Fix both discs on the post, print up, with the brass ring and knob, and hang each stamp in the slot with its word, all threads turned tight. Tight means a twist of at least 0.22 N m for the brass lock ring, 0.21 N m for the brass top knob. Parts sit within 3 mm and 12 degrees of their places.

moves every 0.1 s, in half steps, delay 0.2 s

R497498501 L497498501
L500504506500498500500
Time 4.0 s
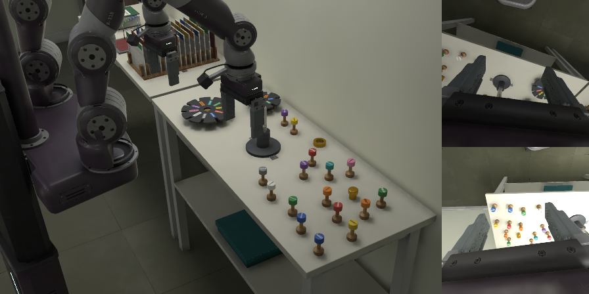C533 R504665521499600500443500582094e448569512 L453667598500600500442500581094e396570589

L504514512501496498494
L509530527503490497500
L515548544505486493494
L522566560505482491500
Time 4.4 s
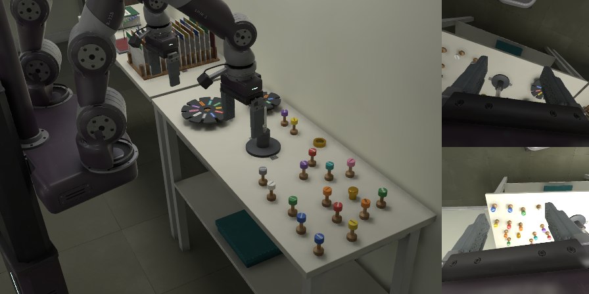C533 R504665521499600500443499582094e448569512 L454670600501600500440500580088e398571590

L525576569507478492494
L526578574510476491500
L527580576510474491494
R496498499 L527580576510476491500
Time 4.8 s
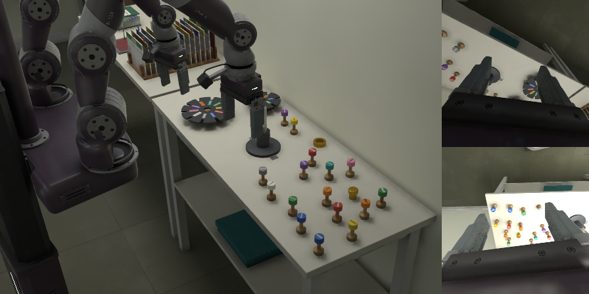C533 R504665521499600500443499582094e448569512 L459685613505600505429500570076e408577595

L526580574510476491494
L526578574512476492500
L527578575512476492494
L527578575512476492500
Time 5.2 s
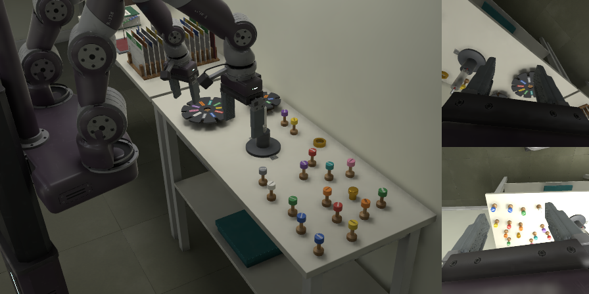C533 R504665521499600500443499582094e448569512 L465703630508599513417500555064e421588605

L525580576513476494495
L525580576513476494500
L527578576513476494495
L524574571513476494500
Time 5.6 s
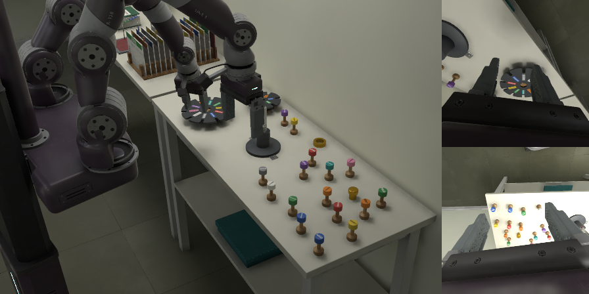C533 R504665521499600500443499582094e448569512 L471721646509597522408499539053e430605614

L522566566511478493500
L518550549508484495500
L509530533507490498500
L504514519
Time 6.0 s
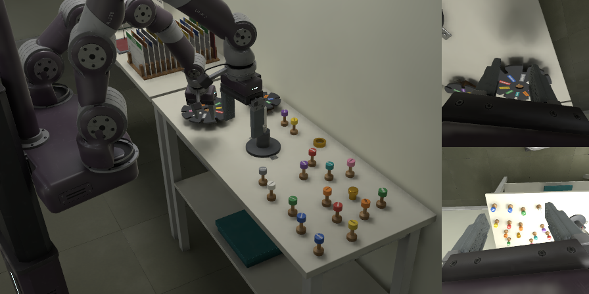C533 R504665521499600500443499582094e448569512 L477737661507595530403500523048e436625621

hold
hold
L498498499501500498500
hold
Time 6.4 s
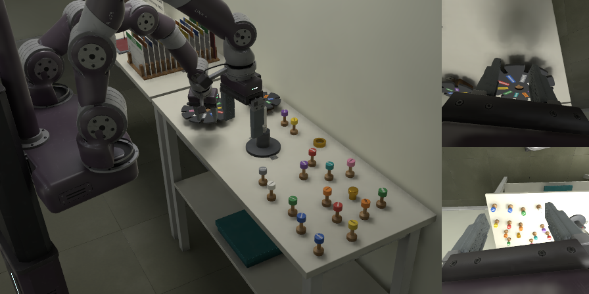C533 R504665521499600500443499582094e447569512 L477740665506594533402499520048e437631623

L500502500
L500514504
L500530511
L500542517
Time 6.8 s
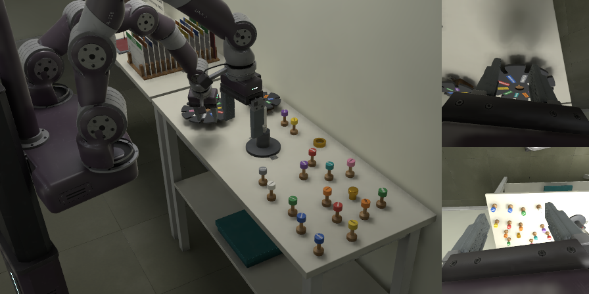C533 R504665521499600500443499582094e448569512 L478741665507594533402500520048e437631623

L500548522503498499500
L502544524
L501532526
L501516526
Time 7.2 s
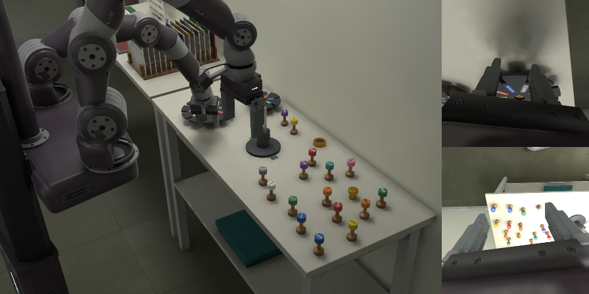C533 R504665521499600500443499582094e448569512 L478751669506594533402500519048e437641625

L502504522
L503500516
L499500508
L499500504
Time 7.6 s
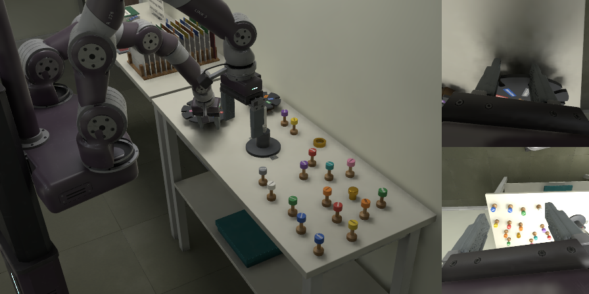C533 R504665521499600500443499582094e447569512 L479754674506594534402500519048e437648628

L499500502
hold
hold
L498498499500500500460
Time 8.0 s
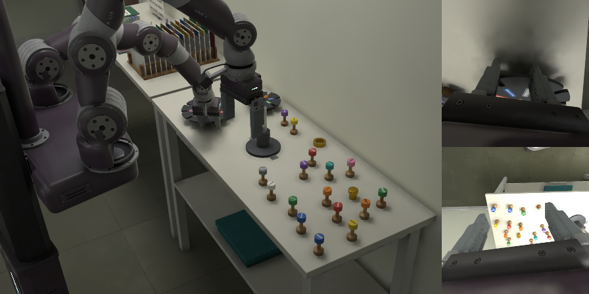C533 R504665521499600500443499582094e448569512 L479755675507594534402500519048e437649628

L498498499500500500460
L498498499500500500460
L498498499500500500490
L498498499500500500490
L498498499500500500490
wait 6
L496498499
hold
L496496499
hold
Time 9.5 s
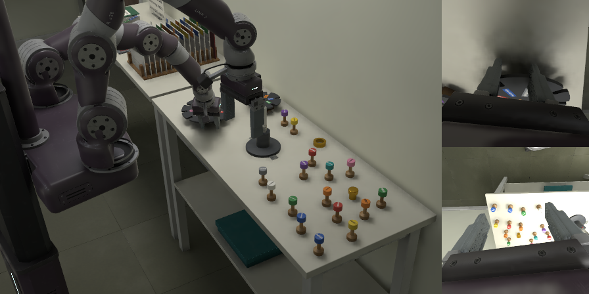C533 R504665521499600500443499582094e448569512 L479755675507594534402500519044e437649628

hold
L498496499
L498486499
L498472499
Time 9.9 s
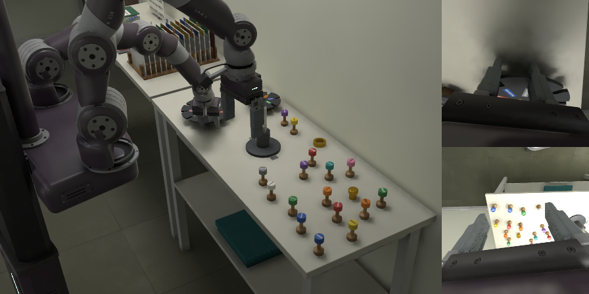C533 R504665521499600500443499582094e448569512 L479755675506594533402500519044e437648629

L498448499501502498500
L500428496500504500500
L506412485502510501500
L514404473502520501500
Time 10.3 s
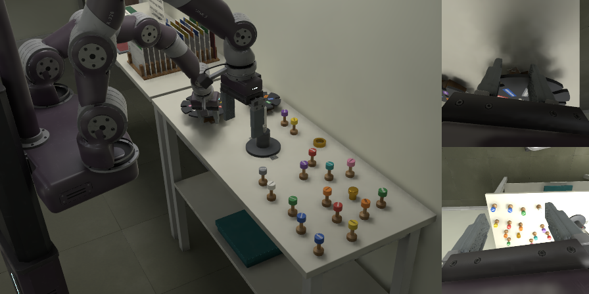C533 R504665522499600500443499582094e447569512 L479747675508594533402501520044e436642629

L523400455502534501500
L531404441502546501500
L537408431502552501500
L540416423502556501500
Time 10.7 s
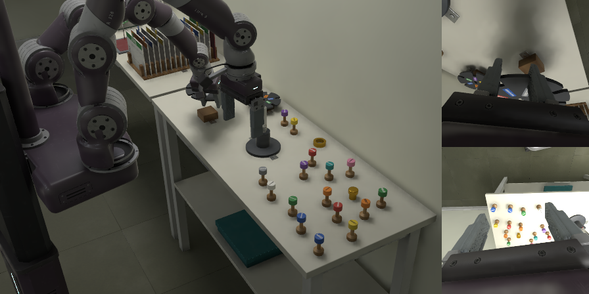C533 R504665521499600500443499582094e448569512 L483727667514594532408501539044e435624624

L544434418501562498500
L545456414501566498500
L546478413501564498500
L544496416501562498500
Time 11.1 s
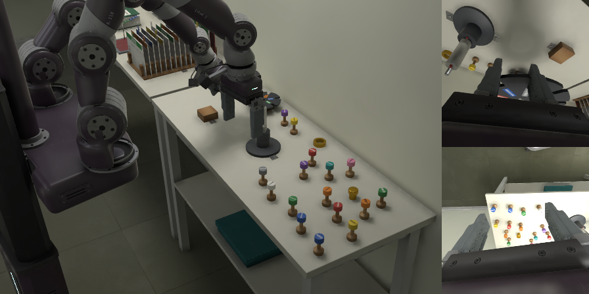C533 R504665521499600500443499582094e448569512 L493711650527593523435500576044e433608616

L538506429501554498500
L528506442501544498500
L518504458501530496500
L509502476501518496500
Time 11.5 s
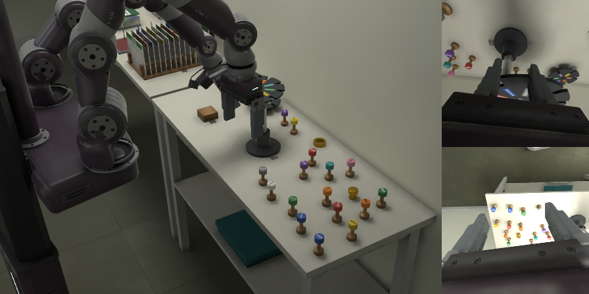C533 R504665521499600500443499582094e448569512 L502711634534593510473500596044e436607610

L504498489
hold
hold
hold
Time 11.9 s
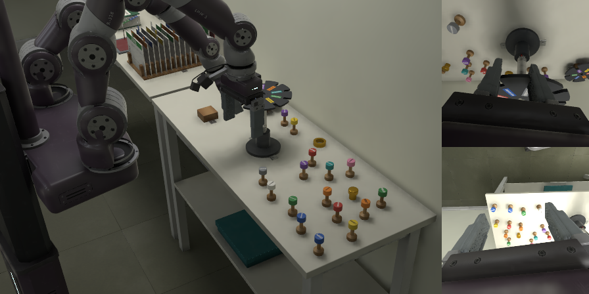C533 R504665521499600500443499582094e448569512 L504712629536593506485500599044e437608608

hold
L498506499
L500518500500502500500
L499528502
L499534502
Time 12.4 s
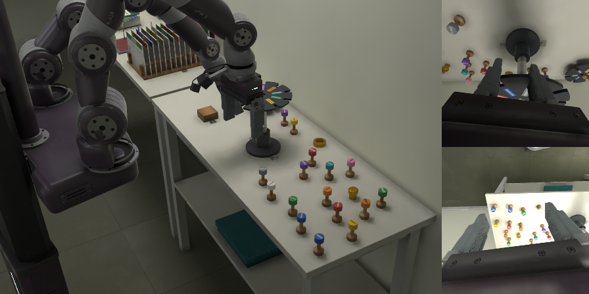C533 R504665521499600500443499582094e448569512 L504712629536593506484500599044e438609608

L500532500
L498528499
L498520499
L496516499
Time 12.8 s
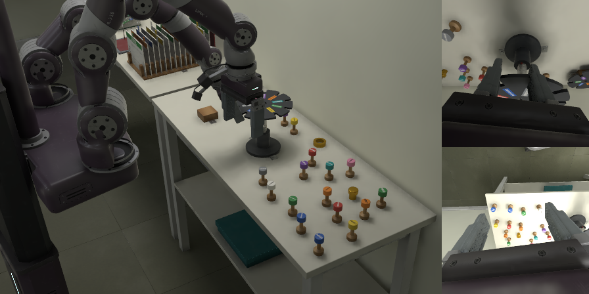C533 R504665521499600500443499582094e448569512 L505721629536593505485500599044e440614609

L497518501
L497524501
L498536499
L498548499
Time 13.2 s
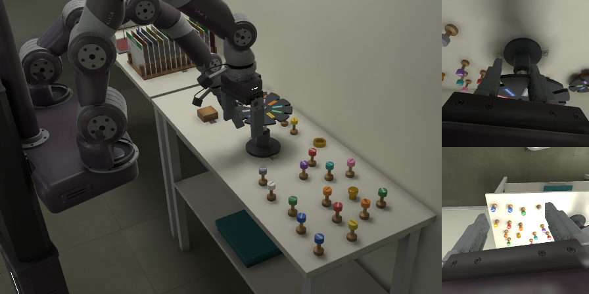C533 R504665521499600500443499582094e447569512 L505726629536593505485500599044e441618610

L498554499
L498552499
L498540499
L496528499
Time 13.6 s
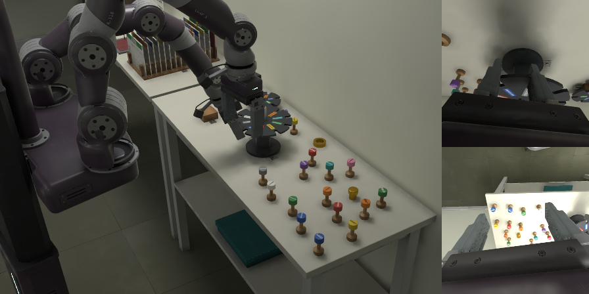C533 R504665521499600500443499582094e448569512 L505737629536593505485500599044e443627611

L496518499
L498512499
L497506501500500500500
L497504501499500502510
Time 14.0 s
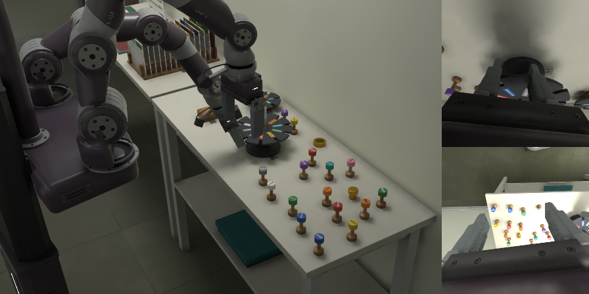C533 R504665521499600500443499582094e447569512 L505744629536593506485500599044e444634611

L498500499
hold
hold
hold
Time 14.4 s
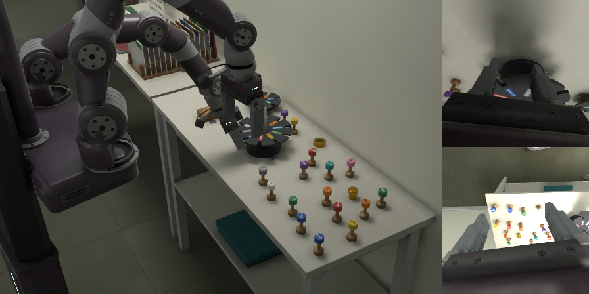C533 R504665521499600500443499582094e447569512 L505745629535594505485500599054e445635611

L497498501501500498492
hold
hold
hold
L488494498
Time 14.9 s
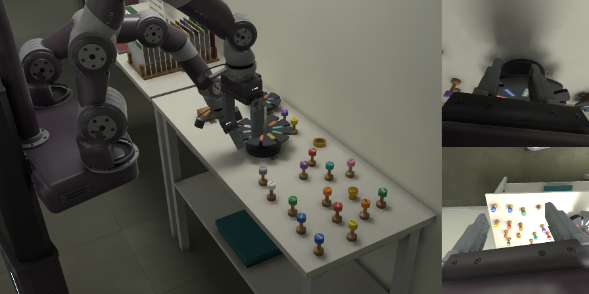C533 R504665521499600500443499582094e448569512 L505745629536593505485500599046e445635611

L475490497
L467482496
L461472496
L454452498499498502500
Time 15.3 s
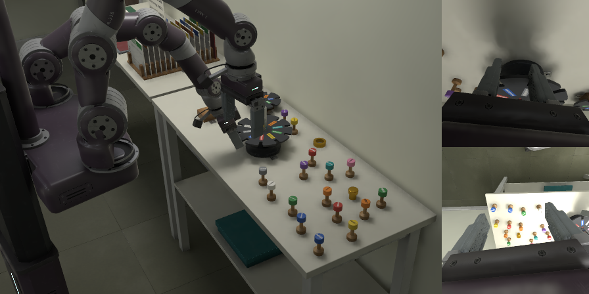C533 R504665521499600500443499582094e448569512 L503744629536593506485500599046e443633611

L444436502499494504508
L423436511497486507500
L406444522498480512513
L398448528497478514500
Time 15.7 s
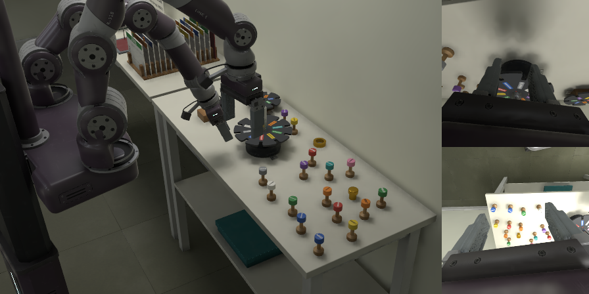C533 R504665521499600500443499582094e448569512 L493734628535593506483500599048e437622610

L395450529494476515507
Re500502500 L393450528494474515500e472424528
Re500504500 L393450528495474513506e469426527
L392450525495474513500
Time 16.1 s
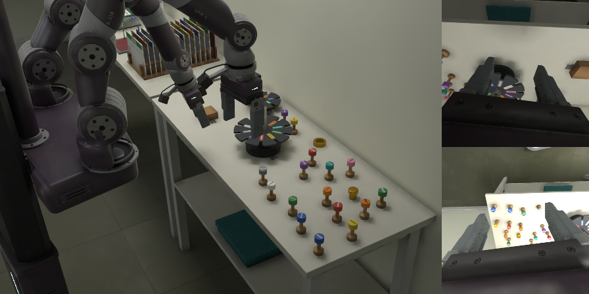C533 R504665521499600500443499582094e448569512 L473722633526596508467501594068e429605614

L392450525492476514507
L392452525492476514500
L394450526492474514507
L396448525492474514500
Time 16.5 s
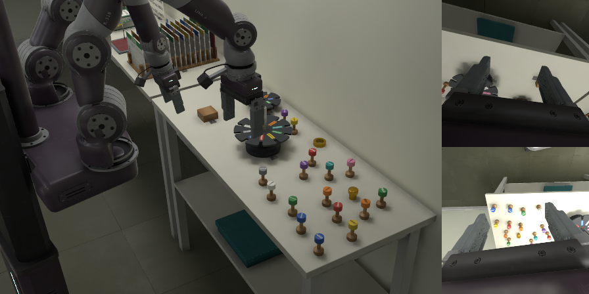C533 R504665521499600500443499582094e447569512 L451711639515599508450501587081e420590618

L399450524491476512505
L408452523491478512500
L418458520494480511500
L439470513495484509500
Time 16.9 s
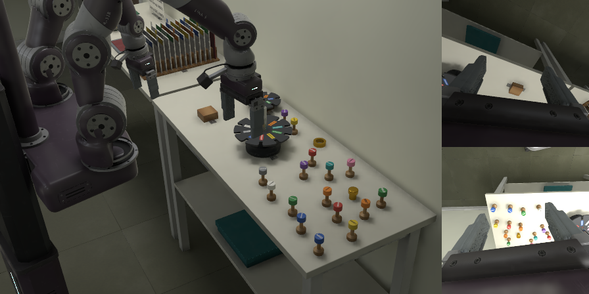C533 R504665521499600500443499582094e448569512 L429700644506600504435501576093e404580619

L463482507497490507500
L483490504
hold
hold
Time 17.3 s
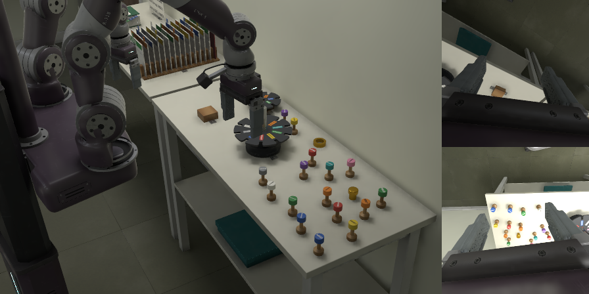C533 R504665521499600500443499582094e448569512 L415693647501600500427501568093e395575618

hold
B501500497
B504501489
B509503477
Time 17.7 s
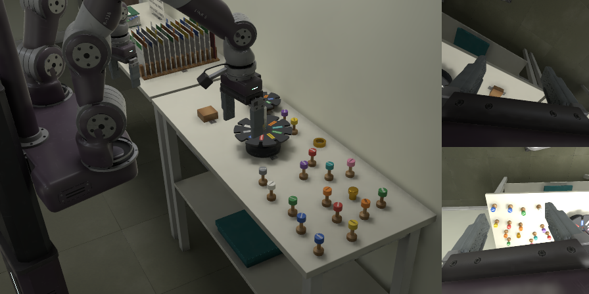C533 R504665522499600500443499582094e448569512 L415693647500600500426500568093e395575618

B513504464
B517505453
B521505444
B524506436
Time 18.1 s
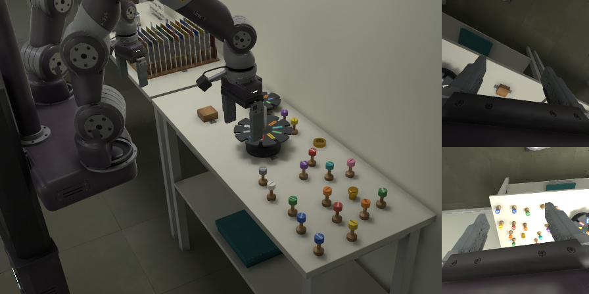C533 R504665516499600500448499586094e448569511 L424692648500600500431500572093e403575620

B525506430
B526506427
B527507425
B528507425
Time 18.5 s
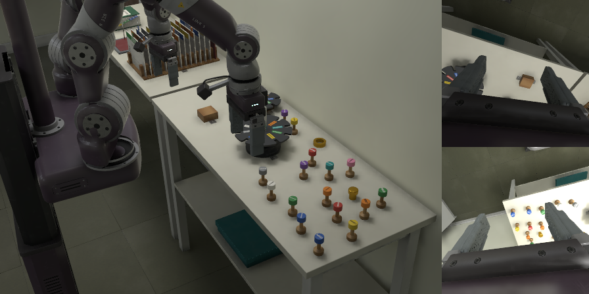C533 R505665502499600500466499594094e449569508 L452693647500600500446500584093e425575624

B527506428
B524506434
B521506440
B519505449
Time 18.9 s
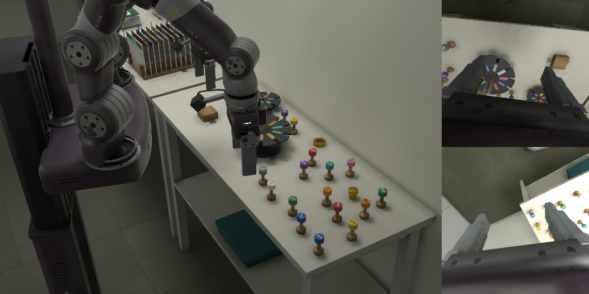C533 R503665486499600500488499599094e449569504 L483693639500600500467500594093e452575622

B515504459
L496498500498500499500 B511503470
B506502482
hold
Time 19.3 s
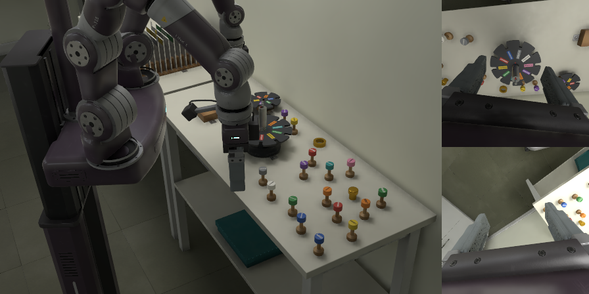C533 R499665474499600501504499600094e448569501 L504693628500600500482500598093e470575617

hold
L504502501500490500500 B500500500
L516508504499478502496
L536516507498460506500
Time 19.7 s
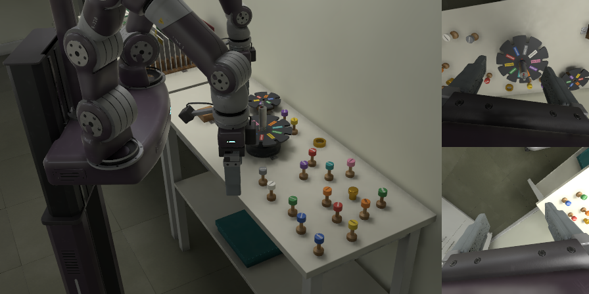C533 R497665472499600501507499600094e447569500 L507693626500600499485501599093e473575616

L550524510497442507495
L559530514496428509500
L565532516495420509495
L567532515493416506500
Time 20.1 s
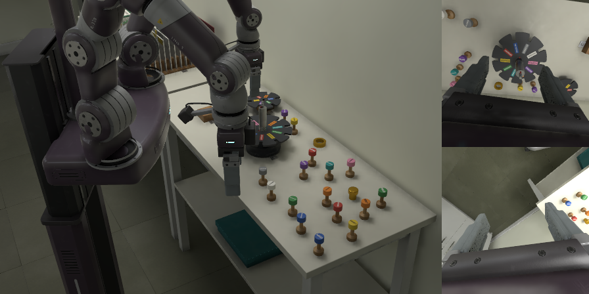C533 R497665472499600501507499600094e448569500 L514696627496600497457501590084e481580618

L568532513492416505495
L570538514490416503500
L572546514489416500495
L574558513490416498500
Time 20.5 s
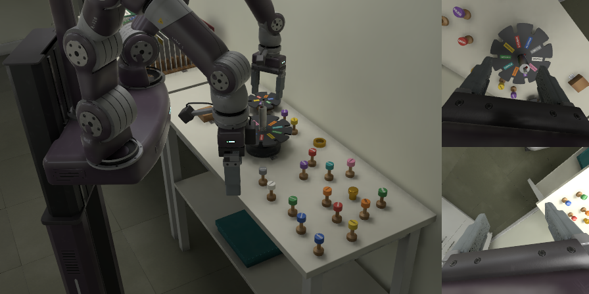C533 R497665472500600501507499600094e447569500 L529704631493599488412499548074e493592623

L574568513490416498495
L573574515489416496500
L575580518490416492495
L576582518491416490500
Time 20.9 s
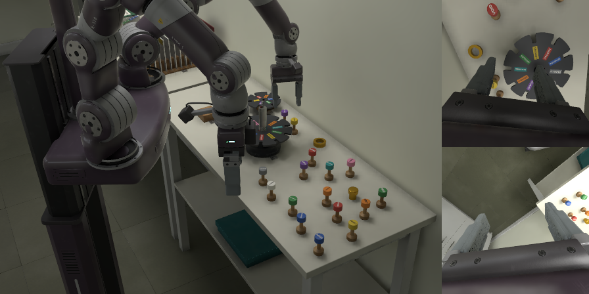C533 R497665472499600501507499600094e447569500 L546717634502598479401499486064e502607629

L575578518493418491496
L564568518495426492500
L555556514497440490500
L539538510499458491500
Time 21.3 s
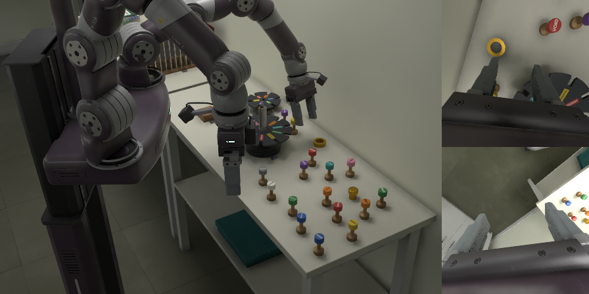C533 R497665472499600501507499600094e447569500 L562735637519596478429499430055e509627633

L522522508500474494500
L509508504500488496500
hold
hold
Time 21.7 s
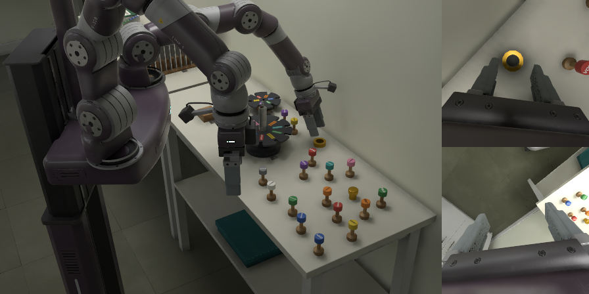C533 R497665472499600501507499600094e447569500 L571745640530594485456499410055e511638632

hold
hold
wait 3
L498510499
L498524499
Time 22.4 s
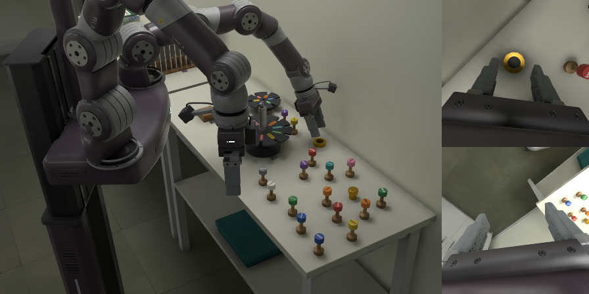C533 R497665472499600501507499600094e447569500 L572745640531594485457500410055e511638632

L498536499
L499542502501498498500
L499534502
L497520501
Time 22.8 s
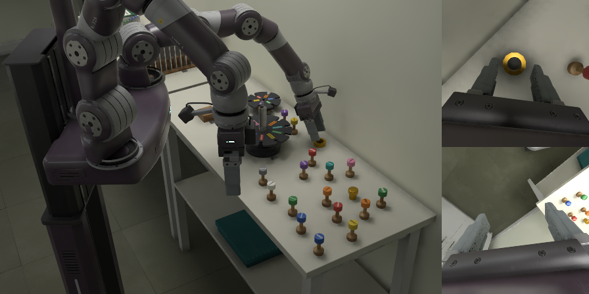C533 R497665472499600501507499600094e447569500 L572750640531594485457500410055e511643632

L498508499
L496504499
L498500499
hold
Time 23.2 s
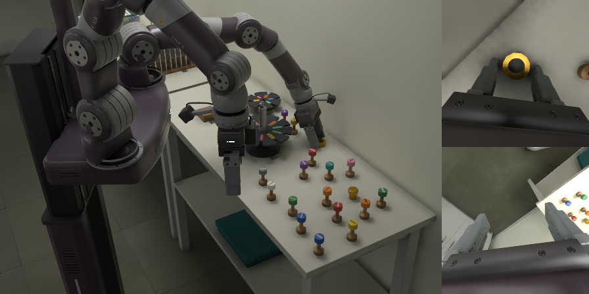C533 R497665472499600501507500600094e447569500 L572756640531594486458500409055e511649632

hold
L498498499500500500460
L498498499500500500460
L498496499500500500460
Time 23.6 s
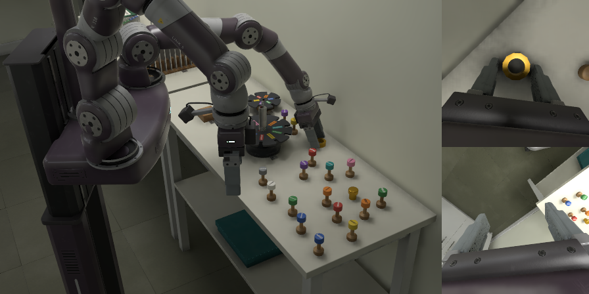C533 R497665472499600501507500600094e447569500 L572756640531594486458500409055e511649632

hold
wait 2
L498484499
L496466499
L494440500500502500500
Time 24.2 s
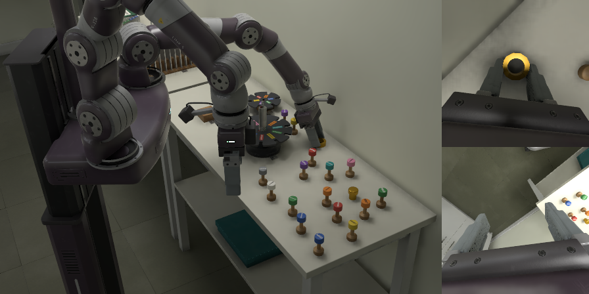C533 R497665472499600501507500600094e447569500 L572756640531594486458500409041e511649632

L490416498
L475402497500504500500
L460398498499508502500
L443400498499512502500
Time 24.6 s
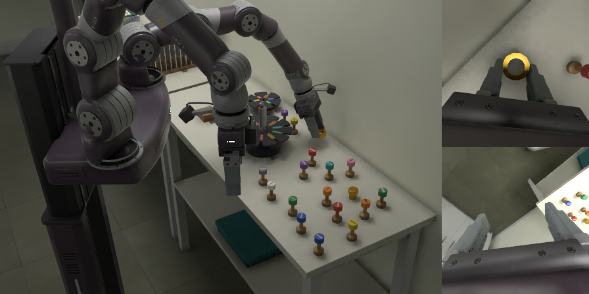C533 R497665472499600500507500600094e447569500 L571744640532594486457501409041e510637632

L430406499499516502500
L420412497499518502500
L412422496499520502500
L403438496499522502500
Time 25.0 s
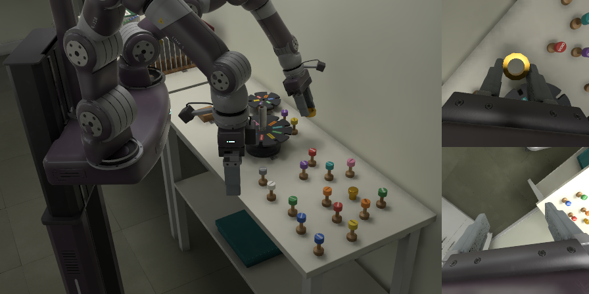C533 R497665472499600501507500600094e447569500 L560723640531594484450501413041e503613633

L394454496499524504500
L394474496499524504500
Re500502500 L404490498499520502500e466468515
L430498499499516502500
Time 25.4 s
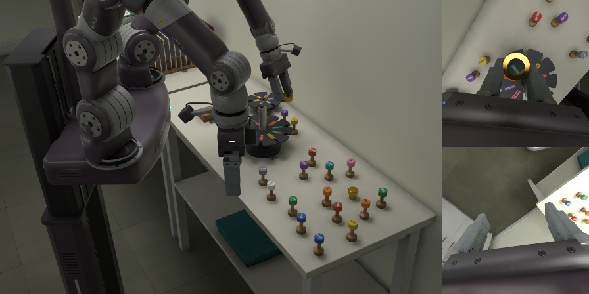C533 R497665472499600501507499600094e448569500 L540709640527594479437501422041e491596634

L456500498499510502500
L477500498
hold
hold
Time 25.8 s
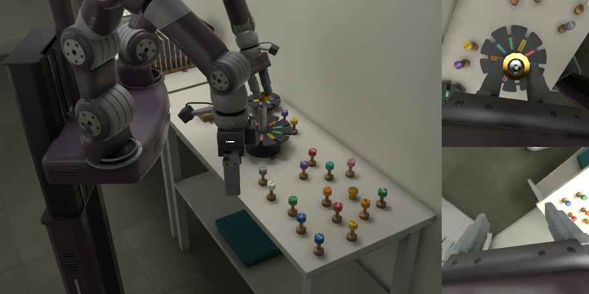C533 R497665472499600501507499600094e448570500 L525708639524594476428500430041e485591636

hold
L497510501
L499522504
L499530502
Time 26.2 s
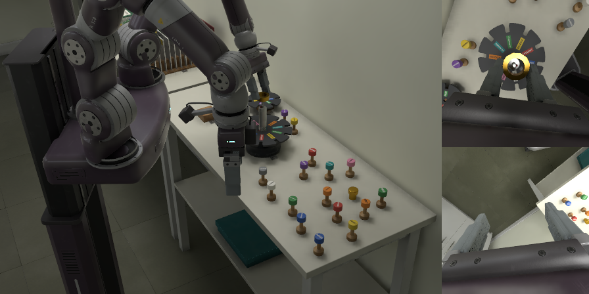C533 R497665472499600501507499600094e448570500 L524708639524594476428500430041e485591636

L498532499
L498526499
L498520499
L496528499
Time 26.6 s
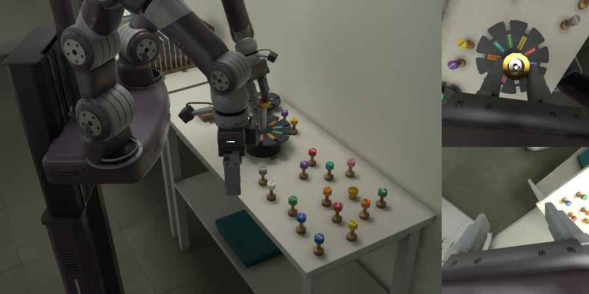C533 R497665472499600501507500600094e447570500 L524715639524594475428500430041e488596638

L498542499
L500556500
L498564499
L498554499
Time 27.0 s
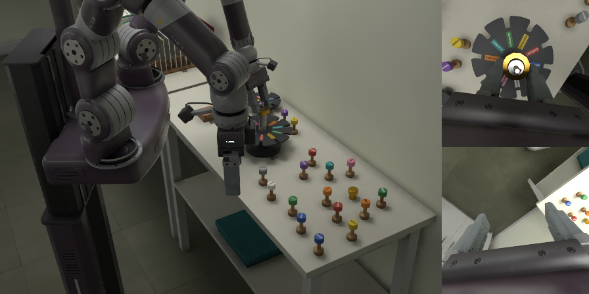C533 R497665472499600501507499600094e447570500 L524722639524594476428500430041e491602640

L497536501
L498522499
L498512499
L498506499
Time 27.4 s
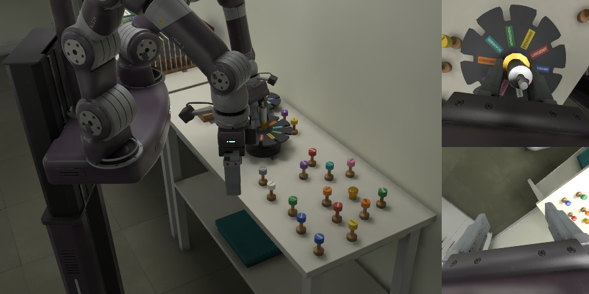C533 R498665472499600501507500600094e447570500 L524734640523594475428500430041e494613643

L498502499
hold
hold
L500500500500518500500
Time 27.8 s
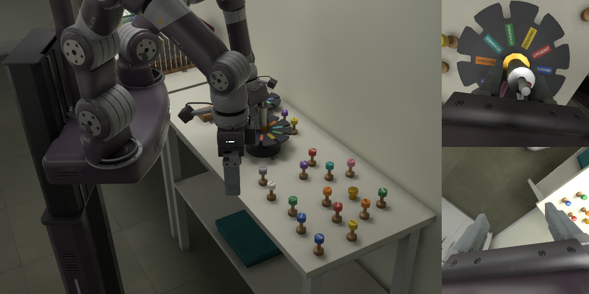C533 R497665472499600501507499600094e447570500 L524736639524594476428500430041e494615643

L500500500500540500500
L502500501501566498500
L502500501501588498500
L504502500501600498500
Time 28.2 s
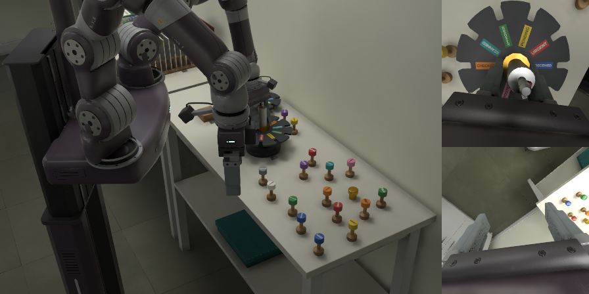C533 R497665472499600501507499600094e448570500 L524736640518594471415500447041e495615644

L504502500499606497500
L504502500500606496500
L503502499500606496500
L503502497500606496500
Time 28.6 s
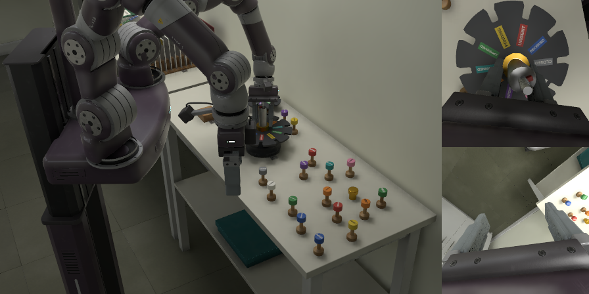C533 R497665472499600501507499600094e447570500 L525736640492594467402499521041e500620643

L503502497499606497500
L501502496499608497500
L501502498499608497500
L501502498499606497500
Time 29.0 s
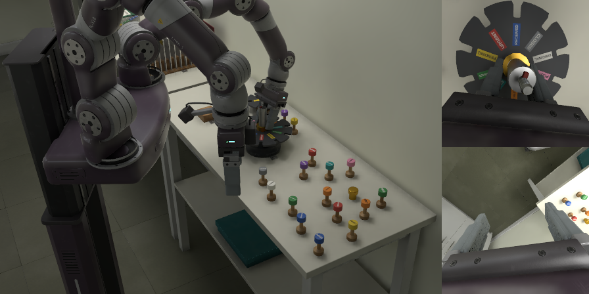C533 R497665472499600501507500600094e447570500 L525736639470594483448499585041e506624635

L501502498498606499500
L499502497498608499500
L499502497498608499500
L498502499498606499500
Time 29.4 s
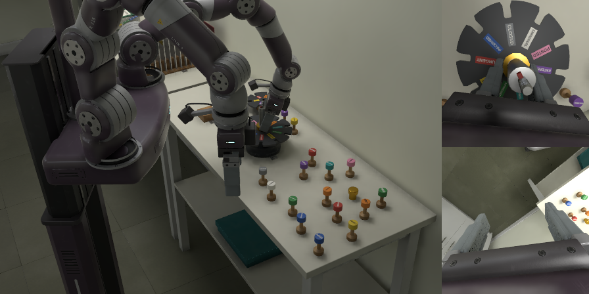C533 R497665472499600501507499600094e447570500 L525736638467594510526499597041e509623625

L498502499497606501500
L498500499499606502500
L498500499499600502500
Re500502500 L498500499497576501500e491484496
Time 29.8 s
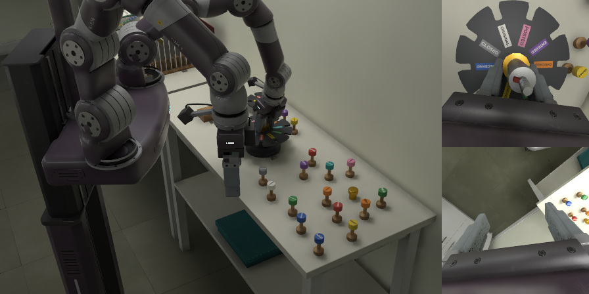C533 R497665472499600501507499600094e448570500 L525736638485594531588499547041e509619616

L498500499497548503500
L498500499497524501500
hold
L501500498499502502500
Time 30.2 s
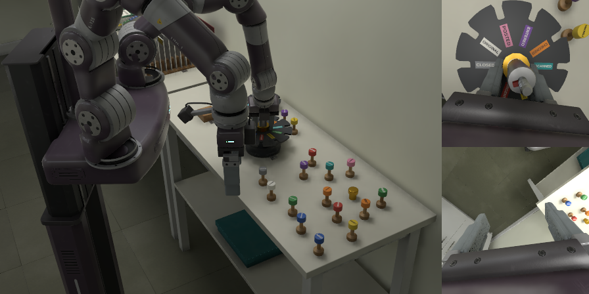C533 R497665472499600501507499600094e447570500 L524737638501594534600499500041e506615615

hold
hold
L498498499500500500500
hold
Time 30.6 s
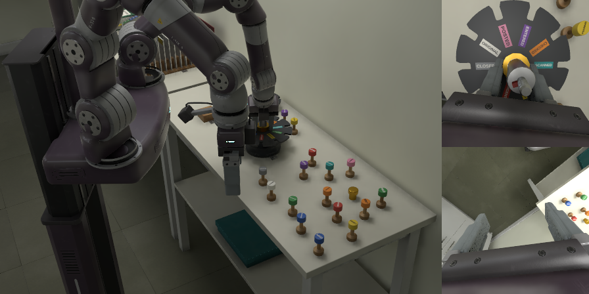C533 R497665472499600501507500600094e447570500 L524737638501594534600500498041e506615615

hold
hold
hold
L498498499
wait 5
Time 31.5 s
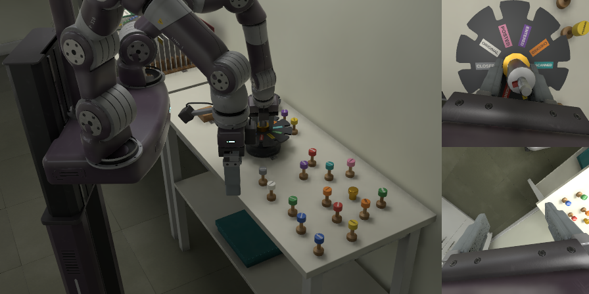C533 R497665472499600501507499600094e447570500 L524737638501594534600500498041e506615615

hold
hold
L498498499500500500512
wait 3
L497498501500494500500
L500494500500478500500
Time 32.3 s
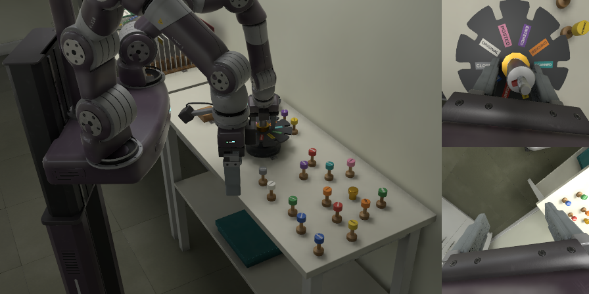C533 R497665472499600501507499600094e447570500 L525736638501594534600500498053e506615615

L502492501500454500500
L504496501500426500500
L503498503500406500500
L501500503498396499500
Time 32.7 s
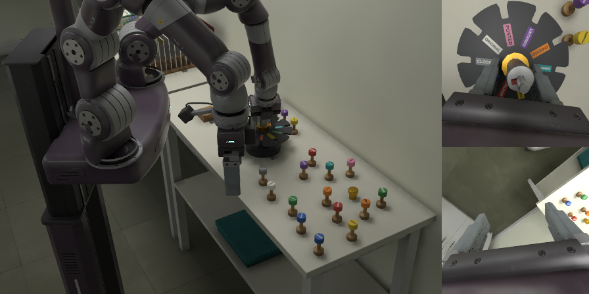C533 R497665472499600501507499600094e447570500 L525736638495594534599500516053e507615615

L499500502498392499500
L499498502500392500500
L499498502500394500500
L497500503500394500500
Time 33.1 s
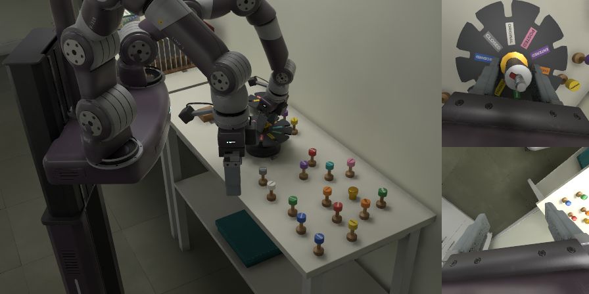C533 R497665472499600501507499600094e447570500 L526736639473594520559500580053e510620620

L499500504500394500500
L497498503498394499500
L495498502498396499500
L494498504500396500500
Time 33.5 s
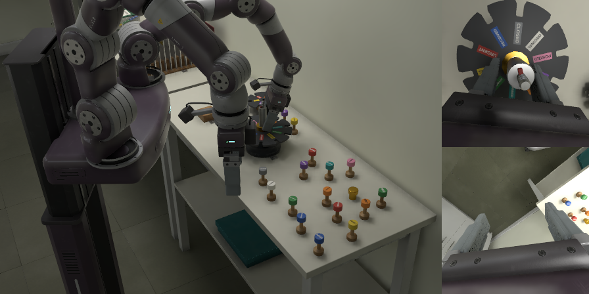C533 R497665472499600501507499600094e447570501 L526736639466594494482499598053e509624629

L495498502500394500500
L496498500501394498500
L494498500501394498500
L494498500499394497500
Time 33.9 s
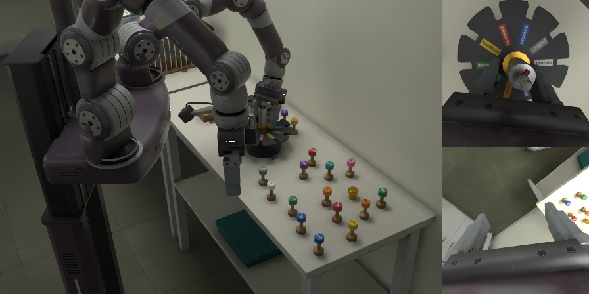C533 R497665472499600501507499600094e447570500 L525736640481594471416500554053e504622639

L494498500498396499500
L494498498500398500500
L495500496500412500500
L494502498500438500500
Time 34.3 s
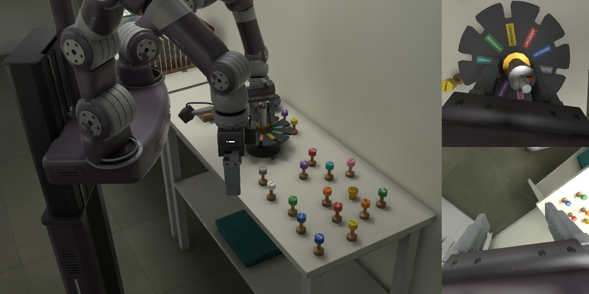C533 R497665472499600501507500600094e447570500 L524736640508594467403500476053e498617645

L496502499500464500460
L500500500501484498460
L498498499501496498460
hold
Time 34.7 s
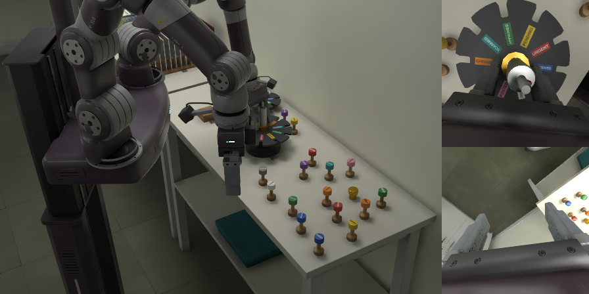C533 R497665472499600501507500600094e447570500 L524737640523594475427500432041e495615643

L500498500500510500500
L500498500500526500500
L502498501500548500500
L504498500499576497500
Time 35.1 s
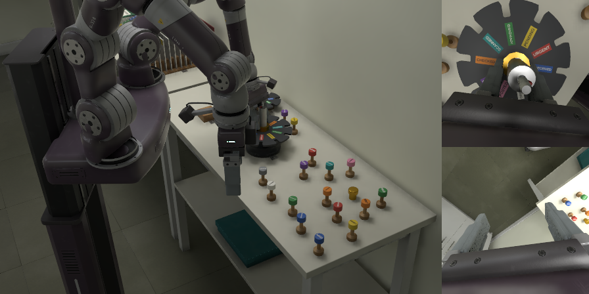C533 R497665472499600501507500600094e447570500 L524736640523594475426500433041e495615643

L504498500499596497500
L504500500499604497500
L505500498500604496500
L505500498500606496500
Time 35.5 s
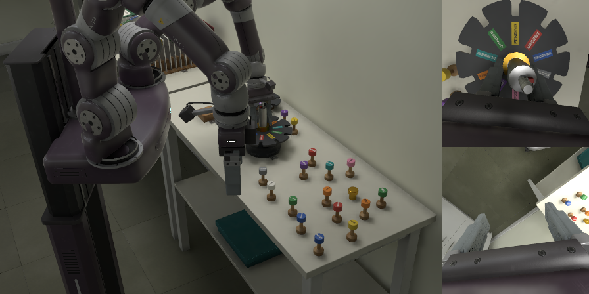C533 R498665472499600500507500600094e447570500 L524736640506594466402499480041e498618644

L503500497500606496500
L503500497500606496500
L503500497497608497500
L501500496497608497500
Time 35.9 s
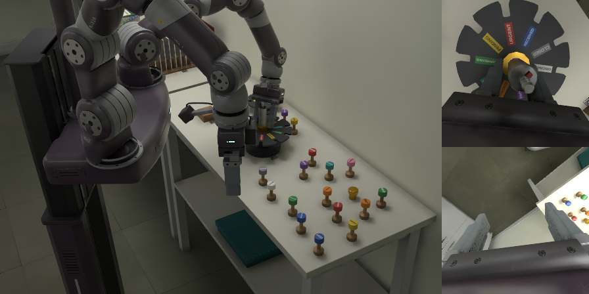C533 R497665472499600501507499600094e447570501 L525736640480594472417499556041e504623639

L501500496498606499500
L500500496498606499500
L500500496498606499500
L497500497498606499500
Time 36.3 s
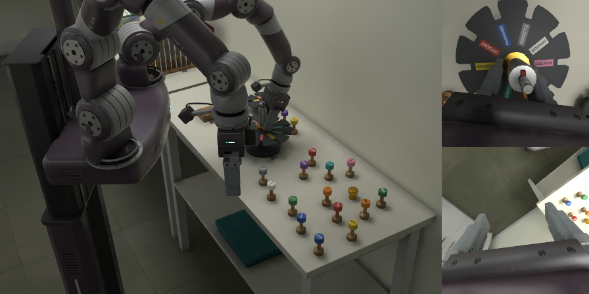C533 R497665472499600501507499600094e447570501 L526737639466594496484499599041e509625629

L497500497497606501500
L496500499499606502500
Re500502500 L496500499499604502500e497474473
L496500500499602502500
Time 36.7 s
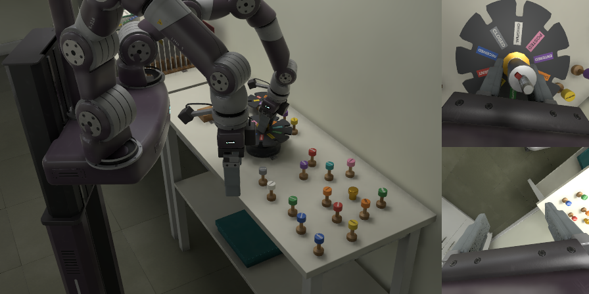C533 R497665472499600501507499600094e447570500 L525737638474594522562499579041e509621619

L496500499497588501500
L498500499497562503500
L498500499497536503500
L498498499499516502500
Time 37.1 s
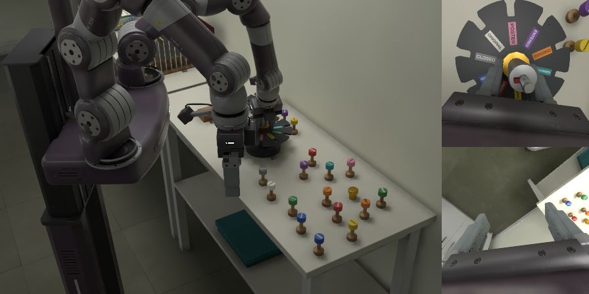C533 R497665472499600501507499600094e447570500 L525737638496594535599499515041e507616614

hold
hold
hold
L498498499500500500500
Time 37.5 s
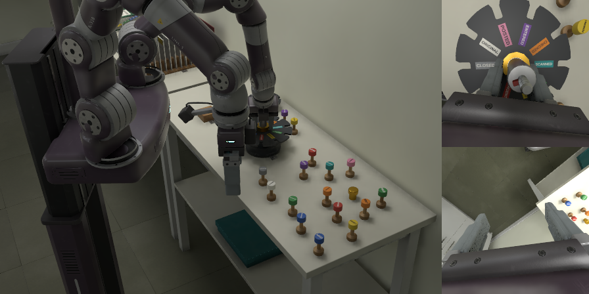C533 R497665472499600501507500600094e447570501 L524737638501594534600500497041e506615614

hold
hold
hold
L498498499500498500512
hold
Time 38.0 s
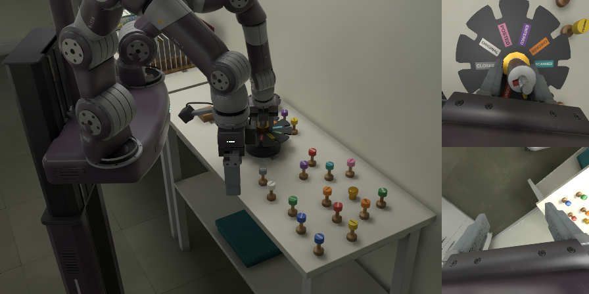C533 R497665472499600501507500600094e447570501 L524737638502594534600500497041e506615614

hold
hold
L497498501500494500500
L499494502500480500500
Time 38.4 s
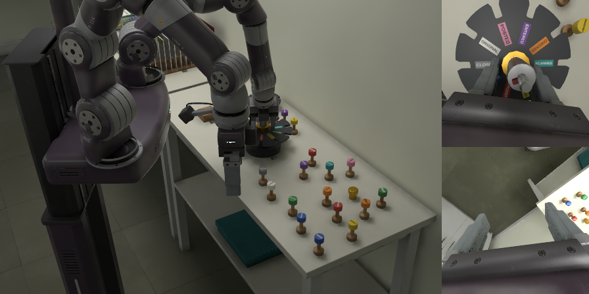C533 R497665472499600501507499600094e447570500 L525737637501594534600500497053e506615614

L502492501500458500500
L504496501500430500500
L503498503500408500500
L501500503500398500500
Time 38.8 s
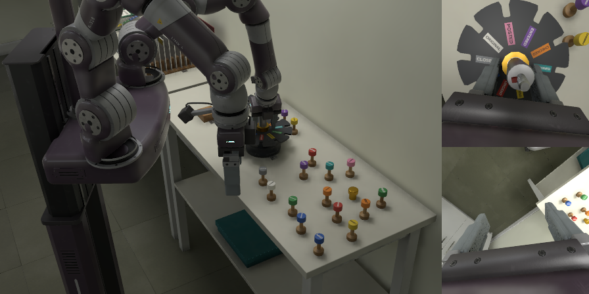C533 R497665472499600501507499600094e447570501 L525736638493594534598500521053e507615614

L499500502500394500500
L499498502500394500500
L500498504498394499500
L499500504499392497500
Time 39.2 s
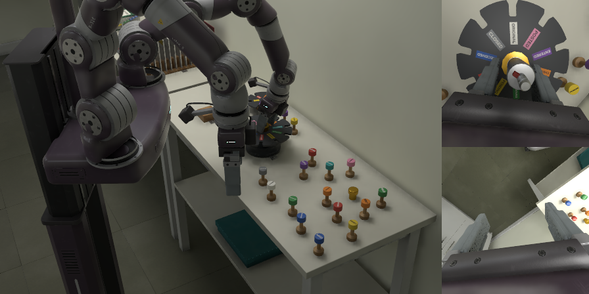C533 R497665472499600501507499600094e447570501 L526736638471594519555500584053e510620619

L499500504500394500500
L496498505500394500500
L496498505498394499500
L497498503498394499500
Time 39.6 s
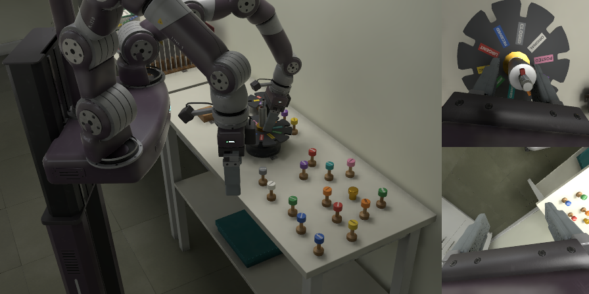C533 R497665472499600501507499600094e447570501 L526736639467594492476500597053e509624629

L495498502500394500500
L493498502501394498500
L494498500501396498500
L494498500498396499500
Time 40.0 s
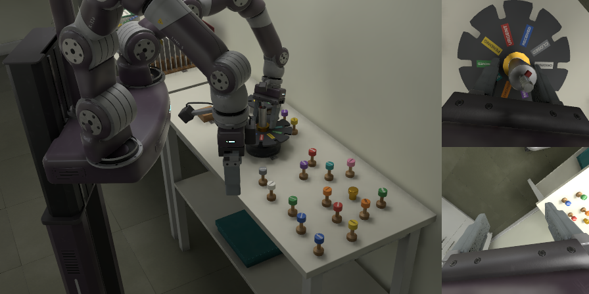C533 R497665472499600501507499600094e447570501 L525736640483594470412500548053e504623639

L494498498498396499500
L494498498500398500500
L494500498500406500500
L494502498500432500500
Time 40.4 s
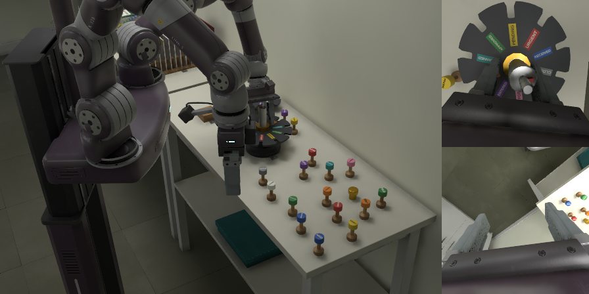C533 R497665472499600501507500600094e447570501 L525736640510594467405500470053e498618644

L496502499500458500460
L498500499501480498460
L500498500501496498460
L498498499500502500490
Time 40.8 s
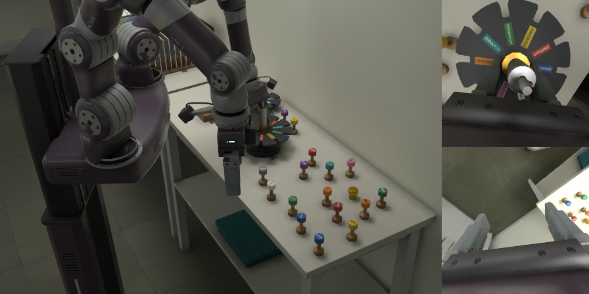C533 R497665472499600501507499600094e447570500 L524737640523594475428500431040e495615644

L500498500500506500490
L500498500500520500490
L502498501501542498500
L503498499501572498500
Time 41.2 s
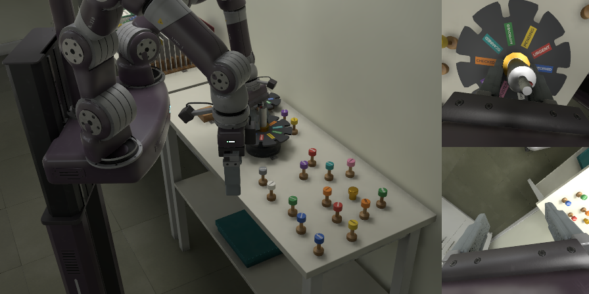C533 R497665472499600501507500600094e447570501 L524737640523594474425500433041e495615644

L504498500501594498500
L504498500499602497500
L505498498500604496500
L505498498500606496500
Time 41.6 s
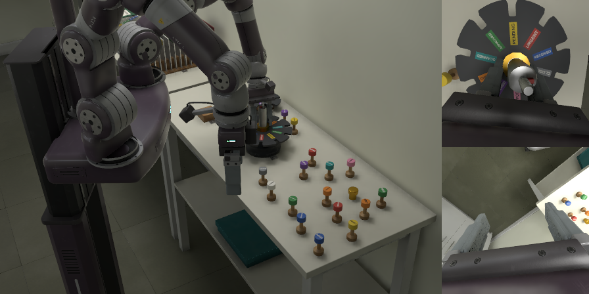C533 R498665472499600500507500600094e447570501 L524737640504594466401499486041e498618645

L505500498500608496500
L503500497499606497500
L503500497497606497500
L501500496497608497500
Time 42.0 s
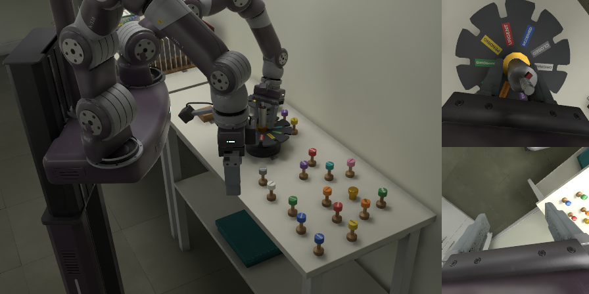C533 R497665472499600501507500600094e447570501 L525737640478594474421499561041e504623639

L501500496498608499500
L501498496498606499500
L500498496498606499500
L500498496498606499500
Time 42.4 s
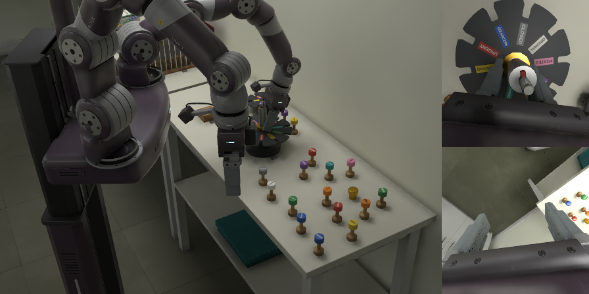C533 R497665472499600501507499600094e447570501 L526737639466594498490499600041e509625629

L499498497500606500500
L497498497500608500500
L497498497500606500500
Re500502500 L496498499499604502500e495476479
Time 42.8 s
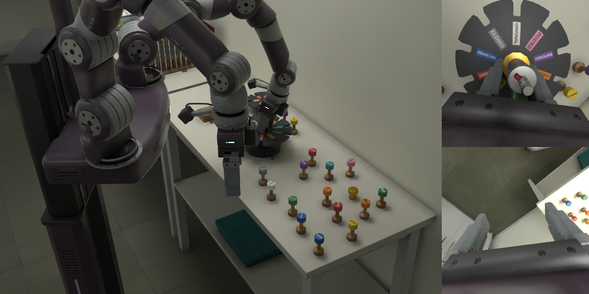C533 R497665472499600501507499600094e447570501 L525737638475594523566499576041e510621619

L496498499499594502500
L498498499499570502500
L499498497497544503500
L499498497497522503500
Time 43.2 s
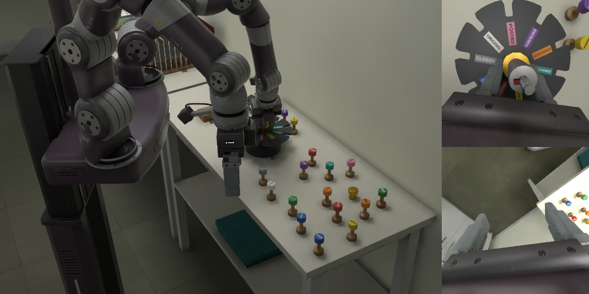C533 R497665472499600501507499600094e447570501 L525737638497594535599498512041e508617614

hold
hold
L498498499500500500500
hold
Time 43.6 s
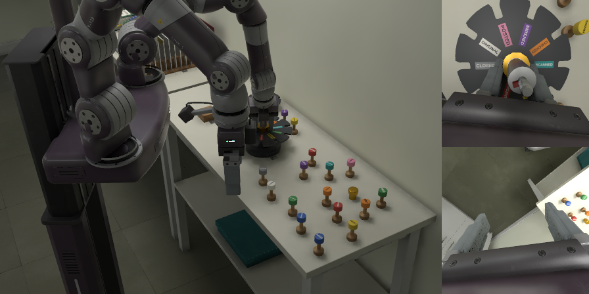C533 R497665472499600501507500600094e447570501 L524737638501594534600500498041e506615615

hold
hold
hold
L498498499
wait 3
L498498499500500500512
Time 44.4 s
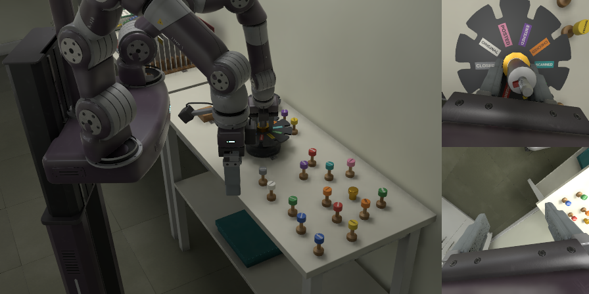C533 R497665472499600501507499600094e447570501 L524737638501594534600500498041e506615615

hold
hold
hold
L497498501500494500500
L500494500502480501500
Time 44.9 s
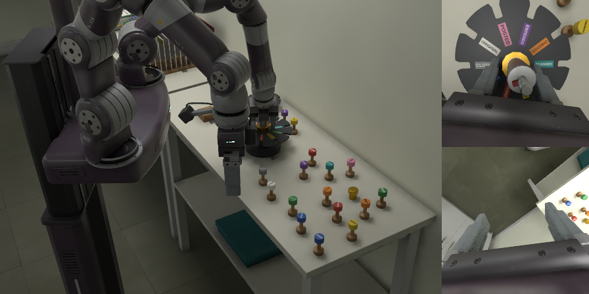C533 R497665472499600501507499600094e447570501 L525737638501594534600500498053e506615615

L502492501502456501500
L504496501500428500500
L503498503500408500500
L501500503500398500500
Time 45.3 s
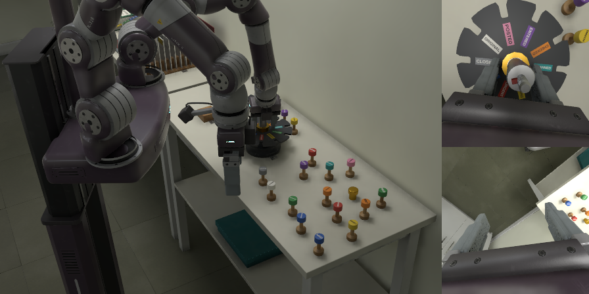C533 R497665472499600501507499600094e447570501 L525736638495594534599500515053e508615614

L499500502498392499500
L499498502498392499500
L499498504500394500500
L499500504500394500500
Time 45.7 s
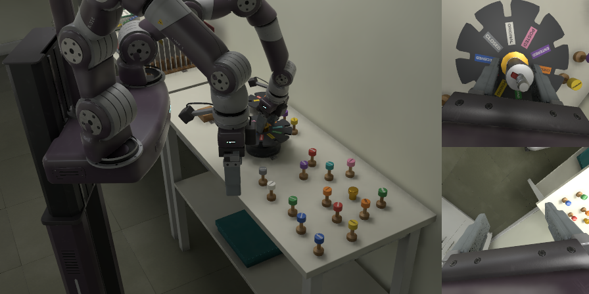C533 R497665472499600501507499600094e447570501 L526736638473594521561500579053e510620619

L497500503500394500500
L497498503499394497500
L497498503499394497500
L494498504500394500500
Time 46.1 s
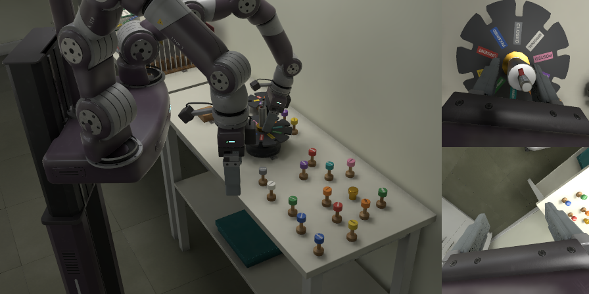C533 R497665472499600501507499600094e447570501 L526736639466594495484500599053e509624629

L495498502500394500500
L494498500498396499500
L496498500498396499500
L494498500500394500500
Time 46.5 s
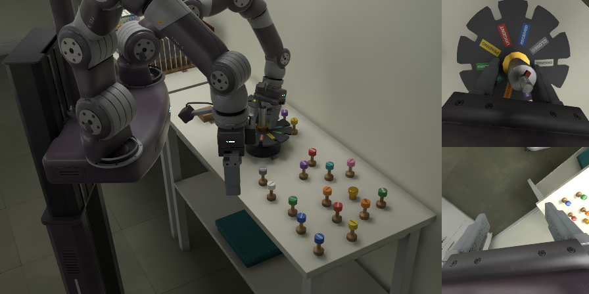C533 R497665472499600501507499600094e447570501 L525736640481594472417500555053e504622639

L494498500500396500500
L494498498501398498500
L494500498501410498500
L494502498500434500500
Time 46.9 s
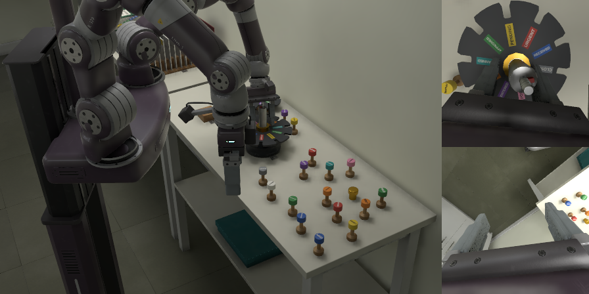C533 R497665472499600501507500600094e447570501 L525736640507594467403500478053e498618645

L496502499500460500460
L498500499500484500460
L498498499500496500460
hold
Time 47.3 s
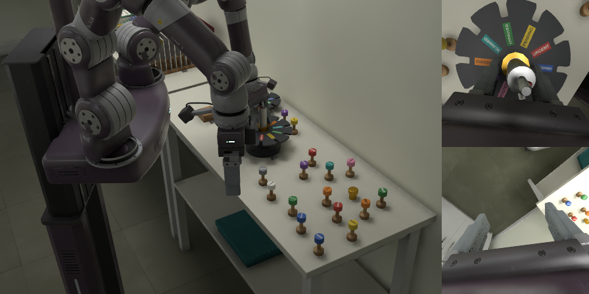C533 R497665472499600501507500600094e447570501 L524737640523594475427500432041e495616644

L500498500500508500500
L500498500501524498500
L502498501499544497500
L504498500499572497500
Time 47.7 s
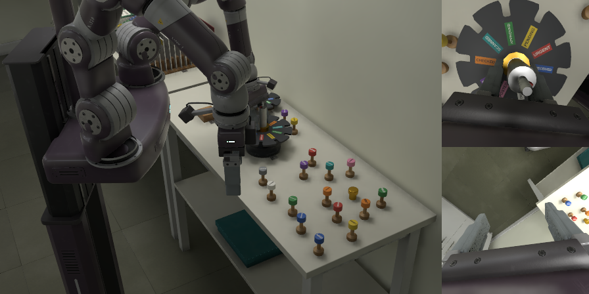C533 R497665472499600501507500600094e447570501 L524737640523594475426500432041e495616644

L504498500501594498500
L504498500501604498500
L505500498499606497500
L505500498499606497500
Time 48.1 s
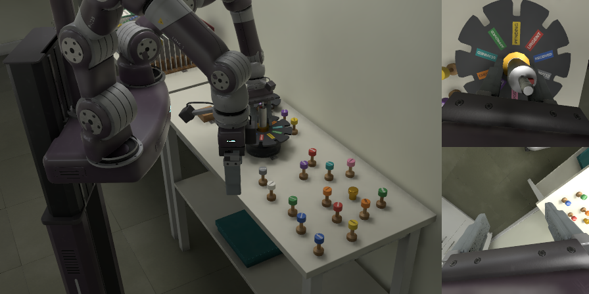C533 R498665472499600500507500600094e447570501 L524737640507594467403499477041e498618645

L503500497500606496500
L503500497500606496500
L501500496499606497500
L501500496499606497500
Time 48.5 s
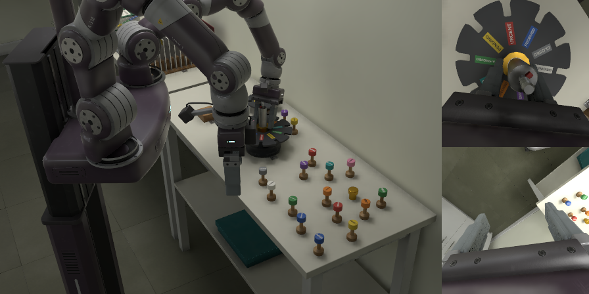C533 R497665472499600501507499600094e447570501 L525737640481594472416499555041e504623639

L500500496501606498500
L500500496500606500500
L500500496500606500500
L497498497500606500500
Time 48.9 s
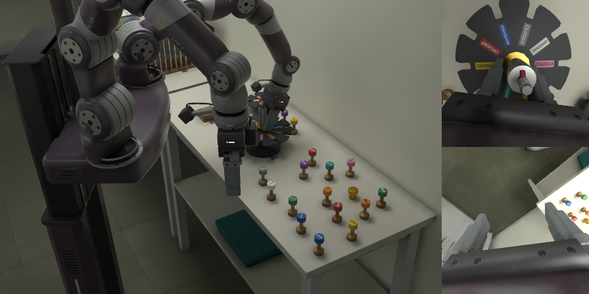C533 R497665472499600501507499600094e447570501 L526737639467594494482500598041e509625629

L497498497500606500500
L496498499500606500500
Re500502500 L496498499500604500500e498474471
L496498500500602500500
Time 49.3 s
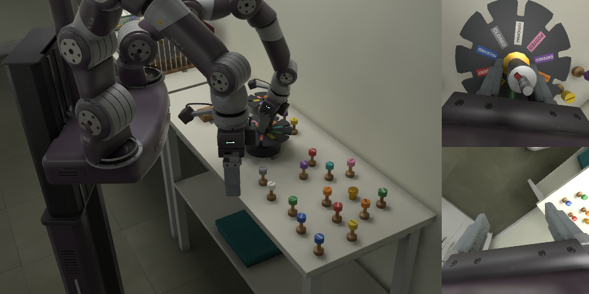C533 R497665472499600501507499600094e447570501 L525737638473594521560500580041e510621619

L496498499499590502500
L496498499499566502500
L498498499499540502500
L498498499499516502500
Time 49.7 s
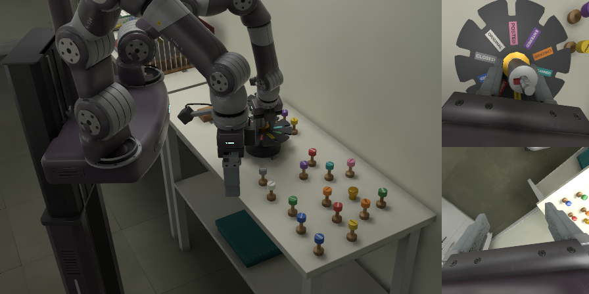C533 R497665472499600501507499600094e447570501 L525737638496594534599499516041e508617614

L498498499499504502500
hold
hold
L498498499500500500500
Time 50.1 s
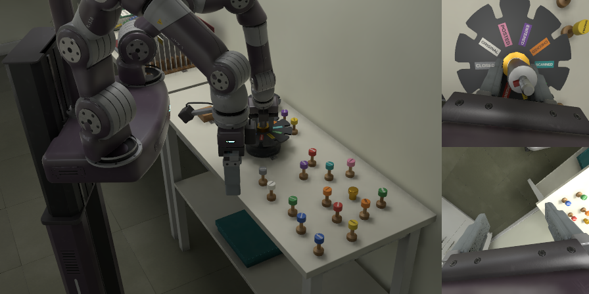C533 R497665472499600501507500600094e447570501 L524737638502594534600499498041e506616614

hold
hold
hold
L498498499500498500512
hold
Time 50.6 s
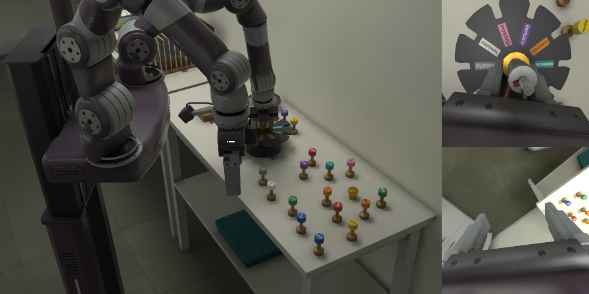C533 R497665472499600501507500600094e447570501 L524737638502594534600499497041e506616614

L498498499
hold
L497498501500496500500
L499494502500482500500
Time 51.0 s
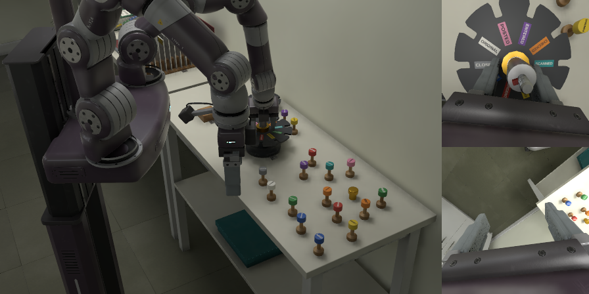C533 R497665472499600501507499600094e447570501 L525737637501594534600499498053e506616614

L501492503500462500500
L501496503500434500500
L503498503500410500500
L502498501500398500500
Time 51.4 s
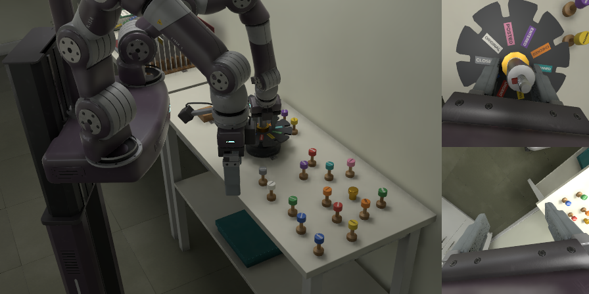C533 R497665472499600501507499600094e447570501 L525736638494594534598499519053e508615614

L501500503498394499500
L499500502498392499500
L499498504498392499500
L499498504500394500500
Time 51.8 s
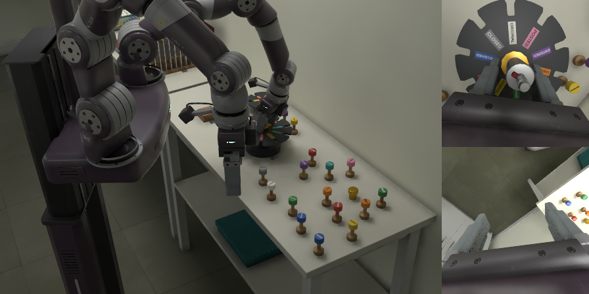C533 R497665472499600501507499600094e447570501 L526736638472594520556499583053e510620619

L497500503500394500500
L497500503498394499500
L496498505498394499500
L496498505500394500500
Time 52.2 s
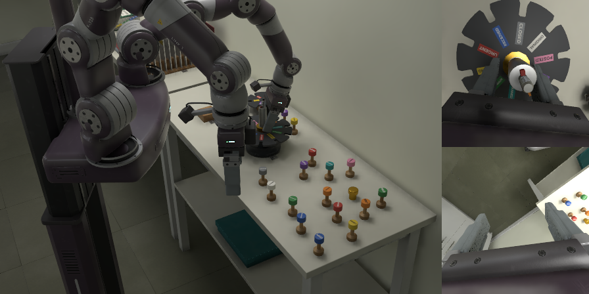C533 R497665472499600501507499600094e447570501 L526736639467594493478500597053e509624628

L495498502500396500500
L494498500499396497500
L494498500499394497500
L494496500500394500500
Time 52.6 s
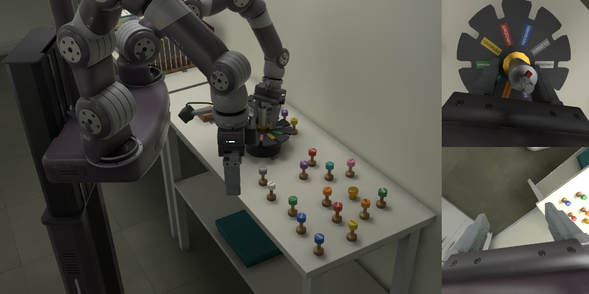C533 R497665472499600501507499600094e447570501 L525737640483594471414500551053e505623639

L494496500500396500500
L496498499500398500500
L494500498500406500500
L494502498500430500500
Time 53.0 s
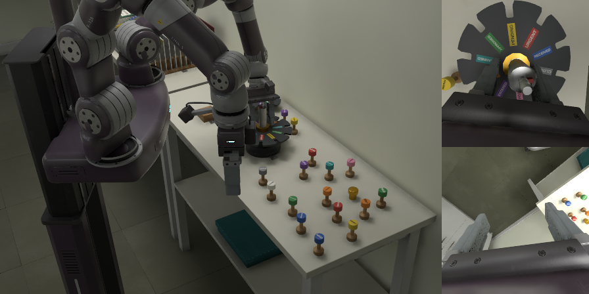C533 R497665472499600501507500600094e447570501 L524736640510594467404500472053e499618644

L496504499501454498460
L498502499501478498460
L498498499500494500460
hold
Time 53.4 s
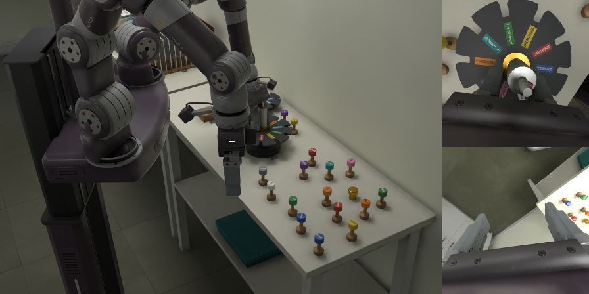C533 R497665472499600501507499600094e447570501 L524737640524594475427500431041e495616644

L500498500500506500500
L500498500500520500500
L502498501498538499500
L503498499498566499500
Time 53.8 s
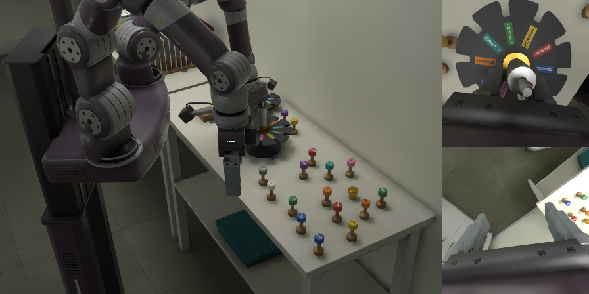C533 R497665472499600501507499600094e447570501 L524737640523594475425500433041e495616644

L504498500501590498500
L504498500499602497500
L505500498499604497500
L505500498500606496500
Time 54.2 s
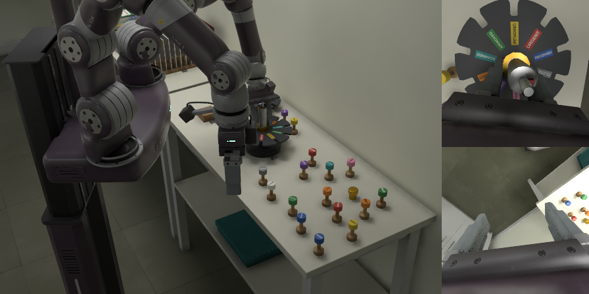C533 R498665473499600500507500600094e447570501 L524737640505594466402499483041e498618645

L505500498500606496500
L503500497500606496500
L503500497499606497500
L501500496499606497500
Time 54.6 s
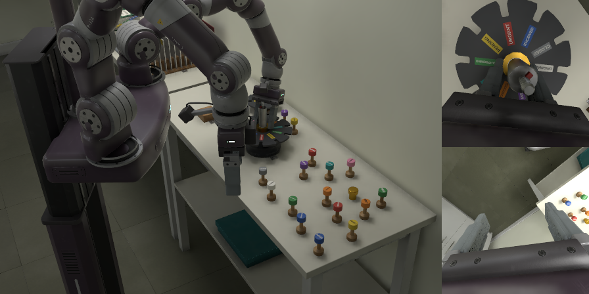C533 R497665472499600501507499600094e447570501 L525737640479594472419499559041e504623640

L501500496501606498500
L500500496501606498500
L500500496500606500500
L500500496500604500500
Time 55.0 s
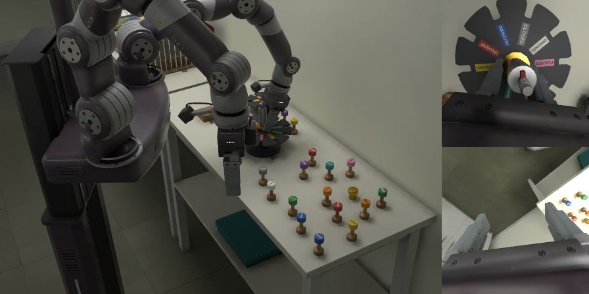C533 R497665472499600501507499600094e447570501 L526737639466594495486500599041e509625630

L499498497500596500500
L499498497500572500500
L499498497500546500500
L500498500500522500500
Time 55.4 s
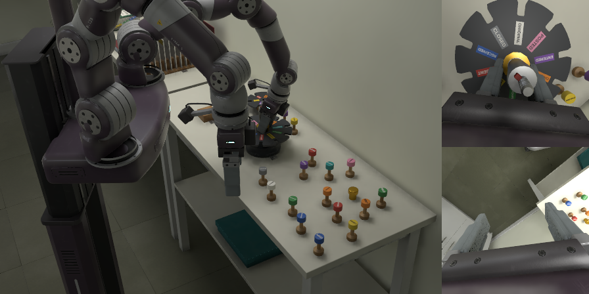C533 R497665472499600501507499600094e447570501 L525737638472594520557500582041e510622620

L500498500
L500498500500502500500
hold
hold
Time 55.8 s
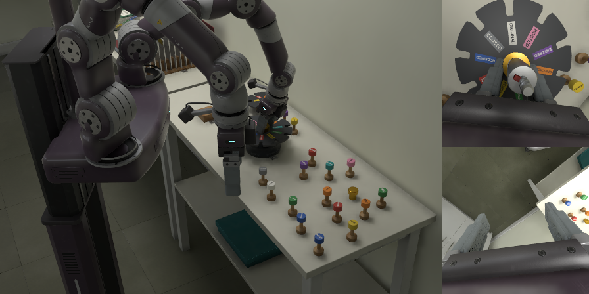C533 R497665472499600501507499600094e447570501 L525737638475594523568500573041e510621618

L500498500500504500500
L500498500500508500500
L500498500500510500500
L500498500500514500500
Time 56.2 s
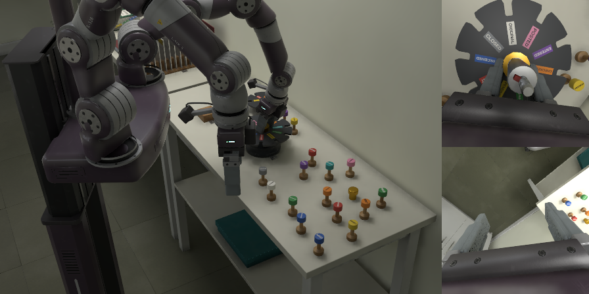C533 R497665472499600501507499600094e447570501 L525737638476594524570500571041e510620618

L500498500500516500500
L500498500500516500500
L500498500500516500500
L500498500500516500500
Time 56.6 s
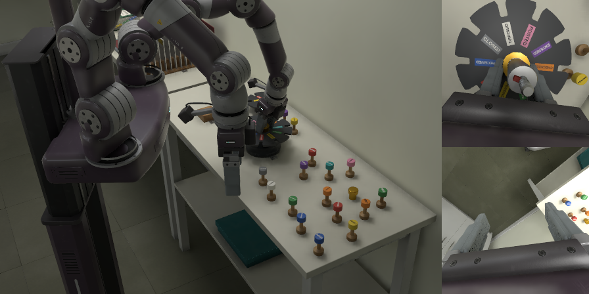C533 R497665472499600501507499600094e447570501 L525737638479594526577500564041e510620617

L497498501500496500500
hold
hold
hold
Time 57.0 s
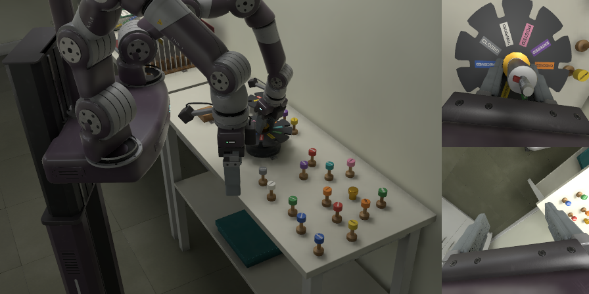C533 R497665472499600501507499600094e447570501 L525737638479594527579500561041e509619617

hold
L498498499500500500500
L498498499500502500500
L498498499500504500500
L497498501500506500500
L497498501500508500500
L497498501500508500500
hold
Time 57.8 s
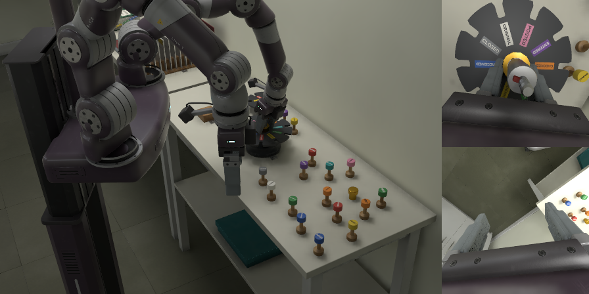C533 R497665472499600501507499600094e447570501 L525737638480594527580500561041e509619617

hold
L498498499500506500512
hold
hold
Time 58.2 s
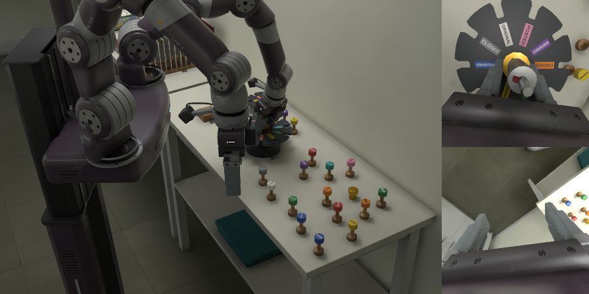C533 R497665472499600501507499600094e447570501 L525737638480594527581500559041e509619616

hold
L501492498
L504480495
L505454493500498500500
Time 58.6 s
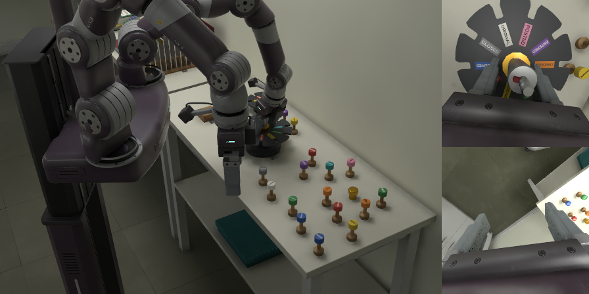C533 R497665472499600501507499600094e447570501 L525737638481594528582500557053e509619616

L503426493500496500500
L501406498499492497500
L497394514499486497500
L489406541495470496500
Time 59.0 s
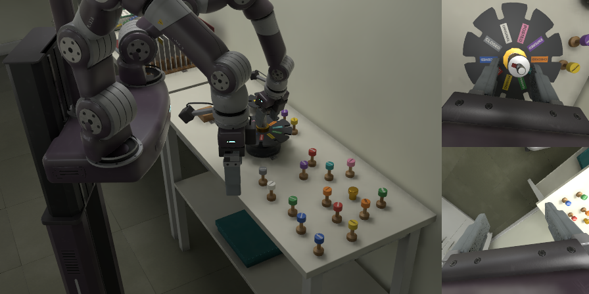C533 R497665472499600501507500600094e447570501 L526728636481594528581500558053e507611615

L482438570489446494500
L479470595489428489503
L479488606490420486500
L479506607493420485500
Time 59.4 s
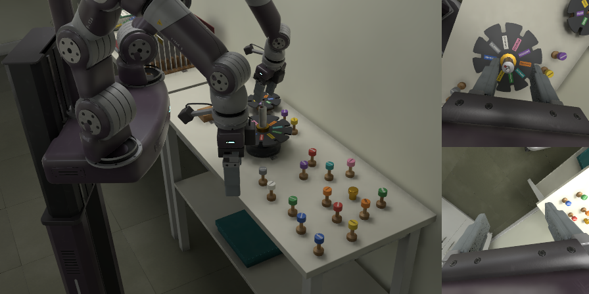C533 R497665472499600501507499600094e447570501 L524709644479596519565499576053e498597622

L479520606497422484500
L481540600499428485500
L483560590501434485500
L487576580503440486500
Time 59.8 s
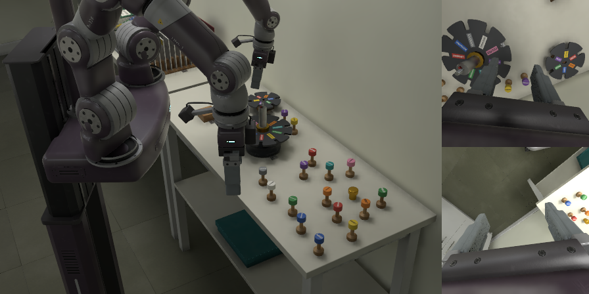C533 R497665472499600501507499600094e447570501 L520710668484599501510500599056e492600641

L489586575504446489500
L489584569506452489500
L488574560508458490500
L491556546507468492500
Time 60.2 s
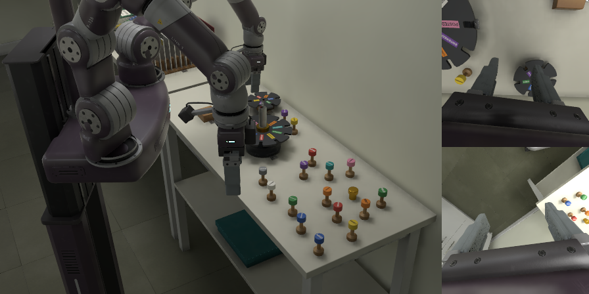C533 R497665472499600501507499600094e447570501 L517726687494600496464501593056e489615657

L494536528504480495500
L497520514503488497500
hold
hold
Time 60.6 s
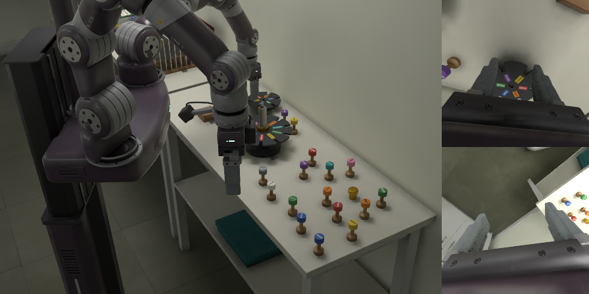C533 R497665473499600501507500600094e447570501 L515739697500600499441501581056e487628663

hold
hold
hold
hold
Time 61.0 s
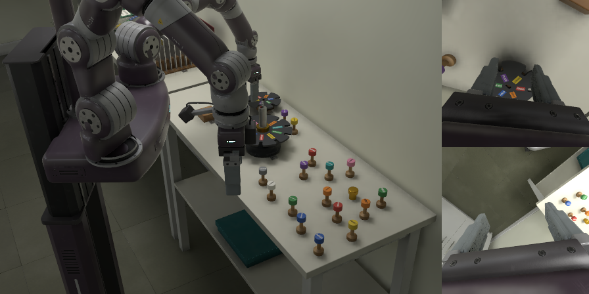C533 R497665472499600500507500600094e447570501 L515740698501600500440500580056e487629664

hold
L497508497
L497522497
L497534497499502502500
L497540497
L500538500
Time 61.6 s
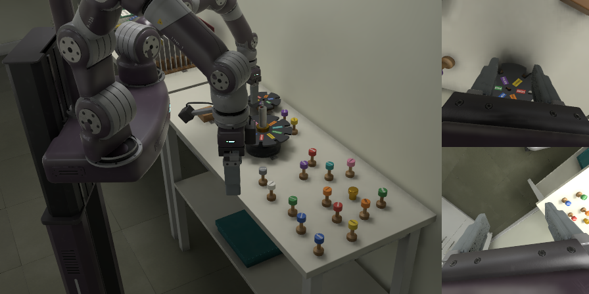C533 R497665472499600501507500600094e447570501 L515743698500600500440500580056e487631664

L504530501
L506514502
L505502504
hold
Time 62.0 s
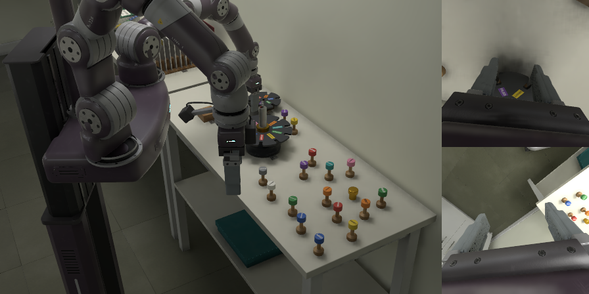C533 R497665472499600500507500600094e447570501 L516752698499600499440500580056e488640664

L500496500
L500496500502500501460
L498496499502500501460
L499496497500500500460
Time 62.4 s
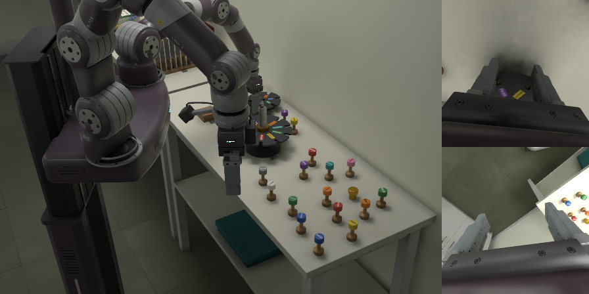C533 R497665472499600500507500600094e447570501 L516752699500600499440500580056e488641664

L498496499500500500490
L498496499501500498490
L496496499501500498490
hold
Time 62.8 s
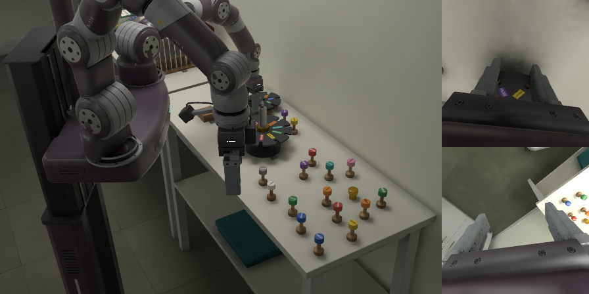C533 R497665472499600500507500600094e447570501 L517752699499600500440499580050e488641664

hold
L501498498
hold
hold
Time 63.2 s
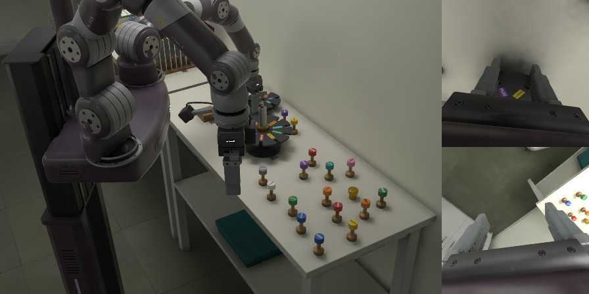C533 R497665472499600500507500600094e447570501 L516752699499600500440500580050e488641664

hold
L496486499
L496472499
L499450497500502500500
L498428493500504500500
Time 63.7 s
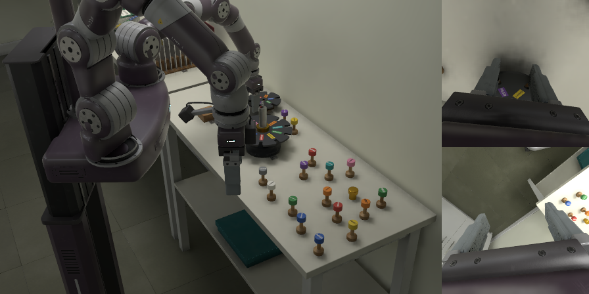C533 R497665472499600500507500600094e447570501 L517751699500600500440500580050e488640664

L496414481500510500500
L493406467500520500500
L492406448497534501500
L489410427497548501500
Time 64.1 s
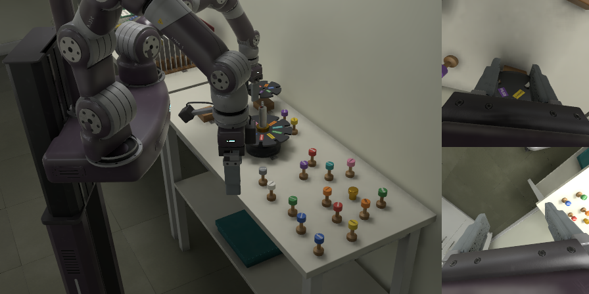C533 R497665472499600500507500600094e447570501 L516737697500600501444499583050e487626662

L489416417499556502500
L487426410499560502500
L487444405497562501500
L486462403497564501500
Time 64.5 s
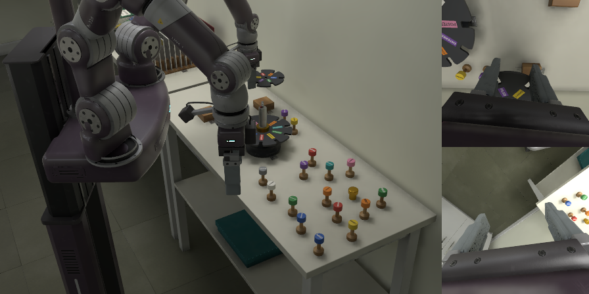C533 R497665472499600500507500600094e447570501 L515718683500600501474499597050e485605653

L485482404498564499500
L485498409498562499500
L489506423497554501500
L490506436497542501500
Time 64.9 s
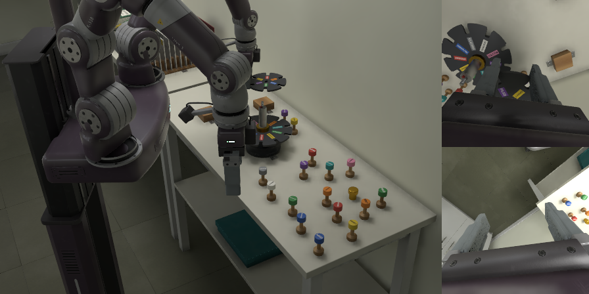C533 R497665472499600500507500600094e447570501 L513710663500600501522499598050e484593640

L491504456498528499500
L493502474498518499500
L496500488
L497498497500502500500
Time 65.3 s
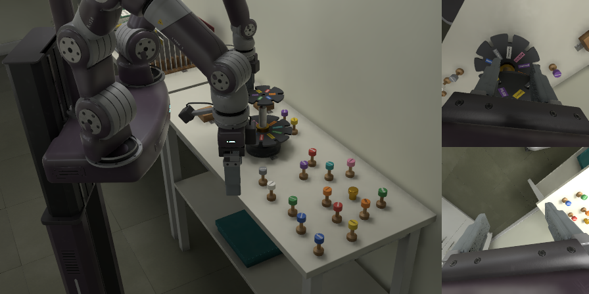C533 R497665472499600500507500600094e447570501 L511711649500600500552500586050e485591633

L498498499
hold
hold
hold
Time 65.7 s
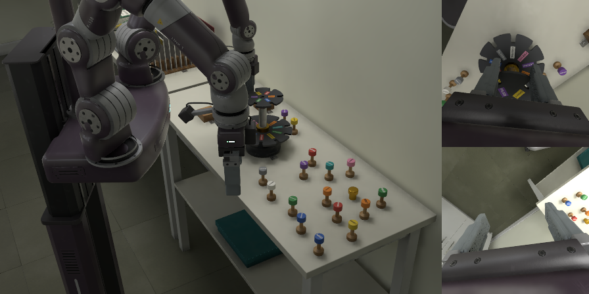C533 R497665472499600501507500600094e447570501 L511711648499600500555500584050e486591632

hold
L497498501
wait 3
L496504499
L496512500
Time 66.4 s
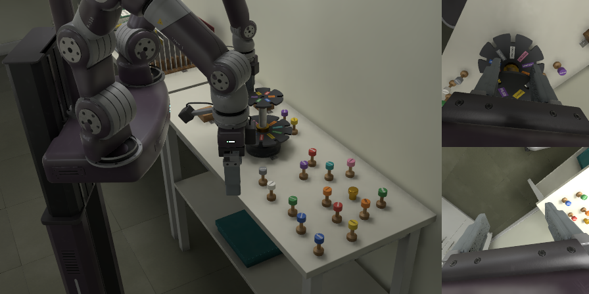C533 R497665472499600501507500600094e447570501 L511711648499600500555500584050e486591633

L497514501501502498500
L497512501
L498512499
L498512499
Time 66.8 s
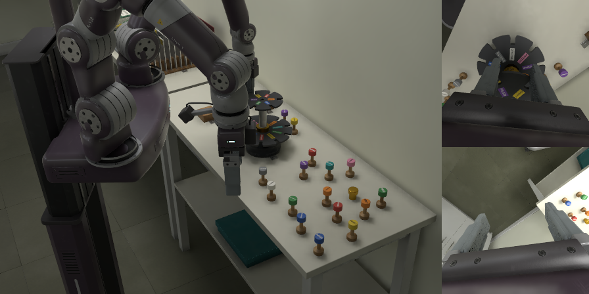C533 R497665472499600501507499600094e447570501 L511714648500600500556500583050e487592633

L498512499
Re500502500 L498514499e514510508
L498512499
L498508499
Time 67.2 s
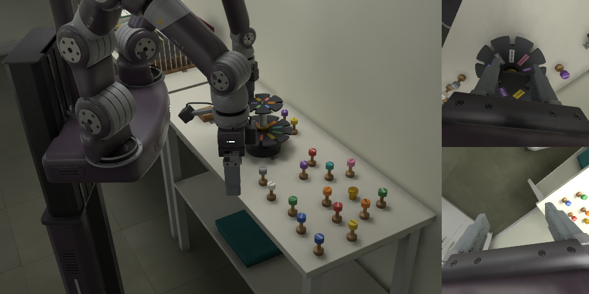C533 R497665472499600501507499600094e447570501 L511718648500600501556500583050e488595634

L498506499
L496502499500500500510
L496500499500500500507
hold
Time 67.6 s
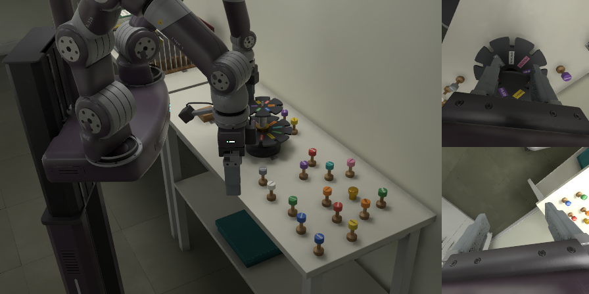C533 R497665472499600501507500600094e447571501 L511720648500600500556500583050e490597635

hold
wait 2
L490494505
L479488511500498500500
L468468516500492500500
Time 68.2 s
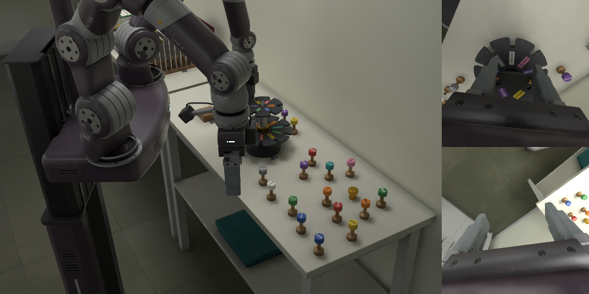C533 R497665472499600501507500600094e447571501 L511720648500600500556500583057e490597635

L459448519500484500507
L435450525500468500500
L411464531500452500507
L399470535499444502500
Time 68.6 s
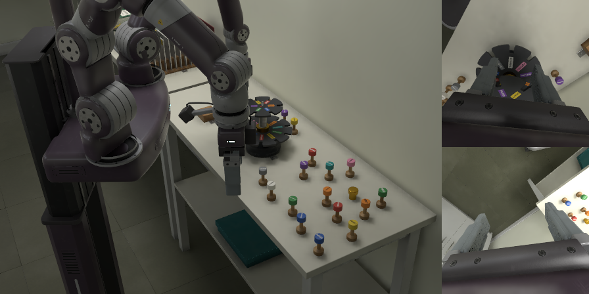C533 R497665472499600501507500600094e447571501 L505714651500600500550500586062e484591637

L397470536499442502505
L399470536499442502500
L399470536499442502505
L396470538499442502500
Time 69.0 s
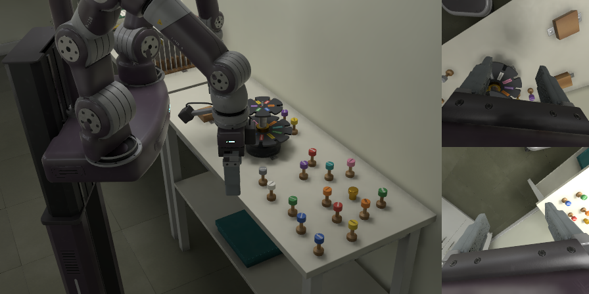C533 R497665472499600501507499600094e447571501 L484706658500600500513500599074e469583641

L397472536501442503505
L397472536501442503500
L399470536501442503505
L399470536501442503500
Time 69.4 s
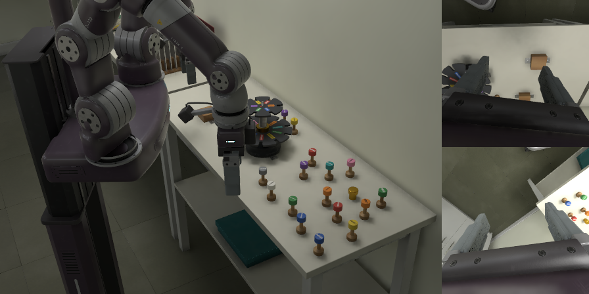C533 R497665472499600501507499600094e447571501 L462700666501600499470501595084e452577643

L400470537499444502504
L411474533499450502500
L426480526501458503500
L450486520500472504500
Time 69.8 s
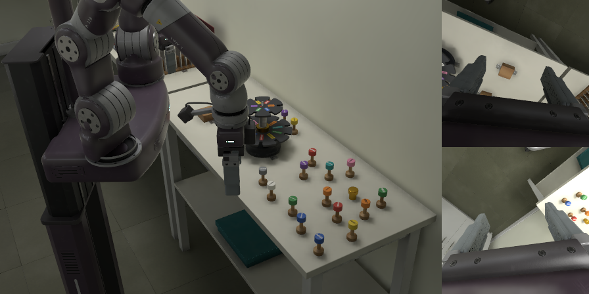C533 R497665472499600501507499600094e447571501 L440694674502600500432501574093e438574642

L470490510499484504500
L485494505499492502500
hold
hold
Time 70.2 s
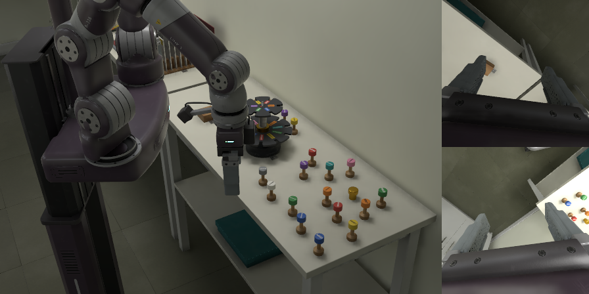C533 R497665472499600501507499600094e447571501 L428690678501600499417501556093e432574642

hold
hold
hold
L503500499
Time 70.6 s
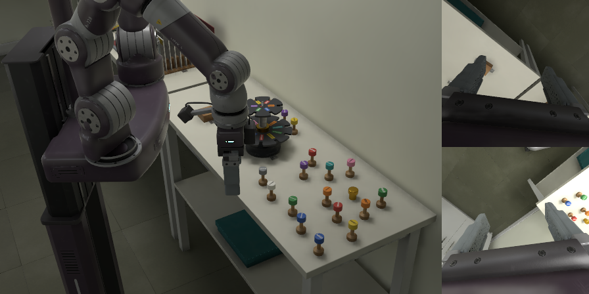C533 R497665472499600501507500600094e447571501 L428690679500600499417501555093e432574642

hold
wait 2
B500500497
B502498487
B504496472
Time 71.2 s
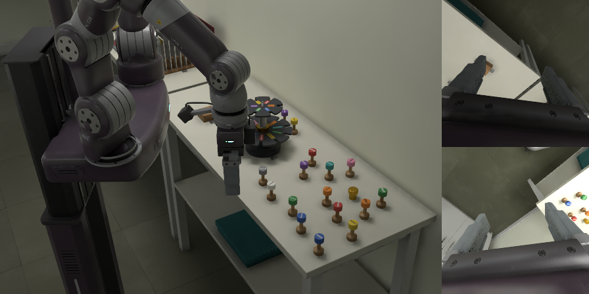C533 R497665472499600501507500600094e447571501 L428690679500600499417501556093e432574642

B505495458
B507494447
B508492438
B509491432
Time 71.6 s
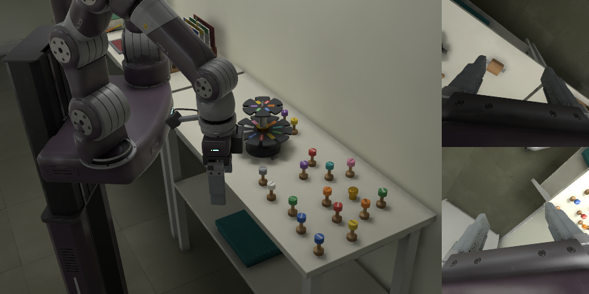C533 R490665463500600500517500599094e444571497 L441690675500600499423501563093e440574639

B509490429
B509490428
B508491431
B508492437
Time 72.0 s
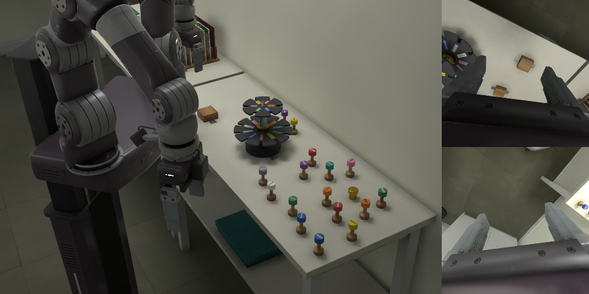C533 R472665446500600501537500593094e434571489 L469690663500600499438501578093e459574629

B507493446
B505495458
B503497471
B502498485
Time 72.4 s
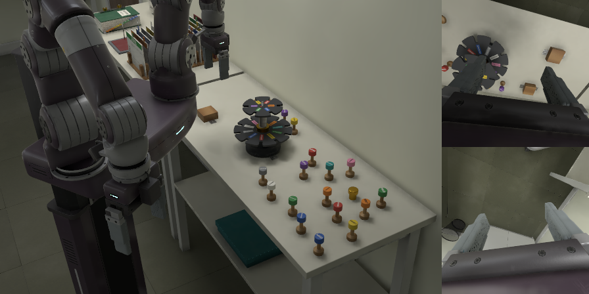C533 R453665434500600501554499584094e423571483 L490690648500600499453500588093e475574615

hold
hold
hold
hold
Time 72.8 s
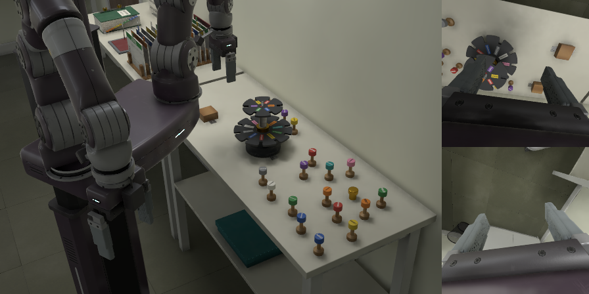C533 R449665432500600501557499582094e420571482 L494690645500600499457501590093e479574611

hold
L508504490500498500500
L521512478500496500495
L542522462500494500500
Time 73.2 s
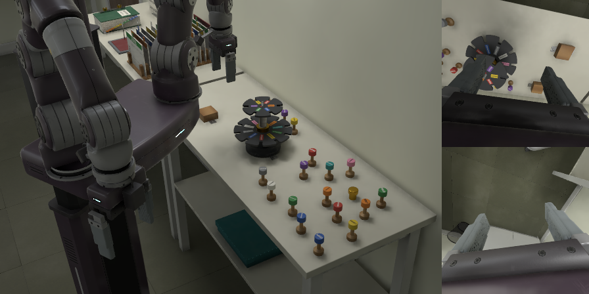C533 R449665432500600501557500582094e420571482 L494690645500600499456501590093e479574611

L558532447500490500492
L572540435500488500500
L578542429501486498495
L581544428501486498500
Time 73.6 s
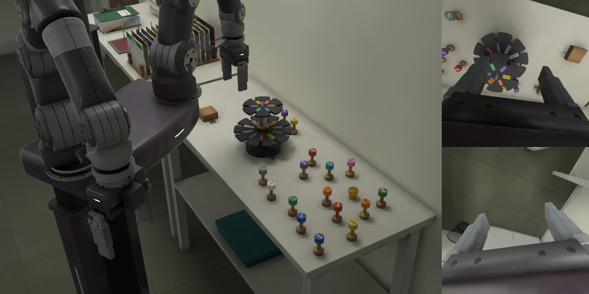C533 R449665432500600501557500582094e420571482 L505696636499600500451500587084e486576611

L579544427499486497495
L579544427499486497500
L579544427499486497495
L581544428499486497500
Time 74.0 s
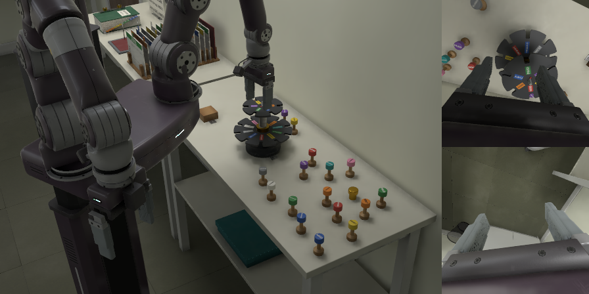C533 R449665432500600501557500582094e420571482 L522706620499600500442499581074e501582606

L579544427499486497495
L579544427499486497500
L581544428499486497495
L581544428499484497500
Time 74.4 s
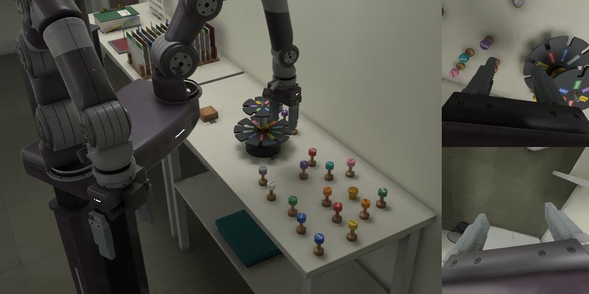C533 R449665432500600501557500582094e420571482 L540717605499600501433499574064e517592598

L581544428499484497495
L579544427499486497500
L579544427499486497495
L581544428499486497500
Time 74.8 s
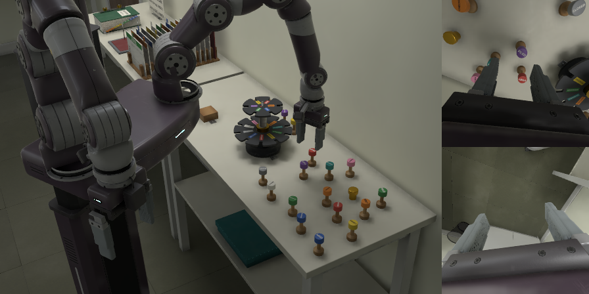C533 R449665432500600501557500582094e420571482 L558727589499600501425499566054e529604586

L580542430499486497496
L574540434499488497500
L565536441499488497500
L546524458499490497500
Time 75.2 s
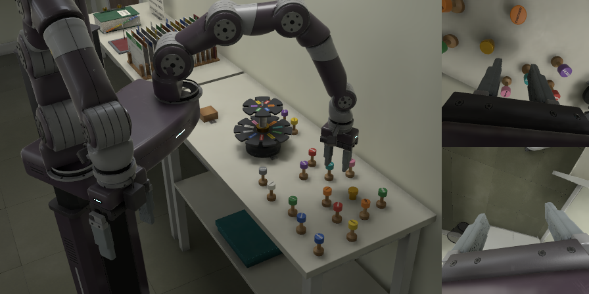C533 R449665432500600501557500582094e420571482 L576737574499600501418499558045e538619575

L529514475
L513506488
hold
hold
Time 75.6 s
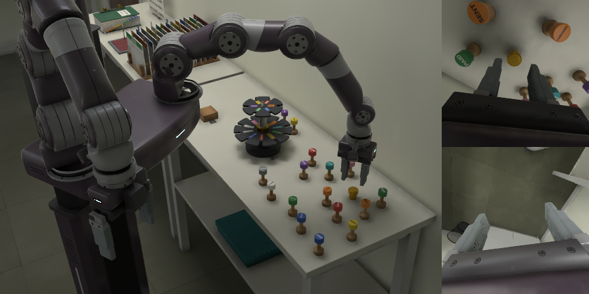C533 R449665432500600501557500582094e420571482 L585742565499600501415499553045e541630569

hold
hold
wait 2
L497496503
hold
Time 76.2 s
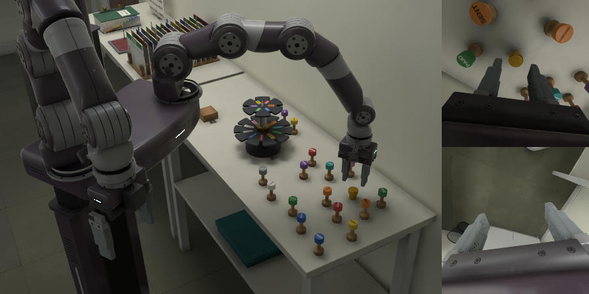C533 R449665432500600501557500582094e420571482 L585742565500600500415500553045e541631569

hold
hold
L498512499
L498526499497498501500
L498536499
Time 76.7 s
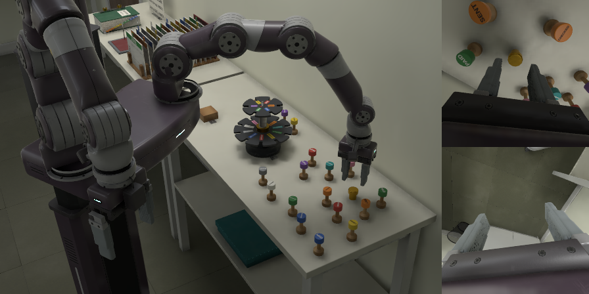C533 R449665432500600501557500582094e420571482 L585742566500600500415500553045e541630569

L497542501
L497536501
L497522501
L498510499
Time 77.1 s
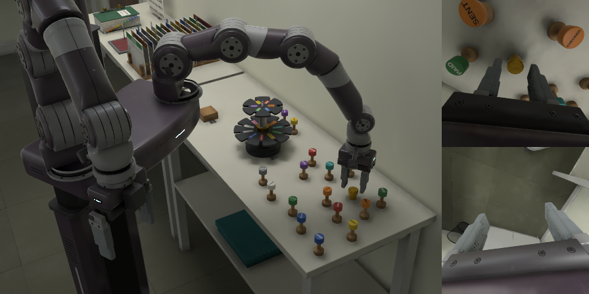C533 R449665432500600501557499582094e420571482 L585750565499600499415500553045e542638569

L498502499
hold
L497498501500500500460
L497498501500500500460
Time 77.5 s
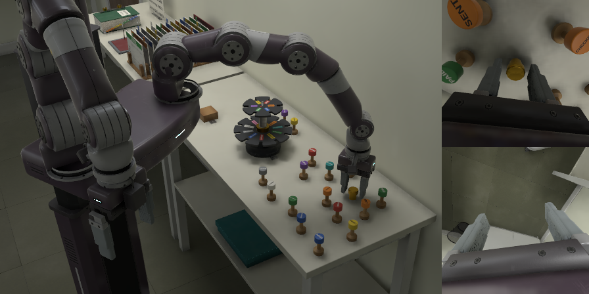C533 R449665432500600501557500582094e420571482 L585753565499600499415500553045e542641569

L497498501500500500466
hold
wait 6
L496486500
L496468500
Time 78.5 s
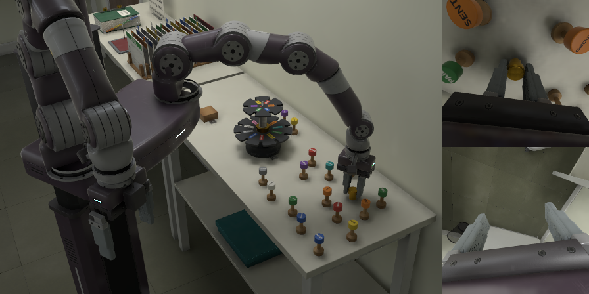C533 R449665432500600501557500582094e420571482 L585753566499600499415500553029e542641569

L497438501500498500500
L493416508500494500500
L481406521500482500500
L467406537500468500500
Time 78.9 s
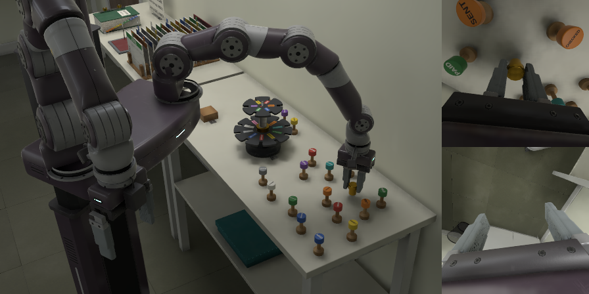C533 R449665432500600501557500582094e420571482 L585747566499600499415500552029e541634570

L454412553499454502500
L446422565501444503500
L442428570501438503500
L441428572501436503500
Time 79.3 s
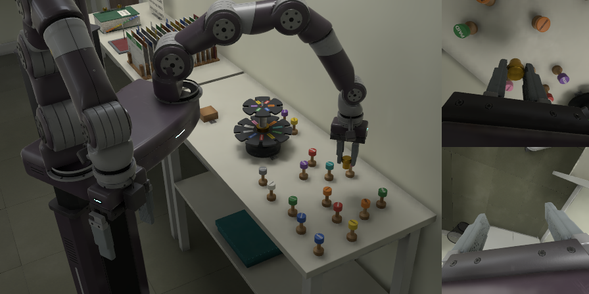C533 R449665432500600501557500582094e420571482 L578727573500600499405501531029e536614575

L439428571501438503500
L439430571501438503500
L438436575501434503500
L434444580502430501500
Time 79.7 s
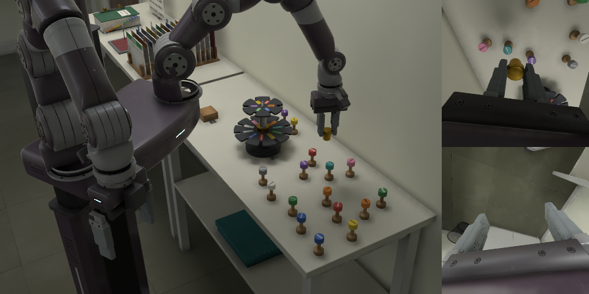C533 R449665432500600501557500582094e420571482 L566712588500600499401500485029e526597584

L430464583502426501500
L427484586501422503500
L426500589501422503500
L426510589501422503500
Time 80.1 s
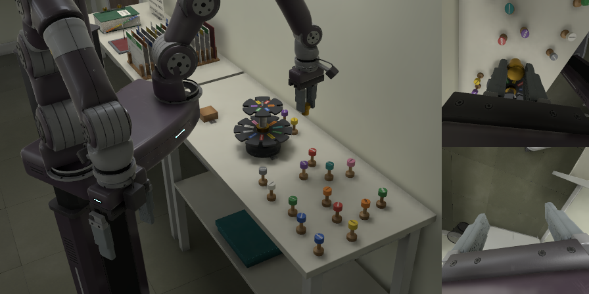C533 R449665432500600501557499582094e420571482 L552701605500600499422500438029e514586593

Re500502500 L426514588502422501500e475500559
L430514585504426501500
L438514573504436501500
L448510557502446501500
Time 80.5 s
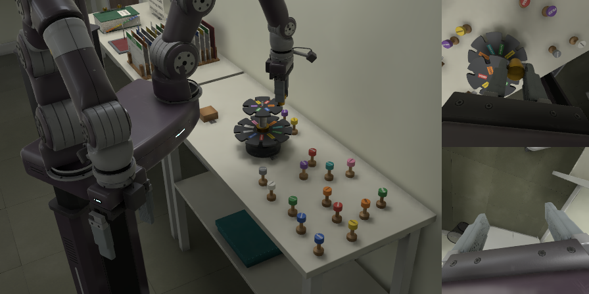C533 R449665432500600501557499582094e420571482 L536702624500600498470499405029e507585605

L464506540502462501500
L478502524501478503500
L489500511502490501500
hold
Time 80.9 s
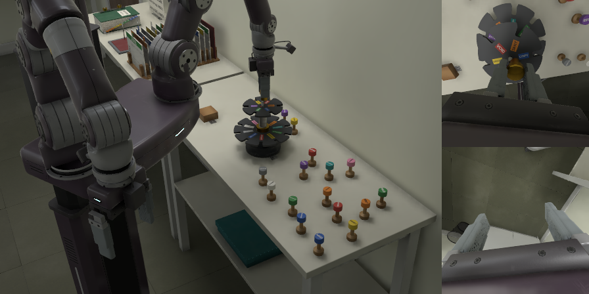C533 R449665432500600501557499582094e420571482 L525705637500600499510499400029e502586614

L498498499500500500500
hold
hold
hold
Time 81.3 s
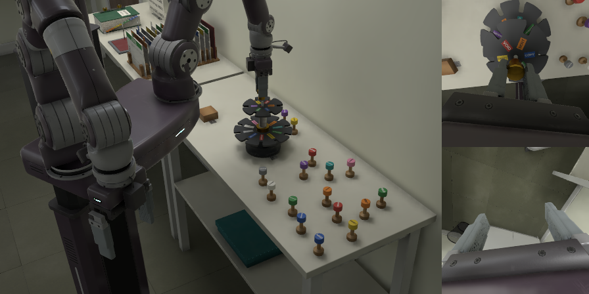C533 R449665432500600501557500582094e420571482 L524705639499600500514500401029e501586615

hold
L501498498
hold
hold
L499498497
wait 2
L498502499
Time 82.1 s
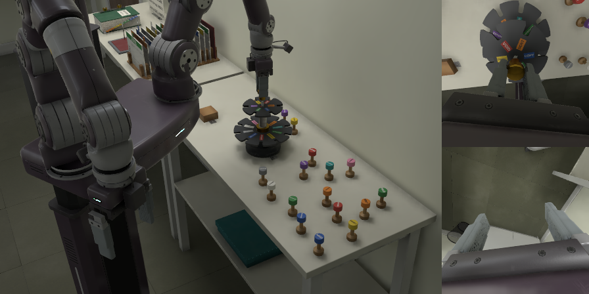C533 R449665432500600501557500582094e420571482 L524705639499600500514500401029e501586615

L501508498
L501512498
L498510499
L498510499
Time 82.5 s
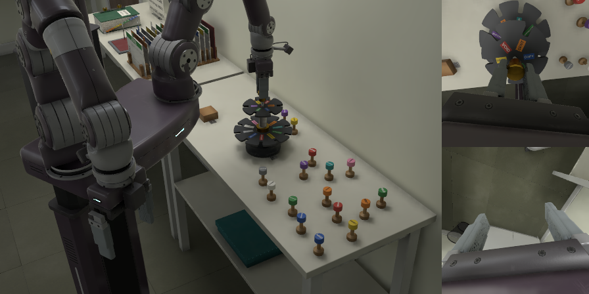C533 R449665432500600501557500582094e420571482 L524707638499600500514500401029e502587616

L498510499
L499510497
L499506497
L499504497
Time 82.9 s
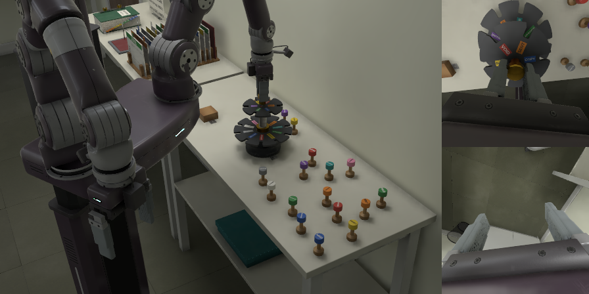C533 R449665432500600501557500582094e420571482 L524710639499600500514500401029e503589617

L499502497
hold
hold
L499500497500514500500
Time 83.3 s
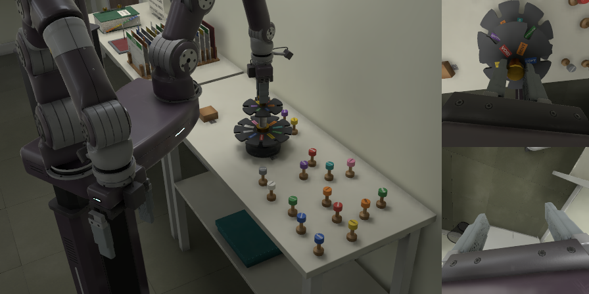C533 R449665432500600501557500582094e420571482 L524711639500600500514500401029e504590617

L499500497500534500500
L499500497500562500500
L499500497500584500500
L499500497502596501500
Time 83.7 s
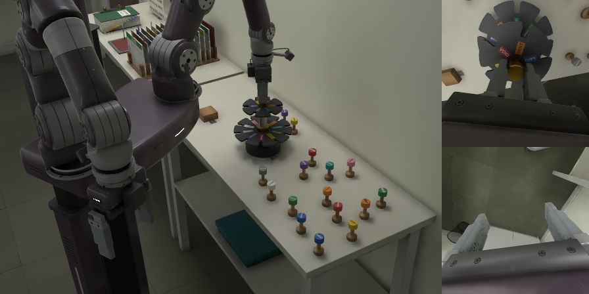C533 R449665432500600501557500582094e420571482 L524711639500600500496500400029e504590617

L500500496502602501500
L498500495500602500500
L498500495500602500500
L498500495500602500500
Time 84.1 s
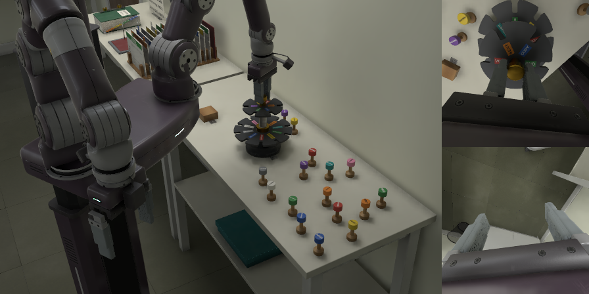C533 R449665432500600501557500582094e420571482 L524711639499600501430500428029e504590617

L497500497500602500500
L497500497500602500500
L497500497500602500500
L497500497500602500500
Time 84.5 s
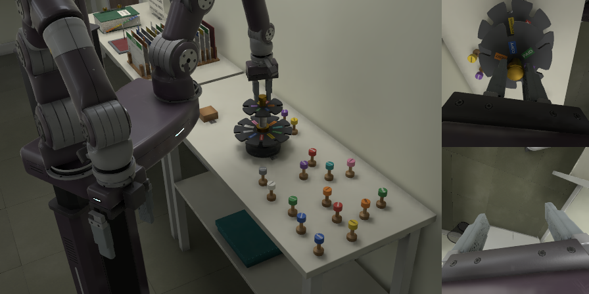C533 R449665432500600501557500582094e420571482 L524711639500600501400501497029e504590617

L497500497500602500500
L497500497500600500500
L497500497500600500500
L497500497502602501500
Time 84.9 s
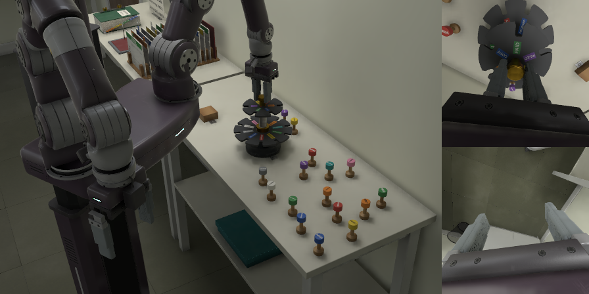C533 R449665432500600501557500582094e420571482 L524711639502600501427501568029e503590617

L497500497502602501500
L497500497501600503500
L496500499501600503500
L496500499502602501500
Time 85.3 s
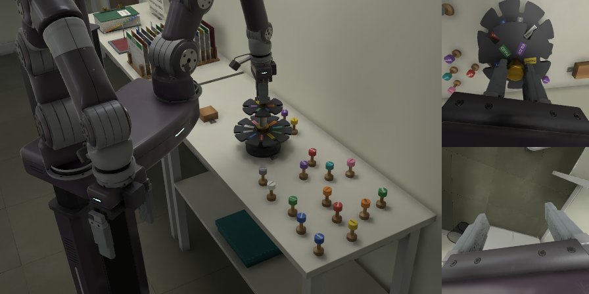C533 R449665432500600501557500582094e420571482 L524711639502600500495500600029e503590617

L496500499502602501500
L496500499502602501500
L498500499500602500500
L498500499500600500500
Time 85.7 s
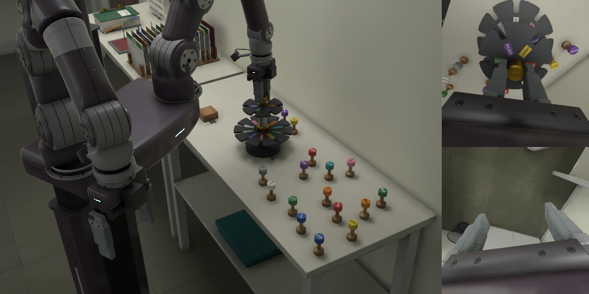C533 R449665432500600501557500582094e420571482 L524711639501600499566500575029e503590617

L499500497502600501500
L499500497502600501500
L499500497500592500500
L499500497500570500500
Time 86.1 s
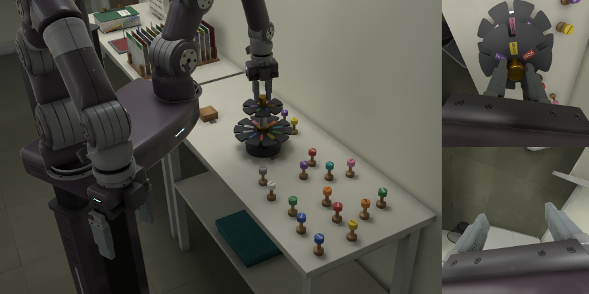C533 R449665432500600501557500582094e420571482 L524711639500600499600500508029e503591617

L499498497500546500500
L499498497500524500500
hold
hold
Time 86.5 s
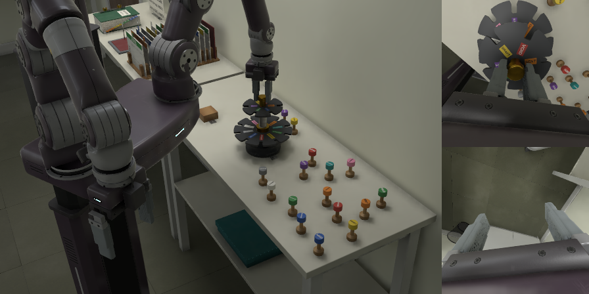C533 R449665432500600501557500582094e420571482 L524711639500600499593500462029e503591617

L499500497500498500512
hold
hold
hold
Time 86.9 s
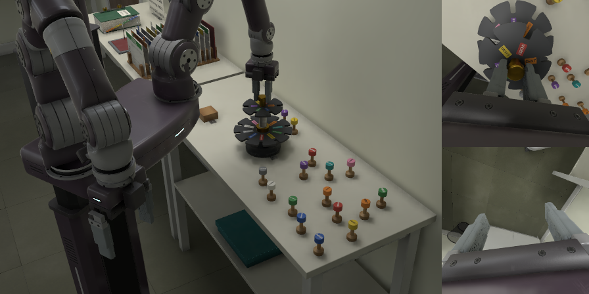C533 R449665432500600501557500582094e420571482 L524711639500600499592500461040e503591617

L497498501500498500500
L497496501500482500500
L498496499500460500500
L499498497500430500500
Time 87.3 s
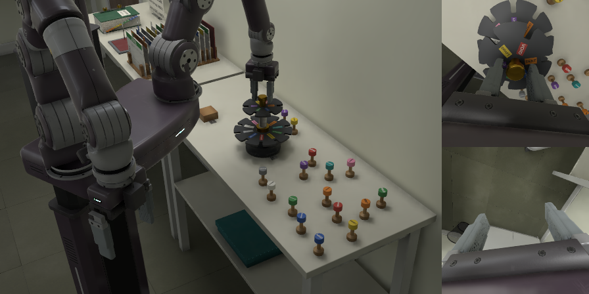C533 R449665432500600501557500582094e420571482 L524711639500600499593500464041e503591617

L501498498500406500500
L500498500501392498500
L498498499501388498500
L498498499500386500500
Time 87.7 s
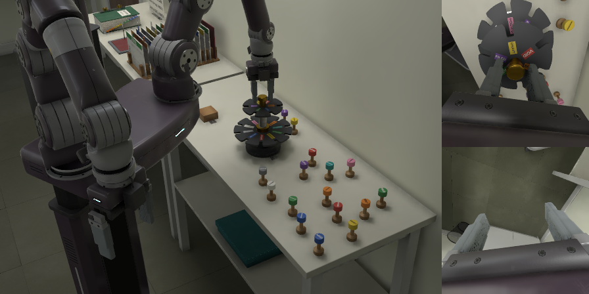C533 R449665432500600501557500582094e420571482 L524711639500600499598500521041e503591617

L498498499498386499500
L498498499498388499500
L498500499500388500500
L499500497500386500500
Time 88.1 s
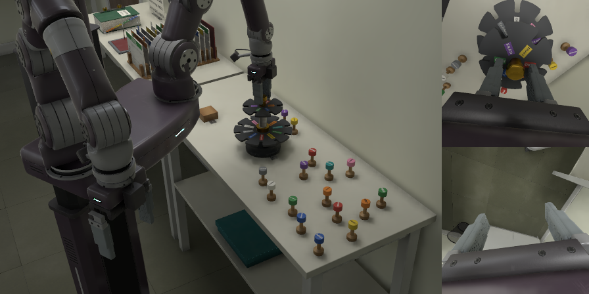C533 R449665432500600501557500582094e420571482 L524711639502600500547500588041e503591617

L499498497498386499500
L498498499498386499500
L498498499500386500500
L498498499500388500500
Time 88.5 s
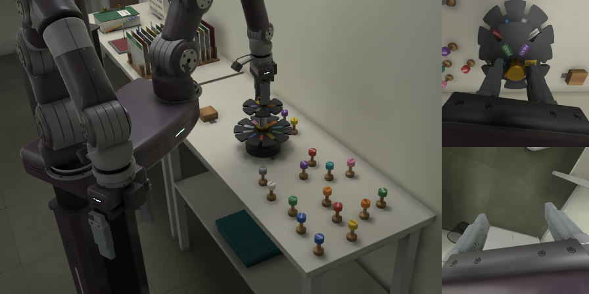C533 R449665432500600501557500582094e420571482 L524711639501600500463500593041e503590617

L500498500498388499500
L498498499498386499500
L498498499500386500500
L498498499500386500500
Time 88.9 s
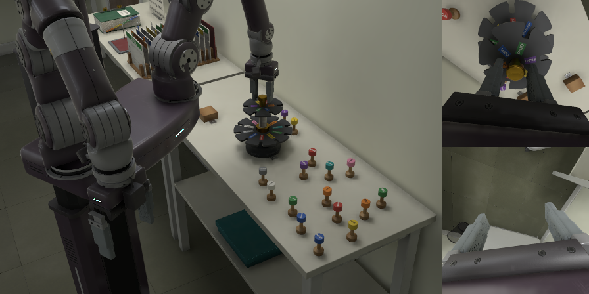C533 R449665432500600501557500582094e420571482 L524711639501600501405501532041e503591617

L499498497498386499500
L499498497498386499500
L498498499500386500500
L498500499500388500500
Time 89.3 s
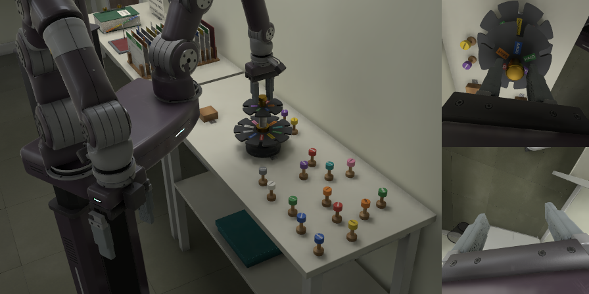C533 R449665432500600501557500582094e420571482 L524711638500600500415500448041e503591617

L498498499501388498500
L498498499501390498500
L499498497500398500500
L499498497500424500500
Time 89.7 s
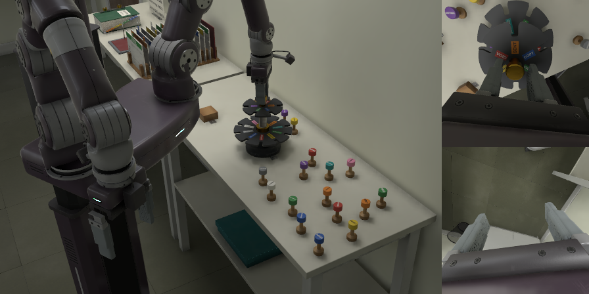C533 R449665432500600501557500582094e420571482 L524711639500600500484500401041e503591617

L498498499500452500500
L498498499500474500500
L498498499500486500500
hold
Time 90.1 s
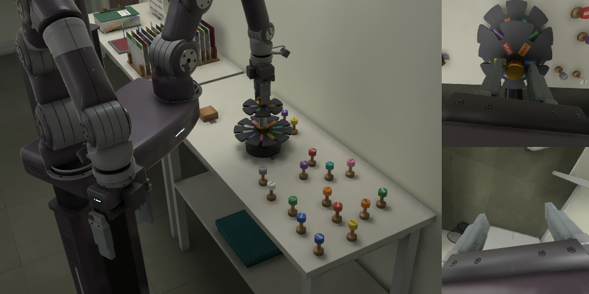C533 R449665432500600501557500582094e420571482 L524711638500600500534500406041e503591617

hold
L500500500500500500460
hold
L499498497
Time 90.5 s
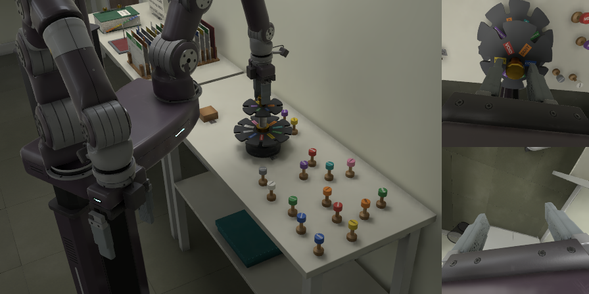C533 R449665432500600501557500582094e420571482 L524711638500600500538500407040e503591617

hold
L499498497500504500500
L499498497500518500500
L499498497500536500500
L499498497500564500500
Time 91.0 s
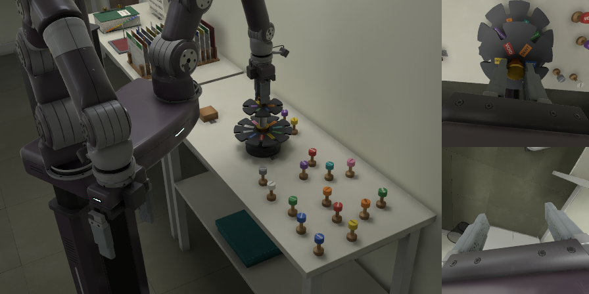C533 R449665432500600501557500582094e420571482 L524711639500600500535500406029e503591617

L499498497500588500500
L499498497500600500500
L499498497500604500500
L499498497500606500500
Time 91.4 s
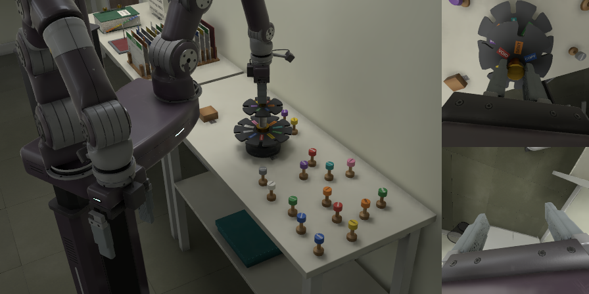C533 R449665432500600501557500582094e420571482 L524711639500600500482500402029e503591617

L499498497500606500500
L499498497500604500500
L499498497500604500500
L500498496500606500500
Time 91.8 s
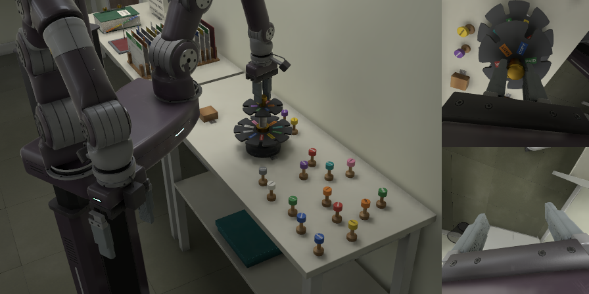C533 R449665432500600501557500582094e420571482 L524711639500600500417500445029e503591617

L498498495500606500500
L497498497500606500500
L497498497500604500500
L497498497500604500500
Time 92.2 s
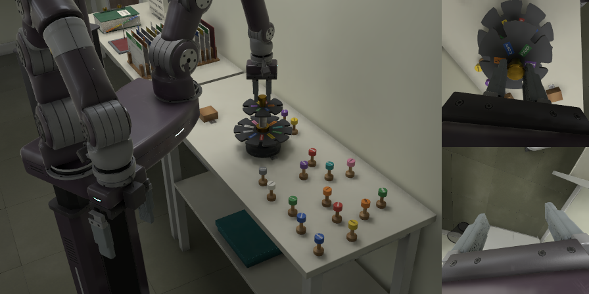C533 R449665432500600501557500582094e420571482 L524711639500600500402500522029e503591616

L497498497500606500500
L497498497500606500500
L497498497500606500500
L497498497502604501500
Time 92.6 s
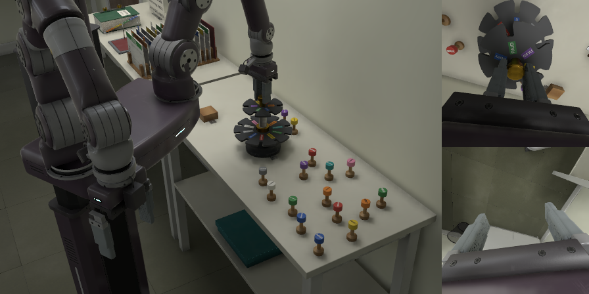C533 R449665432500600501557500582094e420571482 L524711639501600500448500586029e503591617

L497498497502604501500
L497498497502606501500
L497498497502606501500
L497498497502606501500
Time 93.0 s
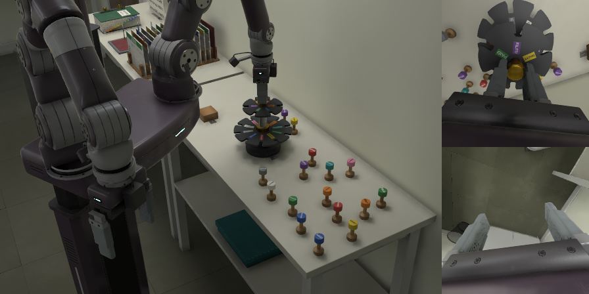C533 R449665432500600501557500582094e420571482 L524711639501600500525500597029e503591616

L497498497500606500500
L496498499500604500500
L496498499500604500500
L496498499500604500500
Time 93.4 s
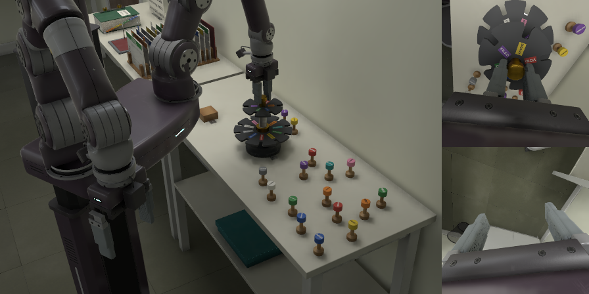C533 R449665432500600501557500582094e420571482 L524711639500600500588500548029e503591616

L498498499500598500500
L499498497500574500500
L499498497501548498500
L499498497501524498500
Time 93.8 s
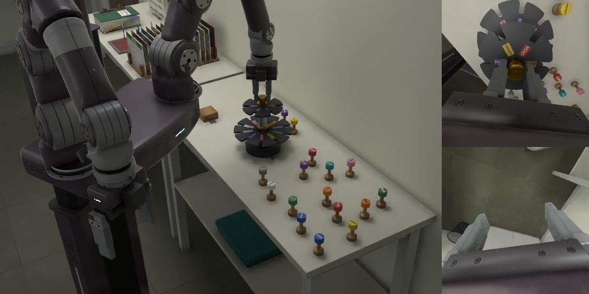C533 R449665432500600501557500582094e420571482 L524711639500600500597500476029e503591616

L499498497500508500500
hold
hold
L499498497500498500512
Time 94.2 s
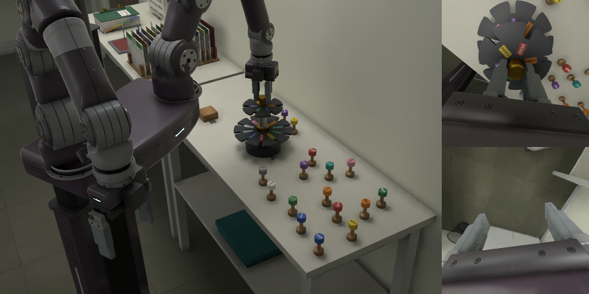C533 R449665432500600501557500582094e420571482 L524711639500600500592500461029e503591616

hold
L499498497500500500500
L498498499
L498498499500498500500
L498498499500482500500
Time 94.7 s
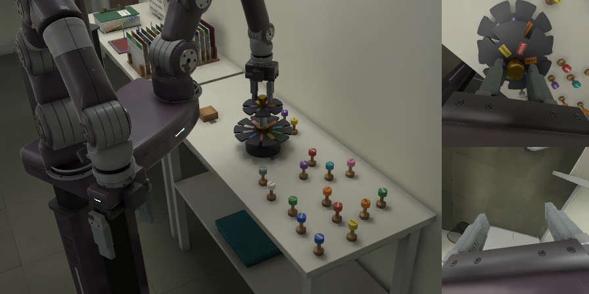C533 R449665432500600501557500582094e420571482 L524711638500600500592500461041e503591616

L498498499500460500500
L498498499500430500500
L498498499500404500500
L498500499500392500500
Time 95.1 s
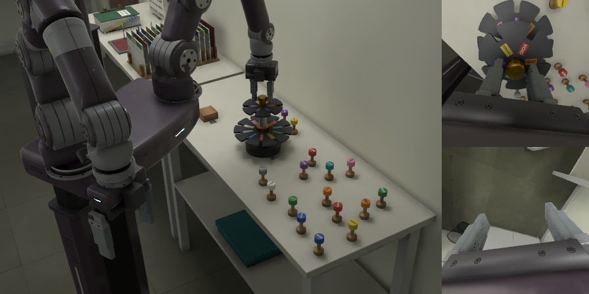C533 R449665432500600501557500582094e420571482 L524711638500600500597500475041e503591616

L500500500500388500500
L500498500500386500500
L498498499501386498500
L498498499501388498500
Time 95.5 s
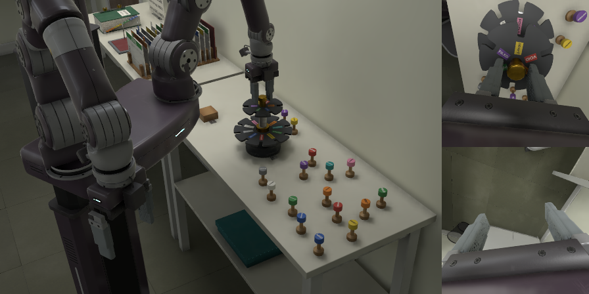C533 R449665432500600501557500582094e420571482 L524712638500600500586500551041e503591616

L498498499498388499500
L498498499498386499500
L498498499500386500500
L499498497500386500500
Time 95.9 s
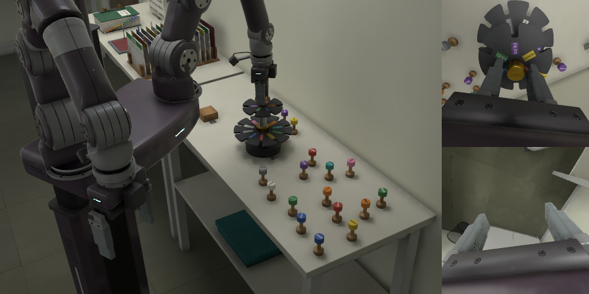C533 R449665432500600501557500582094e420571482 L524711638501600500517500599041e502591616

L501498498498386499500
L500498500498386499500
L498498499500388500500
L498498499500388500500
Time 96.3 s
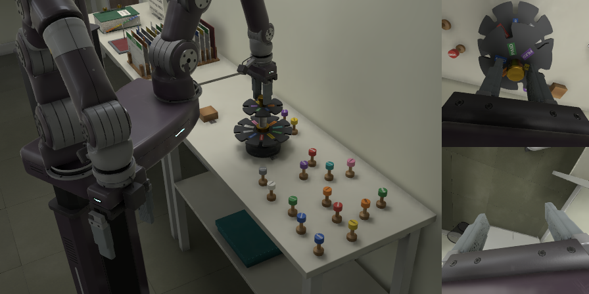C533 R449665432500600501557500582094e420571482 L524711638501600500435500576041e503591616

L498498499500386500500
L498498499500386500500
L498500499500386500500
L500498500501386498500
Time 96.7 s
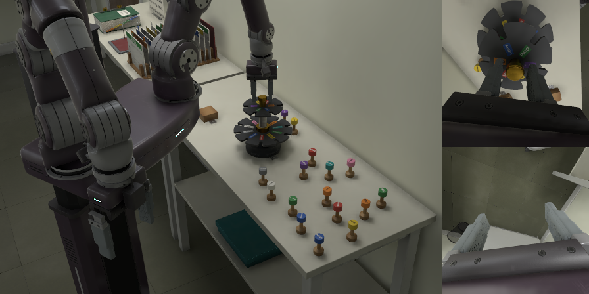C533 R449665432500600501557500582094e420571482 L524711638500600500400500500041e503591616

L500498500501388498500
L499498497498388499500
L499498497498386499500
L498498499500390500500
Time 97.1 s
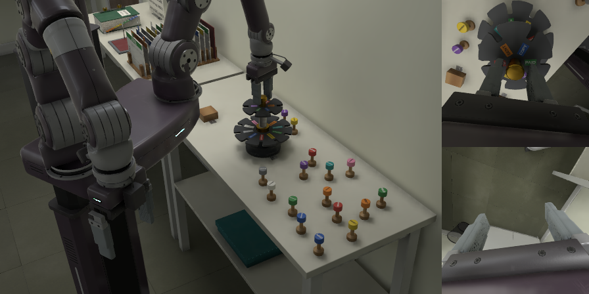C533 R449665432500600501557500582094e420571482 L524711639500600500435501424041e503591616

L498498499500400500500
L498498499500424500500
L498498499500452500500
L498500499500474500500
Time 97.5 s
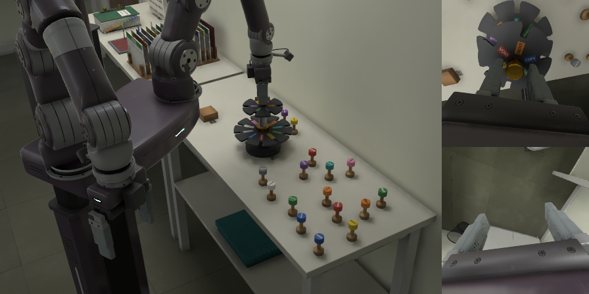C533 R449665432500600501557500582094e420571482 L524711638500600500512500401041e502591616

L498500499500486500500
hold
hold
L501498498502500501460
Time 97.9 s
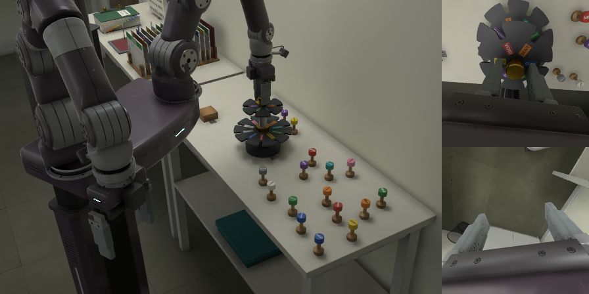C533 R449665432500600501557500582094e420571482 L524712638500600500537499407041e502591616

hold
L498498499
hold
L499498497500504500500
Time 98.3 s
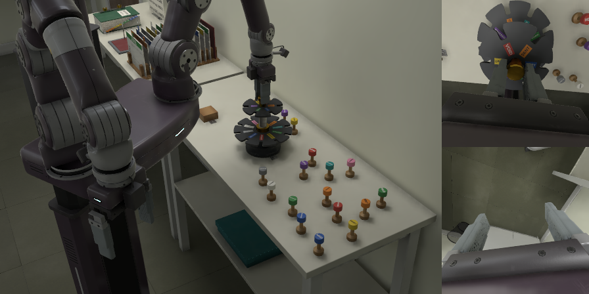C533 R449665432500600501557500582094e420571482 L524712639500600500538500407029e503591616

L499498497500518500500
L499498497500536500500
L499498497500564500500
L499498497500588500500
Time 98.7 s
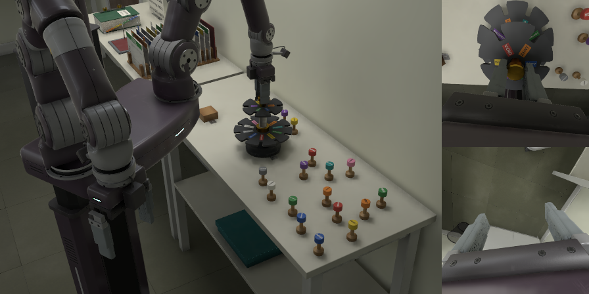C533 R449665432500600501557500582094e420571482 L524712639500600500529500404029e503591616

L499498497500600500500
L499498497500604500500
L499498497500606500500
L499498497500606500500
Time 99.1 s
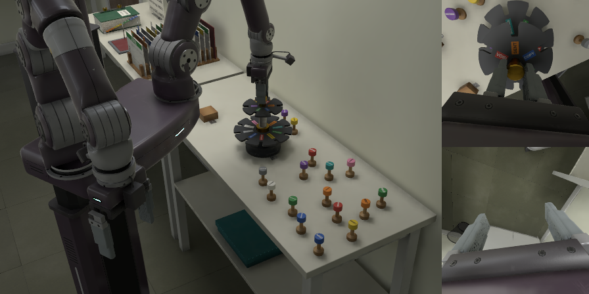C533 R449665432500600501557500582094e420571482 L524712639500600500463500407029e503591616

L499498497500604500500
L497498497500604500500
L497498497500606500500
Re500502500 L497498497500606500500e505496504
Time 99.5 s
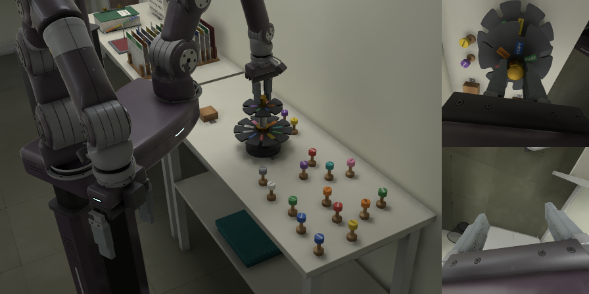C533 R449665432500600501557500582094e420571482 L524712639501600500407500462029e502591616

L497498497500604500500
L497498497500604500500
L497498497502606501500
L497498497502606501500
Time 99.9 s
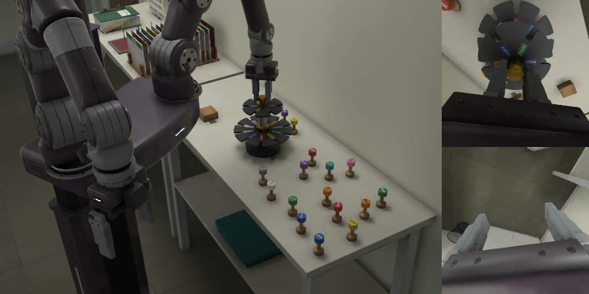C533 R449665432500600501557500582094e420571482 L524712639501600500409501540029e503591617

L497498497500606500500
L497498497499606502500
L497498497501606503500
L497498497502604501500
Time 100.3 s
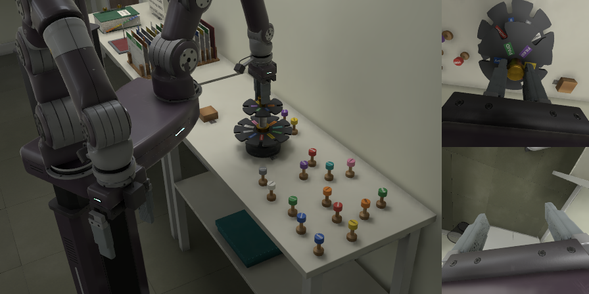C533 R449665432500600501557500582094e420571482 L524712639501600500466500594029e503591617

L497498497500604500500
L497498497502606501500
L497498497502606501500
L497498497500604500500
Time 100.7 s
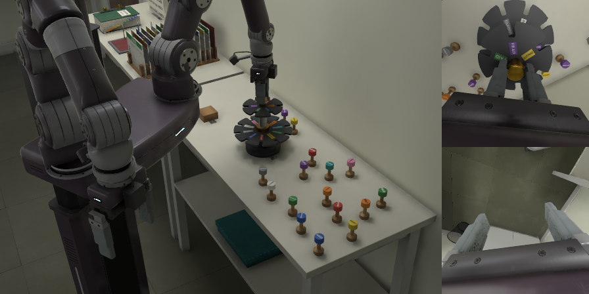C533 R449665432500600501557500582094e420571482 L524712639500600500544500590029e503591617

L497498497500604500500
L497498497500606500500
L497498497500604500500
L497498497500596500500
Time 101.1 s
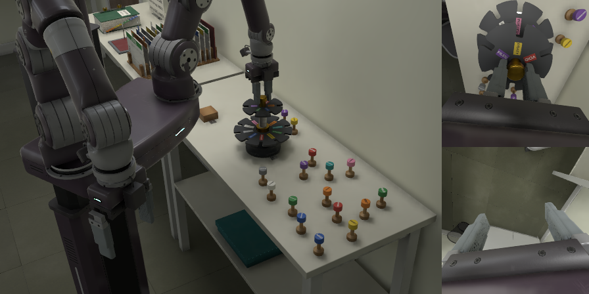C533 R449665432500600501557500582094e420571482 L524712639500600500595500530029e503591617

L499498497500574500500
L499498497500548500500
L499498497500524500500
L499498497500508500500
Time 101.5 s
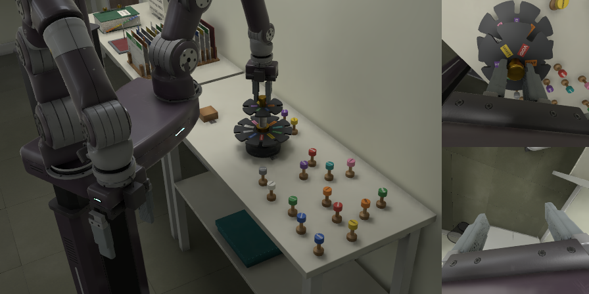C533 R449665432500600501557500582094e420571482 L524712639500600500595500468029e503591617

hold
hold
L499498497500498500512
hold
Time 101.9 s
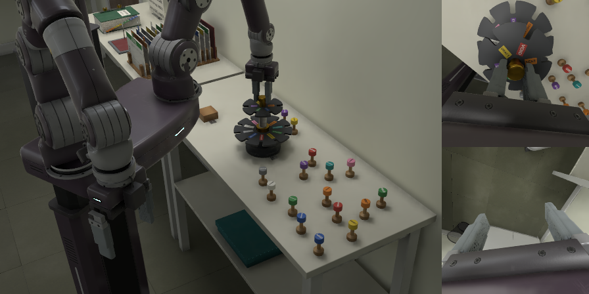C533 R449665432500600501557500582094e420571482 L524712639500600500592500461029e503591617

hold
hold
L498498499500490500500
L498498499500474500500
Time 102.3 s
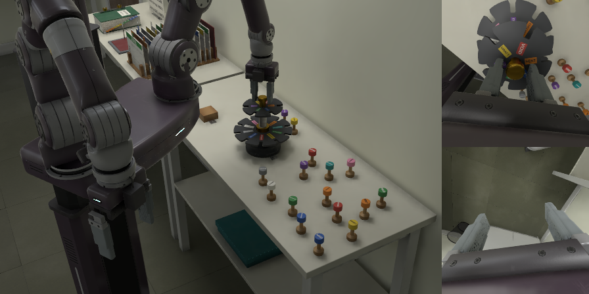C533 R449665432500600501557500582094e420571482 L524712638500600500592500461041e503591617

L498498499501446498500
L498498499501416498500
L498498499500396500500
L498498499498390499500
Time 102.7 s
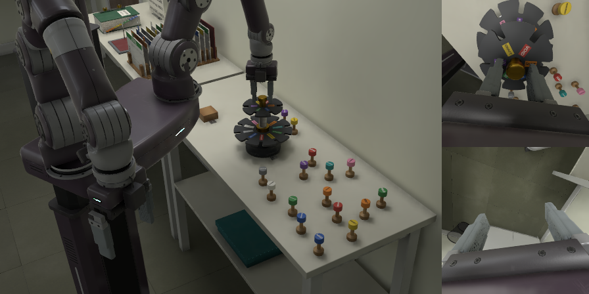C533 R449665432500600501557500582094e420571482 L524712638501600500600499491041e503591616

L498498499498388499500
L498498499500386500500
L500498500500388500500
L499498497500388500500
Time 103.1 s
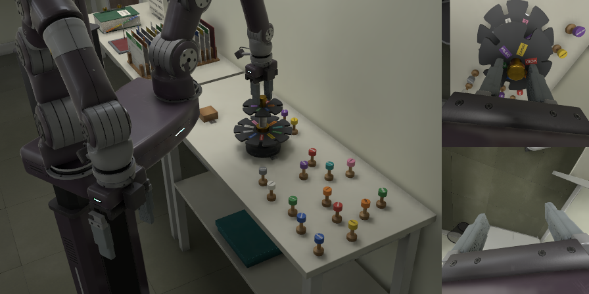C533 R449665432500600501557500582094e420571482 L524712639501600500573499568041e503591617

L499498497498386499500
L498498499498386499500
L498500499500390500500
L498500499500394500500
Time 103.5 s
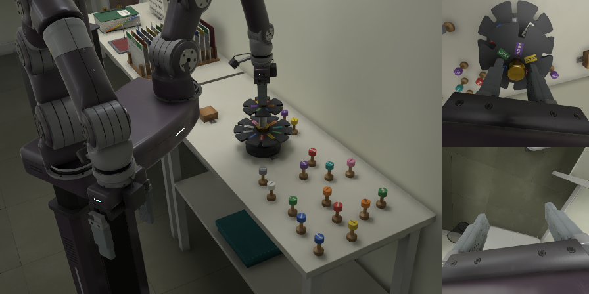C533 R449665432500600501557500582094e420571482 L524712638501600500495500600041e503591616

L498498499498410499500
L498498499498438499500
L500498500500464500500
L500498500500482500500
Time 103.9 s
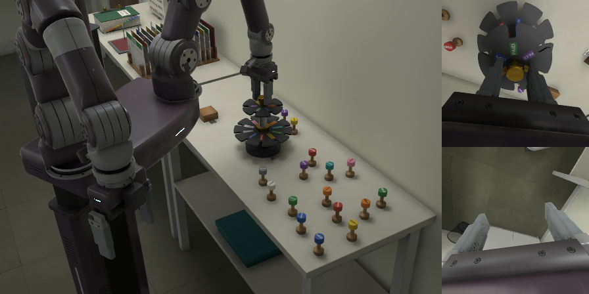C533 R449665432500600501557500582094e420571482 L524712638501600500430500571041e503591616

L499498497500492500460
L498498499
hold
hold
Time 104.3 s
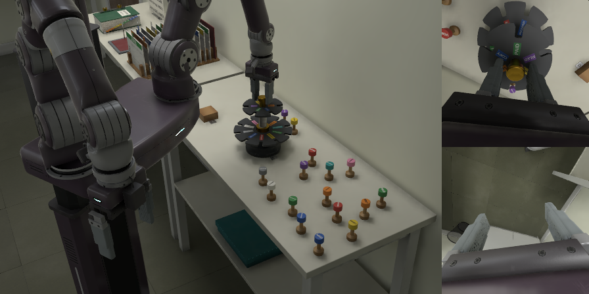C533 R449665432500600501557500582094e420571482 L524712638500600500421500562041e503591616

hold
hold
L498498499500508500500
L498498499500522500500
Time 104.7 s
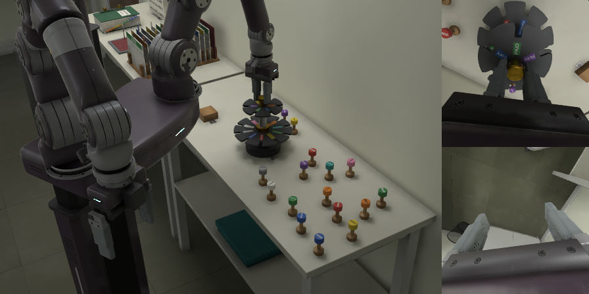C533 R449665432500600501557500582094e420571482 L524712638500600500421500562029e503591617

L499498497500546500500
L499498497500572500500
L499498497500590500500
L499498497500598500500
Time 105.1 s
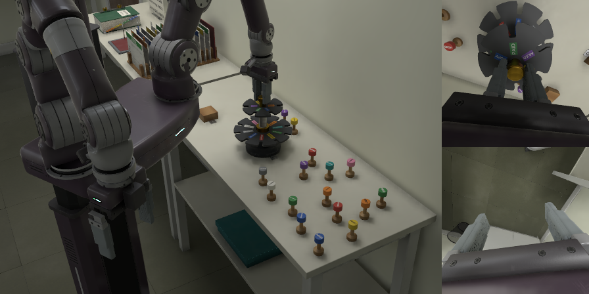C533 R449665432500600501557500582094e420571482 L524712639500600500440500580029e503591617

L499498497500600500500
L499498497500600500500
L499498497501600498500
L499498497501600498500
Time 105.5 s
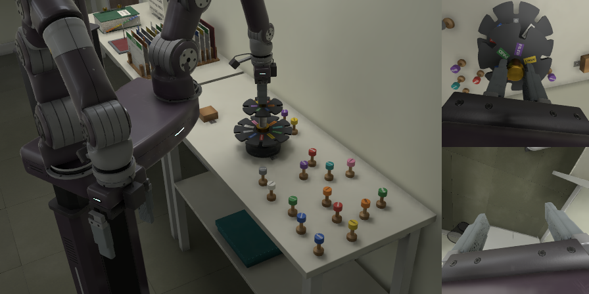C533 R449665432500600501557500582094e420571482 L524712639500600500510500600029e503591617

L500498496502600501500
L500498496502600501500
L500498496501598498500
L500498496501596498500
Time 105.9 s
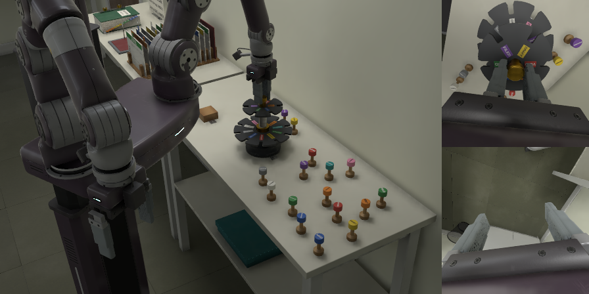C533 R449665432500600501557500582094e420571482 L524712639500600500576500565029e503592616

L500498496500582500500
L498498495500558500500
L498498495500532500500
L498498495500514500500
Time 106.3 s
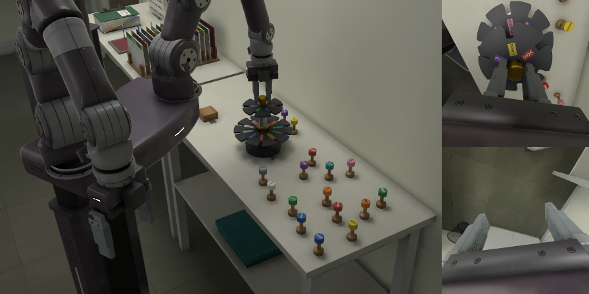C533 R449665432500600501557500582094e420571482 L524712639500600500600500505029e503592616

hold
hold
L498498495498504499500
L498498495498510499500
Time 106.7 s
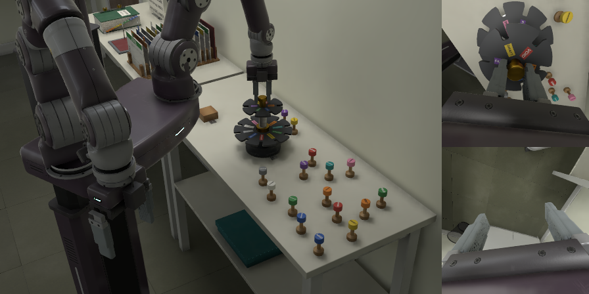C533 R449665432500600501557500582094e420571482 L524712639500600501600500495029e503592616

L498498495500514500500
L498498495500518500500
L498498495500522500500
L497498497500522500500
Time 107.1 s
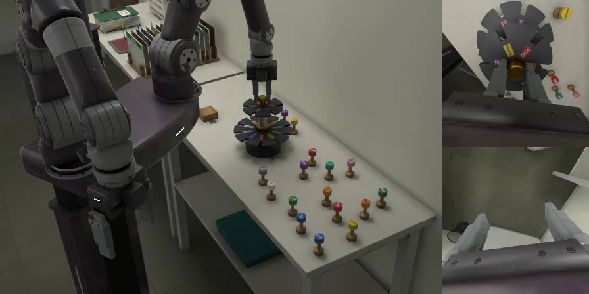C533 R449665432500600501557500582094e420571482 L524712639500600501599500486029e503592616

L499498497500522500500
L499498497500522500500
L498498499500522500500
L498498499500522500500
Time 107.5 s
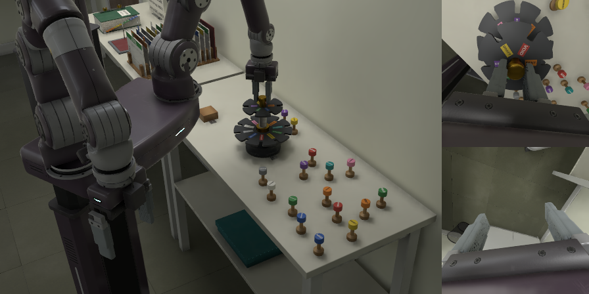C533 R449665432500600501557500582094e420571482 L524712638500600501596500471030e503591616

L498498499500520500500
L498498499500516500500
hold
hold
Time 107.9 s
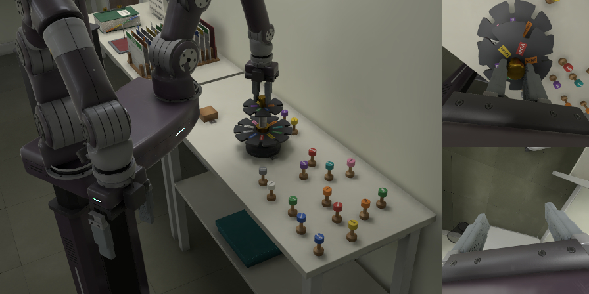C533 R449665432500600501557500582094e420571482 L524712638500600500590500457029e503591616

L498498499500504500500
L498498499500506500500
L498498499500506500500
L498498499500506500500
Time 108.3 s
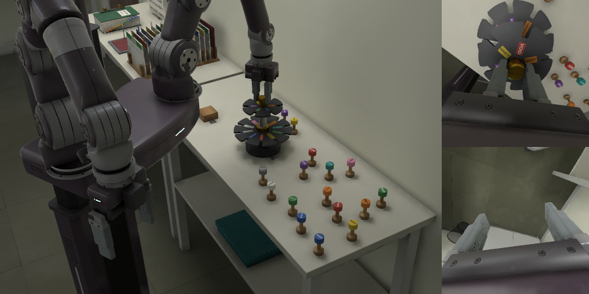C533 R449665432500600501557500582094e420571482 L524712638500600500589500455029e503592616

L498498499500508500500
L499498497500508500500
hold
hold
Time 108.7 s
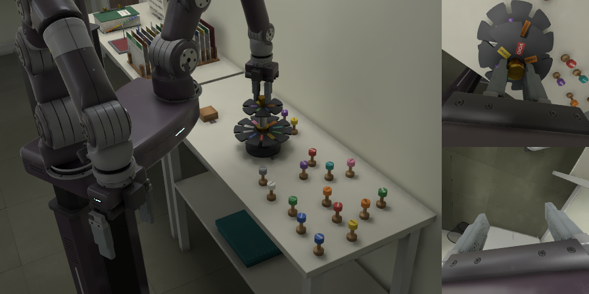C533 R449665432500600501557500582094e420571482 L524712639500600500587500451029e503592616

L498498499500504500500
L498498499500506500500
L498498499500506500500
L498498499500506500500
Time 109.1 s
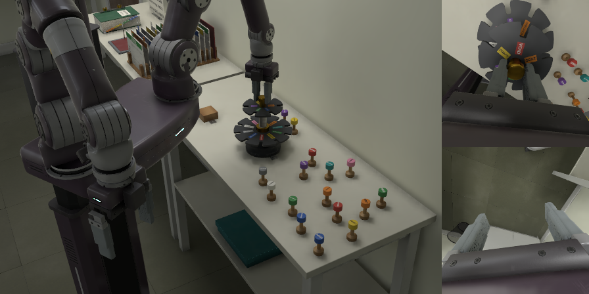C533 R449665432500600501557500582094e420571482 L524712639500600500586500449029e503592616

L498498499500508500500
L499498497500508500500
hold
hold
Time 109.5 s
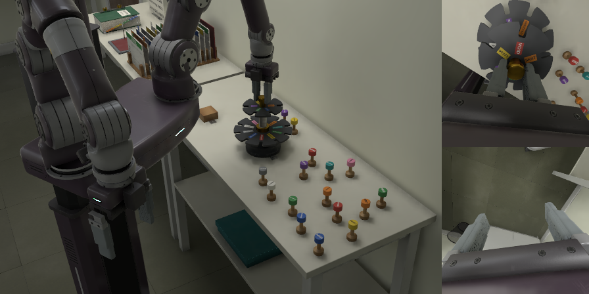C533 R449665432500600501557500582094e420571482 L524712639500600500584500446029e503592616

L498498499500504500500
L498498499500506500500
L499498497500508500500
L498498499500508500500
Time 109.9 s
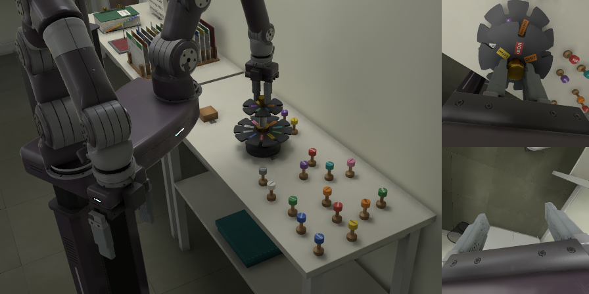C533 R449665432500600501557500582094e420571482 L524712639500600500583500444029e503592616

L498498499500506500500
L498498499500506500500
hold
hold
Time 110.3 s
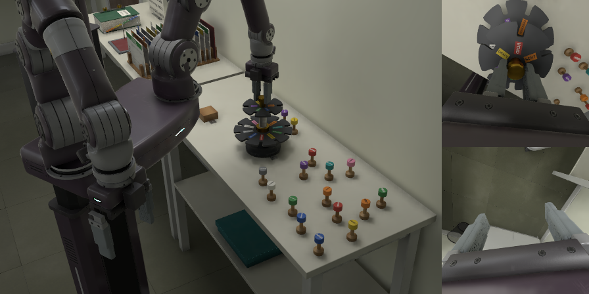C533 R449665432500600501557500582094e420571482 L524712638500600500581500441029e503592616

hold
Re500502500 Le507496505
hold
hold
L500498500
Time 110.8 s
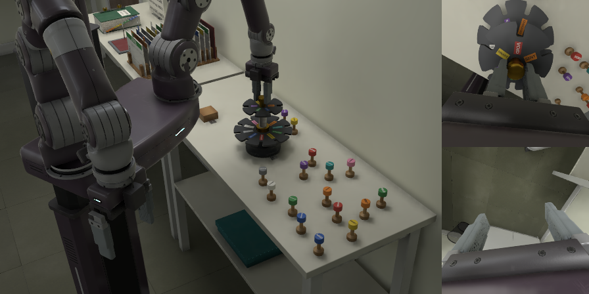C533 R449665432500600501557500582094e420571482 L524712638500600500580500440029e503591617

L502496501500504500500
L500498500502506501500
L499498497503506499500
L499498497501506498500
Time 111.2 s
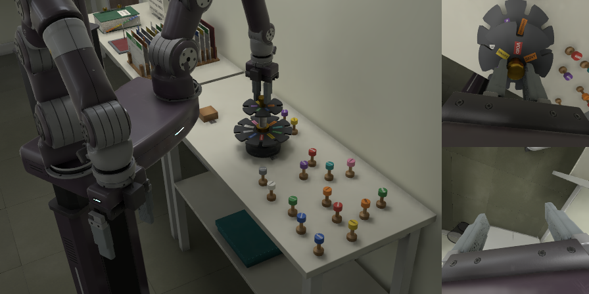C533 R449665432500600501557500582094e420571482 L524712639499600500579500439029e504591617

L499498497500508500500
hold
L499498497500504500500
hold
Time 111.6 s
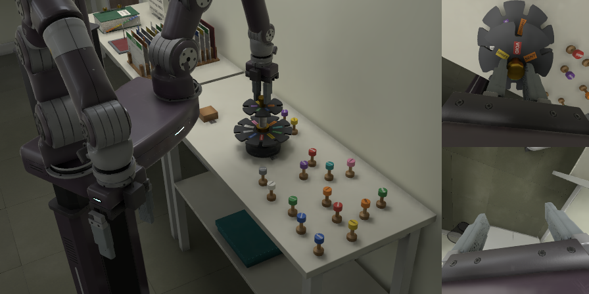C533 R449665432500600501557500582094e420571482 L524712638500600501577501436029e504591617

hold
L504496501502504501500
L502496501502506501500
L501498498
L499500497500504500500
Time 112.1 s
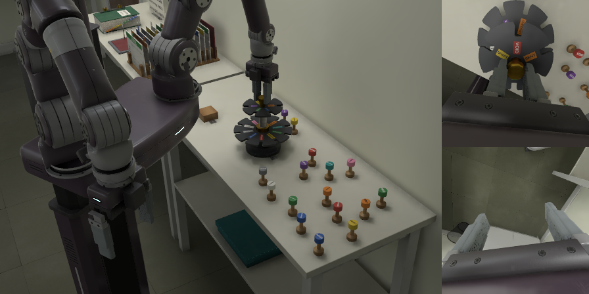C533 R449665432500600501557500582094e420571482 L524712638499600501576501435029e504591617

hold
L499500497500504500500
hold
L499500497500504500500
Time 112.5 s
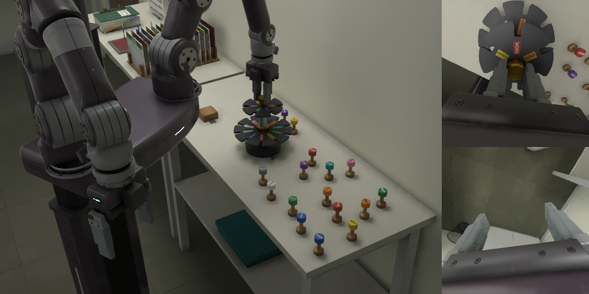C533 R449665432500600501557500582094e420571482 L524712639499600502575502434029e504591616

hold
hold
L501500498500502500512
hold
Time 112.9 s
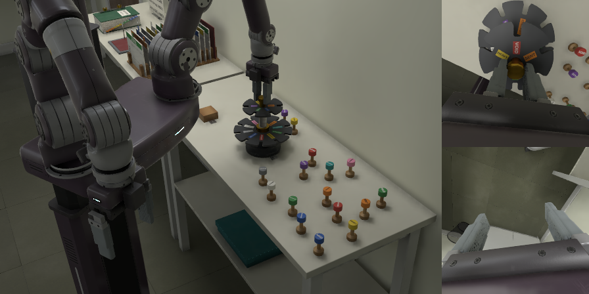C533 R449665432500600501557500582094e420571482 L524712638499600502574502433029e504591616

hold
hold
hold
hold
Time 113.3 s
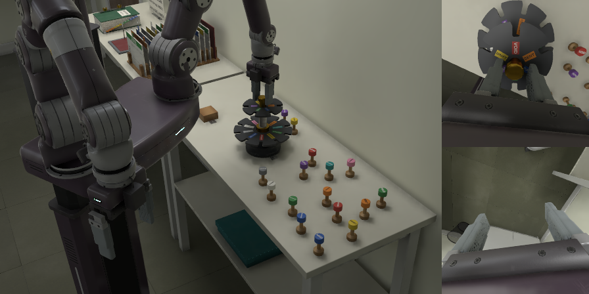C533 R449665432500600501557500582094e420571482 L524712638499600502574502432041e504591616

L500484500
L501470503500496500500
L510464519497480501500
L521470540497462501500
L534494562495442502500
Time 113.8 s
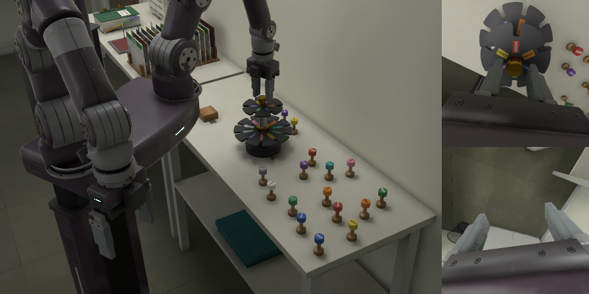C533 R449665432500600501557500582094e420571482 L525708639499600502576502435041e503589615

L544518581493426502500
L547544584494420500500
L546564582494424498500
L543578574496430499500
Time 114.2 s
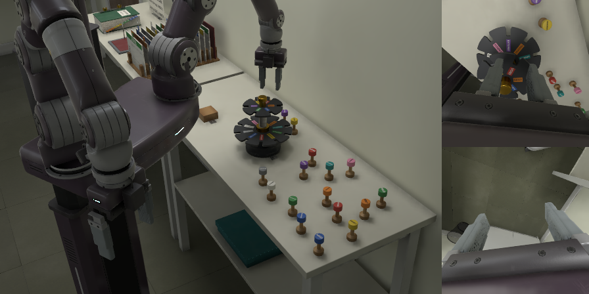C533 R449665432500600501557499582094e420571482 L533708654498600496597501477041e505594622

L537584565497438497500
L531578554497446497500
L525568546499456497500
L520548533501468496500
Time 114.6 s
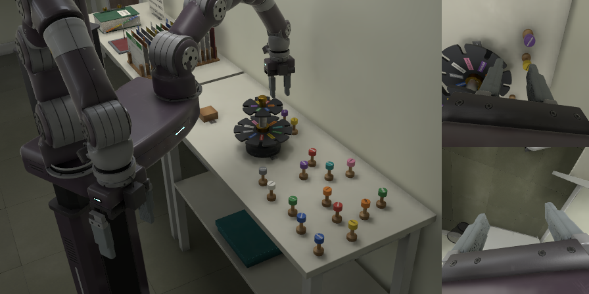C533 R449665432500600501557499582094e420571482 L542726670502600491596501527041e510617635

L512528519501480496500
Re500502500 L503512508e507510511
hold
L498500499
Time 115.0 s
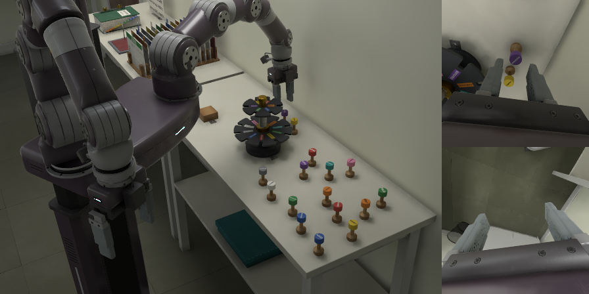C533 R449665432500600501557499582094e420571482 L546735676505599490589500546041e511632639

hold
L498500499
L499510497500498500500
L499522497
L499534497
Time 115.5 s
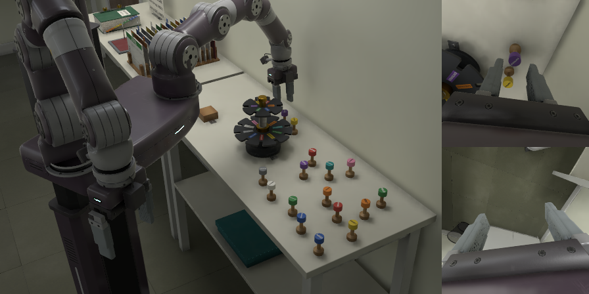C533 R449665432500600501557500582094e420571482 L546736676505599491589500546041e512632640

L500538500
L500530500
L498518499
L499508497
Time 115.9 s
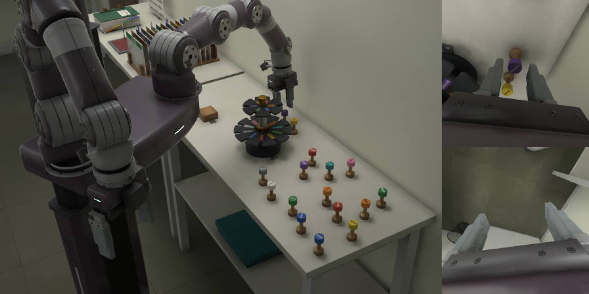C533 R449665432500600501557500582094e420571482 L546743676505599491588500547041e512638640

L499502497
hold
L498500499502500501460
hold
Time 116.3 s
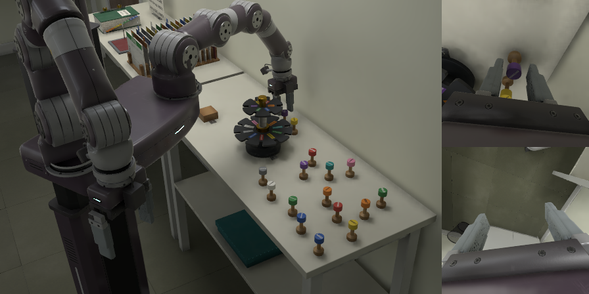C533 R449665432500600501557500582094e420571482 L546746676505599491588500547041e512641640

hold
hold
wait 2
L499484497
L497464497
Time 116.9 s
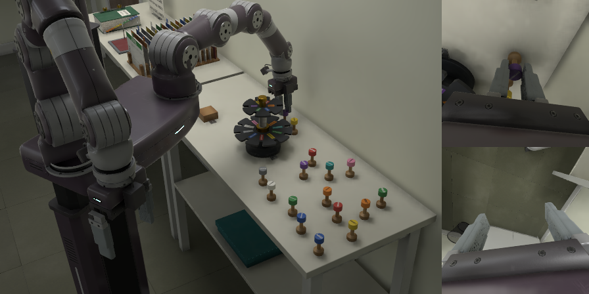C533 R449665432500600501557500582094e420571482 L546746676505600492588500547024e512641640

L494436498500504500500
L485420494498512499500
L463434484500538500500
L442458474499562502500
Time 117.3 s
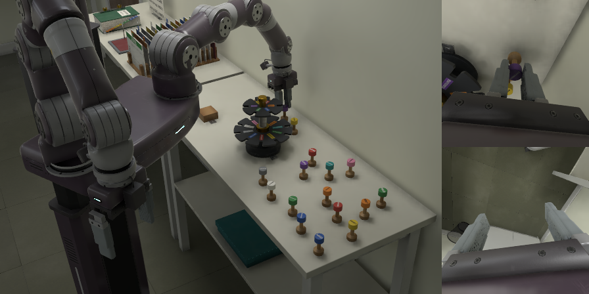C533 R449665432500600501557500582094e420571482 L545739676505600492589499546024e512633640

L436480471499568502500
L443496474499564502500
L460502483499548502500
L475502488500528500500
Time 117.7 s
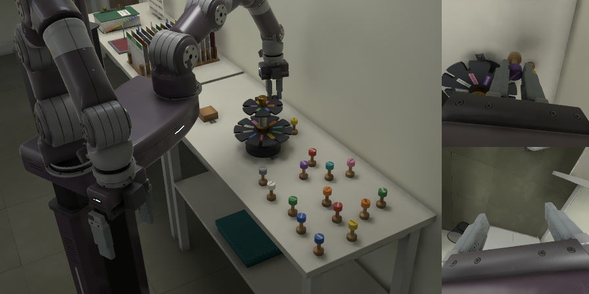C533 R449665432500600501557500582094e420571482 L535729672502600491600499509024e508619639

L488500493500512500500
hold
hold
L497512497
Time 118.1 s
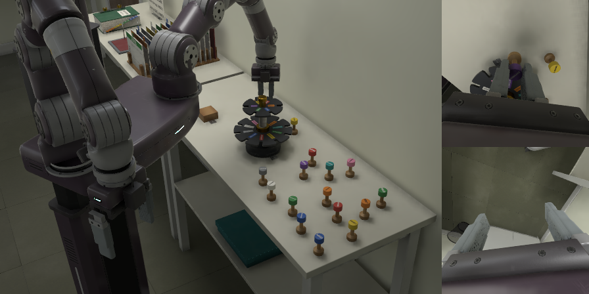C533 R449665432500600501557500582094e420571482 L529730669499600491599500485024e506617639

L496526494502500501500
L496530483
L494526470
L495516468
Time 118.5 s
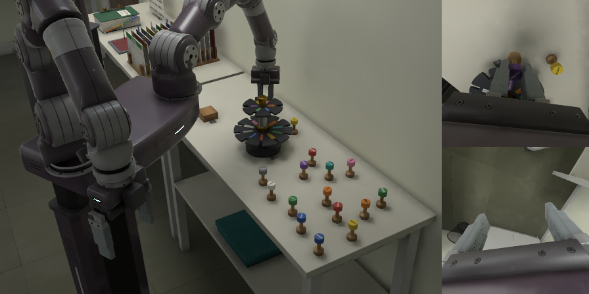C533 R449665432500600501557500582094e420571482 L529732668498600491599500484024e507619640

L494506470
L494500476
L496500481
L496502488
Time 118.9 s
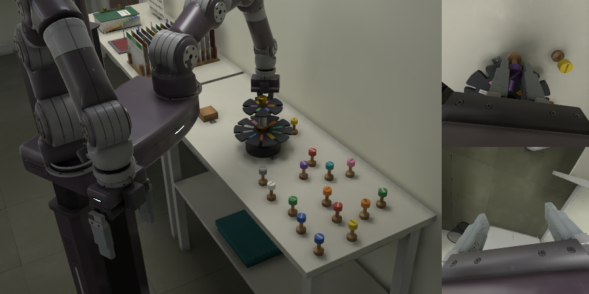C533 R449665432500600501557500582094e420571482 L528737662498600492599500484024e508619638

L497502492500500500516
hold
hold
L499498497
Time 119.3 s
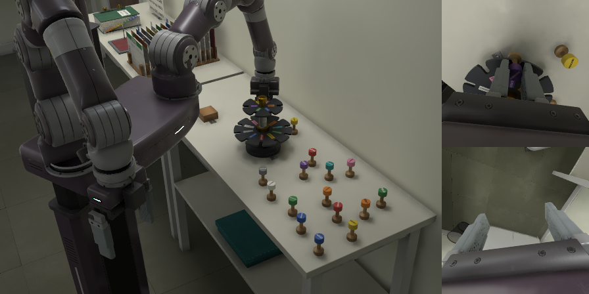C533 R449665432500600501557500582094e420571482 L527738660498600491599500485024e509619638

hold
hold
hold
L500490511
L507478522500498500500
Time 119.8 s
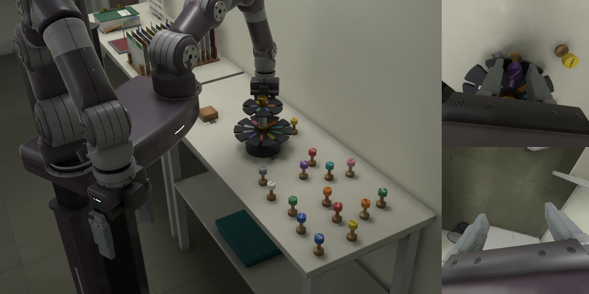C533 R449665432500600501557500582094e420571482 L527738659498600491599500485040e509619637

L523466524504486500500
L544462519509470499500
L569472498515452499500
L586488477521438501500
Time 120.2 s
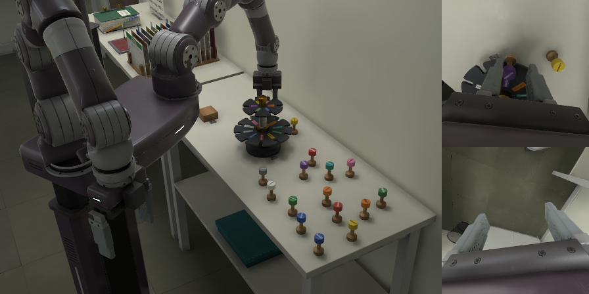C533 R449665432500600501557500582094e420571482 L531733664499600494600500492040e509617637

L582510471518440503500
L565524475515450501500
L541524483510464502500
L523514490506478500500
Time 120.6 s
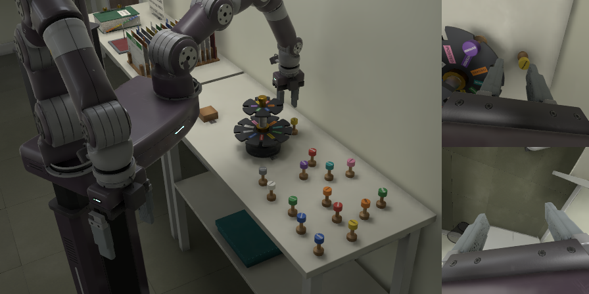C533 R449665432500600501557500582094e420571482 L548732660497600506594500534040e518618629

L510504495504490500500
hold
hold
hold
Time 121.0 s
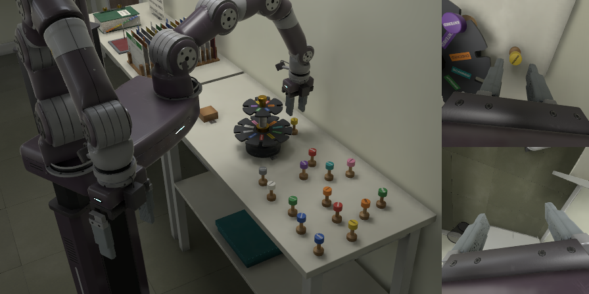C533 R449665432500600501557500582094e420571482 L553735659495599510588500547040e524623625

L498510499498500499500
L498524499
L498536499
L497540501500500500500
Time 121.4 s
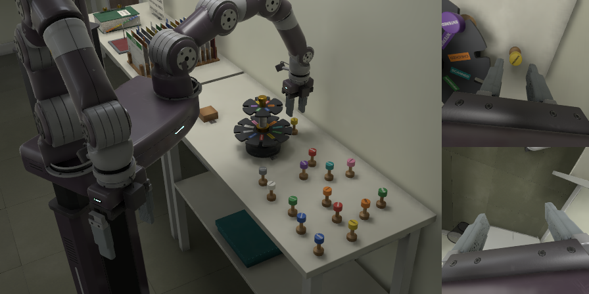C533 R449665432500600501557500582094e420571482 L553737659495599510588500547040e524624625

L498530499
L498518499
L498508499
L498502499
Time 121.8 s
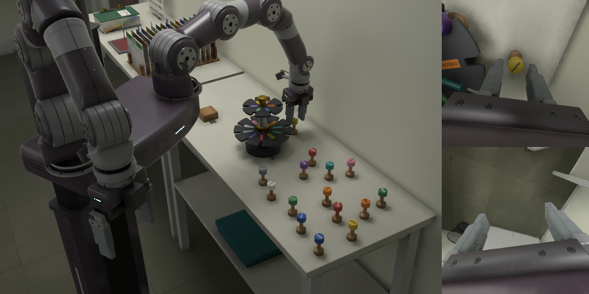C533 R449665432500600501557500582094e420571482 L554745659495599509588500547040e524631626

hold
hold
L498498499500500500460
hold
hold
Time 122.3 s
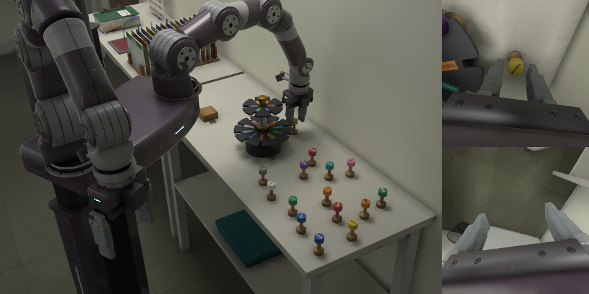C533 R449665432500600501557500582094e420571482 L554746659495599509588500547040e525632626

hold
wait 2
L496482499
L497462497
L500436489
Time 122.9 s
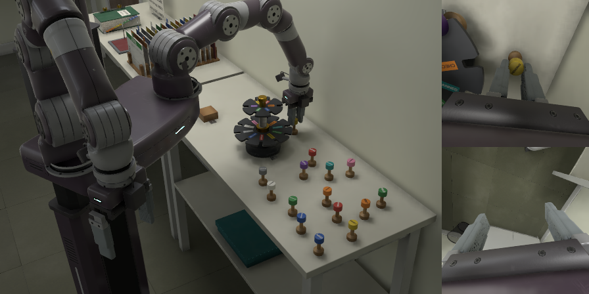C533 R449665432500600501557500582094e420571482 L553746659495599509588500547024e525633626

L505418476
L512432440
L516460406497502501500
L511482387
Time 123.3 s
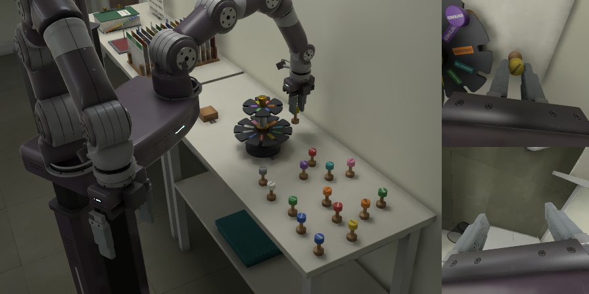C533 R449665432500600501557500582094e420571482 L555731655496599510588499547024e524621624

L497496379
L474502383500502500500
L451502392
L430500409
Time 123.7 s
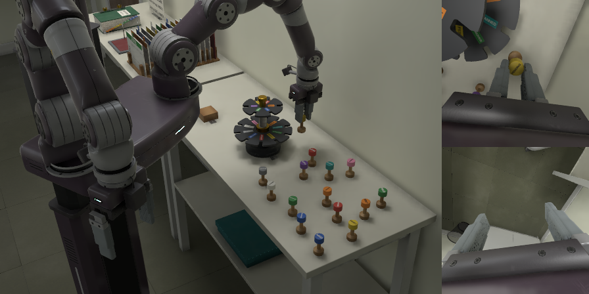C533 R449665432500600501557500582094e420571482 L556728631495599510589500546024e528611611

L419500431497502501500
L433502456
L455502479
L476502491
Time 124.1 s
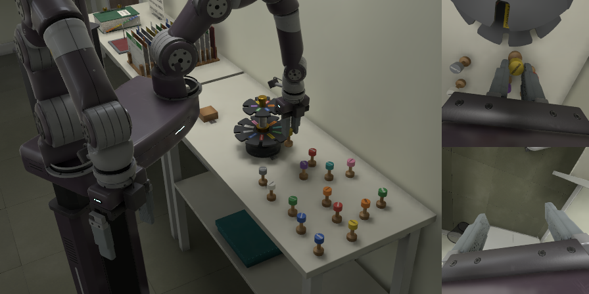C533 R449665432500600501557500582094e420571482 L542729613495599510589500545024e526605600

hold
L498498499
hold
L497500501
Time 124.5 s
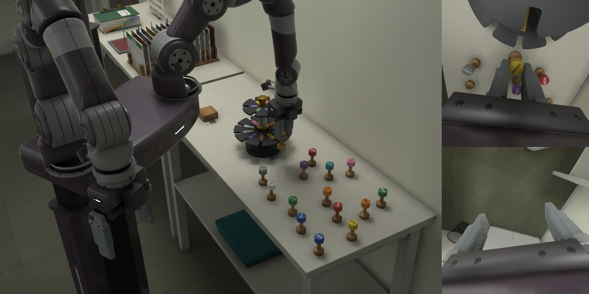C533 R449665432500600501557500582094e420571482 L538729611495599509589500545024e524604599

L499512502
L499526504501500498500
L492532514
L488528525503500499500
L485518529
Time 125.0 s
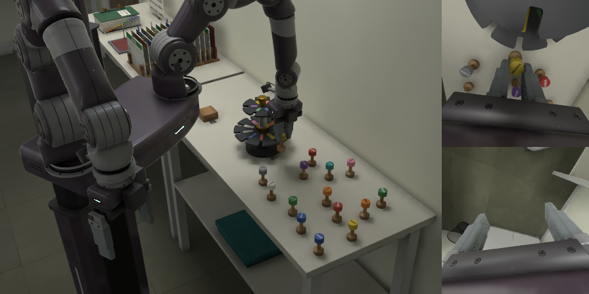C533 R449665432500600501557499582094e420571482 L538732612495599509589500545024e525607600

L486506525
L488500521
L490500515
L494500511
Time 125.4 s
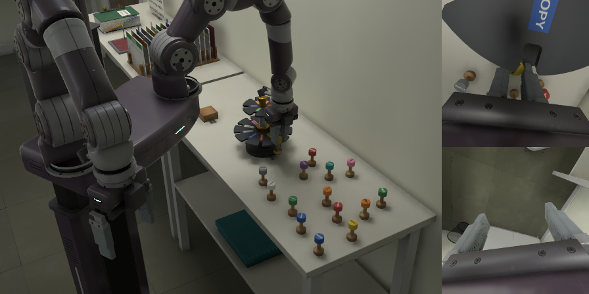C533 R449665432500600501557500582094e420571482 L535737617496599510589499545024e523612604

L496500505500500500516
L497500503
L497500501
hold
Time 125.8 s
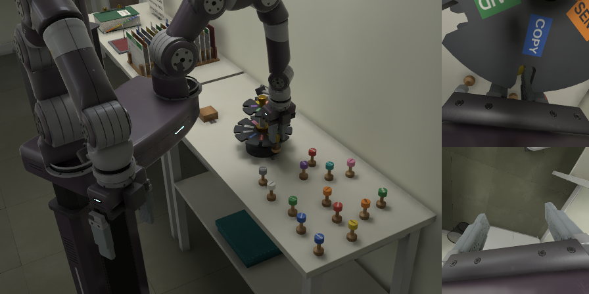C533 R449665432500600501557500582094e420571482 L534737620496599510589499545035e522612606

hold
hold
L504490491
L510482478
L527476463498498499500
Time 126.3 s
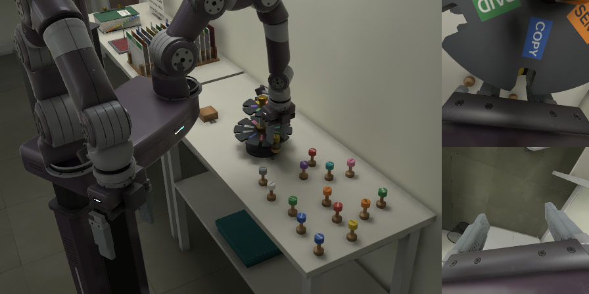C533 R449665432500600501557500582094e420571482 L534738620496599510589499545040e522613606

L549474454496492499500
L573486453493486495500
L594500456489482494500
L601504459488478493500
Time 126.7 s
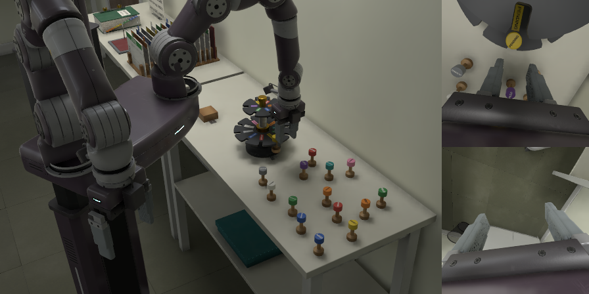C533 R449665432500600501557500582094e420571482 L543733612496600509587499549040e526608601

L603504460488478491500
L603504460489478489500
L603504460487478489500
L595504463488480491500
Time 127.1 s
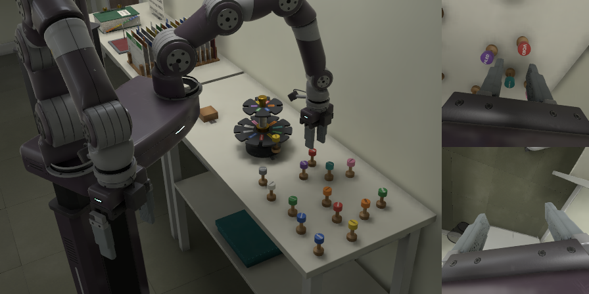C533 R449665432500600501557500582094e420571482 L565734603500600501579499562040e535612595

L582502469490482492500
L557500479494488493500
L534498489496492494500
L515498495
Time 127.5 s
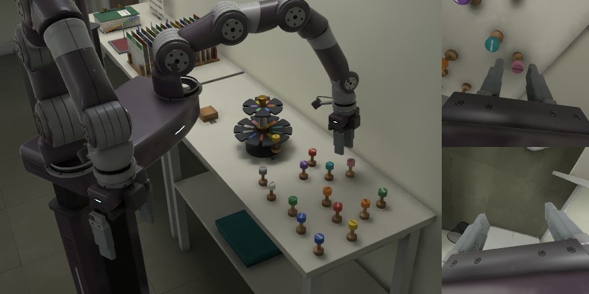C533 R449665432500600501557500582094e420571482 L585735595506600494569501572040e539621591

hold
hold
hold
hold
hold
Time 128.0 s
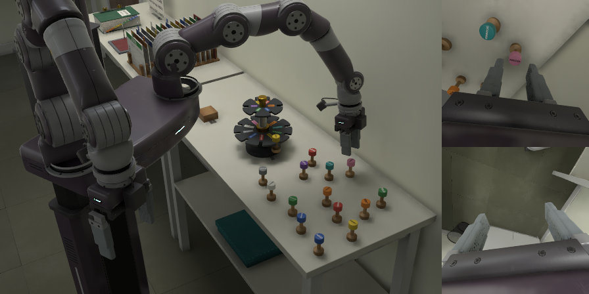C533 R449665432500600501557500582094e420571482 L588735594508599493567500574040e540624590

hold
L496498500
hold
L497498501
hold
L498500499
L498510499
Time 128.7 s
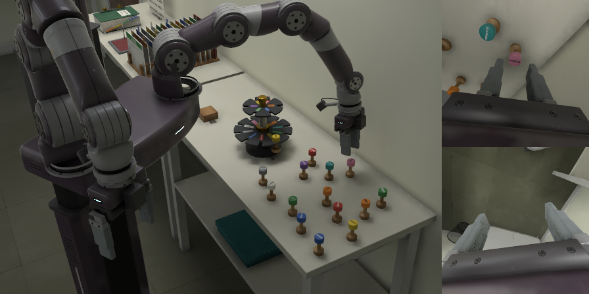C533 R449665432500600501557500582094e420571482 L588735595508599493567500574040e540624590

L498522499
L498534499
L500540500502500501500
L500530500
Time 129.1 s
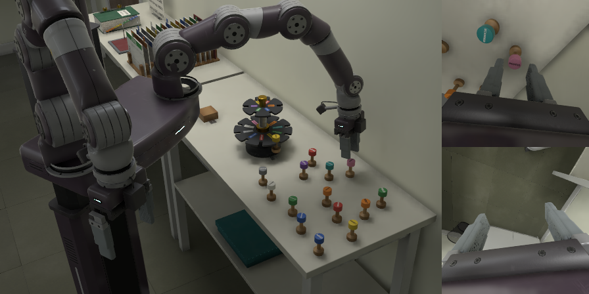C533 R449665432500600501557500582094e420571482 L588739594508599493567500574040e540626590

L498518499
L496508499
L496502499
hold
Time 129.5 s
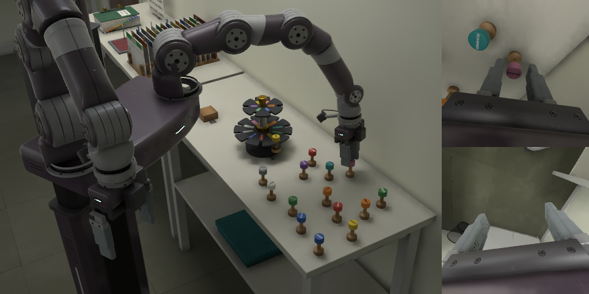C533 R449665432500600501557500582094e420571482 L588746594507600493567500574040e541633590

L498498499501500498460
hold
hold
hold
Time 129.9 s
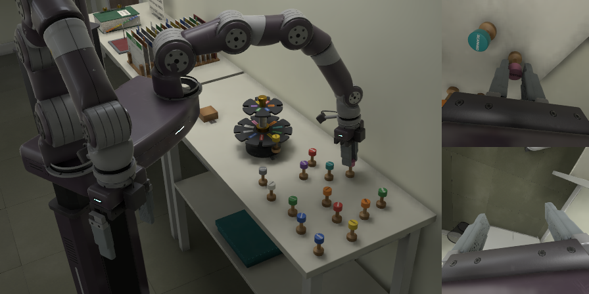C533 R449665432500600501557500582094e420571482 L588746594508599494567500574024e541633590

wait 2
L497482501
L497464501
L493438506
L487420517
L471430549499504502500
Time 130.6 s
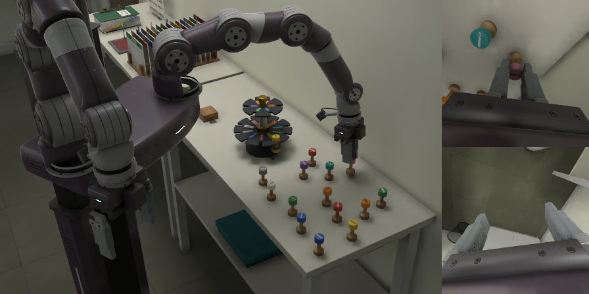C533 R449665432500600501557500582094e420571482 L588742594508599494567499574024e541630590

L454454581499508502500
L444478597499510502500
L440492603500510500500
L439498605502510501500
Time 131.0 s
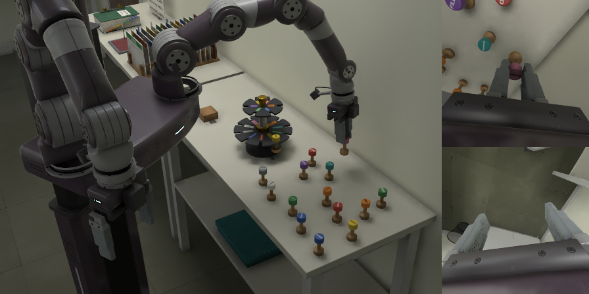C533 R449665432500600501557499582094e420571482 L582729604508599493569500572024e536617597

L439500605502510501500
L440500603502510501500
L439498605502510501500
L439498605500512500500
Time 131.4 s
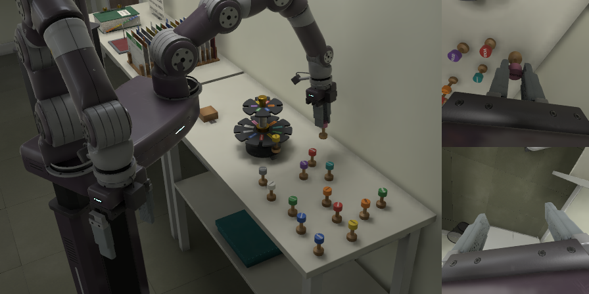C533 R449665432500600501557500582094e420571482 L570728627507599492575500566024e529614612

L439500605500512500500
L435500604502510501500
L429500597502510501500
L415500583502510501500
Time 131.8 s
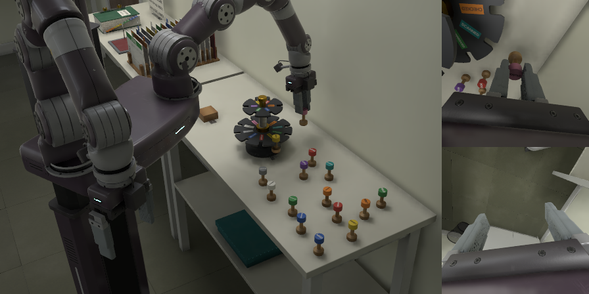C533 R449665432500600501557499582094e420571482 L557728650507599491580500560024e520616626

L400500567502510501500
L389500546502512501500
L384500524502512501500
L389500499502510501500
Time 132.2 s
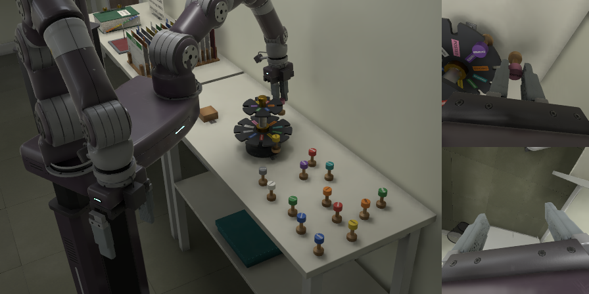C533 R449665432500600501557500582094e420571482 L539729668506599491584500554024e509617637

L403500478501510503500
L431500474
L459500478499504502500
L482500487
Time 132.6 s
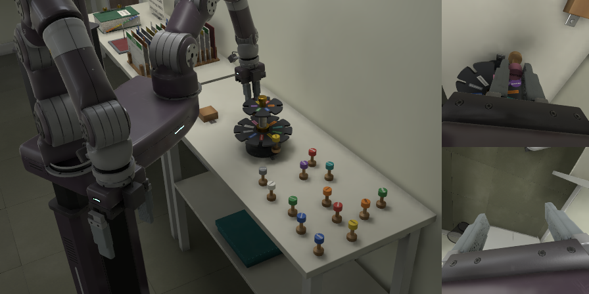C533 R449665432500600501557500582094e420571482 L518729670506599492588499548024e497612642

L493498495
hold
hold
hold
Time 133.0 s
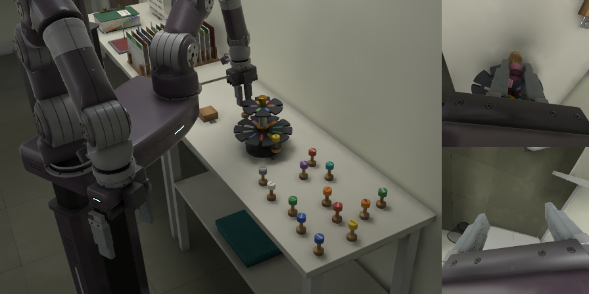C533 R449665432500600501557500582094e420571482 L510729666505599491589500545024e494610642

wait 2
L501498496
hold
L499498497
hold
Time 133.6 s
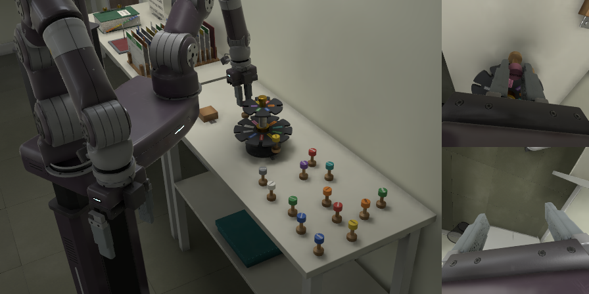C533 R449665432500600501557500582094e420571482 L510729666505599491589500545024e494610642

hold
L499512497
L502526494
L508530484
L512528473
L513518471503500499500
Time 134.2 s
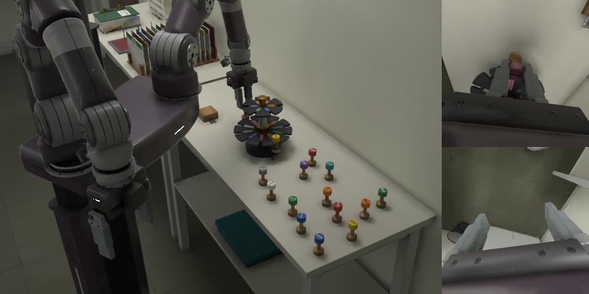C533 R449665432500600501557500582094e420571482 L510732665505599491589500545024e495613642

L511506472
L507500477
L506500483
L504502489
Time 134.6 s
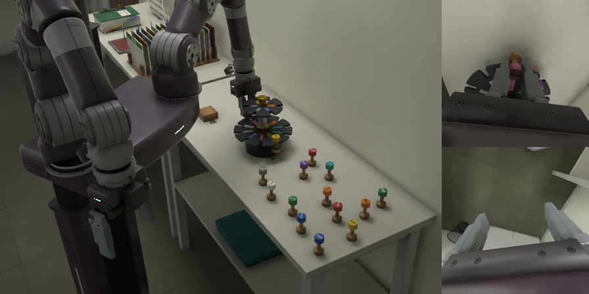C533 R449665432500600501557500582094e420571482 L513737660505600492589499545024e498615641

L503502493500500500516
hold
hold
hold
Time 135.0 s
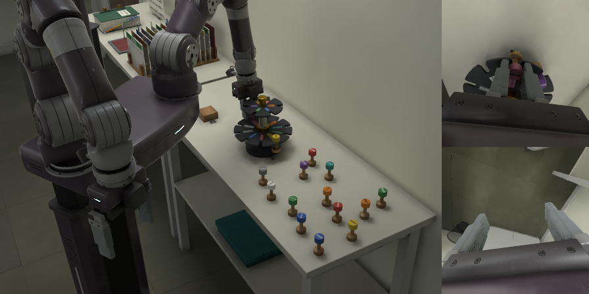C533 R449665432500600501557500582094e420571482 L514737658505600492589499545028e500615640

hold
hold
L495490509
L492482522
L498474544500498500500
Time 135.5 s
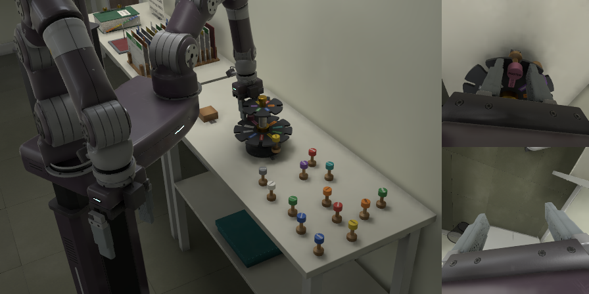C533 R449665432500600501557500582094e420571482 L514737657505600492589499545040e500615640

L515472563502496501500
L552484554503494503500
L588496533505490504500
L607500504506488502500
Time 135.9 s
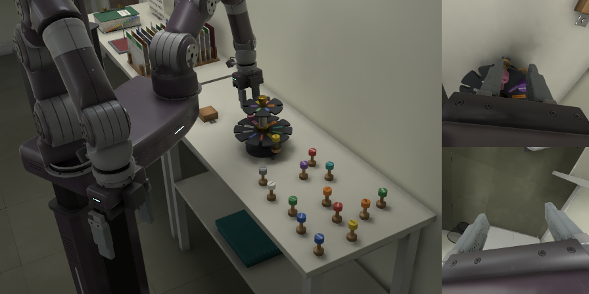C533 R449665432500600501557499582094e420571482 L516732669505600493588499547040e498614642

L609500477506490502500
L602500451506490502500
L592502432506490502500
L576502418504490501500
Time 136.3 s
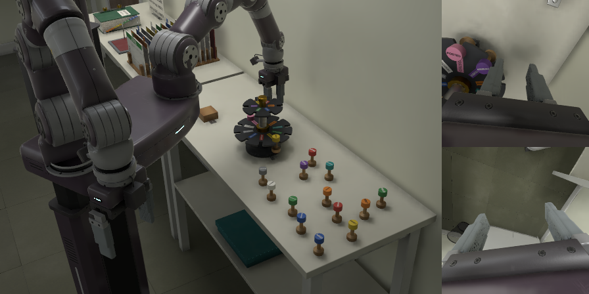C533 R449665432500600501557500582094e420571482 L539733668502600496584501554040e510620637

L561502406504490501500
L548500396504490501500
L535500391504490501500
L527502388504490501500
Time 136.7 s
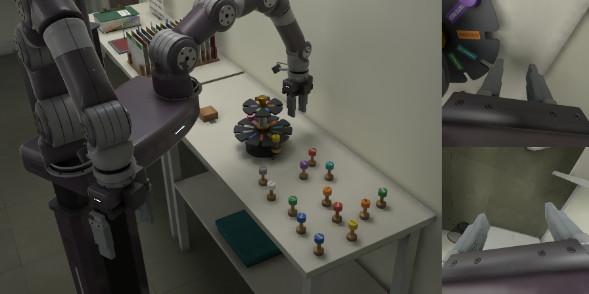C533 R449665432500600501557500582094e420571482 L556734650500600500580500560040e522620625

L527502388504490501500
L527502388503490503500
L527502390503490503500
L527502390503492503500
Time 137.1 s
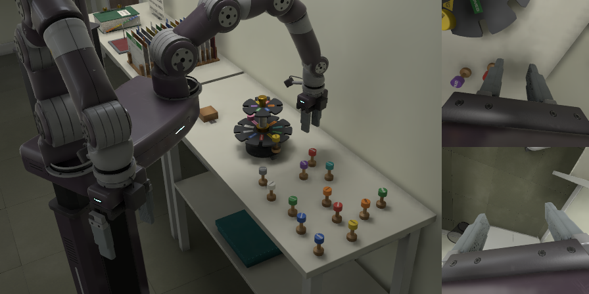C533 R449665432500600501557500582094e420571482 L563734626498600504575499566040e530617610

L527500390501492503500
L524500398501490503500
L519500409501492503500
L514500435501494503500
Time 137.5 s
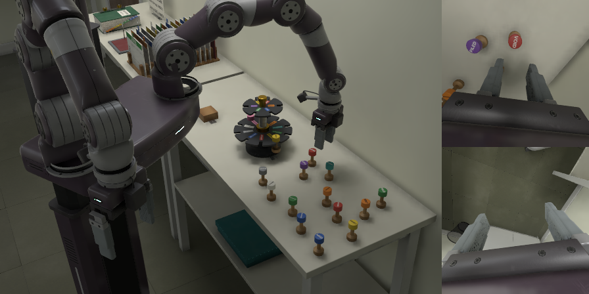C533 R449665432500600501557500582094e420571482 L570735602494600507570499572040e536618593

L509500460
L501500481
hold
hold
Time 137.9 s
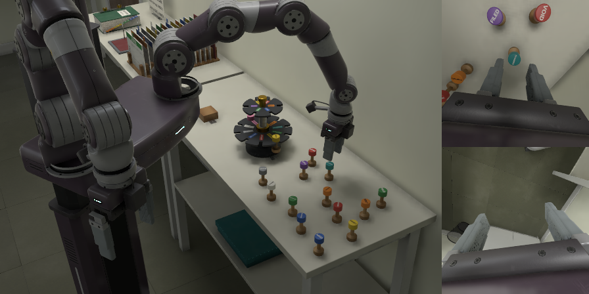C533 R449665432500600501557500582094e420571482 L573735590492599508567499574040e538620582

hold
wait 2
L497498501
L497498503
hold
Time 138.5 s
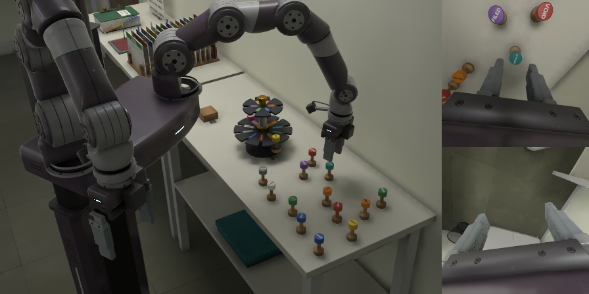C533 R449665432500600501557500582094e420571482 L573735589493599507567500574040e538620582

hold
hold
L498510499
L498524499
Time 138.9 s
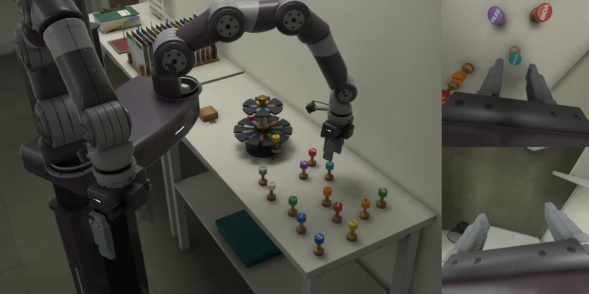C533 R449665432500600501557500582094e420571482 L573735590493599507567500574040e538620582

L498534499
L498540499
L498530499498500499500
L498518499
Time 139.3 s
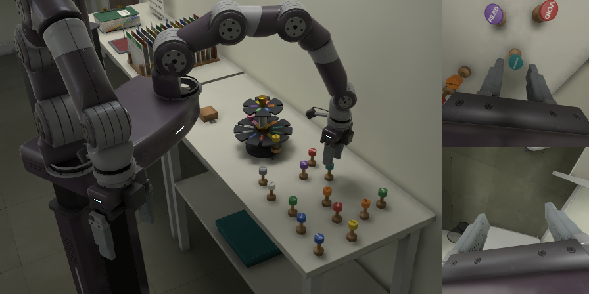C533 R449665432500600501557499582094e420571482 L573742590492599507567500574040e539624582

L497508501
L497502501
hold
L498498499
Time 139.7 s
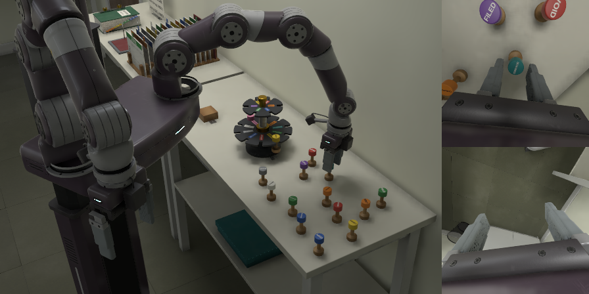C533 R449665432500600501557500582094e420571482 L573746590492599506567500574040e540629582

L498498499500500500460
hold
hold
hold
hold
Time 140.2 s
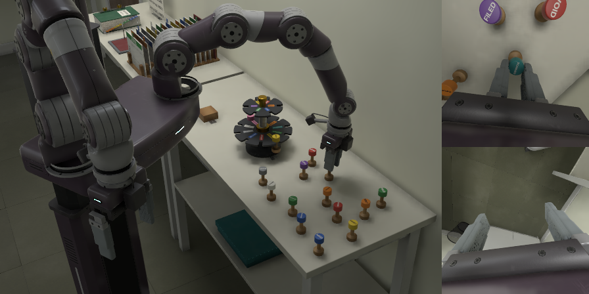C533 R449665432500600501557500582094e420571482 L573746590492599507567500574024e540629582

hold
L498486499
L497470501
L497446503500498500500
L494426511500494500500
L483430539500482500500
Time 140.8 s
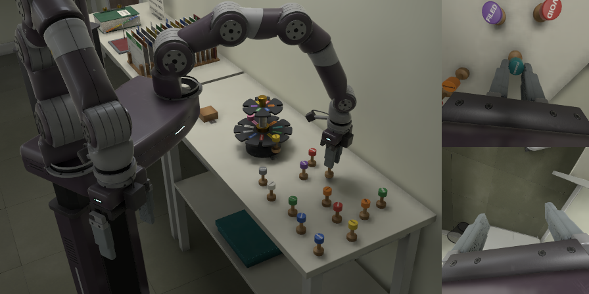C533 R449665432500600501557500582094e420571482 L573742590493600506567500574024e540627582

L474446569499468502500
L469472589501458503500
L466492601502454501500
L463500604502452501500
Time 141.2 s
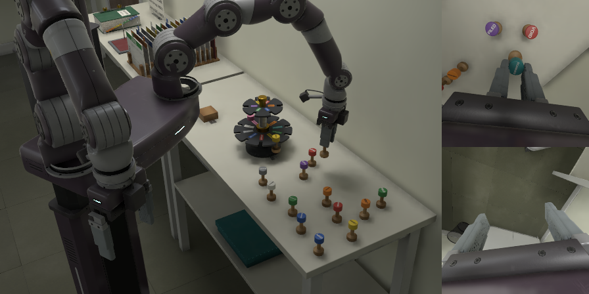C533 R449665432500600501557499582094e420571482 L569728600492600505553500585024e536614588

L464502602502450501500
L462502601502450501500
L464500600502452501500
L468498590500458500500
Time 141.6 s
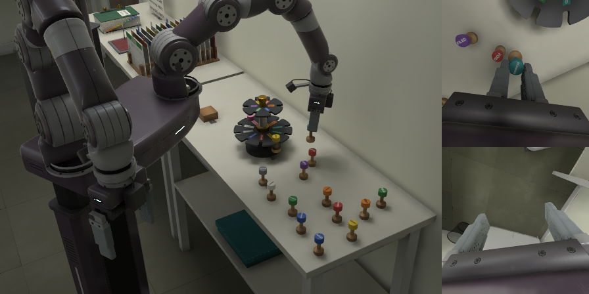C533 R449665432500600501557499582094e420571482 L562729622490599502519500598024e532614603

L472500575500466500500
L480500552502476501500
L488498532503486499500
L493498512503492499500
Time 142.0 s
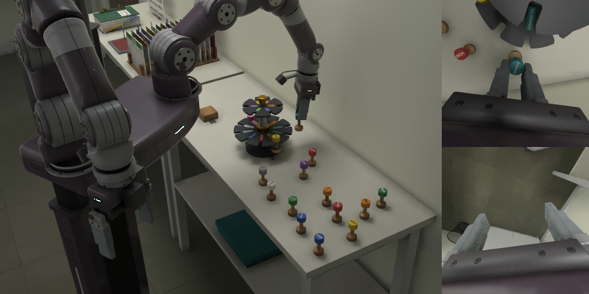C533 R449665432500600501557499582094e420571482 L555729641490599498490501599024e526617617

L497498501500498500500
hold
L500498500500500500500
hold
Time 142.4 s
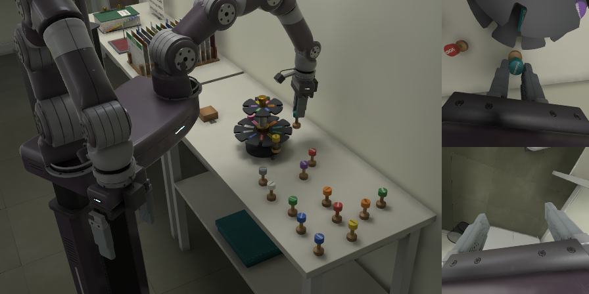C533 R449665432500600501557500582094e420571482 L554729643490599498485500599024e525617619

L498500499
L496512499
L494524498
L484530498503500499500
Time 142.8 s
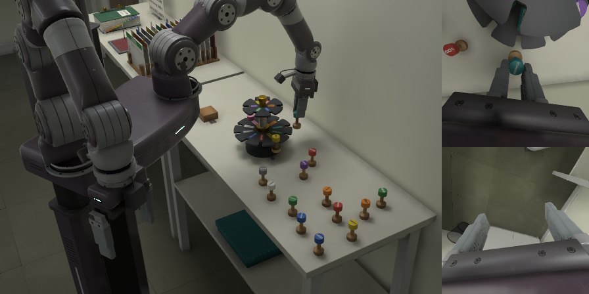C533 R449665432500600501557500582094e420571482 L554730643490599498485500599024e525618619

L472528496
L468516494
L470506495
L474502495
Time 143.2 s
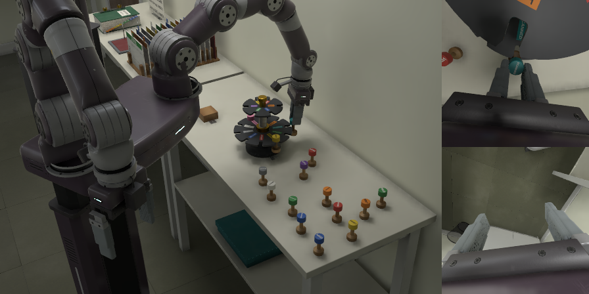C533 R449665432500600501557500582094e420571482 L551736643490599499485499599024e525621620

L480500497
L487500499
L490500498500500500517
L494500498
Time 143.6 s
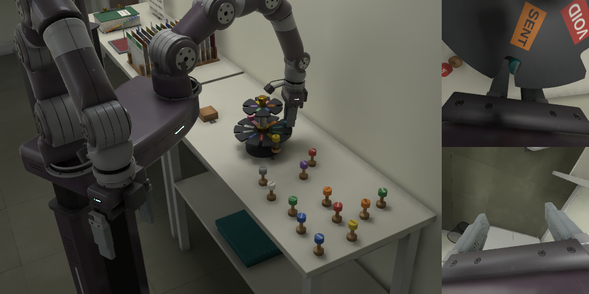C533 R449665432500600501557500582094e420571482 L546737642490600499485499599024e524620621

hold
hold
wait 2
L509490499
L520480497500498500500
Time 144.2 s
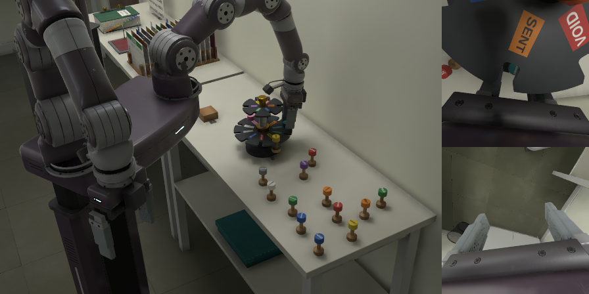C533 R449665432500600501557500582094e420571482 L545738642490600499485499599041e523620621

L527474478501486498500
L528474453502470494500
L511484421503452493500
L492496397504440491500
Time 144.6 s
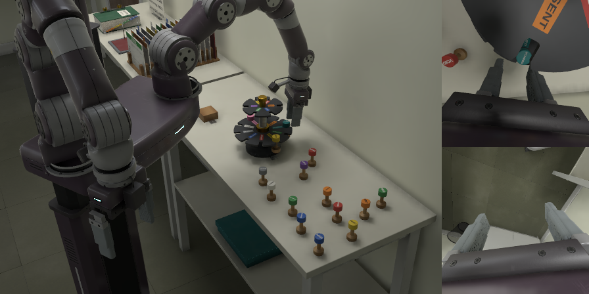C533 R449665432500600501557500582094e420571482 L550734639491600499477499597041e525618619

L484502385504434489500
L482502384506434489500
L481502386506434489500
L481502386506432489500e486496407
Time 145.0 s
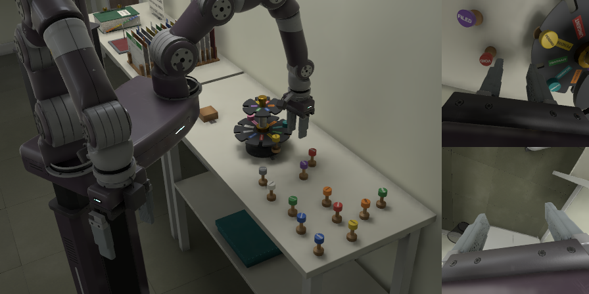C533 R449665432500600501557500582094e420571482 L550733617498600501436498577041e527611607

Re501498498 L479504385507432492500e464508399
L477502386508434495500
L477502386508434497500
L476506388507432498500
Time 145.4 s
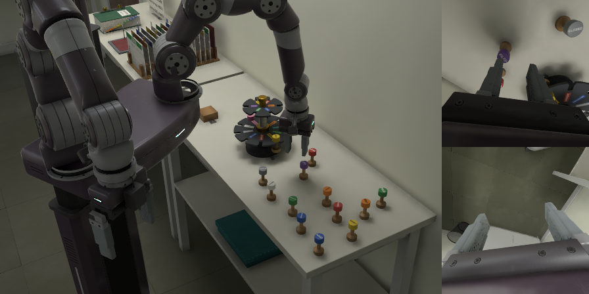C533 R449665432500600500557500582094e420572483 L546734592503600508407499536041e524610587

L478504389509432499500
L479504392508434501500
L480502405506442500500
L483502421506452502500
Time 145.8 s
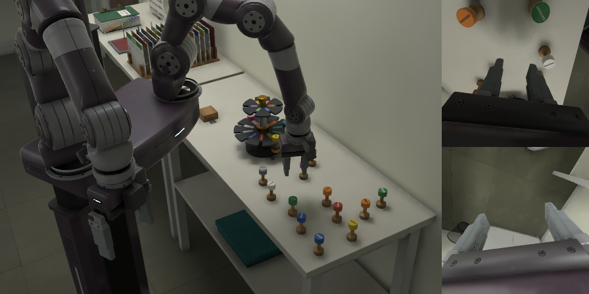C533 R449665432500600501557500582094e420571482 L542735567498599517401500485041e516614566

L487502444503466503500
L491500467501480503500
L495500485
L497500497498498499500
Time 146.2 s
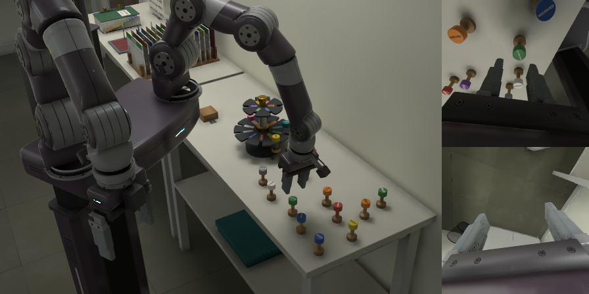C533 R449665432500600501557499582094e420571482 L539735551491598519411501455041e515617554

hold
L499498502
hold
hold
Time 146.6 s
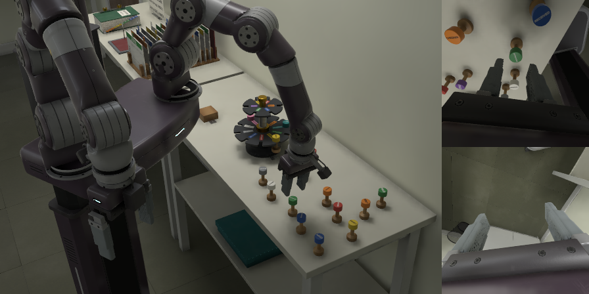C533 R449665432500600501557499582094e420571482 L539736550490598519412500453041e515618553

L499498502
L501498503
hold
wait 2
L497512501
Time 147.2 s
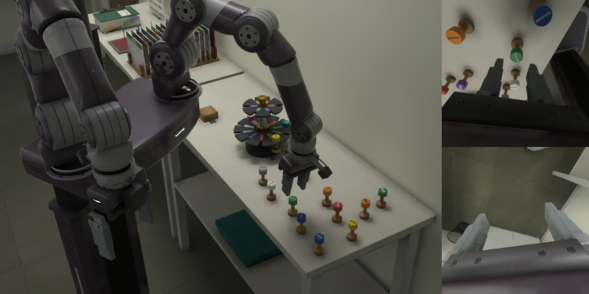C533 R449665432500600501557499582094e420571482 L539735550490598519412500453041e515618553

L497524501
L497534501
L497538501
L499530502
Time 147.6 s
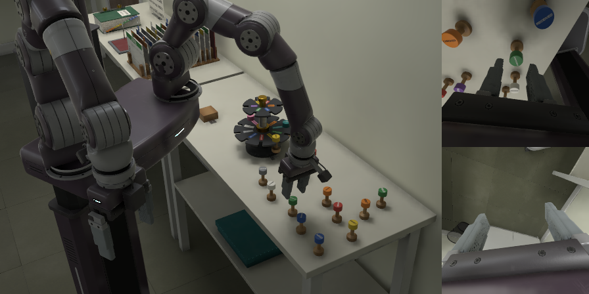C533 R449665432500600501557499582094e420571482 L539739550490598519412500453041e516620552

L499518502498500499500
L497508501
L497504501
hold
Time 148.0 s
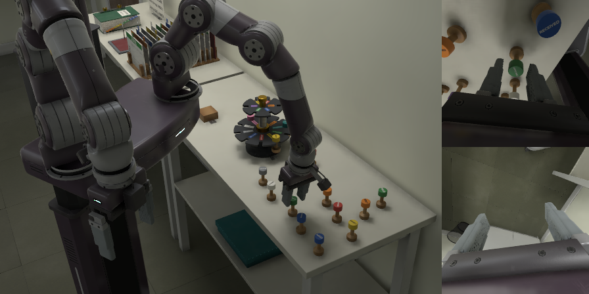C533 R449665432500600501557499582094e420571482 L539745551490598518412500453041e518626552

hold
L500498500500500500460
hold
hold
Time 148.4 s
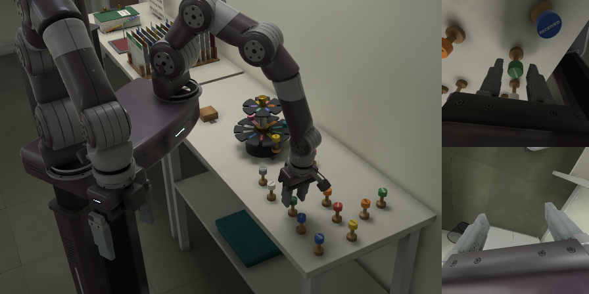C533 R449665432500600501557499582094e420571482 L539746551490598518412500453036e518626552

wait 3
L497484501
L499466502
L497442507
L500424517500496500500
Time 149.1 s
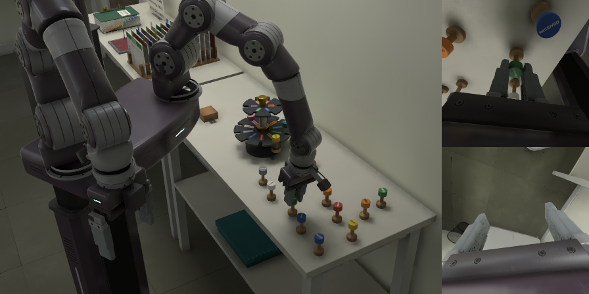C533 R449665432500600501557499582094e420571482 L539745550490598518412500453024e517625552

L505432549500488500500
L511454583501480503500
L516478604501476503500
L518494611502474501500
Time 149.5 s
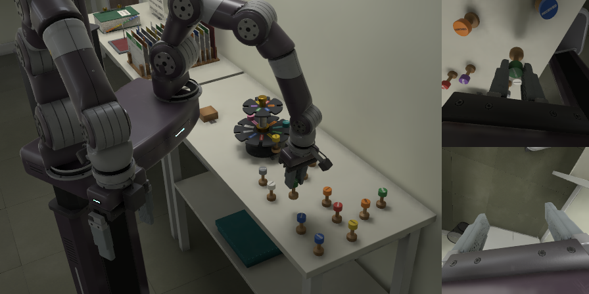C533 R449665432500600501557499582094e420571482 L540731555490598517414500450024e514613557

L516502615504474500500
L516504615504474500500
L517502613504474500500
L517500613503474499500
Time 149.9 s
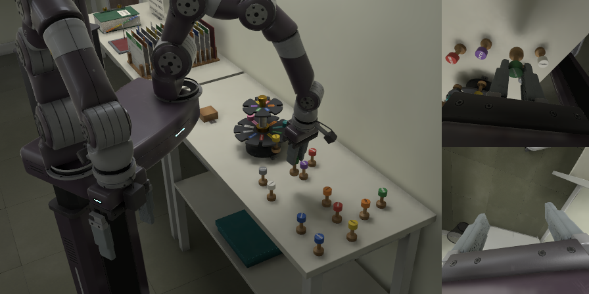C533 R449665432500600501557499582094e420571482 L544728579486598515425499434024e518611572

L516502615503474499500
L514502615503474499500
L515502606503476499500
L512500592502478501500
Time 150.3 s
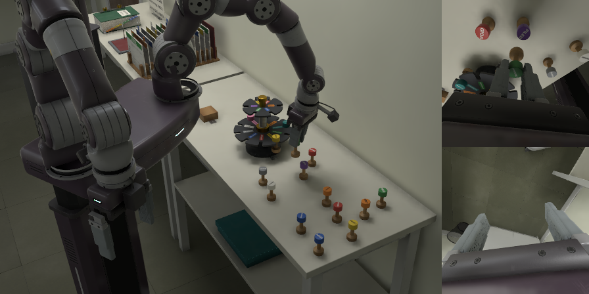C533 R449665432500600501557499582094e420571482 L547729603483598513439500421024e520614588

L509500566502484501500
L506500541503490499500
L501498520
hold
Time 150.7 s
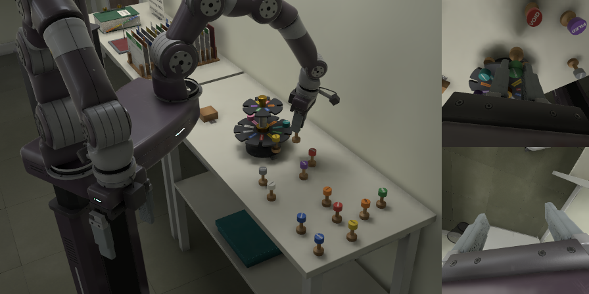C533 R449665432500600501557499582094e420571482 L550730623481598510453500412024e522619600

hold
hold
hold
hold
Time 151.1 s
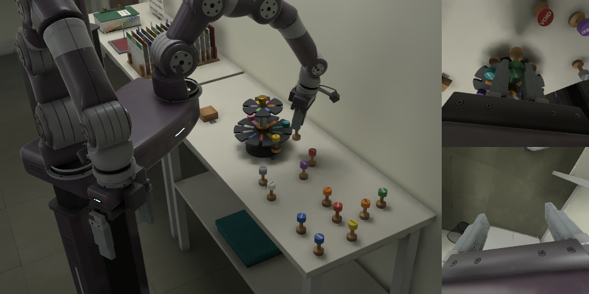C533 R449665432500600501557500582094e420571482 L551730625481598511454501411024e521619601

L496498499
hold
hold
L498498499
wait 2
L497512501
L493526502498500499500
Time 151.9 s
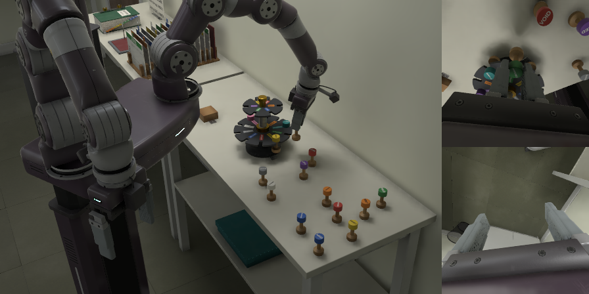C533 R449665432500600501557500582094e420571482 L550730625481598510454501411024e521619601

L483530506
L474526514
L471518515
L472508511
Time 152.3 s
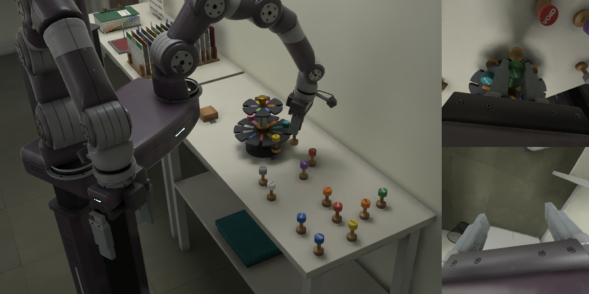C533 R449665432500600501557500582094e420571482 L548735626481598510454500411024e522622603

L478500509
L482500508
L487500506
L492500503500500500516
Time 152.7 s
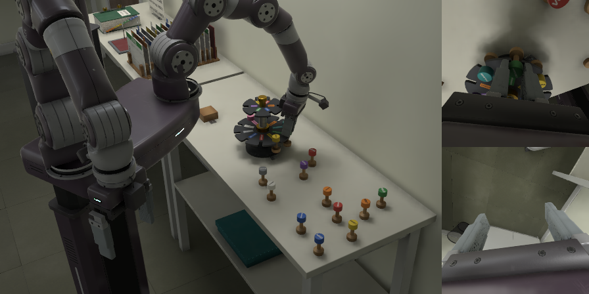C533 R449665432500600501557500582094e420571482 L543737629482598510454500411024e520623605

hold
L498500499
hold
hold
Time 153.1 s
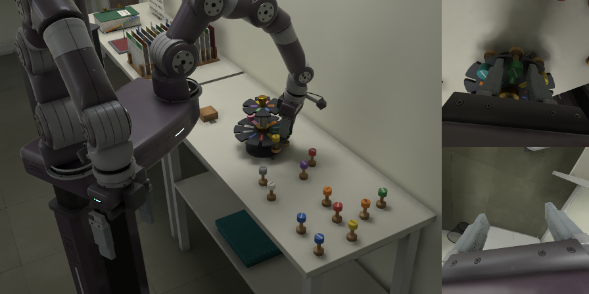C533 R449665432500600501557500582094e420571482 L542738630482598510454500411040e519623606

hold
L508488495
L521480484
L533474457498508499500
L541474430498518499500
L538486405499526497500
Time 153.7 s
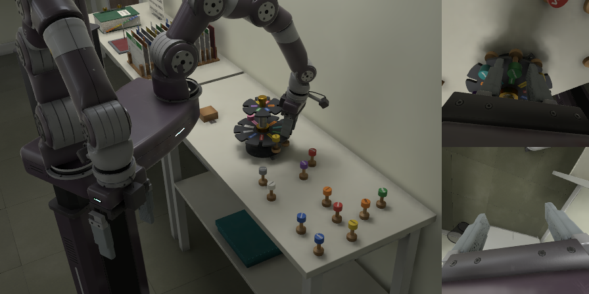C533 R449665432500600501557500582094e420571482 L544736628482598510454500411040e520622604

L530496387497534497500
L526502381497538497500
L525502383495538496500
L523504383493538495500
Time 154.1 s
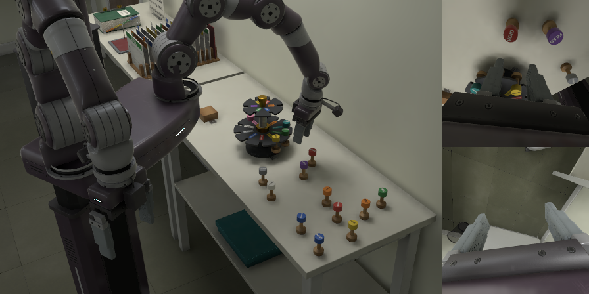C533 R449665432500600501557500582094e420571482 L553733609485598512438500421040e523619592

L524504381494538498500
L524502381494538498500
L524502381494538498500
L526502381494538498500
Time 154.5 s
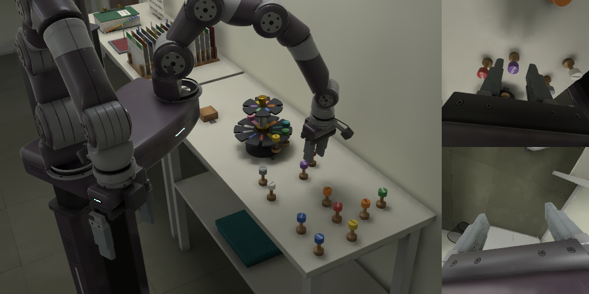C533 R449665432500600501557500582094e420571482 L559734583491599513418500443040e525619575

L523504383494538498500
L522502391493536497500
L520502403494530500500
L516502429496522499500
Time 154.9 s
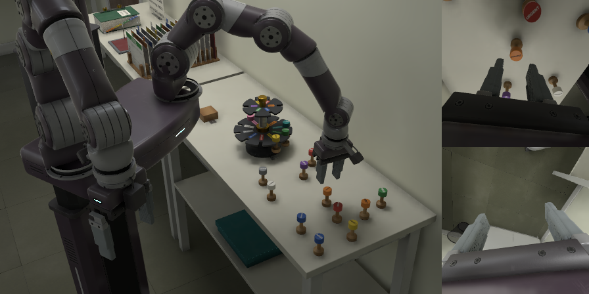C533 R449665432500600501557500582094e420571482 L565735557496599513405500468040e526623560

L509500459496514499500
L503500482
L500498496498502499500
hold
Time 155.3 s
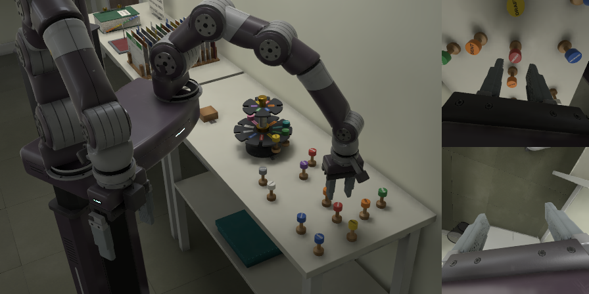C533 R449665432500600501557499582094e420571482 L569735541498599511401500486040e526626551

hold
hold
hold
hold
L499500504
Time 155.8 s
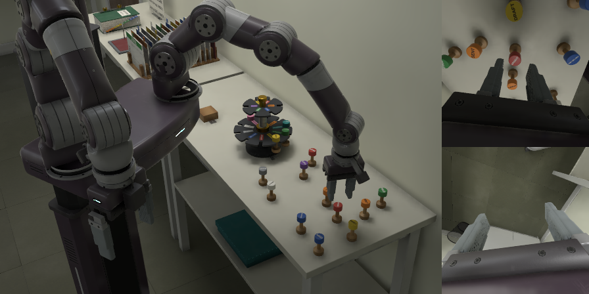C533 R449665432500600501557499582094e420571482 L569735540498599510401500486040e526626551

hold
L499498502
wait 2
L497510501
L497524501
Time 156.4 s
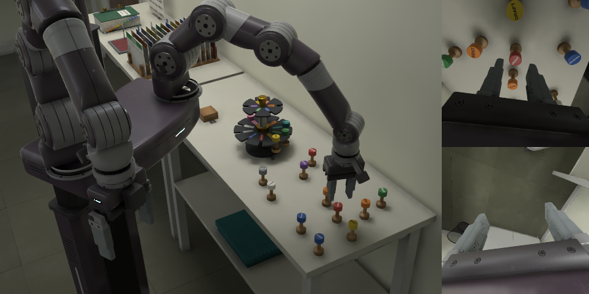C533 R449665432500600501557499582094e420571482 L569735540498599510401500486040e526626551

L500536500
L500540500
L497532501
L499518502
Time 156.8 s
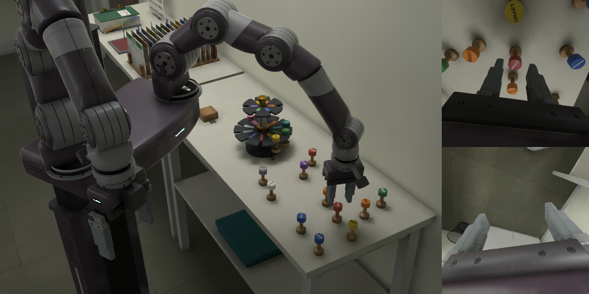C533 R449665432500600501557499582094e420571482 L569740540498599510401500486040e527631551

L499508502
hold
L498500499
L498500499500500500460
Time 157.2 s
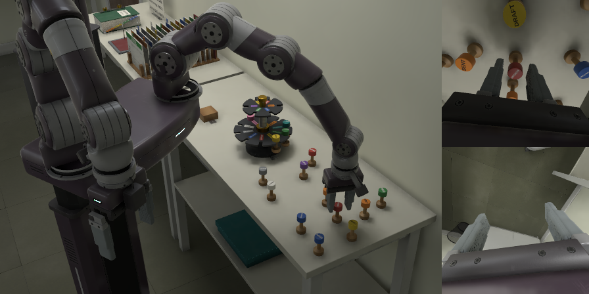C533 R449665432500600501557499582094e420571482 L569745540498599510401500486040e528635551

hold
hold
hold
hold
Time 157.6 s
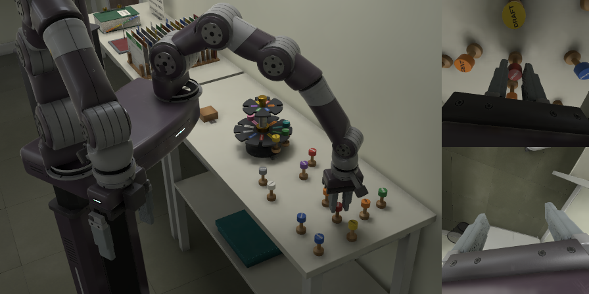C533 R449665432500600501557499582094e420571482 L569746540498599510401500486024e528635551

hold
L499484502
L499468502
L494446504
L489426511
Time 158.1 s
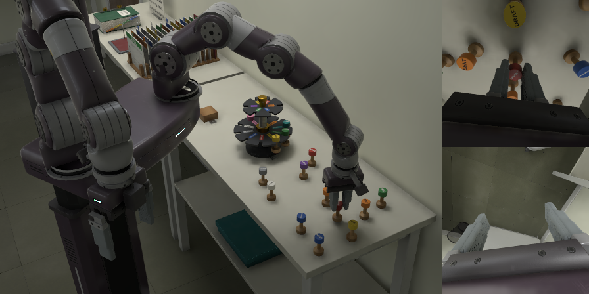C533 R449665432500600501557499582094e420571482 L569744540499599510401500486024e528634551

L471430536500504500500e470434527
Re501502498 L454448564499508502500e468436539
L442472581501510503500
L434492589502510501500
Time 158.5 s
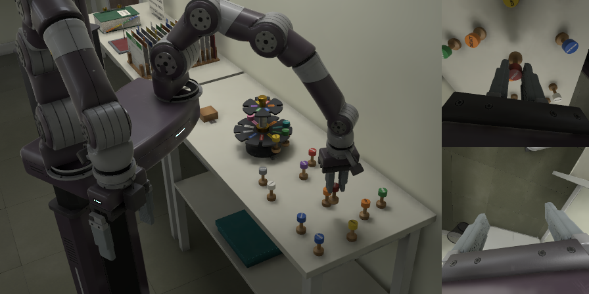C533 R449665432500600501557499582094e420571482 L565730545500600509401501489024e524622554

L434500590502512501500
L434502590501512503500
L432502590502510501500
L431502592502510501500
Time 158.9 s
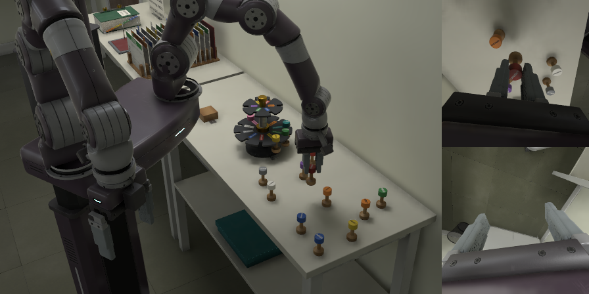C533 R449665432500600501557499582094e420571482 L552728564500600509400500497024e518611564

L431502592502512501500
L432502590504512501500
L432502590504512501500
L434502589502510501500
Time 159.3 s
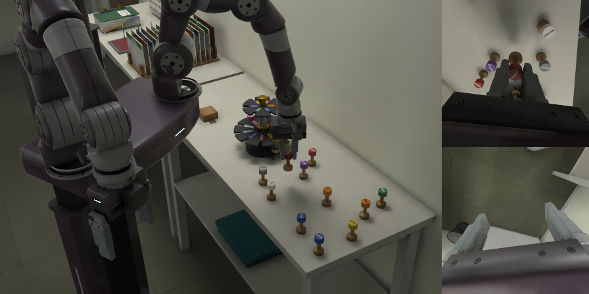C533 R449665432500600501557499582094e420571482 L537729584501600510400501505024e512607576

L439500582502510501500
L445500571504510501500
L459500553504506501500
L475500531502504501500
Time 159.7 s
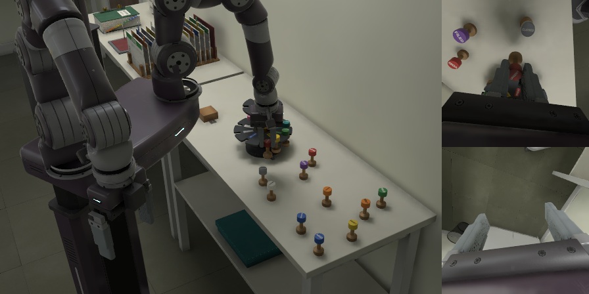C533 R449665432500600501557499582094e420571482 L524729602502599510401501514024e504605588

L490500515
hold
hold
L498498499
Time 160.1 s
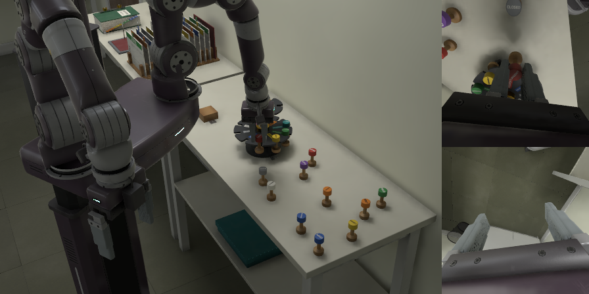C533 R449665432500600501557499582094e420571482 L519730608502599511401500516024e500606593

hold
L497500501
L499512502
L500526504
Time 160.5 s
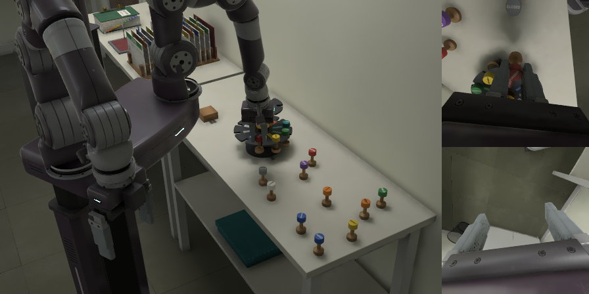C533 R449665432500600501557499582094e420571482 L519730608502599511401500516024e500606593

L503530516
L504528529498500499500
L505518532
L504508529
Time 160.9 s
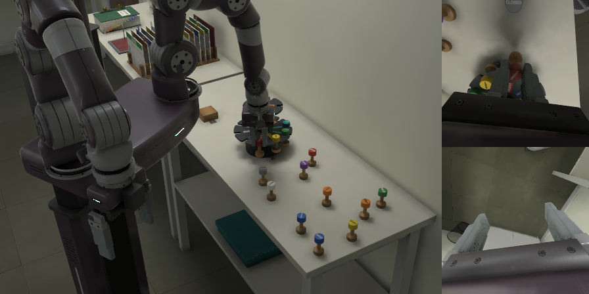C533 R449665432500600501557499582094e420571482 L519735611502599511401500516024e501610595

L504500523
L503500516
L500500511
L500500506502500501516
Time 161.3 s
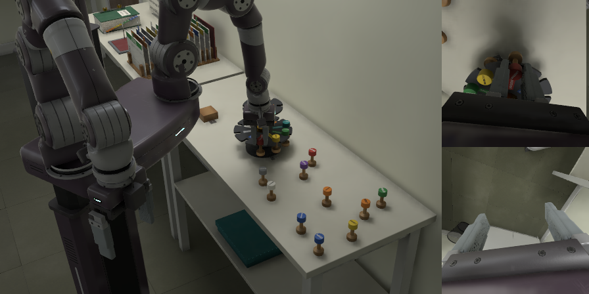C533 R449665432500600501557499582094e420571482 L521737616502599510401500516024e503613600

hold
L499500502
hold
hold
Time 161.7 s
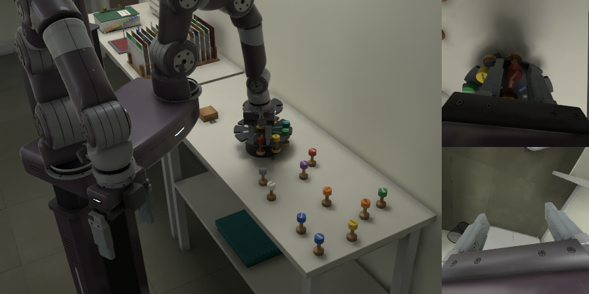C533 R449665432500600501557499582094e420571482 L521738618501599511401500516040e504614601

hold
hold
hold
L499498497
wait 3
L496492488
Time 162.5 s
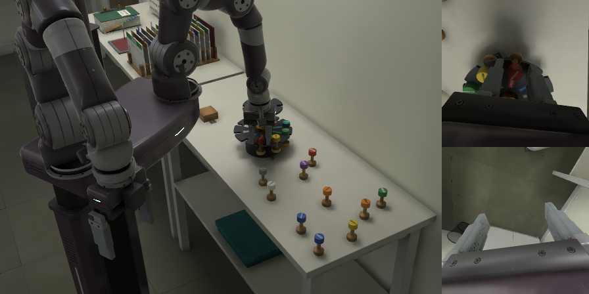C533 R449665432500600501557500582094e420571482 L521738618501599511401500516040e504614601

L495482473499502502500
L492476452499508513500
L492476431499518525500
L499488408494534534500
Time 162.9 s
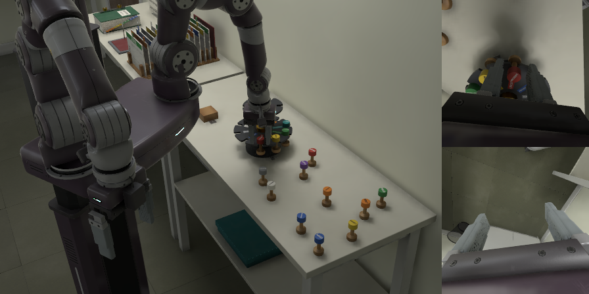C533 R449665432500600501557500582094e420571482 L520735613500599511402498517040e503612599

L509502392485548535500
L514510383471556525500
L514510383460558515500
L512506400457550505500
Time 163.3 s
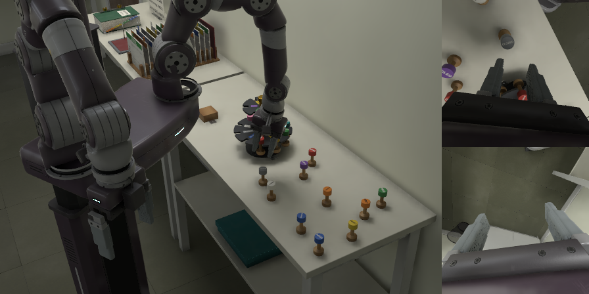C533 R449665432500600501557500582094e420571482 L522733592479598507413479545040e518609587

L510504418458538499500
L506502445467526496500
L504500467478514496500
L504500484487506499500
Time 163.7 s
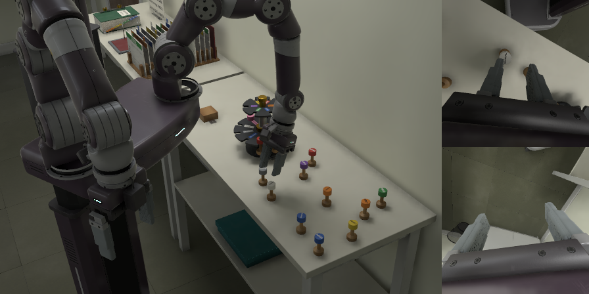C533 R449665432500600501557500582094e420571482 L525735572475596487435494576040e526611579

hold
L500498500498500499500
L497498501
hold
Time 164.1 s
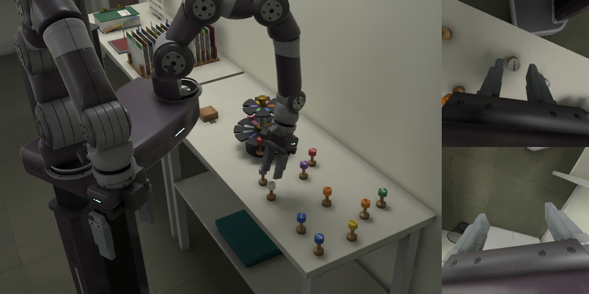C533 R449665432500600501557500582094e420571482 L525735569475595481439500579040e525612579

hold
hold
L500512500
L500524500
L499536502
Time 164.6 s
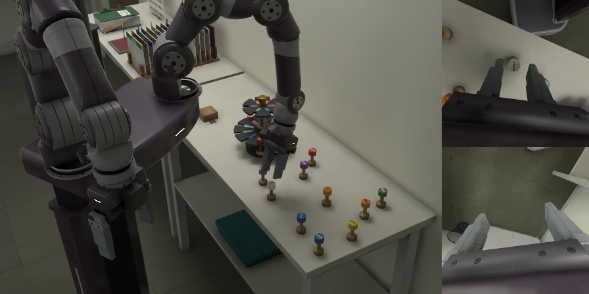C533 R449665432500600501557499582094e420571482 L525735569476595481439500579040e525612579

L499542502
L499532502
L499518502
L497510501
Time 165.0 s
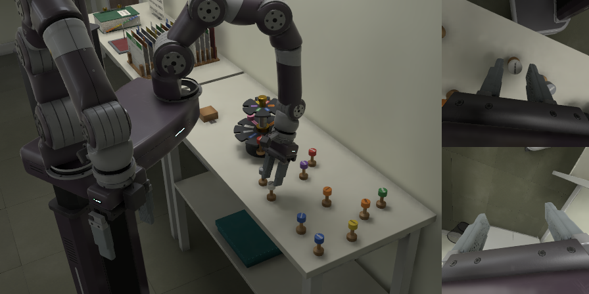C533 R449665432500600501557499582094e420571482 L526743569475595481439500579040e527620579

L498504499
hold
hold
L497498501500500500460
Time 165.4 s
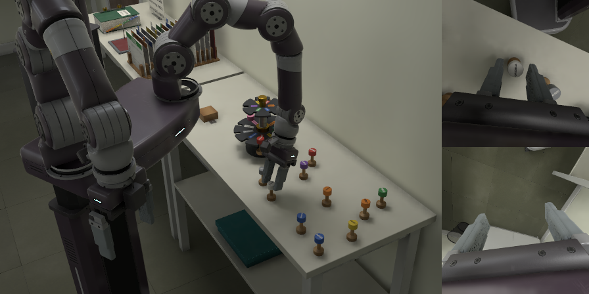C533 R449665432500600501557499582094e420571482 L526746569475595481438500579040e528622579

hold
hold
hold
hold
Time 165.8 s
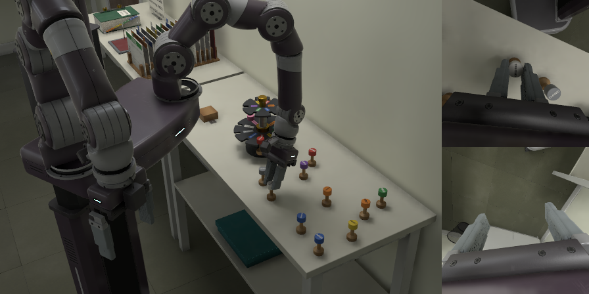C533 R449665432500600501557499582094e420571482 L526746569475595481438500579024e528622579

hold
L500482500
L499464502
L495436507500496500500
L485418518500488500500
L467432547500470500500
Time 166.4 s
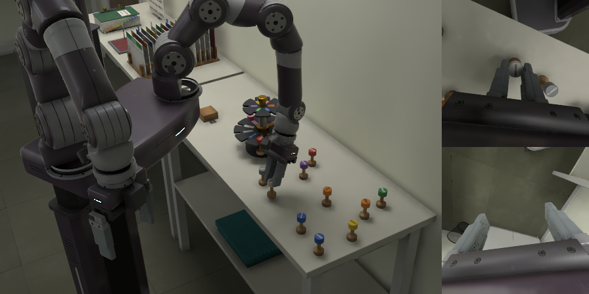C533 R449665432500600501557500582094e420571482 L526742569476595481439500579024e527619579

L449460577499452502500
L441484595499440502500
L438498603502436501500
L438504603504436501500
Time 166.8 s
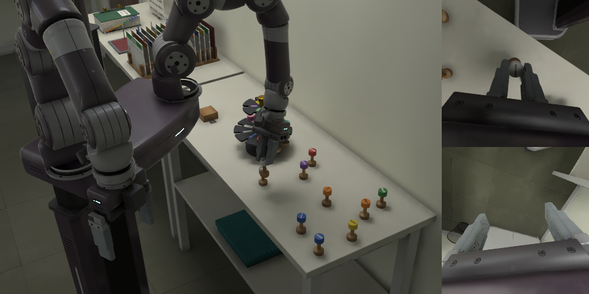C533 R449665432500600501557499582094e420571482 L520728579481595475423501563024e518605590

L436504602503436503500
L436502602501436503500
L438502603502434501500
L443502605503434503500
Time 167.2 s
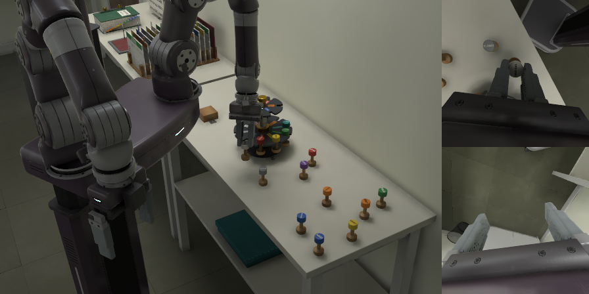C533 R449665432500600501557499582094e420571482 L506729602495595469402501520024e503605613

L450502609501434503500
L468504614501434503500
L488502617501436503500
L509502606502440501500
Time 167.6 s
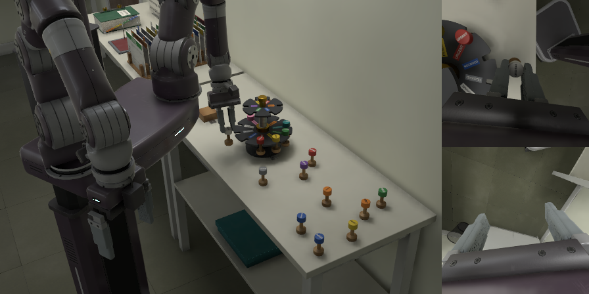C533 R449665432500600501557499582094e420571482 L494729625510595470405501470024e484606630

L526502589502448501500
L529500560502464501500
L521500534503478499500
L511500515501488498500
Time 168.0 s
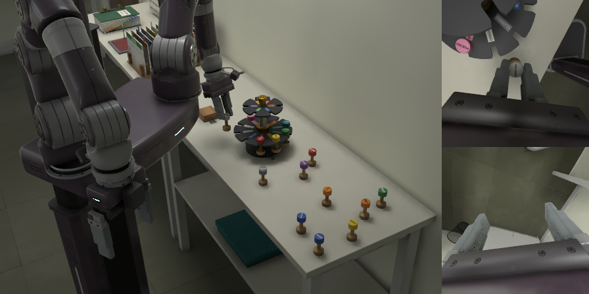C533 R449665432500600501557499582094e420571482 L495729647521595477426500432024e478609638

hold
hold
hold
L501512498502500501500
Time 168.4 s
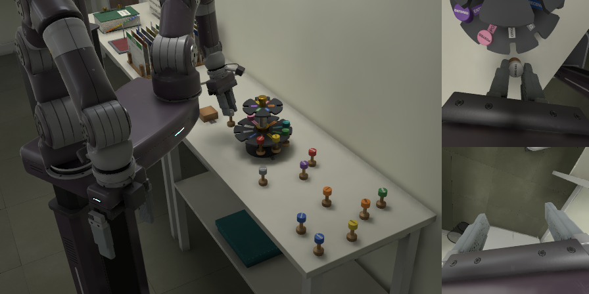C533 R449665432500600501557500582094e420571482 L498730652524595479434500425024e479610639

L506524496
L517530489
L525526486
L525516484
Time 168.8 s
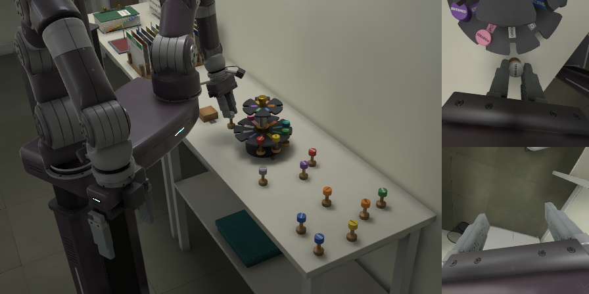C533 R449665432500600501557500582094e420571482 L498732652523595480434500425024e479612640

L525506486
L519502488
L512500490
L509500493
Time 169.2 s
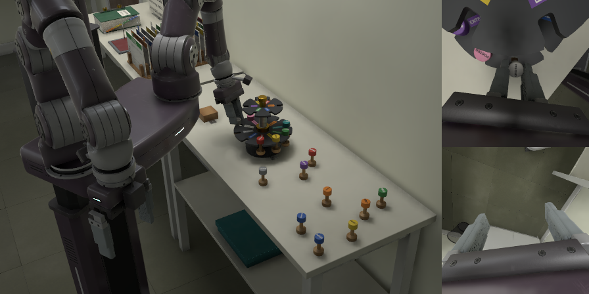C533 R449665432500600501557500582094e420571482 L504737649523595480434500425024e484616639

L506500496500500500517
L501500496
L501500498
hold
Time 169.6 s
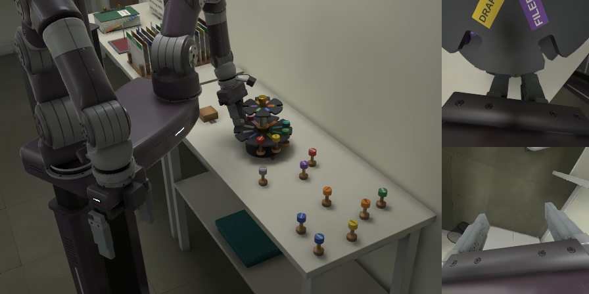C533 R449665432500600501557500582094e420571482 L506737648523595480434500425035e486616639

hold
hold
L490490503
L476482506
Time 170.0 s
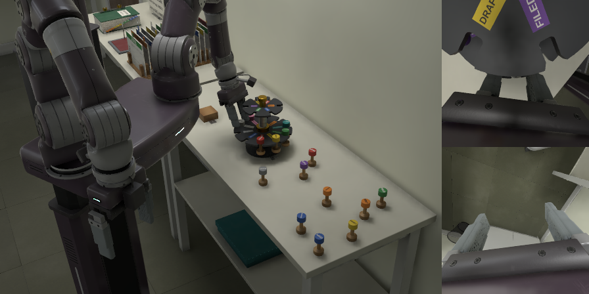C533 R449665432500600501557500582094e420571482 L507738648523595480434500425041e486616639

L454476502504506501500
L436474489505512504500
L439484451507518509500
L457498415510526512500
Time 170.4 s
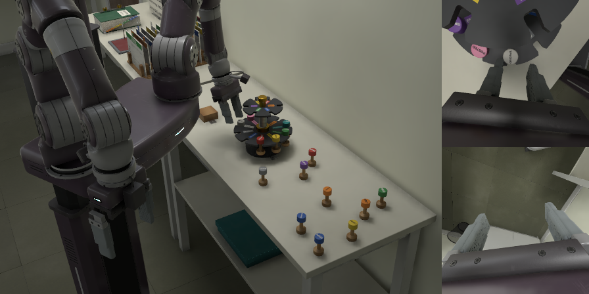C533 R449665432500600501557500582094e420571482 L499734648522596481432501427041e482613639

L485504398515530512500
L509504392515530512500
L529506395515530512500
L545506404514528509500
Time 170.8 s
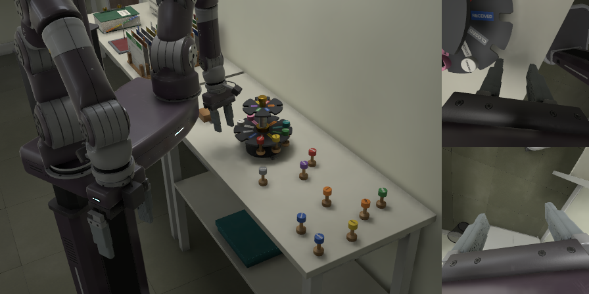C533 R449665432500600500557500582094e420571482 L493733631511598487419501441041e481608629

L554504409514528508500
L559504413512528507500
L562504415513528505500
L564504415514528503500
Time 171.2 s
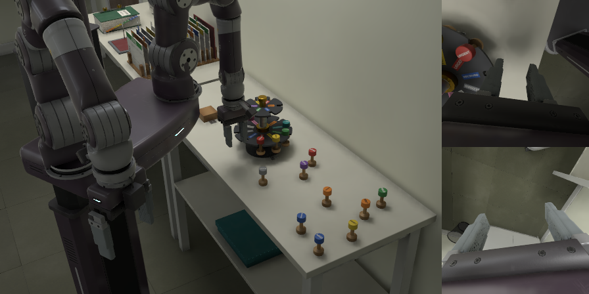C533 R449665432500600501557500582094e420571482 L503735610501600497408500461041e494608607

L561502423512526502500
L553502433510522502500
L538500450506516500500
L524500471503510499500
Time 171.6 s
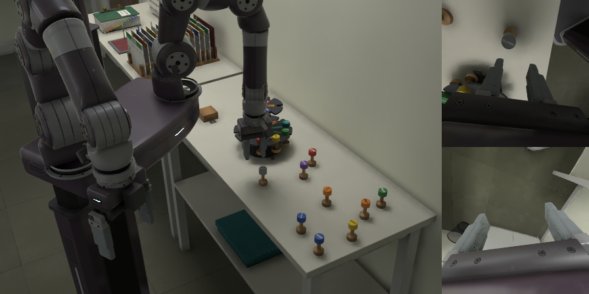C533 R449665432500600501557500582094e420571482 L516736593498600509402499480041e509609588

L511498487
hold
hold
L500500500
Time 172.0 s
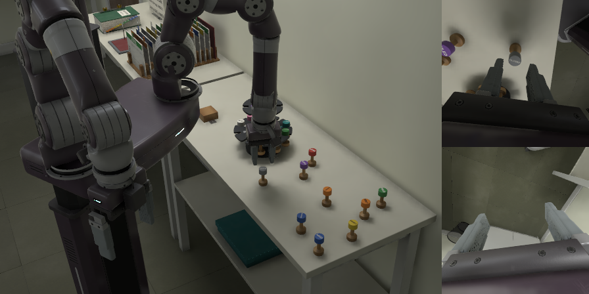C533 R449665432500600501557500582094e420571482 L521736587498599511401500486041e515609579

L500502500
L500510500
L499522502498500499500
L499534502
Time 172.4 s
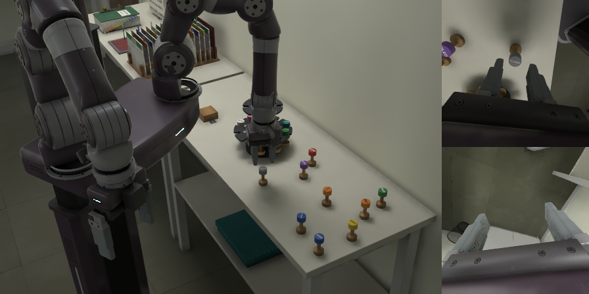C533 R449665432500600501557499582094e420571482 L521736587498599511401500486041e515609580

L500538500498498499500
L500530500
L500518500
L498508499
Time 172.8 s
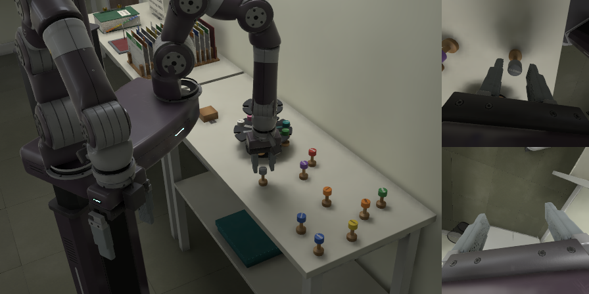C533 R449665432500600501557499582094e420571482 L521744587498600510401500486041e516616580

L500502500
hold
hold
L499498502500500500460
hold
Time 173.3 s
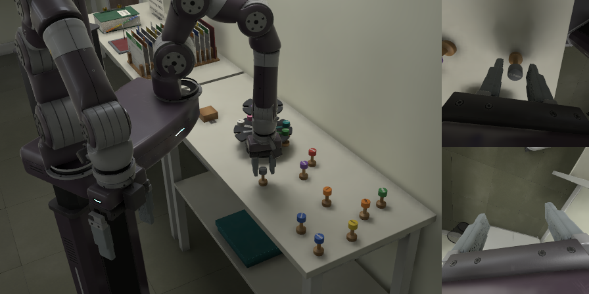C533 R449665432500600501557499582094e420571482 L521746587498600510401500485041e516619580

L498500499
L498500499
hold
hold
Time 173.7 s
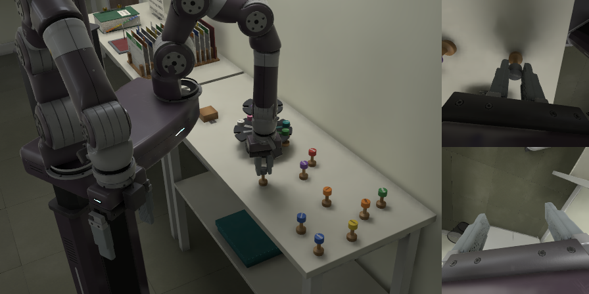C533 R449665432500600501557499582094e420571482 L521746587498600510401500485024e516619580

L499486502
L499466502500502500500
L496440505500504500500
L489422513500512500500
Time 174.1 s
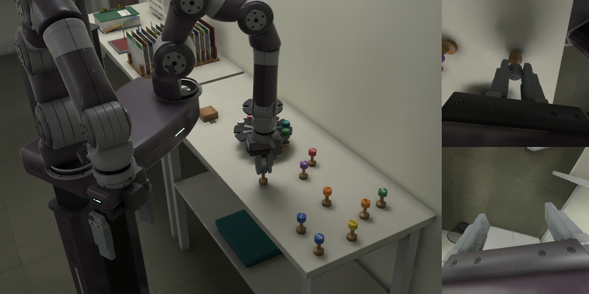C533 R449665432500600501557500582094e420571482 L521744587499600510401500486024e515618580

L471434538500536500500
L452458565502562501500
L441482578502576501500
L438496584502580501500
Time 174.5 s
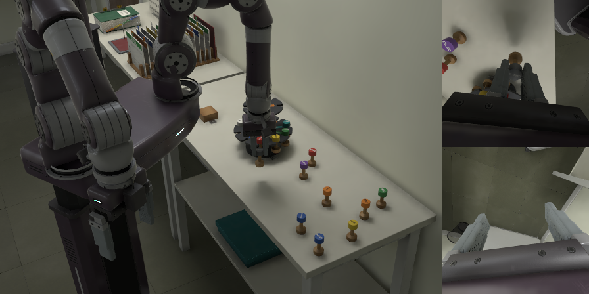C533 R449665432500600501557499582094e420571482 L517730593501600509400501506024e510604584

L438502585504582501500
L440504580504580501500
L453504561503562503500
L467502543503544503500e475506527
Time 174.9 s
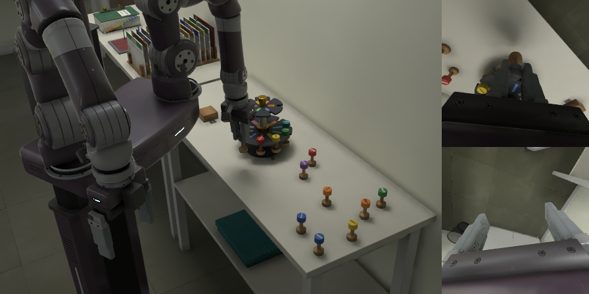C533 R449665432500600501557499582094e420571482 L504729611508599507422501562024e491603596

L469506531501536503500e491502535
L478502536502534501500e488502532
L478502536499536502500e487504529
L482500549499546502500e491504541
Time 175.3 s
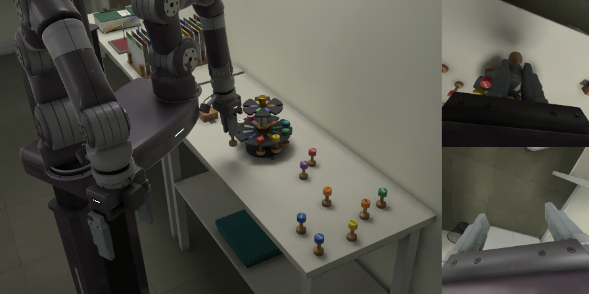C533 R449665432500600501557499582094e420571482 L497729621509599506447500585024e481605601

L486500555500550500500e496504550
L494502545502538501500e501504543
L499502530502522501500e503502525
L501498513502510501500e502500511
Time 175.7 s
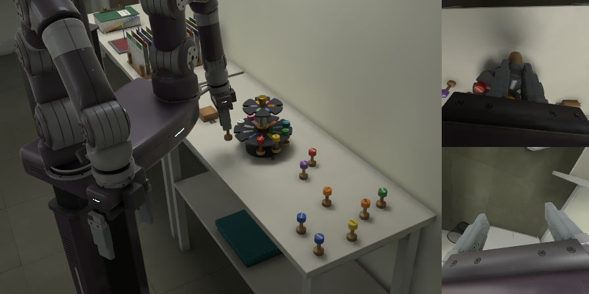C533 R449665432500600501557499582094e420572482 L494730631510599502478501597024e479606610

Le499498502
L499498497500500500500
L499500497
L501502498
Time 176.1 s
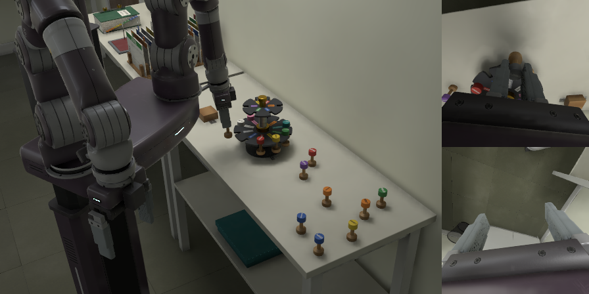C533 R449665432500600501557499582094e420571482 L494730634510599502485500599024e480606613

L503514499
L507526498
L519528501499500502500
L529524502
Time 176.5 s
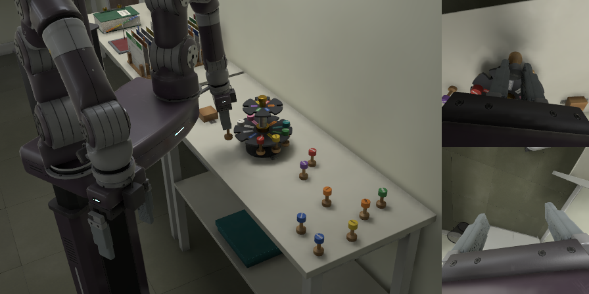C533 R449665432500600501557499582094e420571482 L494732634510599501485500599024e480608614

L531516503
L526506504
L521502501
L516500502
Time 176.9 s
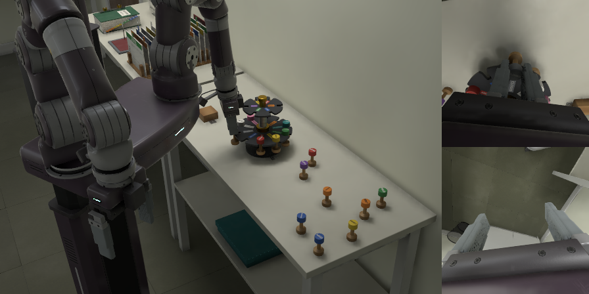C533 R449665432500600501557499582094e420571482 L500737634509600501485500599024e485613617

L511500500
L506500500501500498517
L503500499
hold
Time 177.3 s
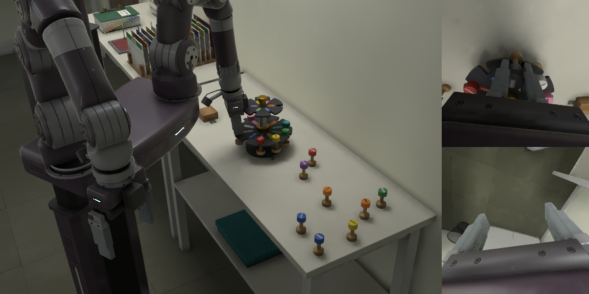C533 R449665432500600501557500582094e420571482 L503738635509600501485500599026e488613617

hold
hold
hold
L488490498
L475482493497500501500
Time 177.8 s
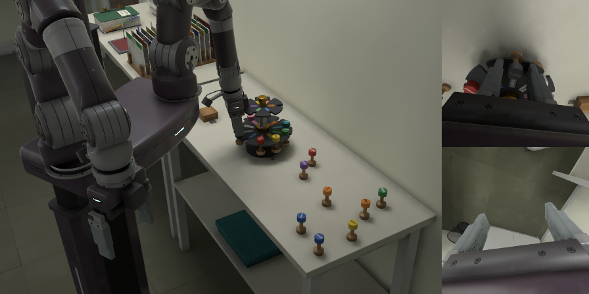C533 R449665432500600501557500582094e420571482 L504738635510600501485500599041e488614617

L462476477486498510500
L455474455476496519500
Re500502500 L473486425480492520500e547474535
L501498402488486519500
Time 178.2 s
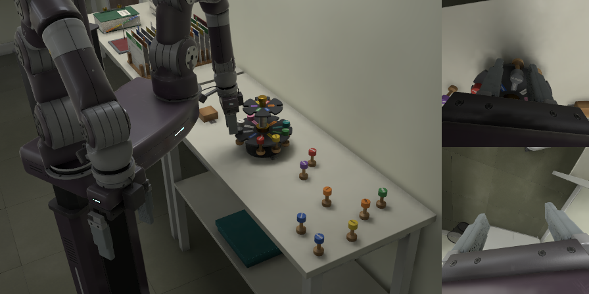C533 R449665432500600501557499582094e420571482 L497733631505600495484506598041e486609619

L541502404499484515500
L572502418505484510500
L585502423507484509500
L585502427508484507500
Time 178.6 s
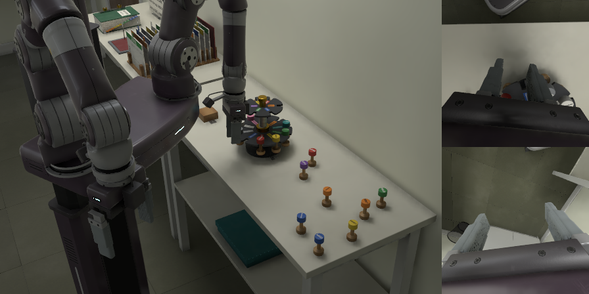C533 R449665432500600501557500582094e420571482 L501733613494599489473509596041e500606618

L576502439504486506500
L567500448502488505500
L561498452500490504500
L556498455501492503500
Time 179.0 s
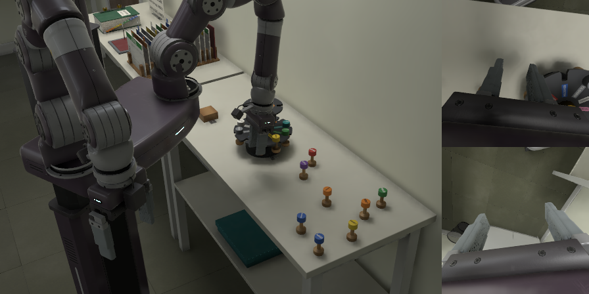C533 R449665432500600501557500582094e420571482 L519734598488599493462502592041e523607603

L552500458503492503500
L551500462502492505500
L554498458503490508500
L570500445505488508500
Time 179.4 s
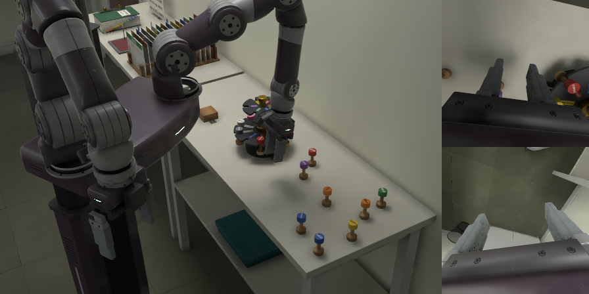C533 R449665432500600501557500582094e420571482 L530734588485599494456499590041e535607592

L581502432503486508500
L586502426503486503500
L586502426501486498500
L584500431498486489500
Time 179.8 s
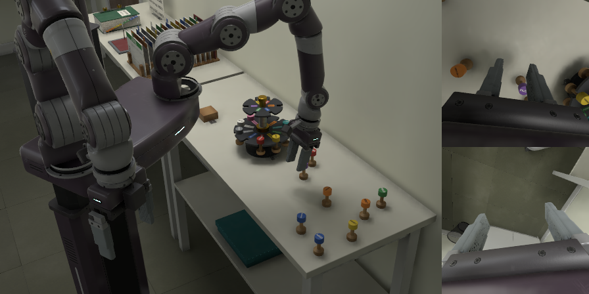C533 R449665432500600501557500582094e420571482 L546734575479598496448492585041e538611579

L571500441494488481500
L550500459494492481500
L530500477497494486500
hold
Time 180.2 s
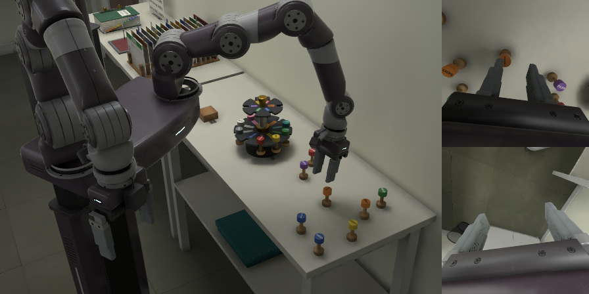C533 R449665432500600501557500582094e420571482 L563735562487599494440497580041e539615569

hold
hold
hold
L498498499
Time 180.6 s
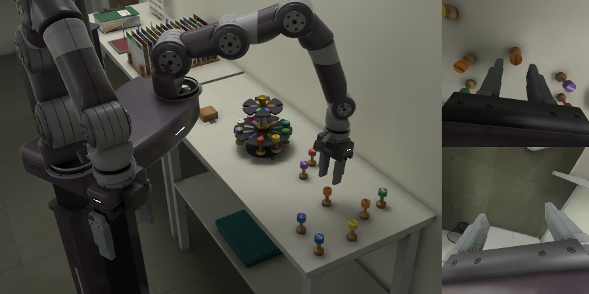C533 R449665432500600501557500582094e420571482 L566735560491599493439500579041e539616567

hold
L497498501
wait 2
L497510501
L499524502
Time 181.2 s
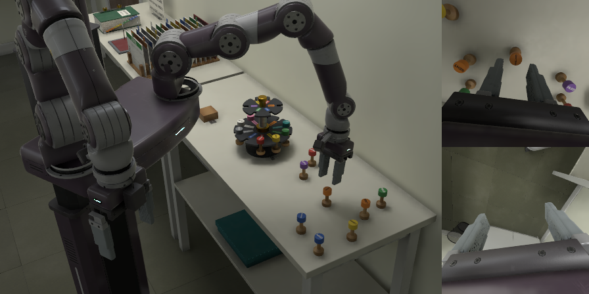C533 R449665432500600501557499582094e420571482 L566735560492599493439500579041e539615567

L499536502
L499542502
L499534502
L497520501
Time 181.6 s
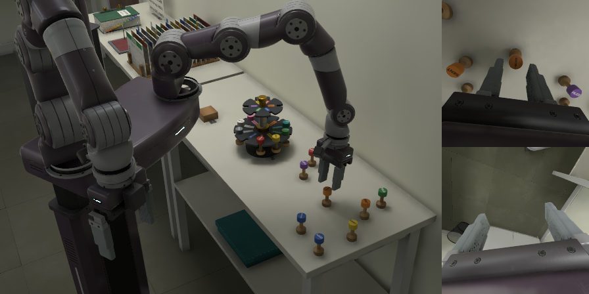C533 R449665432500600501557499582094e420571482 L566741560491599493439500579041e540620567

L497510501
hold
hold
L498498499501500498460
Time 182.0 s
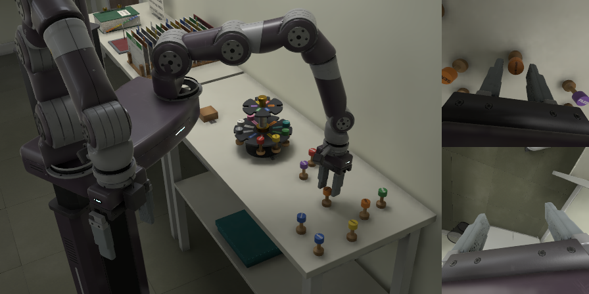C533 R449665432500600501557499582094e420571482 L566746560491599493439500579041e542625567

hold
L498498499500500500500
hold
hold
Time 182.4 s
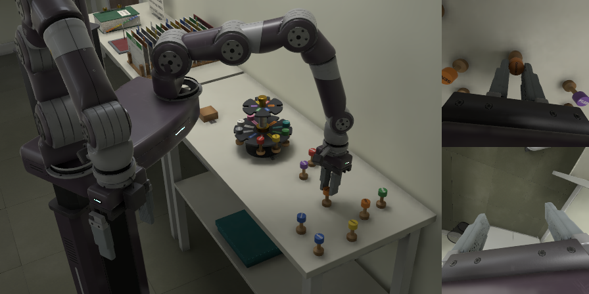C533 R449665432500600501557499582094e420571482 L566746560492599493439500579024e542625567

hold
L497484501
L499466504
L497440507
L496420518
L491430552
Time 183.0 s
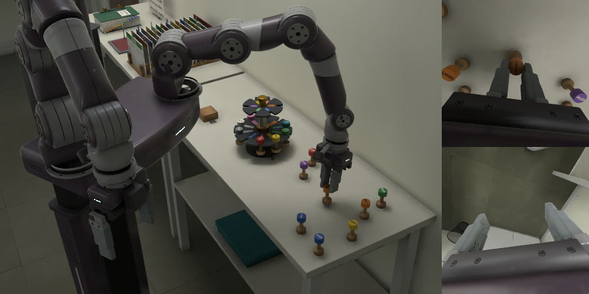C533 R449665432500600501557500582094e420571482 L566743560492599493439501579024e541622567

L488454588499498502500
L489478607500496500500
L488496615502496501500
L487502619502496501500
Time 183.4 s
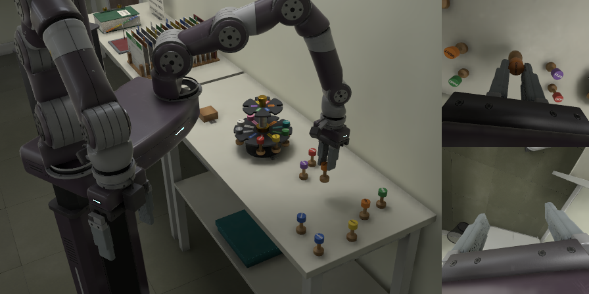C533 R449665432500600501557499582094e420571482 L565729571492599492438501578024e538609576

L485502618502496501500
L484500616503496499500
L484500616503496499500
L485502618502496501500
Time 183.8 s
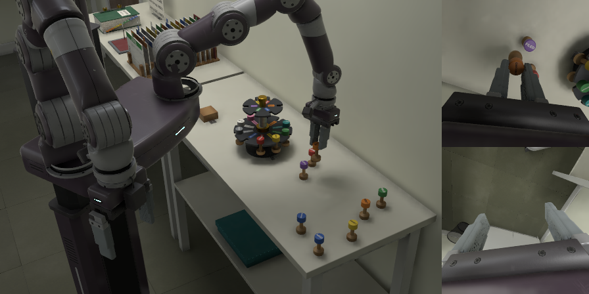C533 R449665432500600501557499582094e420571482 L562729596492599492436501576024e536609593

L485502618502496501500
L487502619502496501500
L488500617504496501500
L482500615
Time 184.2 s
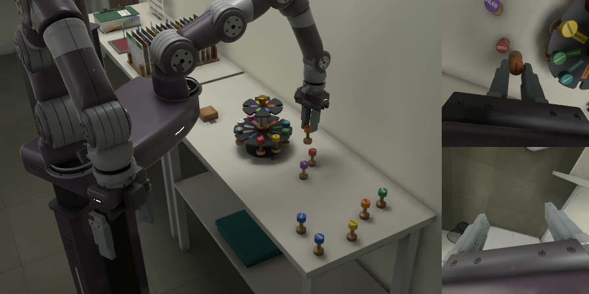C533 R449665432500600501557499582094e420571482 L559729622493599492433501574024e531612610

L475500612503496499500
L460500600
L447500583502496501500
L452500554
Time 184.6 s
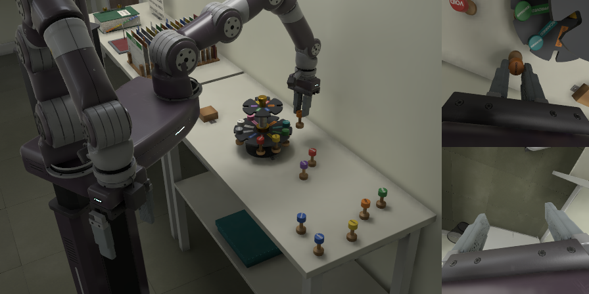C533 R449665432500600501557499582094e420571482 L556729647493599493431500573024e525618624

L466498528
L481498510
L493498502500500500500
hold
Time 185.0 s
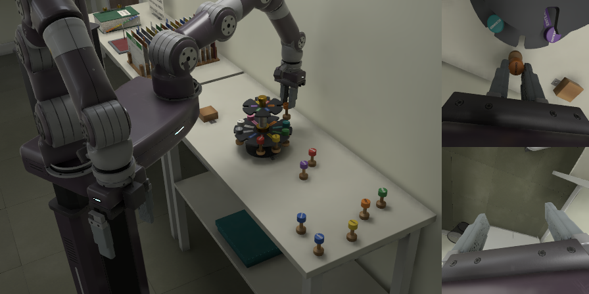C533 R449665432500600501557500582094e420571482 L546730660493599493430500571024e519619631

hold
hold
L498498499
hold
L499498497
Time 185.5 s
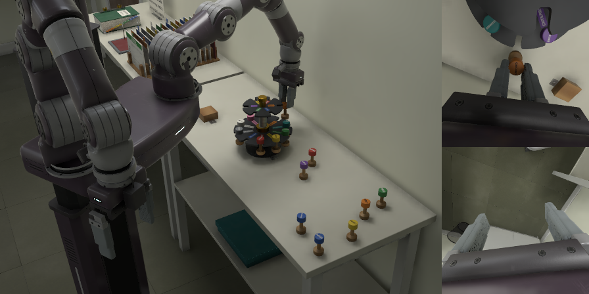C533 R449665432500600501557500582094e420571482 L546730660493599493430500571024e518619632

hold
hold
hold
L497512497
L496526494
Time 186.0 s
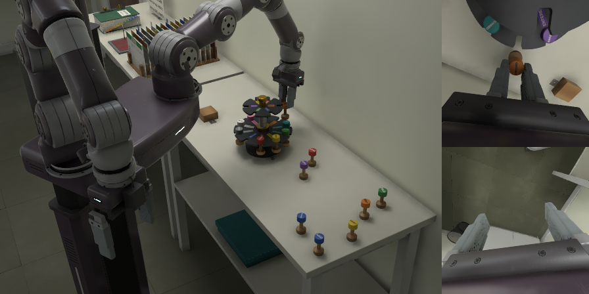C533 R449665432500600501557500582094e420571482 L546730660493599493430500571024e518619632

L488528487
L478526479
L474516477
L477506481
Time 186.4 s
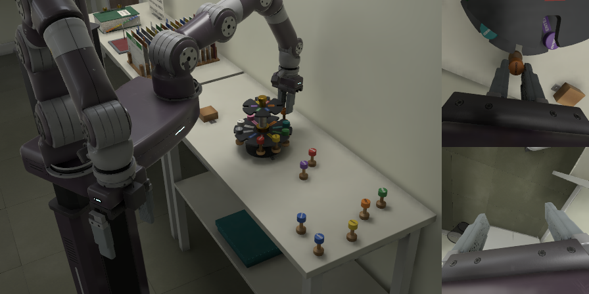C533 R449665432500600501557500582094e420571482 L544735658493599493430500571024e519622632

L481500482
L486500486
L490500492
L493500495500500500516
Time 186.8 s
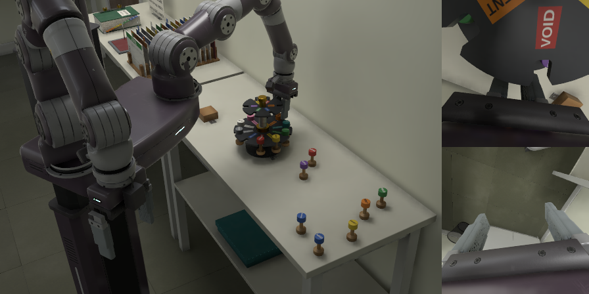C533 R449665432500600501557500582094e420571482 L540737654493600493430500571024e519621632

L497500497
hold
hold
hold
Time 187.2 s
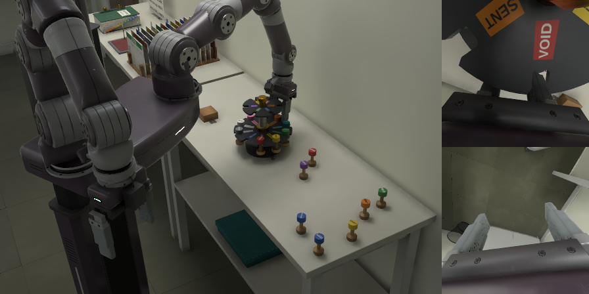C533 R449665432500600501557500582094e420571482 L539738653493599493430500571040e519620632

hold
L506490507
L518480513
L544474514501496498500
L569472505503492497500
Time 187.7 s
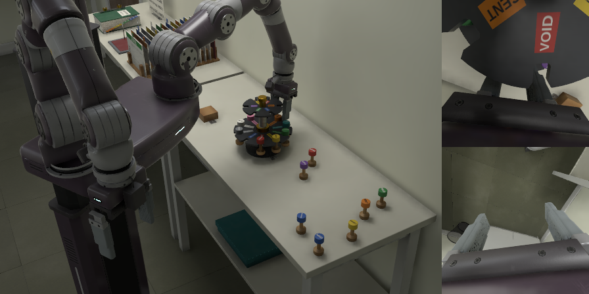C533 R449665432500600501557500582094e420571482 L540736655493599493430500571040e519620632

L569484464503490497500
L558498421503488497500
L533502395503486497500
L510500384504486495500
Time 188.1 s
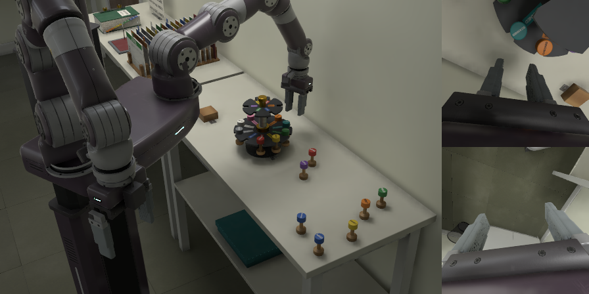C533 R449665432500600501557500582094e420571482 L554733651495600494426500567040e523621627

L491500383504486495500
L482500384501486496500
L480500383501486496500
L480500383503486497500
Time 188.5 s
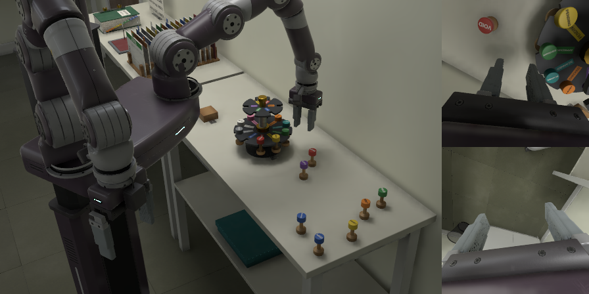C533 R449665432500600501557500582094e420571482 L556733626498600498419500558040e530614614

L480500383503486497500
L480500383503486497500
L477502385503486497500
L477502385501486498500
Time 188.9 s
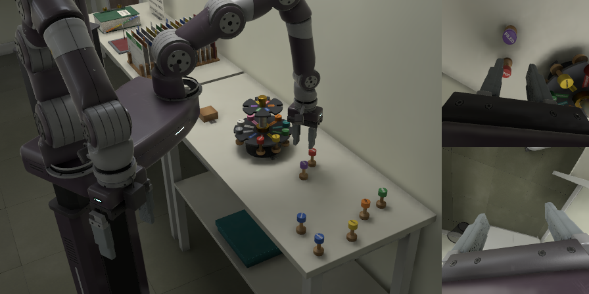C533 R449665432500600501557500582094e420571482 L553734601500600501413500549040e534609597

L476500384501486498500
L474502383503486497500
Re500502500 L471504384503486497500e472506398
L472502387503486499500
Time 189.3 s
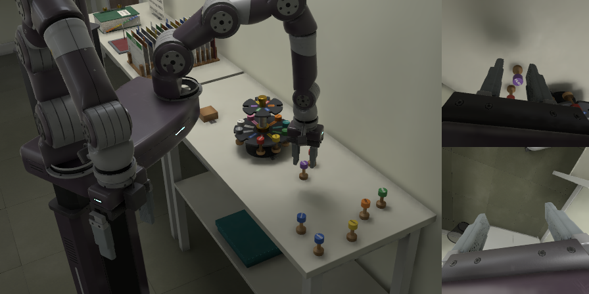C533 R449665432500600501557500582094e420571482 L550734575501600504408500539040e535608576

L477502386503486499500
L479504387503486499500
L478502395503486499500
L480500407503488499500
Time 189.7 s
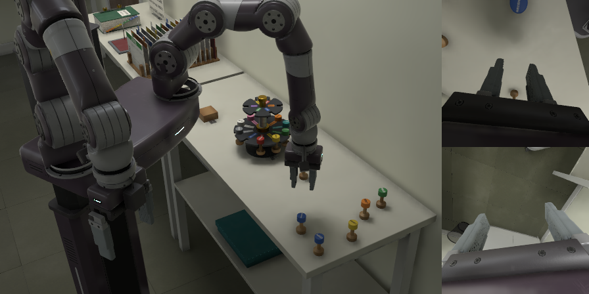C533 R449665432500600501557500582094e420571482 L546735550503600508404500529040e528610554

L485500432501492498500
L490500460500496500500
L496500483
hold
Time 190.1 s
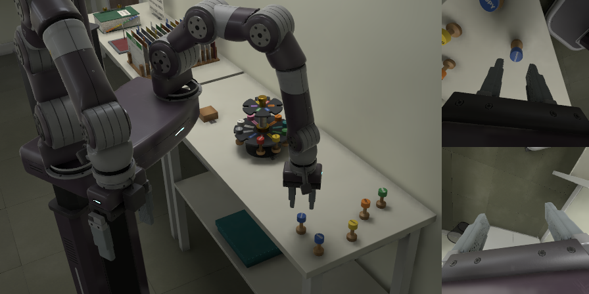C533 R449665431500600501557499582094e420571483 L543735532503599511402501521040e522612539

L499500502
hold
hold
hold
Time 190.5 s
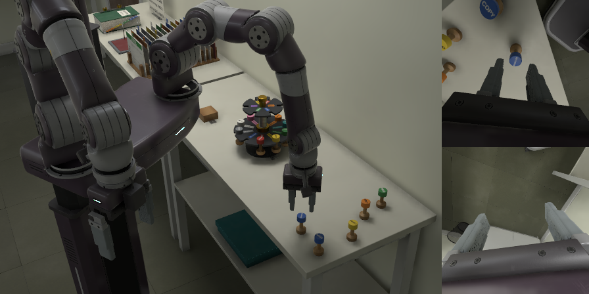C533 R449665432500600501557499582094e420571482 L543735530502599510402500521040e521612537

hold
L499498504
hold
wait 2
L499510502498498499500
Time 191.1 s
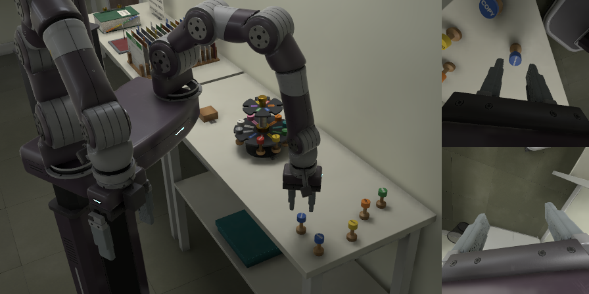C533 R449665432500600501557499582094e420571482 L543735531502599510402500521040e521612537

L499524502
L499536502
L499540502
L499530502
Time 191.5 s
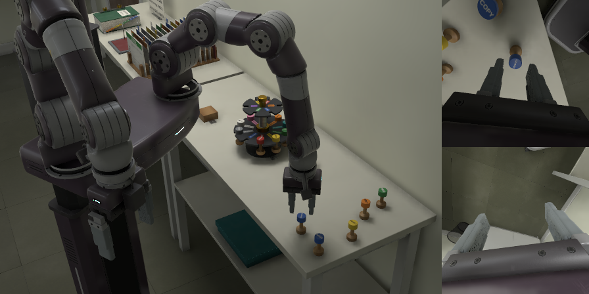C533 R449665432500600501557499582094e420571482 L543739531502600510402500520040e522615537

L500518500
L498508499
L497504501
hold
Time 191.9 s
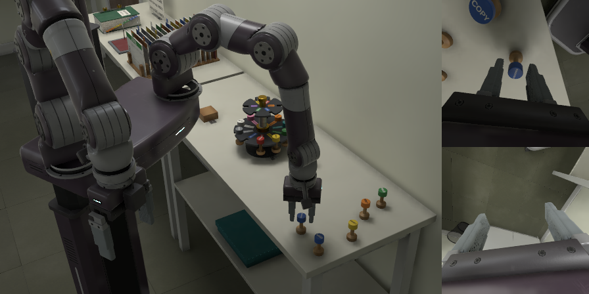C533 R449665432500600501557499582094e420571482 L543745531502599510402500520040e524621536

hold
L499498502500500500460
hold
hold
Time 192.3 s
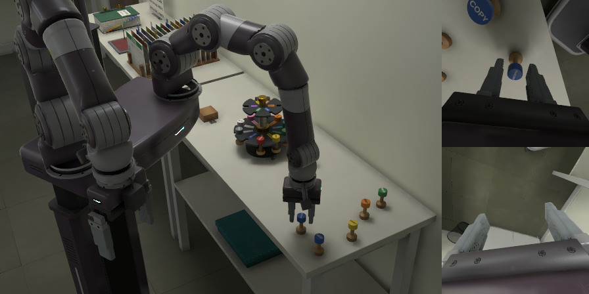C533 R449665432500600501557499582094e420571482 L543746531502600510402500520040e524622536

hold
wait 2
L499484502
L499468502
L497442501
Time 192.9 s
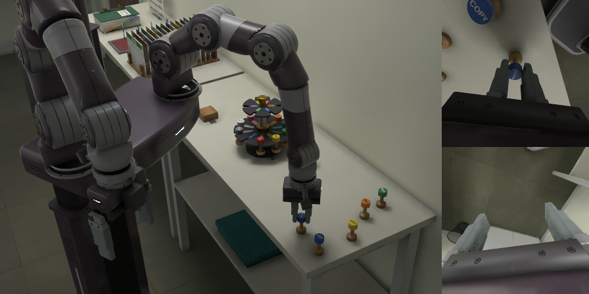C533 R449665432500600501557499582094e420571482 L543746531502599510402500521024e524622536

L495424507501500503500
L481432533508506518500
L463450563514512531500
L455474586508516524500
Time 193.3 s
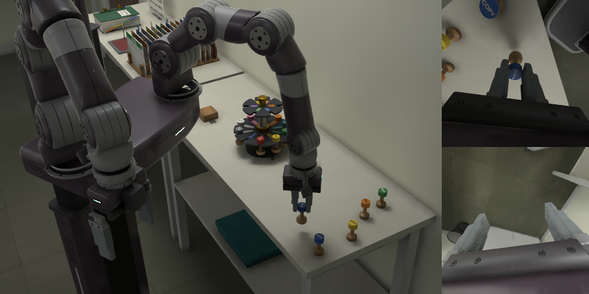C533 R449665432500600501557499582094e420571482 L543734531502600510402500521024e521611538

L452492599500518511500
L452500604495518502500
L452502604492520499500
L450502603490520498500
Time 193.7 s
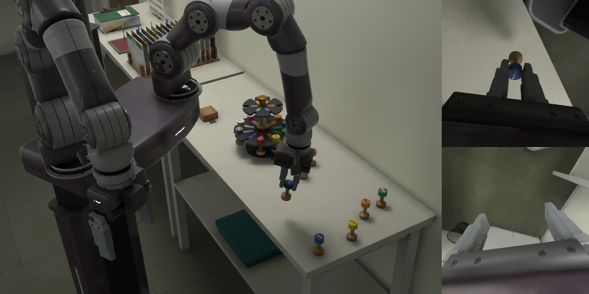C533 R449665432500600501557499582094e420571482 L534728548489598515406485531024e523604547

L449502601489518500500
L452500599489518500500
L451500601489520500500
L449502601491520501500
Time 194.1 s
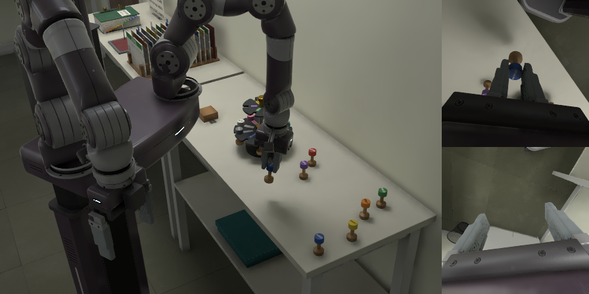C533 R449665432500600501557499582094e420571482 L523729570491599508412489546024e522602566

L449502601494518500500
L452502604497518497500
L452502604501518492500
L458500595507518488500
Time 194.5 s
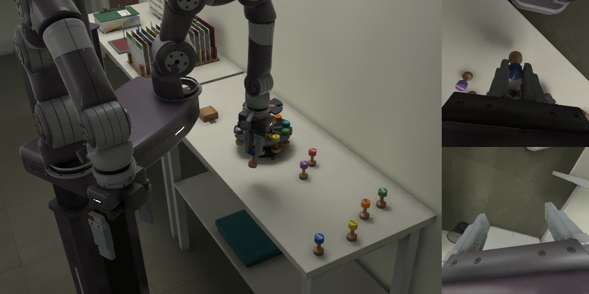C533 R449665432500600501557499582094e420571482 L513729592492600501419494559024e512602590

L467500582511516483500
L478500558512510485500
L487498534511506489500
L496498518
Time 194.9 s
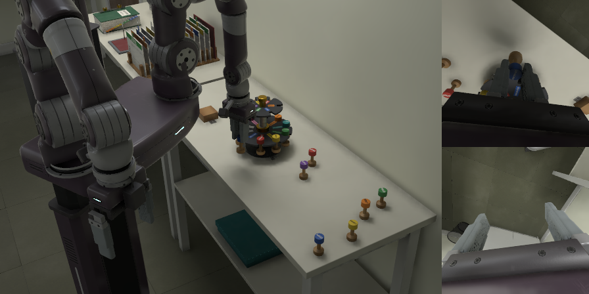C533 R449665432500600501557500582094e420571482 L504730612502600503427500569024e494604603

hold
hold
hold
hold
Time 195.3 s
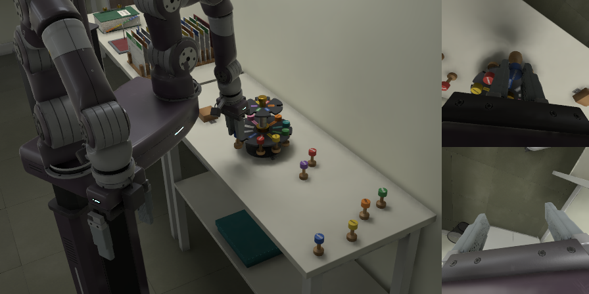C533 R449665432500600501557499582094e420571482 L502730617507599508429500571024e487605601

hold
L499498497
hold
hold
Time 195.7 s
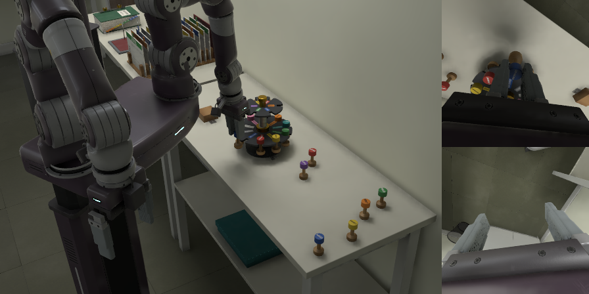C533 R449665432500600501557499582094e420571482 L502730617507599508429500571024e487605601

hold
L502514501
L505528504
L515530512
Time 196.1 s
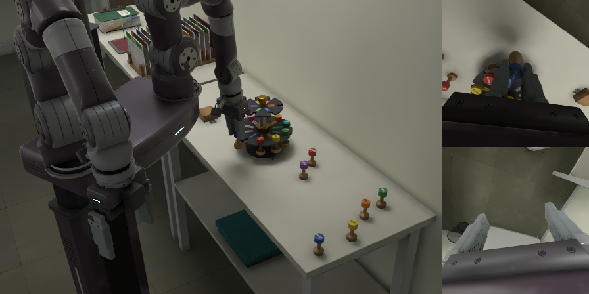C533 R449665432500600501557499582094e420571482 L502730617507599508429500571024e487605601

L523526519
L522516521
L520506520
L517502517
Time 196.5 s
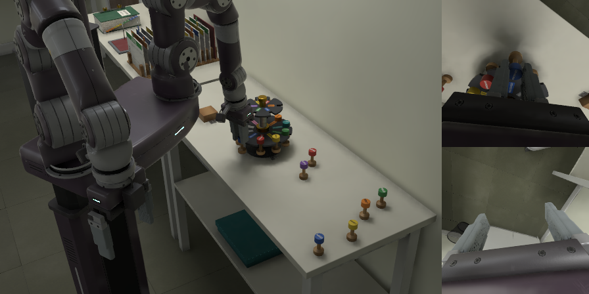C533 R449665432500600501557499582094e420571482 L506737620507599507429500571024e490611604

L513500511
L508500507
L505500504498500499516
hold
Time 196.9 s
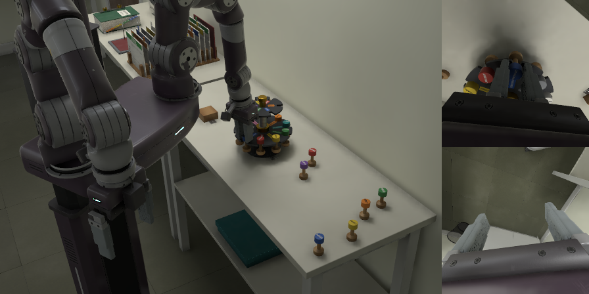C533 R449665432500600501557499582094e420571482 L509737623507599508429500571024e494612607

L500500500
hold
hold
hold
L492492493
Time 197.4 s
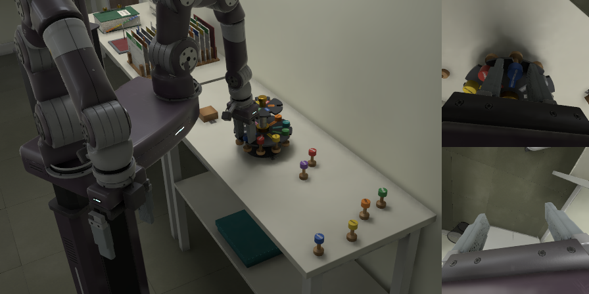C533 R449665432500600501557500582094e420571482 L510738624507600507429500571040e495612609

L485484484
L479476460
L485474439499496502500
L517484432499492502500
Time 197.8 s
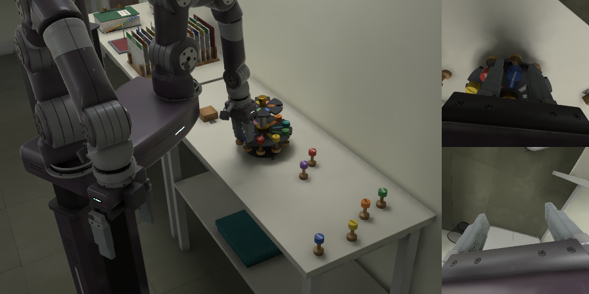C533 R449665432500600501557500582094e420571482 L508735621507599507429500571040e493611607

L559498435497490503500
L588504454495490502500
L602506474495490502500
L597506492495490502500
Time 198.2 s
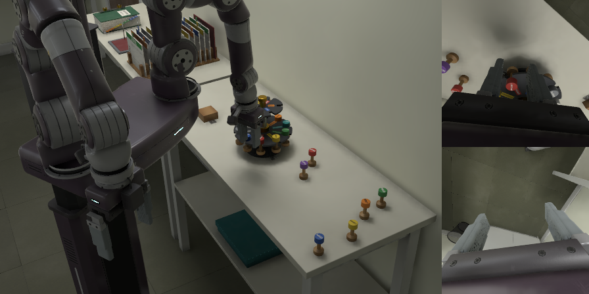C533 R448665432500600501557499582094e420571482 L515733607505600507425499566040e497607597

L587504503495492502500
L573502506496494500500
L549502506498496499500
L533500504498496499500
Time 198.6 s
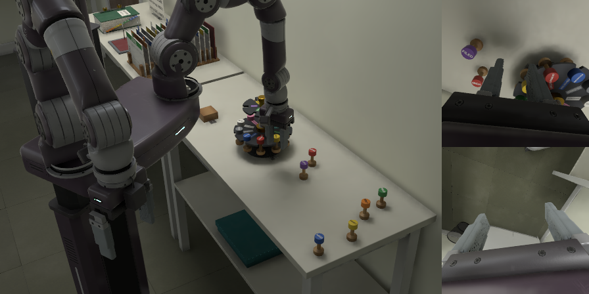C533 R449665432500600501557499582094e420571482 L535734606502600504421500561040e520608598

L528498504
L529498507500498500500
L532498506500498500500
L528500504500496500500
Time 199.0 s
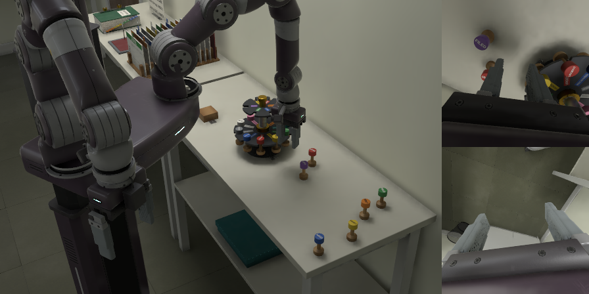C533 R449665432500600501557499582094e420571482 L543734607502600503419500559040e530608601

L529500507
L546498509496496500500
L569498509493494502500
L568500507494494500500
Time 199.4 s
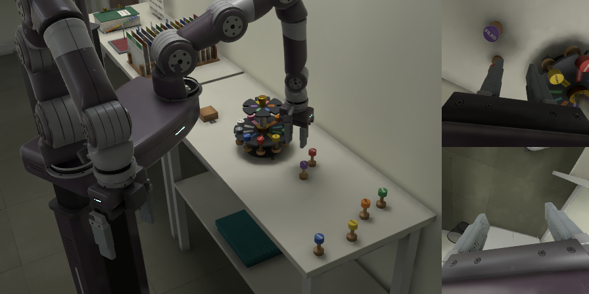C533 R449665432500600501557500582094e420571482 L549735608501600504418499557040e534609601

L545500504498496499500
L520498503500498500500
hold
L498496499
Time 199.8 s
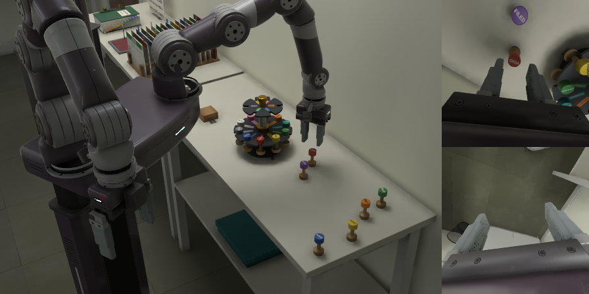C533 R449665432500600501557500582094e420571482 L562735610500600500416500554040e535613601

hold
hold
L497506501
L497518503
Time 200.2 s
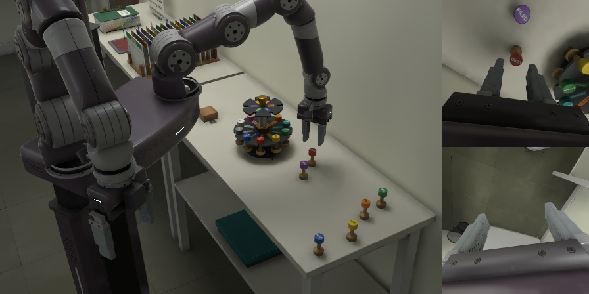C533 R449665432500600501557500582094e420571482 L562735610500600500415500553040e535614600

L497532503500498500500
L497540501
L497534501
L498522499
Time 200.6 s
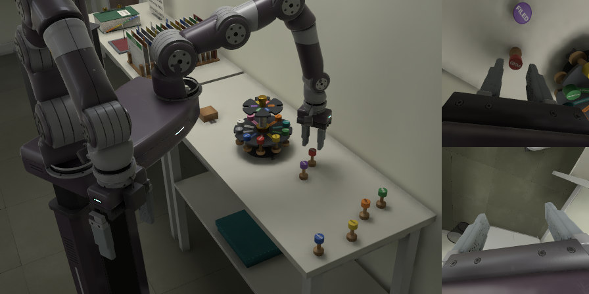C533 R449665432500600501557500582094e420571482 L562741610500600500415500553040e537617601

L498510499
L496502499
hold
L498498499
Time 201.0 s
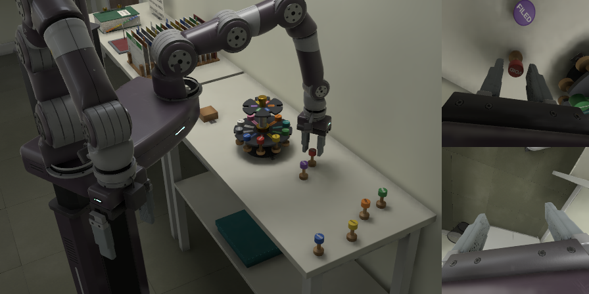C533 R449665432500600501557500582094e420571482 L562746610500600500415500553040e538623602

L498498499498500499460
hold
L497498501
hold
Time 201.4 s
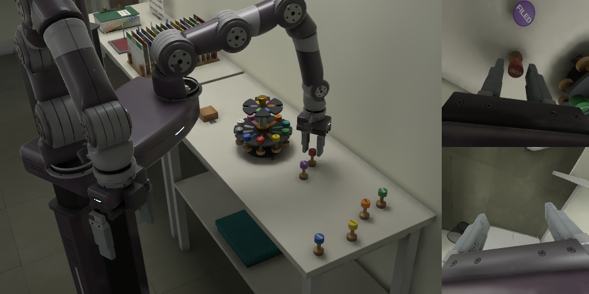C533 R449665432500600501557500582094e420571482 L562746610500600499415500553025e538623602

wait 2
L498486499
L497470501
L497444503
L496424509
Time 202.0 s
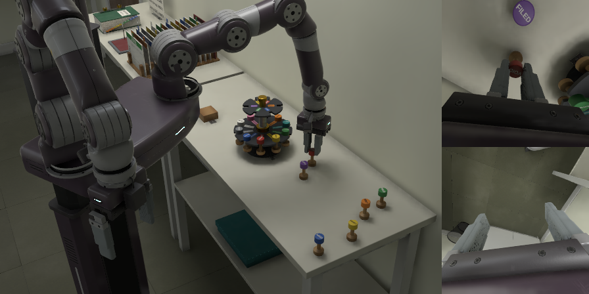C533 R449665432500600501557500582094e420571482 L562745610500600499415501553024e538622602

L492420533
L486428559502500501500
L486444582
L487458598
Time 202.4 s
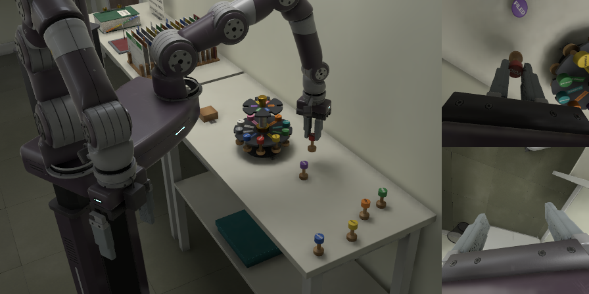C533 R449665432500600501557500582094e420571482 L561731614501600499415501553024e533610603

L486464604500502500500
L486466606
L480466604
L471466598
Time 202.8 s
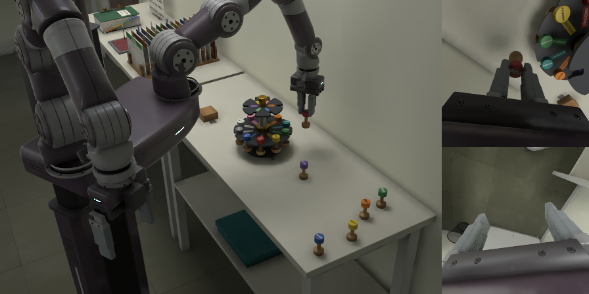C533 R449665432500600501557499582094e420571482 L559720634501600499415501553024e525605614

L454464587502502501500
L439464571
L428466533
L424470497
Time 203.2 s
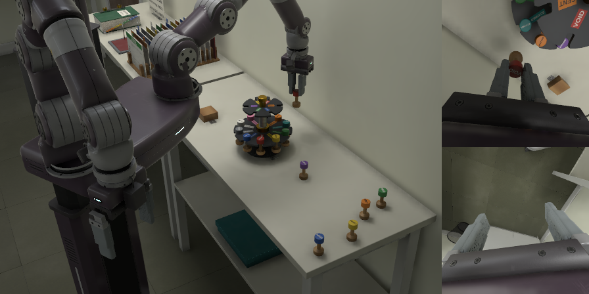C533 R449665432500600501557500582094e420571482 L552713655501600499416501554024e517604624

L442478484
L465486485
L485494490
hold
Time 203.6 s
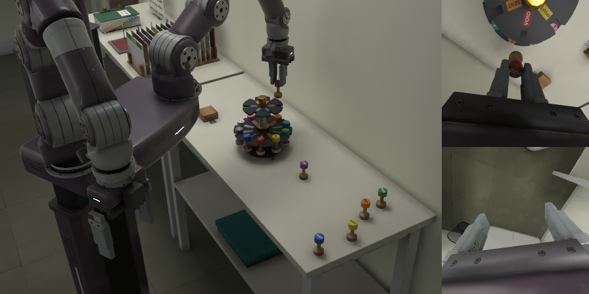C533 R449665432500600501557500582094e420571482 L538707658501600500416501554024e508595626

hold
hold
hold
hold
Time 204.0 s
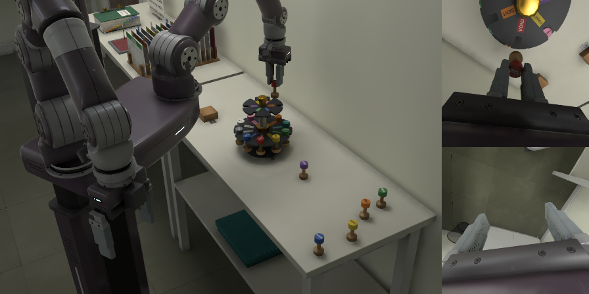C533 R449665432500600501557500582094e420571482 L536707657500600500416500554024e508594625

hold
L497496497
hold
hold
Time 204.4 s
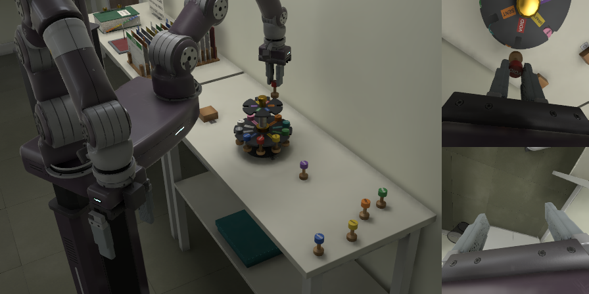C533 R449665432500600501557500582094e420571482 L536707657500600500416500554024e508594625

hold
L499512497
L498528495
L493532485
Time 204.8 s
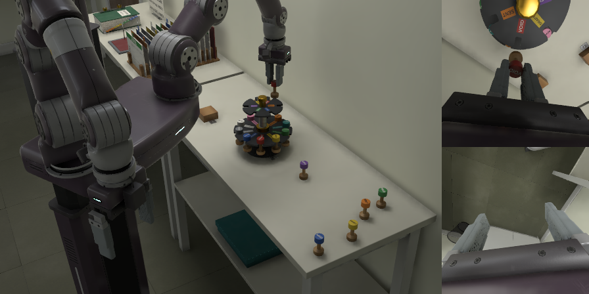C533 R449665432500600501557500582094e420571482 L536707657501600500416500554024e507593625

L486528475
L483518472502502501500
L482506474
L484500479500500500500
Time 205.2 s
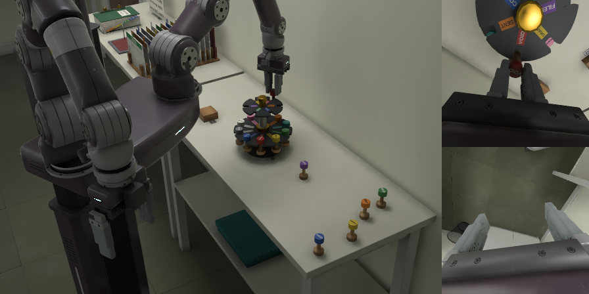C533 R449665432500600501557500582094e420571482 L534714653500600500416500554024e509596626

L489500485
L491502490
L494502493500500500517
hold
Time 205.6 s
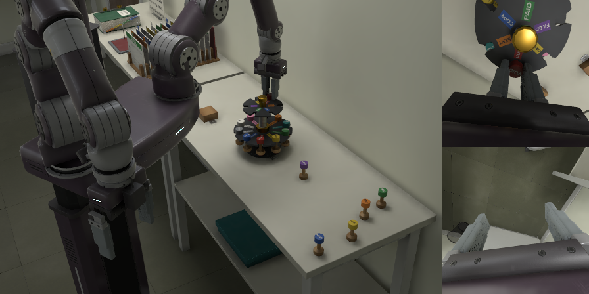C533 R449665432500600501557500582094e420571482 L531715649500600501416500555024e509595625

hold
hold
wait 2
L498484499
L500466494500502500500
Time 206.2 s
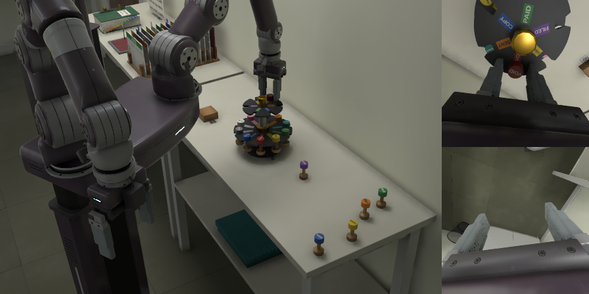C533 R449665432500600501557500582094e420571482 L531715649500600501416500555041e509595625

L509450471497508501500
L519442445497518503500
L531450418496528505500
L541468398493536506500
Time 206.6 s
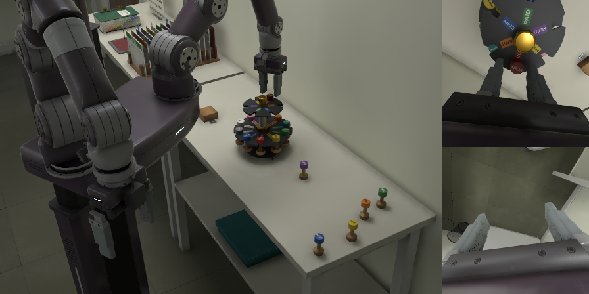C533 R449665432500600501557500582094e420571482 L532709646500600500418500557041e508590621

L542496390493538508500
L540522393493538506500
L536552405493534506500
L532576416493530506500
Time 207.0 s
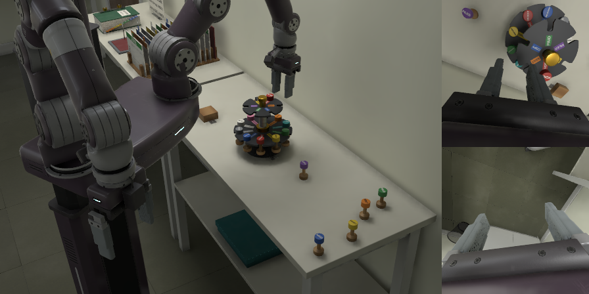C533 R449665432500600501557500582094e420571482 L540702626495600497434499575041e513585608

L529588423494528504500
L527590429495526502500
L525586435497522503500
L520578441497520503500
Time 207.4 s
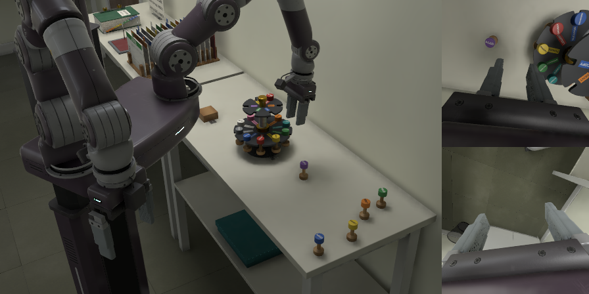C533 R449665432500600501557500582094e420571482 L548717607489599496454499589041e527597599

L514556458497516501500
L508534473498510499500
L502514488
hold
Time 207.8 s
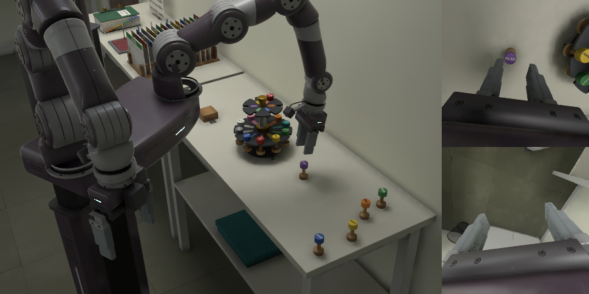C533 R449665432500600501557500582094e420571482 L553734595485599496468499595041e537612592

L498498499
hold
hold
hold
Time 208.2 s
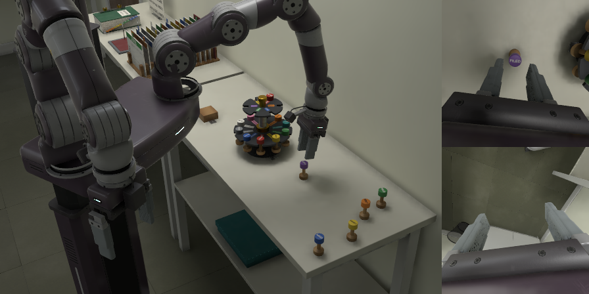C533 R449665432500600501557500582094e420571482 L554736594485599495470500595041e538614591

L499498502
L499498504
hold
hold
hold
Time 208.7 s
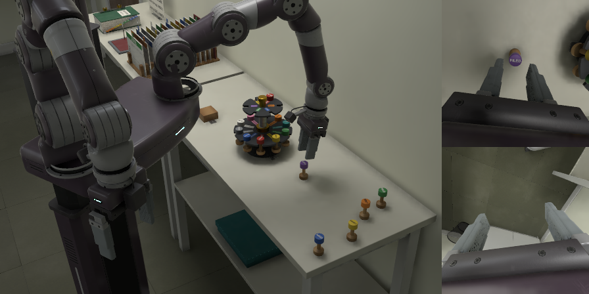C533 R449665432500600501557500582094e420571482 L554736594485599495470500595041e538614591

L498510499
L498524499
L498536499
L498540499500500500500
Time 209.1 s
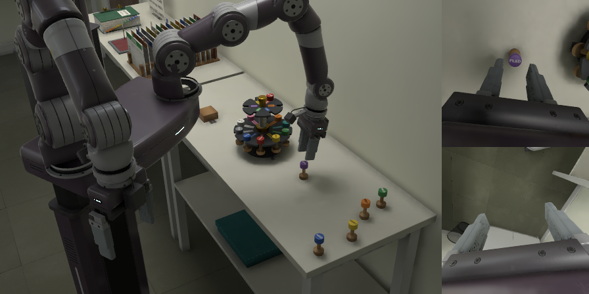C533 R449665432500600501557500582094e420571482 L554738594485599495470500595041e538615591

L498530499
L498516499
L496508500
hold
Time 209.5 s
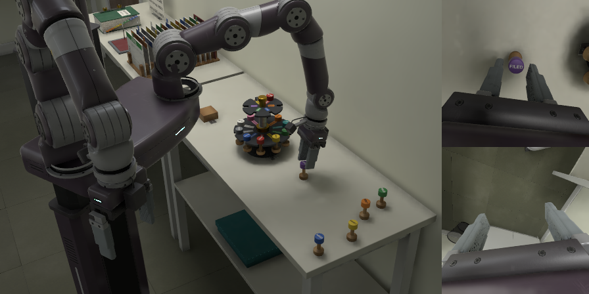C533 R449665432500600501557500582094e420571482 L554745594485599495470500595041e540622591

L498500499
L500498500
L500498500500500500460
hold
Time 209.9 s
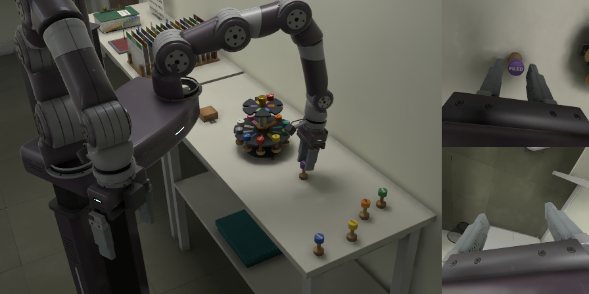C533 R449665432500600501557500582094e420571482 L554746594485599495469500595041e540623592

hold
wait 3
L497482501
L496464500
L489436502
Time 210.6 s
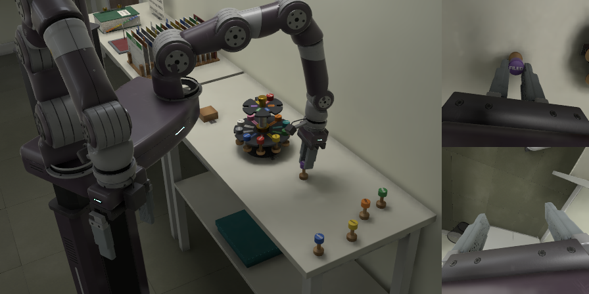C533 R449665432500600501557500582094e420571482 L554746594485599495469500595024e540623592

L478416507
L448420514499496502500
L416436524499494502500
L396454531502494501500
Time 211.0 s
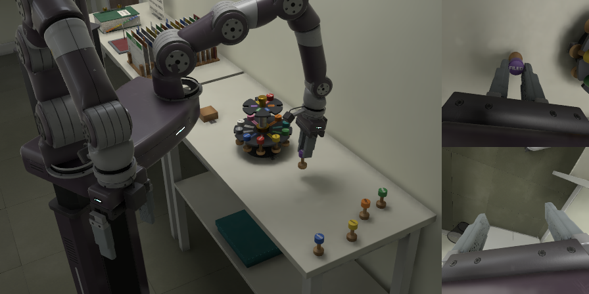C533 R449665432500600501557500582094e420571482 L552734595486599495469500595024e537611592

L387468534502496501500
L383472533499494502500
L384472535499494502500
L387472539501494503500
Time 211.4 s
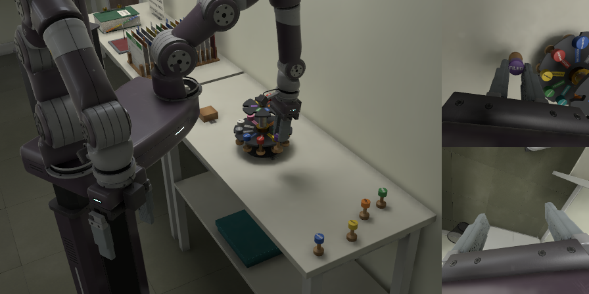C533 R449665432500600501557500582094e420571482 L532723601486599495466500594024e527597599

L389472544501494503500
L401472559501494503500
L414472574501494503500
L439470593500494504500
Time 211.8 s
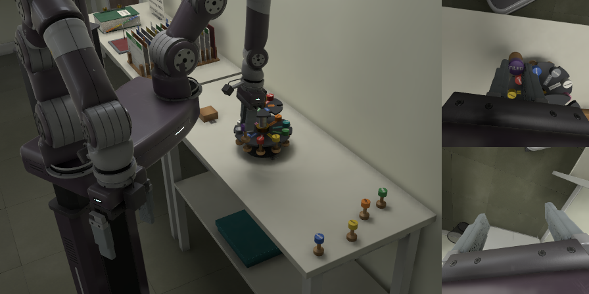C533 R449665432500600501557500582094e420571482 L507717609487599494462500592024e513591611

L469468604500494504500
L513470595501496503500
L549474574502496501500
L551482547
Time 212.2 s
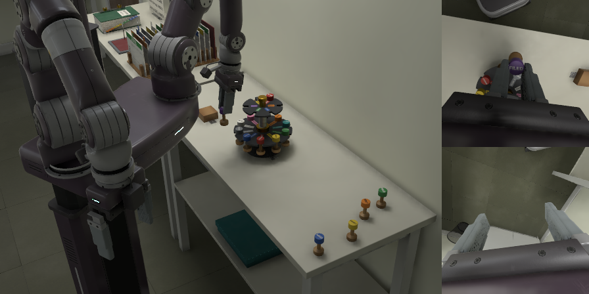C533 R449665432500600501557499582094e420571482 L493711628486599493457500590024e496585624

L535488526
L517494511501498498500
hold
hold
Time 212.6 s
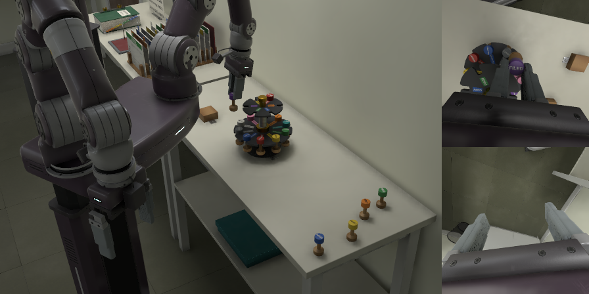C533 R449665432500600501557500582094e420571482 L503707640485599493456500590024e497585624

hold
L501512498
L505526498
L516532497
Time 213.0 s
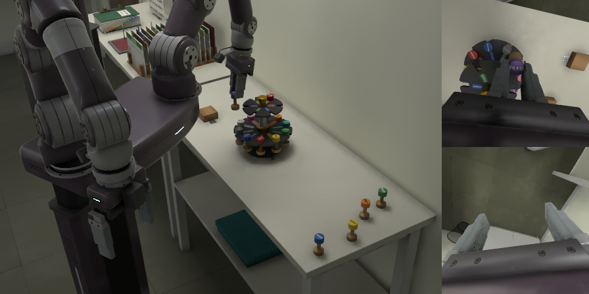C533 R449665432500600501557500582094e420571482 L503707641486599493455500589024e497585624

L525530497
L529518496
L527506495
L521502495
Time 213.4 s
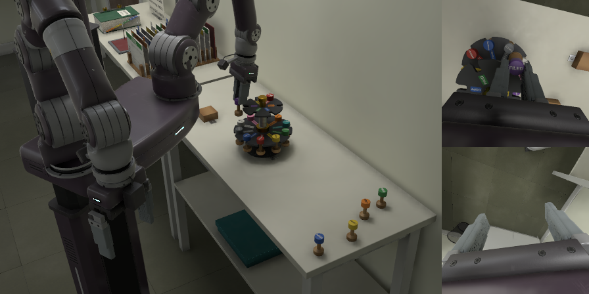C533 R449665432500600501557500582094e420571482 L507714640486599493455500589024e502591626

L516500497
L509500499
L504502500500500500516
hold
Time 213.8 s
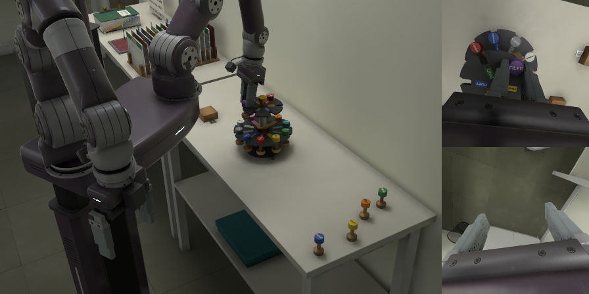C533 R449665432500600501557500582094e420571482 L512715640486599493455500589024e505592625

hold
L499498497
hold
hold
hold
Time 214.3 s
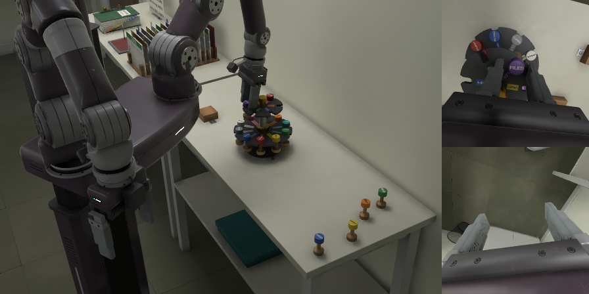C533 R449665432500600501557500582094e420571482 L513715640486599493455500589040e506593625

L498484499
L499466497
L505440491500502500500
L515422478501506498500
L534434451501512496500
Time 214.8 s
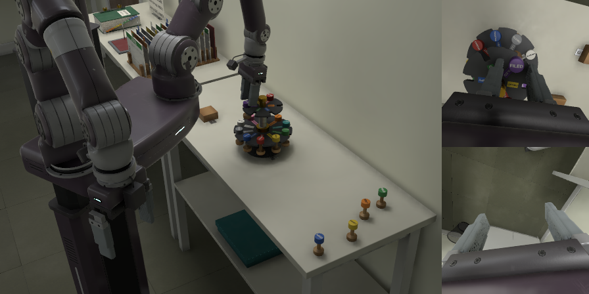C533 R449665432500600501557500582094e420571482 L513712640486599493455500589040e505590624

L554458426502518494500
L566480411503522493500
L570494407501524492500
L572500405501524492500
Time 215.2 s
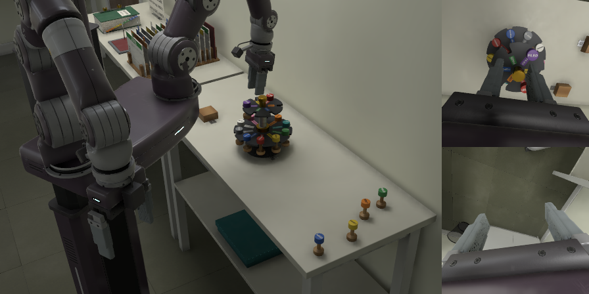C533 R449665432500600501557500582094e420571482 L520699630488599496463499593040e503580611

L572500405500524489500
L570498405500524489500
L570500405500524489500
L570504405497524490500
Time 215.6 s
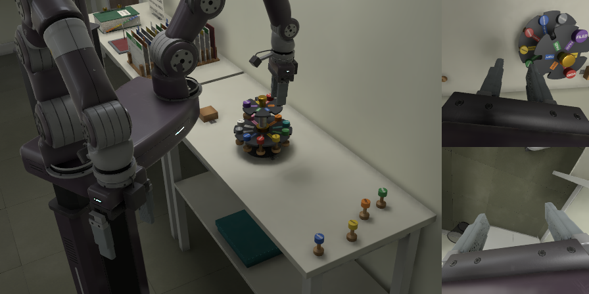C533 R449665432500600501557500582094e420571482 L536698610493600500480499598040e511579597

L572510405497524490500
L571522407497524490500
L566536410497524490500
L562550415497522490500
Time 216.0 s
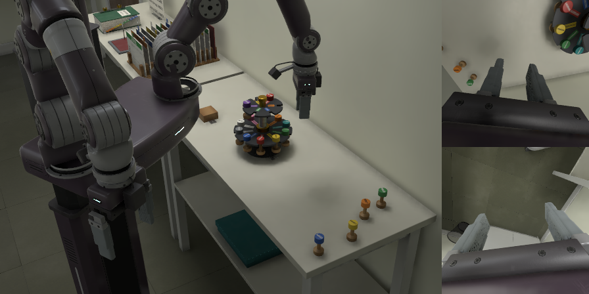C533 R449665432500600501557500582094e420571482 L552699590500600501498499600040e517582584

L560560420497520490500
L557568423495520492500
L554570424495520492500
L554570424497520490500
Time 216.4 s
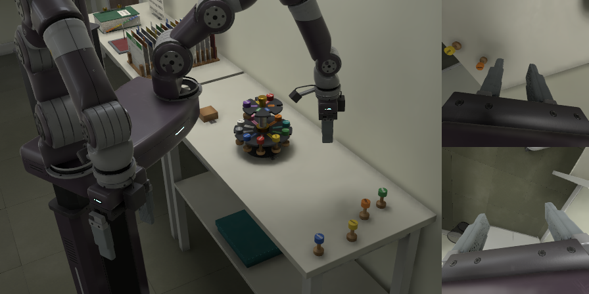C533 R449665432500600501557500582094e420571482 L567710571505600500515499599040e527593573

L554570424497518490500
L550566429497518492500
L543558437497516492500
L530542454497512492500
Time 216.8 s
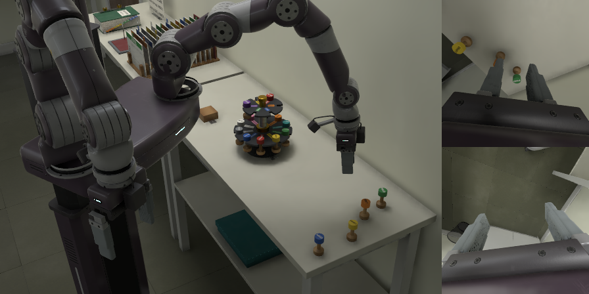C533 R449665432500600501557500582094e420571483 L579725555510599497529500596040e536610563

L520526471
L509510486
L501502498499502497500
hold
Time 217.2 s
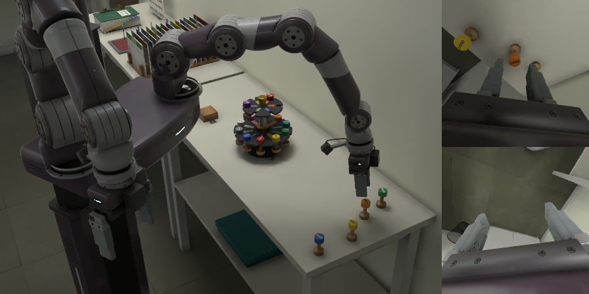C533 R449665432500600501557499582094e420571483 L587735544513599494537500593040e539622557

hold
L500510500
L500522500
L499534502
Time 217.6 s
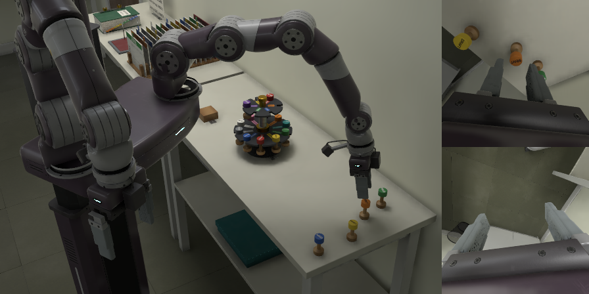C533 R449665432500600501557499582094e420571483 L587736544514599494538500593040e539622557

L499538502498498499500
L499530502
L499516502
L497508501
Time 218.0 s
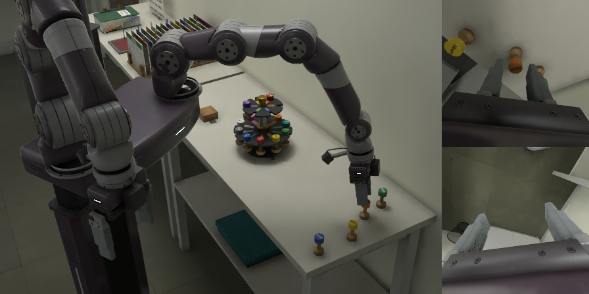C533 R449665432500600501557499582094e420571483 L588743544514599494537501593040e540629557

hold
L498500499
L498498499500500500460
hold
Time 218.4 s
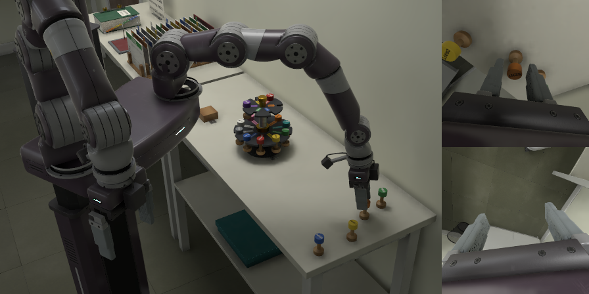C533 R449665432500600501557499582094e420571483 L588746544514599493537501593040e540631557

hold
hold
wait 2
L499484502
L499464502
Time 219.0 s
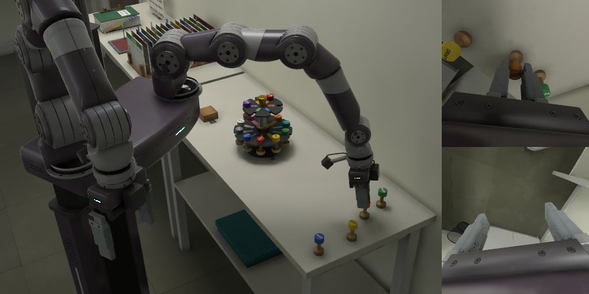C533 R449665432500600501557499582094e420571483 L588746544514599493537501593024e540631557

L495438507
L489418517500502500500
L477420545500504500500
L464436574501504503500
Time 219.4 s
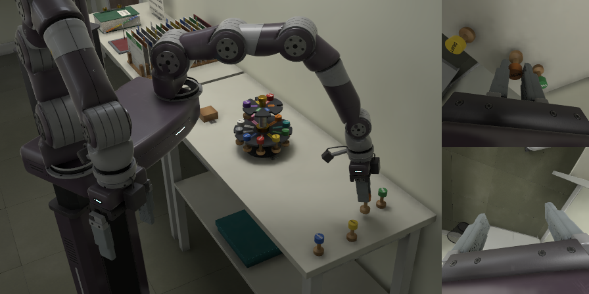C533 R449665432500600501557500582094e420571483 L588738545515599493537501593024e539625558

L458456595501506503500
L454472605501506503500
L451478608502506501500
L449476607502506501500
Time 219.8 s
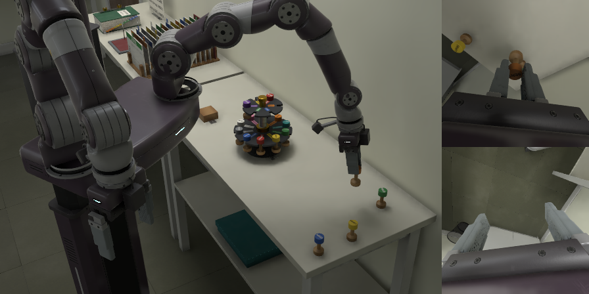C533 R449665432500600501557499582094e420571482 L581724559515599493540501591024e536608567

L448476609502506501500
L448478609502506501500
L447478606501506503500
L447476606501506503500
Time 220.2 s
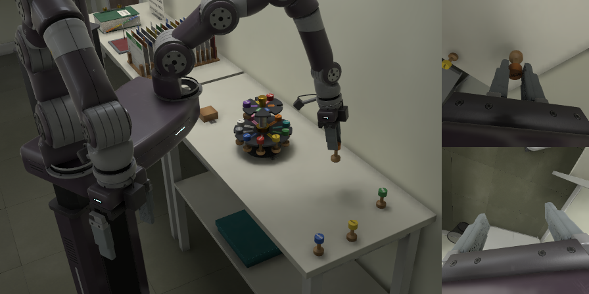C533 R449665432500600501557499582094e420571482 L571719582515599492545500589024e531600583

L448476609502506501500
L446478608502506501500
L447478606502506501500
L450476605502506501500
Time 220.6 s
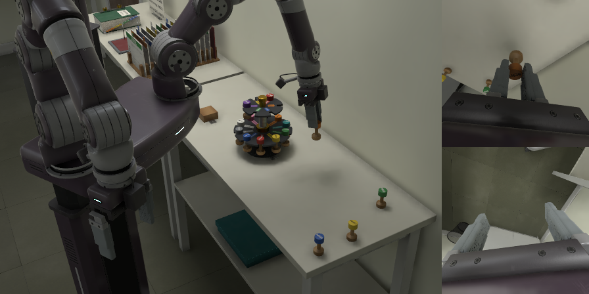C533 R449665432500600501557499582094e420571482 L560714605514599492549500587024e523595599

L454476600502506501500
L458480589501506503500
L467486565
L479490539500502500500
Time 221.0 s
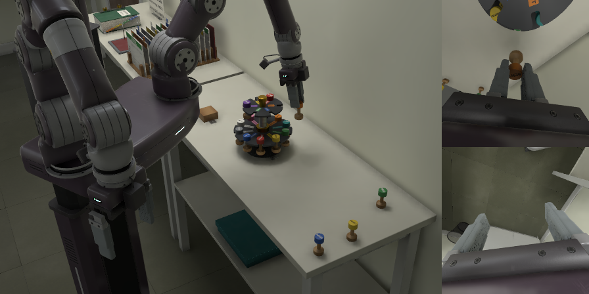C533 R449665432500600501557499582094e420571482 L550709628514599491553500585024e514592612

Re500502500 L491494518e497496514
hold
L498500499502500501500
hold
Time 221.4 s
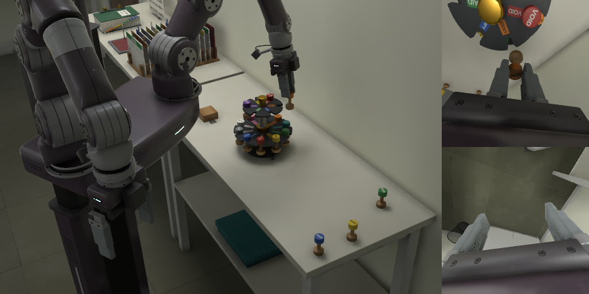C533 R449665432500600501557499582094e420572482 L545707638513599491555500584024e510591618

hold
L496510499
L494524500
L483528500
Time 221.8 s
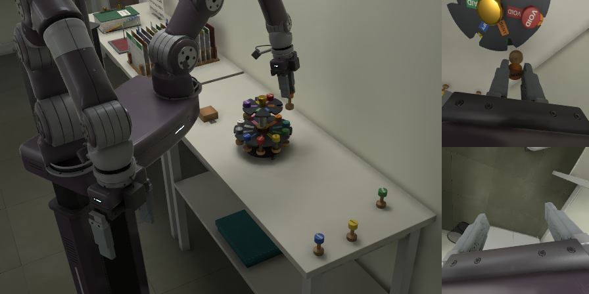C533 R449665432500600501557500582094e420572482 L545707638513599492555500584024e510591618

L472526500
L466516500
L470506501
L475502499
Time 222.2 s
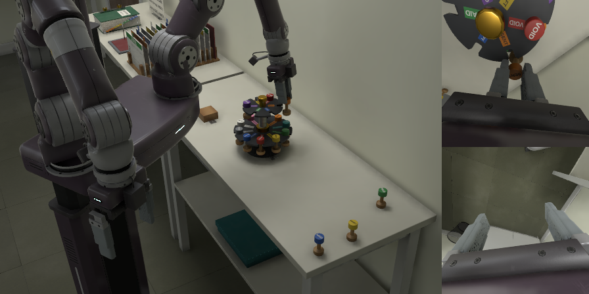C533 R449665432500600501557500582094e420572482 L542713638513599491555500584024e511595621

L481500499
L487500499
L492500499500500500516
L494500500
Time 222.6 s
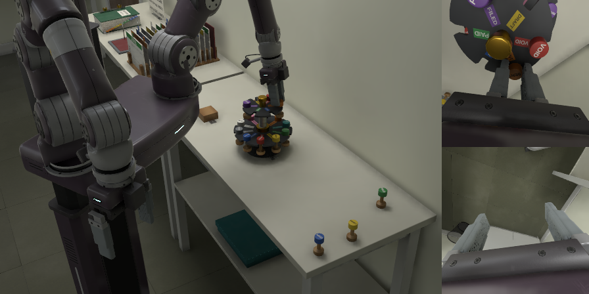C533 R449665432500600501557500582094e420572482 L537715638513599492555500584024e509594622

L496500499
hold
hold
hold
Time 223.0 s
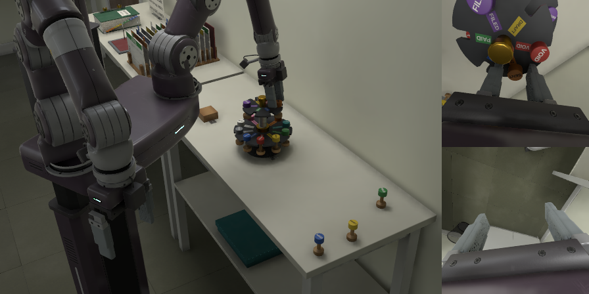C533 R449665432500600501557500582094e420572482 L536715638513599492555500584040e508595622

L498482499
L498468493
L503466463502500501500
L508474428502502501500
L510494401501504503500
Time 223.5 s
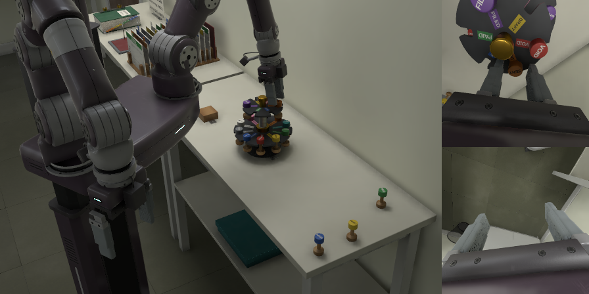C533 R449665432500600501557500582094e420572482 L536712638513599492555500584040e507592621

L510514388501504503500
L512524383503504503500
L512526383503504503500
L510526382501504503500
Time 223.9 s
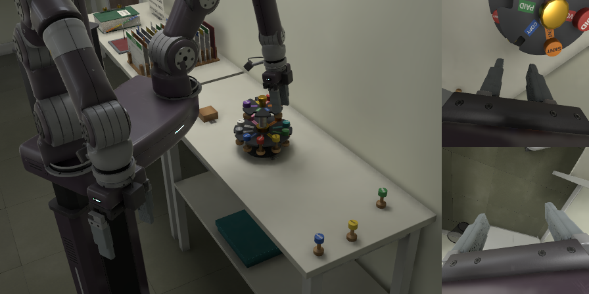C533 R449665432500600501557500582094e420572482 L538711618511599493557499583040e512588609

L512524383499504504500
L512524383499504504500
L514524383499504502500
L514522383499506502500
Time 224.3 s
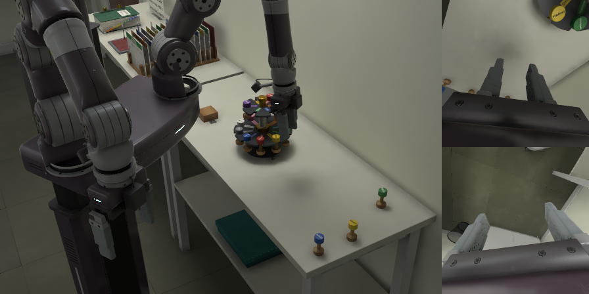C533 R449665432500600501557500582094e420572483 L541717592508600495559499581040e520592591

L513522385499504502500
L512518406499504502500
L511512427
L511510438499502502500
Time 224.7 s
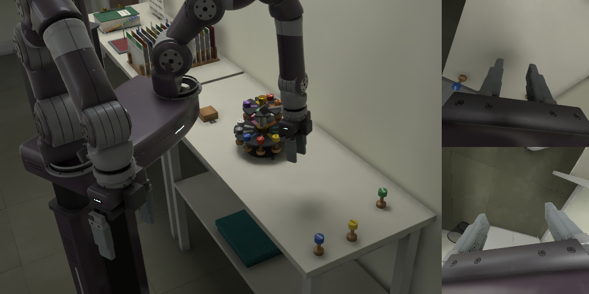C533 R449665432500600501557500582094e420572483 L544722567505600496562499579040e526597570

L509510442
L508510445499502502500
Re501500498 L507508447e498514459
L509508448502502501500e491516462
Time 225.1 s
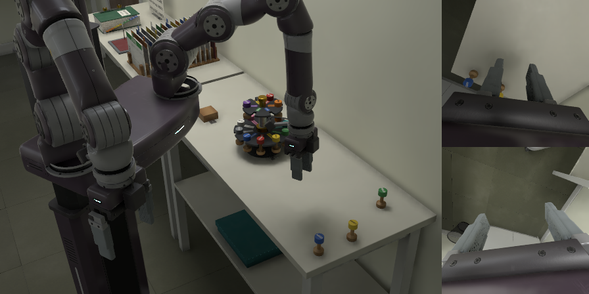C533 R449665432500600501557500582094e420572483 L546726552504600497563500578040e530600558

L509508448502502501500
L510508435502502501500
L511520410501502503500
L512522394501504503500
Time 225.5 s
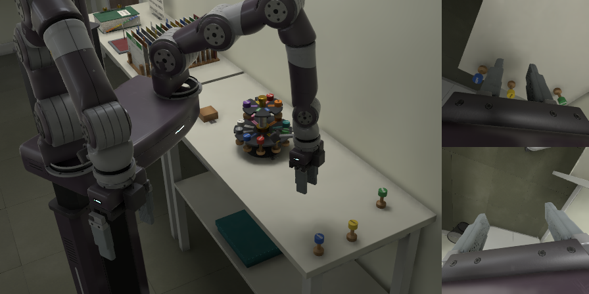C533 R449665432500600501557499582094e420572483 L548728541503600498564500577040e529603549

L511522393501504503500
L508518411
L506512440499502502500
L501506468
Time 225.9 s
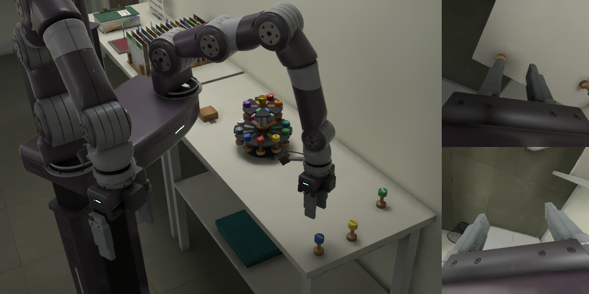C533 R449665432500600501557500582094e420572483 L551733519501600500566500575040e526612535

L500502489
hold
hold
hold
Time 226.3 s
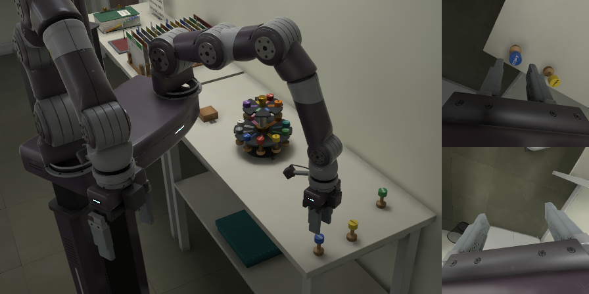C533 R449665432500600501557499582094e420572483 L551735510500600500567500574040e524616530

hold
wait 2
L499498504
hold
hold
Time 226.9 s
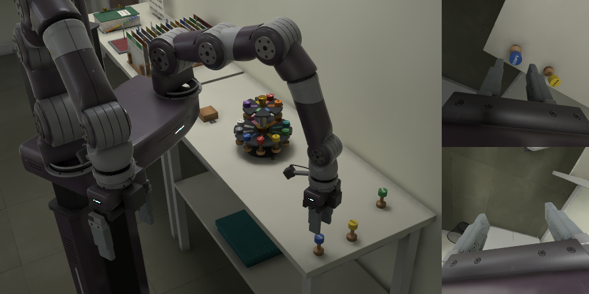C533 R449665432500600501557499582094e420572483 L551735510500600500567500574040e524616530

hold
L500510500
L500524500
L499536502
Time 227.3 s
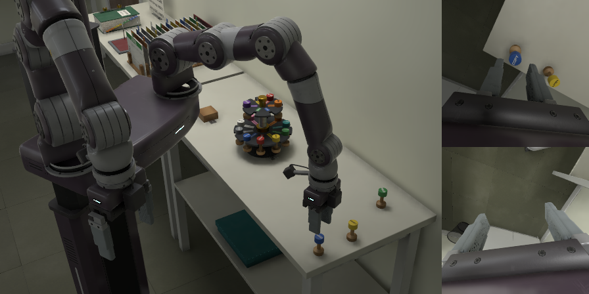C533 R449665432500600501557499582094e420572483 L552735511500600500567500574040e525616530

L499542502499500497500
L499534502
L499518502
L497508501
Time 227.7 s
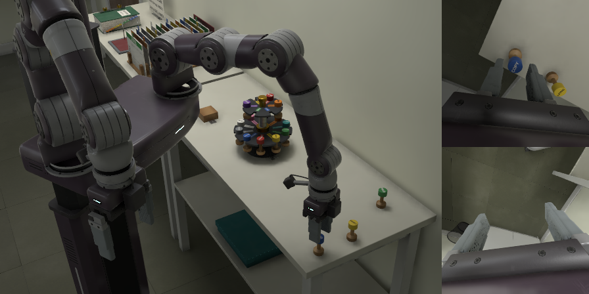C533 R449665432500600501557499582094e420572483 L552744511500600500567500574040e526623529

L497504501
hold
hold
L499498502500500500460
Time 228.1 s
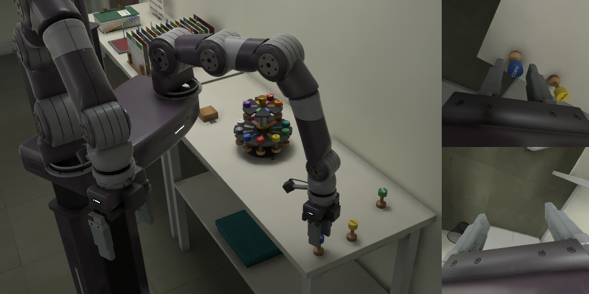C533 R449665432500600501557499582094e420572483 L552746510501600500567500574040e526625529

hold
hold
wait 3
L499484502
L499468502
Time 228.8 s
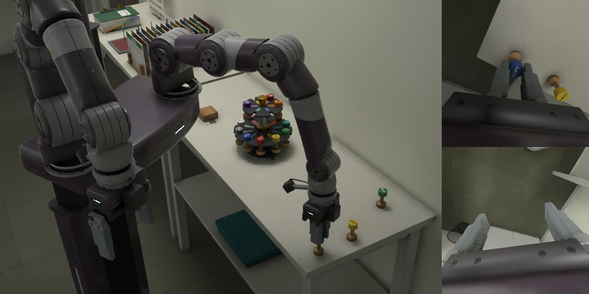C533 R449665432500600501557499582094e420572483 L552746511501600500567500574024e526625529

L497444507
L496424516
L492422544
L487434574501498503500
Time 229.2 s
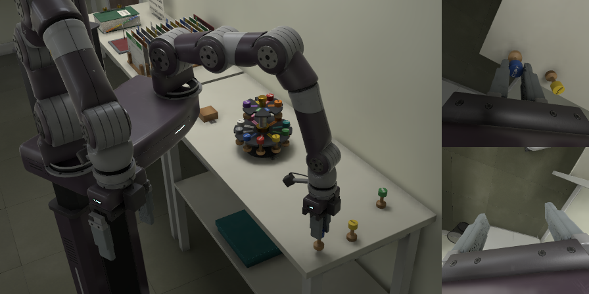C533 R449665432500600501557499582094e420572483 L552739511501600499567500574024e525619530

L485454597501496503500
L484470610502494501500
L483478613500494500500
L480478614
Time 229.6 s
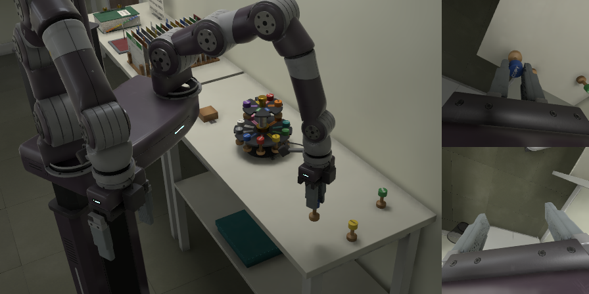C533 R449665432500600501557499582094e420572483 L549725525501600499566500575024e525603540

L480478614502496501500
L479478612502494501500
L479480612502494501500
L481480613502496501500
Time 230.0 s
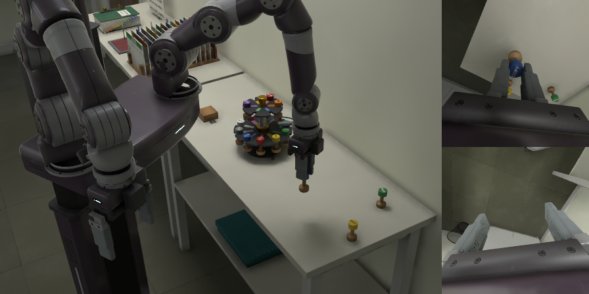C533 R449665432500600501557499582094e420572483 L546720549501600498563501577024e527595556

L481480613502496501500
L480480614502496501500
L478480614502494501500
L479480612502494501500
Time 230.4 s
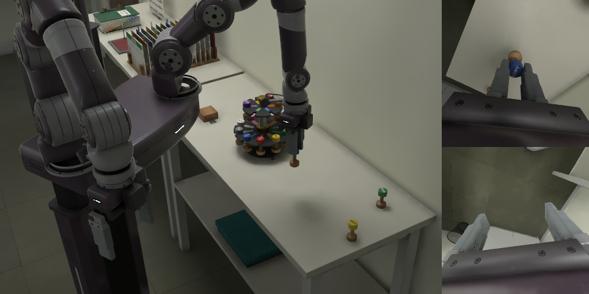C533 R449665432500600501557499582094e420572482 L542716573501600499560500580024e526590574

L479480612502496501500
L479478612502496501500
L480480604503496499500
L482482592503496499500
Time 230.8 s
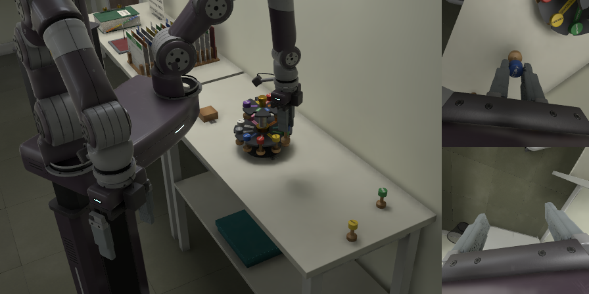C533 R449665432500600501557499582094e420572482 L538711597501600499558500582024e521586593

L488486566502496501500
L491492541
L495496519
hold
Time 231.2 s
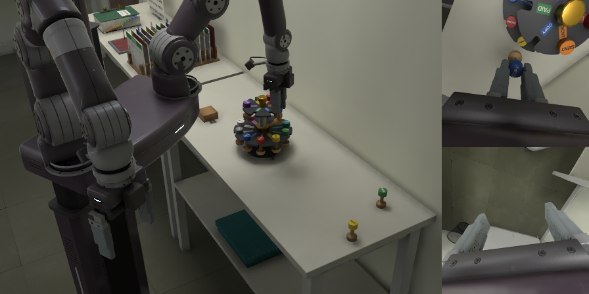C533 R449665432500600501557499582094e420572482 L535708617502600499555500583024e514584605

L498498499
hold
hold
hold
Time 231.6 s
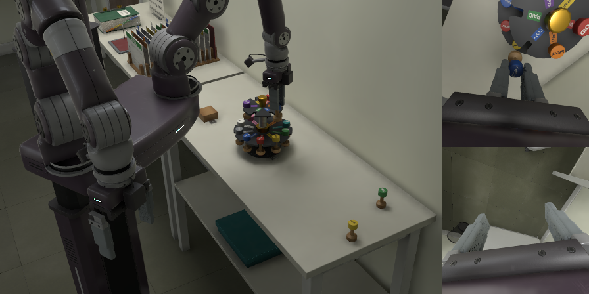C533 R449665432500600501557500582094e420572482 L534707619501600500555499584024e513584607

hold
L499498497
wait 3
L497512501
L494526504
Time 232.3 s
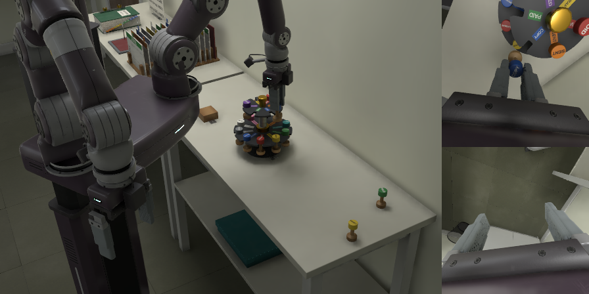C533 R449665432500600501557500582094e420572482 L534707619501600500555500584024e514584606

L491530514500500500500
L486526525
L485516529
L484506524
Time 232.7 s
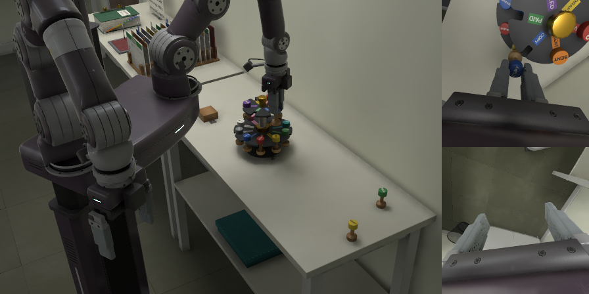C533 R449665432500600501557499582094e420572482 L533712620501600500555500584024e516588609

L487502518
L491500514
L493500508
L496500505500500500517
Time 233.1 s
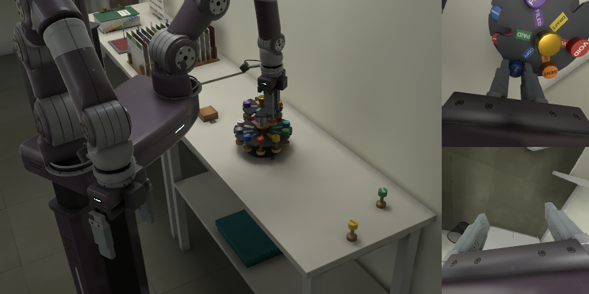C533 R449665432500600501557500582094e420572482 L531715626501600500555500584024e515590614

L497500503
hold
hold
hold
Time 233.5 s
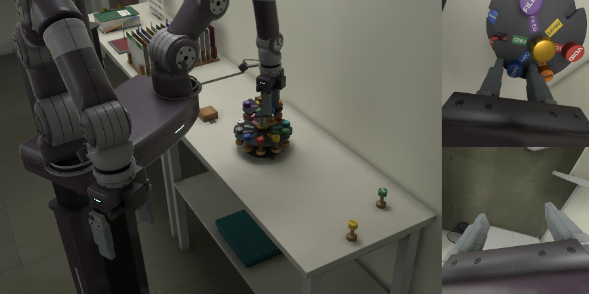C533 R449665432500600501557500582094e420572482 L530715627501600500555500584041e514591615

hold
L499484497
L502470494
L525468473499498497500
L549478450498496495500
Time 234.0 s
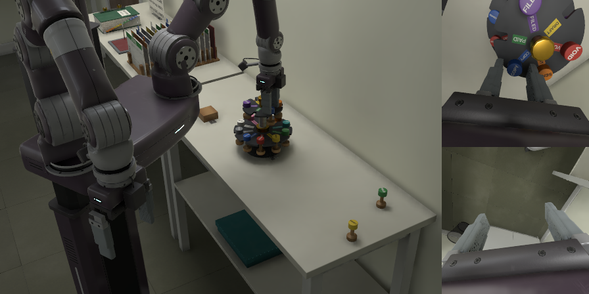C533 R449665432500600501557500582094e420572482 L530713627501600500555500584041e513590615

L567500429496494494500
L578522418495494492500
L583532416493494491500
L584532414493494491500
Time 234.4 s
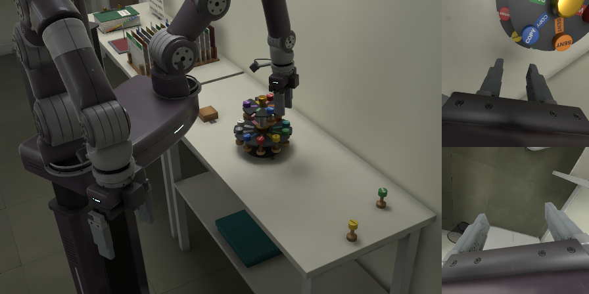C533 R449665432500600501557500582094e420572483 L542711615504600498552500585041e517587606

L584530414493494489500
L584530414493494489500
L586530415493494489500
L588530416493494489500
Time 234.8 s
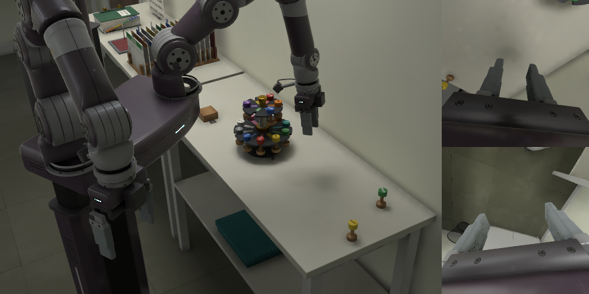C533 R449665432500600501557500582094e420572483 L560719597511599494548500588041e528595595

L588530416493492489500
L586528415493492489500
L586528415494494487500
L585528417494494487500
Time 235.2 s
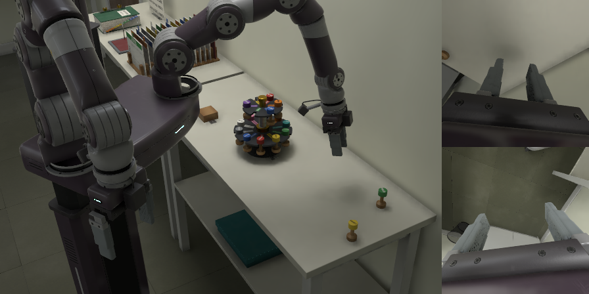C533 R449665432500600501557500582094e420572483 L579726579518598491543500590041e536606583

L580528419493494489500
L573524427495494490500
L552516447497496492500
L532510467496498494500
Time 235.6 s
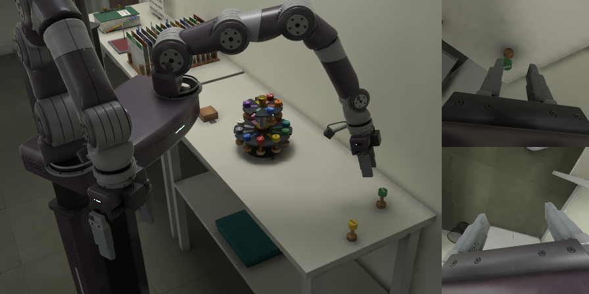C533 R449665432500600501557500582094e420572483 L597733561525596489539501592041e541619572

L515504484
hold
L500498500501500498500
hold
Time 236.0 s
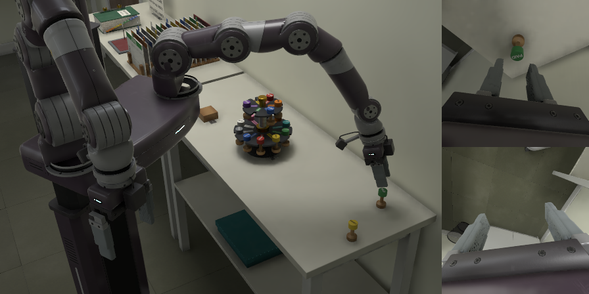C533 R449665432500600501557500582094e420572483 L603735555528595487538501593041e542627567

L497498501
hold
L497500501
L497510501
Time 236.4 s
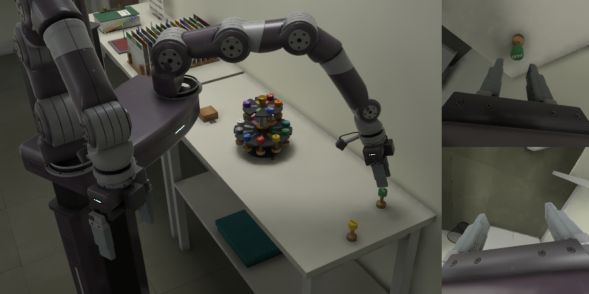C533 R449665432500600501557499582094e420572483 L603735555528595488538501593041e542627567

L497522501
L499532502
L499538502501498498500
L497530501
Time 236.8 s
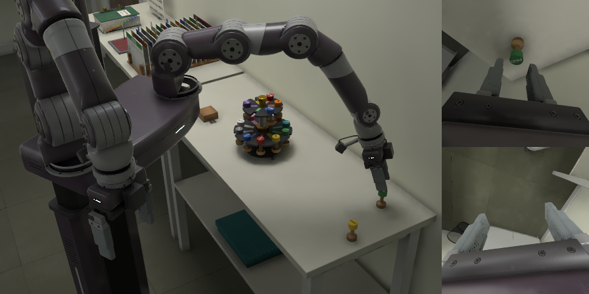C533 R449665432500600501557499582094e420572483 L603739555528595488538501593041e542629567

L497518501
L497508501
L497502501
hold
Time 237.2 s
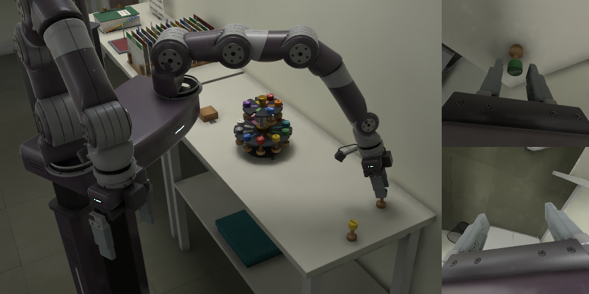C533 R449665432500600501557500582094e420572483 L603745555529595488537500593041e543636567

L498498499498500499460
hold
hold
hold
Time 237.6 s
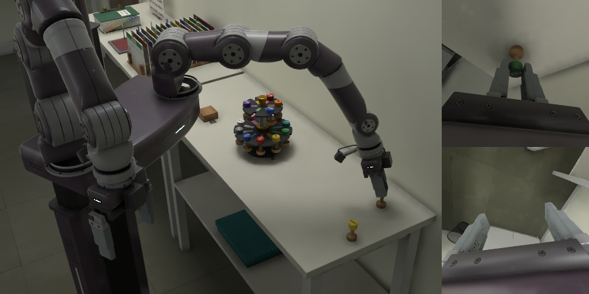C533 R449665432500600501557499582094e420572483 L603746555529595488537501593024e543636567

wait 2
L497484501
L497466501
L494440504500502500500
L486420510502506501500
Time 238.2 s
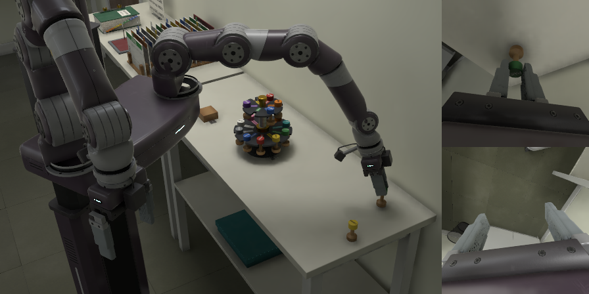C533 R449665432500600501557500582094e420572483 L603743555529595488537501593024e543635567

L460422526501514503500
L434436544499524502500
L418454559499532502500
L407472565499536502500
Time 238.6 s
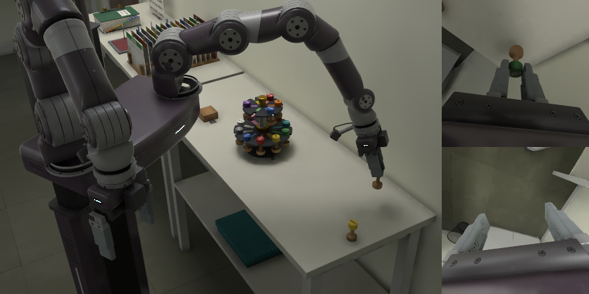C533 R449665432500600501557499582094e420572483 L598728559528595486544500590024e541620569

L402480568500536500500
L402480568502538501500
L401480565501538503500
L402480566501536503500
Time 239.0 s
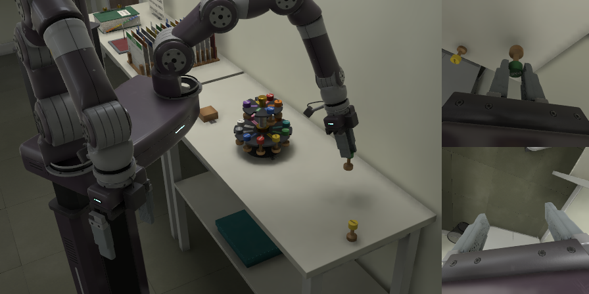C533 R449665432500600501557500582094e420572483 L579722573524595479566500575024e534606581

L402480566500536500500
L402480568499538502500
L402480568501538503500
L402480566502538501500
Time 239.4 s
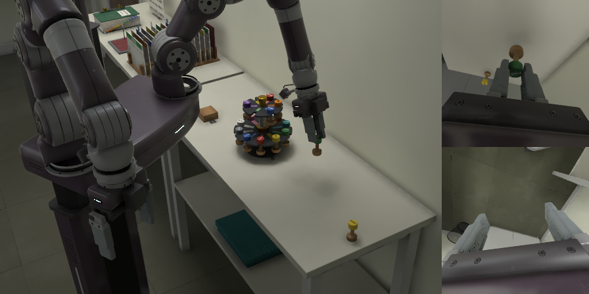C533 R449665432500600501557499582094e420572482 L558717587518595473584499554024e524599593

L402480566502538501500
L404478566501536503500
L404478568501536503500
L404480566501538503500
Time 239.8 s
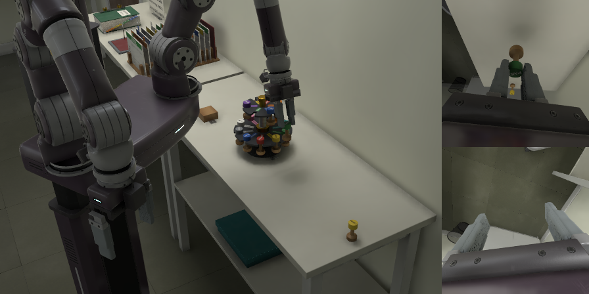C533 R449665432500600501557499582094e420572482 L537712602510595470596499529024e513593605

L413482561501534503500
L424484553501530503500
L445488539501522503500
L466492523501514503500
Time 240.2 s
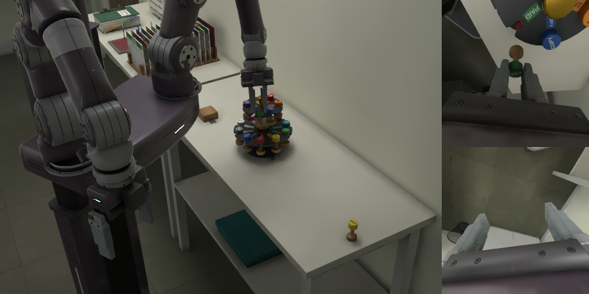C533 R449665432500600501557499582094e420572482 L518708616502595469600499504024e501589615

L484496509
L495500502
L498500499
hold
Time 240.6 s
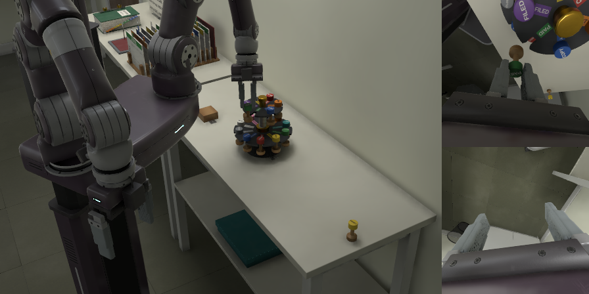C533 R449665432500600501557500582094e420572482 L512707620498595469600500495024e497588618

L498500499
L500512500
L504524501
L511530511
L517528522501500498500
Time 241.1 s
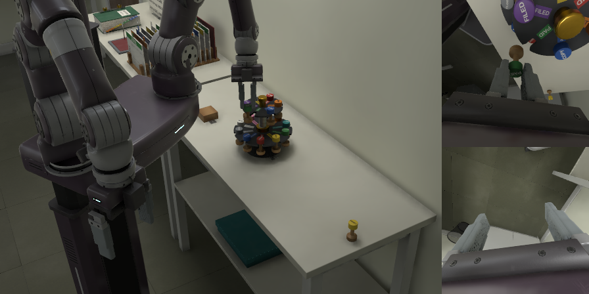C533 R449665432500600501557500582094e420572482 L512707620498595469600500495024e497589619

L518516526
L515506523
L511502517
L508500514
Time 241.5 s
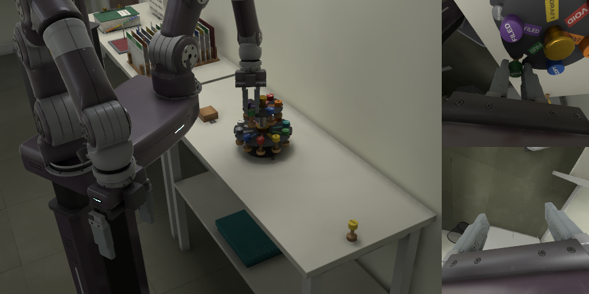C533 R449665432500600501557500582094e420572482 L515714624499595469600500495024e500594623

L505500510
L502502505500500500516
hold
hold
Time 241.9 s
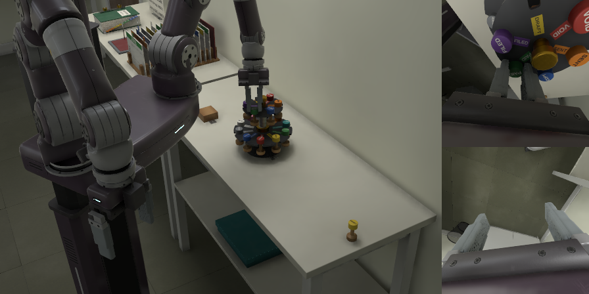C533 R449665432500600501557499582094e420572482 L517715628499595469600499495024e501596624

hold
hold
hold
L498484499
L502470494
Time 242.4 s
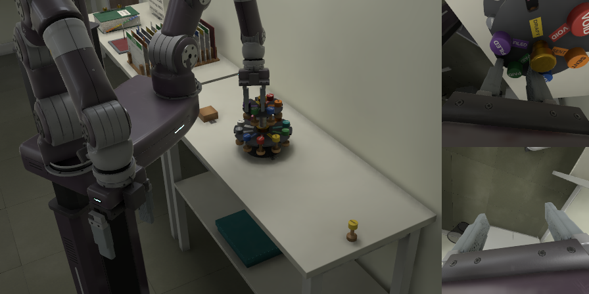C533 R449665432500600501557500582094e420572482 L517715628499595469600500495040e501596624

L513466471503498499500
L528472444
L540492423502496501500
L548514407504496501500
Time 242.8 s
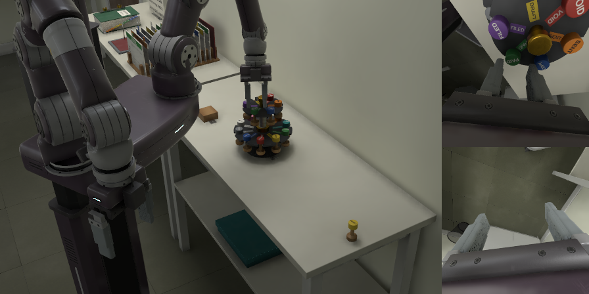C533 R449665432500600501557500582094e420572482 L520709624499595470600499496040e501592621

L552524402504496500500
L552526402503494499500
L552526402503494499500
L550526401503494499500
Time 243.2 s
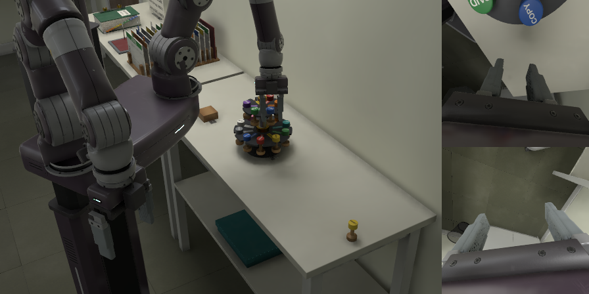C533 R449665432500600501557500582094e420572483 L531713604499596473600500498040e509591608

L550524401503494497500
L552524402503494499500
L554524403501494498500
L553524400501496498500
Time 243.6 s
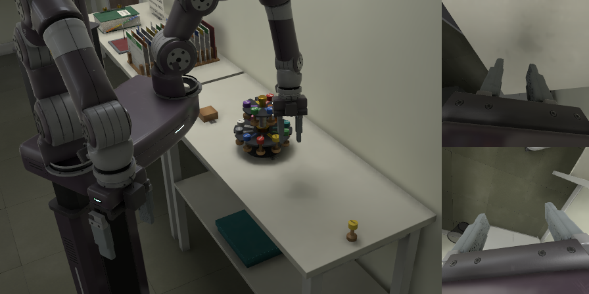C533 R449665432500600501557500582094e420572483 L542719583500597476600500503040e519596593

L553524400503496499500
L554524403503494499500
L552524402503494499500
L553524400503494499500
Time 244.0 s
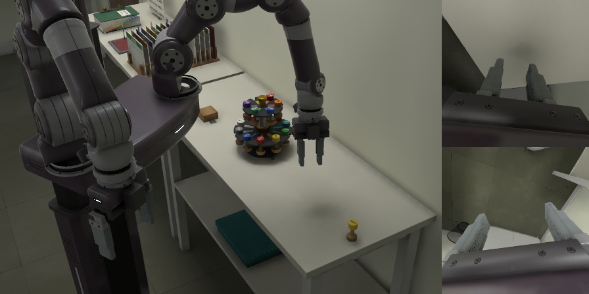C533 R449665432500600501557500582094e420572483 L554725561500598479600501506040e527602576

L553524400503494499500
L552524402503494499500
L549522410501496498500
L544520418501496496500
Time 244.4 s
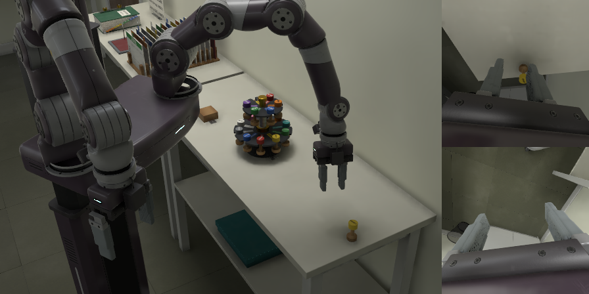C533 R449665432500600501557500582094e420572483 L566730540501598482599501511040e533611560

L531514441
L518508464501498498500
L508502484
hold
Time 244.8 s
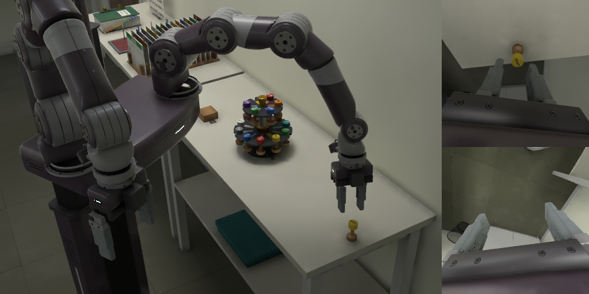C533 R449665432500600501557499582094e420572483 L574734524502599484599500513040e534621549

hold
hold
hold
hold
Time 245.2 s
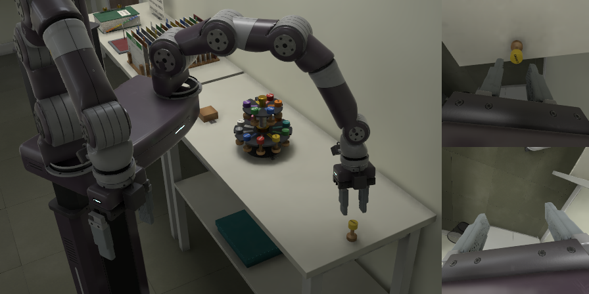C533 R449665432500600501557499582094e420572483 L575735523502599484599500513040e534622548

L499512502
L501524503499498502500
L500536504
L500542504
L501534503
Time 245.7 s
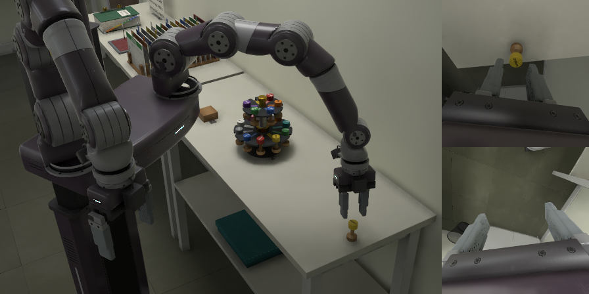C533 R449665432500600501557499582094e420572483 L576738523502599484599501514040e535625548

L499520502
L497508501
L497502501
hold
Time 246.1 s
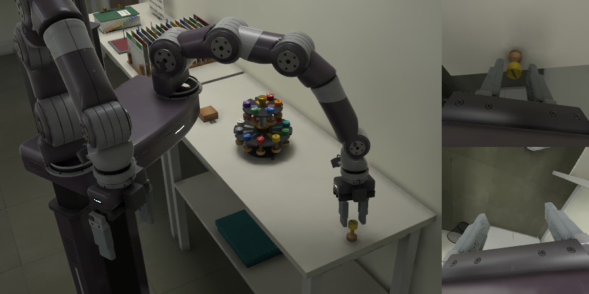C533 R449665432500600501557499582094e420572483 L576745524501599484599501514040e536632548

hold
L500498500500500500460
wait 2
L497498501
hold
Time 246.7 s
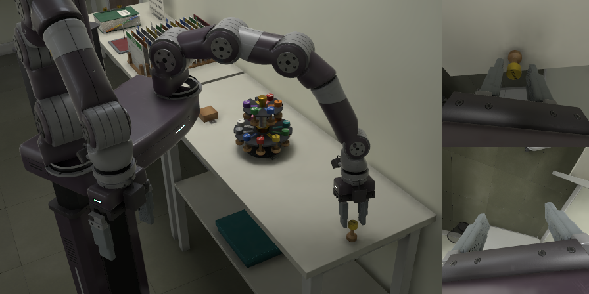C533 R449665432500600501557499582094e420572483 L576746524502599484599501514040e536633548

hold
hold
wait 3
L497484501
L497466501
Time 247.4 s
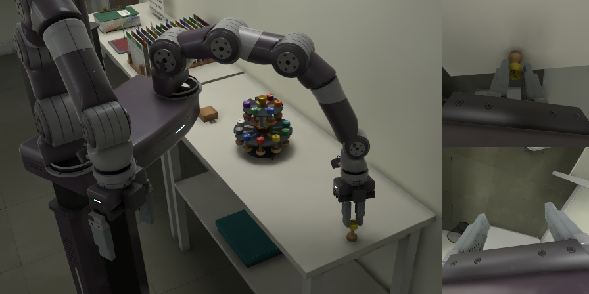C533 R449665432500600501557499582094e420572483 L576746524502599484599501514024e536632548

L493438506
L485418516
L465424540500498500500
L445444567500496500500
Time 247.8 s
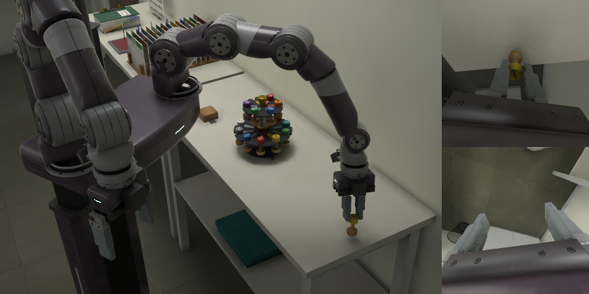C533 R449665432500600501557499582094e420572483 L575738524502599484599500514024e535625548

L432464583501494503500
L426480589501494503500
L422486592501494503500
L420486594501494503500
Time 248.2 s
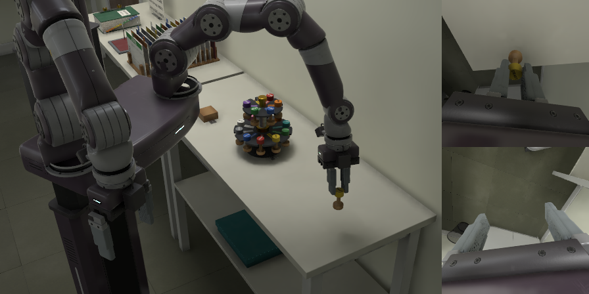C533 R449665432500600501557499582094e420572483 L565726537503599483599500517024e531608556

L420488594502494501500e471470560
L420488594502494501500
L420488592501494503500
L420488592502494501500
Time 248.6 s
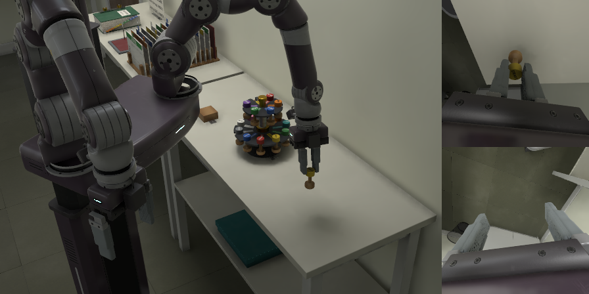C533 R449665432500600501557499582094e420572483 L549723556504599483598500522024e524600569

L420488592502494501500
L420488592502494501500
L421488590502494501500
L421488590503494503500
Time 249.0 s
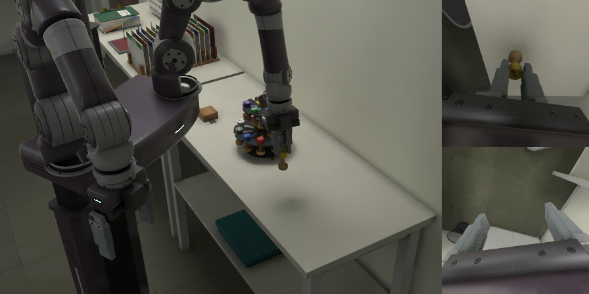C533 R449665432500600501557499582094e420572482 L532720576505599484597500526024e511596583

L421488590503494503500
L423490591501494503500
L423488591501494503500
L425488591503494503500
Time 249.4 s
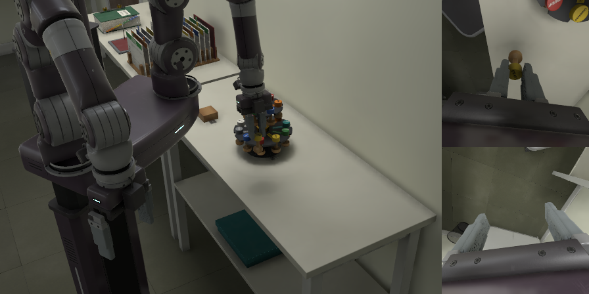C533 R449665432500600501557499582094e420572482 L515717596506599484595499530024e497593597

L427488592503494503500
L434488595501494503500
L450488605501494503500
L466488611501494503500
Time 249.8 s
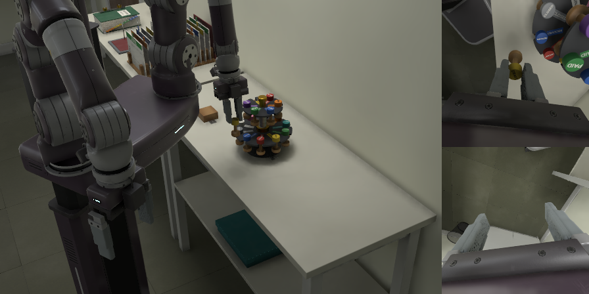C533 R449665432500600501557499582094e420572482 L499714616506599484594500535024e486590610

L490486616501494503500
L512486616502494501500
L536486608502494501500
L558486595502494501500
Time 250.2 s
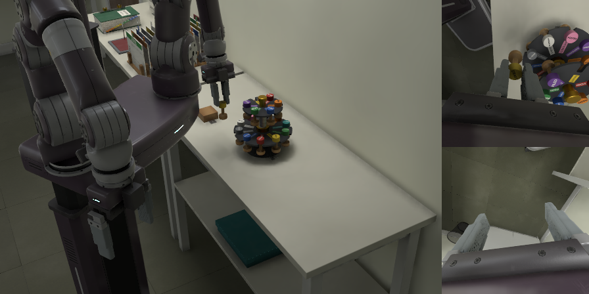C533 R449665432500600501557499582094e420572482 L491711640506599484592500539024e479591623

L578486559502494501500
L585486524503494499500
L568490500
L544492491501498498500
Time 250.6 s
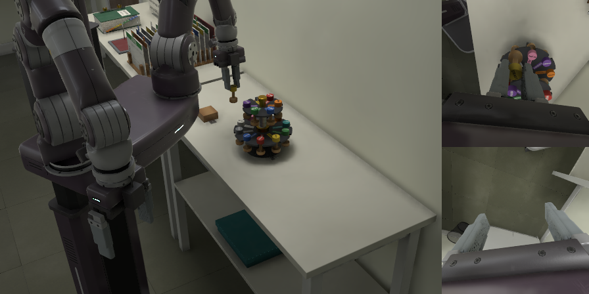C533 R449665432500600501557499582094e420572482 L503709660506599485590501543024e485596630

L520494493
hold
hold
hold
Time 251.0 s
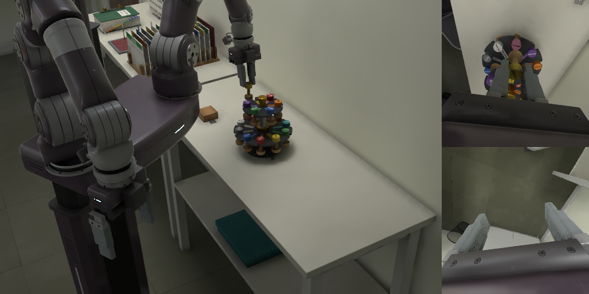C533 R449665432500600501557500582094e420572482 L514707659506599486589501545024e490596629

L501512496
L505526491
L509530482503498499500
L512526473
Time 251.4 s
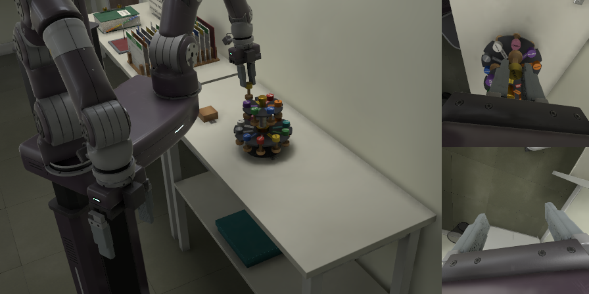C533 R449665432500600501557500582094e420572482 L514708659507599486589500545024e490597629

L513516471
L511506472
L508500478
L506500483
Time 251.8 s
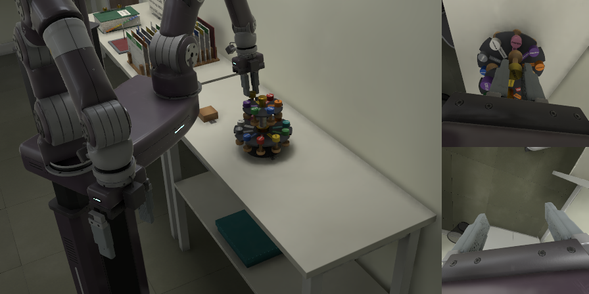C533 R449665432500600501557500582094e420572482 L516714655507599487589500546024e493600628

L504502489
L503502493500500500516
hold
hold
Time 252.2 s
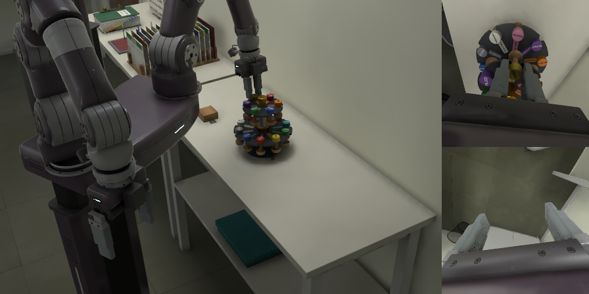C533 R449665432500600501557500582094e420572482 L518715651507599487589499546024e495599627

hold
hold
hold
L498482499
L496464500500500500511
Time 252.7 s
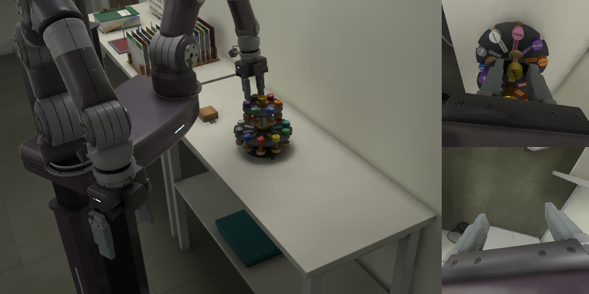C533 R449665432500600501557500582094e420572482 L519715651507599487589500546040e495599627

L480438507502500501500
L464418516506500502524
L443410527509500505500
L428412537512502509517
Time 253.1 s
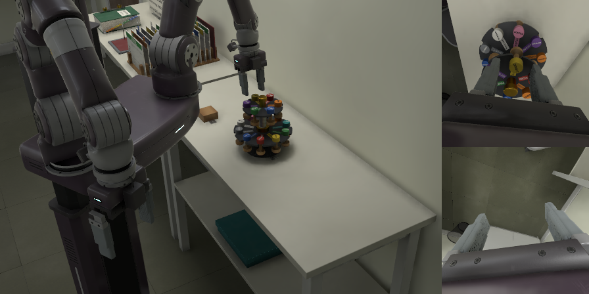C533 R449665432500600501557500582094e420572482 L517708652507599487589499546051e492594624

L426416538512500509500
L433426535510500508506
L451446527509500505500
L468466516505500504500
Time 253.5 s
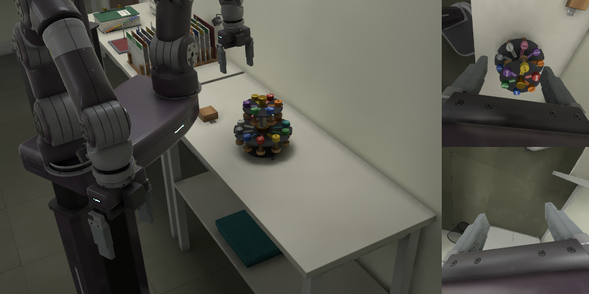C533 R449665432500600501557500582094e420572482 L503689659503600495589499545088e482581617

L485482507503500503500
hold
hold
hold
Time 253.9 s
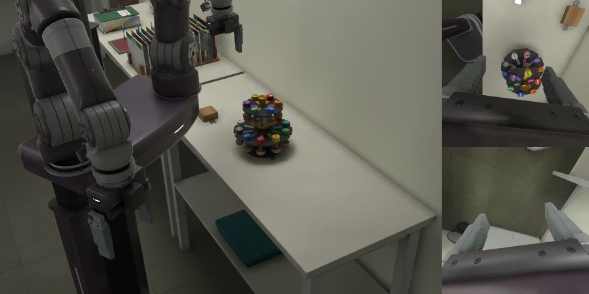C533 R449665432500600501557500582094e420572482 L495680663501600500589500545094e477577614

hold
hold
hold
hold
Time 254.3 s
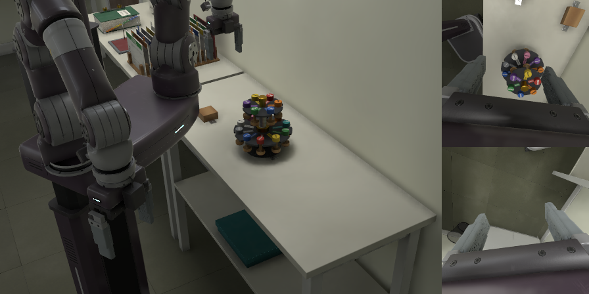C533 R449665432500600501557500582094e420572482 L495681663500600500589500545094e477577614

hold
hold
hold
hold
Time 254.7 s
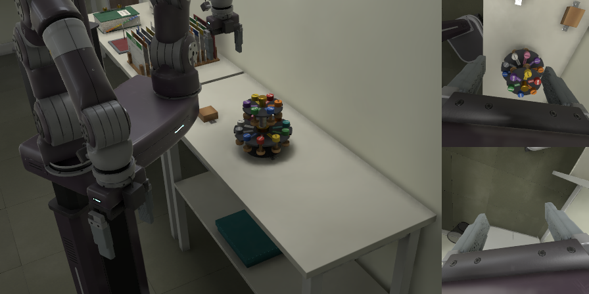C533 R449665432500600501557500582094e420572482 L495681663500600500589500545094e477577614

hold
hold
hold
hold
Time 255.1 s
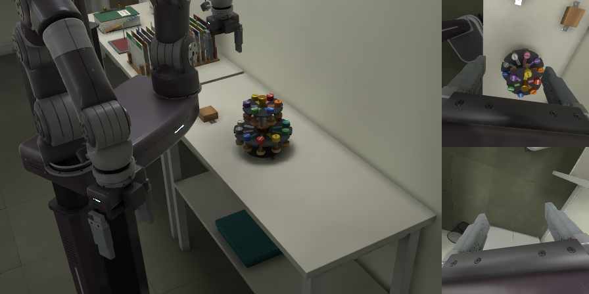C533 R449665432500600501557500582094e420572482 L495681663500600500589500545094e477577614

done
